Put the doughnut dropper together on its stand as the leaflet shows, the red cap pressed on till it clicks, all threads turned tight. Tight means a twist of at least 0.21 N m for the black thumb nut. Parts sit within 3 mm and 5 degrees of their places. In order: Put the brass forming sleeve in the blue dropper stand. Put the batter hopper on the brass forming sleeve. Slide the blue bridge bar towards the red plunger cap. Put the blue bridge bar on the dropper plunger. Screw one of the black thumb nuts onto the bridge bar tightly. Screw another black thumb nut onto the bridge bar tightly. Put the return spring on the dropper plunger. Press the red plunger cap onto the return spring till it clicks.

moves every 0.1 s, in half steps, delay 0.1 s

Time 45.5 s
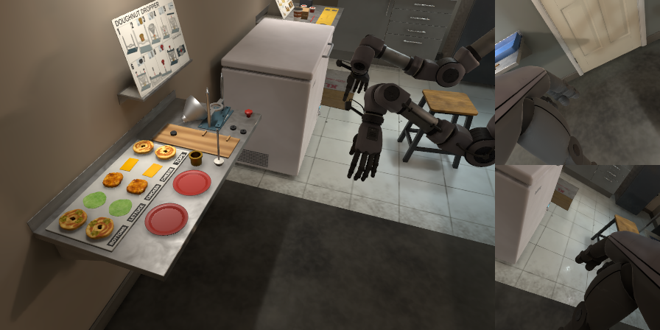C540 R615674583487599502550505587096t515488623i526605624m505606625r484606622l460602603e691632548 L589672461487599507519496598096t515512623i526395624m505394625r484394622l460398603e672643445

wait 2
R500500504504502502500
R501502512507506507500
R504502519511510511500
R505502525514514516500
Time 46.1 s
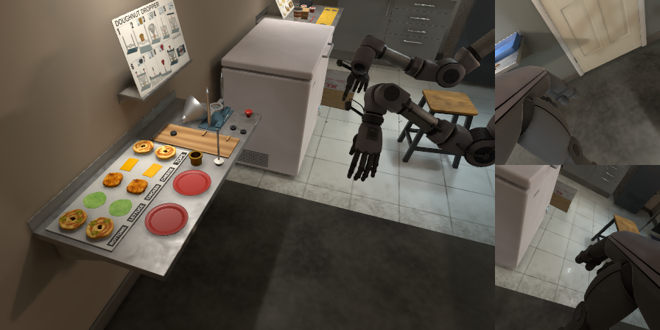C540 R615674585484599506552504585096t515488623i526605624m505606625r484606622l460602603e691633548 L589672461487599507519496598096t515512623i526395624m505394625r484394622l460398603e672643445

R504502531520516521500
R507498539523518525500
R511494544527520529500
R512492548530522534500
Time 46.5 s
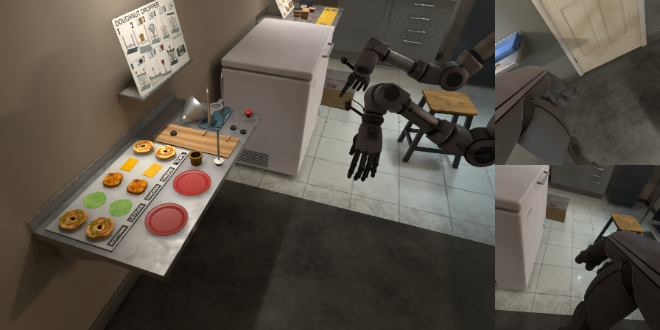C540 R615674593469592523562501578096t515488623i526605624m505606625r484606622l460602603e695636547 L589672461487599507519496598096t515512623i526395624m505394625r484394622l460398603e672643445

R514488548533524540500
R516482550535522547500
R518476547536520551500
R517470542537516557500
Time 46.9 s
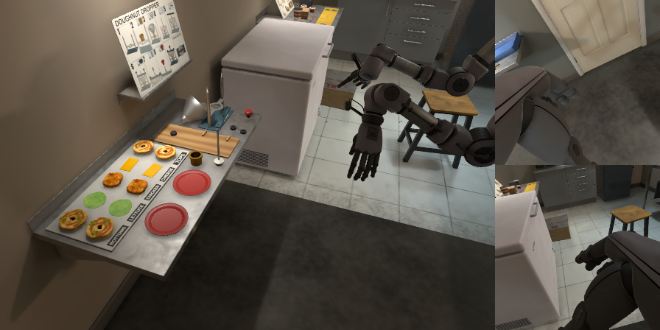C540 R618669605449570550573505568096t515488623i526605624m505606625r484606622l460602603e703640546 L589672461487599507519496598096t515512623i526395624m505394625r484394622l460398603e672643445

R514466534535510563500
R509466521532500564500
R501466506528492568500
R493466491521482571500
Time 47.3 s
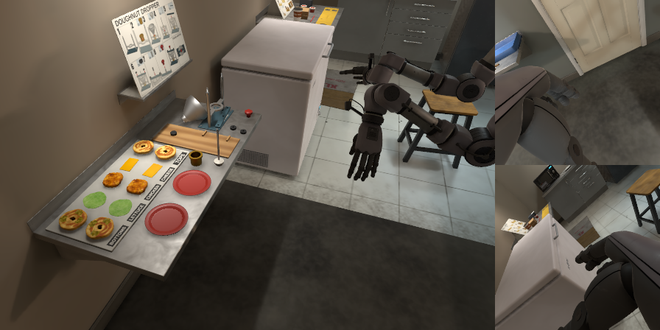C540 R619660612428525564569524568096t515488623i526605624m505606625r484606622l460602603e713645543 L589672461487599507519496598096t515512623i526395624m505394625r484394622l460398603e672643445

R485464478518472569500
R476458467519462561500
R463450457522452547500
R452444450531444530500
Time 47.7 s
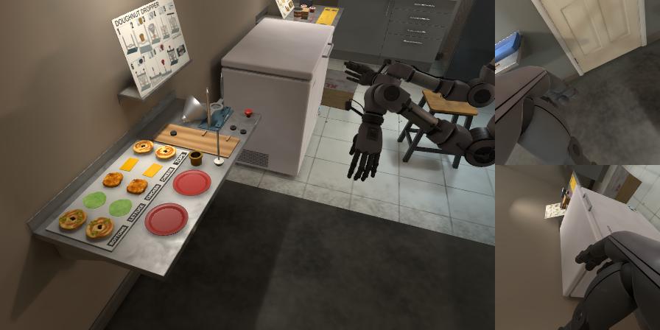C540 R614650606413479545535540585096t515488623i526605624m505606625r484606622l460602603e723648539 L589672461487599507519496598096t515512623i526395624m505394625r484394622l460398603e672643445

R441442440538440515500
R440452432544442501500
R441462422550440490500
R448480419555444481500e492498515
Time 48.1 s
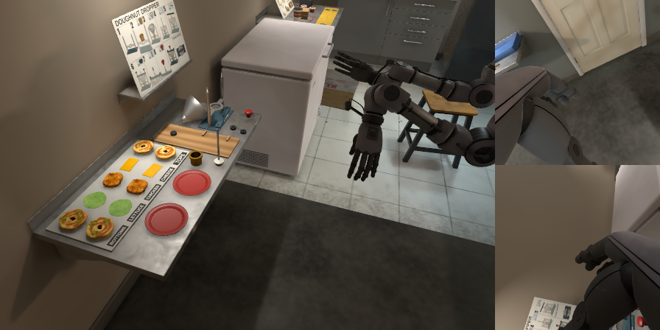C540 R602638590407465496490514599096t515488623i526605624m505606625r484606622l460602603e725648539 L589672461487599507519496598096t515512623i526395624m505394625r484394622l460398603e672643445

R455494422560446475500
R463512427560450469500
R473530438561454463500
R484546450559458459500
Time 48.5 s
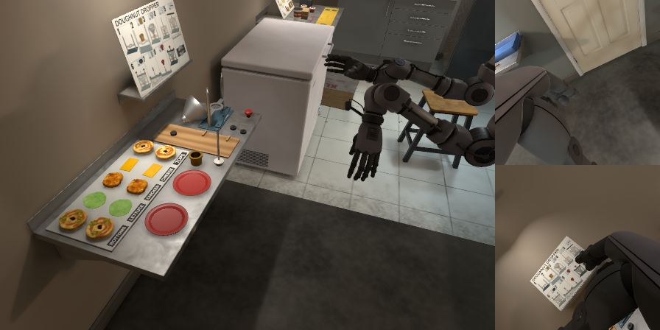C540 R593639571413495450452479585096t515488623i526605624m505606625r484606622l460602603e722648542 L589672461487599507519496598096t515512623i526395624m505394625r484394622l460398603e672643445

R496554463556462459500
R509562479552466456500
R519564492548472456500
R526560503542476457500
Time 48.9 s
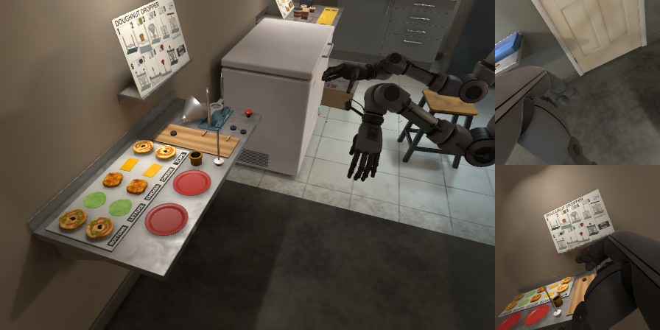C540 R595654564436544437423470557096t515488623i526605624m505606625r484606622l460602603e718647545 L589672461487599507519496598096t515512623i526395624m505394625r484394622l460398603e672643445

R531554512535480458500
R534548518531484460500
R535542523529488463500
R537536525525490465500
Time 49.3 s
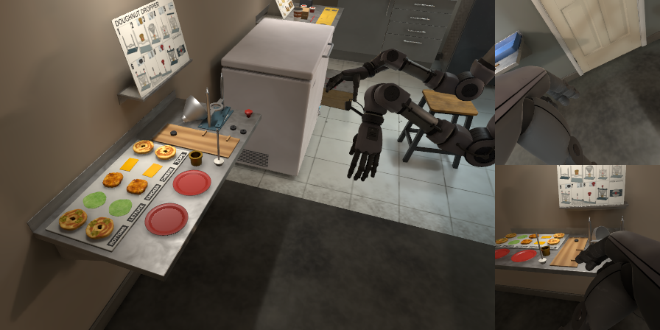C540 R603667567463575445409483539096t515488623i526605624m505606625r484606622l460602603e715646548 L589672461487599507519496598096t515512623i526395624m505394625r484394622l460398603e672643445

R535528525520492470500
R532520522517494474500
R526514517513496479500
R518510514510498485500
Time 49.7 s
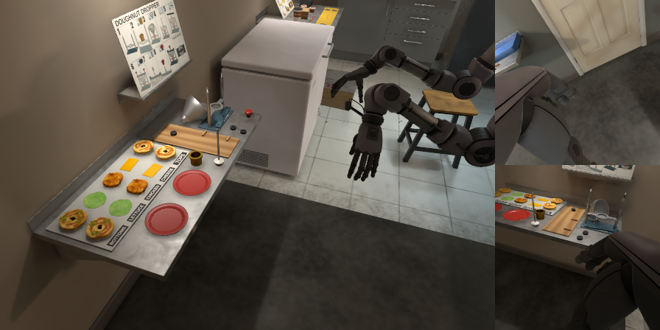C540 R611673572483588456406498533096t515488623i526605624m505606625r484606622l460602603e713645549 L589672461487599507519496598096t515512623i526395624m505394625r484394622l460398603e672643445

R513506512507498489500
R505502505
hold
hold
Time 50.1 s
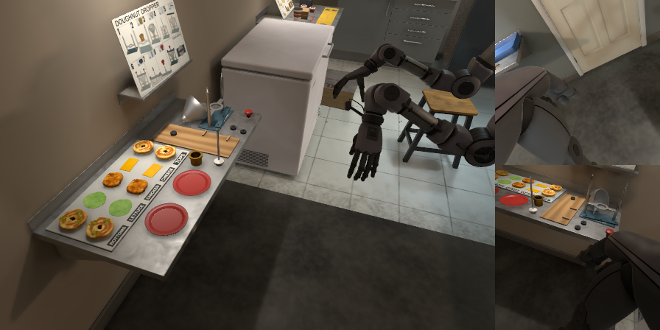C540 R613674574489591459405503532096t515488623i526605624m505606625r484606622l460602603e712645550 L589672461487599507519496598096t515512623i526395624m505394625r484394622l460398603e672643445

hold
Rm500487500r500495501
Rm500461491r502472499l503485506
Ri500499500m500444468r505441477l510454501
Rm500456454r504444451l512439476
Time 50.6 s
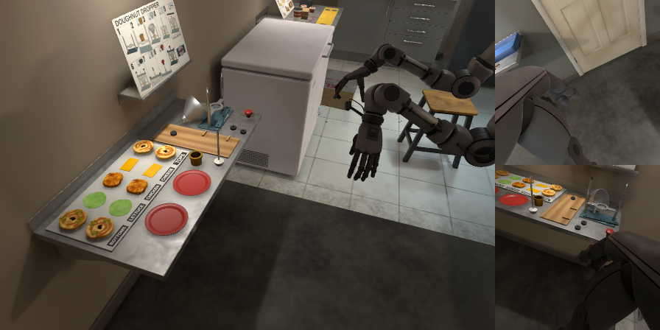C540 R613674574489591459405503532088t515488623i526605624m505576620r486585622l463591608e712645550 L589672461487599507519496598096t515512623i526395624m505394625r484394622l460398603e672643445

Rm500480462r502470453l508457452
Rr500494471l503484461
Rm500499494
Rr500500495l500500495
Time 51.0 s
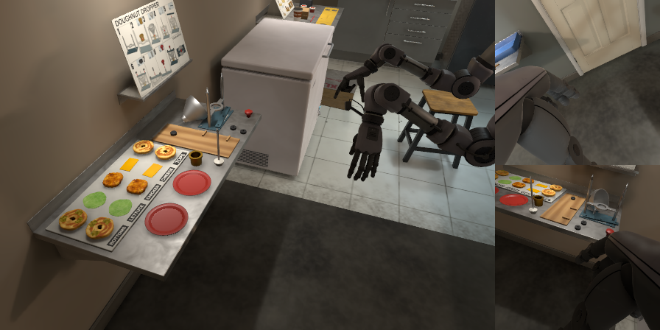C540 R613674574489591459405503532071t515488623i526604624m505544575r489540569l473537564e712645550 L589672461487599507519496598096t515512623i526395624m505394625r484394622l460398603e672643445

Rl500501496 B501500501
B505499503
R500500500 B513498506
B521497511
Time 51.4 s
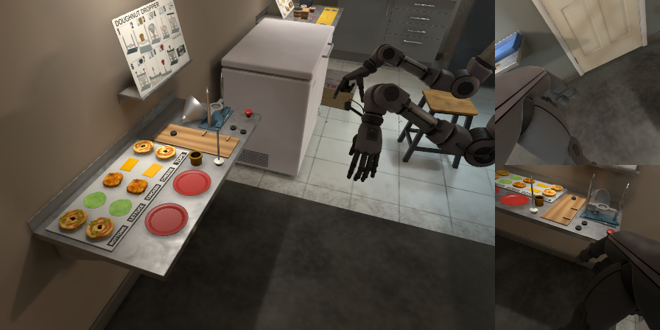C540 R612674574489591459405503531071t515488623i526604624m505543575r489540566l473538559e711645550 L588673461487599507519496598096t515512623i526395624m505394625r484394622l460398603e671643445

B528497515
B535496519
B542495522
B548494525
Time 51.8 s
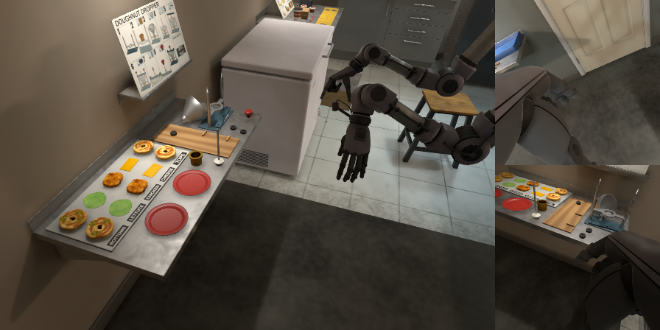C540 R596674574491591459404503526071t515488623i526604624m505543575r489540566l473538559e699645554 L578673459487599506514496599096t515512623i526395624m505394625r484394622l460398603e663643448

B553494527
B558494530
B562494533
B565493534
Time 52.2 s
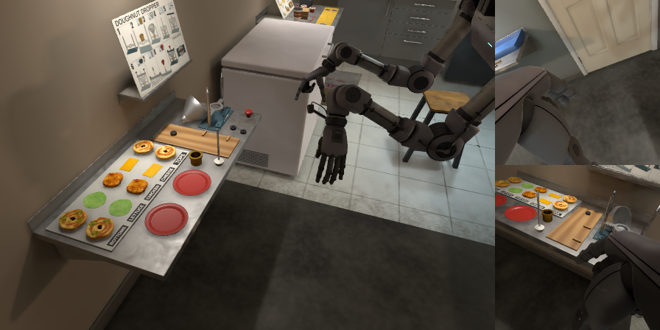C540 R567674572495591458402503518071t515488623i526604624m505543575r489540566l473538559e672645561 L559672456486599505505496600096t515512623i526395624m505394625r484394622l460398603e645643452

B567493535
B570493537
B571493538
B570493537
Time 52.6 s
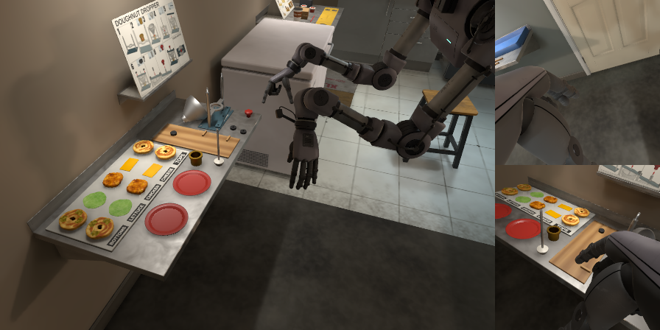C540 R531674565500591458400503507071t515488623i526604624m505543575r489540566l473538559e638645566 L536672449486599503494496600096t515512623i526395624m505394625r484394622l460398603e623643454

B570493537
B568493536
B566493535
B563493534
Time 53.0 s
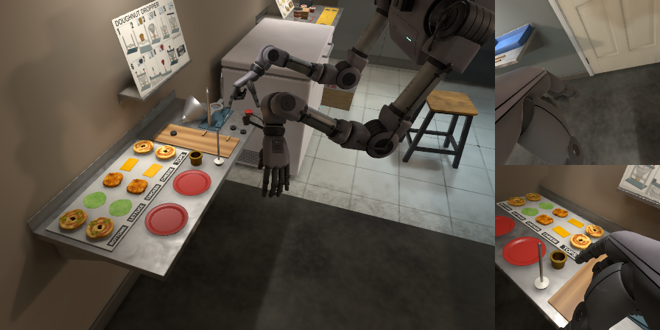C540 R496674554504591458400503496071t515488623i526604624m505543575r489540566l473538559e602645567 L514672439486599502483496598096t515512623i526395624m505394625r484394622l460398603e600643454

B558494531
B554494528
B550494526
B544495523
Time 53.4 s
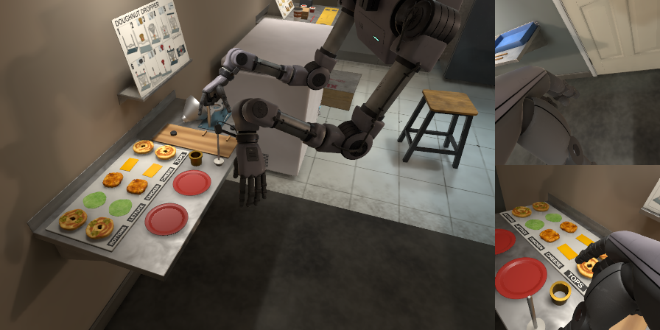C540 R468674542508591459401503487071t515488623i526604624m505543575r489540566l473538559e571645564 L496672429485599500474496596096t515512623i526395624m505394625r484394622l460398603e580643452

B536496519
B529496515
B522497512
B515498508
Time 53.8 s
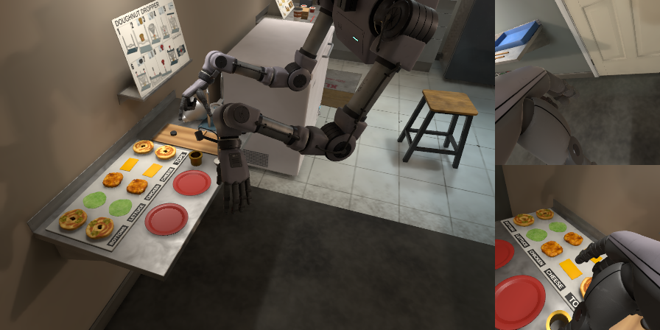C540 R452674534511591459402503481071t515488623i526604624m505543575r489540566l473538559e552645561 L486672423485599500469496595096t515512623i526395624m505394625r484394622l460398603e567643450

B508499504
hold
hold
hold
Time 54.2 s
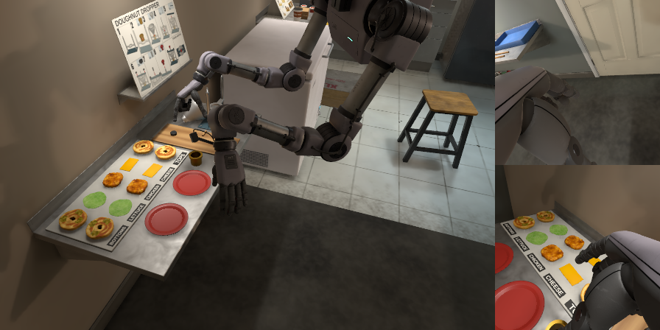C540 R449674532511591459402503480071t515488623i526604624m505543575r489540566l473538559e547645560 L484672421486599499468496595096t515512623i526395624m505394625r484394622l460398603e564643449

hold
R500504500i500499501 L502504502
R502528500t500503501i499492501 L517522512500504498500
R504558499t500507501 L534542522502506496500
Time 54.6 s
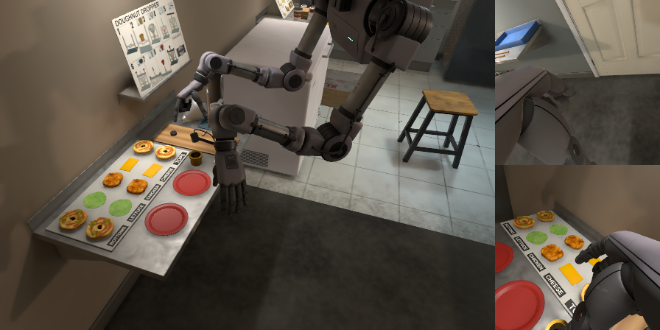C540 R449675532511591459402503480071t515488623i526604625m505543575r489540566l473538559e547645560 L485673422485599499468496595096t515512623i526395624m505394625r484394622l460398603e564643450

R506586499t500510501i499494500 L552562535504508497500
R506602497t500505502i500496501 L562572540504510497500
R506606497t500519502i498481501m500500498r500500498l500500499 L567572545504510497500
R506602497t500502500i500499500m500500499r500499500l500500501 L566564540504508497500
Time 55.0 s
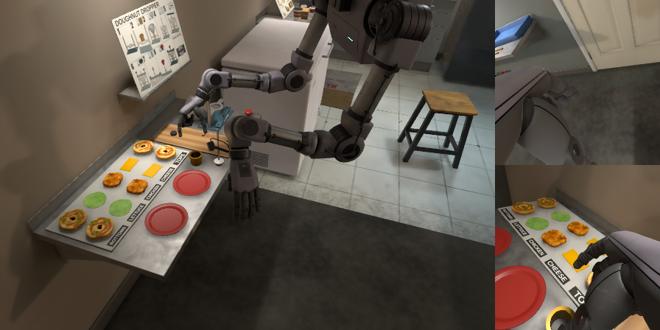C540 R450694532511591459402503480056t515497625i525594626m505543574r489540566l473538559e549646561 L496687430489599503474494596096t515512623i526395624m505394625r484394622l460398603e576648455

R504580497t500510500i499492500m500500499r500500499l500500499 L554548533504506497500
R500554498t500493498i501509499m500500501r500500501l500500501 L539532523502504498500
R498528498t500494499 L521516513
R500508500 L505504505
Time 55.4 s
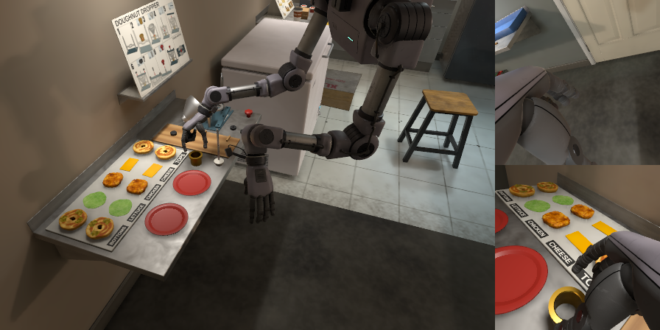C540 R451710531511591459402503480048t515503625i524590626m505543574r489540566l473538559e547645562 L507696436490599506478492597096t515512623i526395624m505394625r484394622l460398603e589651461

hold
hold
R498514500500502498500t500501500i500499500
R498530502t500504500i500496500
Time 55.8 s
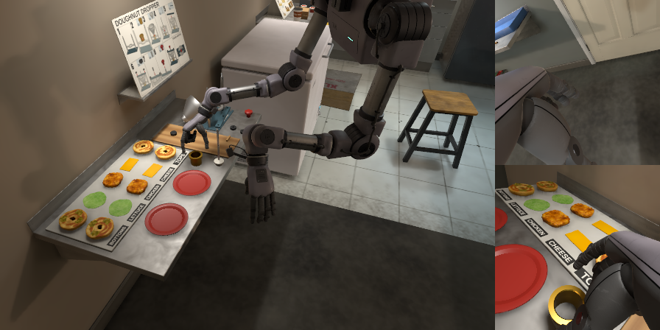C540 R451711531511591459402503480055t515499625i525594626m505543574r489540566l473538560e547645562 L507696437490599506478492597096t515512623i526395624m505394625r484394622l460398603e590651462

R500532502500500498500t500504500i500496500
R500526502t500504500i500496500
R498518500t500504500i500495500
R500512500t500504500
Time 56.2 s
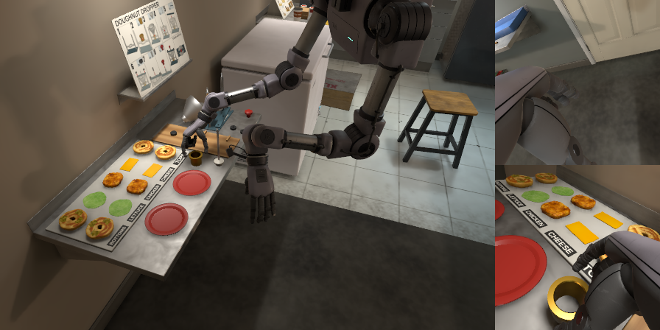C540 R451717531512591459402504480048t515504625i524589626m505543574r489540566l473538560e544644562 L507696437490599506478492597096t515512623i526395624m505394625r484394622l460398603e590651462

Rt500504500i500495500
Rt500503500i500495500
Rt500503500i500495500
Rt500503500i500495500
Ri500499500
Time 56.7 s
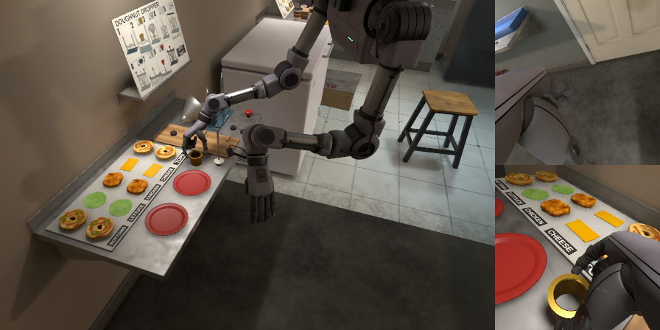C540 R451718531512591459402504481039t515509625i524582626m505543574r489540566l473538560e543644562 L507696437490599506478492597096t515512623i526395624m505394625r484394622l460398603e590651462

Rt500502500i500501500
Rt500503500
Rt500502500i500495500l500500499
Rt500509500i499488499m500500497r500500497l500500498
Rt501515498i499482497l500500497
Rt501516498m500500497r500500497
Rt501518498i498482497m500500497r500500497l500500498
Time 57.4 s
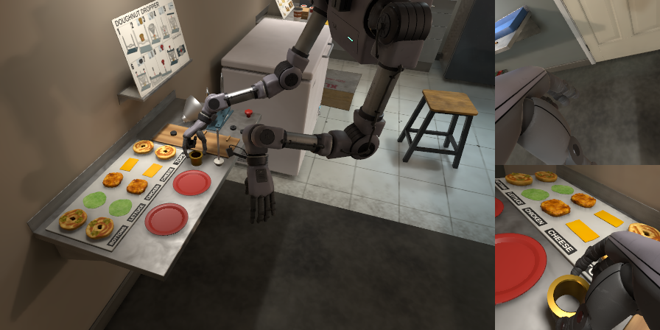C540 R451718531512591459402504481035t515511625i523579626m505543572r489540564l473538558e544644562 L507696437490599506478492597096t515512623i526395624m505394625r484394622l460398603e590651462

R500496500m500500497r500500497l500500498
R503474504500502500500t502518498m500500497r500500497l500500498
R511448509500504500500t504518498m500500497r500501497l500500498
R527426528500512500500
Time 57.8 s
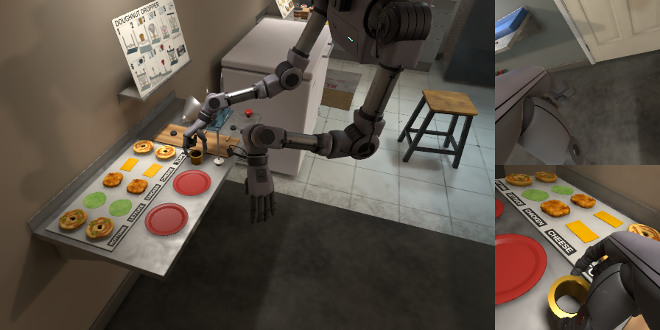C540 R451716532512591459402504481034t513512624i523578626m505544568r489540560l473538555e545644562 L507696437490599506478492597096t515512623i526395624m505394625r484394622l460398603e590651462

R544412548500524500500m500500497r500501498l500501498 L500500500500502500500
R554412567500532500500
R553416579500538500500m500501498r500501498l500501498
R547422589500546500500
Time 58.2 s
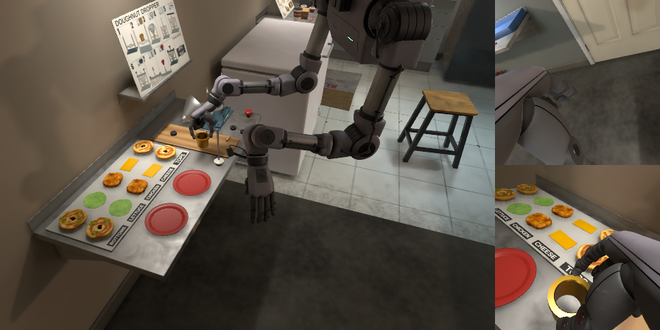C540 R460698541505591458400504497034t514512624i523578626m505544565r488541557l473538553e562650566 L508696437491599506479492597096t515512623i526395624m505394625r484394622l460398603e590651462

R546432596500550500500
R543440606500558500500m500501499r500501499l500501499
R539448612500562500500
R532458617500568500500
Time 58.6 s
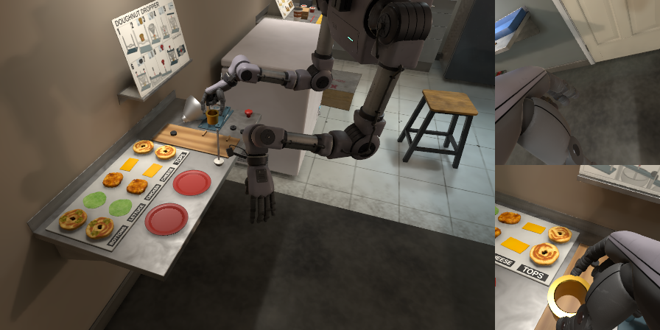C540 R469683562489591460406504535035t514512624i523578626m505545563r488542556l472539551e578651575 L507696437491599506479492597096t515512623i526395624m505394625r484394622l460398603e590651462

R528470618500570500500
R519486619500572500500
R513500625500578500500
R501522619502576500500
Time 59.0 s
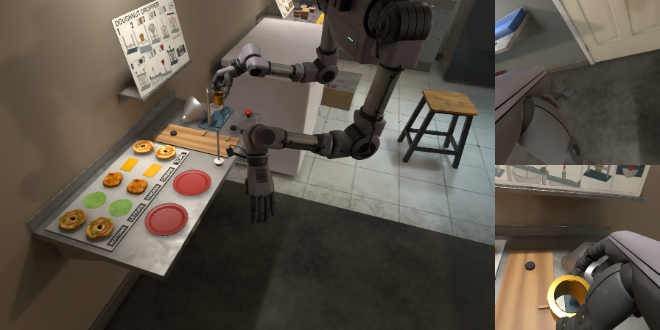C540 R475676588470590470437504577035t514512624i523578626m505545563r488543555l472540551e585649590 L507696437491599506479492597096t515512623i526395624m505394625r484394622l460398603e590651462

R488544611502572500500
R474564594502558498500
R469576575502544498500
R476576545502524500500
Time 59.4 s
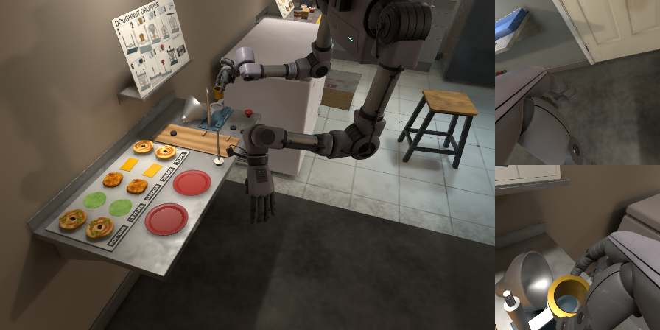C540 R472685612459591488482504598035t514512624i523578626m505545563r488543555l472540551e578647598 L507696437490599506479492597096t515512623i526395624m505394625r484394622l460398603e590651462

R488560519502508500500
R495538505
hold
hold
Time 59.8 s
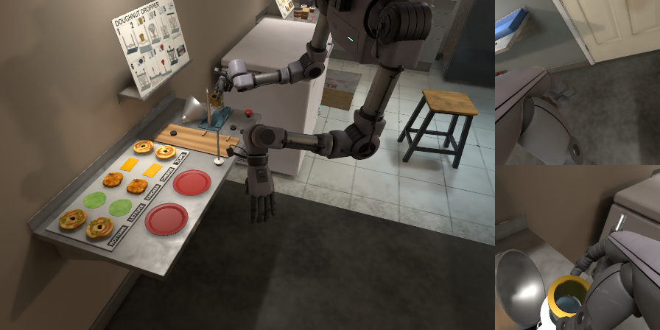C540 R469697618458591494493504600035t514512624i523578626m505545563r488543555l472540551e572648596 L507696437490599506479492597096t515512623i526395624m505394625r484394622l460398603e590651462

hold
hold
R498504500499500496500
R496508500499500494500
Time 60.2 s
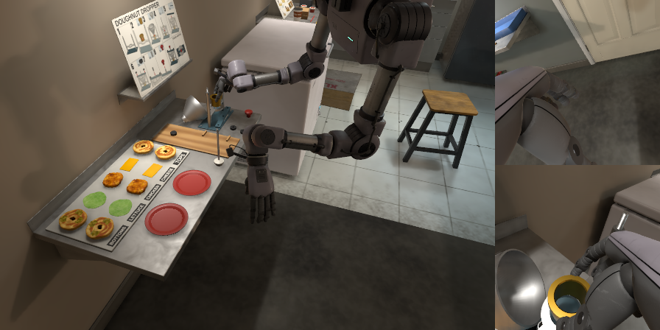C540 R468698618458591494493504600035t514512624i523578626m505545563r488543555l472540551e572648595 L507696437490599506479492597096t515512623i526395624m505394625r484394622l460398603e590651462

R496508501499500496500
R498508502
R500508502
R500510500
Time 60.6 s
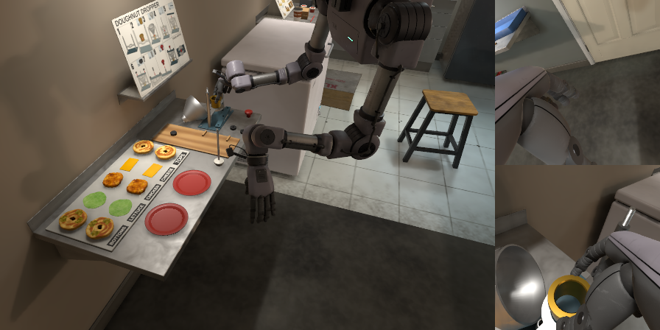C540 R468700618461592493493505600035t514512624i523578626m505545563r488543555l472540551e570648595 L507696437490599506479492597096t515512623i526395624m505394625r484394622l460398603e590651462

R500510500
R500510500
R500508500
R500510500t504519498
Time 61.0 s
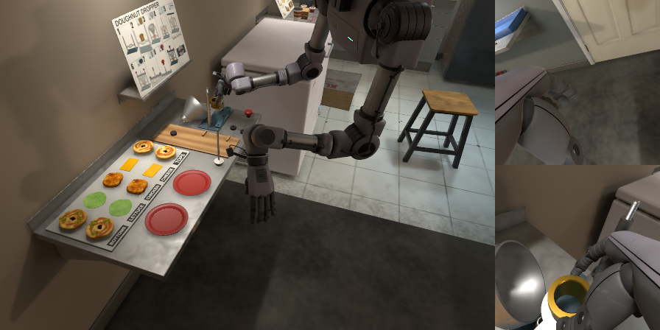C540 R468702618461592493493505600035t514512624i523578626m505545563r488543555l472540551e570648594 L507696437490599506479492597096t515512623i526395624m505394625r484394622l460398603e590651462

R500510500
R500510500
R500508500
R500510500
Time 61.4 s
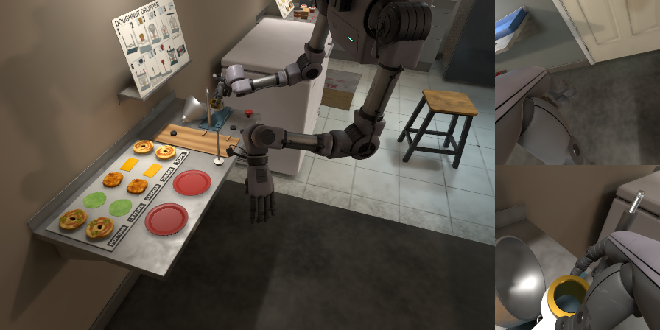C540 R468704618461592493493505600035t515512625i523578626m505545563r488543555l472540551e570648594 L507696437490599506479492597096t515512623i526395624m505394625r484394622l460398603e590651462

R500510500
R500508500
R500508500
R500510500
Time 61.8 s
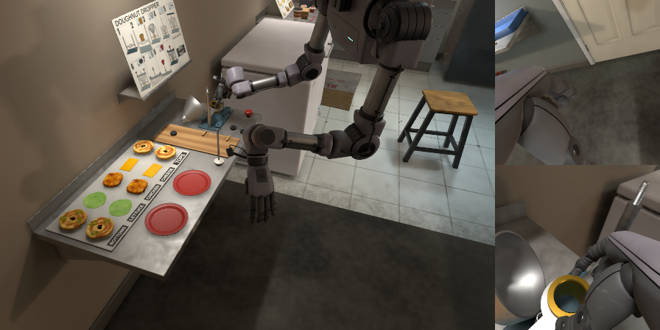C540 R468707618461592493493505600035t516512625i523578626m505545563r488543555l472540551e569648593 L507696437490599506479492597096t515512623i526395624m505394625r484394622l460398603e590651462

R500510500
R500510500
R500498500
Rt502518498
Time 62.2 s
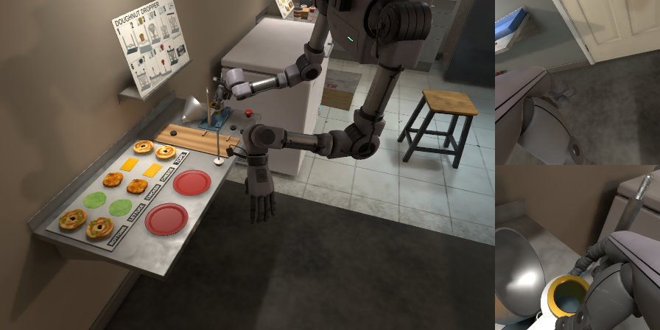C540 R468708618461592494493504600035t515511625i523578626m505545563r488543555l472540551e569648592 L507696437490599506479492597096t515512623i526395624m505394625r484394622l460398603e590651462

hold
hold
hold
hold
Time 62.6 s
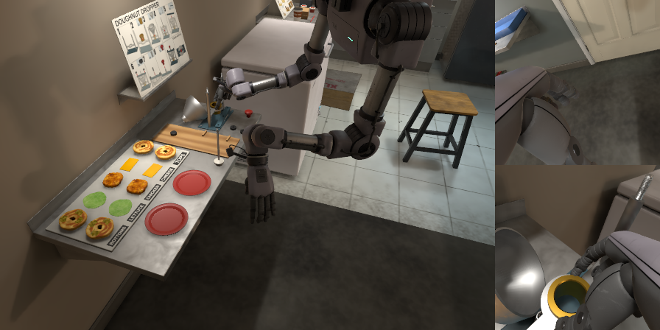C540 R468708618461592493493505600035t515512625i523578626m505545563r488543555l472540551e569648593 L507696437490599506479492597096t515512623i526395624m505394625r484394622l460398603e590651462

R500500500t503517498i499485497
Rt501508499i499493499
Rt500499500i500501500
hold
hold
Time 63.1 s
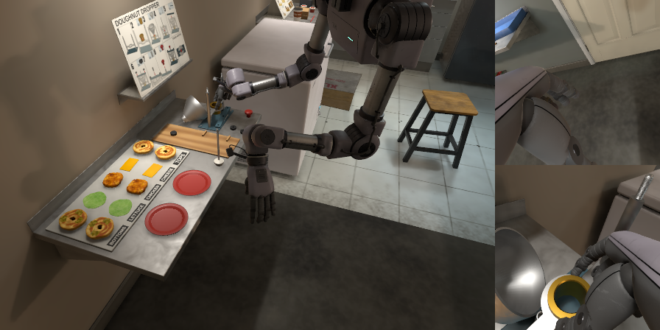C540 R468708618461592493493505600037t515510624i523579626m505545563r488543555l472540551e569648593 L507696437490599506479492597096t515512623i526395624m505394625r484394622l460398603e590651462

Rt500499500i500501500
Rt500498500i500502500
Rt500495500i500507500m500499502r500499502l500499501
Rt501493500i501509500m500499505r500499505l500499504
Rt501495500m500500506r500499505l501498505
Rt500498500m500500506r500499505l500498505
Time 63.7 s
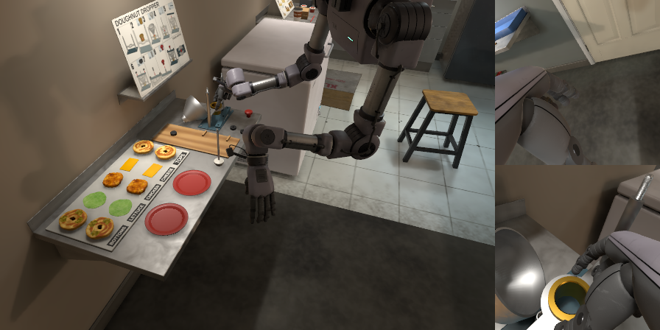C540 R468708618461592493493505600046t515505625i524586626m505544565r488542558l473539552e569648593 L507696437490599506479492597096t515512623i526395624m505394625r484394622l460398603e590651462

Rm500500505r500499505l500499504
Rm500499504r500499505l500500503
R500484500m500499503r500499503
R500462500498502500500
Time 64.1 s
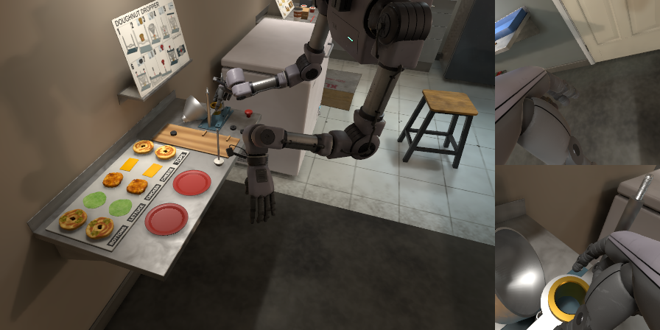C540 R468708618461592493493505600049t515503625i524589626m505544572r489541565l473537558e569648593 L507696437490599506479492597096t515512623i526395624m505394625r484394622l460398603e590651462

R490452499488516499500
R480454498474532495500
R468462500464544496500
R463470504460550497500
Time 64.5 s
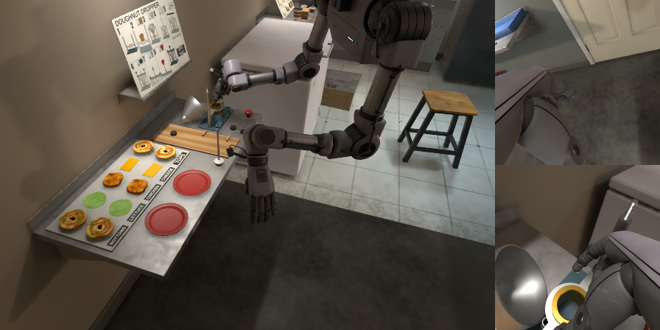C540 R466699618461591489506514599049t515503625i524589626m505543574r489540566l473537559e565647595 L507696437490599506479492597096t515512623i526395624m505394625r484394622l460398603e590651462

R463478507460550501500
R461482509461548505500
R465486508469540506500
R473490505479528505500
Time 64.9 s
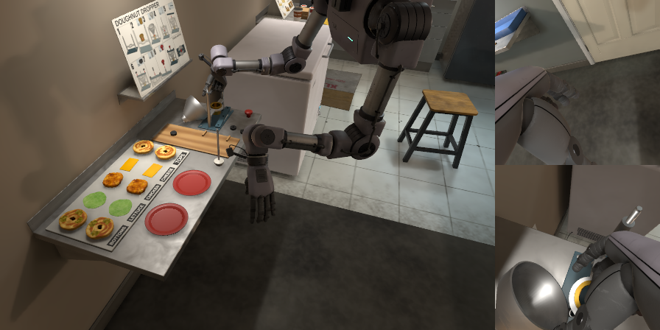C540 R458694619454586478539542581049t515503625i524589626m505543574r489540566l473537559e552643600 L507696437490599506479492597096t515512623i526395624m505394625r484394622l460398603e590651462

R484496502487516504500
hold
R500500500500502500500
hold
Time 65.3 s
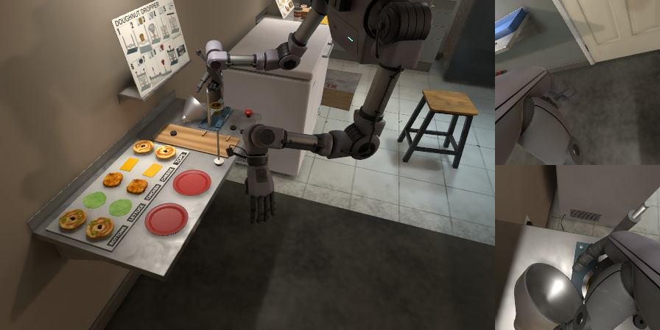C540 R453692619448582476549552570049t515503625i524589626m505543574r489540566l473537559e548641602 L507696437490599506479492597096t515512623i526395624m505394625r484394622l460398603e590651462

hold
Ri500501500m500500502
Rt500496500i501506501m500502516
Rt500490500i501511500m500515537
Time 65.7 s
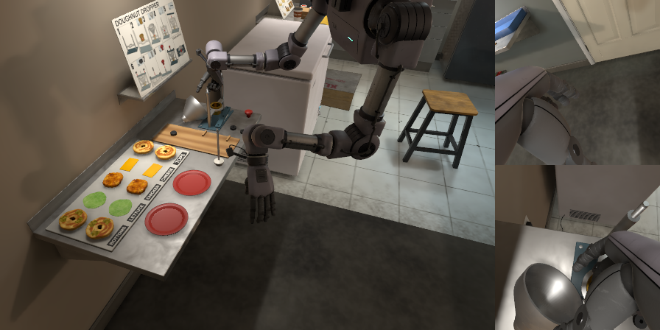C540 R453692619448582476549552570049t515503625i524590626m505543575r489540566l473537559e547641601 L507696437490599506479492597096t515512623i526395624m505394625r484394622l460398603e590651462

Rt500487499i501512499m500547545
Rt500490498i501509498m500558531
Rm500544511
Rm500521500
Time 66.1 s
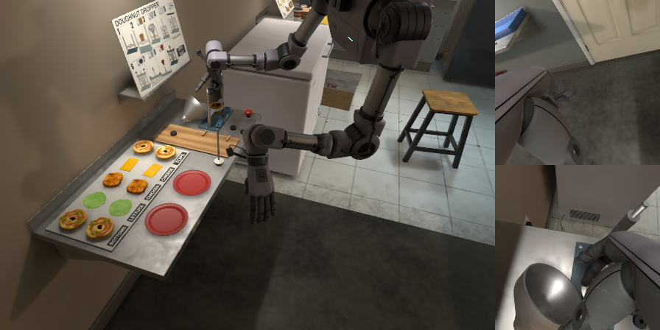C540 R453692619448582476549552570090t515490624i526604625m505586625r489540566l473537559e547641601 L507696437490599506479492597096t515512623i526395624m505394625r484394622l460398603e590651462

hold
Rm500502500
Rt500507502i500498501m500496501
R498500500498500500500t500511501i499494501m500492500
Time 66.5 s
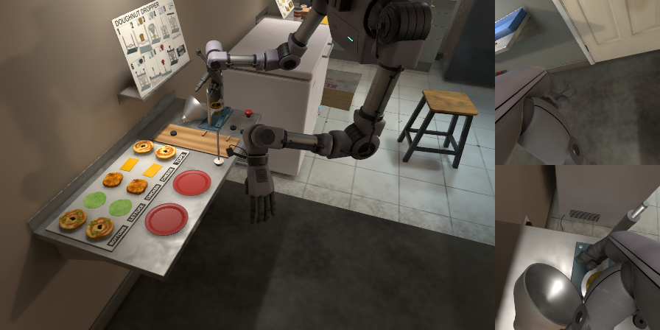C540 R453692619448582476549552570096t515488623i526606624m505606625r489540566l473537559e547641601 L507696437490599506479492597096t515512623i526395624m505394625r484394622l460398603e590651462

R498500500498502502500t500513501i499491501m500490500
R496500501t500511500i499490500m500489500
R496500500498504502500t500510500i499491500m500489500
R496500500t500510500i499491500m500489500
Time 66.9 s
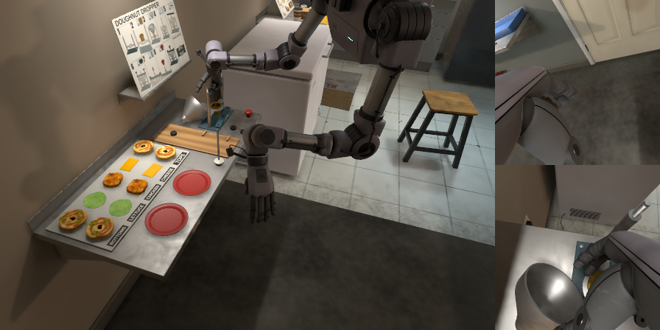C540 R453692619447581476550553569075t515504625i525594626m505593625r489540566l473537559e547640602 L507696437490599506479492597096t515512623i526395624m505394625r484394622l460398603e590651462

R496500500498504502500t500511500i499490500m500490500
R496502500496504501500t500511500i499490500m500490500
R494502497496504501500t500510500i499489500m500490500
R492502497498504502500t500503500i499489500m500495500
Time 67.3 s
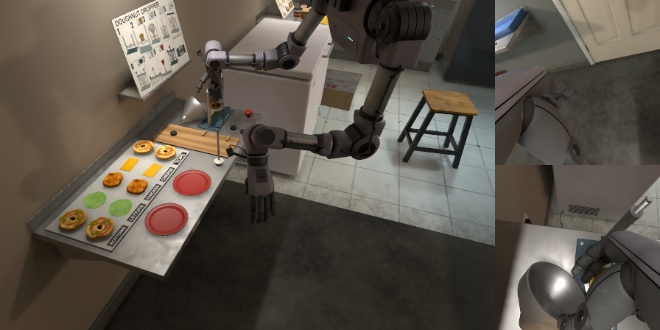C540 R452693619445580475551555566048t515517625i524581626m505579625r489540566l473537559e547640602 L507696437490599506479492597096t515512623i526395624m505394625r484394622l460398603e590651462

R493502495498504502500t500502500i500495500m500495500
R492504497t500503500i500496500m500496500
R494504497498502500500t501504499i500498499m500497499
R495504495t500500499i500498500m500499500
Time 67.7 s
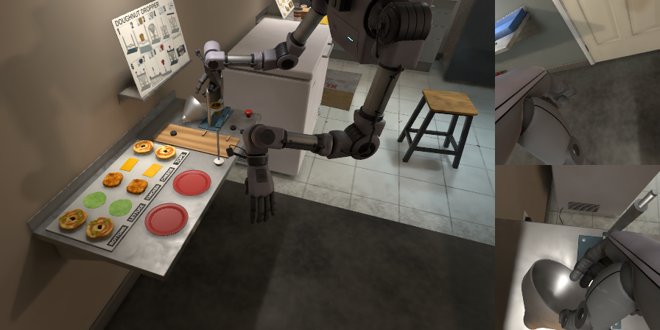C540 R450693618444579476552557564036t515521625i523573626m505573625r489540566l473537559e545640601 L507696437490599506479492597096t515512623i526395624m505394625r484394622l460398603e590651462

R495504495t500501500i500498500m500499500
R494504497t500507499i500496499m500496499r500500499l500500499
R494502497t500499500i500501500m500499500r500500501l500500501
R494502497t500498500i500502500r500500501l500500501
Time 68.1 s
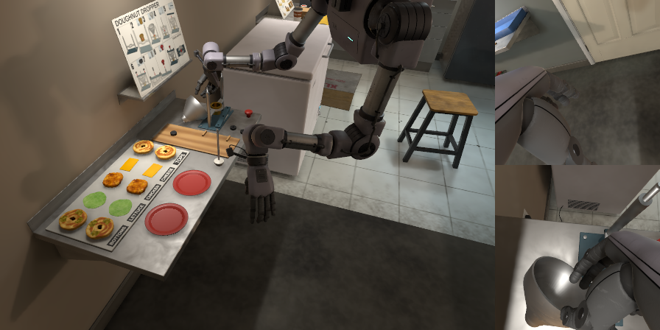C540 R449694617444579475552557563029t515526624i522569625m505570624r489540565l473537559e544640599 L507696437490599506479492597096t515512623i526395624m505394625r484394622l460398603e590651462

R496502498t500497501
R496502498
hold
hold
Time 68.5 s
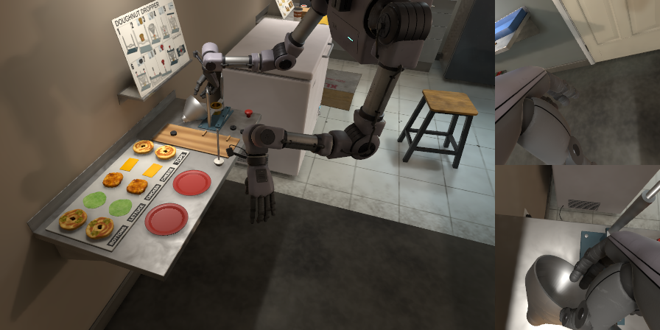C540 R448694617444579475552557563034t515522624i523572625m505571625r489540566l473537560e543640598 L507696437490599506479492597096t515512623i526395624m505394625r484394622l460398603e590651462

hold
R485510490t500504500i500498500m500498500
R470520480t500506500i500496500m500495500
R466520478t500506500
R472518482502500500500t500505500i500496500m500495500
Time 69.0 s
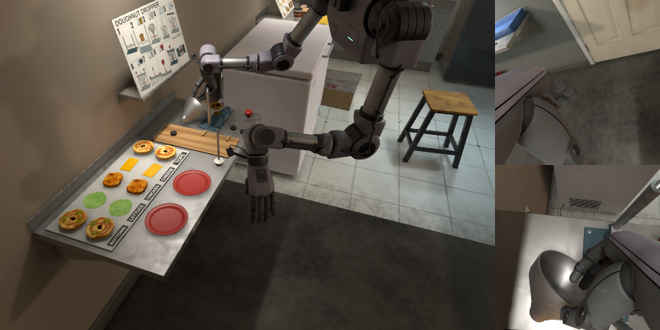C540 R445697615444579475552557563028t515526625i523570625m505569625r489540566l473537560e539639595 L507696437490599506479492597096t515512623i526395624m505394625r484394622l460398603e590651462

R481512488t500505500i500496500m500495500
R489506491t500504500i500496500m500495500
R494502497t500505500i500496500m500495500
Rt500505500i500496500m500495500
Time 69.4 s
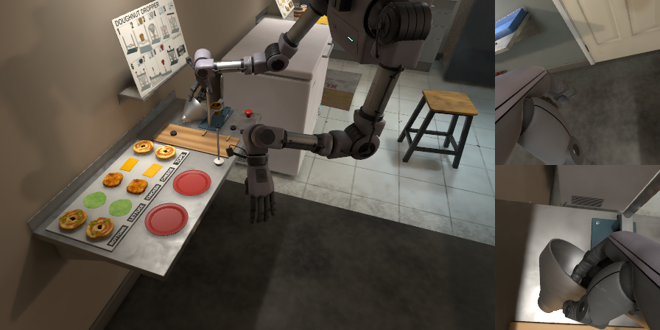C540 R440699611444579476552557564016t515532625i522565625m505562625r489540566l473537560e534638590 L507696437490599506479492597096t515512623i526395624m505394625r484394622l460398603e590651462

Rt500505500i500496500m500495500
Rt500505500i500496500m500495500
Rt500505500i500496500m500500499
R500500500t500505499i500496500m500501499
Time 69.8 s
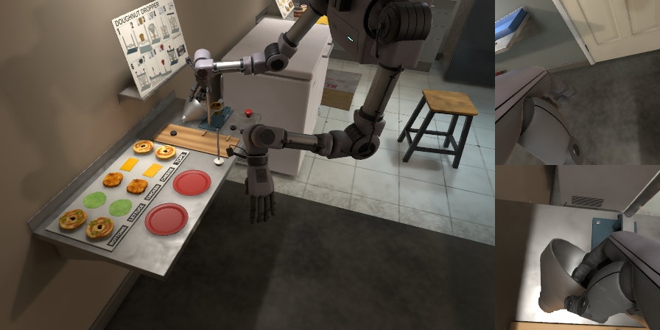C540 R440699611444579476552557564005t515538625i522560625m505557626r489540566l473537560e534637590 L507696437490599506479492597096t515512623i526395624m505394625r484394622l460398603e590651462

Rt500500499i500495500
Rt500501499i500498500
Rt502518494i499493497m500493497r500500498l500500499
Rt504534484i499486493m500485493r500500497l500500497
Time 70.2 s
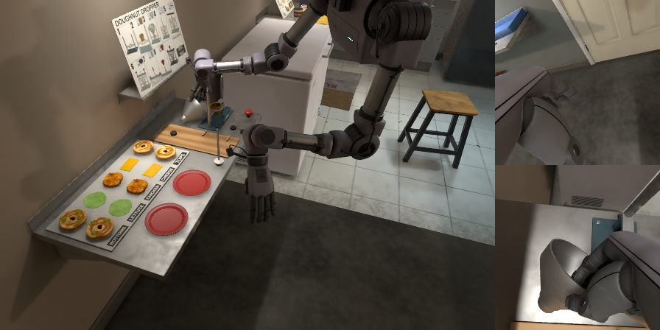C540 R440700611444579476552557564003t515540624i521556626m505558625r489540566l473537560e534637590 L507696437490599506479492597096t515512623i526395624m505394625r484394622l460398603e590651462

Rt507542475i498480490m500481489r500500497
Rt507539476i498479490m500480489r500500497l500500497
Ri498478489m500480488r500500497
Rr500500497l500500498
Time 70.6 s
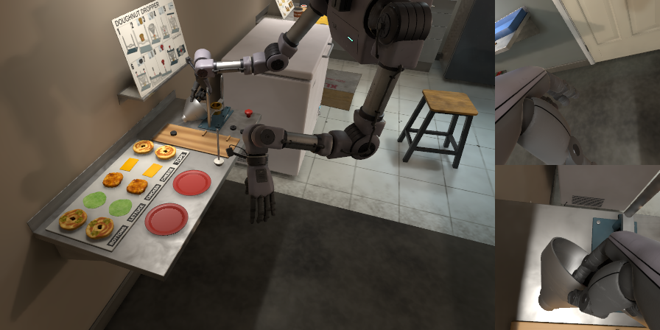C540 R440699612444579476552557564000t514545623i521556625m505557625r489540562l473537556e534637590 L507696437490599506479492597096t515512623i526395624m505394625r484394622l460398603e590651462

Rt507537477m500479488r500500497l500500498
hold
R498500500r500501497l500501498
R498498500
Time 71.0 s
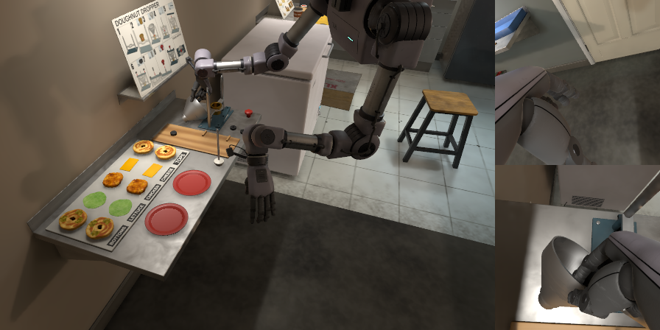C540 R440699612444579476552557564000t514545623i521556625m505557625r489540559l473538554e534638590 L507696437490599506479492597096t515512623i526395624m505394625r484394622l460398603e590651462

hold
R498498500t508537477r500501499l500501498
hold
R498498500
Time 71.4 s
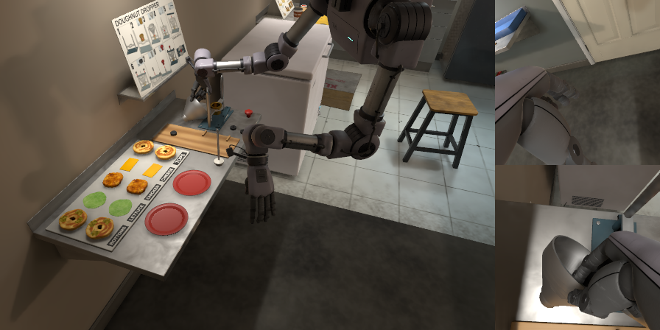C540 R440699612444579476552557564000t514545623i521556625m505557625r488542557l473539552e534637590 L507696437490599506479492597096t515512623i526395624m505394625r484394622l460398603e590651462

R498498500
R496496500
R496496501
R496496501
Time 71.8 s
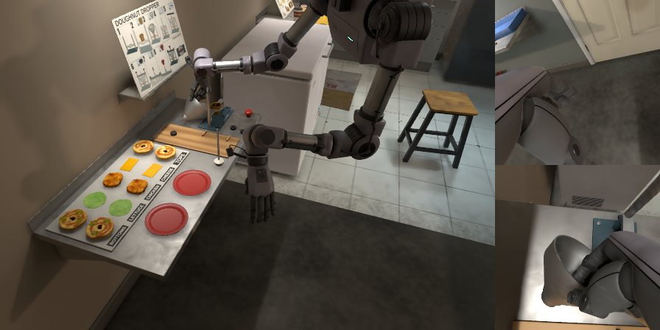C540 R439698612444579476552557564000t515544623i521556625m505556624r488542556l472539551e533637590 L507696437490599506479492597096t515512623i526395624m505394625r484394622l460398603e590651462

R496496501
R492496501
R483492504
R475488505
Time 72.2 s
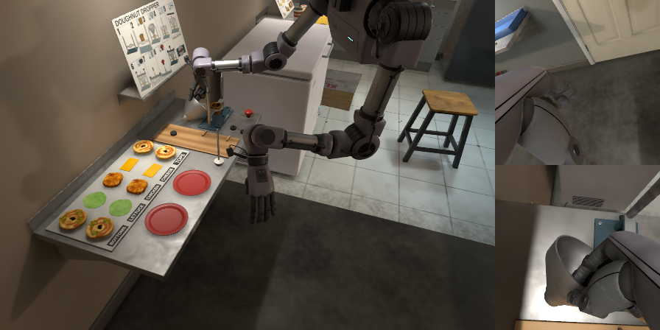C540 R438698612444579476552557564000t515544623i521556625m505556624r488542556l472539551e532636590 L507696437490599506479492597096t515512623i526395624m505394625r484394622l460398603e590651462

R469482506
R473472503502494496500
R484454498507480489500
R499444494514468484500
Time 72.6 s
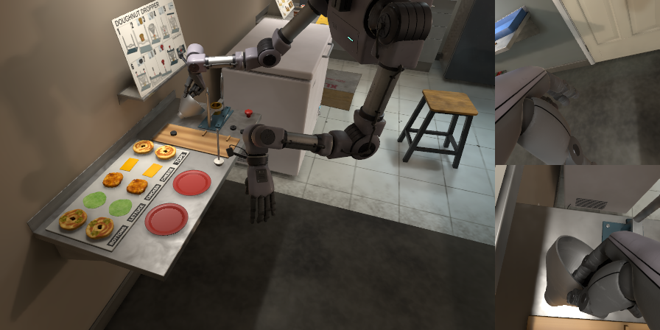C540 R433693612447581475551555566000t515544623i521556625m505556624r488542556l472539551e525632589 L507696437490599506479492597096t515512623i526395624m505394625r484394622l460398603e590651462

R515446492519458480500
R532456488521454478500
R540460489523454481500
R542464489524454483500
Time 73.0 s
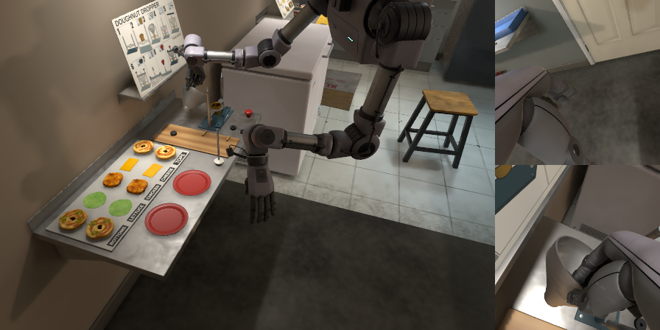C540 R438683610467591473533538586000t515544623i521556625m505556624r488542556l472539551e525633588 L507696437490599506479492597096t515512623i526395624m505394625r484394622l460398603e590651462

R546470490526454485500
R548472490528454487500
R547476492529454492500
R545478492529454494500
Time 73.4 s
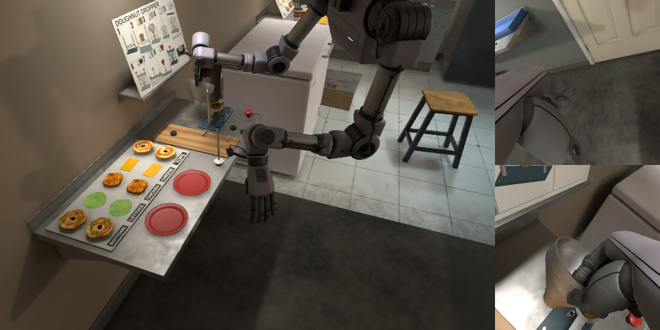C540 R448676609484597484504517598000t515544623i521556625m505556624r488542556l472539551e534639586 L507696437491599506479492597096t515512623i526395624m505394625r484394622l460398603e590651462

R547480492529452496500
R549482492531454498500
R551486492530454502500
R551492494530454504500
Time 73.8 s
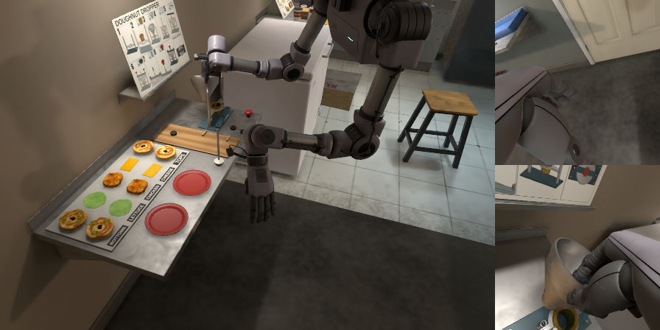C540 R459672608489599502469495595000t515544623i521556625m505556624r488542556l472539551e549646585 L507696437491599506479492597096t515512623i526395624m505394625r484394622l460398603e590651462

R551496496530454506500
R553500496527454509500
R553506498527454513500
R554516503524456515500
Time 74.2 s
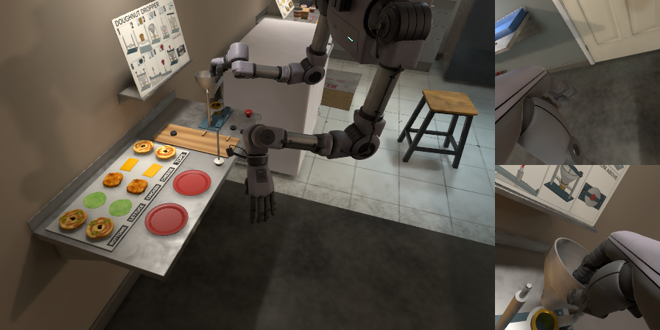C540 R470672607480596517439474575000t515544624i521556625m505556624r488542556l472539551e571650587 L507696437491599506479492597096t515512623i526395624m505394625r484394622l460398603e590651462

R554528505522460515500
R544538501517468512500
R526546501507484507500t507537477i498477488r500501499l500501500
R508540501501496504500
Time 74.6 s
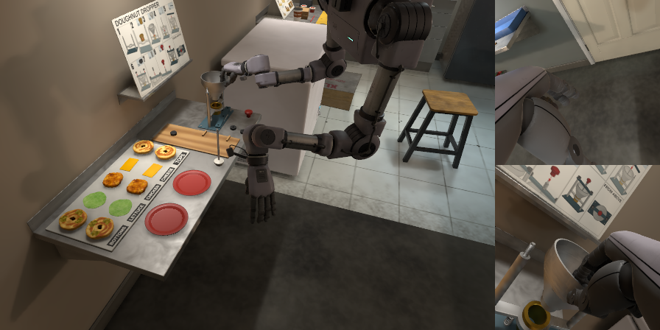C540 R481678608466591524425459552000t515544624i521556625m505556624r488542556l472539551e595646595 L508696437491599506479492597096t515512623i526395624m505394625r484394622l460398603e590651462

hold
R500504500
hold
hold
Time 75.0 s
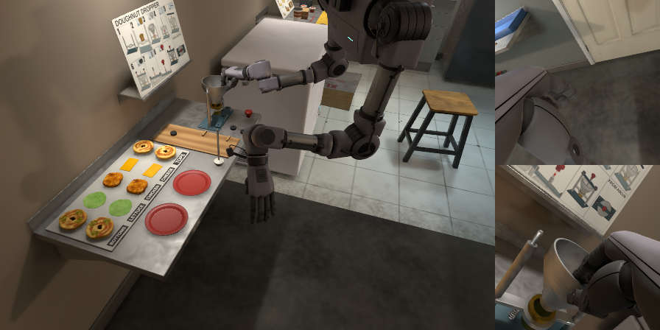C540 R481682608465591524425458551000t515544623i521556625m505556624r488543555l472540551e597645596 L507696437490599506479492597096t515512623i526395624m505394625r484394622l460398603e590651462

R498498498
R495500495502500498500
R493502493504500497500
R495506493504500497500t507536478
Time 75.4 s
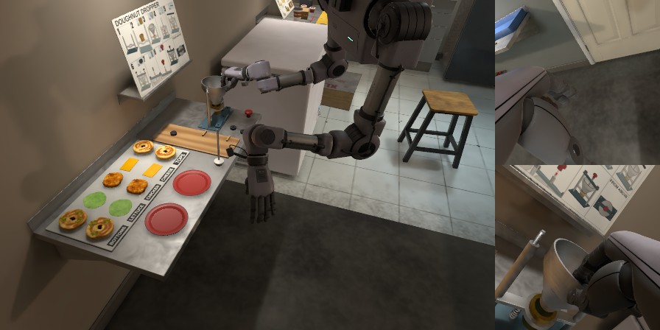C540 R480683608467591525425458551000t515544623i521556625m505556624r488543555l472540551e596646595 L507696437490599506479492597096t515512623i526395624m505394625r484394622l460398603e590651462

R499508496504500499500
R500508500
R500508500
R498508500
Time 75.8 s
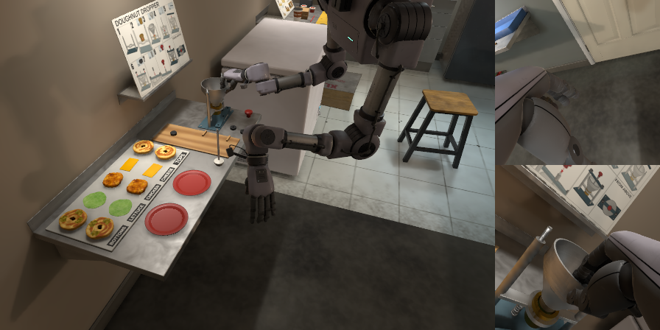C540 R480685607468591526424459550000t515544624i521556625m505556624r488543555l472540551e595647592 L507696437490599506479492597096t515512623i526395624m505394625r484394622l460398603e590651462

R498510500
R500510500
R500498502
hold
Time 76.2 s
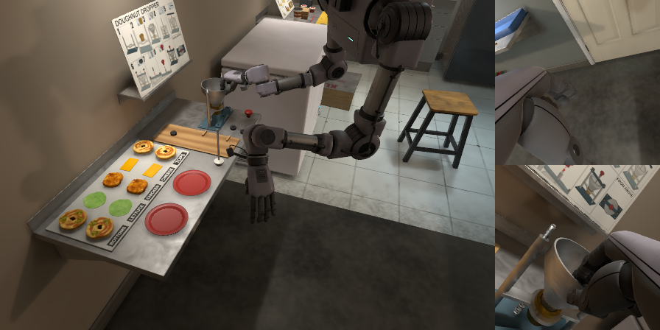C540 R480686606468591527424458550000t515544624i521556625m505556624r488543555l472540551e595647592 L507696436491599506479492597096t515512623i526395624m505394625r484394622l460398603e590651462

hold
hold
hold
hold
R500488500
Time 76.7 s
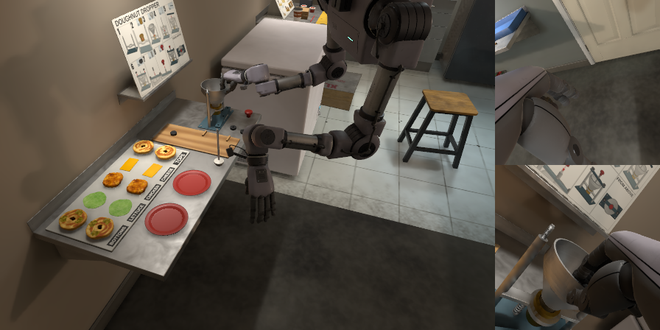C540 R480686607468591526424459550000t515544624i521556625m505556624r488543555l472540551e595647592 L507696437490599506479492597096t515512623i526395624m505394625r484394622l460398603e590651462

R502482500
R500486500
hold
hold
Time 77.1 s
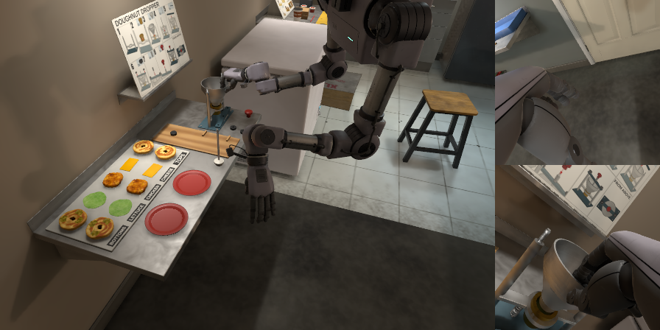C540 R480683607468591526424459550000t515544624i521556625m505556624r488543555l472540551e595647592 L507696437490599506479492597096t515512623i526395624m505394625r484394622l460398603e590651462

hold
hold
R500502502500500500500
R500506502500500498500
R500508500
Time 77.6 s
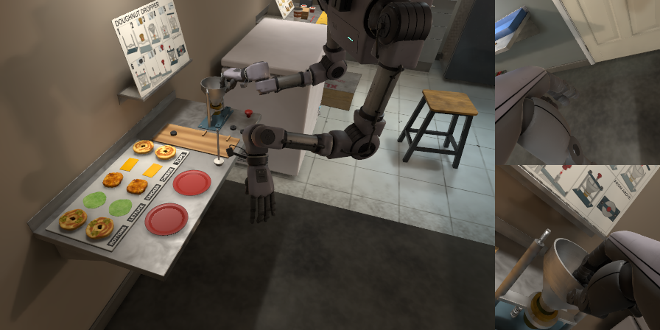C540 R480684607468591526424459550000t515544624i521556625m505556625r488543555l472540551e595647592 L507696437490599506479492597096t515512623i526395624m505394625r484394622l460398603e590651462

R498508500t506536479m500480487
R500508500
R500508500
R500510500
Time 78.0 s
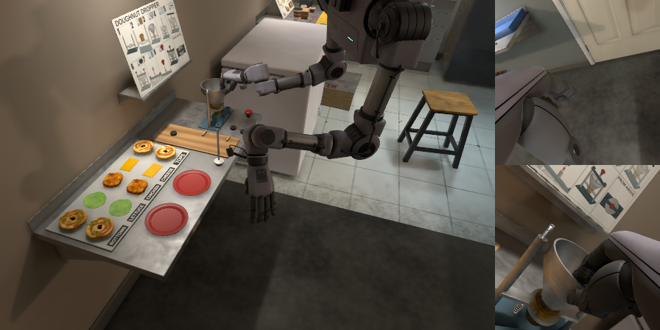C540 R480686607469591526423460550000t515544624i521556625m505556624r488543555l472540551e594647592 L507696437490599506479492597096t515512623i526395624m505394625r484394622l460398603e590651462

R500508500
R500508500
R500508500
R500508500
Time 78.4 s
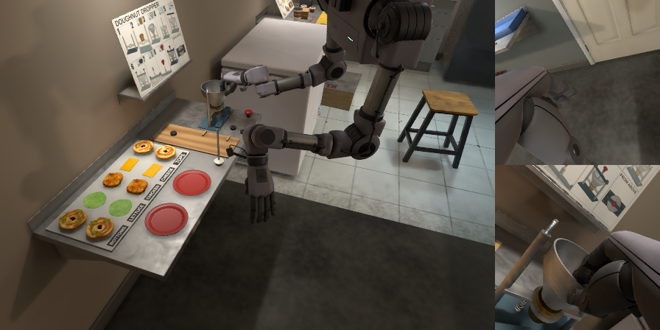C540 R480688607469591526423460550000t515544624i521556625m505556624r488543555l472540551e594647592 L507696437490599506479492597096t515512623i526395624m505394625r484394622l460398603e590651462

R500508500
R500508500
R500498500
hold
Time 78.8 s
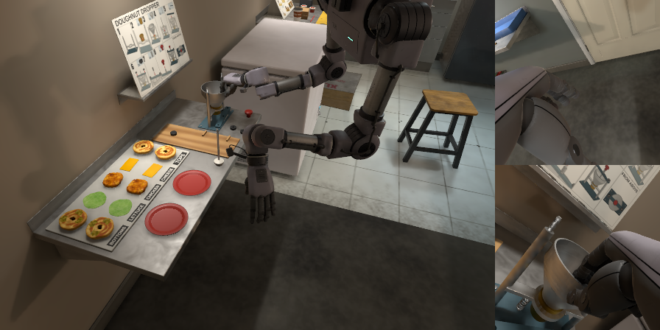C540 R480689607469591526424459550000t515544624i521556625m505556624r488543555l472540551e594647591 L507696437490599506479492597096t515512623i526395624m505394625r484394622l460398603e590651462

hold
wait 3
Rt506534481i498478489m500481488
R500500502t502517493i499489496m500490495
Rt500500499i500500501m500499500
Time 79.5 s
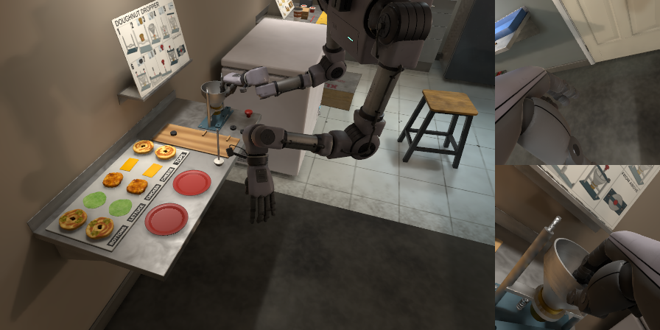C540 R480689607469591526423460550000t515544624i521556625m505556624r488543555l472540551e594647592 L507696437490599506479492597096t515512623i526395624m505394625r484394622l460398603e590651462

Rt500499500i500501500m500501500
hold
Ri500500499m500501499
Rt500500499i500501499
Rt500495500i500505500m500505500r500499501l500500501
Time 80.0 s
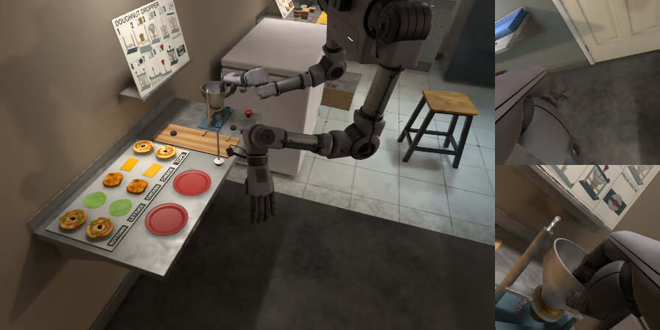C540 R480689607469591526424459550002t515541624i521558625m505558625r488543555l472540551e594647592 L507696437490599506479492597096t515512623i526395624m505394625r484394622l460398603e590651462

Rt500487500i501510500m500510500r500499505l500499504
Rt500484500i501512500m500512500r500499506l501498505
Rt500486500i501511500m500511500r500499505l501498506
Rt500489500i501510500m500510500r500499505
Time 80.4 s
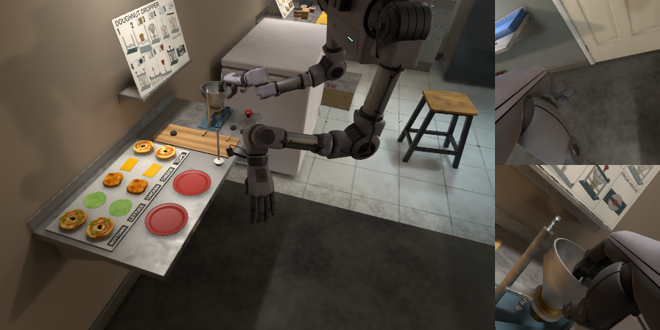C540 R480689607469591527424459550027t515528624i523570625m505570625r488542561l473538555e594647592 L507696437490599506479492597096t515512623i526395624m505394625r484394622l460398603e590651462

Rt500491501i501508501m500509501r500499504l500500503
Ri500504500m500505500r500499503
Rt500497500m500501500l500500501
Ri500499500m500498500
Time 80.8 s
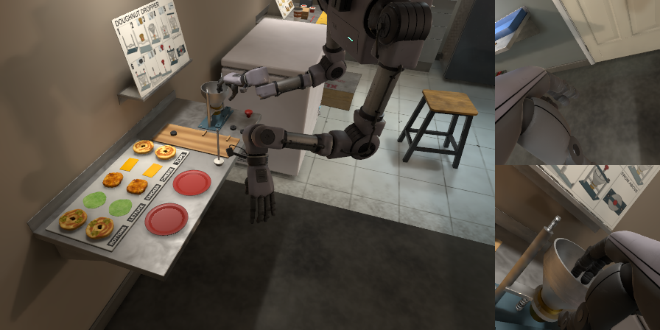C540 R480689607469591527424459550047t515517625i523578625m505579625r489540566l473538559e594647592 L507696437490599506479492597096t515512623i526395624m505394625r484394622l460398603e590651462

hold
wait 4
R500486500
R500464500
R499446492498488498500
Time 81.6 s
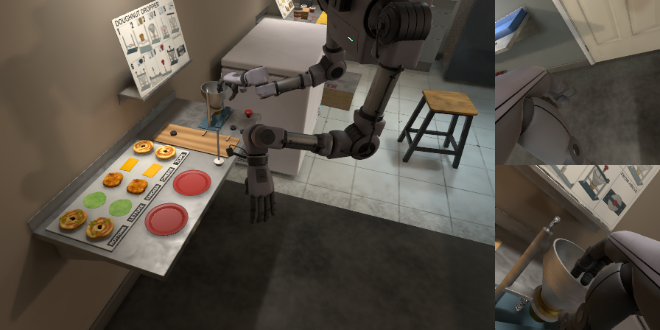C540 R480688607469591527424459550046t515517624i523578626m505577625r489540566l473538560e594647592 L507696437490599506479492597096t515512623i526395624m505394625r484394622l460398603e590651462

R498436480499468496500
R495444457499452496500
R492458433497440496500
R490474418497438494500
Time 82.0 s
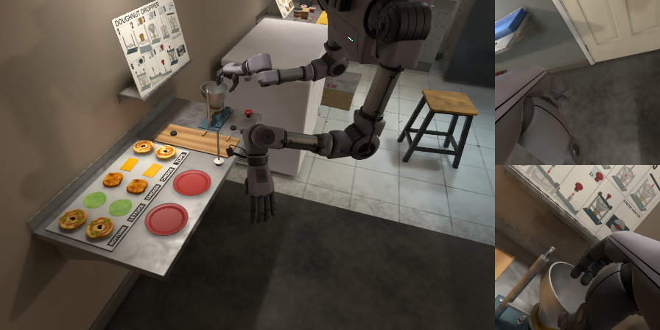C540 R479676602466592519414462533046t515517624i523578626m505577625r489540566l473538560e597645597 L507696437490599506479492597096t515512623i526395624m505394625r484394622l460398603e590651462

R490482416497440494500
R489486412497440494500
R489488406497438494500
R490492398499436492500
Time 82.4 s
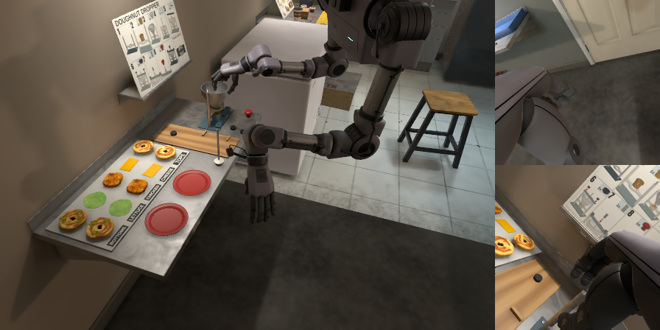C540 R477671583466594501406466492046t515517624i523578626m505577625r489540566l473538560e596646595 L507696437490599506479492597096t515512623i526395624m505394625r484394622l460398603e590651462

R491494392499434492500
R492498386499430492500
R494502384501428492500
R494506386503428492500
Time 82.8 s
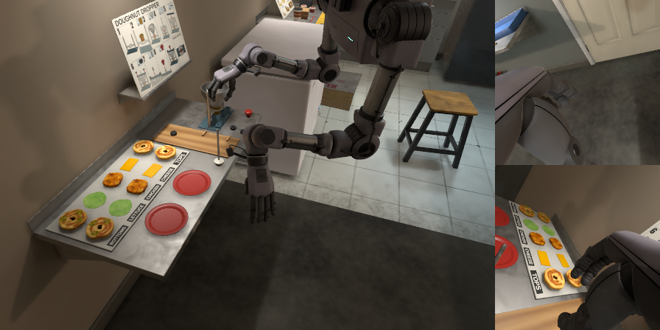C540 R476670559474596487419471448046t515517624i523578626m505577625r489540566l473538560e585649588 L507696437490599506479492597096t515512623i526395624m505394625r484394622l460398603e590651462

R496510387503428492500
R496516401503432492500
R498522417503436492500
R499530441503448494500
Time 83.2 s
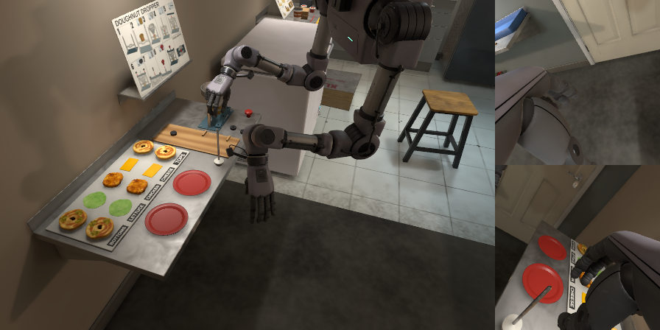C540 R476672536487597480455476414046t515517624i523578626m505577625r489540566l473538560e568651572 L507696437490599506479492597096t515512623i526395624m505394625r484394622l460398603e590651462

R499538472502468496500
R501534490502484498500
R500516498
hold
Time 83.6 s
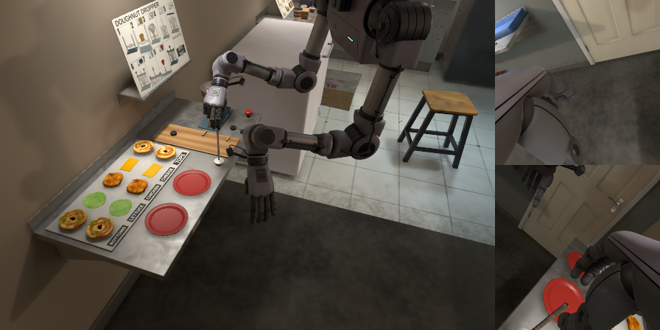C540 R477679528495598480480479404046t515517624i523578626m505577625r489540566l473538560e559649566 L507696437490599506479492597096t515512623i526395624m505394625r484394622l460398603e590651462

hold
R500502500i500499500
R500512502t500503500i500496500m500497500
R500526504498500498500t500505500i499495500m500495500
R500538504i499494500
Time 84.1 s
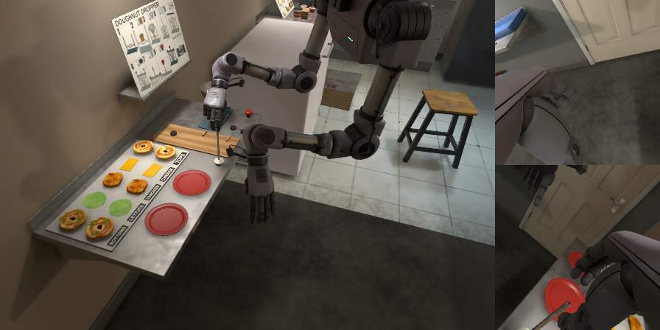C540 R476681528495598480480479404044t515517624i523576626m505576625r489540566l473538560e560649566 L507696437490599506479492597096t515512623i526395624m505394625r484394622l460398603e590651462

R500544502t500504500i499494500m500495500
R502546502t500504500i499494500m500495500
R502546502i499494500m500495500
R500540502t500504500i499494500m500495500
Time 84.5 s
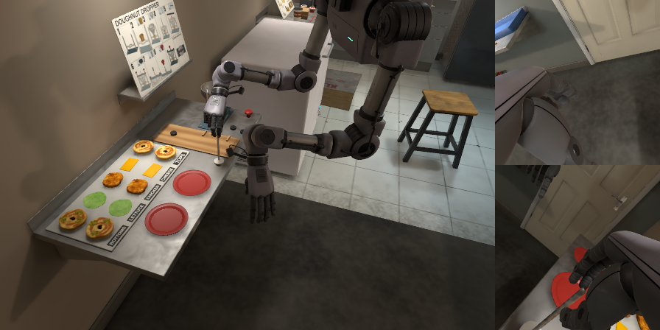C540 R477690528496598479480478404031t515523624i522568626m505570625r489540566l473538560e560649568 L507696437490599506479492597096t515512623i526395624m505394625r484394622l460398603e590651462

R498530500t500504500i499494500m500495500
R498520500t500504500i499494499m500495500
R500512500t500504500i499494499m500495500
Rt500504500i499494500m500495500
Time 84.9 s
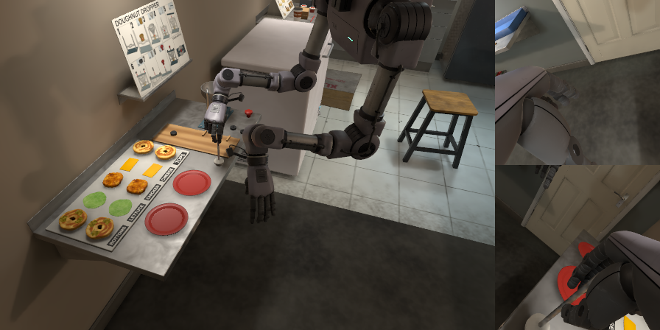C540 R476697528496598479480478404020t515527624i522561625m505563625r489540566l473538560e560649568 L507696437490599506479492597096t515512623i526395624m505394625r484394622l460398603e590651462

Rt500505500m500495500
Rt500505500i500495500m500495500
Rt500505500i500495500m500495500
Rt500505500m500495500
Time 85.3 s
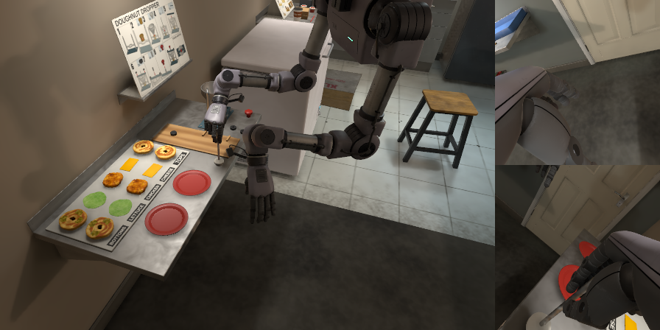C540 R476698528496598479480479404008t515533624i521554626m505557625r489540566l473538560e560649568 L507696437490599506479492597096t515512623i526395624m505394625r484394622l460398603e590651462

Rt500505500m500495500
Rt500502500m500499500
Rt501507498i500495498m500497498l500500499
Rt501514495i499491497m500494496r500500497l500500497
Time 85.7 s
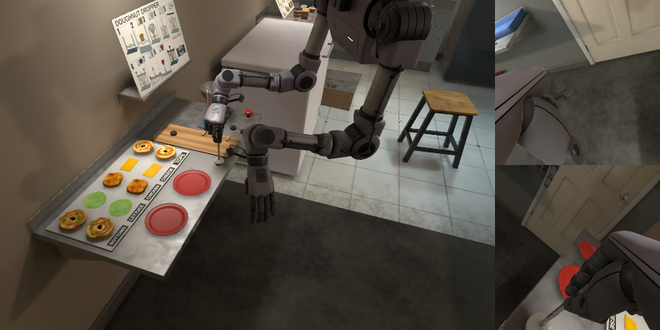C540 R476698528496598479480479404001t515536625i521551626m505553626r489540566l473538560e560649568 L507696437490599506479492597096t515512623i526395624m505394625r484394622l460398603e590651462

Rt502518493i499490496m500491495
Ri499493497m500491495r500500497l500500498
Rt501514495i500496498m500490495r500500497l500500498
Rt501513495i499494497l500500498
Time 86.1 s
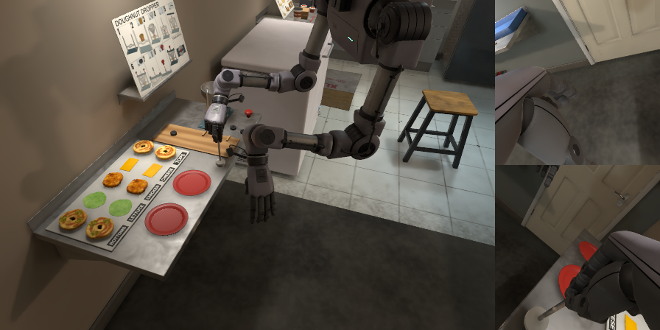C540 R477698528496598479480479404000t516539624i520547624m505553625r489540563l473538557e560649568 L507696437490599506479492597096t515512623i526395624m505394625r484394622l460398603e590651462

Rt501514495i499493497r500500497l500500498
R500496500i499492497r500501497l500501498
R500480500500502500500t502515494i499493497l500501498
R499460506500506500500m500491496r500501498l500501498
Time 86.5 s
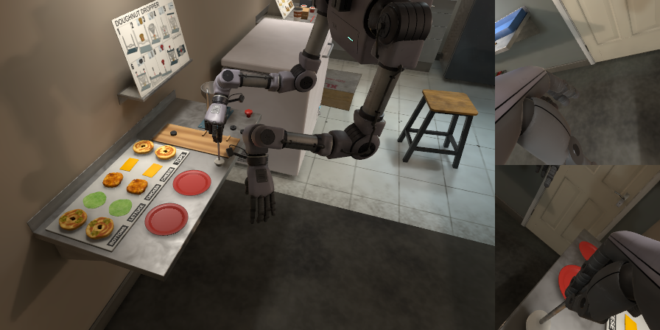C540 R476697528496598479480479404000t515539624i520548625m505553625r489540559l473538554e560649568 L507696437490599506479492597096t515512623i526395624m505394625r484394622l460398603e590651462

R498442520500516500500r500501498l500501498
R495432538500526500500t502516494i499492497m500491495
R497434554500534500500t502517494m500490495r500501499l500501499
R496434564500540500500r500501499
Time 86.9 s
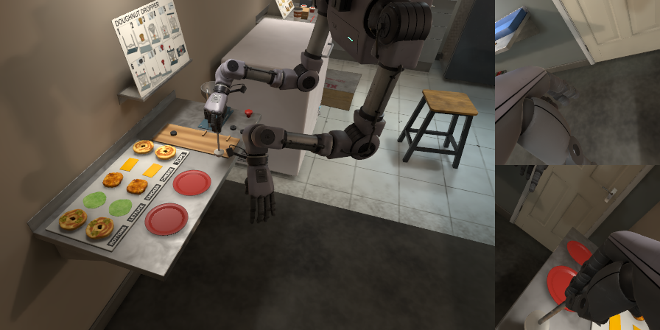C540 R476686533493598480469479407000t515539624i520548625m505553626r488542556l472539552e563650571 L507696437490599506479492597096t515512623i526395624m505394625r484394622l460398603e590651462

R497438570500544500500t502517493
R497442574500546500500
R498448578500546500500
R498450578500546500500
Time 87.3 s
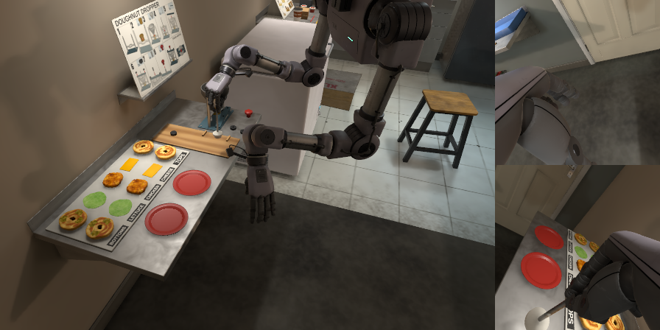C540 R475672548487598483441479422000t515539624i520547624m505553626r488543555l472540551e571650584 L507696437490599506479492597096t515512623i526395624m505394625r484394622l460398603e590651462

R498452580500548500500
R496456582500548500500
R496458582502550500500
R496460582502550500500
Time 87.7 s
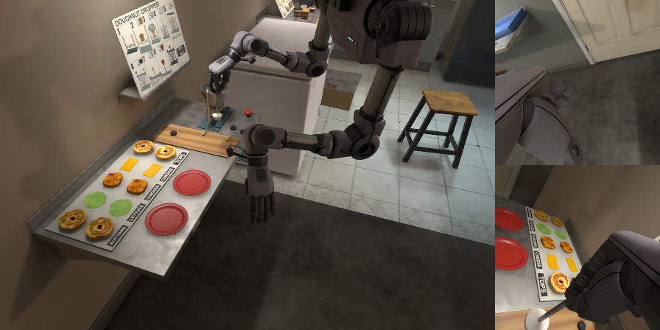C540 R474662566482598488418479448000t515539624i520547624m505553626r488543555l472540551e576646601 L507696437490599506479492597096t515512623i526395624m505394625r484394622l460398603e590651462

R496462584500552500500
R493466586500552500500
R493468586500552500500
R491470586502552500500
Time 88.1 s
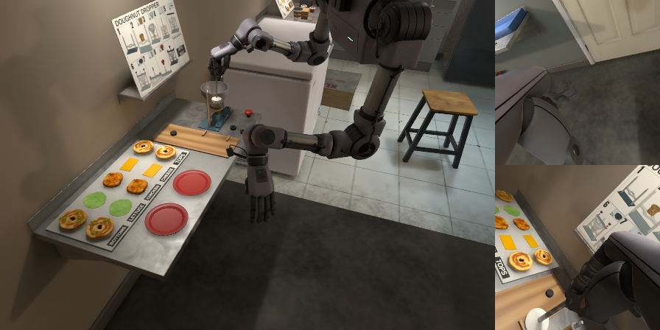C540 R472653584479598496404479482000t514539624i520547624m505553626r488543555l472540551e578639616 L507696437490599506479492597096t515512623i526395624m505394625r484394622l460398603e590651462

R489474585502554498500
R490482583500554498500
R488490583500552500500
R486502581502548500500
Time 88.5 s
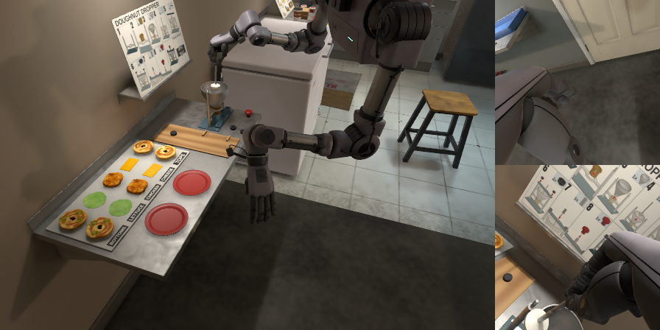C540 R470647603480598504404479521000t514539624i520547624m505553626r488543555l472540551e575632627 L507696437490599506479492597096t515512623i526395624m505394625r484394622l460398603e590651462

R484534561502532498500
R487566539502516498500
R494584517
R500582504500502500500
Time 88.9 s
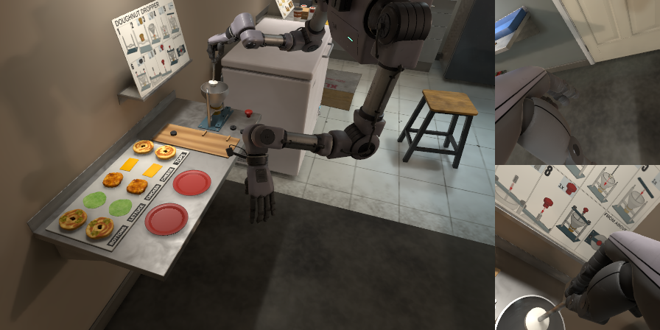C540 R467654616481598509412479543000t514539624i520547624m505553626r488543555l472540551e574632627 L507696437490599506479492597096t515512623i526395624m505394625r484394622l460398603e590651462

R502570500
R502550500
R500526500
hold
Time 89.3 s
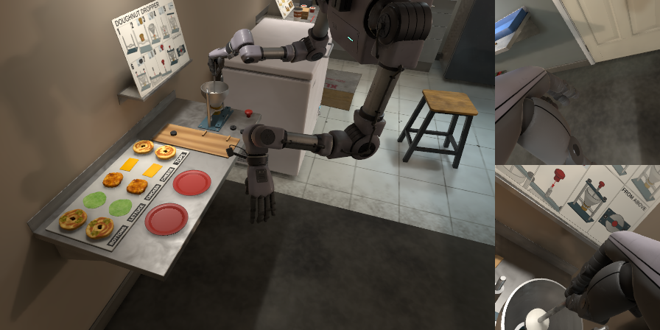C540 R467669617482598509413479544000t514539624i520547624m505553626r488543555l472540551e577638618 L507696437490599506479492597096t515512623i526395624m505394625r484394622l460398603e590651462

hold
hold
R500500500
R498502500501500494500
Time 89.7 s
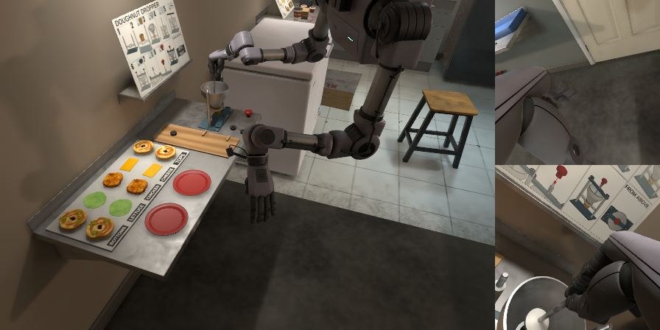C540 R467669617481598510413479544000t514539624i520547624m505553626r488543555l472540551e577638617 L507696437490599506479492597096t515512623i526395624m505394625r484394622l460398603e590651462

R496504501503500490500
R494506501503500490500
R496508500501500492500
R498508500
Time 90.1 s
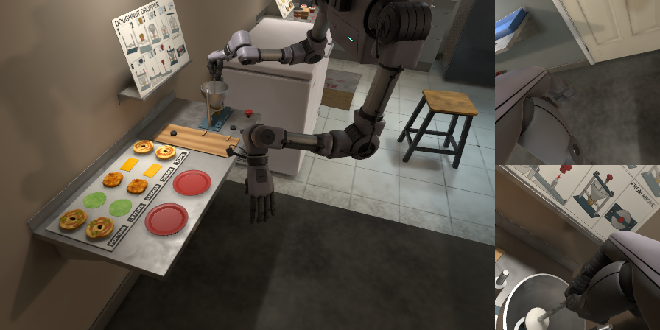C540 R466670617487598511412483544000t514539624i520547624m505553626r488543555l472540551e575640615 L507696437490599506479492597096t515512623i526395624m505394625r484394622l460398603e590651462

R500510500
R500510500
R500510500
R500510500
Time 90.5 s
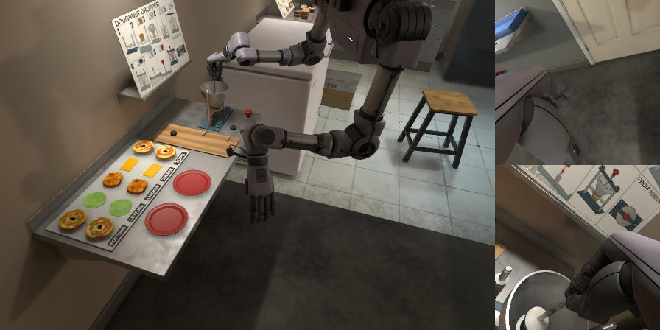C540 R466673617488599511411485544000t514539624i520547624m505553626r488543555l472540551e574640614 L507696437490599506479492597096t515512623i526395624m505394625r484394622l460398603e590651462

R500510500
R500510500
R500510500
R500508500
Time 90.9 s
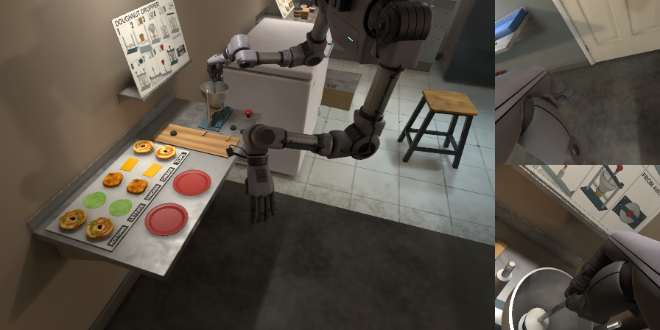C540 R466675617488599511411485544000t514539624i520547624m505553626r488543555l472540551e574641613 L507696437490599506479492597096t515512623i526395624m505394625r484394622l460398603e590651462

R500510500
R500510500
R500510500
R500510500
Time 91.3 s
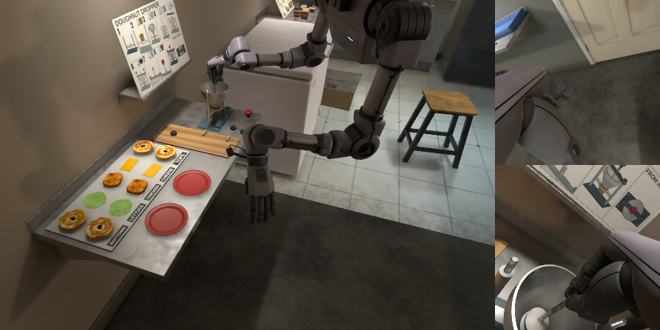C540 R466677617488599511411485544000t514539624i520547624m505553626r488543555l472540551e575642612 L507696437490599506479492597096t515512623i526395624m505394625r484394622l460398603e590651462

R500510500
R500510500
R500510500
R500510500
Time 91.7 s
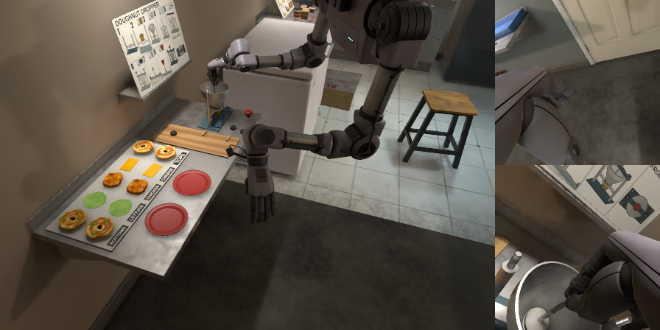C540 R466680617488599511411485544000t514539624i520547624m505553626r488543555l472540551e575642611 L507696437490599506479492597096t515512623i526395624m505394625r484394622l460398603e590651462

R500498500
R502498500
hold
hold
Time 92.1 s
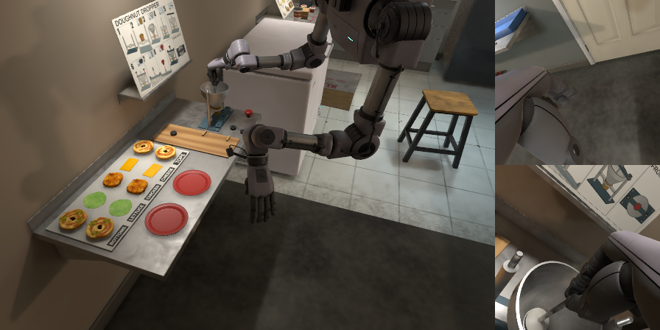C540 R466680617488599511411485544000t514539624i520547624m505553626r488543555l472540551e575642610 L507696437490599506479492597096t515512623i526395624m505394625r484394622l460398603e590651462

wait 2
R500500502t502513495i500494497m500493496
Rt501505499i500498500m500497499
Rt500500499i500501500m500501500
Rt500500499
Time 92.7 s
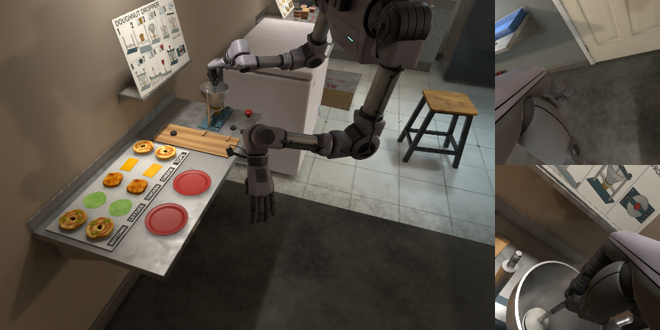C540 R466680617488599511411485544000t514538624i520546624m505553626r488543555l472540551e575642611 L507696437490599506479492597096t515512623i526395624m505394625r484394622l460398603e590651462

Ri500501501m500501500
Rt501499500
Rt501497501i500503501m500503500
Rt501493501i501510501m500507499r500499503l500499502
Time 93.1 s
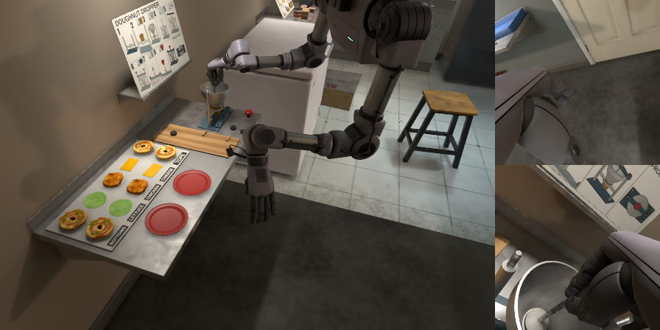C540 R466680617488599511411485544000t514536623i521548625m505555626r488543555l472540551e575642611 L507696437490599506479492597096t515512623i526395624m505394625r484394622l460398603e590651462

Rt500490501i502517500m500510499r500499505l500498505
Rt500489500i502517501m500510500r500499505l501498505
Rt500492500i501512500m500508500r500499506l500499505
Rt500496500m500504500r500499505
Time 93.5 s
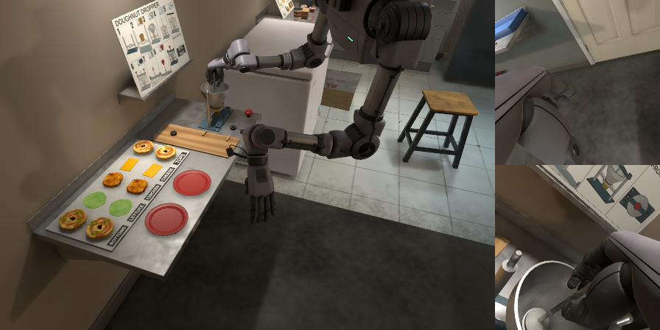C540 R466680617488599511411485544023t515526624i522564626m505565625r488541560l473538555e575642611 L507696437490599506479492597096t515512623i526395624m505394625r484394622l460398603e590651462

Rt500499500r500499504l500500502
Rt500501500
Rt500502500l500500501
hold
hold
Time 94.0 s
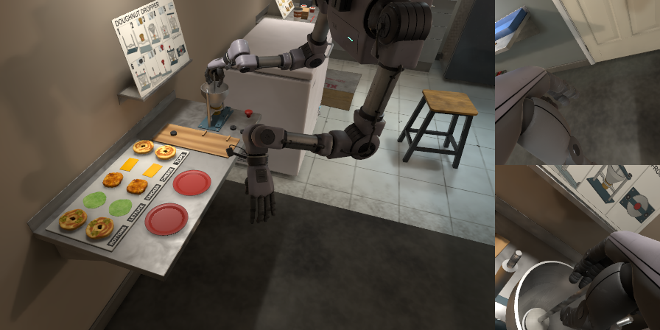C540 R466680617488599511411485544030t515524624i522569625m505569625r489540566l473538559e575642611 L507696437490599506479492597096t515512623i526395624m505394625r484394622l460398603e590651462

hold
R500496500
R500478500
R500454500
R500430500
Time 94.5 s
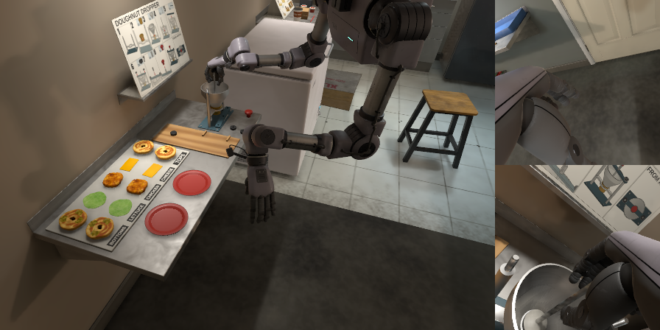C540 R466676617488599511411485544030t515524624i522569625m505569625r489540566l473538559e575642612 L507696437490599506479492597096t515512623i526395624m505394625r484394622l460398603e590651462

R500418502
R497432510
R496452516498500498500
R499474512
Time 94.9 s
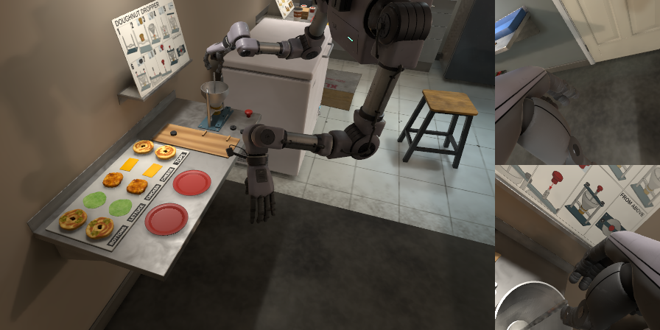C540 R466661618488599511411485544030t515524624i522569625m505569625r489540566l473538559e572636620 L507696437490599506479492597096t515512623i526395624m505394625r484394622l460398603e590651462

hold
hold
hold
hold
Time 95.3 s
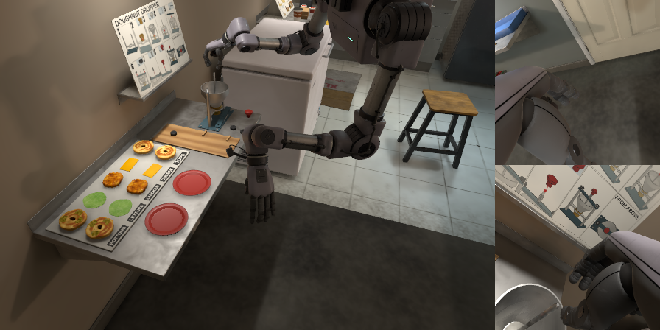C540 R466659619489599510411486544030t515524624i522569625m505569625r489540566l473538559e571633625 L507696437490599506479492597096t515512623i526395624m505394625r484394622l460398603e590651462

Rt500496501i500505501m500496498
Rt500485502i502517502m500483486
Rt500473501i502527501m500476469
Rt500470498i502527498m500480461
Rt501479496i502517497m500494470
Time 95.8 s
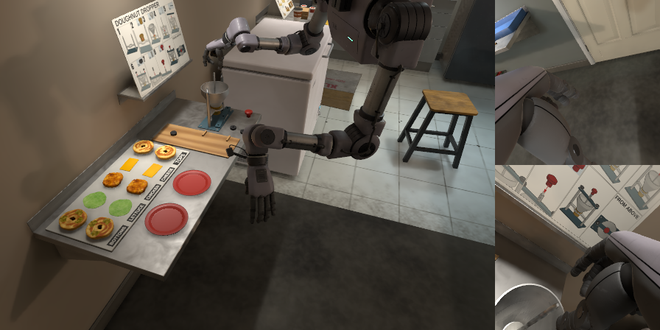C540 R466659619489599510411486544046t515509627i524588628m505551608r489540566l473538559e571633624 L507696437490599506479492597096t515512623i526395624m505394625r484394622l460398603e590651462

Rm500499485
Rt500496499m500499494
Rm500500495
hold
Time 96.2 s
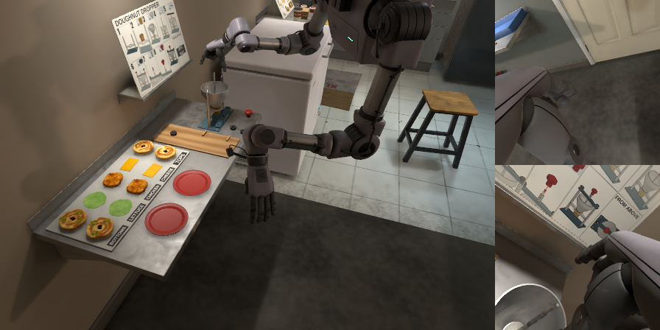C540 R466659619489599510411486544071t515488623i526604625m505543578r489540566l473538559e571633624 L507696437490599506479492597096t515512623i526395624m505394625r484394622l460398603e590651462

R499494512498500500500t500509502i500497501
R494484533494498499500t500512502i499493501
R492486564490498499500t500511501i499491501
R493500592486498496500t500509499i499490500
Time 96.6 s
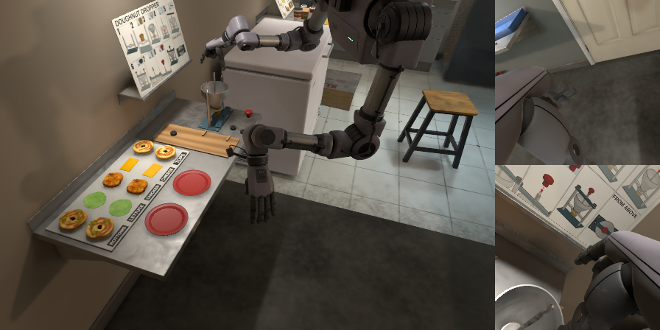C540 R465658622489599508411487543062t515495625i525600626m505544574r489540566l473538559e570628631 L507696436490599506479492597096t515512623i526395624m505394625r484394622l460398603e590651462

R498526600480498496500t500509494i499491497
R504554597478496497500t500510489i499490492
R516582581480496498500t500509486i499491488
R529602556482498496500t500504492i500491487
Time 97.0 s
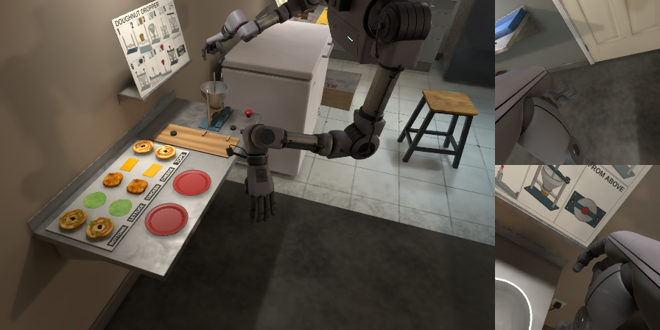C540 R465663642492600495410495543041t515509619i524586622m505544574r489540566l473538559e569596653 L507696437490599506479492597096t515512623i526395624m505394625r484394622l460398603e590651462

R534614532486500498500t500503494i500496493
R535618510490500499500t500501499i500500501
R535618494494498499500t500505498i500498500m500500499l500500499
R534620482494498499500t500501499i500499498m500499500l500500501
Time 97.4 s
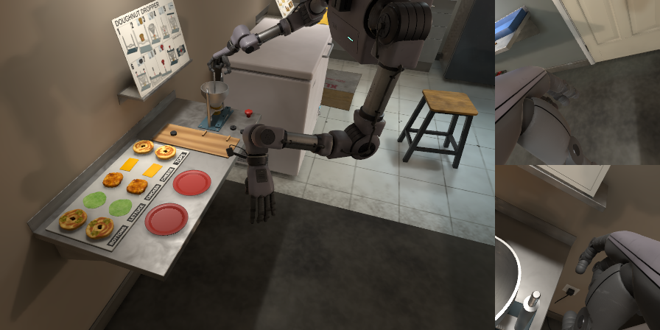C540 R471687651495599484409502542031t516515609i524579612m505544574r489540566l473538559e574612645 L507696437490599506479492597096t515512623i526395624m505394625r484394622l460398603e590651462

R531614474t500502500i500498500l500499500
R528608469498500498500t500499500i500500499l500500501
R524596473498500498500
R514574484m500501500
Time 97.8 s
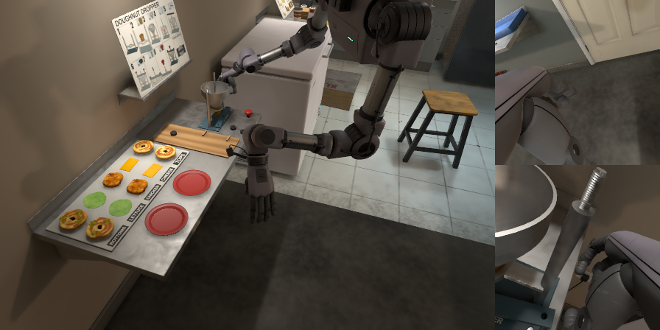C540 R479712645496598481409504541028t516517609i524577611m505543574r489540566l473537560e576630629 L507696437490599506479492597096t515512623i526395624m505394625r484394622l460398603e590651462

R505544495
hold
R500502500
hold
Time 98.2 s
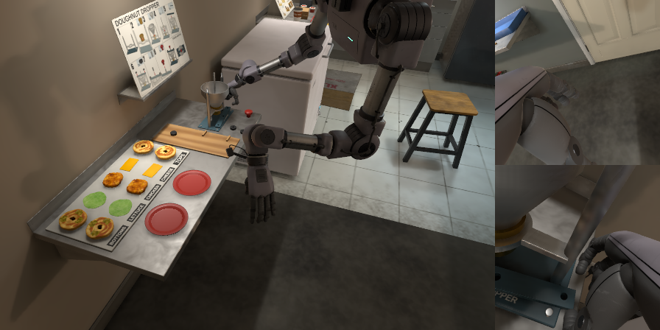C540 R480723643496598480409505541029t516516609i524577610m505544574r489540566l473538560e573635622 L507696437490599506479492597096t515512623i526395624m505394625r484394622l460398603e590651462

hold
R500512500500500502500t500506500i500496500
R498524500500502504500t500507500i500495500
R498526498i500495500
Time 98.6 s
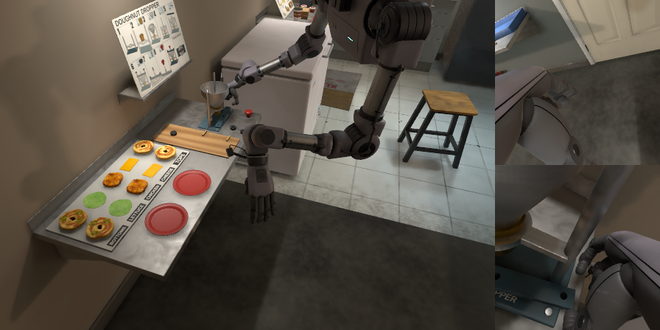C540 R480724643495598480409504541027t516517609i524576610m505544574r489540566l473538560e573636621 L507696437490599506479492597096t515512623i526395624m505394625r484394622l460398603e590651462

R498520498i500495500
R500514502i500495500
R500510502t500501500i500495500
Rt500502500i500495500
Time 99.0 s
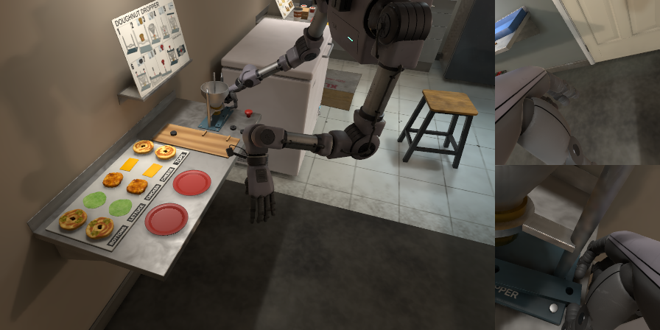C540 R480728643494598480409503542018t516523609i523569610m505544574r489540566l473538560e570638618 L507696437490599506479492597096t515512623i526395624m505394625r484394622l460398603e590651462

Rt500503500i500495500
Rt500503500i500495500
Rt500500499i500499499
Rt500504498i499495497m500500499r500500499l500500498
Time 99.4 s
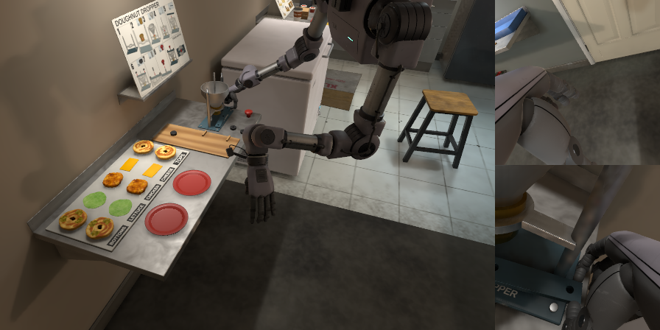C540 R480729643494598480409503542014t516525609i522563610m505544574r489540566l473538560e569638618 L507696437490599506479492597096t515512623i526395624m505394625r484394622l460398603e590651462

Rt501510496i499490494m500500497r500500497
Rt502515495i499486493l500500497
Ri499487493m500500497r500500497
Rt502515495i499485493m500500497r500500497l500500498
Rt502515494m500500497l500500498
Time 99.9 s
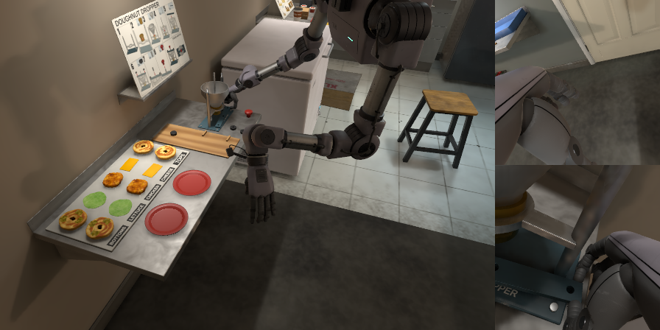C540 R480729643494598480409503542011t515527608i522562609m505544571r489540562l473538557e569638618 L507696437490599506479492597096t515512623i526395624m505394625r484394622l460398603e590651462

R502498498i499485492m500500497r500500497l500500498
R513492496500502500500m500500497l500500498
R525486495500506500500m500500497r500501497l500501498
R539490493500508500500
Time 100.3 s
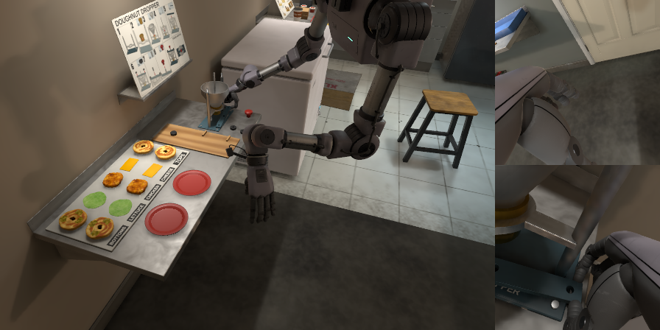C540 R482728642494598480410503543011t515527608i522562610m505544566r489540558l473538554e572638618 L507696437490599506479492597096t515512623i526395624m505394625r484394622l460398603e590651462

R546496490500510500500m500500497l500501498
R548502488498510500500r500501499l500501498
R548504488498510500500
R546506490500510498500
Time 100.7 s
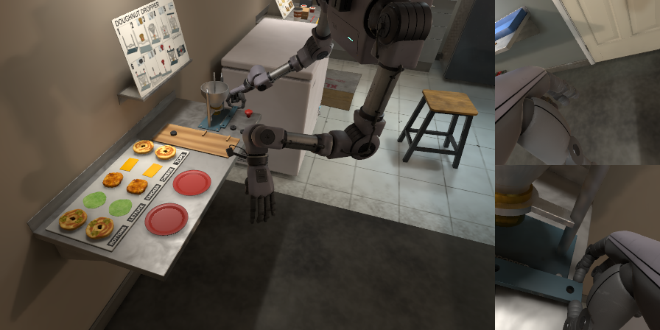C540 R492727640493598480413504550011t515527608i522562610m505544563r488542556l472539552e582637620 L507696437491599506479492597096t515512623i526395624m505394625r484394622l460398603e590651462

R546510490500510498500
R539514491498510500500
R533514492498508500500
R519510496
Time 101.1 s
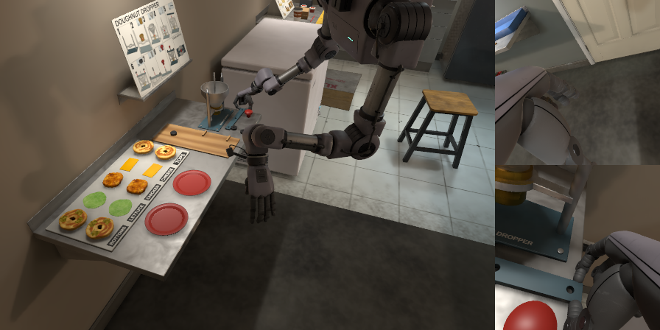C540 R501730638492598481417504556011t515527608i522562610m505544563r488542556l472539551e590636619 L507696437491599506479492597096t515512623i526395624m505394625r484394622l460398603e590651462

R506502499
hold
hold
hold
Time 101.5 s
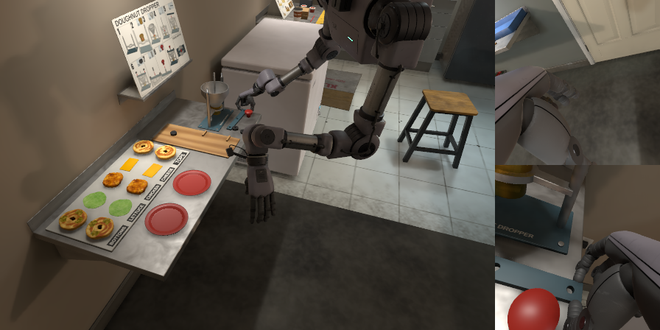C540 R503730638492598481418505557011t515527608i522562610m505544563r488542556l472539551e592636618 L507696437490599506479492597096t515512623i526395624m505394625r484394622l460398603e590651462

Rt501508497i499492496
Rt501500500i500499500
Rt500499500i500501500
Rt500499500
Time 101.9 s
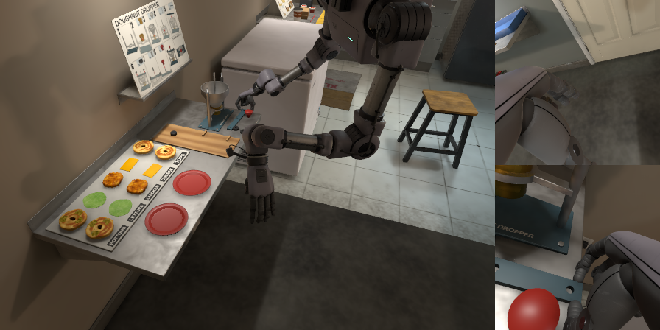C540 R503730638492598481418505557012t515526609i522563611m505544563r488542556l472539551e592636618 L507696437490599506479492597096t515512623i526395624m505394625r484394622l460398603e590651462

Rt500499499i500501499
Rt500499500
Rt500495500i501505500m500500501
Rt500492501i501509500m500499505r500499505l500499504
Rt500491501i501511500m500499507r500498506l501498505
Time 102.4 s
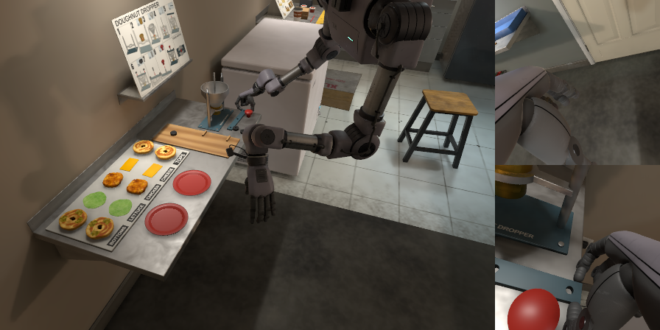C540 R502730638492598481418505557016t515524609i523565610m505544563r488542556l472539551e592636619 L507696437490599506479492597096t515512623i526395624m505394625r484394622l460398603e590651462

Rt501495500m500499507r500498506l500498505
Rm500500506r500499505l500499504
Rt500501499m500501504l500500503
hold
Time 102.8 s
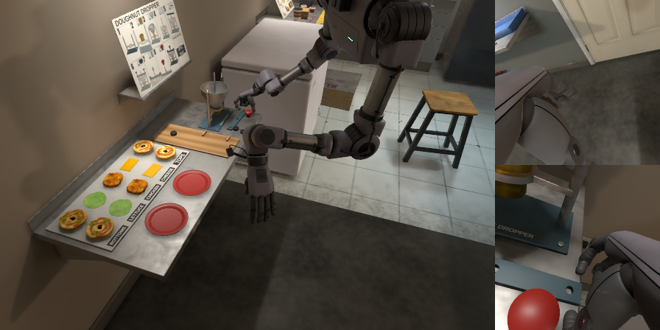C540 R503730638492598481418505557029t516515609i524576610m505543572r489540564l473537557e592636619 L507696437490599506479492597096t515512623i526395624m505394625r484394622l460398603e590651462

hold
R500488500r500500501
R500466500
R494448483504500499500
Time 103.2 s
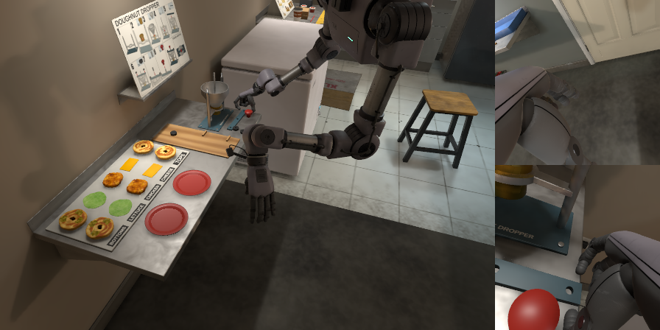C540 R502729638492598481418505557029t515516608i524576610m505544574r489540565l473537559e593636619 L507696437490599506479492597096t515512623i526395624m505394625r484394622l460398603e590651462

R482438453511500495500
R469454426515502494500
R459486410519502490500
R465518425517500492500
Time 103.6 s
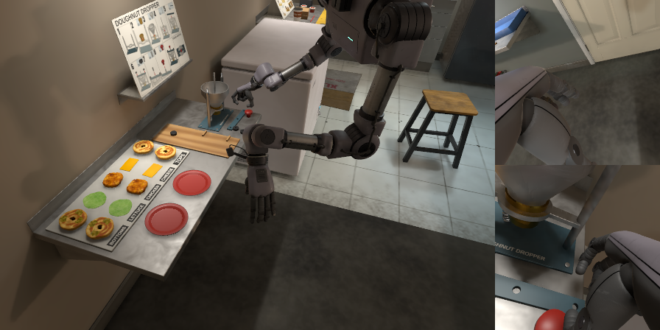C540 R499718629495599488418503558029t515516608i524576610m505544574r489540566l473537559e596635619 L507696437490599506479492597096t515512623i526395624m505394625r484394622l460398603e590651462

R479536457511500495500
R496536487
hold
R500504500500500500500
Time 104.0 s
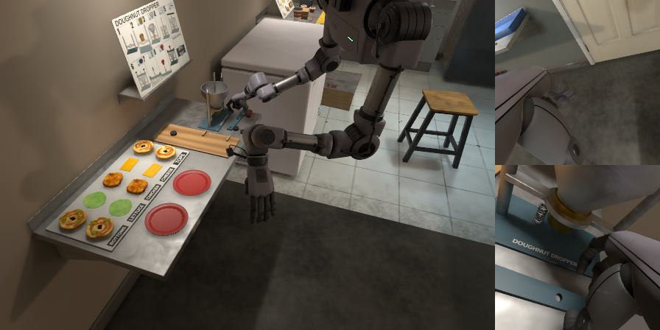C540 R494724619499600497419501558029t515516608i524576610m505544574r489540566l473537559e591644604 L507696437490599506479492597096t515512623i526395624m505394625r484394622l460398603e590651462

hold
hold
R500512498504498499500t500505500i499496500
R499524496506496497500t500507500i499495500
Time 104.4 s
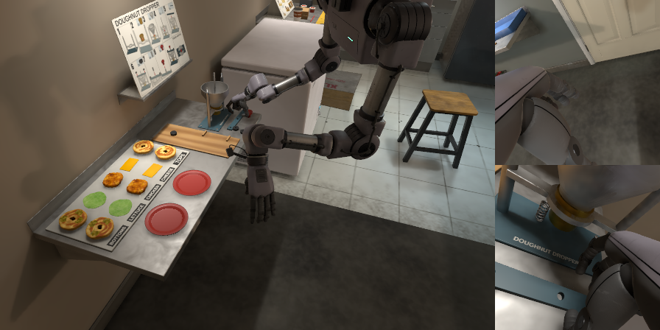C540 R494724619499600497419501558029t515516608i524576610m505544574r489540566l473537559e590644603 L507696437490599506479492597096t515512623i526395624m505394625r484394622l460398603e590651462

R499526496i499495500
R500522498502498500500i499495500
R500514500i499495500
R500508500t500501500i499495499
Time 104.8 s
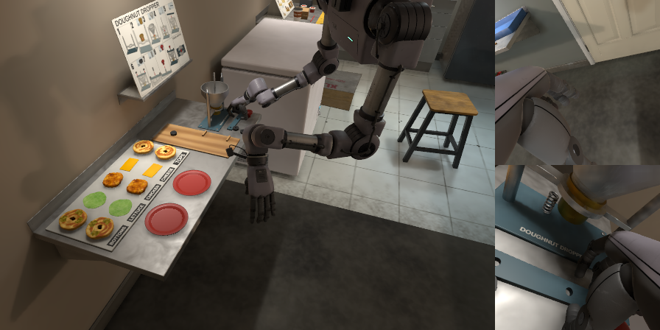C540 R494729618500600500417500556019t515523608i523570610m505544574r489540566l473537559e588646600 L507696437490599506479492597096t515512623i526395624m505394625r484394622l460398603e590651462

R500504500t500502500i499495500
Rt500503500i499495500
Rt500503500i499495500
Rt500499500i500499500
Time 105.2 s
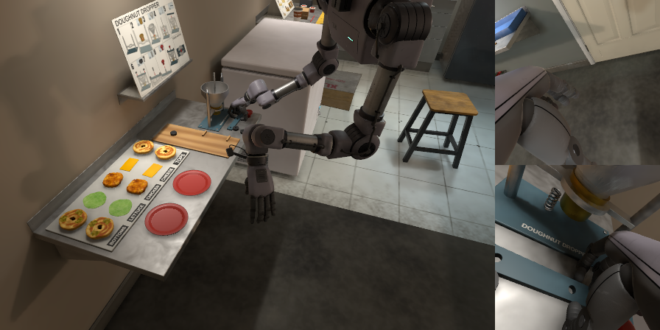C540 R494730618500600500417500556014t515525608i522564610m505544574r489540566l473537559e588646600 L507696437490599506479492597096t515512623i526395624m505394625r484394622l460398603e590651462

Rt501503499i500496498m500500499r500501499
Rt501508497i499492495m500500497r500500497l500500498
Rt501511496i499490494
Ri499491495m500500497r500500497l500500497
Rt501511497i499489495m500500497r500500497
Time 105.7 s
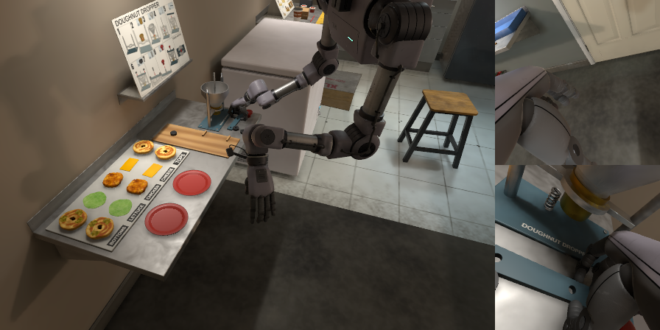C540 R494730618500600500417500556011t515527608i522562609m505544571r489540563l473537557e588646600 L507696437490599506479492597096t515512623i526395624m505394625r484394622l460398603e590651462

Rm500500497r500500497l500500498
R500496500m500500497r500500497l500500498
R502476500
R508448501t502511496m500500497r500501497l500501498
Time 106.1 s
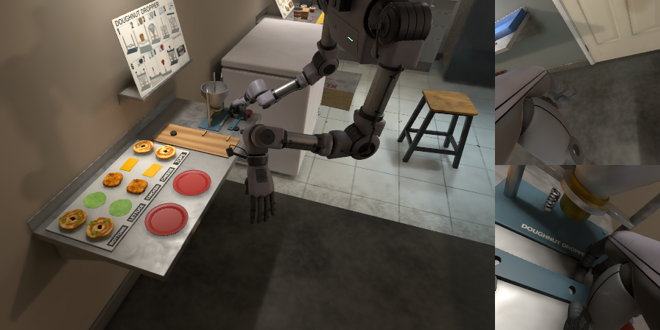C540 R494730618500600500417500556011t514527608i522562610m505544567r489540559l473537555e588646600 L507696437490599506479492597096t515512623i526395624m505394625r484394622l460398603e590651462

R522420501
R536402500m500500497r500501498l500501498
R534390502
R520382504
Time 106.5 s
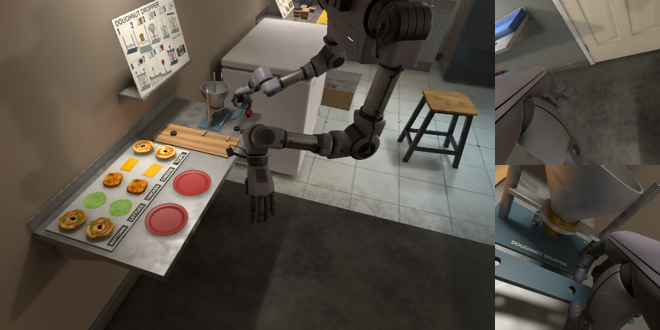C540 R500711618500600500417500556011t514527608i522562610m505544564r488541557l473539552e597641608 L507696437491599506479492597096t515512623i526395624m505394625r484394622l460398603e590651462

R495378505500498498500m500501499r500502499l500501499
R475380507500496498500
R451388508
R435398506500498500500
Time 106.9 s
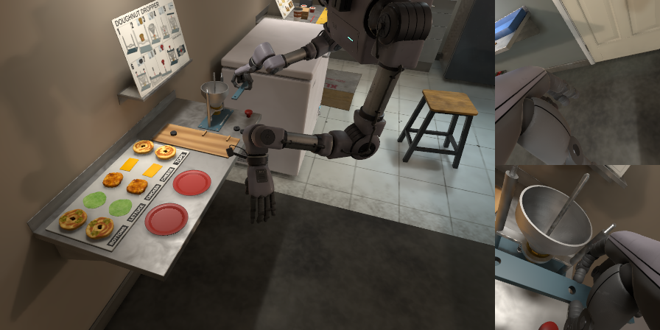C540 R498686620500600501416500555012t514527608i522562610m505545563r488543556l472540551e599629626 L507696437490599506479492597096t515512623i526395624m505394625r484394622l460398603e590651462

R423402503500496500500
R415408502500496500500
R409430503500496500500
R409458501500496500500
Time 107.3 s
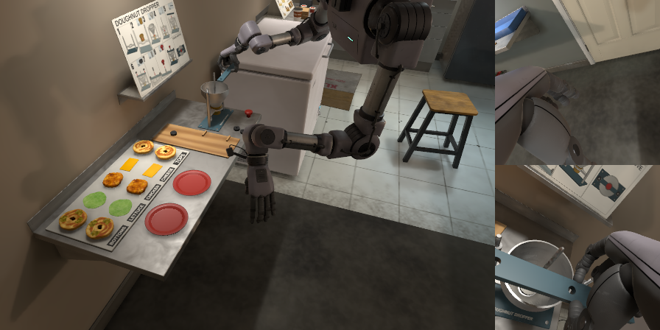C540 R481665620500600501415500553012t514527608i522562610m505545563r488543556l472540551e581622637 L507696437490599506479492597096t515512623i526395624m505394625r484394622l460398603e590651462

R431494502
R457520503
R483522504
hold
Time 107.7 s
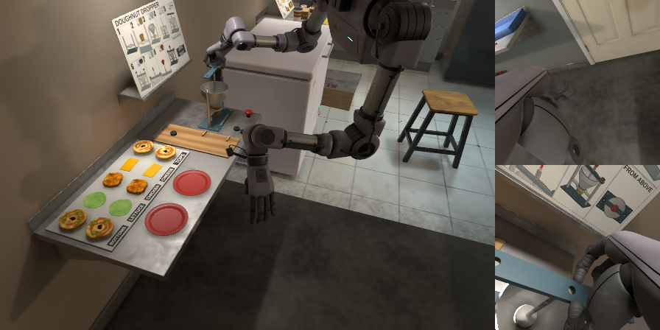C540 R468665621501600500414501552012t514527608i522562610m505545563r488543556l472540551e568632626 L507696437490599506479492597096t515512623i526395624m505394625r484394622l460398603e590651462

hold
R500500500
hold
R498504498498502504500
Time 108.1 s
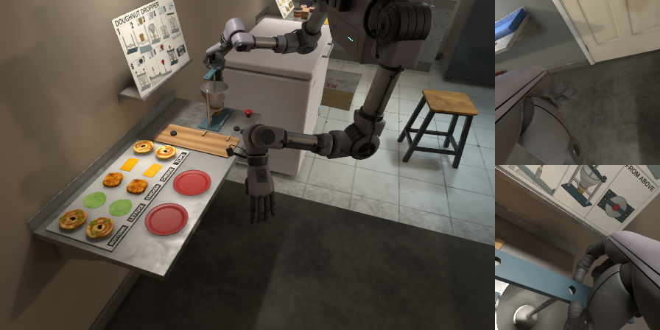C540 R467665621500600500414500552012t514527608i522562610m505545563r488543556l472540551e568633625 L507696437490599506479492597096t515512623i526395624m505394625r484394622l460398603e590651462

R498508498495504505500
R500510498
R498510500
R498510500
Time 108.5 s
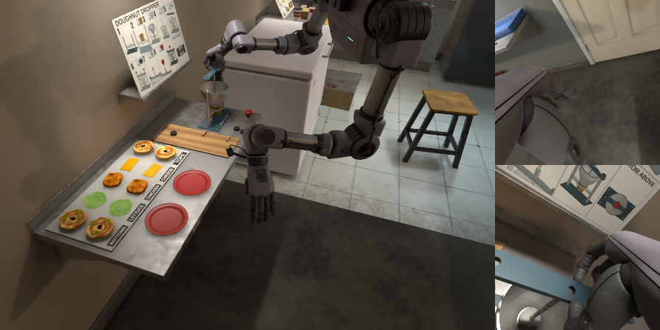C540 R467667620498600498415499553012t514527608i522562610m505545563r488543556l472540551e569633625 L507696437490599506479492597096t515512623i526395624m505394625r484394622l460398603e590651462

R500510500
R500510500
R500512500
R500510500
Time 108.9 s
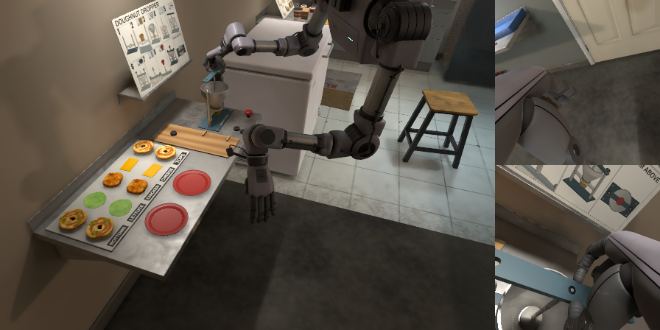C540 R467670620498600498415499553012t514527608i522562610m505545563r488543556l472540551e569634623 L507696437490599506479492597096t515512623i526395624m505394625r484394622l460398603e590651462

R500510500
R500510500t503511496i499488493l500501500
R500512500
R500512500
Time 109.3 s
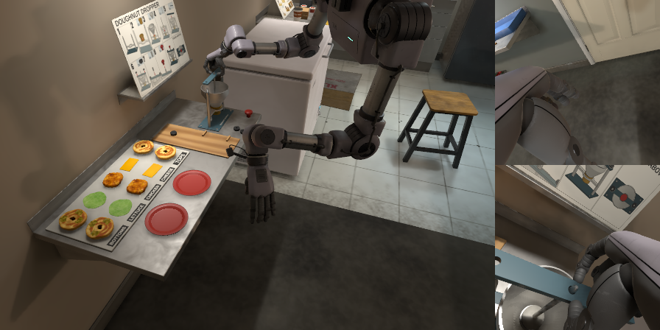C540 R467672620498600498415499553012t515527608i522562610m505545563r488543556l472540551e570635622 L507696437490599506479492597096t515512623i526395624m505394625r484394622l460398603e590651462

R500510500
R500510500
R500510500
hold
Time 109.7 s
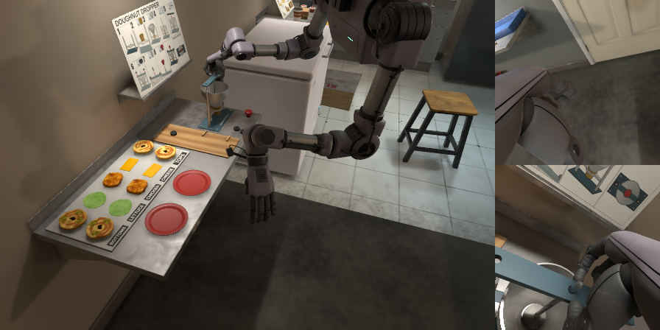C540 R467675620498600498415499553012t515527608i522562610m505545563r488543556l472540551e570636620 L507696437490599506479492597096t515512623i526395624m505394625r484394622l460398603e590651462

hold
R500498500
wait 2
R500500500500498500500
R500502500500496500500
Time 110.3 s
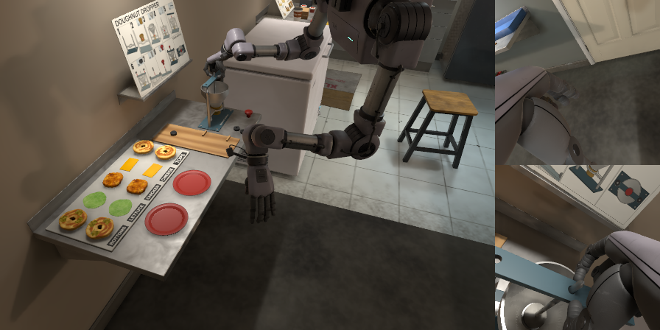C540 R467675620498600498415499553012t515527608i522562610m505545563r488543556l472540551e570637620 L507696437490599506479492597096t515512623i526395624m505394625r484394622l460398603e590651462

R500506500
R500508500
R500506500
R498502502
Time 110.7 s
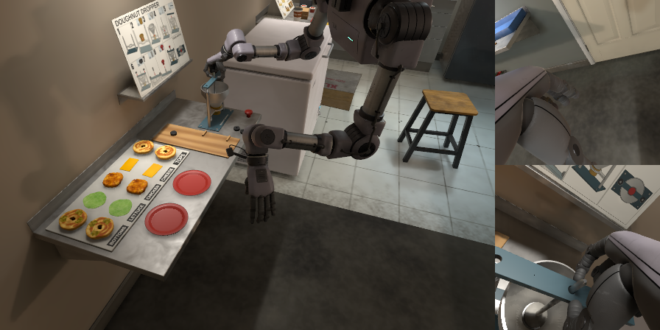C540 R467676620498600498414499552012t515527608i522562610m505545563r488543556l472540551e571637620 L507696437490599506479492597096t515512623i526395624m505394625r484394622l460398603e590651462

R500502502
R502500502
R504500500
R502500498
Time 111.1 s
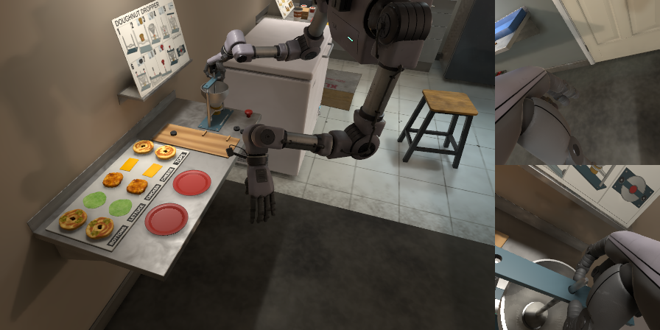C540 R467677620498600498414499552012t515527608i522562610m505545563r488543556l472540551e571637620 L507696437490599506479492597096t515512623i526395624m505394625r484394622l460398603e590651462

R500502496
R497502496
R498504500
R500506502
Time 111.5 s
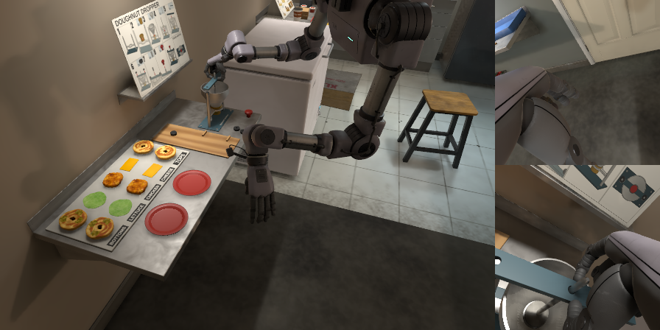C540 R467677620498600499414499552012t515527608i522562610m505545563r488543556l472540551e571637619 L507696437490599506479492597096t515512623i526395624m505394625r484394622l460398603e590651462

R500508502
R500510500
R500512500
R500512500
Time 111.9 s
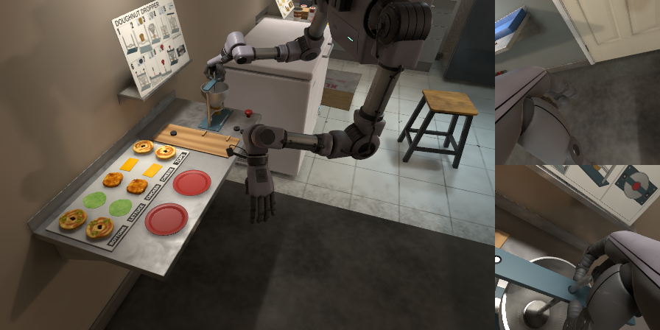C540 R467679620498600498414499552012t515527608i522562610m505545563r488543556l472540551e571638618 L507696437490599506479492597096t515512623i526395624m505394625r484394622l460398603e590651462

R500510500
R500510500
R500510500
R500510500
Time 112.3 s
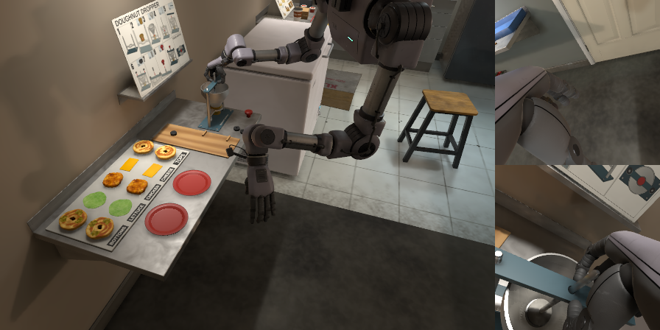C540 R467682620498600498414499552012t515527608i522562610m505545563r488543556l472540551e571638617 L507696437490599506479492597096t515512623i526395624m505394625r484394622l460398603e590651462

R500510500
R500510500
R500500500
R502498500
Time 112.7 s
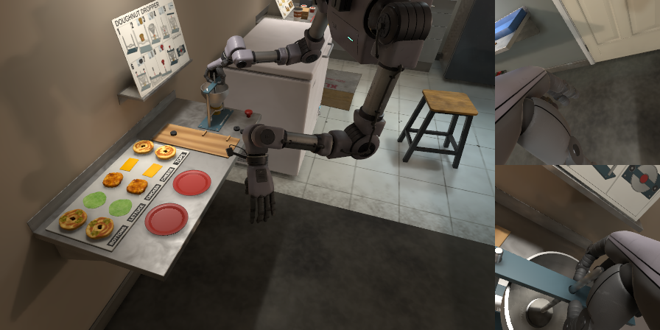C540 R467683620498600499414499551012t515527608i522562609m505545563r488543556l472540551e571639616 L507696437490599506479492597096t515512623i526395624m505394625r484394622l460398603e590651462

hold
hold
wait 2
Rt501508497i499492496
Rt501502499i500497499
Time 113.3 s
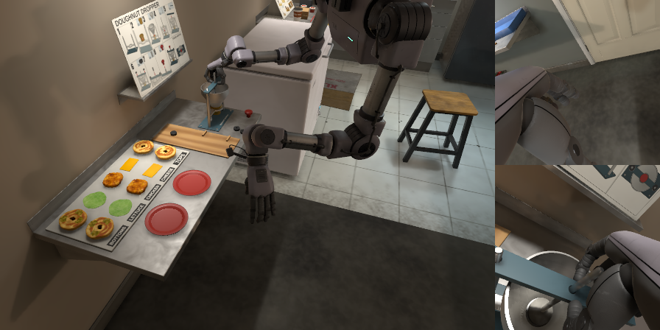C540 R467683620498600498414499552012t515527608i522562610m505545563r488543556l472540551e571639617 L507696437490599506479492597096t515512623i526395624m505394625r484394622l460398603e590651462

Rt500499500i500501500
hold
Rt500499500
Rt500498500i500501500
Rt500496500i500503500
Rt500492500i501509499m500499504r500499503l500499503
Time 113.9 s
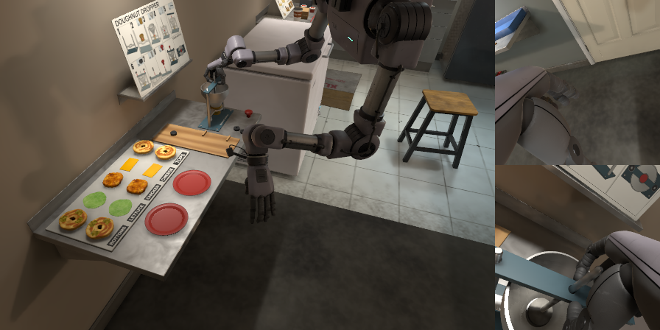C540 R467683620498600498414499552015t515525608i522564610m505545563r488543556l472540551e571639617 L507696437490599506479492597096t515512623i526395624m505394625r484394622l460398603e590651462

Rt500492501i501510500m500498507r500499505l501498505
Rt501497500i501507500m500498507r500499505l501498506
Rm500500506r500499505
Rm500501504r500499505l500499503
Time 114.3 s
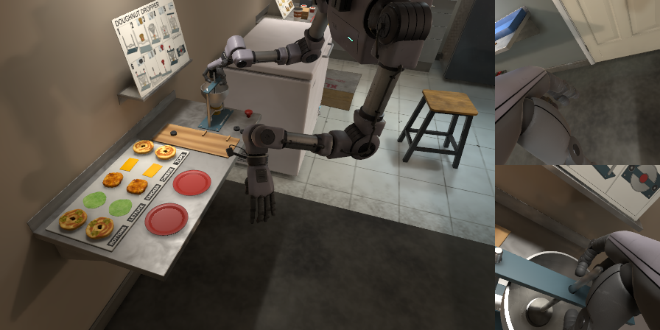C540 R467683620498600498414499552027t515517609i523574610m505543569r488542560l473538556e571639617 L507696437490599506479492597096t515512623i526395624m505394625r484394622l460398603e590651462

Rt500501500m500501503r500499504
hold
R500496500r500499501
R500478500
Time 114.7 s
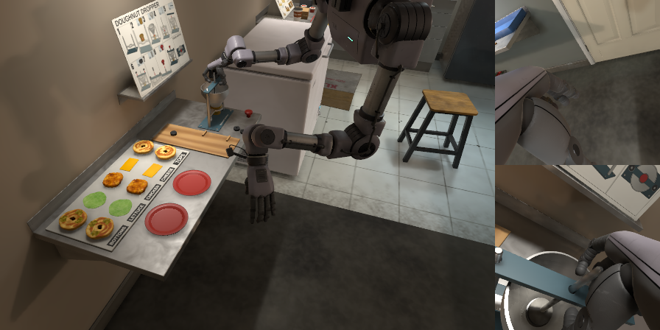C540 R467683620498600498414499552026t516518609i523575610m505544574r489541565l473537559e571639617 L507696437490599506479492597096t515512623i526395624m505394625r484394622l460398603e590651462

R500454500
R500430500
R500420498500494498500
R503428490506476497500
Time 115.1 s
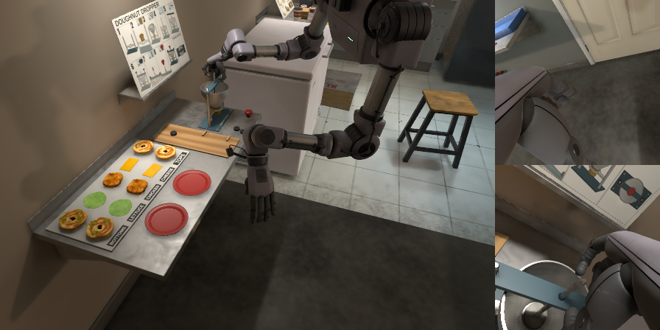C540 R467674620498600498414499552026t516518609i523575610m505544574r489540566l473537559e571636622 L507696437490599506479492597096t515512623i526395624m505394625r484394622l460398603e590651462

R509446479513456496500
R514474469516444498500
R516494466518440500500
R521510464518442500500
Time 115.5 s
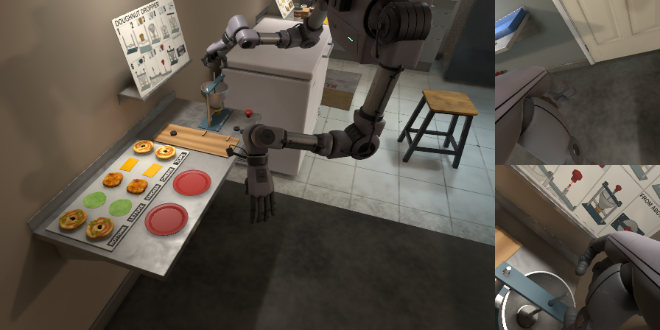C540 R469662617499600507403497525026t516518609i523575610m505544574r489540566l473537559e571628632 L507696437490599506479492597096t515512623i526395624m505394625r484394622l460398603e590651462

R522516468516448502500
R519518474510460503500
R516514482508472503500
R509508491504486500500
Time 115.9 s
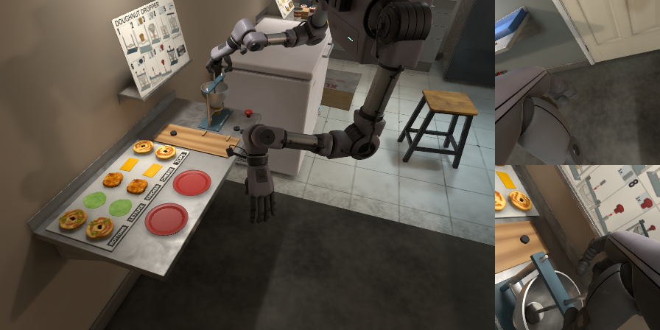C540 R473664610493598517401495486026t516518609i523575610m505544574r489540566l473537559e577626634 L507696437491599506479492597096t515512623i526395624m505394625r484394622l460398603e590651462

R502502498500496500500
hold
hold
hold
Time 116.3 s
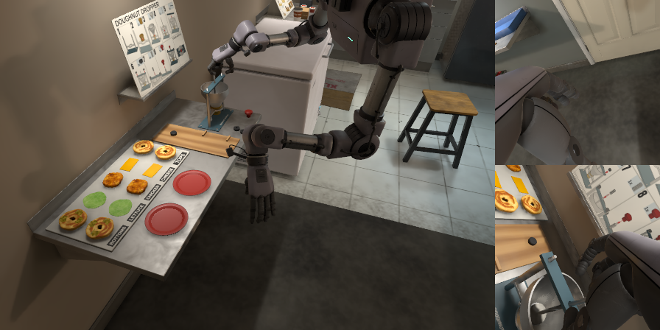C540 R474665609491598518402495480026t516518609i523575610m505544574r489540566l473537559e579625634 L507696437490599506479492597096t515512623i526395624m505394625r484394622l460398603e590651462

Rt499498504i500504506
Rt499490512i501514514
Rt500479515i502523514
Rt500475509i502522507
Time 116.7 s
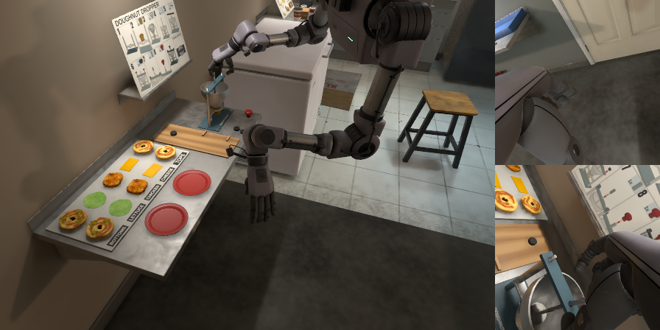C540 R474665609491598518402495480039t515511618i524586622m505544574r489540566l473537559e579625634 L507696437490599506479492597096t515512623i526395624m505394625r484394622l460398603e590651462

Ri501511501
Ri500505499
Rt500496499
hold
Rt500503501i500497501
R505506495502492500500t500508501i499493501
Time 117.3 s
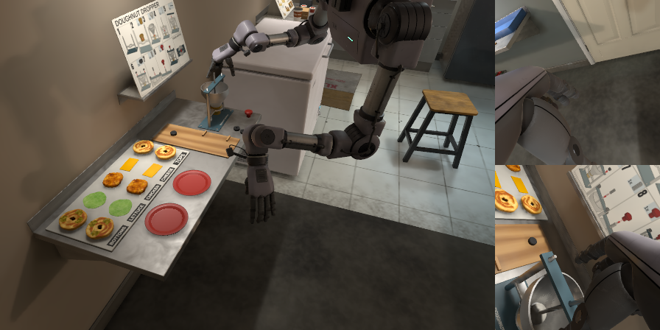C540 R474665609491598518402495480071t515488623i526605625m505544574r489540566l473537559e579625634 L507696437490599506479492597096t515512623i526395624m505394625r484394622l460398603e590651462

R514516488506480503500t500511501i499491501
R525532477509466505500t500511500i499490500
R536548470511454507500t500511500i499491500
R542564467511452509500t500511500i499490500
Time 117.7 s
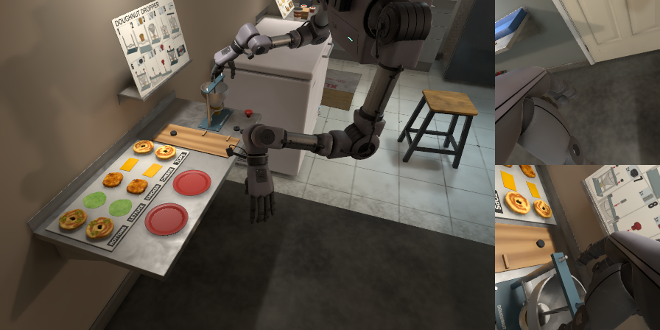C540 R477669607486597521406494466054t515500625i525594626m505544574r489540566l473537559e583625634 L507696437490599506479492597096t515512623i526395624m505394625r484394622l460398603e590651462

R544578467511452509500t500511500i499490500
R540586469509458509500t500505500i499490500
R536590470507464509500t500503500i500496500
R533594474505468509500t500502500i500496500
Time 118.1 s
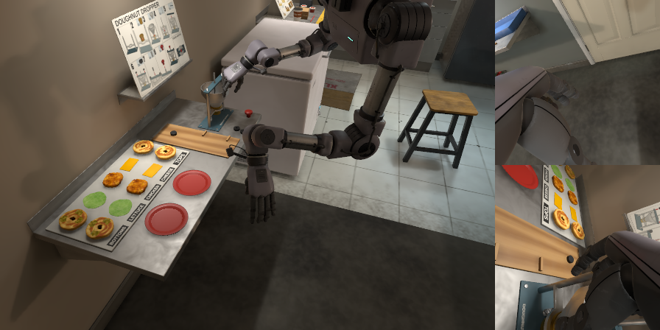C540 R486685600472594521424492435035t515512624i524581626m505544574r489540566l473537559e594630626 L507696437491599506479492597096t515512623i526395624m505394625r484394622l460398603e590651462

R527594477503474506500i500497500
R521592478503480504500t500502500
R517584480501484504500t500501500i500497500
R510570487502490502500t500506499i499492498m500500499r500500499
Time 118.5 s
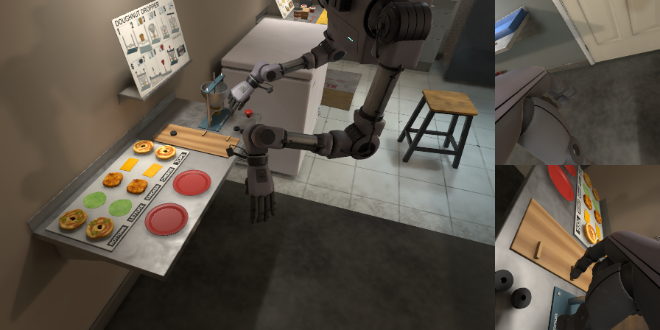C540 R492706594463591518439491421031t515514625i523577626m505544574r489540566l473537559e599637614 L507696437490599506479492597096t515512623i526395624m505394625r484394622l460398603e590651462

R504552497t500501500i500500499m500500501r500500501
R500530498500498500500t500501500i500503500m500500501r500500501
hold
hold
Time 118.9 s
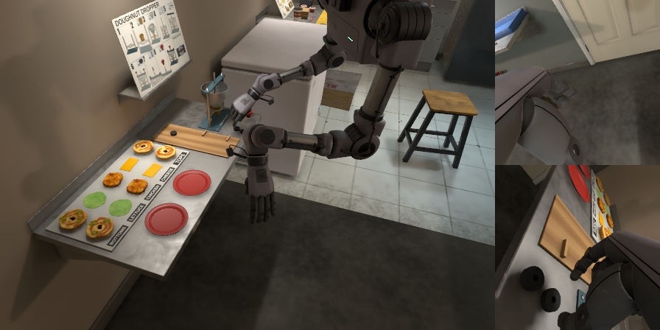C540 R493718592461591517443490419028t515517624i523575625m505544574r489540566l473537559e597641608 L507696437490599506479492597096t515512623i526395624m505394625r484394622l460398603e590651462

hold
R500516502t500501500
R500530504t500504500i500496500
R500532502t500505500
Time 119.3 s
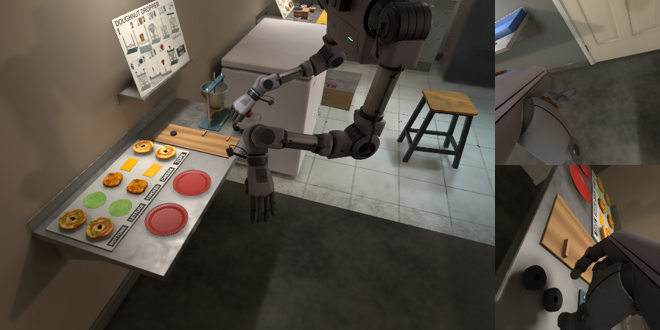C540 R493719592461591517443490418028t515517624i523576625m505544575r489540566l473537559e596641608 L507696437490599506479492597096t515512623i526395624m505394625r484394622l460398603e590651462

R500526500t500505500i500495500
R500520500t500504500i500496500
R498512500500500502500t500504500i500496500
Rt500504500i500496500
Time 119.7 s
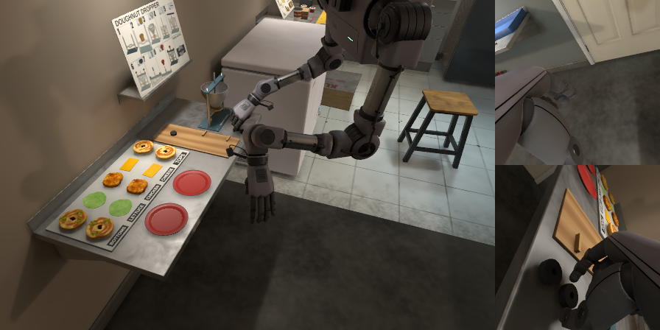C540 R493725593461591517443490418020t515523624i523571625m505544575r489540566l473537559e594642606 L507696437490599506479492597096t515512623i526395624m505394625r484394622l460398603e590651462

Rt500504500i500496500
R502500500t500504500i499496500
Rt500501500i500499500
Rt501506498i500494498m500500499r500500499
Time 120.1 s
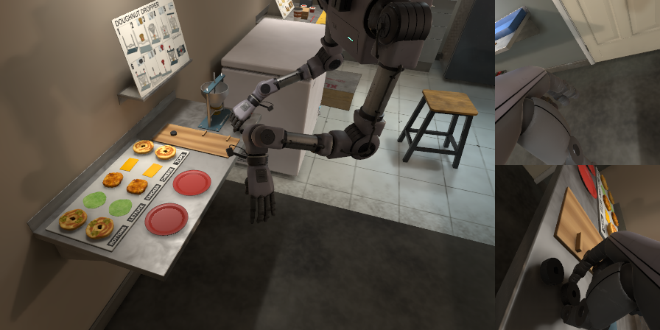C540 R493725593460590516443490418015t515526625i522567626m505544575r489540566l473537559e594643606 L507696437490599506479492597096t515512623i526395624m505394625r484394622l460398603e590651462

Rt501511497i499489497m500500497r500500497l500500498
Rt501507498i499493498
Rt501505499i500495499m500500497r500500497l500500497
R500496500m500500497r500500497
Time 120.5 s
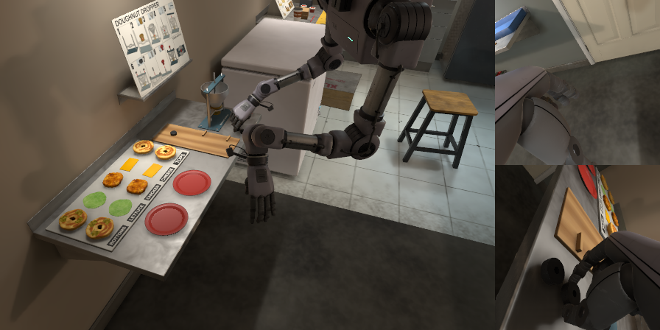C540 R493726593460590516443490418013t514527624i522566625m505544572r489540564l473537557e594642606 L507696437490599506479492597096t515512623i526395624m505394625r484394622l460398603e590651462

R500476502m500500497r500500497l500500498
R498450504500502500500t501505499m500500497r500500497l500501498
R495420509500506500500
R494400517500510500500m500500497r500501498l500501498
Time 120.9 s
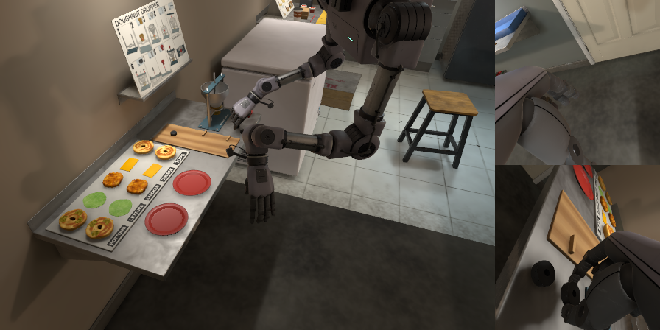C540 R493720593461590517443490419013t515527624i522566625m505544568r489540560l473538555e596641608 L507696437490599506479492597096t515512623i526395624m505394625r484394622l460398603e590651462

R491390525500514500500i500494498
R488388529500518500500t501507499i500492498m500501498r500501499l500501499
R486392533500524500500t501509498i499491497m500501498r500501498l500501499
R483400538500528500500t501510497i499490497m500501498l500501499
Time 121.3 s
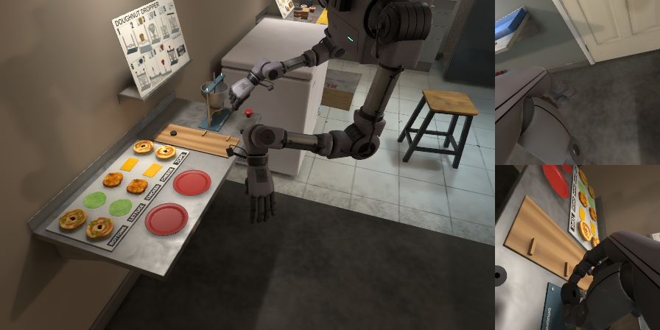C540 R491697598463591520435490425013t515527624i522566625m505544565r488541558l473539553e600633620 L507696437490599506479492597096t515512623i526395624m505394625r484394622l460398603e590651462

R480412544500532500500t501512497i499489497r500501499l500501499
R476422547502534500500t502513497i499488496m500500499r500501499l500501499
R473428555502542500500
R470438565500548500500i499487496
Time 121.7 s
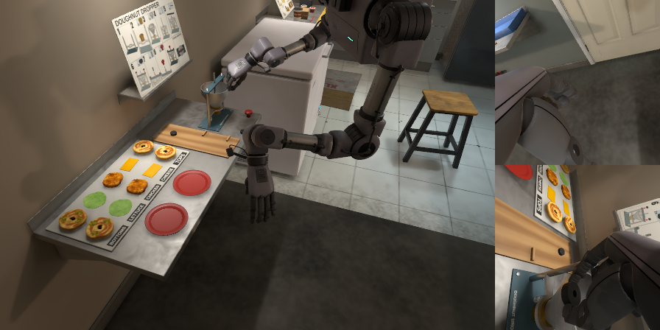C540 R487677607469591529419491442013t514528624i522565625m505545563r488542556l472540552e595620636 L507696437490599506479492597096t515512623i526395624m505394625r484394622l460398603e590651462

R462444582500560500500
R454454595502568500500
R454474597502566500500
R461498590500558500500
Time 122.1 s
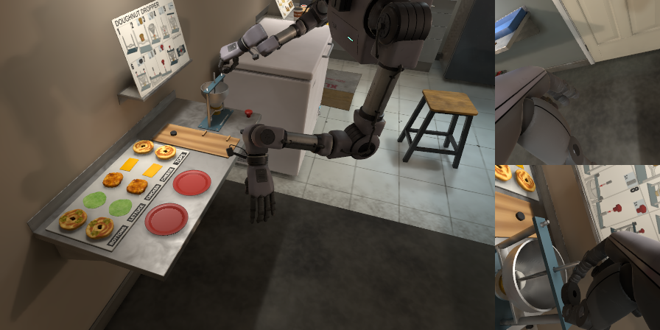C540 R479665625484591539402491481013t514527624i522565625m505545563r488543556l472541551e583610646 L507696437490599506479492597096t515512623i526395624m505394625r484394622l460398603e590651462

R479526556500534500500
R493544521500512500500
R500536504
Rt502509498i499491498
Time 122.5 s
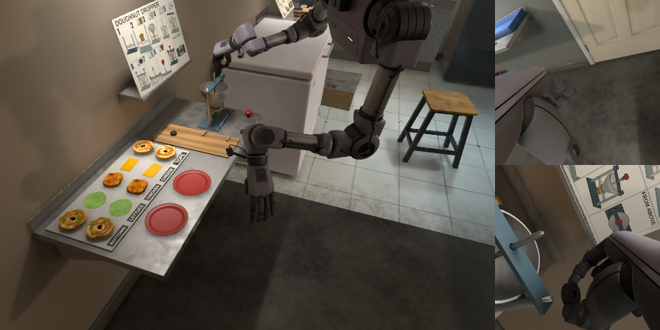C540 R474669638495591541401491508013t514527624i522565625m505545563r488543556l472541551e579620638 L507696437490599506479492597096t515512623i526395624m505394625r484394622l460398603e590651462

R500502500502500500500t502505499i500495499
Rm500500501r500500501l500499500
Rl500499501
Rm500500502
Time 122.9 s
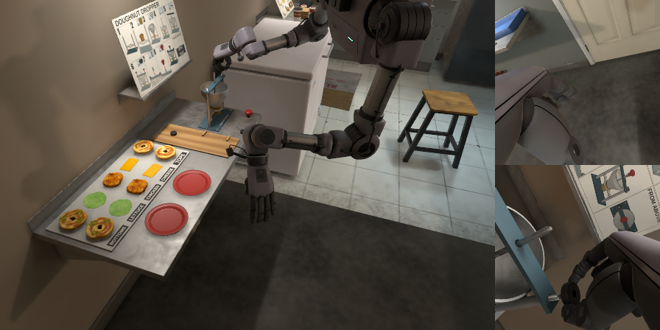C540 R474670638495591542401491508014t515527624i522566625m505545563r488543556l472540551e579623636 L507696437490599506479492597096t515512623i526395624m505394625r484394622l460398603e590651462

R500504500500500504500
R502508500501500506500
R504512500
R502512500500500502500
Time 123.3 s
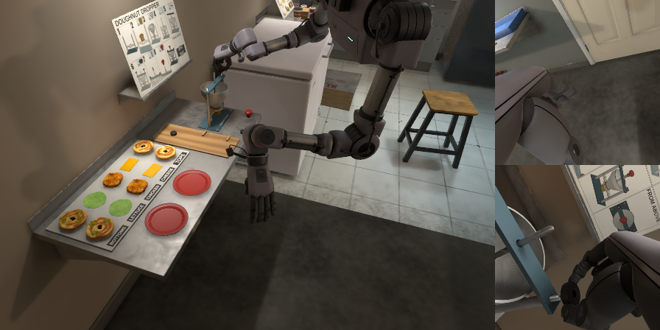C540 R474671638493590542401488508014t515527624i522566625m505545565r488543557l472540552e581623636 L507696437490599506479492597096t515512623i526395624m505394625r484394622l460398603e590651462

R498510500
R500510500
R500510500
R500512500
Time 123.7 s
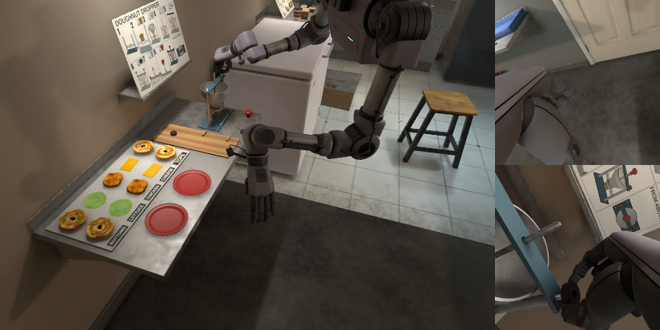C540 R474673638492590542401487508014t515527624i522566625m505545565r488543557l472540552e581625634 L507696437490599506479492597096t515512623i526395624m505394625r484394622l460398603e590651462

R500512500
R500512500
R500500500t501507499i499493498r500499501
Ri499492498m500500499
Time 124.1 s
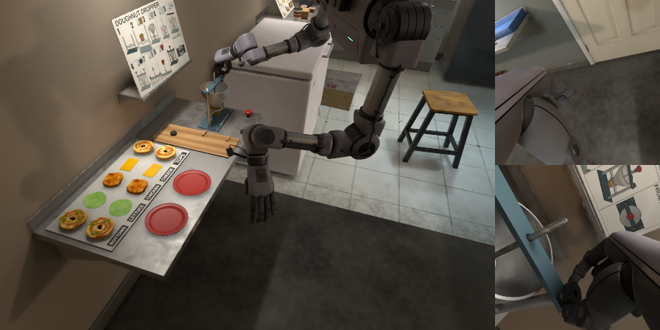C540 R474676638492590542401487508013t514527624i522566625m505545565r488543557l472540552e582627632 L507696437490599506479492597096t515512623i526395624m505394625r484394622l460398603e590651462

Rt502508499m500500498r500500499l500500499
hold
Rr500501499l500501499
hold
R502498500t501506498i499493498
R508498501500500496500t501502499i500497499
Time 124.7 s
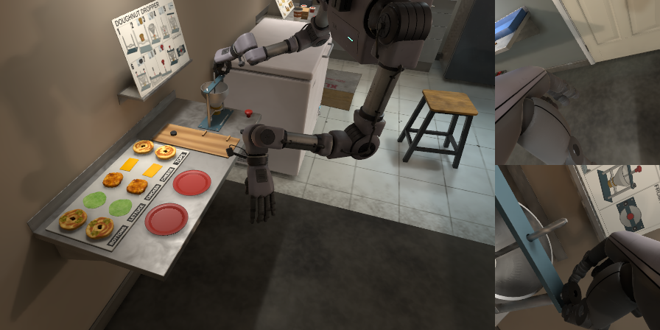C540 R474675638492590542401488508013t514527624i522566625m505545563r488543556l472540551e582627633 L507696437490599506479492597096t515512623i526395624m505394625r484394622l460398603e590651462

R516496504501502494500t500499500i500500499l500499500
R528496518i500499500
R534498532500500496500t500497501
R493500525500500498500i499492499
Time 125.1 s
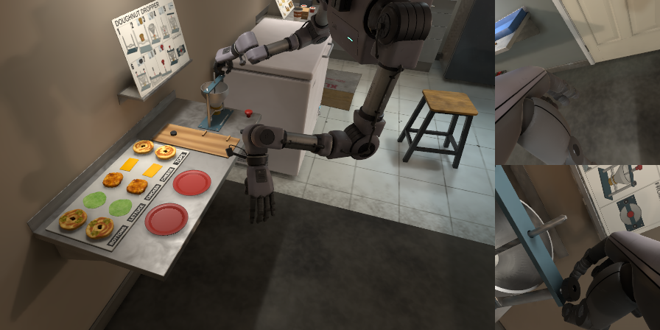C540 R477675639494590542401490509018t515527624i523576627m505545563r488543556l472540551e583623636 L507696436490599506479492597096t515512623i526395624m505394625r484394622l460398603e590651462

R441502501t500498500i499489498
R449502472i500496499m500500501r500499501l500500501
R487500462i500499500m500499505r500498504l500499504
R493500459500500500500m500499505r500498505l500499504
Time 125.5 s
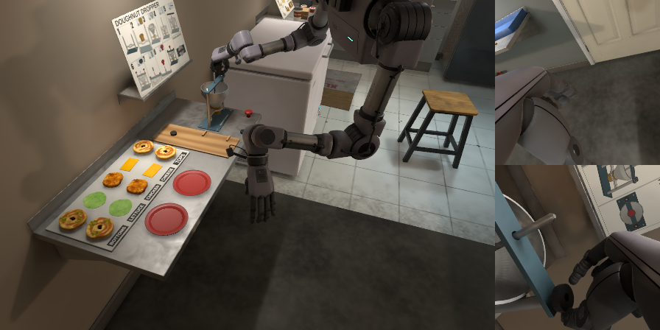C540 R471675640495590543401491509021t511520625i522567625m505545563r488543557l472540551e578627632 L507696436490599506479492597096t515512623i526395624m505394625r484394622l460398603e590651462

R477498457t505506499i500501500m500499504
R509498473t506509499
R558498501t504512499
R553502525t501504500m500500502r500500501l500499502
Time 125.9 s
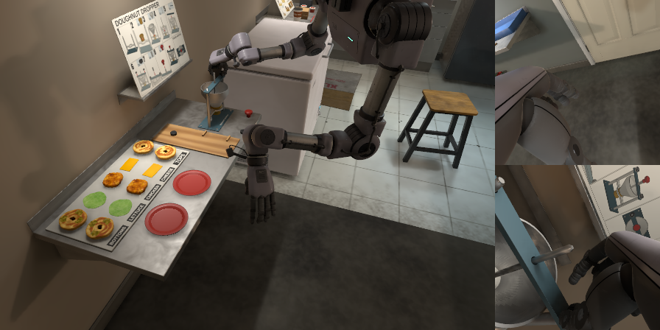C540 R471675632495590542401491509018t515523624i522568625m505543569r489541561l473539555e578633625 L507696436490599506479492597096t515512623i526395624m505394625r484394622l460398603e590651462

R512500534t499499500m500500503r500500503l500499503
R505500543m500500503
R524502549i500495500
R492504531i499490499
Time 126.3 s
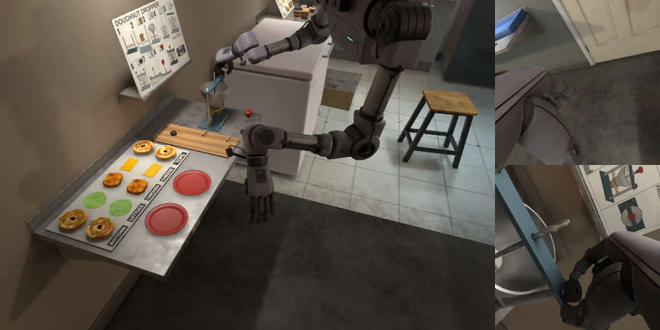C540 R477674638494591542401490508019t516526624i523575626m505543572r489540564l473538558e583622636 L507696436490599506479492597096t515512623i526395624m505394625r484394622l460398603e590651462

R443504501i499486498
R447500471
R485498462i500501500m500500501r500500501l500500501
R491500459
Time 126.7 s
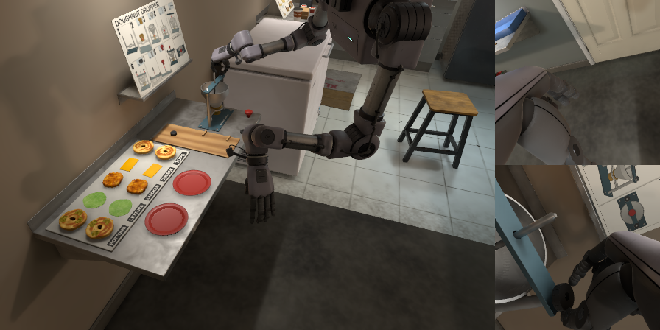C540 R471675640496590542401491509019t512520625i522565625m505543572r489541564l473538558e578627632 L507696436490599506479492597096t515512623i526395624m505394625r484394622l460398603e590651462

R475500457t504506500i500503501
R507498473t504509499
R558498501t503512499
R555500525t501504500
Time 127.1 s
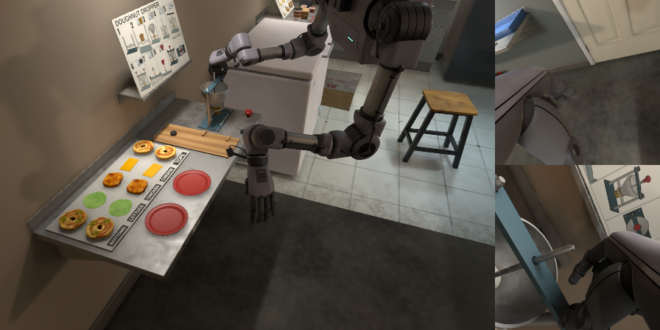C540 R471675632495590542401491509018t515523625i522568626m505543573r489541565l473538559e578633625 L507696436490599506479492597096t515512623i526395624m505394625r484394622l460398603e590651462

R512500534t499499500m500500501
R505502543
R522500549t499498500i499494499
R492502529i499490498
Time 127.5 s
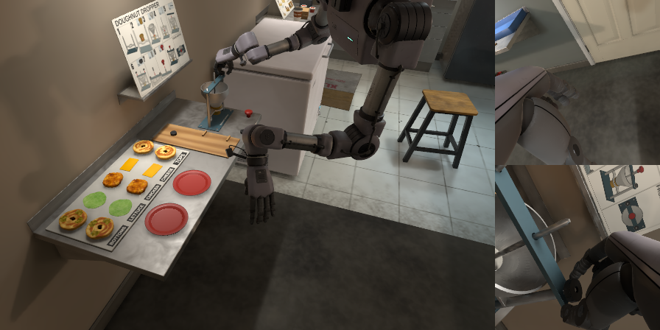C540 R477675638494591542401490508019t515526624i523576627m505543574r489541565l473538559e583623636 L507696436490599506479492597096t515512623i526395624m505394625r484394622l460398603e590651462

R441504501i499485497
R445502473i499491498
R484498464i500500501
R491498461i500504501r500499501
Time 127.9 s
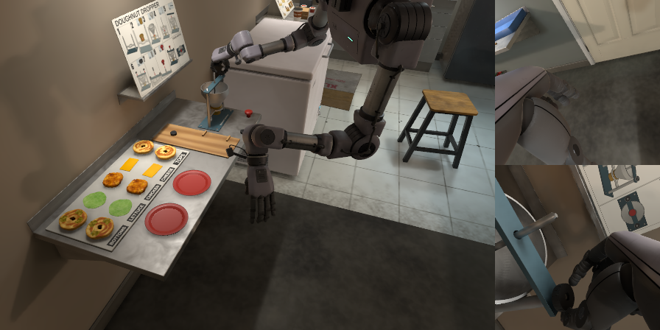C540 R471675640496590542401491509019t512520625i522564624m505543574r489541565l473538559e578627632 L507696436490599506479492597096t515512623i526395624m505394625r484394622l460398603e590651462

R475500457t504506500
R508498471t505509499
R557498497t505513498
R551502525t501505499
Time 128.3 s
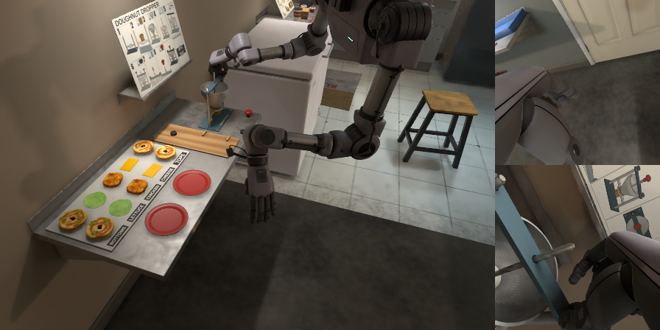C540 R471675632495590542401491509018t515523625i522568625m505543574r489540566l473538559e578633625 L507696436490599506479492597096t515512623i526395624m505394625r484394622l460398603e590651462

R512502536t499499500
R505500543l500500501
R524500549t499498501i500495500
R492502531i499490499
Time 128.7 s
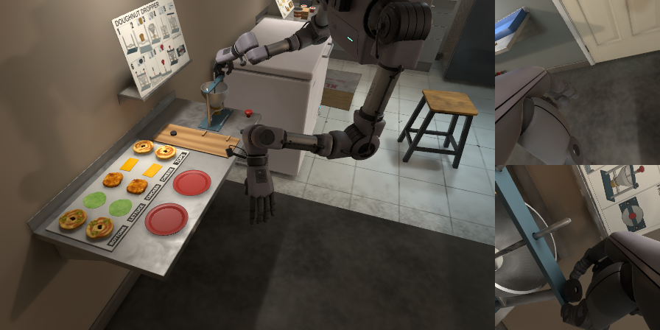C540 R477675638494591542401490508018t516526624i523576626m505543574r489540566l473538559e583623636 L507696436490599506479492597096t515512623i526395624m505394625r484394622l460398603e590651462

R441504501i499485498
R445502471
R483498462i500501500
R491498461t503505499
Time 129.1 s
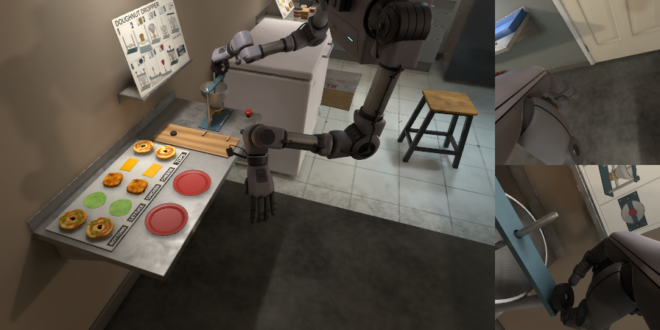C540 R471675640496590542401491509019t512520625i522565625m505543574r489540566l473538560e578628632 L507696436490599506479492597096t515512623i526395624m505394625r484394622l460398603e590651462

R475500457t504507499i500503501
R507498473t505509498
R559498497t504513498
R563500510t501504499
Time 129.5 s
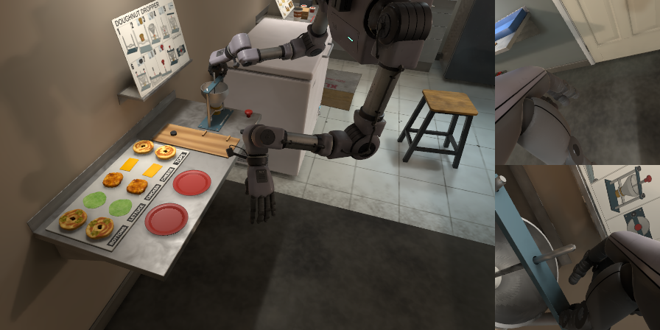C540 R470675632495590542401491509018t515523625i522568626m505543574r489540566l473538560e578633625 L507696436490599506479493597096t515512623i526395624m505394625r484394622l460398603e590651462

R526502503t499499501
Rt499497501
R500500502i500496499
R501500504
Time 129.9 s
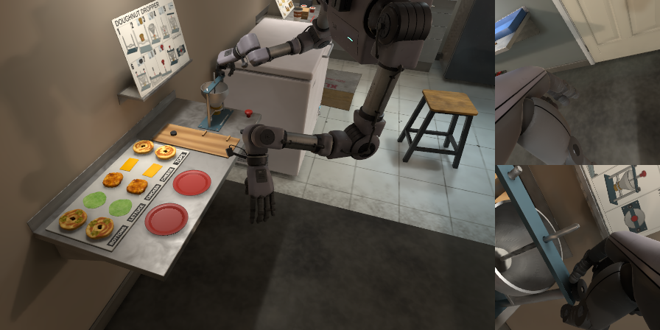C540 R478675633495590542401491509016t516526624i523570626m505543574r489540566l473538560e584628631 L507696436490599506479492597096t515512623i526395624m505394625r484394622l460398603e590651462

R494500517i500496499
R488500533
R504498547i500496499
R524500553
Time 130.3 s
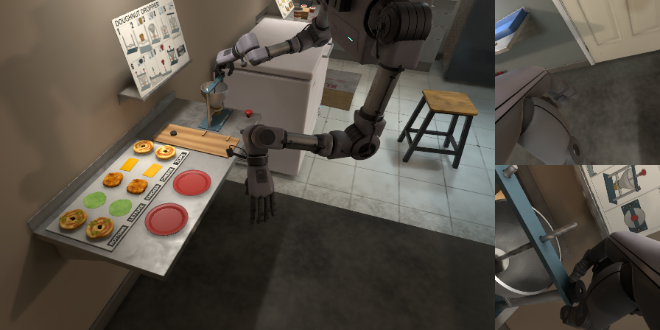C540 R477675635495591542401490508017t515525624i523571626m505543574r489540566l473538560e583626633 L507696436490599506479492597096t515512623i526395624m505394625r484394622l460398603e590651462

R492504533i499489498
R443504501i499485498
R445500471
R485498462i500501501
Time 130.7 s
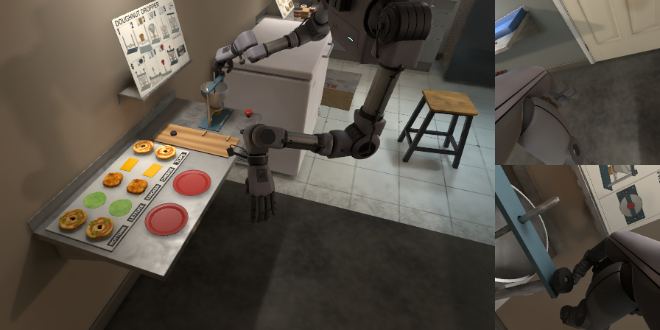C540 R473676642496590542401491509015t515525624i522565625m505543574r489540566l473538560e579625635 L508697437491599506479492597096t515512623i526395624m505394625r484394622l460398603e590651462

R493500459t503505499i500504501
R475500457t504507499i500504501
R507498473t504509499
R559498499t504513499i500501500
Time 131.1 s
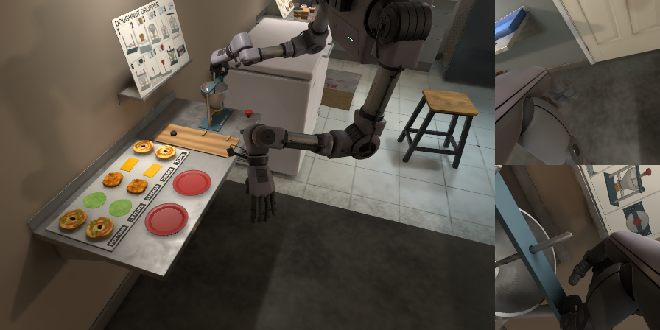C540 R470676634496590542401491509024t513516625i522567626m505543574r489540566l473538560e576634624 L508696437491599506479492597096t515512623i526395624m505394625r484394622l460398603e590651462

R555502525t501505500
R512500534t499499500
R505500543
R524500549i499495499
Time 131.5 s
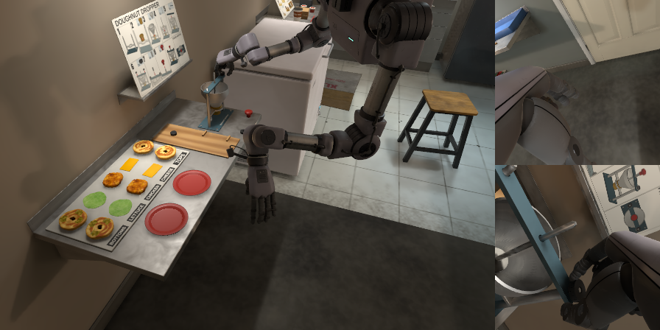C540 R477675635495591542401490508016t516527624i523572626m505543574r489540566l473538560e583626633 L507696436490599506479492597096t515512623i526395624m505394625r484394622l460398603e590651462

R494504532t500499500i499491498
R441504501t500499500i499486498
R445500471
R485498462i500500501
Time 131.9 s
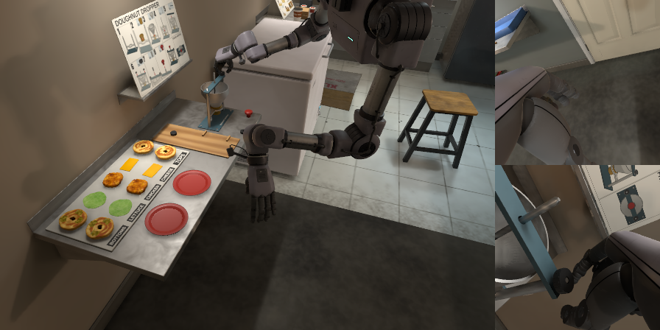C540 R473676642496590542401491509015t515525624i522567625m505543574r489540566l473538560e579625634 L508697437491599506479492597096t515512623i526395624m505394625r484394622l460398603e590651462

R493500459t503505500i500503501
R475500457t504507499
R507498473t505509499
R559498499t504512499
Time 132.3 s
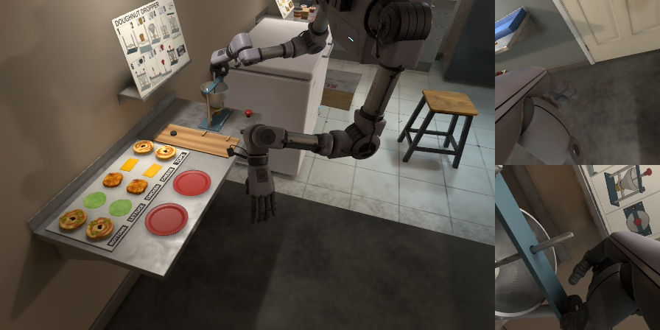C540 R470676634496590542401491509024t513517625i522568626m505543574r489540566l473538560e576634624 L508696437491599506479492597096t515512623i526395624m505394625r484394622l460398603e590651462

R555500525t501504500
R512500536t499499500
R505500543
R522500549t499498500i500495499
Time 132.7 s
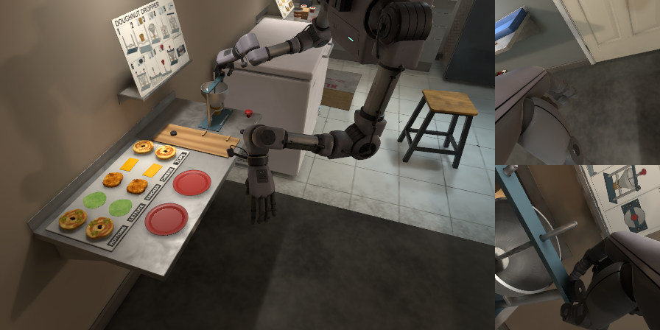C540 R477676635495591542401490508016t516527624i523572626m505543574r489540566l473538560e583626633 L507696436490599506479492597096t515512623i526395624m505394625r484394622l460398603e590651462

R492502531i499490498
R441504501i499485497
R445502473
R485498462i500500501
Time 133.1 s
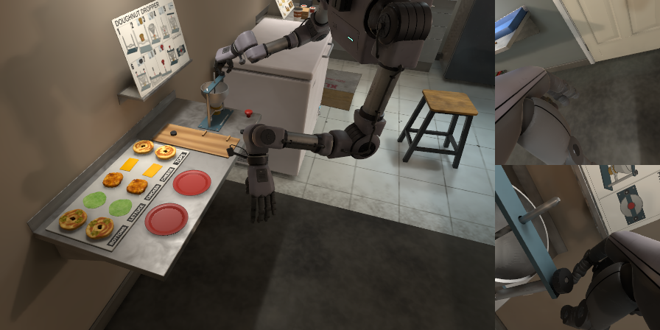C540 R473676642496590542401491509015t515525624i522566625m505543574r489540566l473538560e579625634 L508697437491599506479492597096t515512623i526395624m505394625r484394622l460398603e590651462

R491498459i500503502
R475500457t504506500i500503501
R507498473t505509499
R559498499t504512499
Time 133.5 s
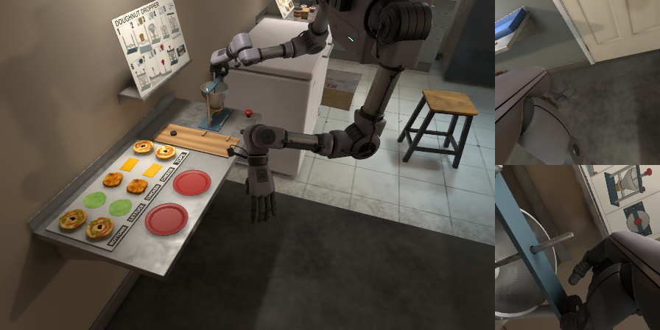C540 R470676634496590542401491509024t513517625i522567626m505543574r489540566l473538560e576634624 L508696437491599506479492597096t515512623i526395624m505394625r484394622l460398603e590651462

R555500525t501505499
R510500533t499499500
R505500545
R522500549i500495499
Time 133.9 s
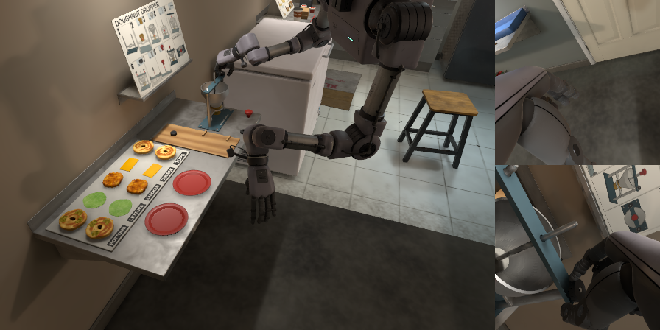C540 R477676635495591542401490508016t516527624i523572626m505543574r489540566l473538560e583626633 L507696436490599506479492597096t515512623i526395624m505394625r484394622l460398603e590651462

R492502531i499490498
R443504501i499486498
R445500473i499492498
R482498464i500500501
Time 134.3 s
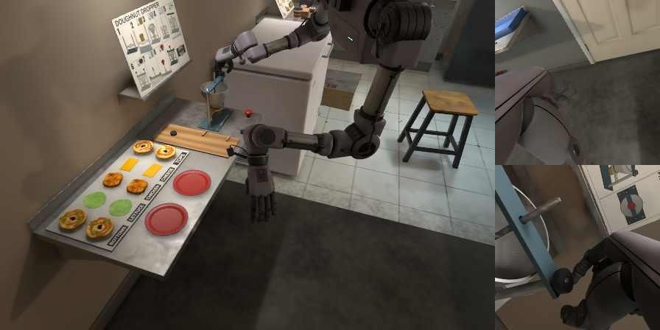C540 R474676642496590542401491509015t515525624i522567625m505543574r489540566l473538560e579625634 L508697437491599506479492597096t515512623i526395624m505394625r484394622l460398603e590651462

R491498459i500503501
R473498456t504506500
R492498487t505509499
R529498524t504512499
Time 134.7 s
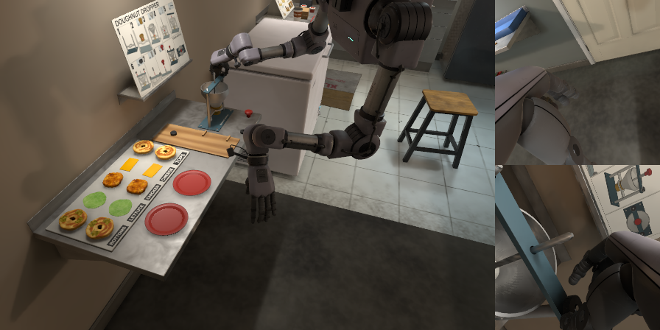C540 R470676634496590542401491509024t513517625i522567626m505543574r489540566l473538560e576634624 L508696437491599506479492597096t515512623i526395624m505394625r484394622l460398603e590651462

R536498533t501510499
R514500516t498506499
Rt498503499
hold
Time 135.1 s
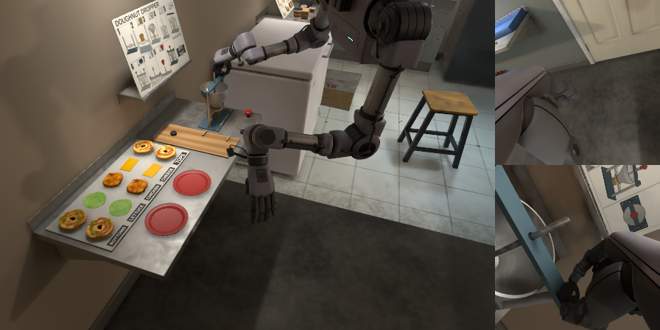C540 R474676638495590543401491509013t517528624i522568626m505543574r489540566l473538560e580628631 L507696437491599506479492597096t515512623i526395624m505394625r484394622l460398603e590651462

Rt499502499
R506498501
R514498504t499501500
R526500519t500499501
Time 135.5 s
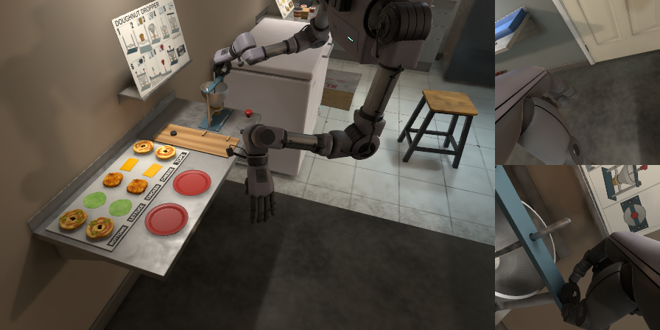C540 R475676637495590542401491509013t515528624i522569626m505543574r489540566l473538560e581627632 L507696437490599506479492597096t515512623i526395624m505394625r484394622l460398603e590651462

R530502532t500497501
R491502525i499492499
R443502503t500498500i499488498
R449500475
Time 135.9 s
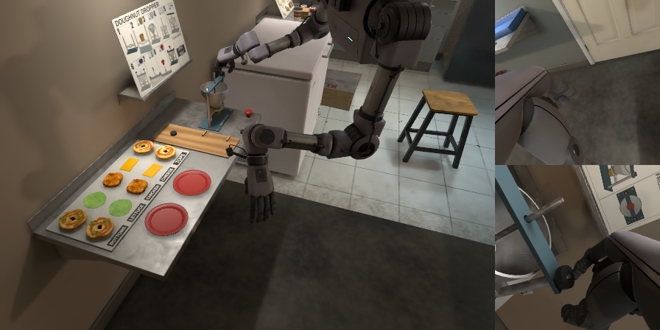C540 R477676642495590543401491509016t515526624i523571626m505543574r489540566l473538560e582622637 L507697437491599506479492597096t515512623i526395624m505394625r484394622l460398603e590651462

R486500464i500499500
R491500457500498502500i500502501
R476500453t506507499
R508498469498500502500t509511499
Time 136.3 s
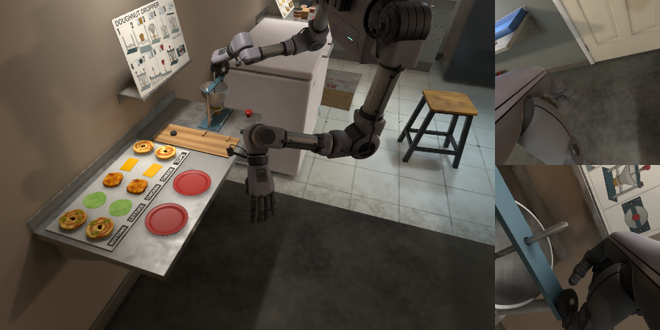C540 R471676637496590543401491508024t509517625i522567626m505543574r489540566l473538560e577632627 L508697437491599506479492597096t515512623i526395624m505394625r484394622l460398603e590651462

R557496497t507516499
R555500527t501505500
R514502536t498499500
R505500541
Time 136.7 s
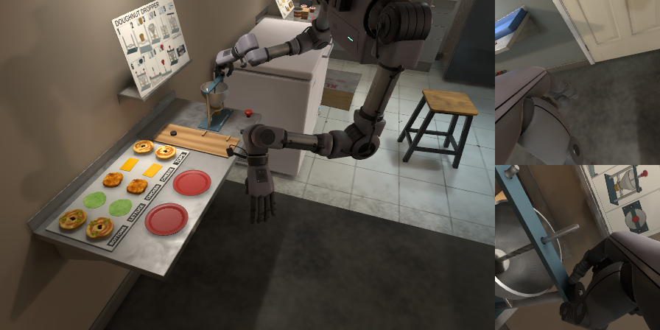C540 R477676634494591542401490508014t518528624i522570626m505543574r489540566l473538560e583628631 L508697437491599506479492597096t515512623i526395624m505394625r484394622l460398603e590651462

R522498553t498498500
R490500545i500497499
R444504513i499487498
R447502471t500499500
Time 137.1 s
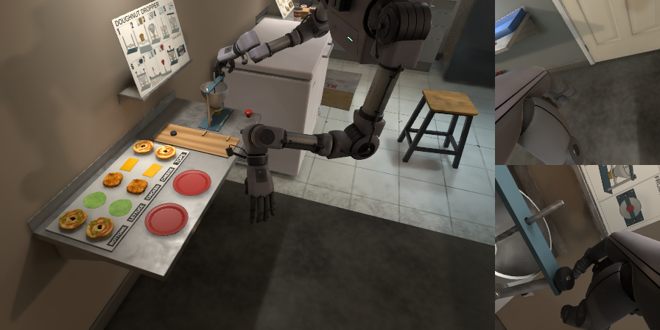C540 R477675643495590542401491508017t515525624i523572626m505543574r489540566l473538560e582621638 L507697438491599506479492597096t515512623i526395624m505394625r484394622l460398603e590651462

R485500460i500499500
R491500459t505504500i500501500
R473500454t508506500
R492498483t508510499
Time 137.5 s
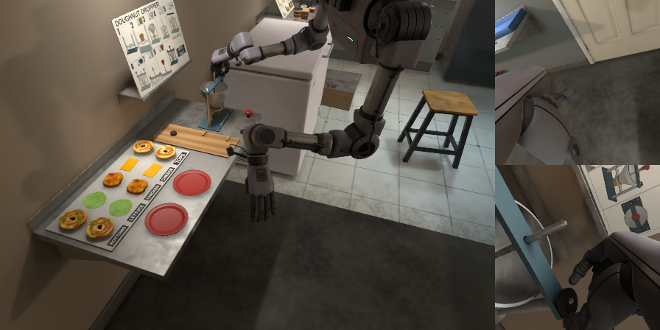C540 R471676637495590542401491508023t510517625i522567625m505543574r489540566l473538560e577631627 L508697438491599506479492597096t515512623i526395624m505394625r484394622l460398603e590651462

R528496522t506515498
R536498531t502510498
R516500518t497505499
Rt497503500
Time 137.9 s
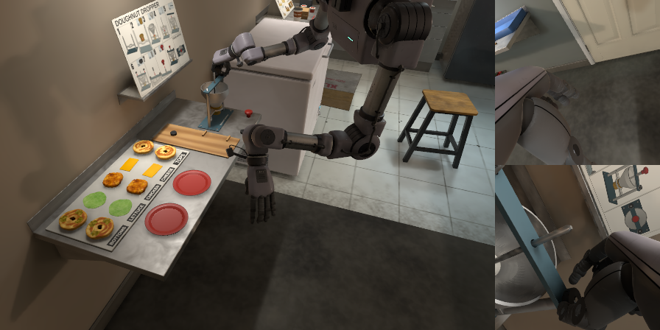C540 R474676637495591542401491508014t520527624i522568625m505543574r489540566l473538560e580629630 L508696437491599506479492597096t515512623i526395624m505394625r484394622l460398603e590651462

Rt496502500i500497500
Rt496498500i500500501
R498500504i500497500
Ri500495500
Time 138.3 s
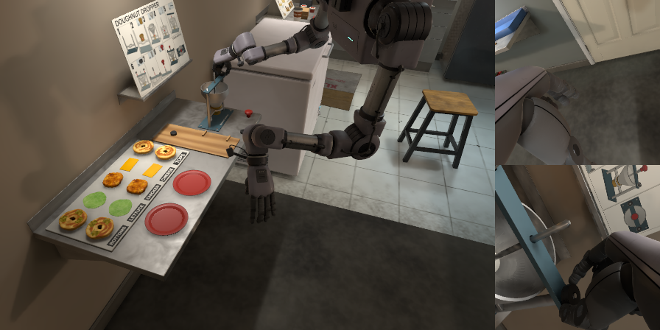C540 R474676637495591542401491508015t516525624i522567626m505543574r489540566l473538560e580628631 L507696437490599506479492597096t515512623i526395624m505394625r484394622l460398603e590651462

Ri499494500
R500502500i500499500
Rt501515497i499487495m500500499r500501499l500500499
Rt503530490i498473487m500500497r500500497l500500497
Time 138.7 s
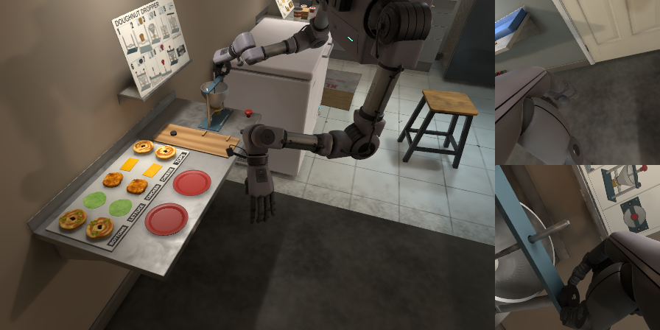C540 R473676637495591542401490508015t515524624i522563626m505543574r489540566l473538560e580628631 L507696437490599506479492597096t515512623i526395624m505394625r484394622l460398603e590651462

Rt505540482i497463478
Rt505539483m500500497r500500497l500500497
R500500502500502498500t506539482i497463478m500500497r500500497
R500498502500510498500m500500497r500500497l500500498
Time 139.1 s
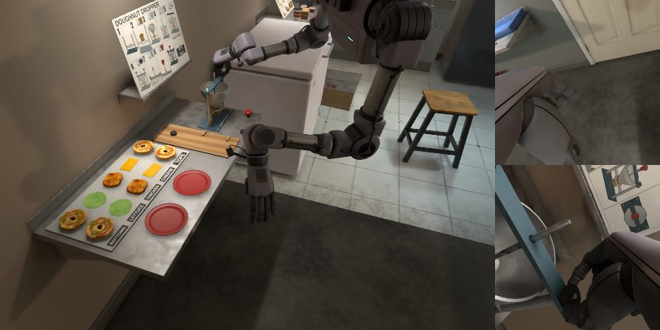C540 R474676637495591542401491509011t514527624i522562625m505543570r489540562l473538556e580628631 L507696437490599506479492597096t515512623i526395624m505394625r484394622l460398603e590651462

R498498500500520500500m500500497r500500497l500500498
R498500502502526500500
R498498502502528500500m500500497r500501497l500501498
R498498502500528498500
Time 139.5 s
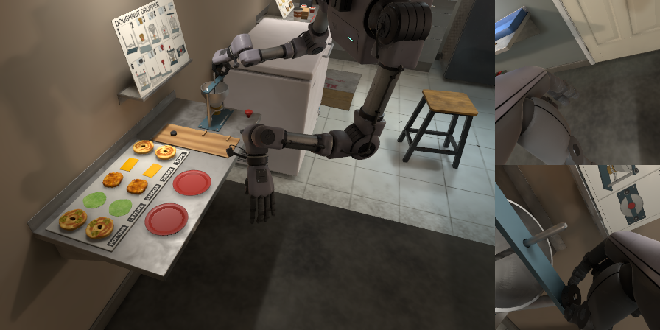C540 R473676637502591542403490524010t511527624i522561625m505544567r489540559l473538554e578633625 L507696436490599506479492597096t515512623i526395624m505394625r484394622l460398603e590651462

R500498502500528498500t511539482m500500497r500501498l500501498
R500498502502528498500
R500498504502528498500
R501496504500528498500t514540482i497465480m500501499r500502499l500501499
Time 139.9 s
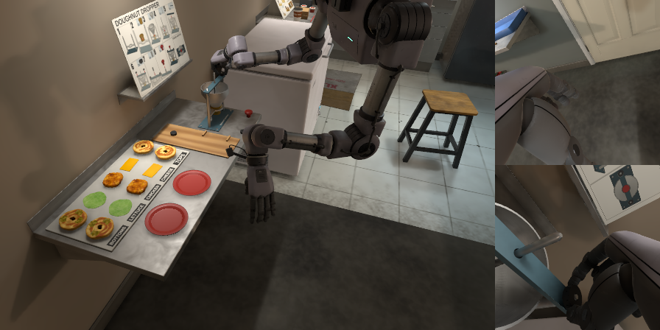C540 R473676637510591541410490543010t508527623i522561624m505544564r488541557l473539552e572639617 L507696436490599506479492597096t515512623i526395624m505394625r484394622l460398603e590651462

R502496502500528498500
R502498502502524498500t515540482m500501499
R502498502502516498500
R504496502500512498500t516540481
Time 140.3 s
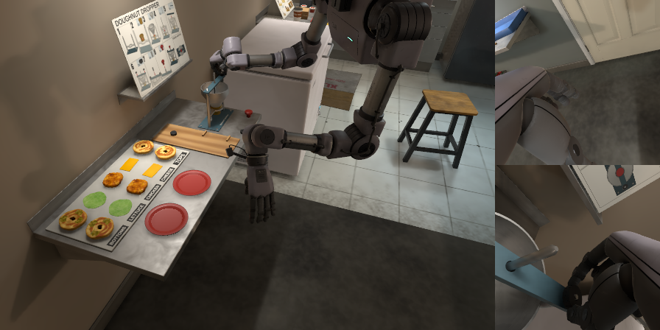C540 R473676637517591539419490558010t508527623i522561624m505545563r488543556l472540551e567641611 L507696436490599506479492597096t515512623i526395624m505394625r484394622l460398603e590651462

R502500502500500500500
hold
Rt518541481
hold
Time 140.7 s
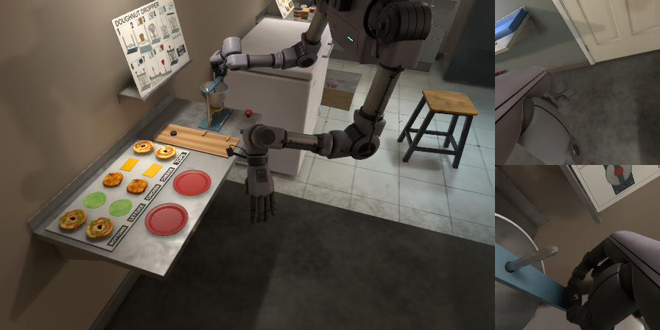C540 R473676637516591539419490558011t508527624i522560624m505545562r488543556l472540551e566642610 L507696437490599506479492597096t515512623i526395624m505394625r484394622l460398603e590651462

hold
Rt517540481i498466481
Rt509520494i499482493
Rt499500500i500499500
Rt500499500i500501500
R502500500
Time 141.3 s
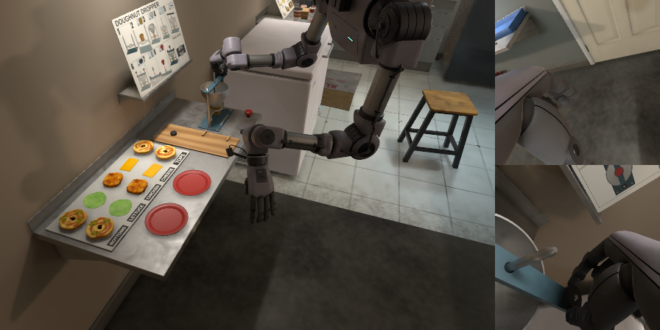C540 R473676637516591539419490557013t508525624i522562625m505545562r488543556l472540551e566641611 L507696437490599506479492597096t515512623i526395624m505394625r484394622l460398603e590651462

Rt501500500i500500499
Rt501499500i500500499
Rt502495500i501504500m500500501r500499501l500500501
Rt505494500i501508501m500499505r500498505l500499504
Rt505497500i501509501m500499506r500497506l500499504
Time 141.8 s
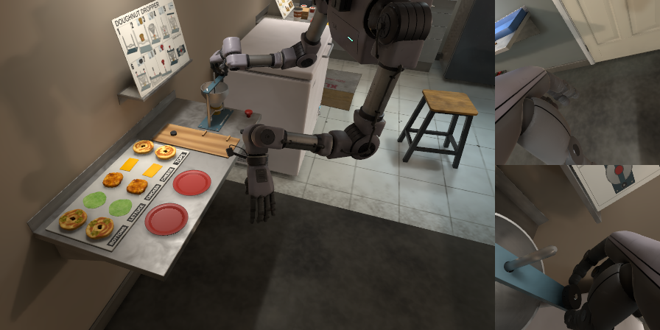C540 R473676637517590539419490558019t510522624i522566624m505545563r488542556l472540552e566642610 L507696437490599506479492597096t515512623i526395624m505394625r484394622l460398603e590651462

Rt503501501i500504501m500500506r500498506l500499505
Rt502502500i500500501m500500506r500499505l500499504
Rt501502500i500498500m500500505r500500504l500499504
hold
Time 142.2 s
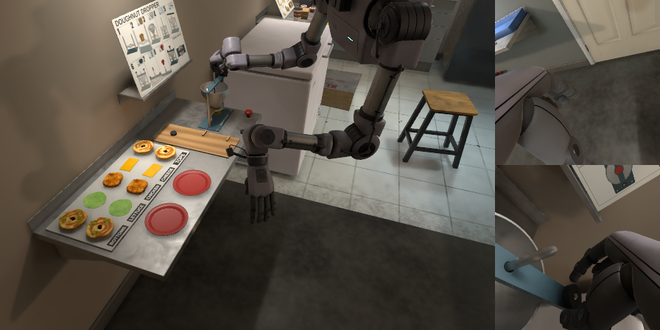C540 R473676637517590539419490558022t514521624i523572626m505544572r489540564l473538558e566642610 L507696437490599506479492597096t515512623i526395624m505394625r484394622l460398603e590651462

Rm500500502
Rt500499500i500501500
R500484498t500496500i500505500
R502458496498498500500t500495500
R519452476489484505500i500504500
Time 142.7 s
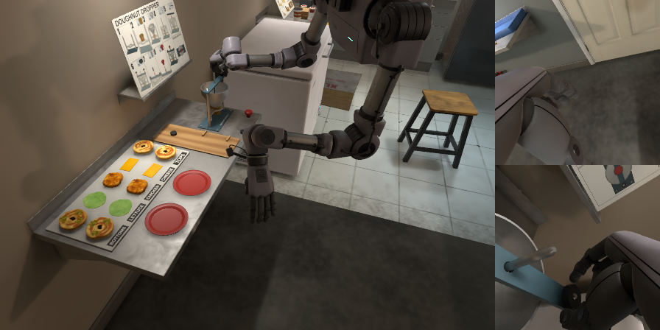C540 R473675637517590539419490558023t514520624i523572625m505544574r489540566l473538559e566641611 L507696437490599506479492597096t515512623i526395624m505394625r484394622l460398603e590651462

R547466443477464509500
R567490414467452510500
R565514399465452508500
R555534394465456504500
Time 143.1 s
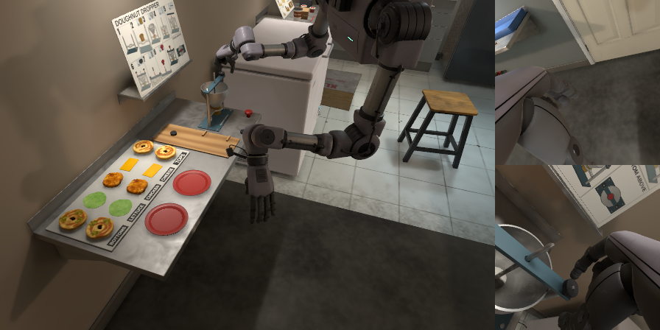C540 R482668626504596528409493540028t514517624i523576625m505544574r489540566l473538559e580633625 L508696437491599506479492597096t515512623i526395624m505394625r484394622l460398603e590651462

R549550395466458502500
R542568404470462500500
R535582414472466499500
R530596423476470497500
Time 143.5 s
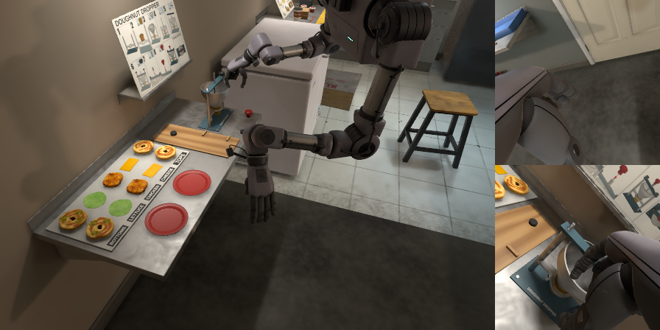C540 R492678603498600505401497511028t514517624i523576625m505544574r489540566l473538559e596633622 L507696437491599506479492597096t515512623i526395624m505394625r484394622l460398603e590651462

R528608439480474498500
R524614455484480498500
R520614468486484496500
R514600482492490497500
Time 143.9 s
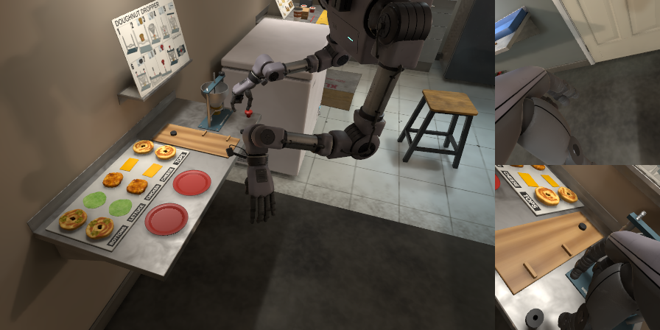C540 R498701589501600490400500492028t514517624i523576625m505544574r489540566l473538559e602640607 L507696437490599506479492597096t515512623i526395624m505394625r484394622l460398603e590651462

R507578493496494500500
R504544499
R502516500
hold
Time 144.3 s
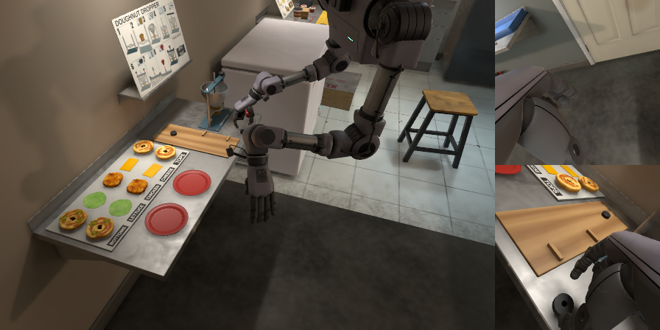C540 R501718586502599487401500486028t514517624i523576625m505544574r489540566l473538559e600643601 L507696437490599506479492597096t515512623i526395624m505394625r484394622l460398603e590651462

R500500500
Rt501501500
R500510502t501505500i500497500
R500522504i499495500
R498530502500500502500t500504500
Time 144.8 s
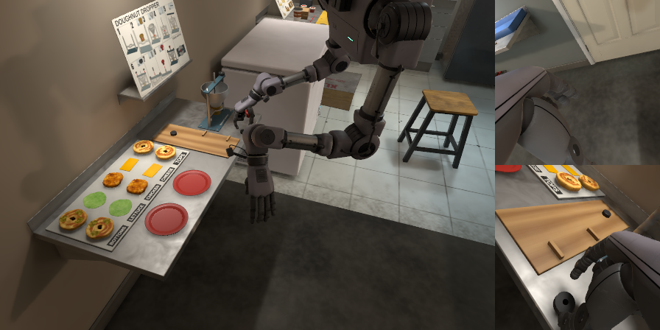C540 R501719587502599487401500486026t515518624i523575625m505544574r489540566l473538559e599643600 L507696437490599506479492597096t515512623i526395624m505394625r484394622l460398603e590651462

R498528502t500504500i500495500
R500520500i500495500
R502514500t500503500i500495500
Rt500503500i500495500
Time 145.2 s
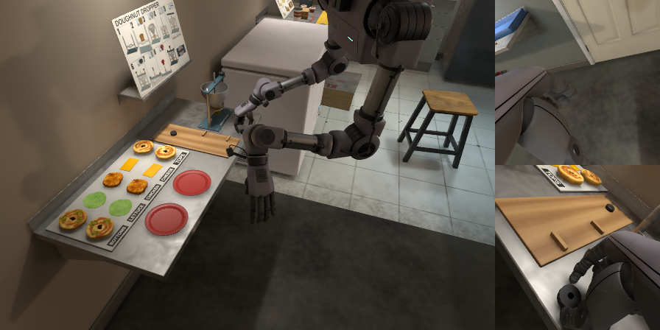C540 R500725587502599486401500486018t515523624i522569626m505544574r489540566l473538560e598644599 L507696437490599506479492597096t515512623i526395624m505394625r484394622l460398603e590651462

R500502500t500504500i500495500
Rt500504500i500498500
Rt500503499i500496499
Rt500508498i499491497m500500497r500500498l500500498
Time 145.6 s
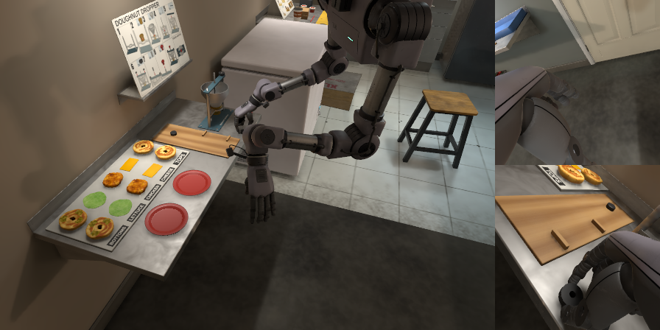C540 R500725587501599487401500486014t515526625i522565626m505544574r489540566l473538559e597644598 L507696437490599506479492597096t515512623i526395624m505394625r484394622l460398603e590651462

Rt501513496i499486495r500500497
Rm500500497r500500497l500500497
Rt503514497i499486496m500500497r500500497
Rm500500497r500500497l500500498
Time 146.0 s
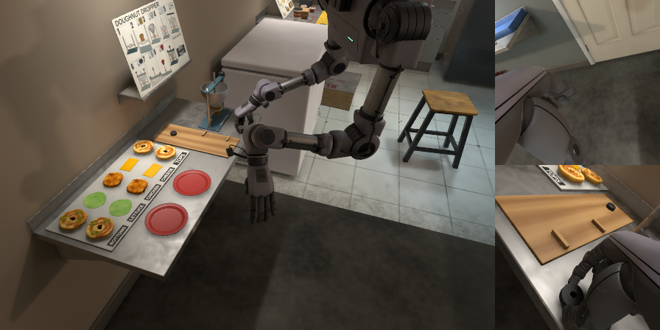C540 R501726587502599487401500486012t514527624i522563625m505544571r489540563l473538557e597644598 L507696437490599506479492597096t515512623i526395624m505394625r484394622l460398603e590651462

R498486500m500500497r500500497l500500498
R498464500m500500497r500501497l500500498
R490436497500498500500
R479416493m500500497r500501498l500501498
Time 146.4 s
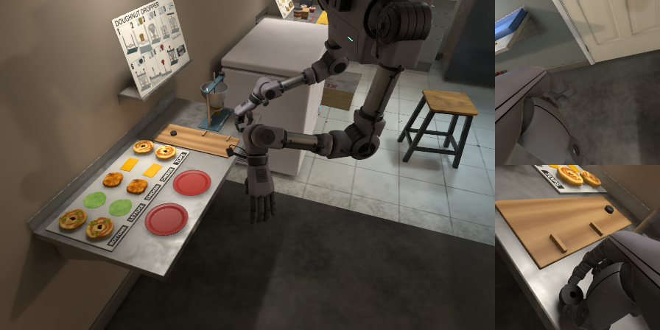C540 R500722587501599487401499486012t514527624i522563626m505544567r489540559l473538555e598644599 L507696437490599506479492597096t515512623i526395624m505394625r484394622l460398603e590651462

R465402494500496500500
R458396499500494500500m500500497r500501498l500501498
R451394506500492500500
R446400513498492498500
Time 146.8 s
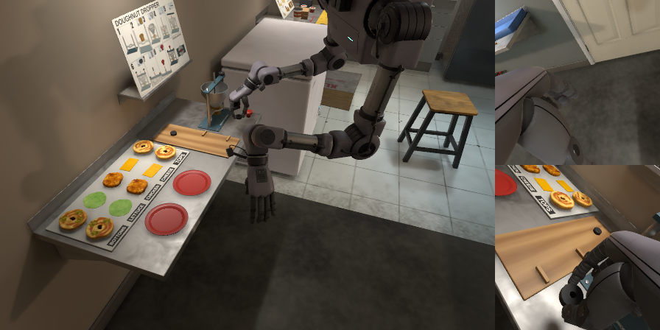C540 R494701586502599487401499483012t514527624i522563626m505544564r488542557l473539552e596641607 L507696437490599506479492597096t515512623i526395624m505394625r484394622l460398603e590651462

R439404521498490498500m500501499r500501499l500501499
R432408528500488500500
R427416533500486500500
R423422535500486500500
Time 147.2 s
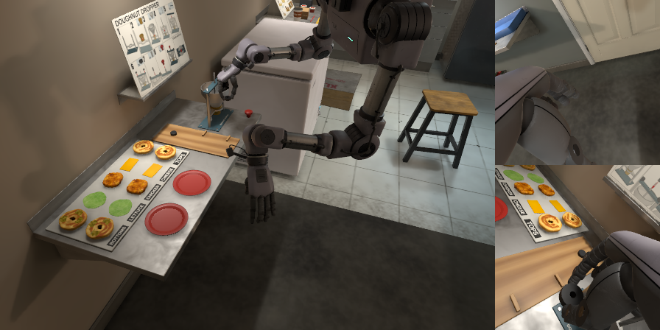C540 R481680590503599487403500476012t514527624i522563626m505545562r488543555l472540551e582635623 L507696437490599506479492597096t515512623i526395624m505394625r484394622l460398603e590651462

R417436534500484500500
R415456532498482500500
R439488521498486500500
R469522510500494500500
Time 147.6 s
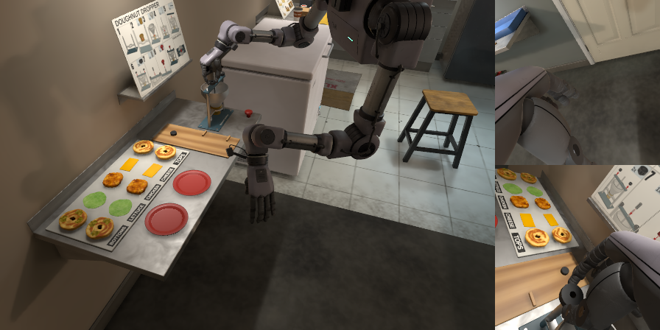C540 R463667597505599487407500464013t514527624i522563626m505545562r488543555l472540551e562628630 L507696437490599506479492597096t515512623i526395624m505394625r484394622l460398603e590651462

R492534501
R500518500
hold
hold
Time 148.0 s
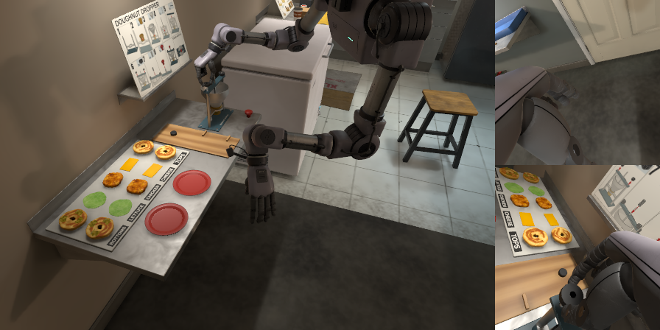C540 R459671598506599487408500461013t514527624i522563626m505545562r488543555l472540551e558630626 L507696437490599506479492597096t515512623i526395624m505394625r484394622l460398603e590651462

hold
R500504498
R500508500502500500500t504514496
R502510500
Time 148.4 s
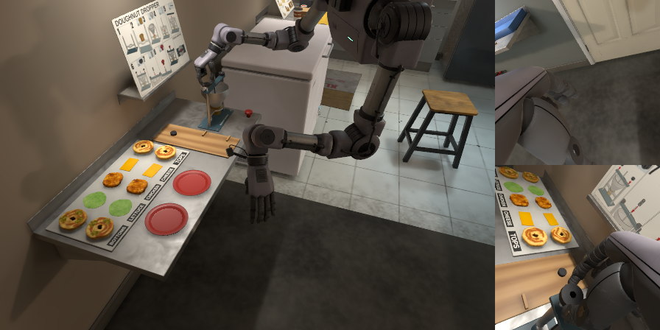C540 R459671598506599487408500461013t514527624i522563626m505545562r488543555l472540551e558630625 L507696437490599506479492597096t515512623i526395624m505394625r484394622l460398603e590651462

R502512500
R500512500
R500512500
R500510500
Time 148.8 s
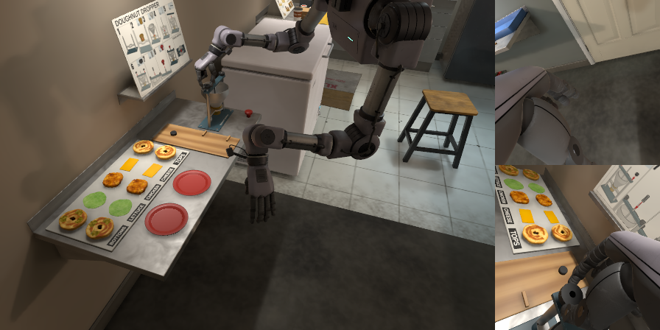C540 R459674598506599488408501461013t516527624i522564626m505545562r488543555l472540551e559632624 L507696437490599506479492597096t515512623i526395624m505394625r484394622l460398603e590651462

R500510500
R500512500
R500500500
hold
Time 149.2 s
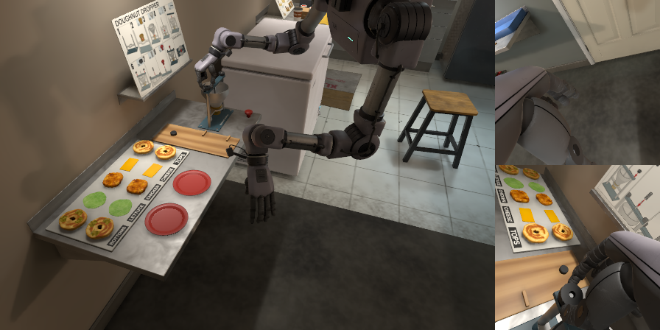C540 R459675598505599488408500461013t516526624i522563625m505545562r488543555l472540551e559632623 L507696437490599506479492597096t515512623i526395624m505394625r484394622l460398603e590651462

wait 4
R502500502t501514497i499487496
R507500509500498500500t501507499i500494498
R512500520498496500500t500499500i500499500
R515500538i500499500
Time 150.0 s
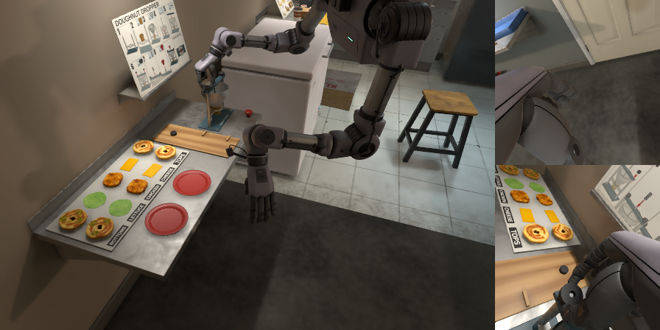C540 R459675598505599487408500461013t516527624i522565626m505545562r488543555l472540551e559632624 L507696436490599506479492597096t515512623i526395624m505394625r484394622l460398603e590651462

R512500548t500496500i500496499
R480502514t500497500i499492498
R450502468500500500500t500497500i499493498
R468500450t500499500m500500501r500500501
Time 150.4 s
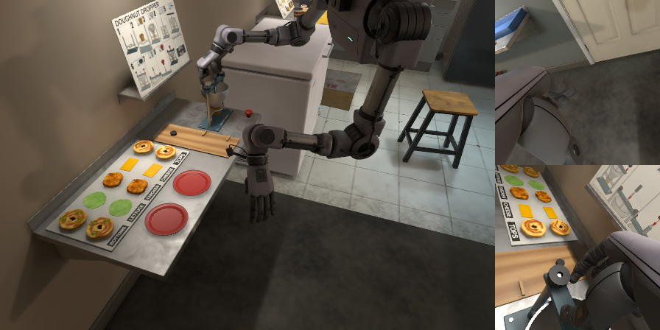C540 R459675605506599487408500460016t516525624i522567626m505545562r488543555l472540551e559628629 L507697437491599506479492597096t515512623i526395624m505394625r484394622l460398603e590651462

R507500463t499501500i500502500m500499505r500498505l500499504
R515502460t503506500i500502500m500499505
R504500452t504507500m500499504l500499503
R524500485t506510499
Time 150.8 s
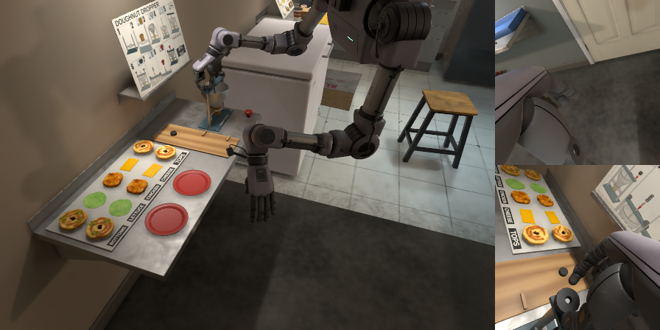C540 R457675597506599488408501460023t511518624i522567625m505544566r488541559l473539554e556634620 L508697437491599506479492597096t515512623i526395624m505394625r484394622l460398603e590651462

R549500530t505514499
R531500546t502508499m500500501r500500501
R492498535t499500500m500500503r500499503l500499502
R485500540t498497500
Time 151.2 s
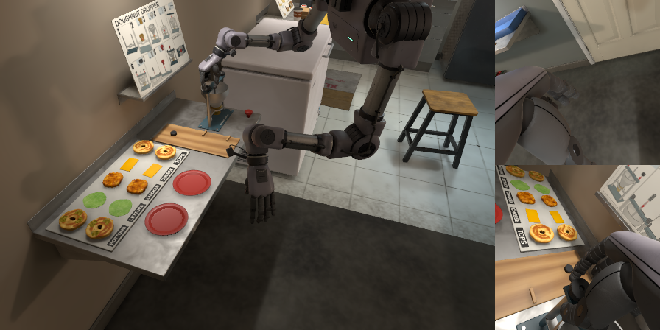C540 R463675598505599487409500460016t517528624i523574626m505543568r488541560l473539555e563630627 L508697437491599506479492597096t515512623i526395624m505394625r484394622l460398603e590651462

R498500550i499492499
R478502515i499490499l500500501
R448502467i499489498
R468500450i500497499m500500501
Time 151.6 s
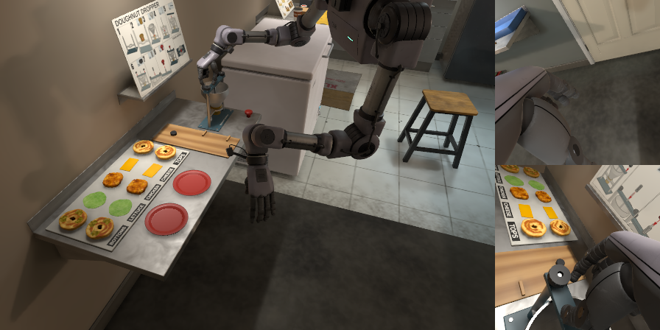C540 R459675605506599487408500460016t515525624i522568626m505543571r489540563l473538557e559628629 L508697438491599506479492597096t515512623i526395624m505394625r484394622l460398603e590651462

R509498463i500502500m500500502r500500502l500500501
R515500460t504504500i500503501
R504502450t506504501r500500501
R524500483t507508500
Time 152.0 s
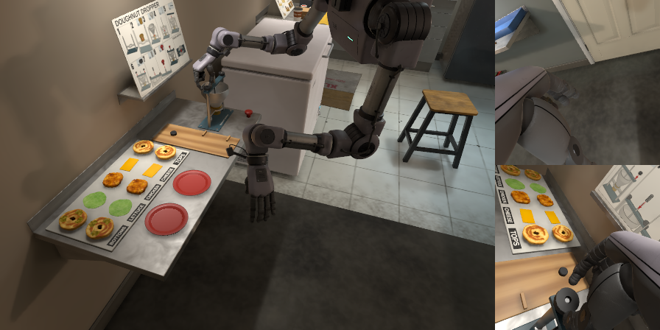C540 R457675597506599488408500460022t510518624i522567625m505543573r489540565l473538558e556634620 L508697438491599506479492597096t515512623i526395624m505394625r484394622l460398603e590651462

R549500530t506514499
R532500548t502508499
R494500535t499501500m500500501r500500501l500500501
R485500540t498498500
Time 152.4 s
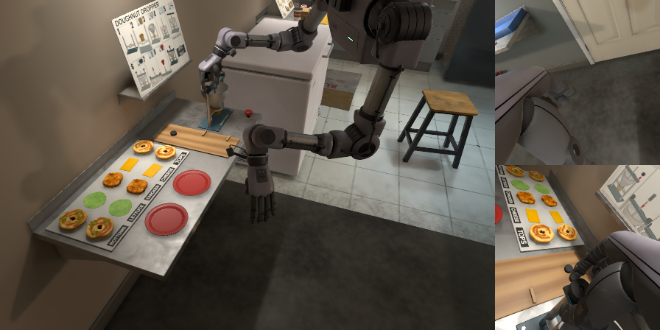C540 R463675598505599487409500460017t517527624i523574627m505543573r489540565l473538558e562630627 L508697437491599506479492597096t515512623i526395624m505394625r484394622l460398603e590651462

R498500550i499492498
R476502515t499498500i499490498
R448502467i499489498
R468500450i500498500
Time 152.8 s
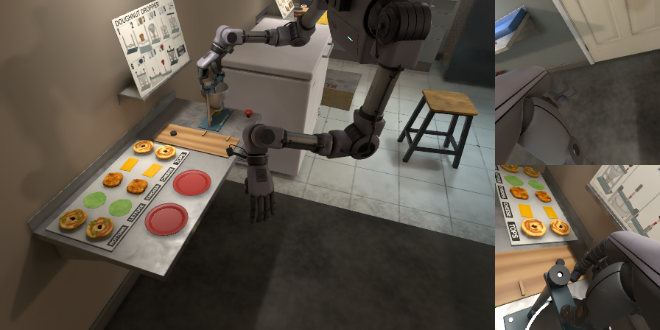C540 R459675605506599487408500460016t516525624i522568625m505543574r489540566l473538559e559628628 L508697438491599506479492597096t515512623i526395624m505394625r484394622l460398603e590651462

R509498463i500502501
R515502460t504504500
R504502450t506505499i500502500
R524500483t507509499
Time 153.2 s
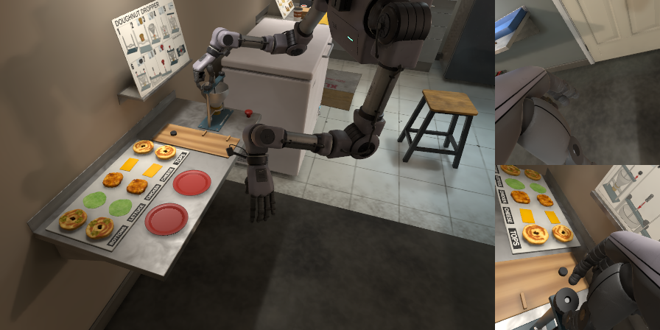C540 R457675597506599488408500460022t510518625i522567626m505543574r489540566l473538559e556634620 L508697438491599506479492597096t515512623i526395624m505394625r484394622l460398603e590651462

R551500528t505514499
R531500546t502508499
R492500535t499500500
R485500542i499494499
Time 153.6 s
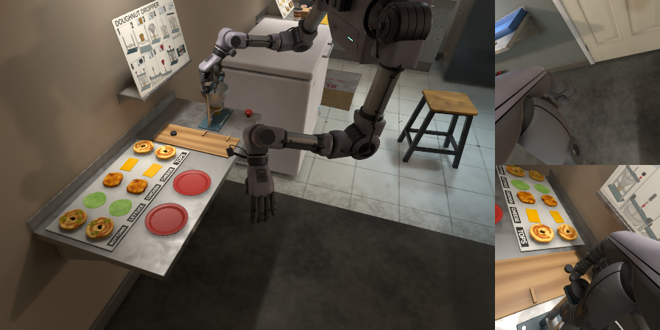C540 R463675598505599487409500460016t517527624i523574626m505543574r489540566l473538559e563631627 L508697437491599506479492597096t515512623i526395624m505394625r484394622l460398603e590651462

R498500550t498497500i499493499
R476502515i499490499
R448502467t499499500i499488498
R468500450i500497499
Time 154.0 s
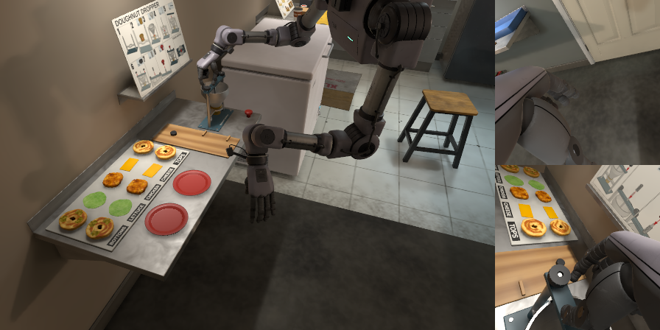C540 R459675605506599487408500460016t515525624i522569626m505543574r489540566l473538559e559628628 L508697437491599506479492597096t515512623i526395624m505394625r484394622l460398603e590651462

R509500463i500502500
R515502460t504504500
R504502450t506504500i500502501
R524500483t508509500
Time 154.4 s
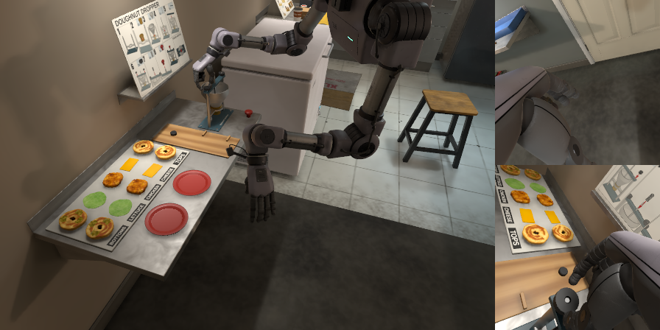C540 R457675597506599488409500460022t510518624i522567625m505543574r489540566l473538559e556634620 L508697438491599506479492597096t515512623i526395624m505394625r484394622l460398603e590651462

R553500527t506515499
R548500536
Rt499500500m500500501
Rt498497500
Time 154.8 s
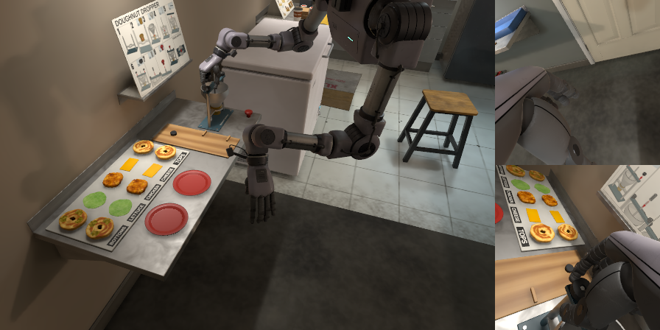C540 R465675598505599487408500460016t517528624i523574627m505543574r489540566l473538559e564630627 L508697437491599506479492597096t515512623i526395624m505394625r484394622l460398603e590651462

Ri500494498
R499500506i500494498
R484500512
R473500525i499492499
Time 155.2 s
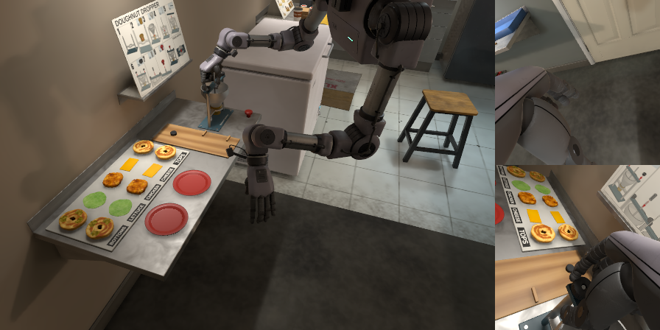C540 R465675597505599487408500460018t516525624i523572626m505543575r489540566l473538559e564630627 L507696436490599506479492597096t515512623i526395624m505394625r484394622l460398603e590651462

R484500546
R497500554i499491498
R478502515i499487498
R450502466i499487497
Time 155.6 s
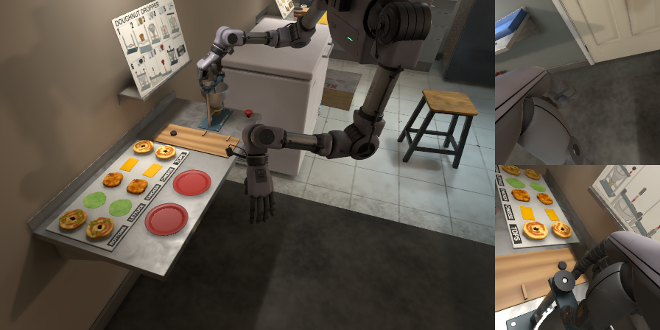C540 R461675605505599487408500460019t516525624i523573626m505543575r489540566l473538559e561627630 L507696437490599506479492597096t515512623i526395624m505394625r484394622l460398603e590651462

R466500449i500497499
R507498463i500504501
R515500460t503505500i500506502
R504502450t505506500
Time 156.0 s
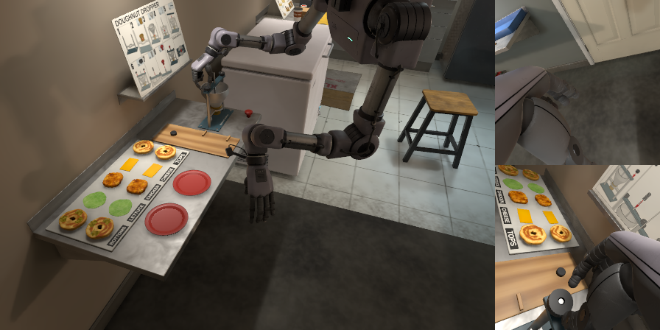C540 R456675599506599487408500460018t511520624i522563624m505543575r489540566l473538559e556633621 L507696437490599506479492597096t515512623i526395624m505394625r484394622l460398603e590651462

R524500485t506509499i500502500
R549500528t505514499i500501500
R531500546t502508499i500501500
R492500535t499500500
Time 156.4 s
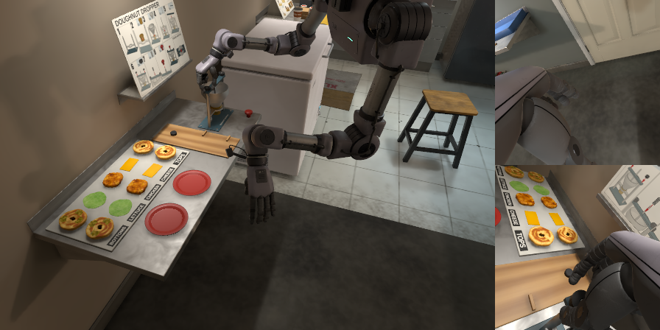C540 R462676596505599487408500460015t516526624i522567625m505543575r489540566l473538559e562632624 L507696436490599506479492597096t515512623i526395624m505394625r484394622l460398603e590651462

R485502542t498497500
R498500550i499493499
R478502513i499490498
R450502468i499489498
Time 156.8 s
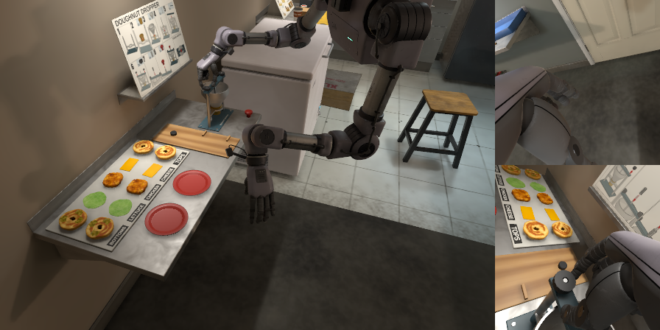C540 R461675605505599487408500460019t515525624i523575626m505543575r489540566l473538559e561627630 L507696437490599506479492597096t515512623i526395624m505394625r484394622l460398603e590651462

R466500449i500497499
R509498463i500502501
R515502460
R504502450t506505500i500502501
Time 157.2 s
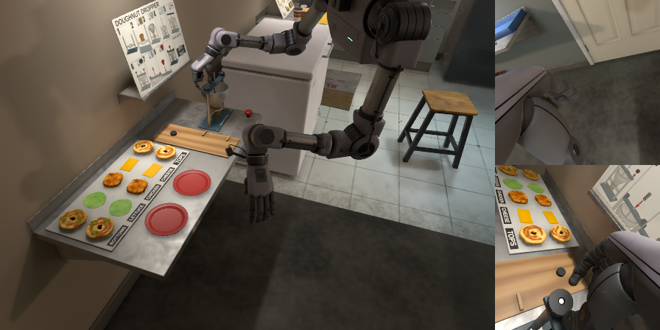C540 R456675599506599488408500460019t510521624i522566625m505543575r489540566l473538559e556633621 L507696437490599506479492597096t515512623i526395624m505394625r484394622l460398603e590651462

R524500483t507508500
R549500530t506514499
R530500548t502508499
R494500535t499501500
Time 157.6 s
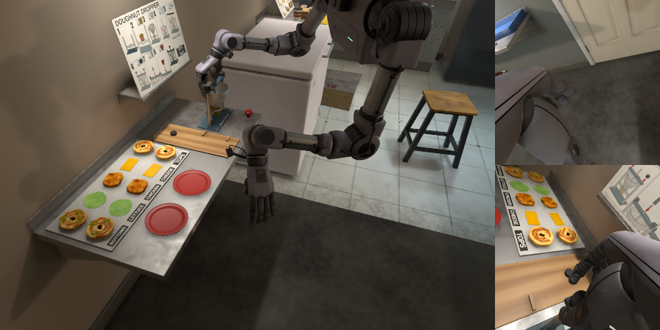C540 R462676596505599487408500460016t517525624i522568626m505543575r489540566l473538559e562632624 L507696436490599506479492597096t515512623i526395624m505394625r484394622l460398603e590651462

R487500541t498498500
R498500548t498497500i499492498
R476502515i499489498
R448502467i499488497
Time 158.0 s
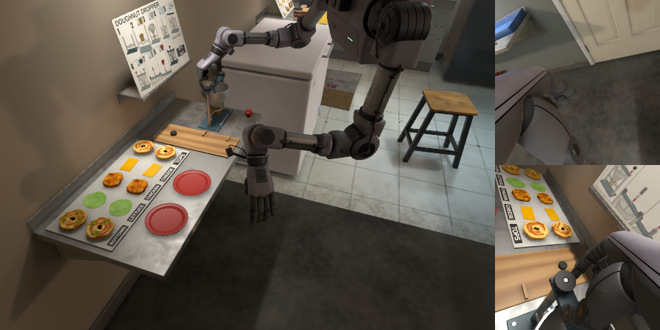C540 R461675604505599487408500460019t516526624i523575627m505543575r489540566l473538559e561627630 L507696437490599506479492597096t515512623i526395624m505394625r484394622l460398603e590651462

R468500450i500496499
R509498463i500502500
R515502460t504504500i500504501
R504502452t506505500
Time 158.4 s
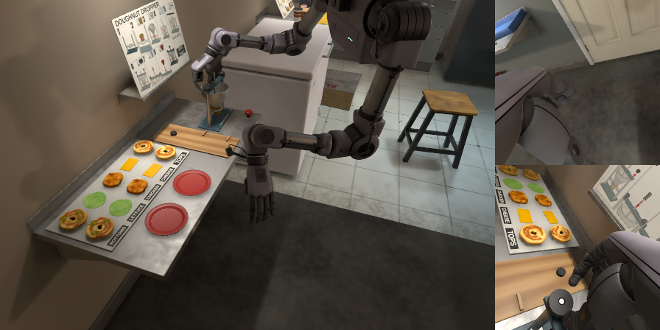C540 R456675599506599488408500460018t510521624i522565624m505543575r489540566l473538559e556633621 L507696437490599506479492597096t515512623i526395624m505394625r484394622l460398603e590651462

R524500483t507509500
R551500528t505514499
R531500546t502508499
R492500535t499500500
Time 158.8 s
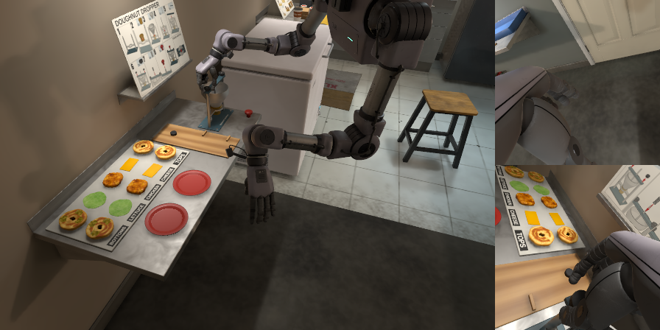C540 R462676596505599487408500460015t517525625i522568625m505543575r489540566l473538559e562632624 L507696436490599506479492597096t515512623i526395624m505394625r484394622l460398603e590651462

R485500542i499494499
R496500550t498497500i499492499
R476502515i499490499
R448502467i499488499
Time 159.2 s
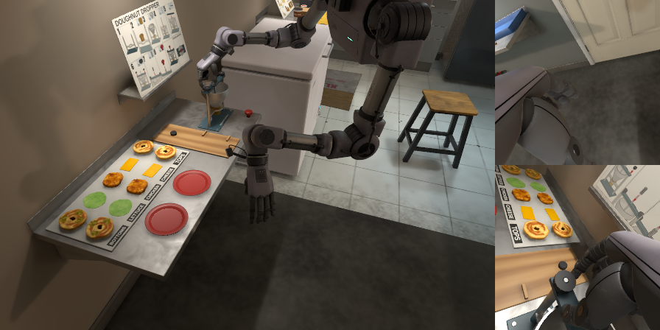C540 R461676605505599487408500460019t516526624i523575626m505543575r489540566l473538559e561627630 L507696437490599506479492597096t515512623i526395624m505394625r484394622l460398603e590651462

R468498450i500497500
R509498463i500502500
R515502460t504504500
R500502452t506505500
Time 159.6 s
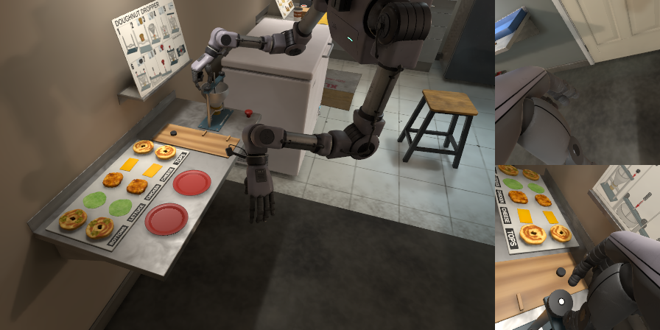C540 R456675599506599487408500460019t510521624i522566625m505543575r489540566l473538559e556633621 L507696437490599506479492597096t515512623i526395624m505394625r484394622l460398603e590651462

R502500486t507509499i500501500
R514500532t506516499
R515498542t502514498
Rt499510498
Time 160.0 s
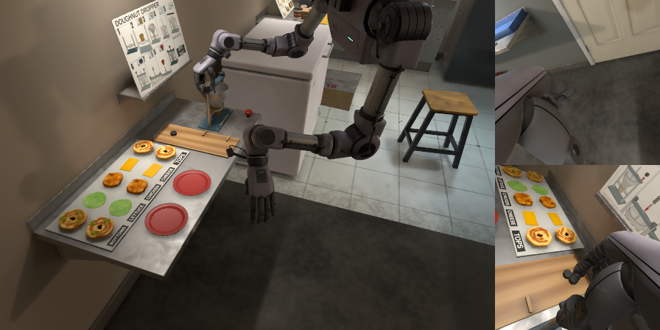C540 R459676596506599487408500460019t519522625i522568625m505543575r489540566l473538559e558634621 L507696436490599506479492597096t515512623i526395624m505394625r484394622l460398603e590651462

Rt498506499
hold
Rt499504499
R504498502t499504499
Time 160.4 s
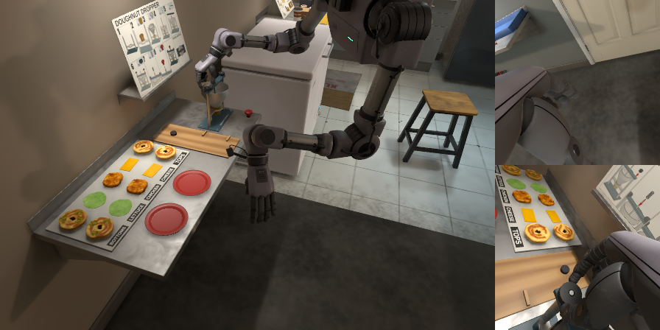C540 R459676599506599487408500460014t517527624i522568625m505543575r489540566l473538559e559632624 L507696437490599506479492597096t515512623i526395624m505394625r484394622l460398603e590651462

R511500509t498503499
R514500530
R511500542t499498501
R478502513500502498500t500496501i499493499
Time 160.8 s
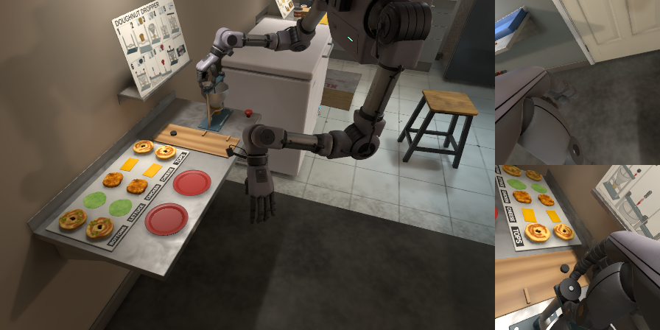C540 R461676601505599487408499460014t515530623i523574626m505543575r489540566l473538559e561629628 L507696436490599506479492597096t515512623i526395624m505394625r484394622l460398603e590651462

R449502470t500496501i499490499
R468500450
R507500461t500498500i500499500
R515502460t505505499i500501500
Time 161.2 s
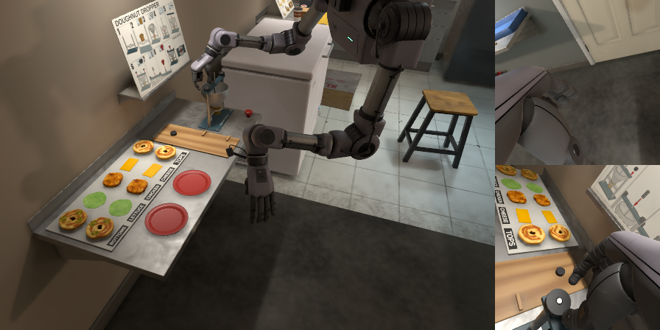C540 R455675599506599487408500461020t510520625i522567625m505543575r489540566l473538559e555633621 L507696436490599506479492597096t515512623i526395624m505394625r484394622l460398603e590651462

R504502450t508506499i500502500
R525500481t510510499
R552500523t512517499
R533500544t504509499
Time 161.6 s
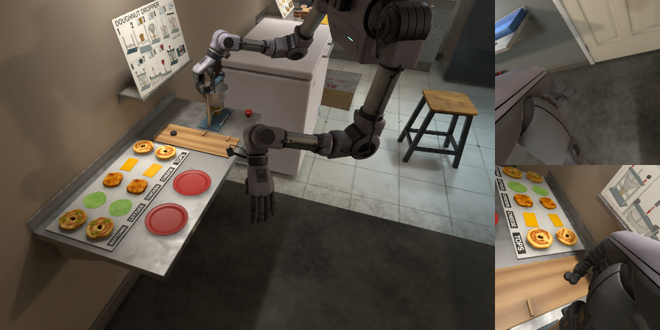C540 R459676593506599487408500460021t515520624i522568626m505543575r489540566l473538559e558635618 L507696436490599506479492597096t515512623i526395624m505394625r484394622l460398603e590651462

R491498537t499500500
R483500540t497497501
R498498552502500500500t497497501i500495499
R499500512
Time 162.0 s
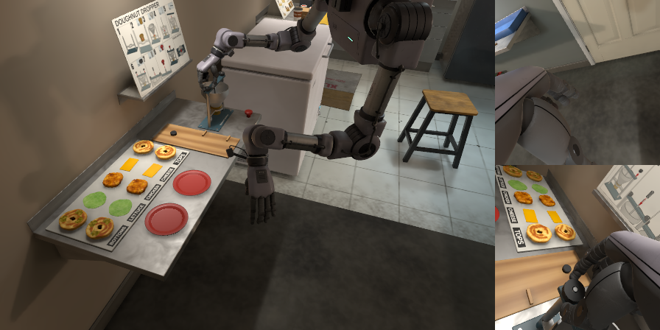C540 R461676600505599486408500460017t517526624i523574626m505543575r489540566l473538559e561629628 L507696436490599506479492597096t515512623i526395624m505394625r484394622l460398603e590651462

R487502460i499488498
R486502454i499489498
Ri499492499
Ri500501501
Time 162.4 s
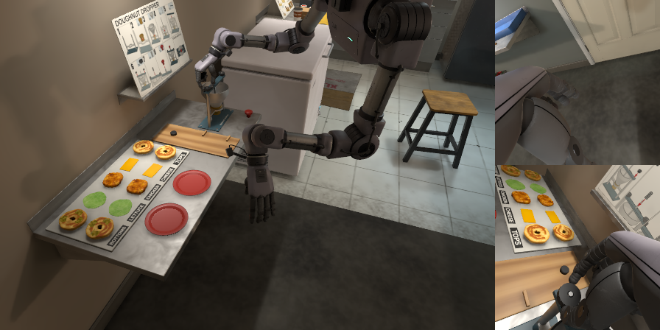C540 R459676598506599487408500460015t515524625i522566625m505543575r489540566l473538559e559632623 L507696436490599506479493597096t515512623i526395624m505394625r484394622l460398603e590651462

Ri500503501
Rt500502500i500501500
R500502500i500499500
R500504500t502517496i499484495m500500498r500500499l500500499
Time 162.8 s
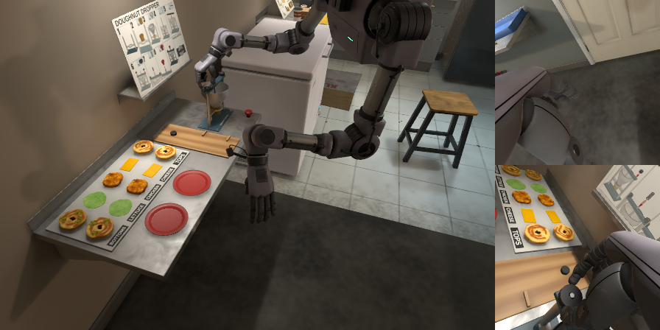C540 R459676598506599487408500460016t515524625i522567626m505543575r489540566l473538559e559632623 L507696437490599506479492597096t515512623i526395624m505394625r484394622l460398603e590651462

R500504498t503532488i497470487m500500497r500500497l500500497
Rt505541481i497464480m500500497
Rm500500497r500500497l500500498
Ri497464480m500500497r500500497l500500498
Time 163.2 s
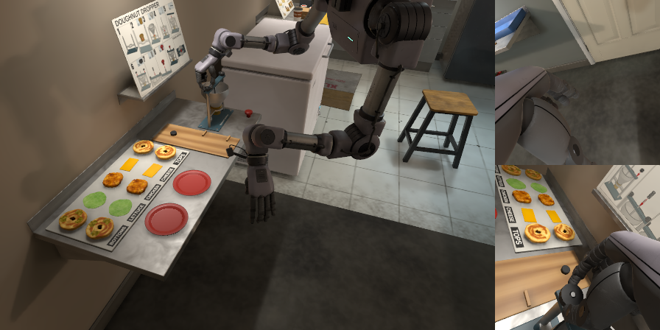C540 R459676598506599487408500460010t513528624i522563625m505544572r489540563l473538557e559633623 L507696437490599506479492597096t515512623i526395624m505394625r484394622l460398603e590651462

Rm500500497l500500498
Rm500500497r500500497l500500498
R498502500500502500500
R498500500500510500500t508539481m500500497r500501497l500501498
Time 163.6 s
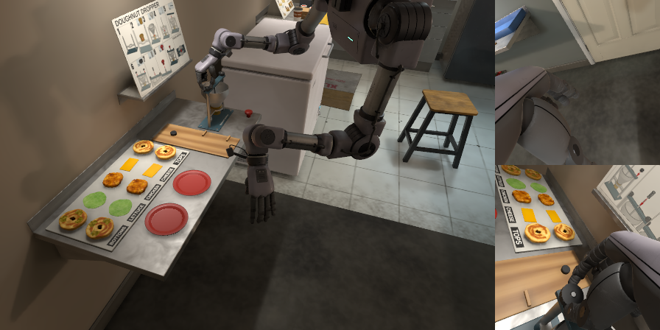C540 R459676598506599487408500460010t513528624i522563625m505544568r489540560l473538554e559633623 L507696437490599506479492597096t515512623i526395624m505394625r484394622l460398603e590651462

R498500500500520500500
R498502500500526500500m500500497l500501498
R500500500500528500500m500501498r500501499
R500500502500528500500
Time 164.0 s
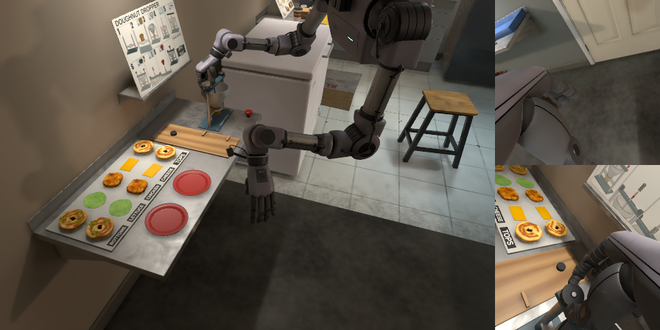C540 R459676598505599486404501473009t511529624i522563625m505544565r488541557l473539552e561634621 L507696437491599506479492597096t515512623i526395624m505394625r484394622l460398603e590651462

R498500502500528502500t512538482i497463479m500501499r500501499l500501499
R500500502502528502500
R500500504502528500500t515538482r500501499
R500500504500530500500
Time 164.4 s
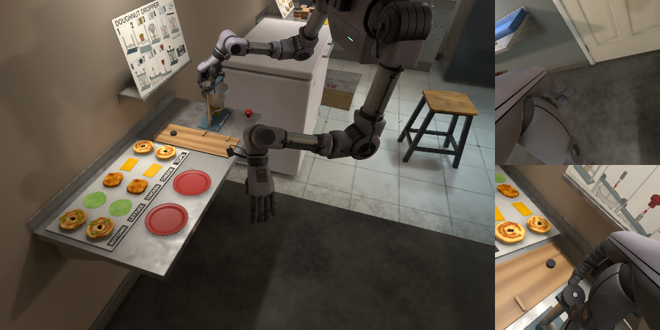C540 R460676598501599485400500493009t508530623i522563625m505545563r488542556l472540551e564637617 L507696436491599506479492597096t515512623i526395624m505394625r484394622l460398603e590651462

R500500504500530500500
R500502502502528500500
R500500502502528500500t517538482
R501500504500522500500
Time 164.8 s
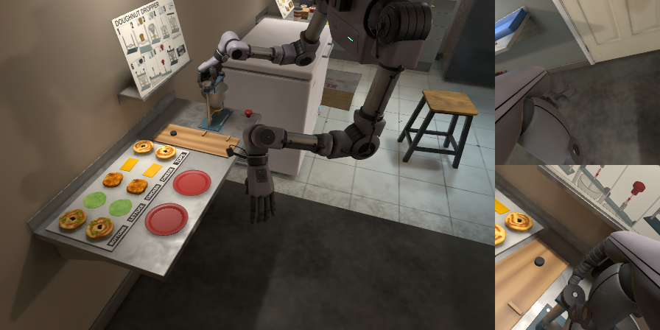C540 R460676598499599485401500513009t507530623i522562625m505545563r488543555l472540551e565641611 L507696436490599506479492597096t515512623i526395624m505394625r484394622l460398603e590651462

R500502504500516500500
R500500504502512500500t518538482
R502500502502512500500
R500502502500512500500
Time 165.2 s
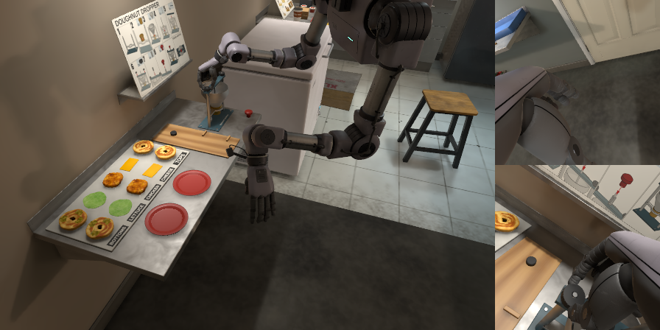C540 R460676598497599486403500525009t508530623i522563625m505545563r488543555l472540551e565643608 L507696436490599506479492597096t515512623i526395624m505394625r484394622l460398603e590651462

R500502502500512500500t519539481
R502500502500510500500
R502500502500510498500
R500502502502512498500
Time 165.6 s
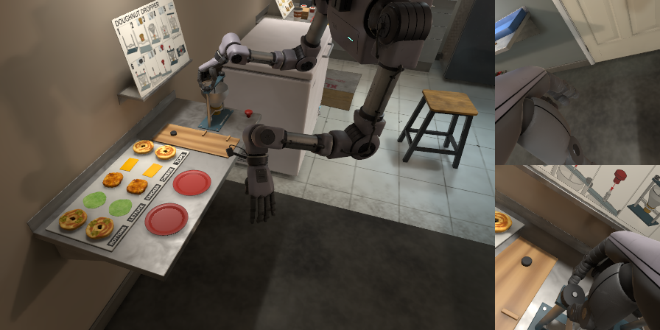C540 R460676598496599486405500532009t509530623i522563625m505545563r488543555l472540551e565644605 L507696437490599506479492597096t515512623i526395624m505394625r484394622l460398603e590651462

R500502502502512500500
R502500502500512500500
R502500502500512500500
R500500500500496500500t519539480i498462478
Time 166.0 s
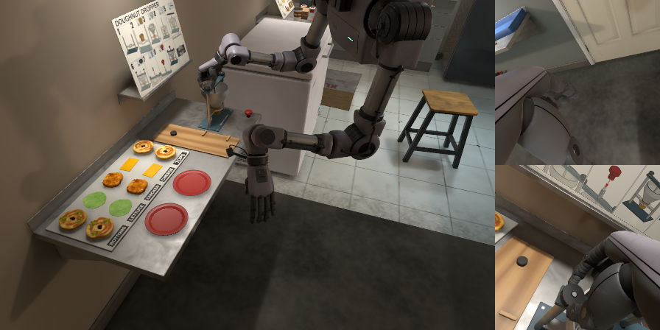C540 R460676598495599487408501538010t510529623i522563625m505545563r488543555l472540551e565645603 L507696437490599506479492597096t515512623i526395624m505394625r484394622l460398603e590651462

hold
R500500502500500500500
hold
hold
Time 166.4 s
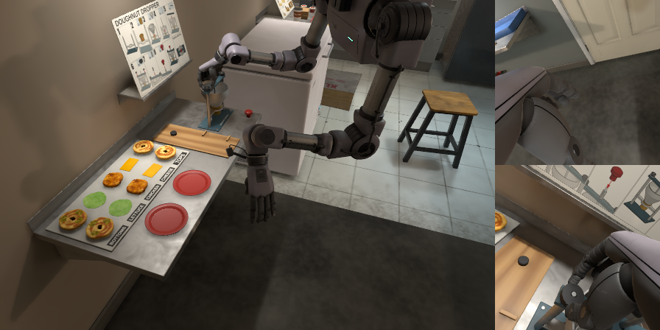C540 R460676598496599487406501535010t511529624i522563625m505545563r488543555l472540551e565644604 L507696437490599506479492597096t515512623i526395624m505394625r484394622l460398603e590651462

Rt512523492i498477490
Rt501502500i500498500
Rt500499500i500501500
hold
Rt501500500i500500499
Rt501500500i500500499
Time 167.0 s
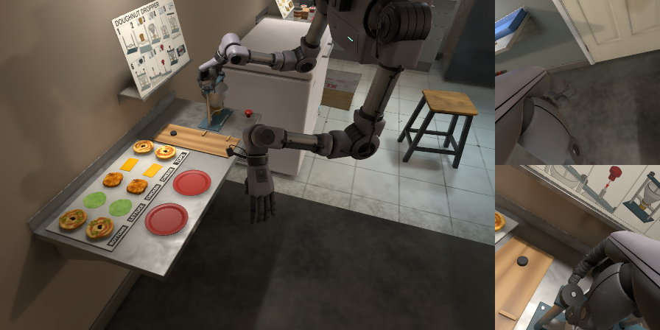C540 R460676598496599487407501536014t510527624i522566625m505545563r488543555l472540551e565644604 L507696437490599506479492597096t515512623i526395624m505394625r484394622l460398603e590651462

Rt501496500i500504500
Rt504493500i501507501m500499505r500498504l500499504
Rt504495500m500500506r500497506l501498505
Rt503498500i500502500m500500506r500497507l501498506
Rt501501501i500499500m500500506r500499506l500499505
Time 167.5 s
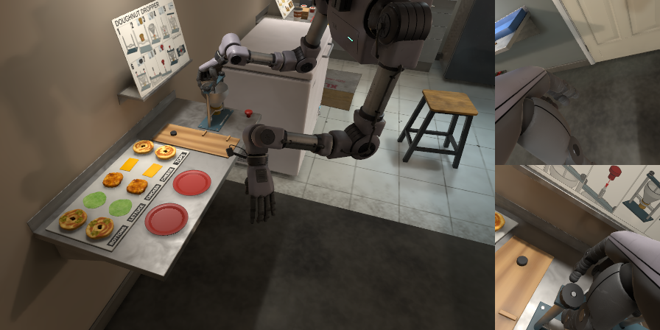C540 R460676598496599487407501537022t513521624i523572626m505544567r488541559l473539554e565644603 L507696437490599506479492597096t515512623i526395624m505394625r484394622l460398603e590651462

Rm500499505r500500504
Rr500501503
Rt501501500l500500501
Rm500500501r500500501
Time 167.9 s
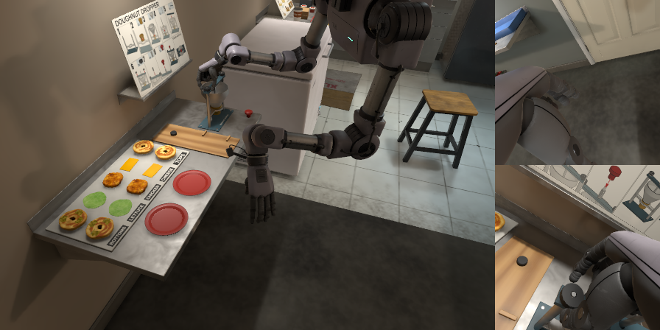C540 R460676598496599487407501537021t514522625i523571626m505544574r489540566l473538559e565645603 L507696437490599506479492597096t515512623i526395624m505394625r484394622l460398603e590651462

R500490500t500499500i500501500
R504468500502502500500
R522454503506508499500i500501500
R556456505511518493500
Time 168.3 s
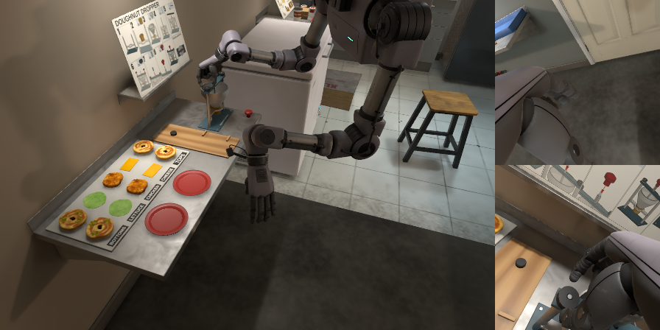C540 R461671598495599488408500538022t515521625i523572626m505544574r489540566l473538559e565644604 L507696437490599506479492597096t515512623i526395624m505394625r484394622l460398603e590651462

R590472507515524490500
R608486509518526488500
R615500512518526488500
R613512514516524488500
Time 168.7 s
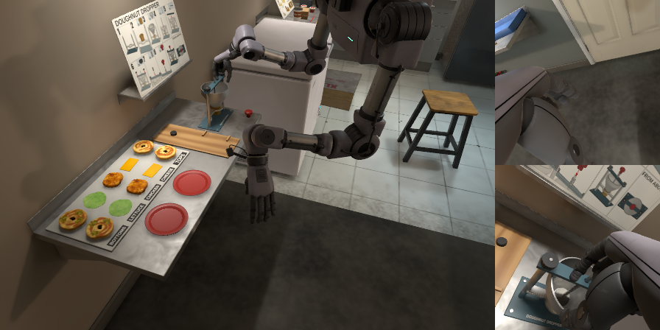C540 R480666601500600500416500554022t515521625i523572626m505544574r489540566l473538559e575646602 L507696437491599506479492597096t515512623i526395624m505394625r484394622l460398603e590651462

R611518514514524488500
R605522511512522487500
R590522509509516489500
R570520507507512493500
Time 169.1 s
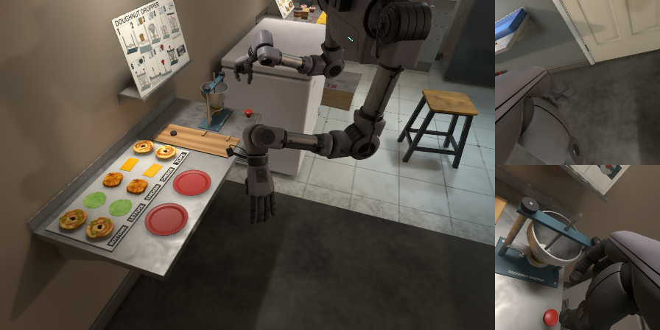C540 R504670604509599509426501567022t515521625i523572626m505544574r489540566l473538559e593646596 L507696437491599506479492597096t515512623i526395624m505394625r484394622l460398603e590651462

R544514503505506495500
R520506500
hold
hold
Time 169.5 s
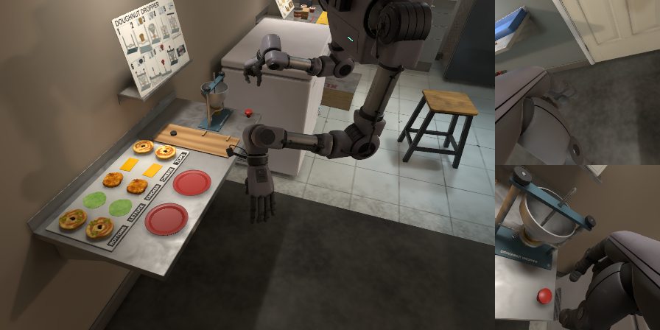C540 R512672605512599511429501570022t515521625i523572626m505544574r489540566l473538559e602645593 L507696437490599506479492597096t515512623i526395624m505394625r484394622l460398603e590651462

hold
B502500502
B509499511
B520499524
B532499537
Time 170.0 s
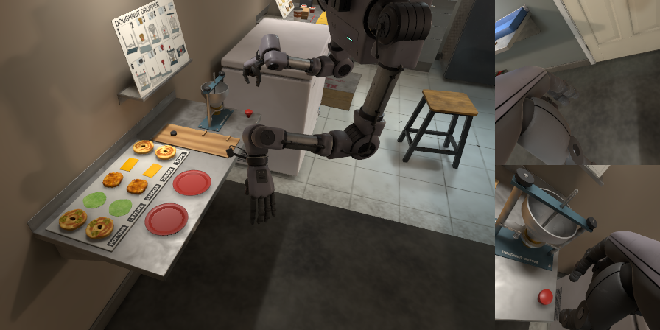C540 R510672604513599511428501569022t515521625i523572626m505544574r489540566l473538559e600645593 L508697435491599506478492597096t515512623i526395624m505394625r484394622l460398603e589651462

B542499549
B551499560
B557500566
B562500571
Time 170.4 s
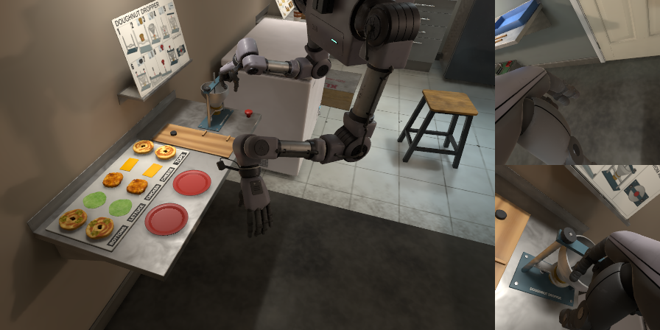C540 R482672587511599513419501558022t515521625i523572626m505544574r489540566l473538559e572645589 L503696420489599504464492593096t515512623i526395624m505394625r484394622l460398603e581651458

B563500574
B563500574
B562501573
B557500567
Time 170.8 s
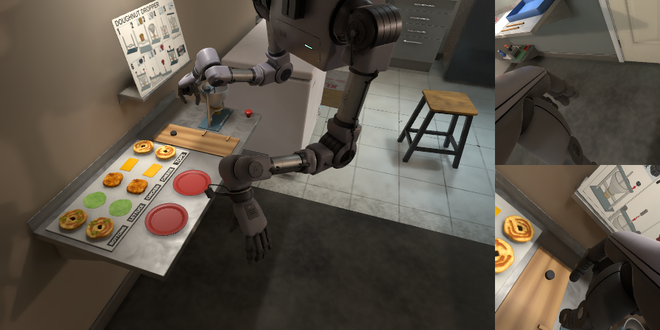C540 R443672554508599515408501539022t515521625i523572626m505544574r489540566l473538559e531645576 L500696396489599502445492583096t515512623i526395624m505394625r484394622l460398603e568651449

B549500558
B541499548
B531499538
B522499526
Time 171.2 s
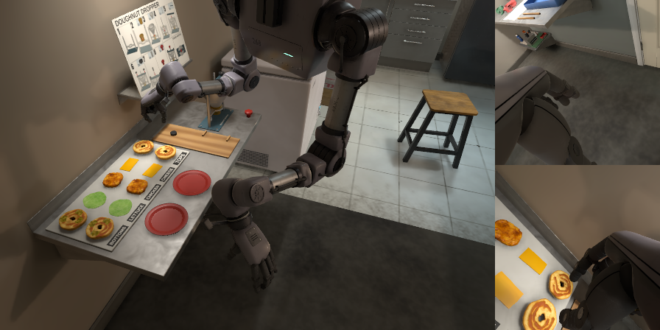C540 R417672520505599516402501521022t515521625i523572626m505544574r489540566l473538559e500645558 L503696375489599500430492571096t515512623i526395624m505394625r484394622l460398603e559651440

B510500512
hold
hold
hold
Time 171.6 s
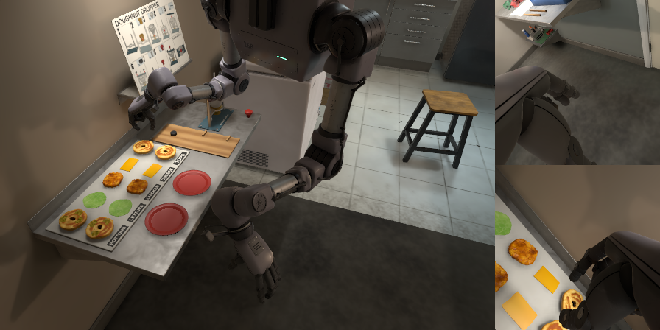C540 R412672510504599516401501516022t515521625i523572626m505544574r489540566l473538559e492645552 L504696370489599499427492568096t515512623i526395624m505394625r484394622l460398603e557651438

hold
hold
hold
R511512526t501504500i500497500
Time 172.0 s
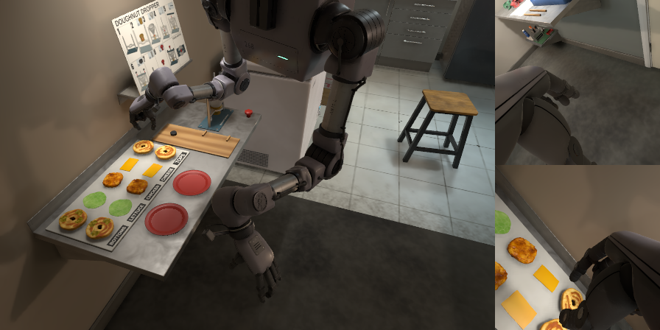C540 R412672511504599516401501516022t515521625i523572626m505544574r489540566l473538559e492645552 L504696370489599499427492568096t515512623i526395624m505394625r484394622l460398603e558651438

R521528555t501505499i500496499
R533546579506508499500t502518496i499484496m500500498r500500498l500500498
R538558583512516498500t500501500i500498500m500499500r500500499l500500501
R540566586519528494500t500508498i499493498m500500499r500500499l500500499
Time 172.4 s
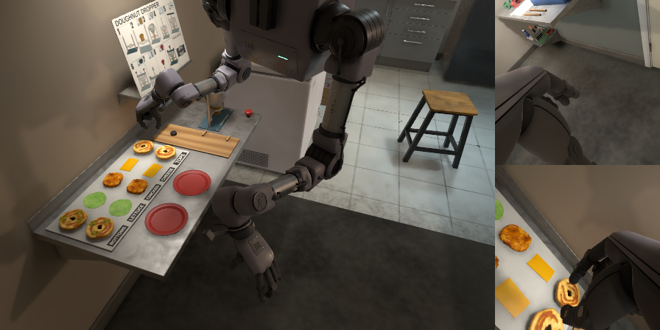C540 R416677521505598518402501519011t516529624i522565624m505544574r489540566l473538559e495637566 L504697370489599500427492568096t515512623i526395624m505394625r484394622l460398603e558651438

R539566591527536491500t499493502i501506502m500500501r500500501l500500501
R537564595530540488500
R536562597530542484500
R532558601529542481500
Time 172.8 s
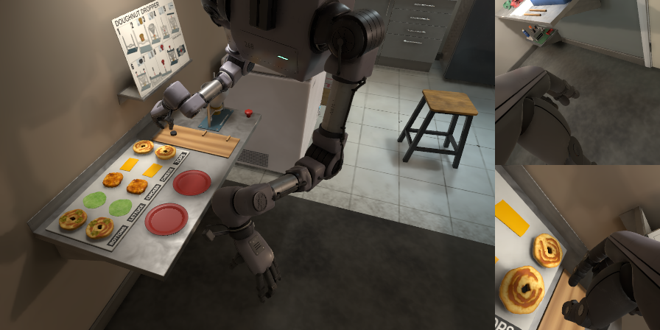C540 R425692541517593532409502542012t515528624i522566625m505543574r489540566l473538559e497633571 L504696370489599499427492568096t515512623i526395624m505394625r484394622l460398603e558651438

R530556602527542481500t500499500
R530550602525542479500
R529550606525542477500
R527548608521540474500
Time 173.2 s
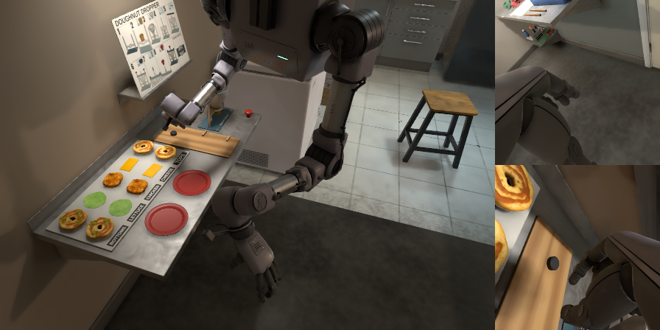C540 R433704564541581541428502569015t515526625i522567626m505543574r489540566l473538560e489631575 L504696370489599499427492568096t515512623i526395624m505394625r484394622l460398603e558651438

R529546610519540474500
R529540610517540474500
R528540612514540471500
R529534608512540471500
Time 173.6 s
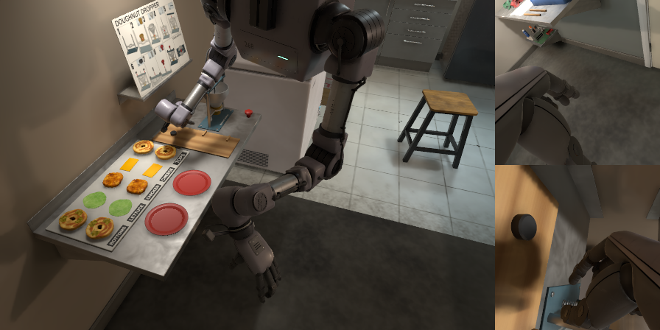C540 R440713588567565536452501588015t515526625i522567626m505543574r489540566l473538560e478630577 L504696370489599499427492568096t515512623i526395624m505394625r484394622l460398603e558651438

R531526592509536473500
R537520563504526480500
R538512531501514490500
R527508513501506494500
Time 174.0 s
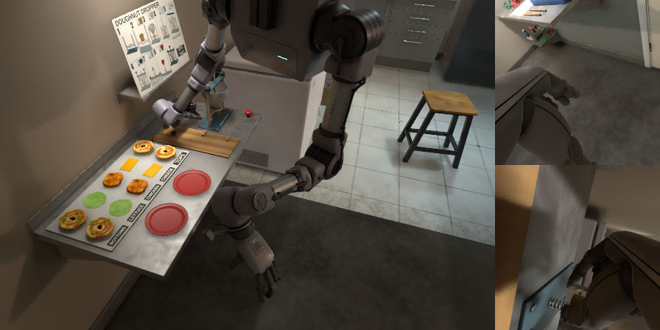C540 R448718608586548519478502597015t515526625i522567626m505543574r489540566l473538560e468633572 L504696370489599499427492568096t515512623i526395624m505394625r484394622l460398603e558651438

hold
hold
hold
R510504501500498502500
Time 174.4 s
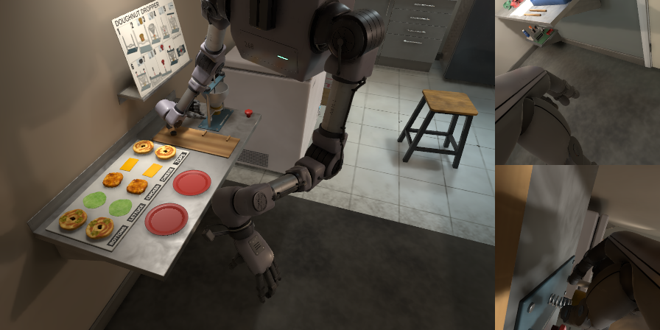C540 R451719610587546517480502598015t515526625i522567626m505543574r489540566l473538560e468634571 L504696370489599499427492568096t515512623i526395624m505394625r484394622l460398603e558651438

R520506504
R526508505
R524508505
R520506504
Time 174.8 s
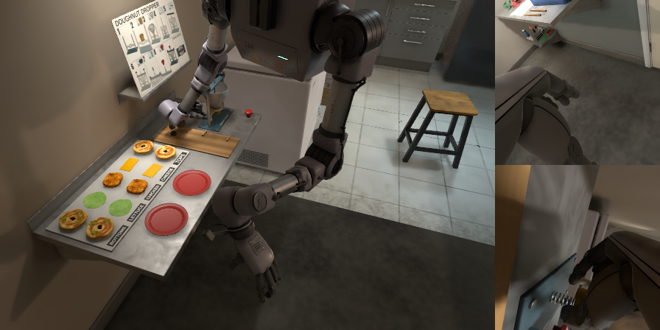C540 R455720610587546517480501598015t515526625i522567626m505543574r489540566l473538560e471633572 L504696370489599499427492568096t515512623i526395624m505394625r484394622l460398603e558651438

R518504504
R514504502
R508502501
R504502500
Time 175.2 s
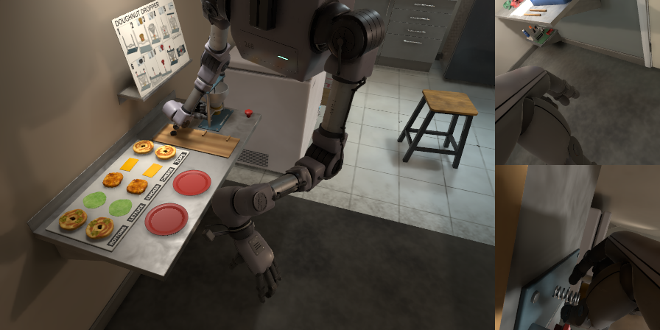C540 R458721611587546517480502598015t515526625i522567626m505543574r489540566l473538560e473633573 L504696370489599499427492568096t515512623i526395624m505394625r484394622l460398603e558651438

hold
R500500500
hold
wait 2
Rt500505500i500496500
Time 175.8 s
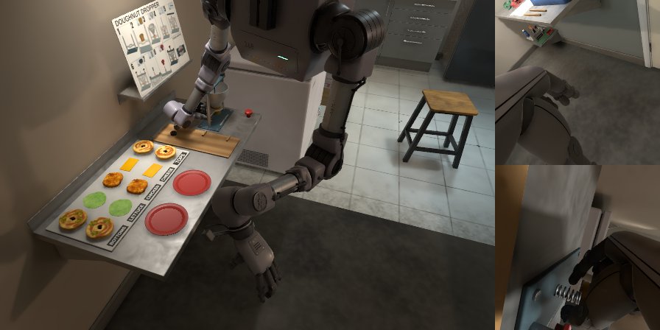C540 R459721611587547517480502598015t515526625i522567626m505543574r489540566l473538560e473633573 L504696370489599499427492568096t515512623i526395624m505394625r484394622l460398603e558651438

R500498502t500506500i500495500
Rt500506500i500495500
R502500502t500505500i500495500
Rt500505500i500495500
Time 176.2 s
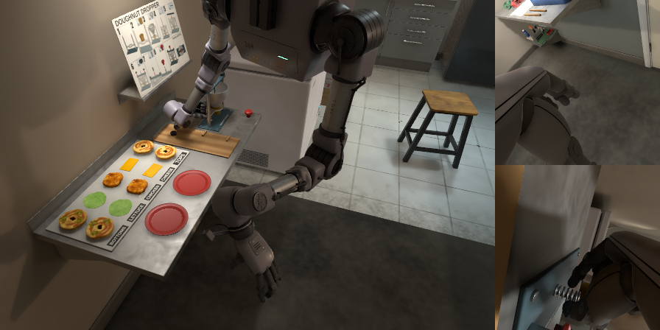C540 R459721612587547517480502598006t515532625i522562626m505543574r489540566l473538560e473633573 L504696370489599499427492568096t515512623i526395624m505394625r484394622l460398603e558651438

Rt500505500i500494500
Rt501504499i500496499
Rt501508497i499492497m500500498r500500498l500500498
Rt502512495i499489495m500500497r500500497
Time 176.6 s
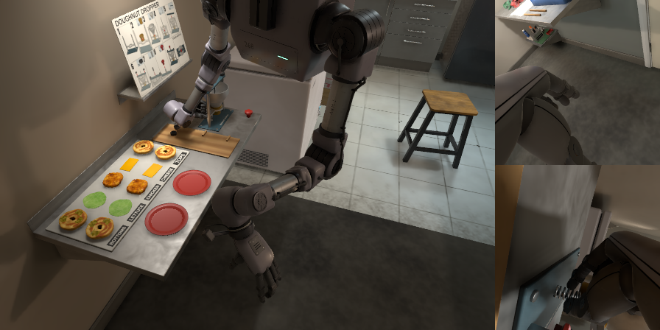C540 R459721612587547517480502598003t515534625i522560626m505543574r489540566l473538560e473633573 L504696370489599499427492568096t515512623i526395624m505394625r484394622l460398603e558651438

Rm500500497r500500497l500500497
Rt502512497i499488496m500500497r500500497
Rm500500497r500500497l500500498
Rm500500497r500500497l500500498
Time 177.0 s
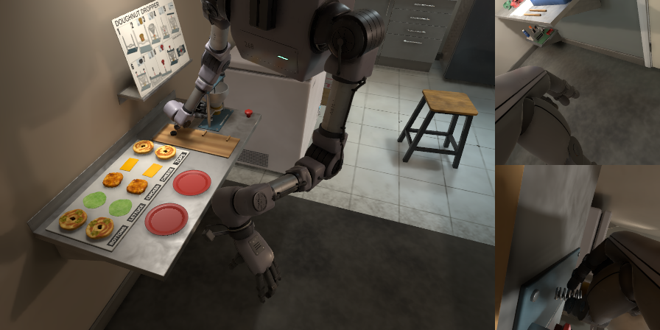C540 R459721612587547517480502598001t514535624i521559626m505543570r489540562l473538556e473633573 L504696370489599499427492568096t515512623i526395624m505394625r484394622l460398603e558651438

hold
Rt504512496m500500497r500501497l500500498
R500498500
R500496500m500500497r500501498l500501498
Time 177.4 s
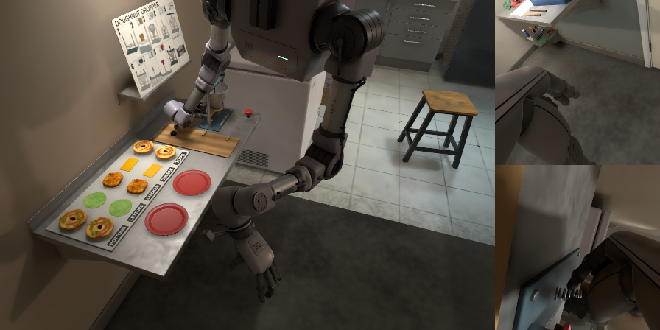C540 R459721612587547517480502598001t514535624i521559626m505543566r488541558l473538554e473633573 L504696370489599499427492568096t515512623i526395624m505394625r484394622l460398603e558651438

R500496500
R500496500i499488495m500501498r500501499l500501498
R498496500
hold
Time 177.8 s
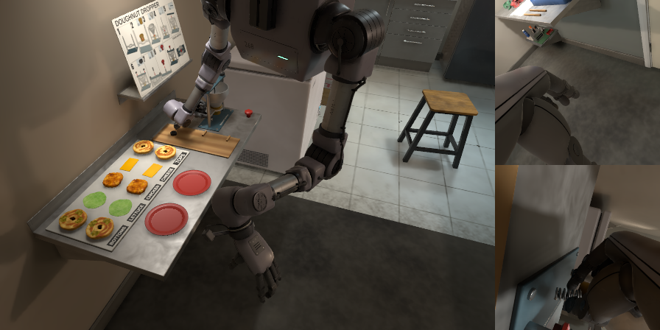C540 R459720612587547517480502598001t514536624i521558626m505544564r488542557l473539552e474632574 L504696370489599499427492568096t515512623i526395624m505394625r484394622l460398603e558651438

R496498500m500501499r500501499l500501499
R496498500
R494498499
R494498499
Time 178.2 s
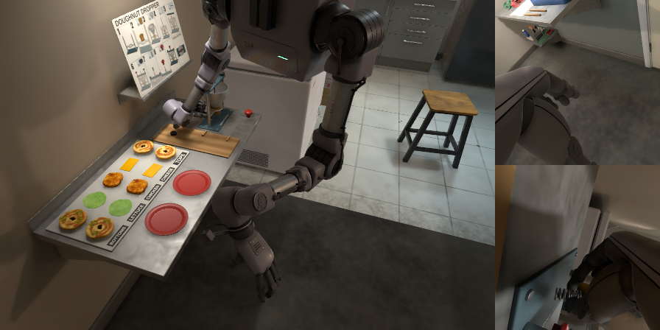C540 R458720612587547517480502598001t514535624i521558625m505545563r488543556l472540551e473632574 L504696370489599499427492568096t515512623i526395624m505394625r484394622l460398603e558651438

R488498497
R480498496
R467496494
R455494492
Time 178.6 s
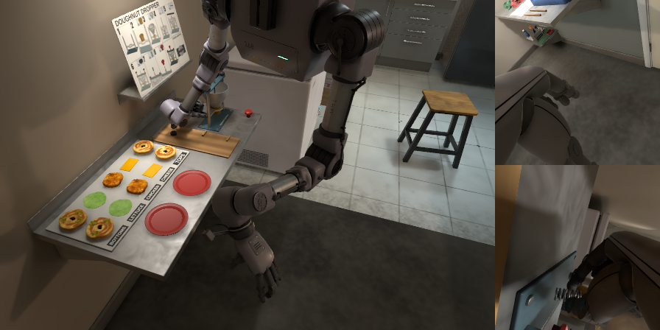C540 R455720611587546517480502598001t514535624i521558625m505545563r488543556l472540551e472633573 L504696370489599499427492568096t515512623i526395624m505394625r484394622l460398603e558651438

R453492492
R454492484498498500500
R463490455492486497500
R471484422486470498500
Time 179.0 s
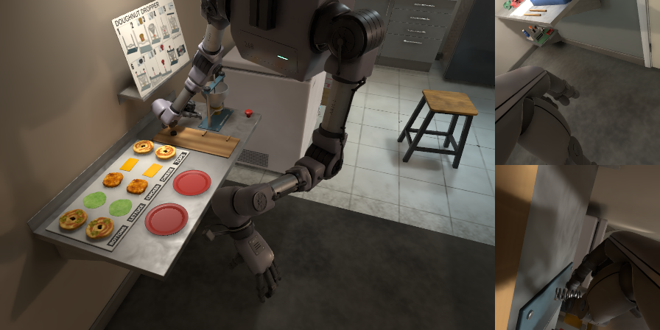C540 R444718607587546518478503597001t514535624i521558625m505545563r488543556l472540551e465634570 L504696370489599499427492568096t515512623i526395624m505394625r484394622l460398603e558651438

R479480397480454498500
R479472380476442497500
R473460380476436499500t505511497
R468448383476430501500
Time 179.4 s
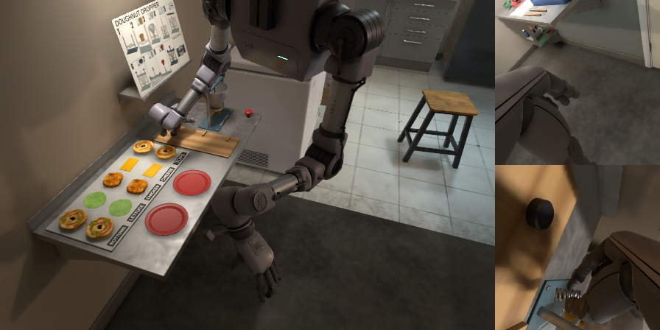C540 R439712585576550541444517581001t514535624i521558625m505545563r488543556l472540551e474634572 L504696370489599499427492568096t515512623i526395624m505394625r484394622l460398603e557651438

R465438391479426503500
R464432399483426506500
R461428407489428511500t502512496i499489496
R460424412492430515500
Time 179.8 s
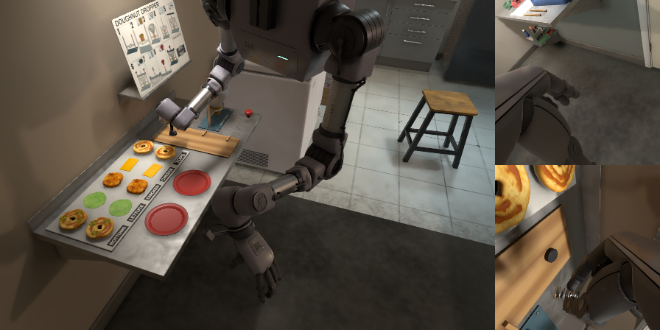C540 R429699563543560567410523537002t516535625i521558625m505545563r488543556l472540551e488635571 L504696370489599499427492568096t515512623i526395624m505394625r484394622l460398603e557651438

R458420418498434520500
R455416422503438523500
R450414429507446525500
R448414435510452530500
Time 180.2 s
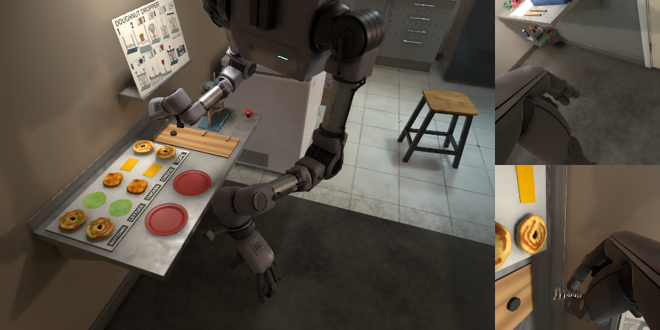C540 R418681546499563577401509491002t515535624i521558625m505545563r488543556l472540551e499636567 L504696370489599499427492568096t515512623i526395624m505394625r484394622l460398603e557651438

R444416445512460530500
R445422455513468528500
R450436468510480519500
R462454481505492509500
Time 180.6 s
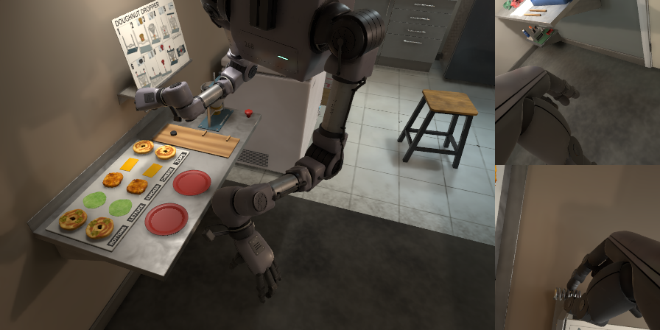C540 R405663534466553578407491465002t515535624i521558625m505545563r488543556l472540551e500637565 L504696370489599499427492568096t515512623i526395624m505394625r484394622l460398603e558651438

R479476491
R492492497
hold
hold
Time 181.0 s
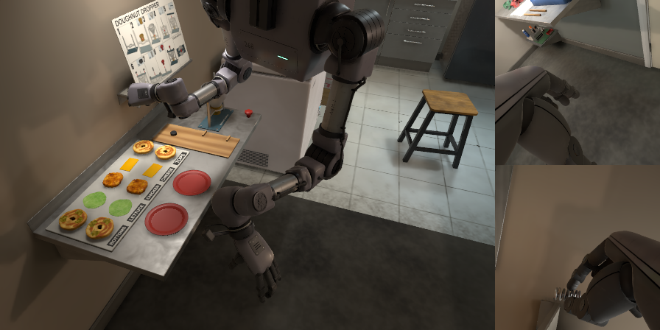C540 R401659533463551578408490463002t515535624i521558625m505545563r488543556l472540551e495638564 L504696370489599499427492568096t515512623i526395624m505394625r484394622l460398603e558651438

B499500499
B494502493
B486504481
R504502502 B477508467
B468511455
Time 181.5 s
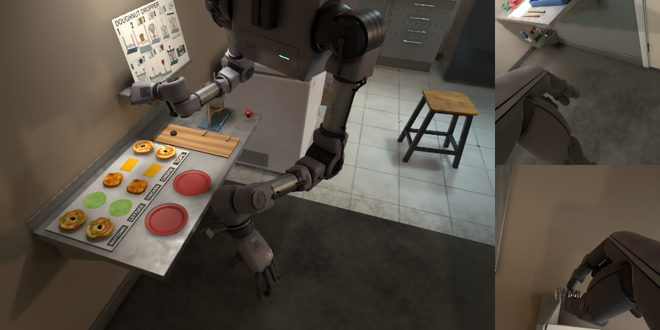C540 R405659537465551578407490465002t515535624i521558625m505545563r488543556l472540551e499639567 L503696372489599499429492570096t515512623i526395624m505394625r484394622l460398603e559651439

B460514445
B454517435
B450519429
B448520425
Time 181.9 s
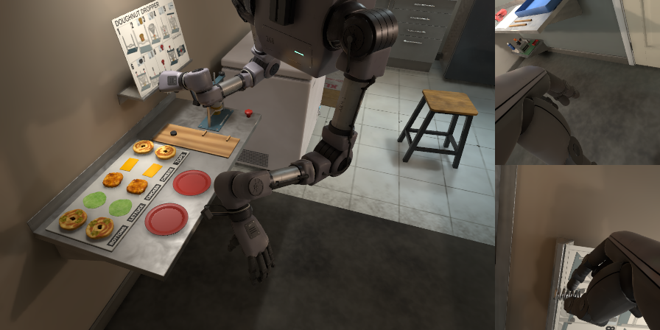C540 R430659564478551583402490481002t515535624i521558625m505545563r488543556l472540551e528638578 L501696385489599501441492580096t515512623i526395624m505394625r484394622l460398603e566651442

B448520425
B449519427
B453517433
B457516439
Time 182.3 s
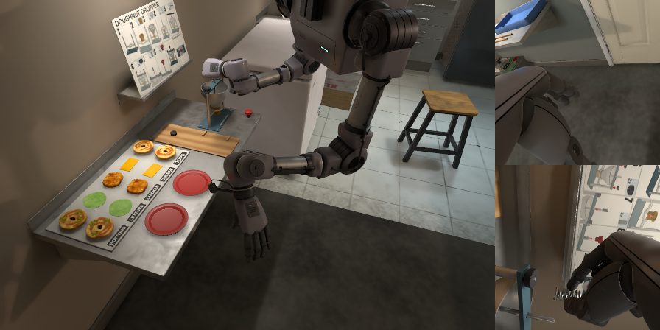C540 R472659594497551586401490503002t515535624i521558625m505545563r488543556l472540551e570638586 L501696404490599504460493591096t515512623i526395624m505394625r484394622l460398603e577651444

B464513449
B472510461
B481507472
B491503486
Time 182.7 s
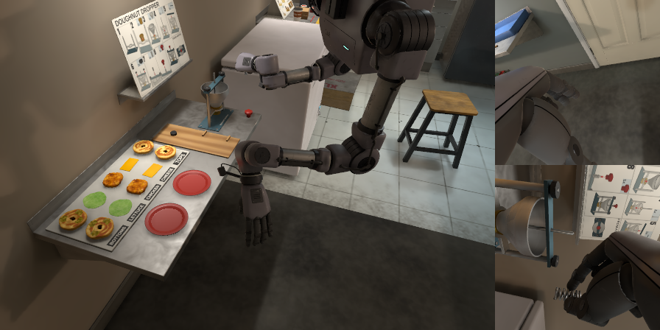C540 R506659609511551585402490519002t515535624i521558625m505545563r488543556l472540551e601638585 L503696416490599505475492597096t515512623i526395624m505394625r484394622l460398603e585651444

hold
hold
R500500500500500500500
hold
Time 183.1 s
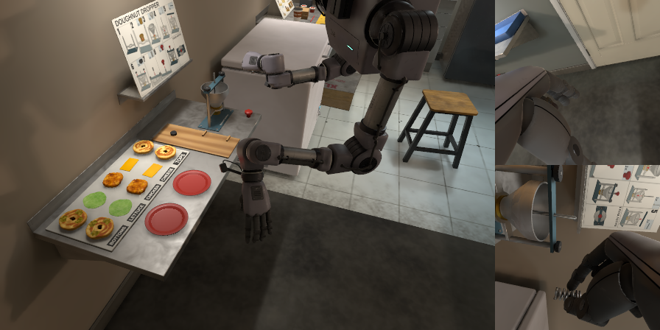C540 R510659610513551585403490521002t515535624i521558625m505545563r488543556l472540551e605638584 L503696418490599506478492597096t515512623i526395624m505394625r484394622l460398603e586651444

hold
hold
R477492505500494500500
R450482512500488502500
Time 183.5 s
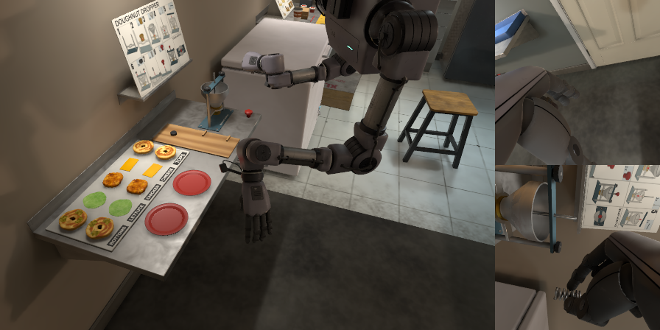C540 R510659610513551585403490521002t515535624i521558625m505545563r488543556l472540551e605638584 L504696418490599506478492597096t515512623i526395624m505394625r484394622l460398603e586651444

R423474517500480502500
R405474516500472502500
R391474517500462502500
R389478516498458504500
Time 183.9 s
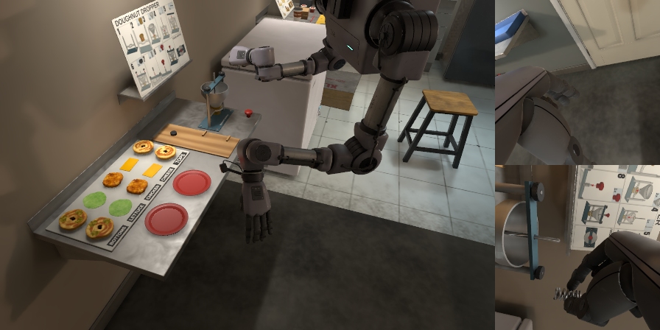C540 R491653614497551586401488503002t515535624i521558625m505545563r488543556l472540551e595638595 L504696418490599506478492597096t515512623i526395624m505394625r484394622l460398603e586651444

R393488517498450504500
R405506516496446503500
R446530509496464503500
R479544503498484502500
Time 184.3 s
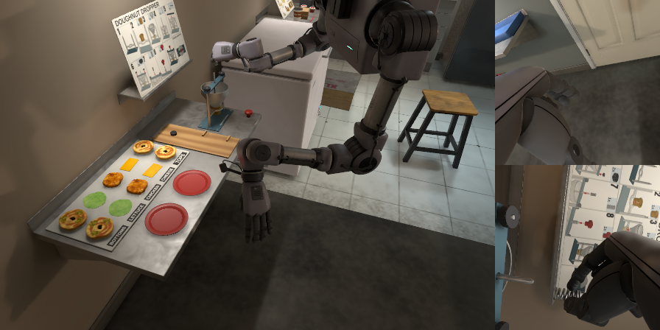C540 R469652617467552578406486469002t515535624i521558625m505545563r488543556l472540551e583625615 L503696418490599506478492597096t515512623i526395624m505394625r484394622l460398603e586651444

R495536495
hold
hold
R502500502500498500500
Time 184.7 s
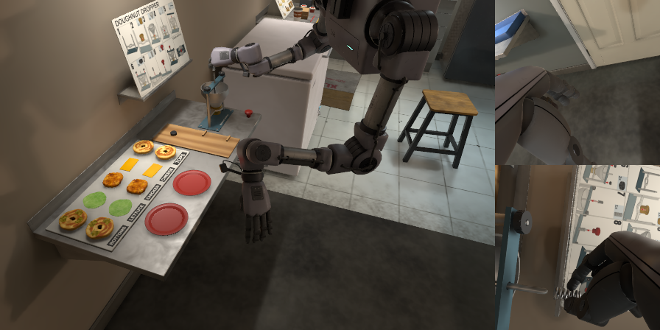C540 R467658617464553577407485466002t515535624i521558625m505545563r488543556l472540551e583627614 L504696418490599506478492597096t515512623i526395624m505394625r484394622l460398603e586651444

hold
hold
hold
R502502498503500504500
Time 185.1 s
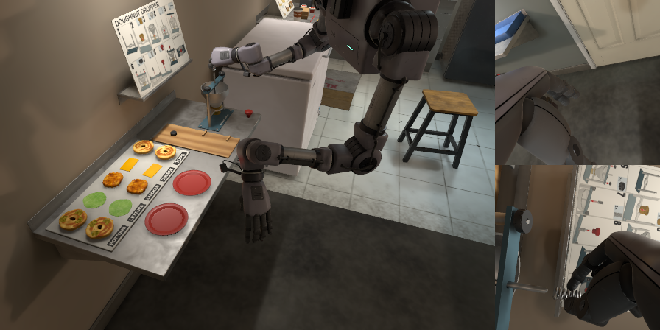C540 R467658617463553577407485465002t515535624i521558625m505545563r488543556l472540551e583626615 L504696418490599506478492597096t515512623i526395624m505394625r484394622l460398603e586651444

R502504496507500509500
R502508496509500511500
R502508496507500511500
R502510498505500507500
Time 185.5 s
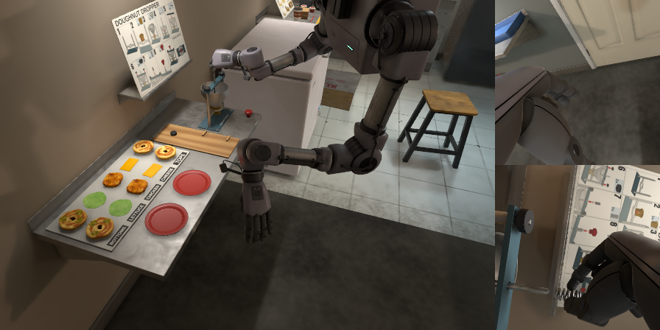C540 R467659616460546579408481464002t515535624i521558625m505545563r488543556l472540551e585628612 L504696418490599506478492597096t515512623i526395624m505394625r484394622l460398603e586651444

R502512498t501511496
R500512498
R500510500500500502500
R500510500
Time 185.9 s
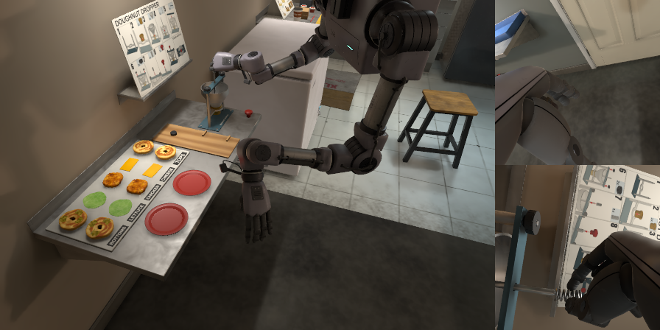C540 R468661616459544580409479464001t513536624i521558625m505545563r488543556l472540551e586630610 L504696418490599506478492597096t515512623i526395624m505394625r484394622l460398603e586651444

R500512500
R500512500t504511497
R500512500
R500512500
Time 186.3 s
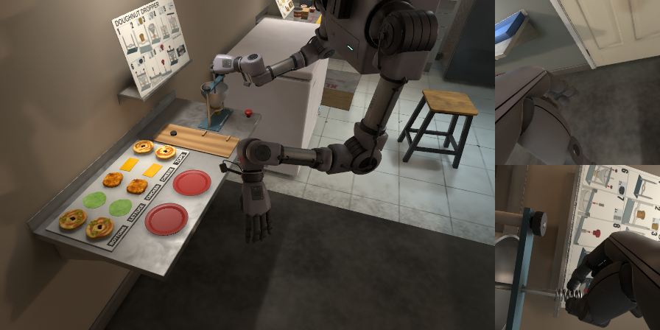C540 R468664616458544580409479464001t514536624i521558625m505545563r488543556l472540551e586631609 L504696418490599506478492597096t515512623i526395624m505394625r484394622l460398603e586651444

R500510500
R500510500
R500512500
R500512500
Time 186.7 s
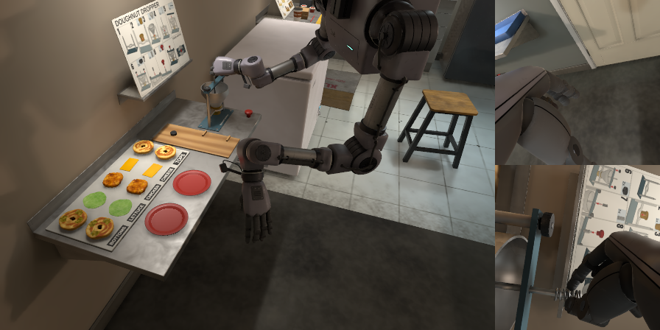C540 R468666616458544580409479464001t514536624i521558625m505545563r488543556l472540551e586632607 L504696418490599506478492597096t515512623i526395624m505394625r484394622l460398603e586651444

R500510500
R500510500
R500512500
R500512500
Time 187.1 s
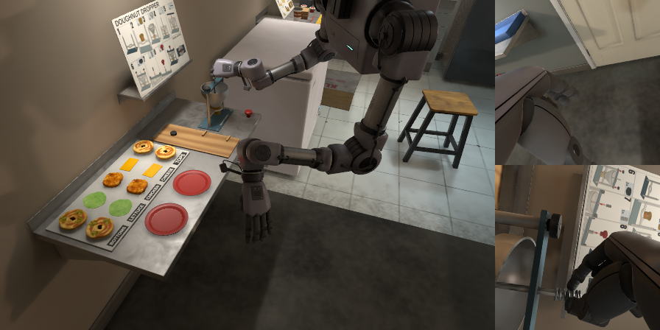C540 R468669616458544580409479464001t514536624i521558625m505545563r488543556l472540551e586633606 L504696418490599506478492597096t515512623i526395624m505394625r484394622l460398603e586651444

R500510500
R500510500
R500512500
R500512500
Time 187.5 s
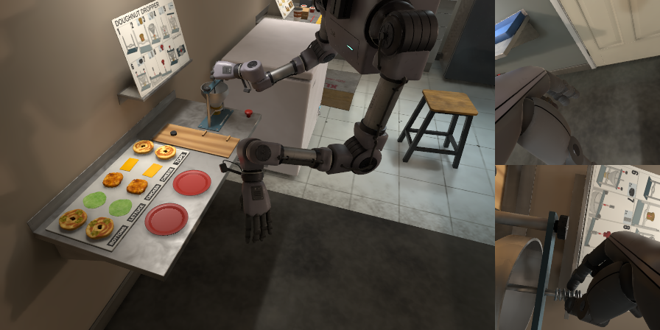C540 R468671616458544580409479464001t514536624i521558625m505545563r488543556l472540551e586634605 L504696418490599506478492597096t515512623i526395624m505394625r484394622l460398603e586651444

R502510500
R502510500
R500512500
R498512500
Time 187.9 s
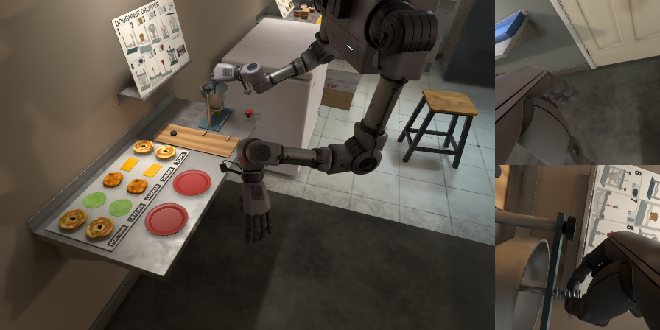C540 R468674616458544580409479464001t514535624i521558625m505545563r488543556l472540551e586634604 L504696418490599506478492597096t515512623i526395624m505394625r484394622l460398603e586651444

R500512502
R500496500
Rt502503499i499497499m500499501r500500501l500500501
Rm500499502r500499502l500500502
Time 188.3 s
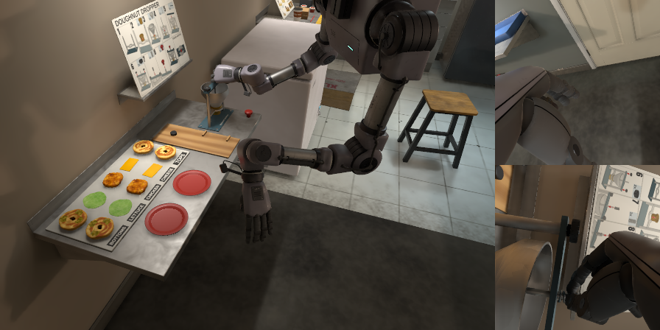C540 R468674615458544579409479464000t517541623i521553624m505545563r488543556l472540551e585635603 L504696418490599506478492597096t515512623i526395624m505394625r484394622l460398603e586651444

Rt499502499i500497499m500499503r500499503
Ri500498500l500499502
Rm500500502
R500500502t499501500i500498499
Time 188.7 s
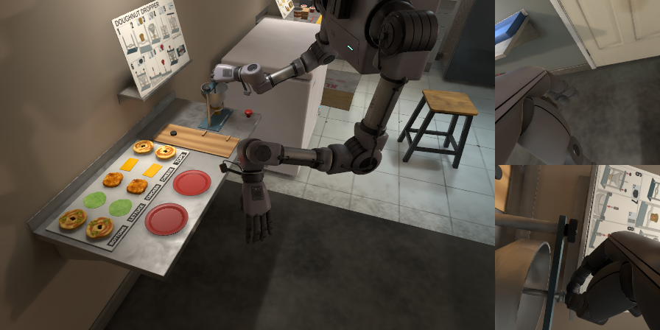C540 R468674615458544579409479464000t517541622i521553624m505544566r488542558l473539553e585635603 L504696418490599506478492597096t515512623i526395624m505394625r484394622l460398603e586651444

Rt499502500i500497499r500499501
hold
hold
Rt499500500i500499499m500500501l500500501
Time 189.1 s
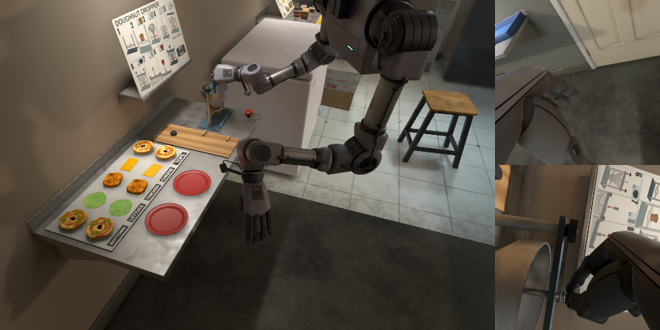C540 R468674615458544580409479464000t517541623i521553624m505544567r488541559l473539553e586635603 L504696418490599506478492597096t515512623i526395624m505394625r484394622l460398603e586651444

Rt499489502i501510502m500499503r500500502l500499502
Rt498474502i502524502m500500506r500499505l500499504
Rt499469501i503529501m500500506r500499506l500499505
hold
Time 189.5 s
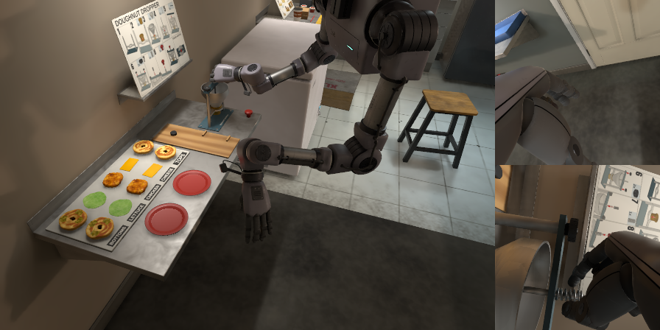C540 R468674616458544580409479464018t515524625i523570626m505544571r489540563l473538557e586635603 L504696418490599506478492597096t515512623i526395624m505394625r484394622l460398603e586651444

Rm500500502
Ri500503500
hold
hold
hold
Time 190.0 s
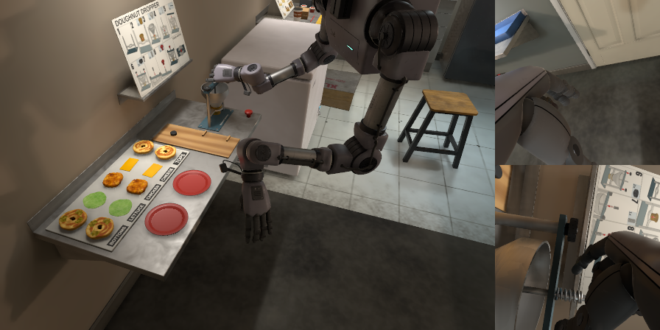C540 R468674616458544580409479464042t515508624i524585626m505544574r489540566l473538559e585635603 L504696418490599506478492597096t515512623i526395624m505394625r484394622l460398603e586651444

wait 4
R500490500
R498468502
R497444506496506498500
R499434508489520495500
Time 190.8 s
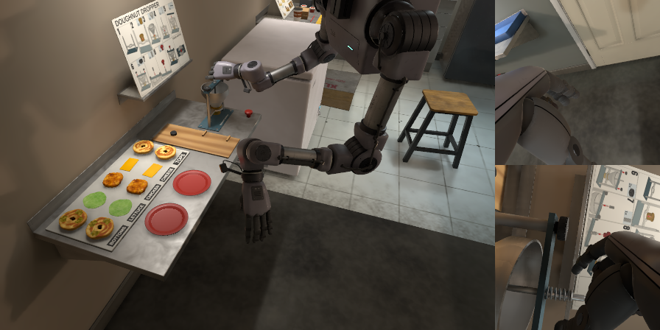C540 R468669616459544580409479465042t515508624i524585626m505544574r489540566l473538559e586634605 L504696418490599506478492597096t515512623i526395624m505394625r484394622l460398603e586651444

R503442508479536493500
R507462509469550492500
R509480511461558493500
R512492514458562499500
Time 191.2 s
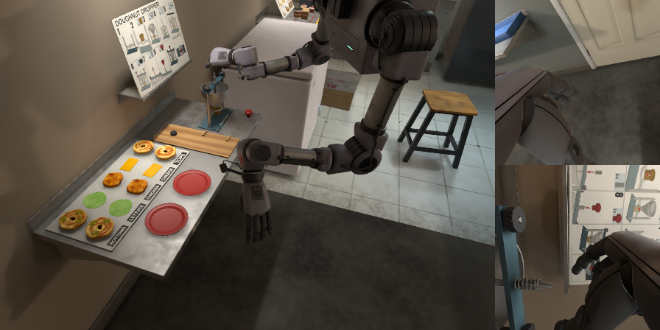C540 R470659618485561577402480497042t515508624i524585626m505544574r489540566l473538559e580635604 L504696418490599506478492597096t515512623i526395624m505394625r484394622l460398603e586651444

R516498516459564503500
R520504517459564507500
R522506519460564511500
R524510519464562516500
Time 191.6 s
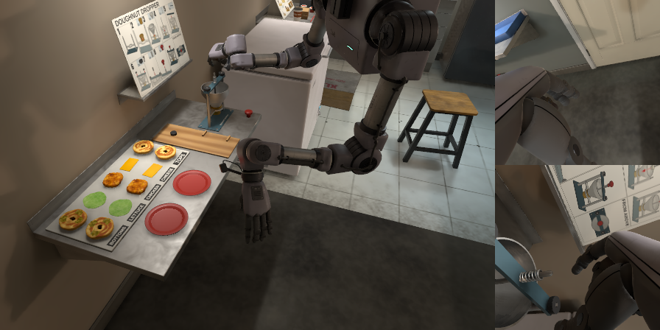C540 R474660621514583554413484547042t515508624i524585626m505544574r489540566l473538559e568638601 L503696418490599506478492597096t515512623i526395624m505394625r484394622l460398603e586651444

R528516518465562522500
R532522516469562526500
R536526517470560529500
R538530515474558531500
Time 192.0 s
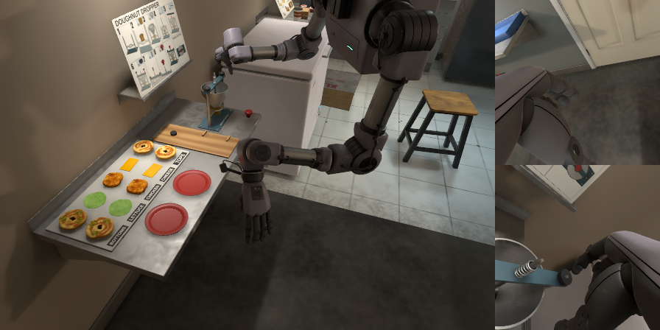C540 R481665623516596523446489583042t515508624i524585626m505544574r489540566l473538559e566632608 L504696418490599506478492597096t515512623i526395624m505394625r484394622l460398603e586651444

R543536513478558534500
R545546508483558536500
R552558506487560539500
R556572503489560539500
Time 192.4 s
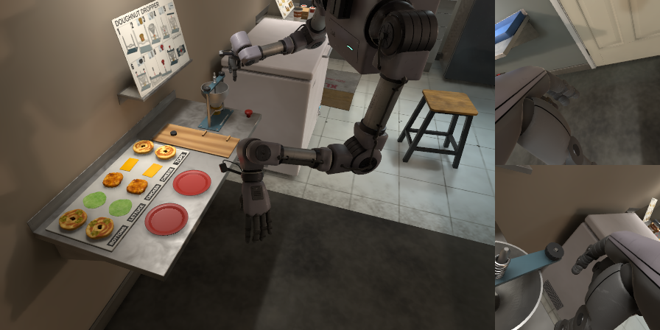C540 R490674625495600505489495599042t515508624i524585626m505544574r489540566l473538559e574624618 L504696418490599506478492597096t515512623i526395624m505394625r484394622l460398603e586651444

R560586501493560539500
R561598497499554538500
R557604493504546531500
R552606490505536525500
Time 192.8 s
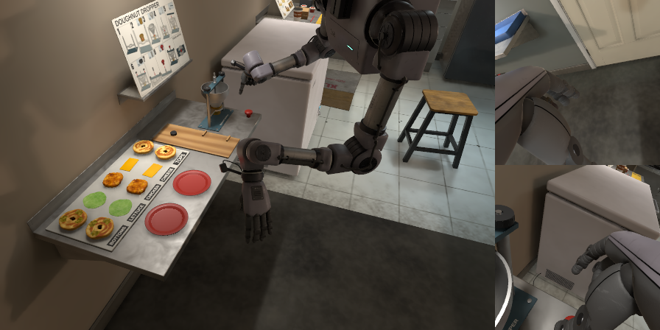C540 R502693625470595508531502595042t515508624i524585626m505544574r489540566l473538559e587630609 L504696418490599506478492597096t515512623i526395624m505394625r484394622l460398603e586651444

R539594491504526519500
R525572497503514510500
R512550499
R502522498
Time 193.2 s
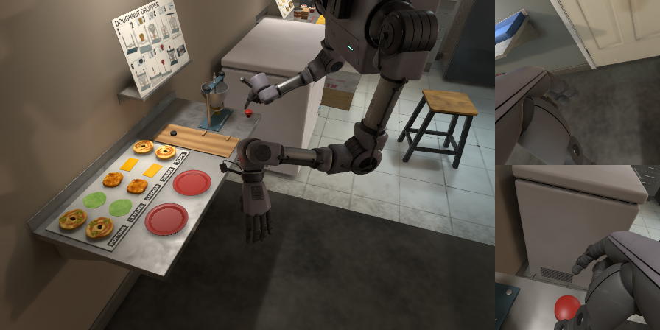C540 R509712624461591516546504589042t515508624i524585626m505544574r489540566l473538559e592639593 L504696418490599506478492597096t515512623i526395624m505394625r484394622l460398603e586651444

hold
hold
hold
R500516502t500503500i500498500
R498530504498500500500t500505500i500496500
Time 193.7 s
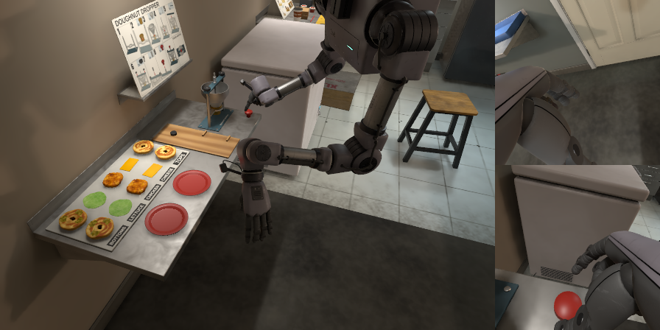C540 R509714624461591516546504589042t515508624i524585626m505544574r489540566l473538559e592640591 L504696418490599506478492597096t515512623i526395624m505394625r484394622l460398603e586651444

R498534500t500505500i500496500
R500528500i500495500
R500520500t500502500i500495500
R500512500t500502500i500495500
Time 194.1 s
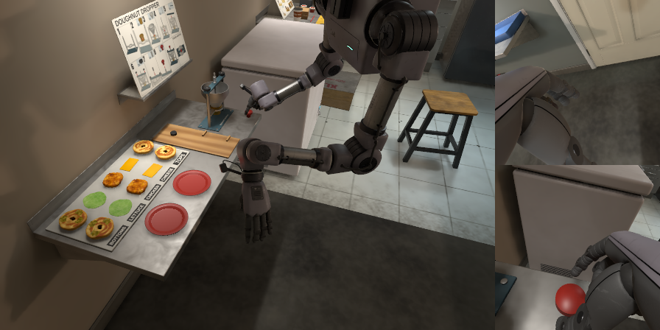C540 R509720625461591516546505589034t515513624i523580626m505544574r489540566l473538559e589642589 L504696418490599506478492597096t515512623i526395624m505394625r484394622l460398603e586651444

Rt500503500i500495500
Rt500504500i500494500
Rt500504500i500494500
Rt500504500i500494500
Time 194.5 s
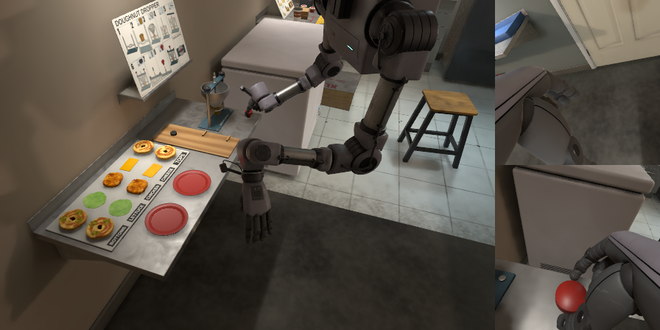C540 R509722625461591516546504589028t515516624i523573626m505544574r489540566l473538559e589643588 L504696418490599506478492597096t515512623i526395624m505394625r484394622l460398603e586651444

Rt500504500i500494500
Rt500501500i500498500
Rt501515497i499485495m500500499r500500499l500500499
Rt503531491i498471488m500500497r500500497l500500497
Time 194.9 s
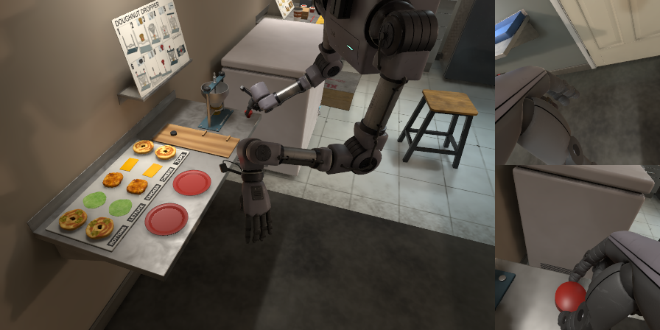C540 R509722625461591515546505589023t515518625i522569626m505544574r489540566l473538559e589643588 L504696418490599506478492597096t515512623i526395624m505394625r484394622l460398603e586651444

Rt505542484i497462480
Rm500500497r500500497l500500497
Rt508541484i497461479m500500497r500500497
Rm500500497l500500498
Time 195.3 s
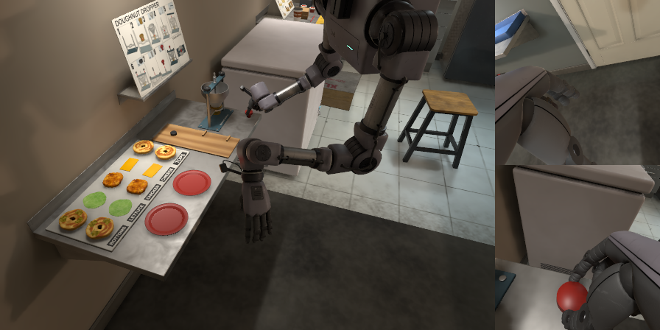C540 R509722625461591515546505589019t511521624i522567625m505544571r489540563l473538556e589642588 L504696418490599506478492597096t515512623i526395624m505394625r484394622l460398603e586651444

R500496500m500500497r500500497l500500498
R498476500
R492448497i497460479m500500497r500501497l500501498
R478418485500498502500
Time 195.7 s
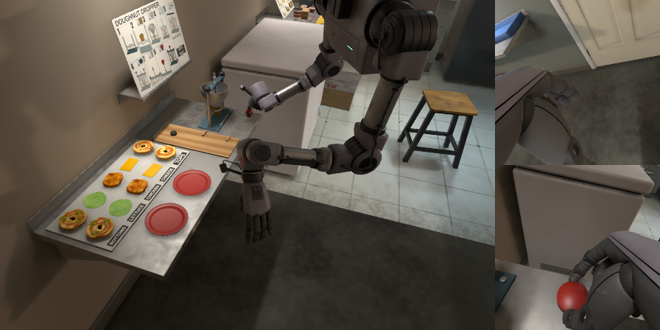C540 R509720624461591515546505589019t511522624i522567625m505544567r489540559l473538554e589642589 L504696418490599506478492597096t515512623i526395624m505394625r484394622l460398603e586651444

R465402473500494500500t511540484m500500497r500501498l500501498
R456394466500490500500
R452390464500488500500
R450390466500486500500m500501499r500502499l500501499
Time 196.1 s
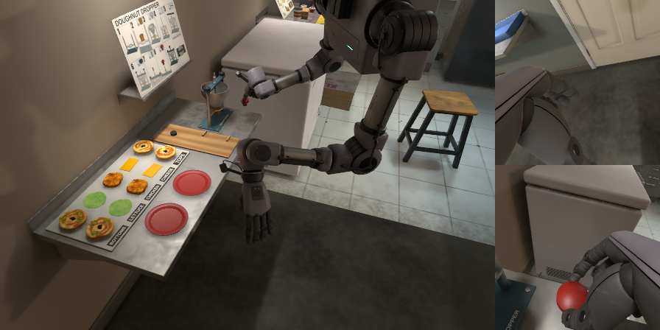C540 R502699619460591514542505591019t513522624i522567625m505544564r488541557l473539552e590639594 L504696418490599506478492597096t515512623i526395624m505394625r484394622l460398603e586651444

R443390469500484500500
R440390476502482500500
R437390486502480500500
R434394498500480500500
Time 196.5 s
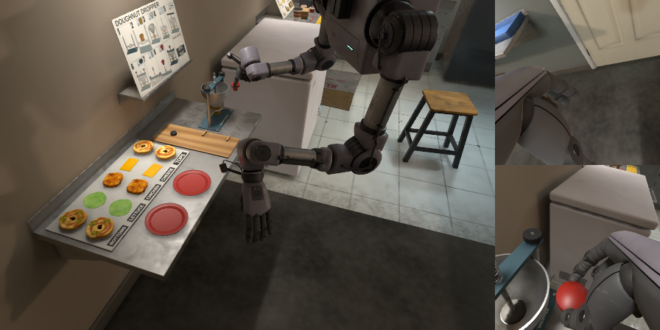C540 R490675612459591509531504595020t513521624i522567625m505545563r488543556l472540551e582639598 L504696418490599506478492597096t515512623i526395624m505394625r484394622l460398603e586651444

R428398509500478500500
R424422527500478500500
R425454539500478500500
R448498532500486500500
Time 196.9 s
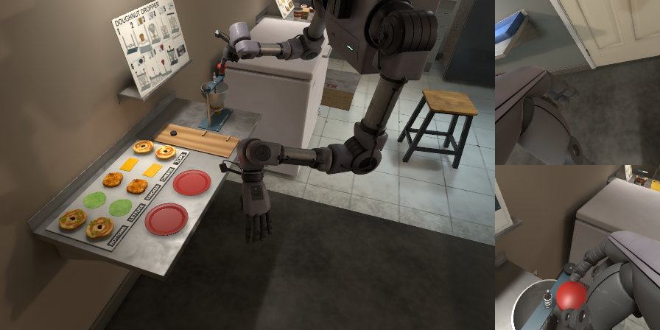C540 R475655614458591503516504599020t513521624i522567625m505545563r488543556l472540551e567630611 L503696418490599506478492597096t515512623i526395624m505394625r484394622l460398603e586651444

R478534515500494500500
R496534501
R500514500
R500502502
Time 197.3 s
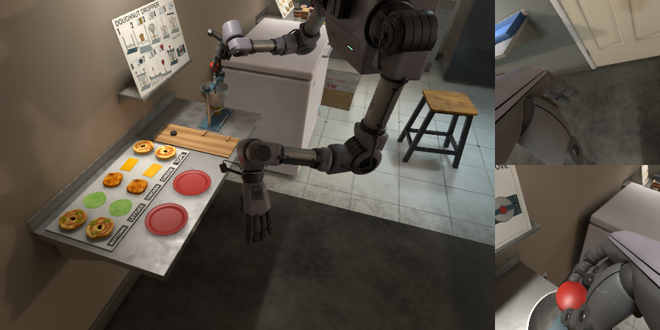C540 R468657618458591500509504600020t513521624i522567625m505545563r488543556l472540551e564629612 L504696418490599506478492597096t515512623i526395624m505394625r484394622l460398603e586651444

Rt510541483l500501500
hold
hold
R500502500
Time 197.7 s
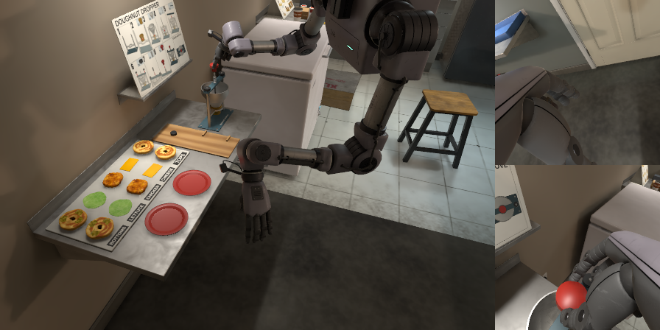C540 R468658618458591500509504600020t515521624i522567625m505545563r488543556l472540551e564629612 L504696418490599506478492597096t515512623i526395624m505394625r484394622l460398603e586651444

R500506498496500500500
R498508498494500499500
R498508498
R500508500
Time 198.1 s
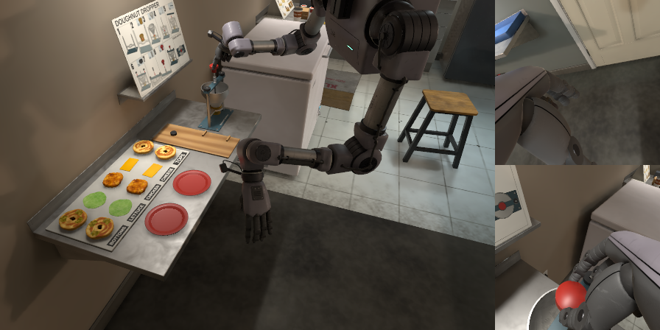C540 R468659618458591498509506599020t515521624i522567625m505545563r488543556l472541551e564629612 L504696418490599506478492597096t515512623i526395624m505394625r484394622l460398603e586651444

R502510500
R500510500
R500510500
R500510498
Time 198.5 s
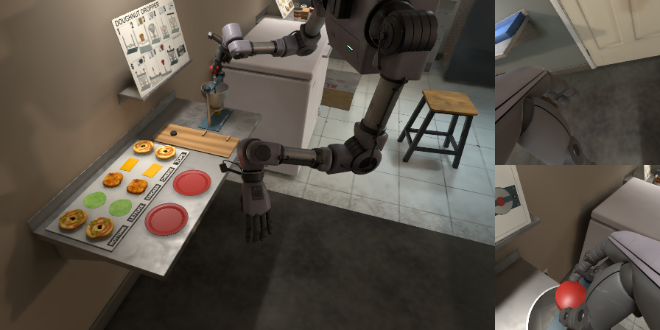C540 R468661618458591498509506599020t515521624i522567625m505545563r488543556l472541551e565630611 L504696418490599506478492597096t515512623i526395624m505394625r484394622l460398603e586651444

R500510500
R500510500
R500510500
R500510500
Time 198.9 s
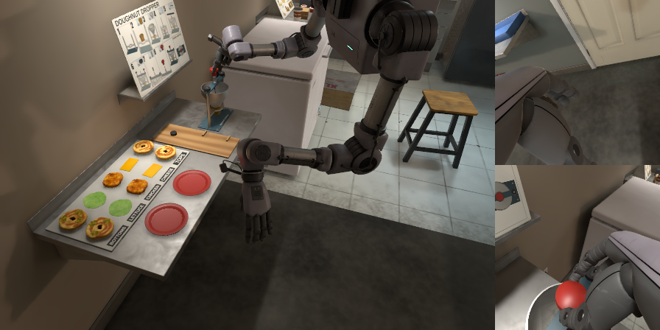C540 R468663618458591498509507599020t515521624i522567625m505545563r488543556l472541551e565631610 L504696418490599506478492597096t515512623i526395624m505394625r484394622l460398603e586651444

R500500500
hold
hold
hold
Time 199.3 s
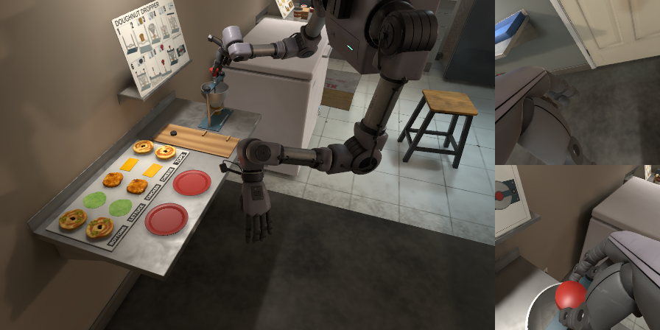C540 R468663618458591498509506599020t516521624i522567625m505545563r488543556l472541551e565631610 L504696418490599506478492597096t515512623i526395624m505394625r484394622l460398603e586651444

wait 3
R500502498
R500506498
R500508500
R500510500
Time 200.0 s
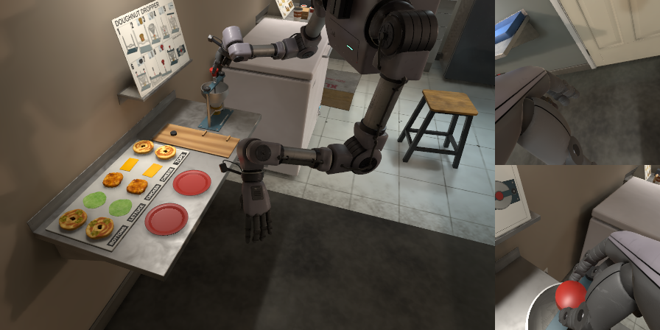C540 R468663618458591498509506599020t516521624i522567625m505545563r488543556l472541551e565631609 L503696418490599506478492597096t515512623i526395624m505394625r484394622l460398603e586651444

R500514498
R502516498
R502518498
R502520498
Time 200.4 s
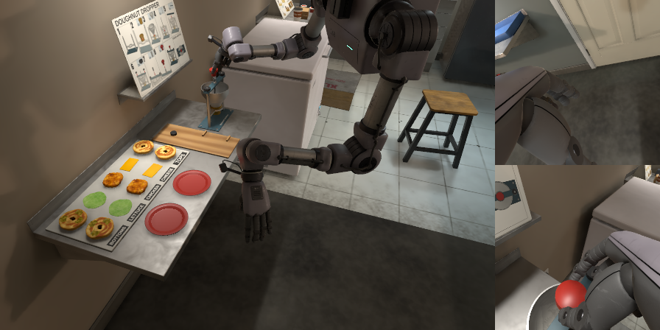C540 R467663618457590498509506599020t517521624i522568625m505545563r488543556l472541551e566632609 L503696418490599506478492597096t515512623i526395624m505394625r484394622l460398603e586651444

R504524499t503541484
R504526499
R504528499
R504530499
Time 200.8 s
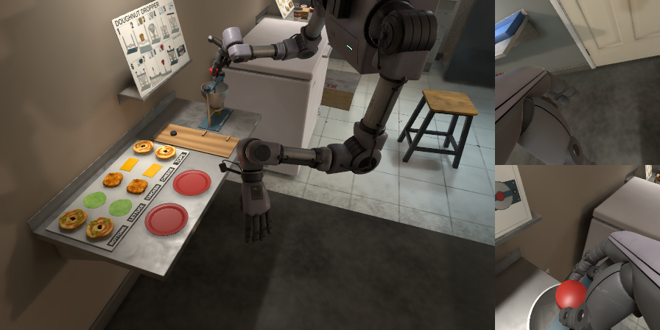C540 R467664618457590498509506599020t516522624i522568625m505545563r488543556l472541551e566632609 L503696419490599506478492597096t515512623i526395624m505394625r484394622l460398603e586651444

R502502496498500498500
hold
hold
hold
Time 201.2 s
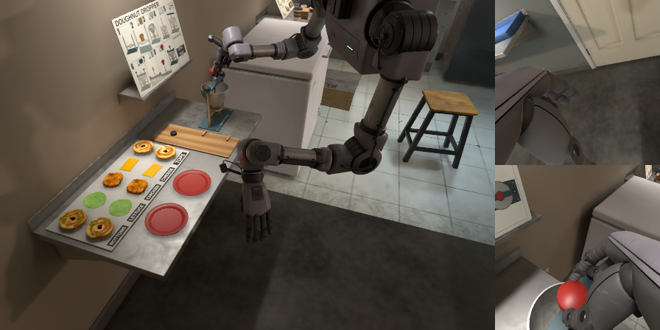C540 R467663618457590498509507599019t512522624i522568625m505545563r488543556l472541551e565631609 L504696418490599506478492597096t515512623i526395624m505394625r484394622l460398603e586651444

hold
hold
R500500498500500500500
hold
Rt510540484
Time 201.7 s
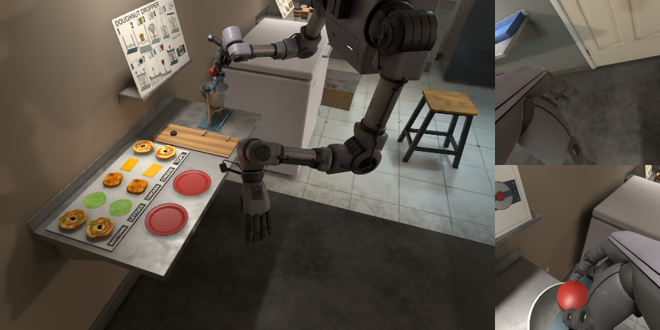C540 R467663618457590497509507599019t511523624i522568625m505545563r488543556l472541551e565631609 L504696418490599506478492597096t515512623i526395624m505394625r484394622l460398603e586651444

R500502500
R500500500
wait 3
Rt508531490i497468486
R502502500t503511498i499488497
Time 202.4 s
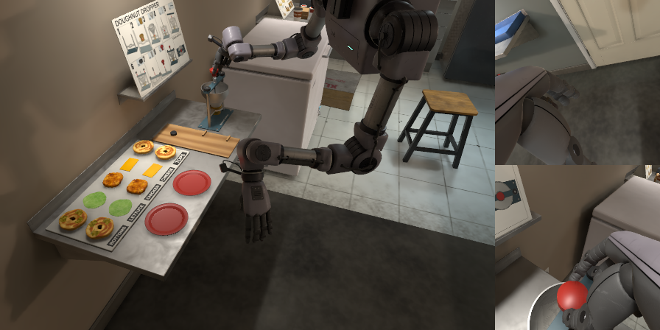C540 R467663618457590498509507599019t512522624i522568625m505545563r488543556l472541551e565631609 L504696418490599506478492597096t515512623i526395624m505394625r484394622l460398603e586651444

R502504500500500498500t500499500i500501500
R502506500
Ri500501500
Rt500500499
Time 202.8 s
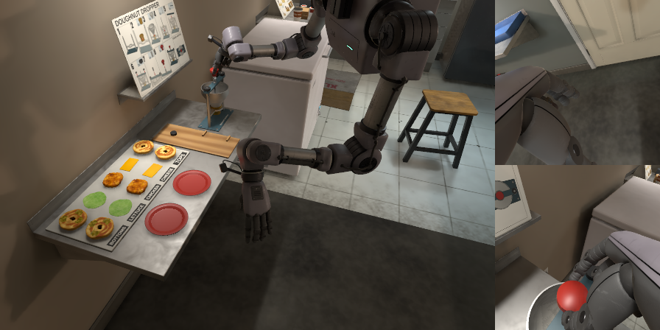C540 R467663618458591498509507599022t512520624i523570626m505545563r488543556l472541551e565631609 L503696418490599506478492597096t515512623i526395624m505394625r484394622l460398603e586651444

Rt500498500i500502500
R500500500t501494500i501506500m500499503r500499503l500499502
Rt502492501i501510500m500499507r500497506l501498505
Rt502492501i501510500m500498507r500497507l501497505
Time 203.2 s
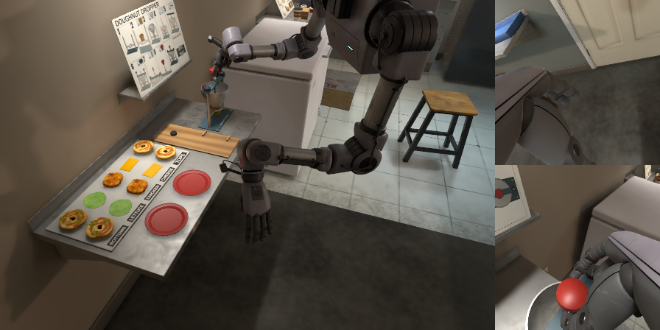C540 R468664618458591498509507599028t512516624i523575626m505544565r488542557l472540552e565632609 L504696418490599506478492597096t515512623i526395624m505394625r484394622l460398603e586651444

Rt502492501i501510500m500500506r500499506l500498505
Rt501491500i501510500m500500504r500500504l500499504
Rt501490500i501510500m500501503l500500503
Rm500500502r500500502
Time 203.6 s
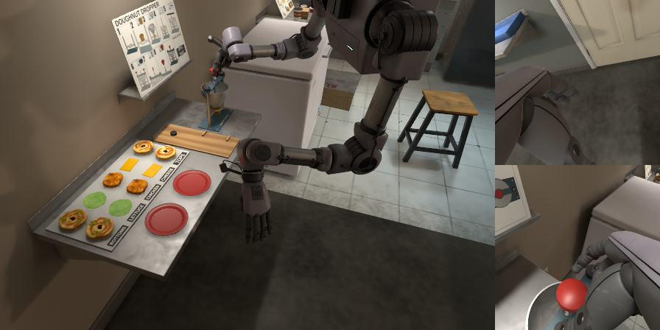C540 R468664618458591498509507599046t514505625i524588626m505543573r489540565l473537558e565632609 L504696418490599506478492597096t515512623i526395624m505394625r484394622l460398603e586651444

hold
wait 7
R500498500
R500482500
R500464500
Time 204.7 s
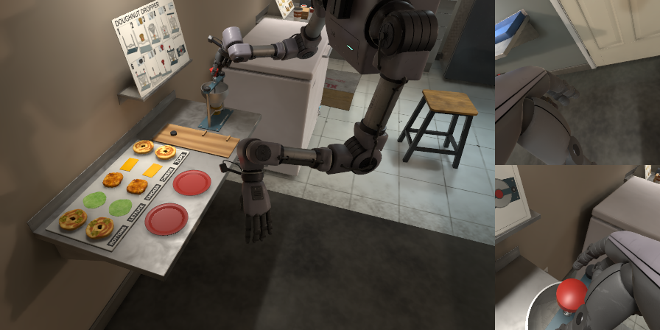C540 R468664618458591498509507599054t515500625i525593626m505543574r489540566l473537559e565631609 L504696418490599506478492597096t515512623i526395624m505394625r484394622l460398603e586651444

R500444500
R498430500
R498424502
R498426502
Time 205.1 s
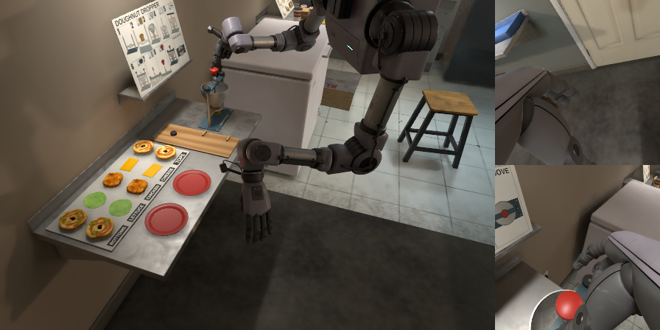C540 R468652618458591498509507599054t515500625i525593626m505543574r489540566l473537559e563624617 L504696418490599506478492597096t515512623i526395624m505394625r484394622l460398603e586651444

R500442500
R500462498
R500482498
hold
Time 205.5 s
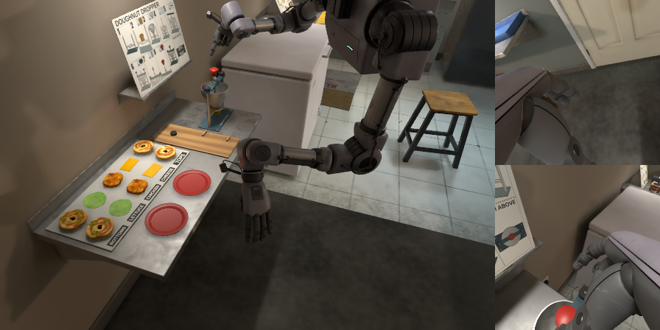C540 R467640618458591498509506599054t515500625i525593626m505543574r489540566l473537559e559609628 L504696418490599506478492597096t515512623i526395624m505394625r484394622l460398603e586651444

hold
hold
hold
hold
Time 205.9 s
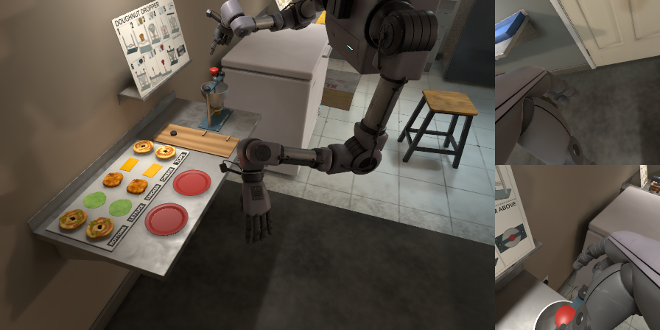C540 R467639618458591498509507599054t515500625i525593626m505543574r489540566l473537559e558608629 L504696418490599506478492597096t515512623i526395624m505394625r484394622l460398603e586651444

hold
hold
hold
hold
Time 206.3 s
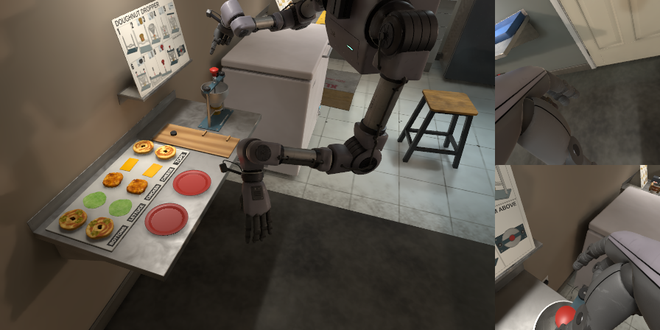C540 R467639618458591498509507599054t515500625i525593626m505543574r489540566l473537559e559608629 L504696418490599506478492597096t515512623i526395624m505394625r484394622l460398603e586651444

done
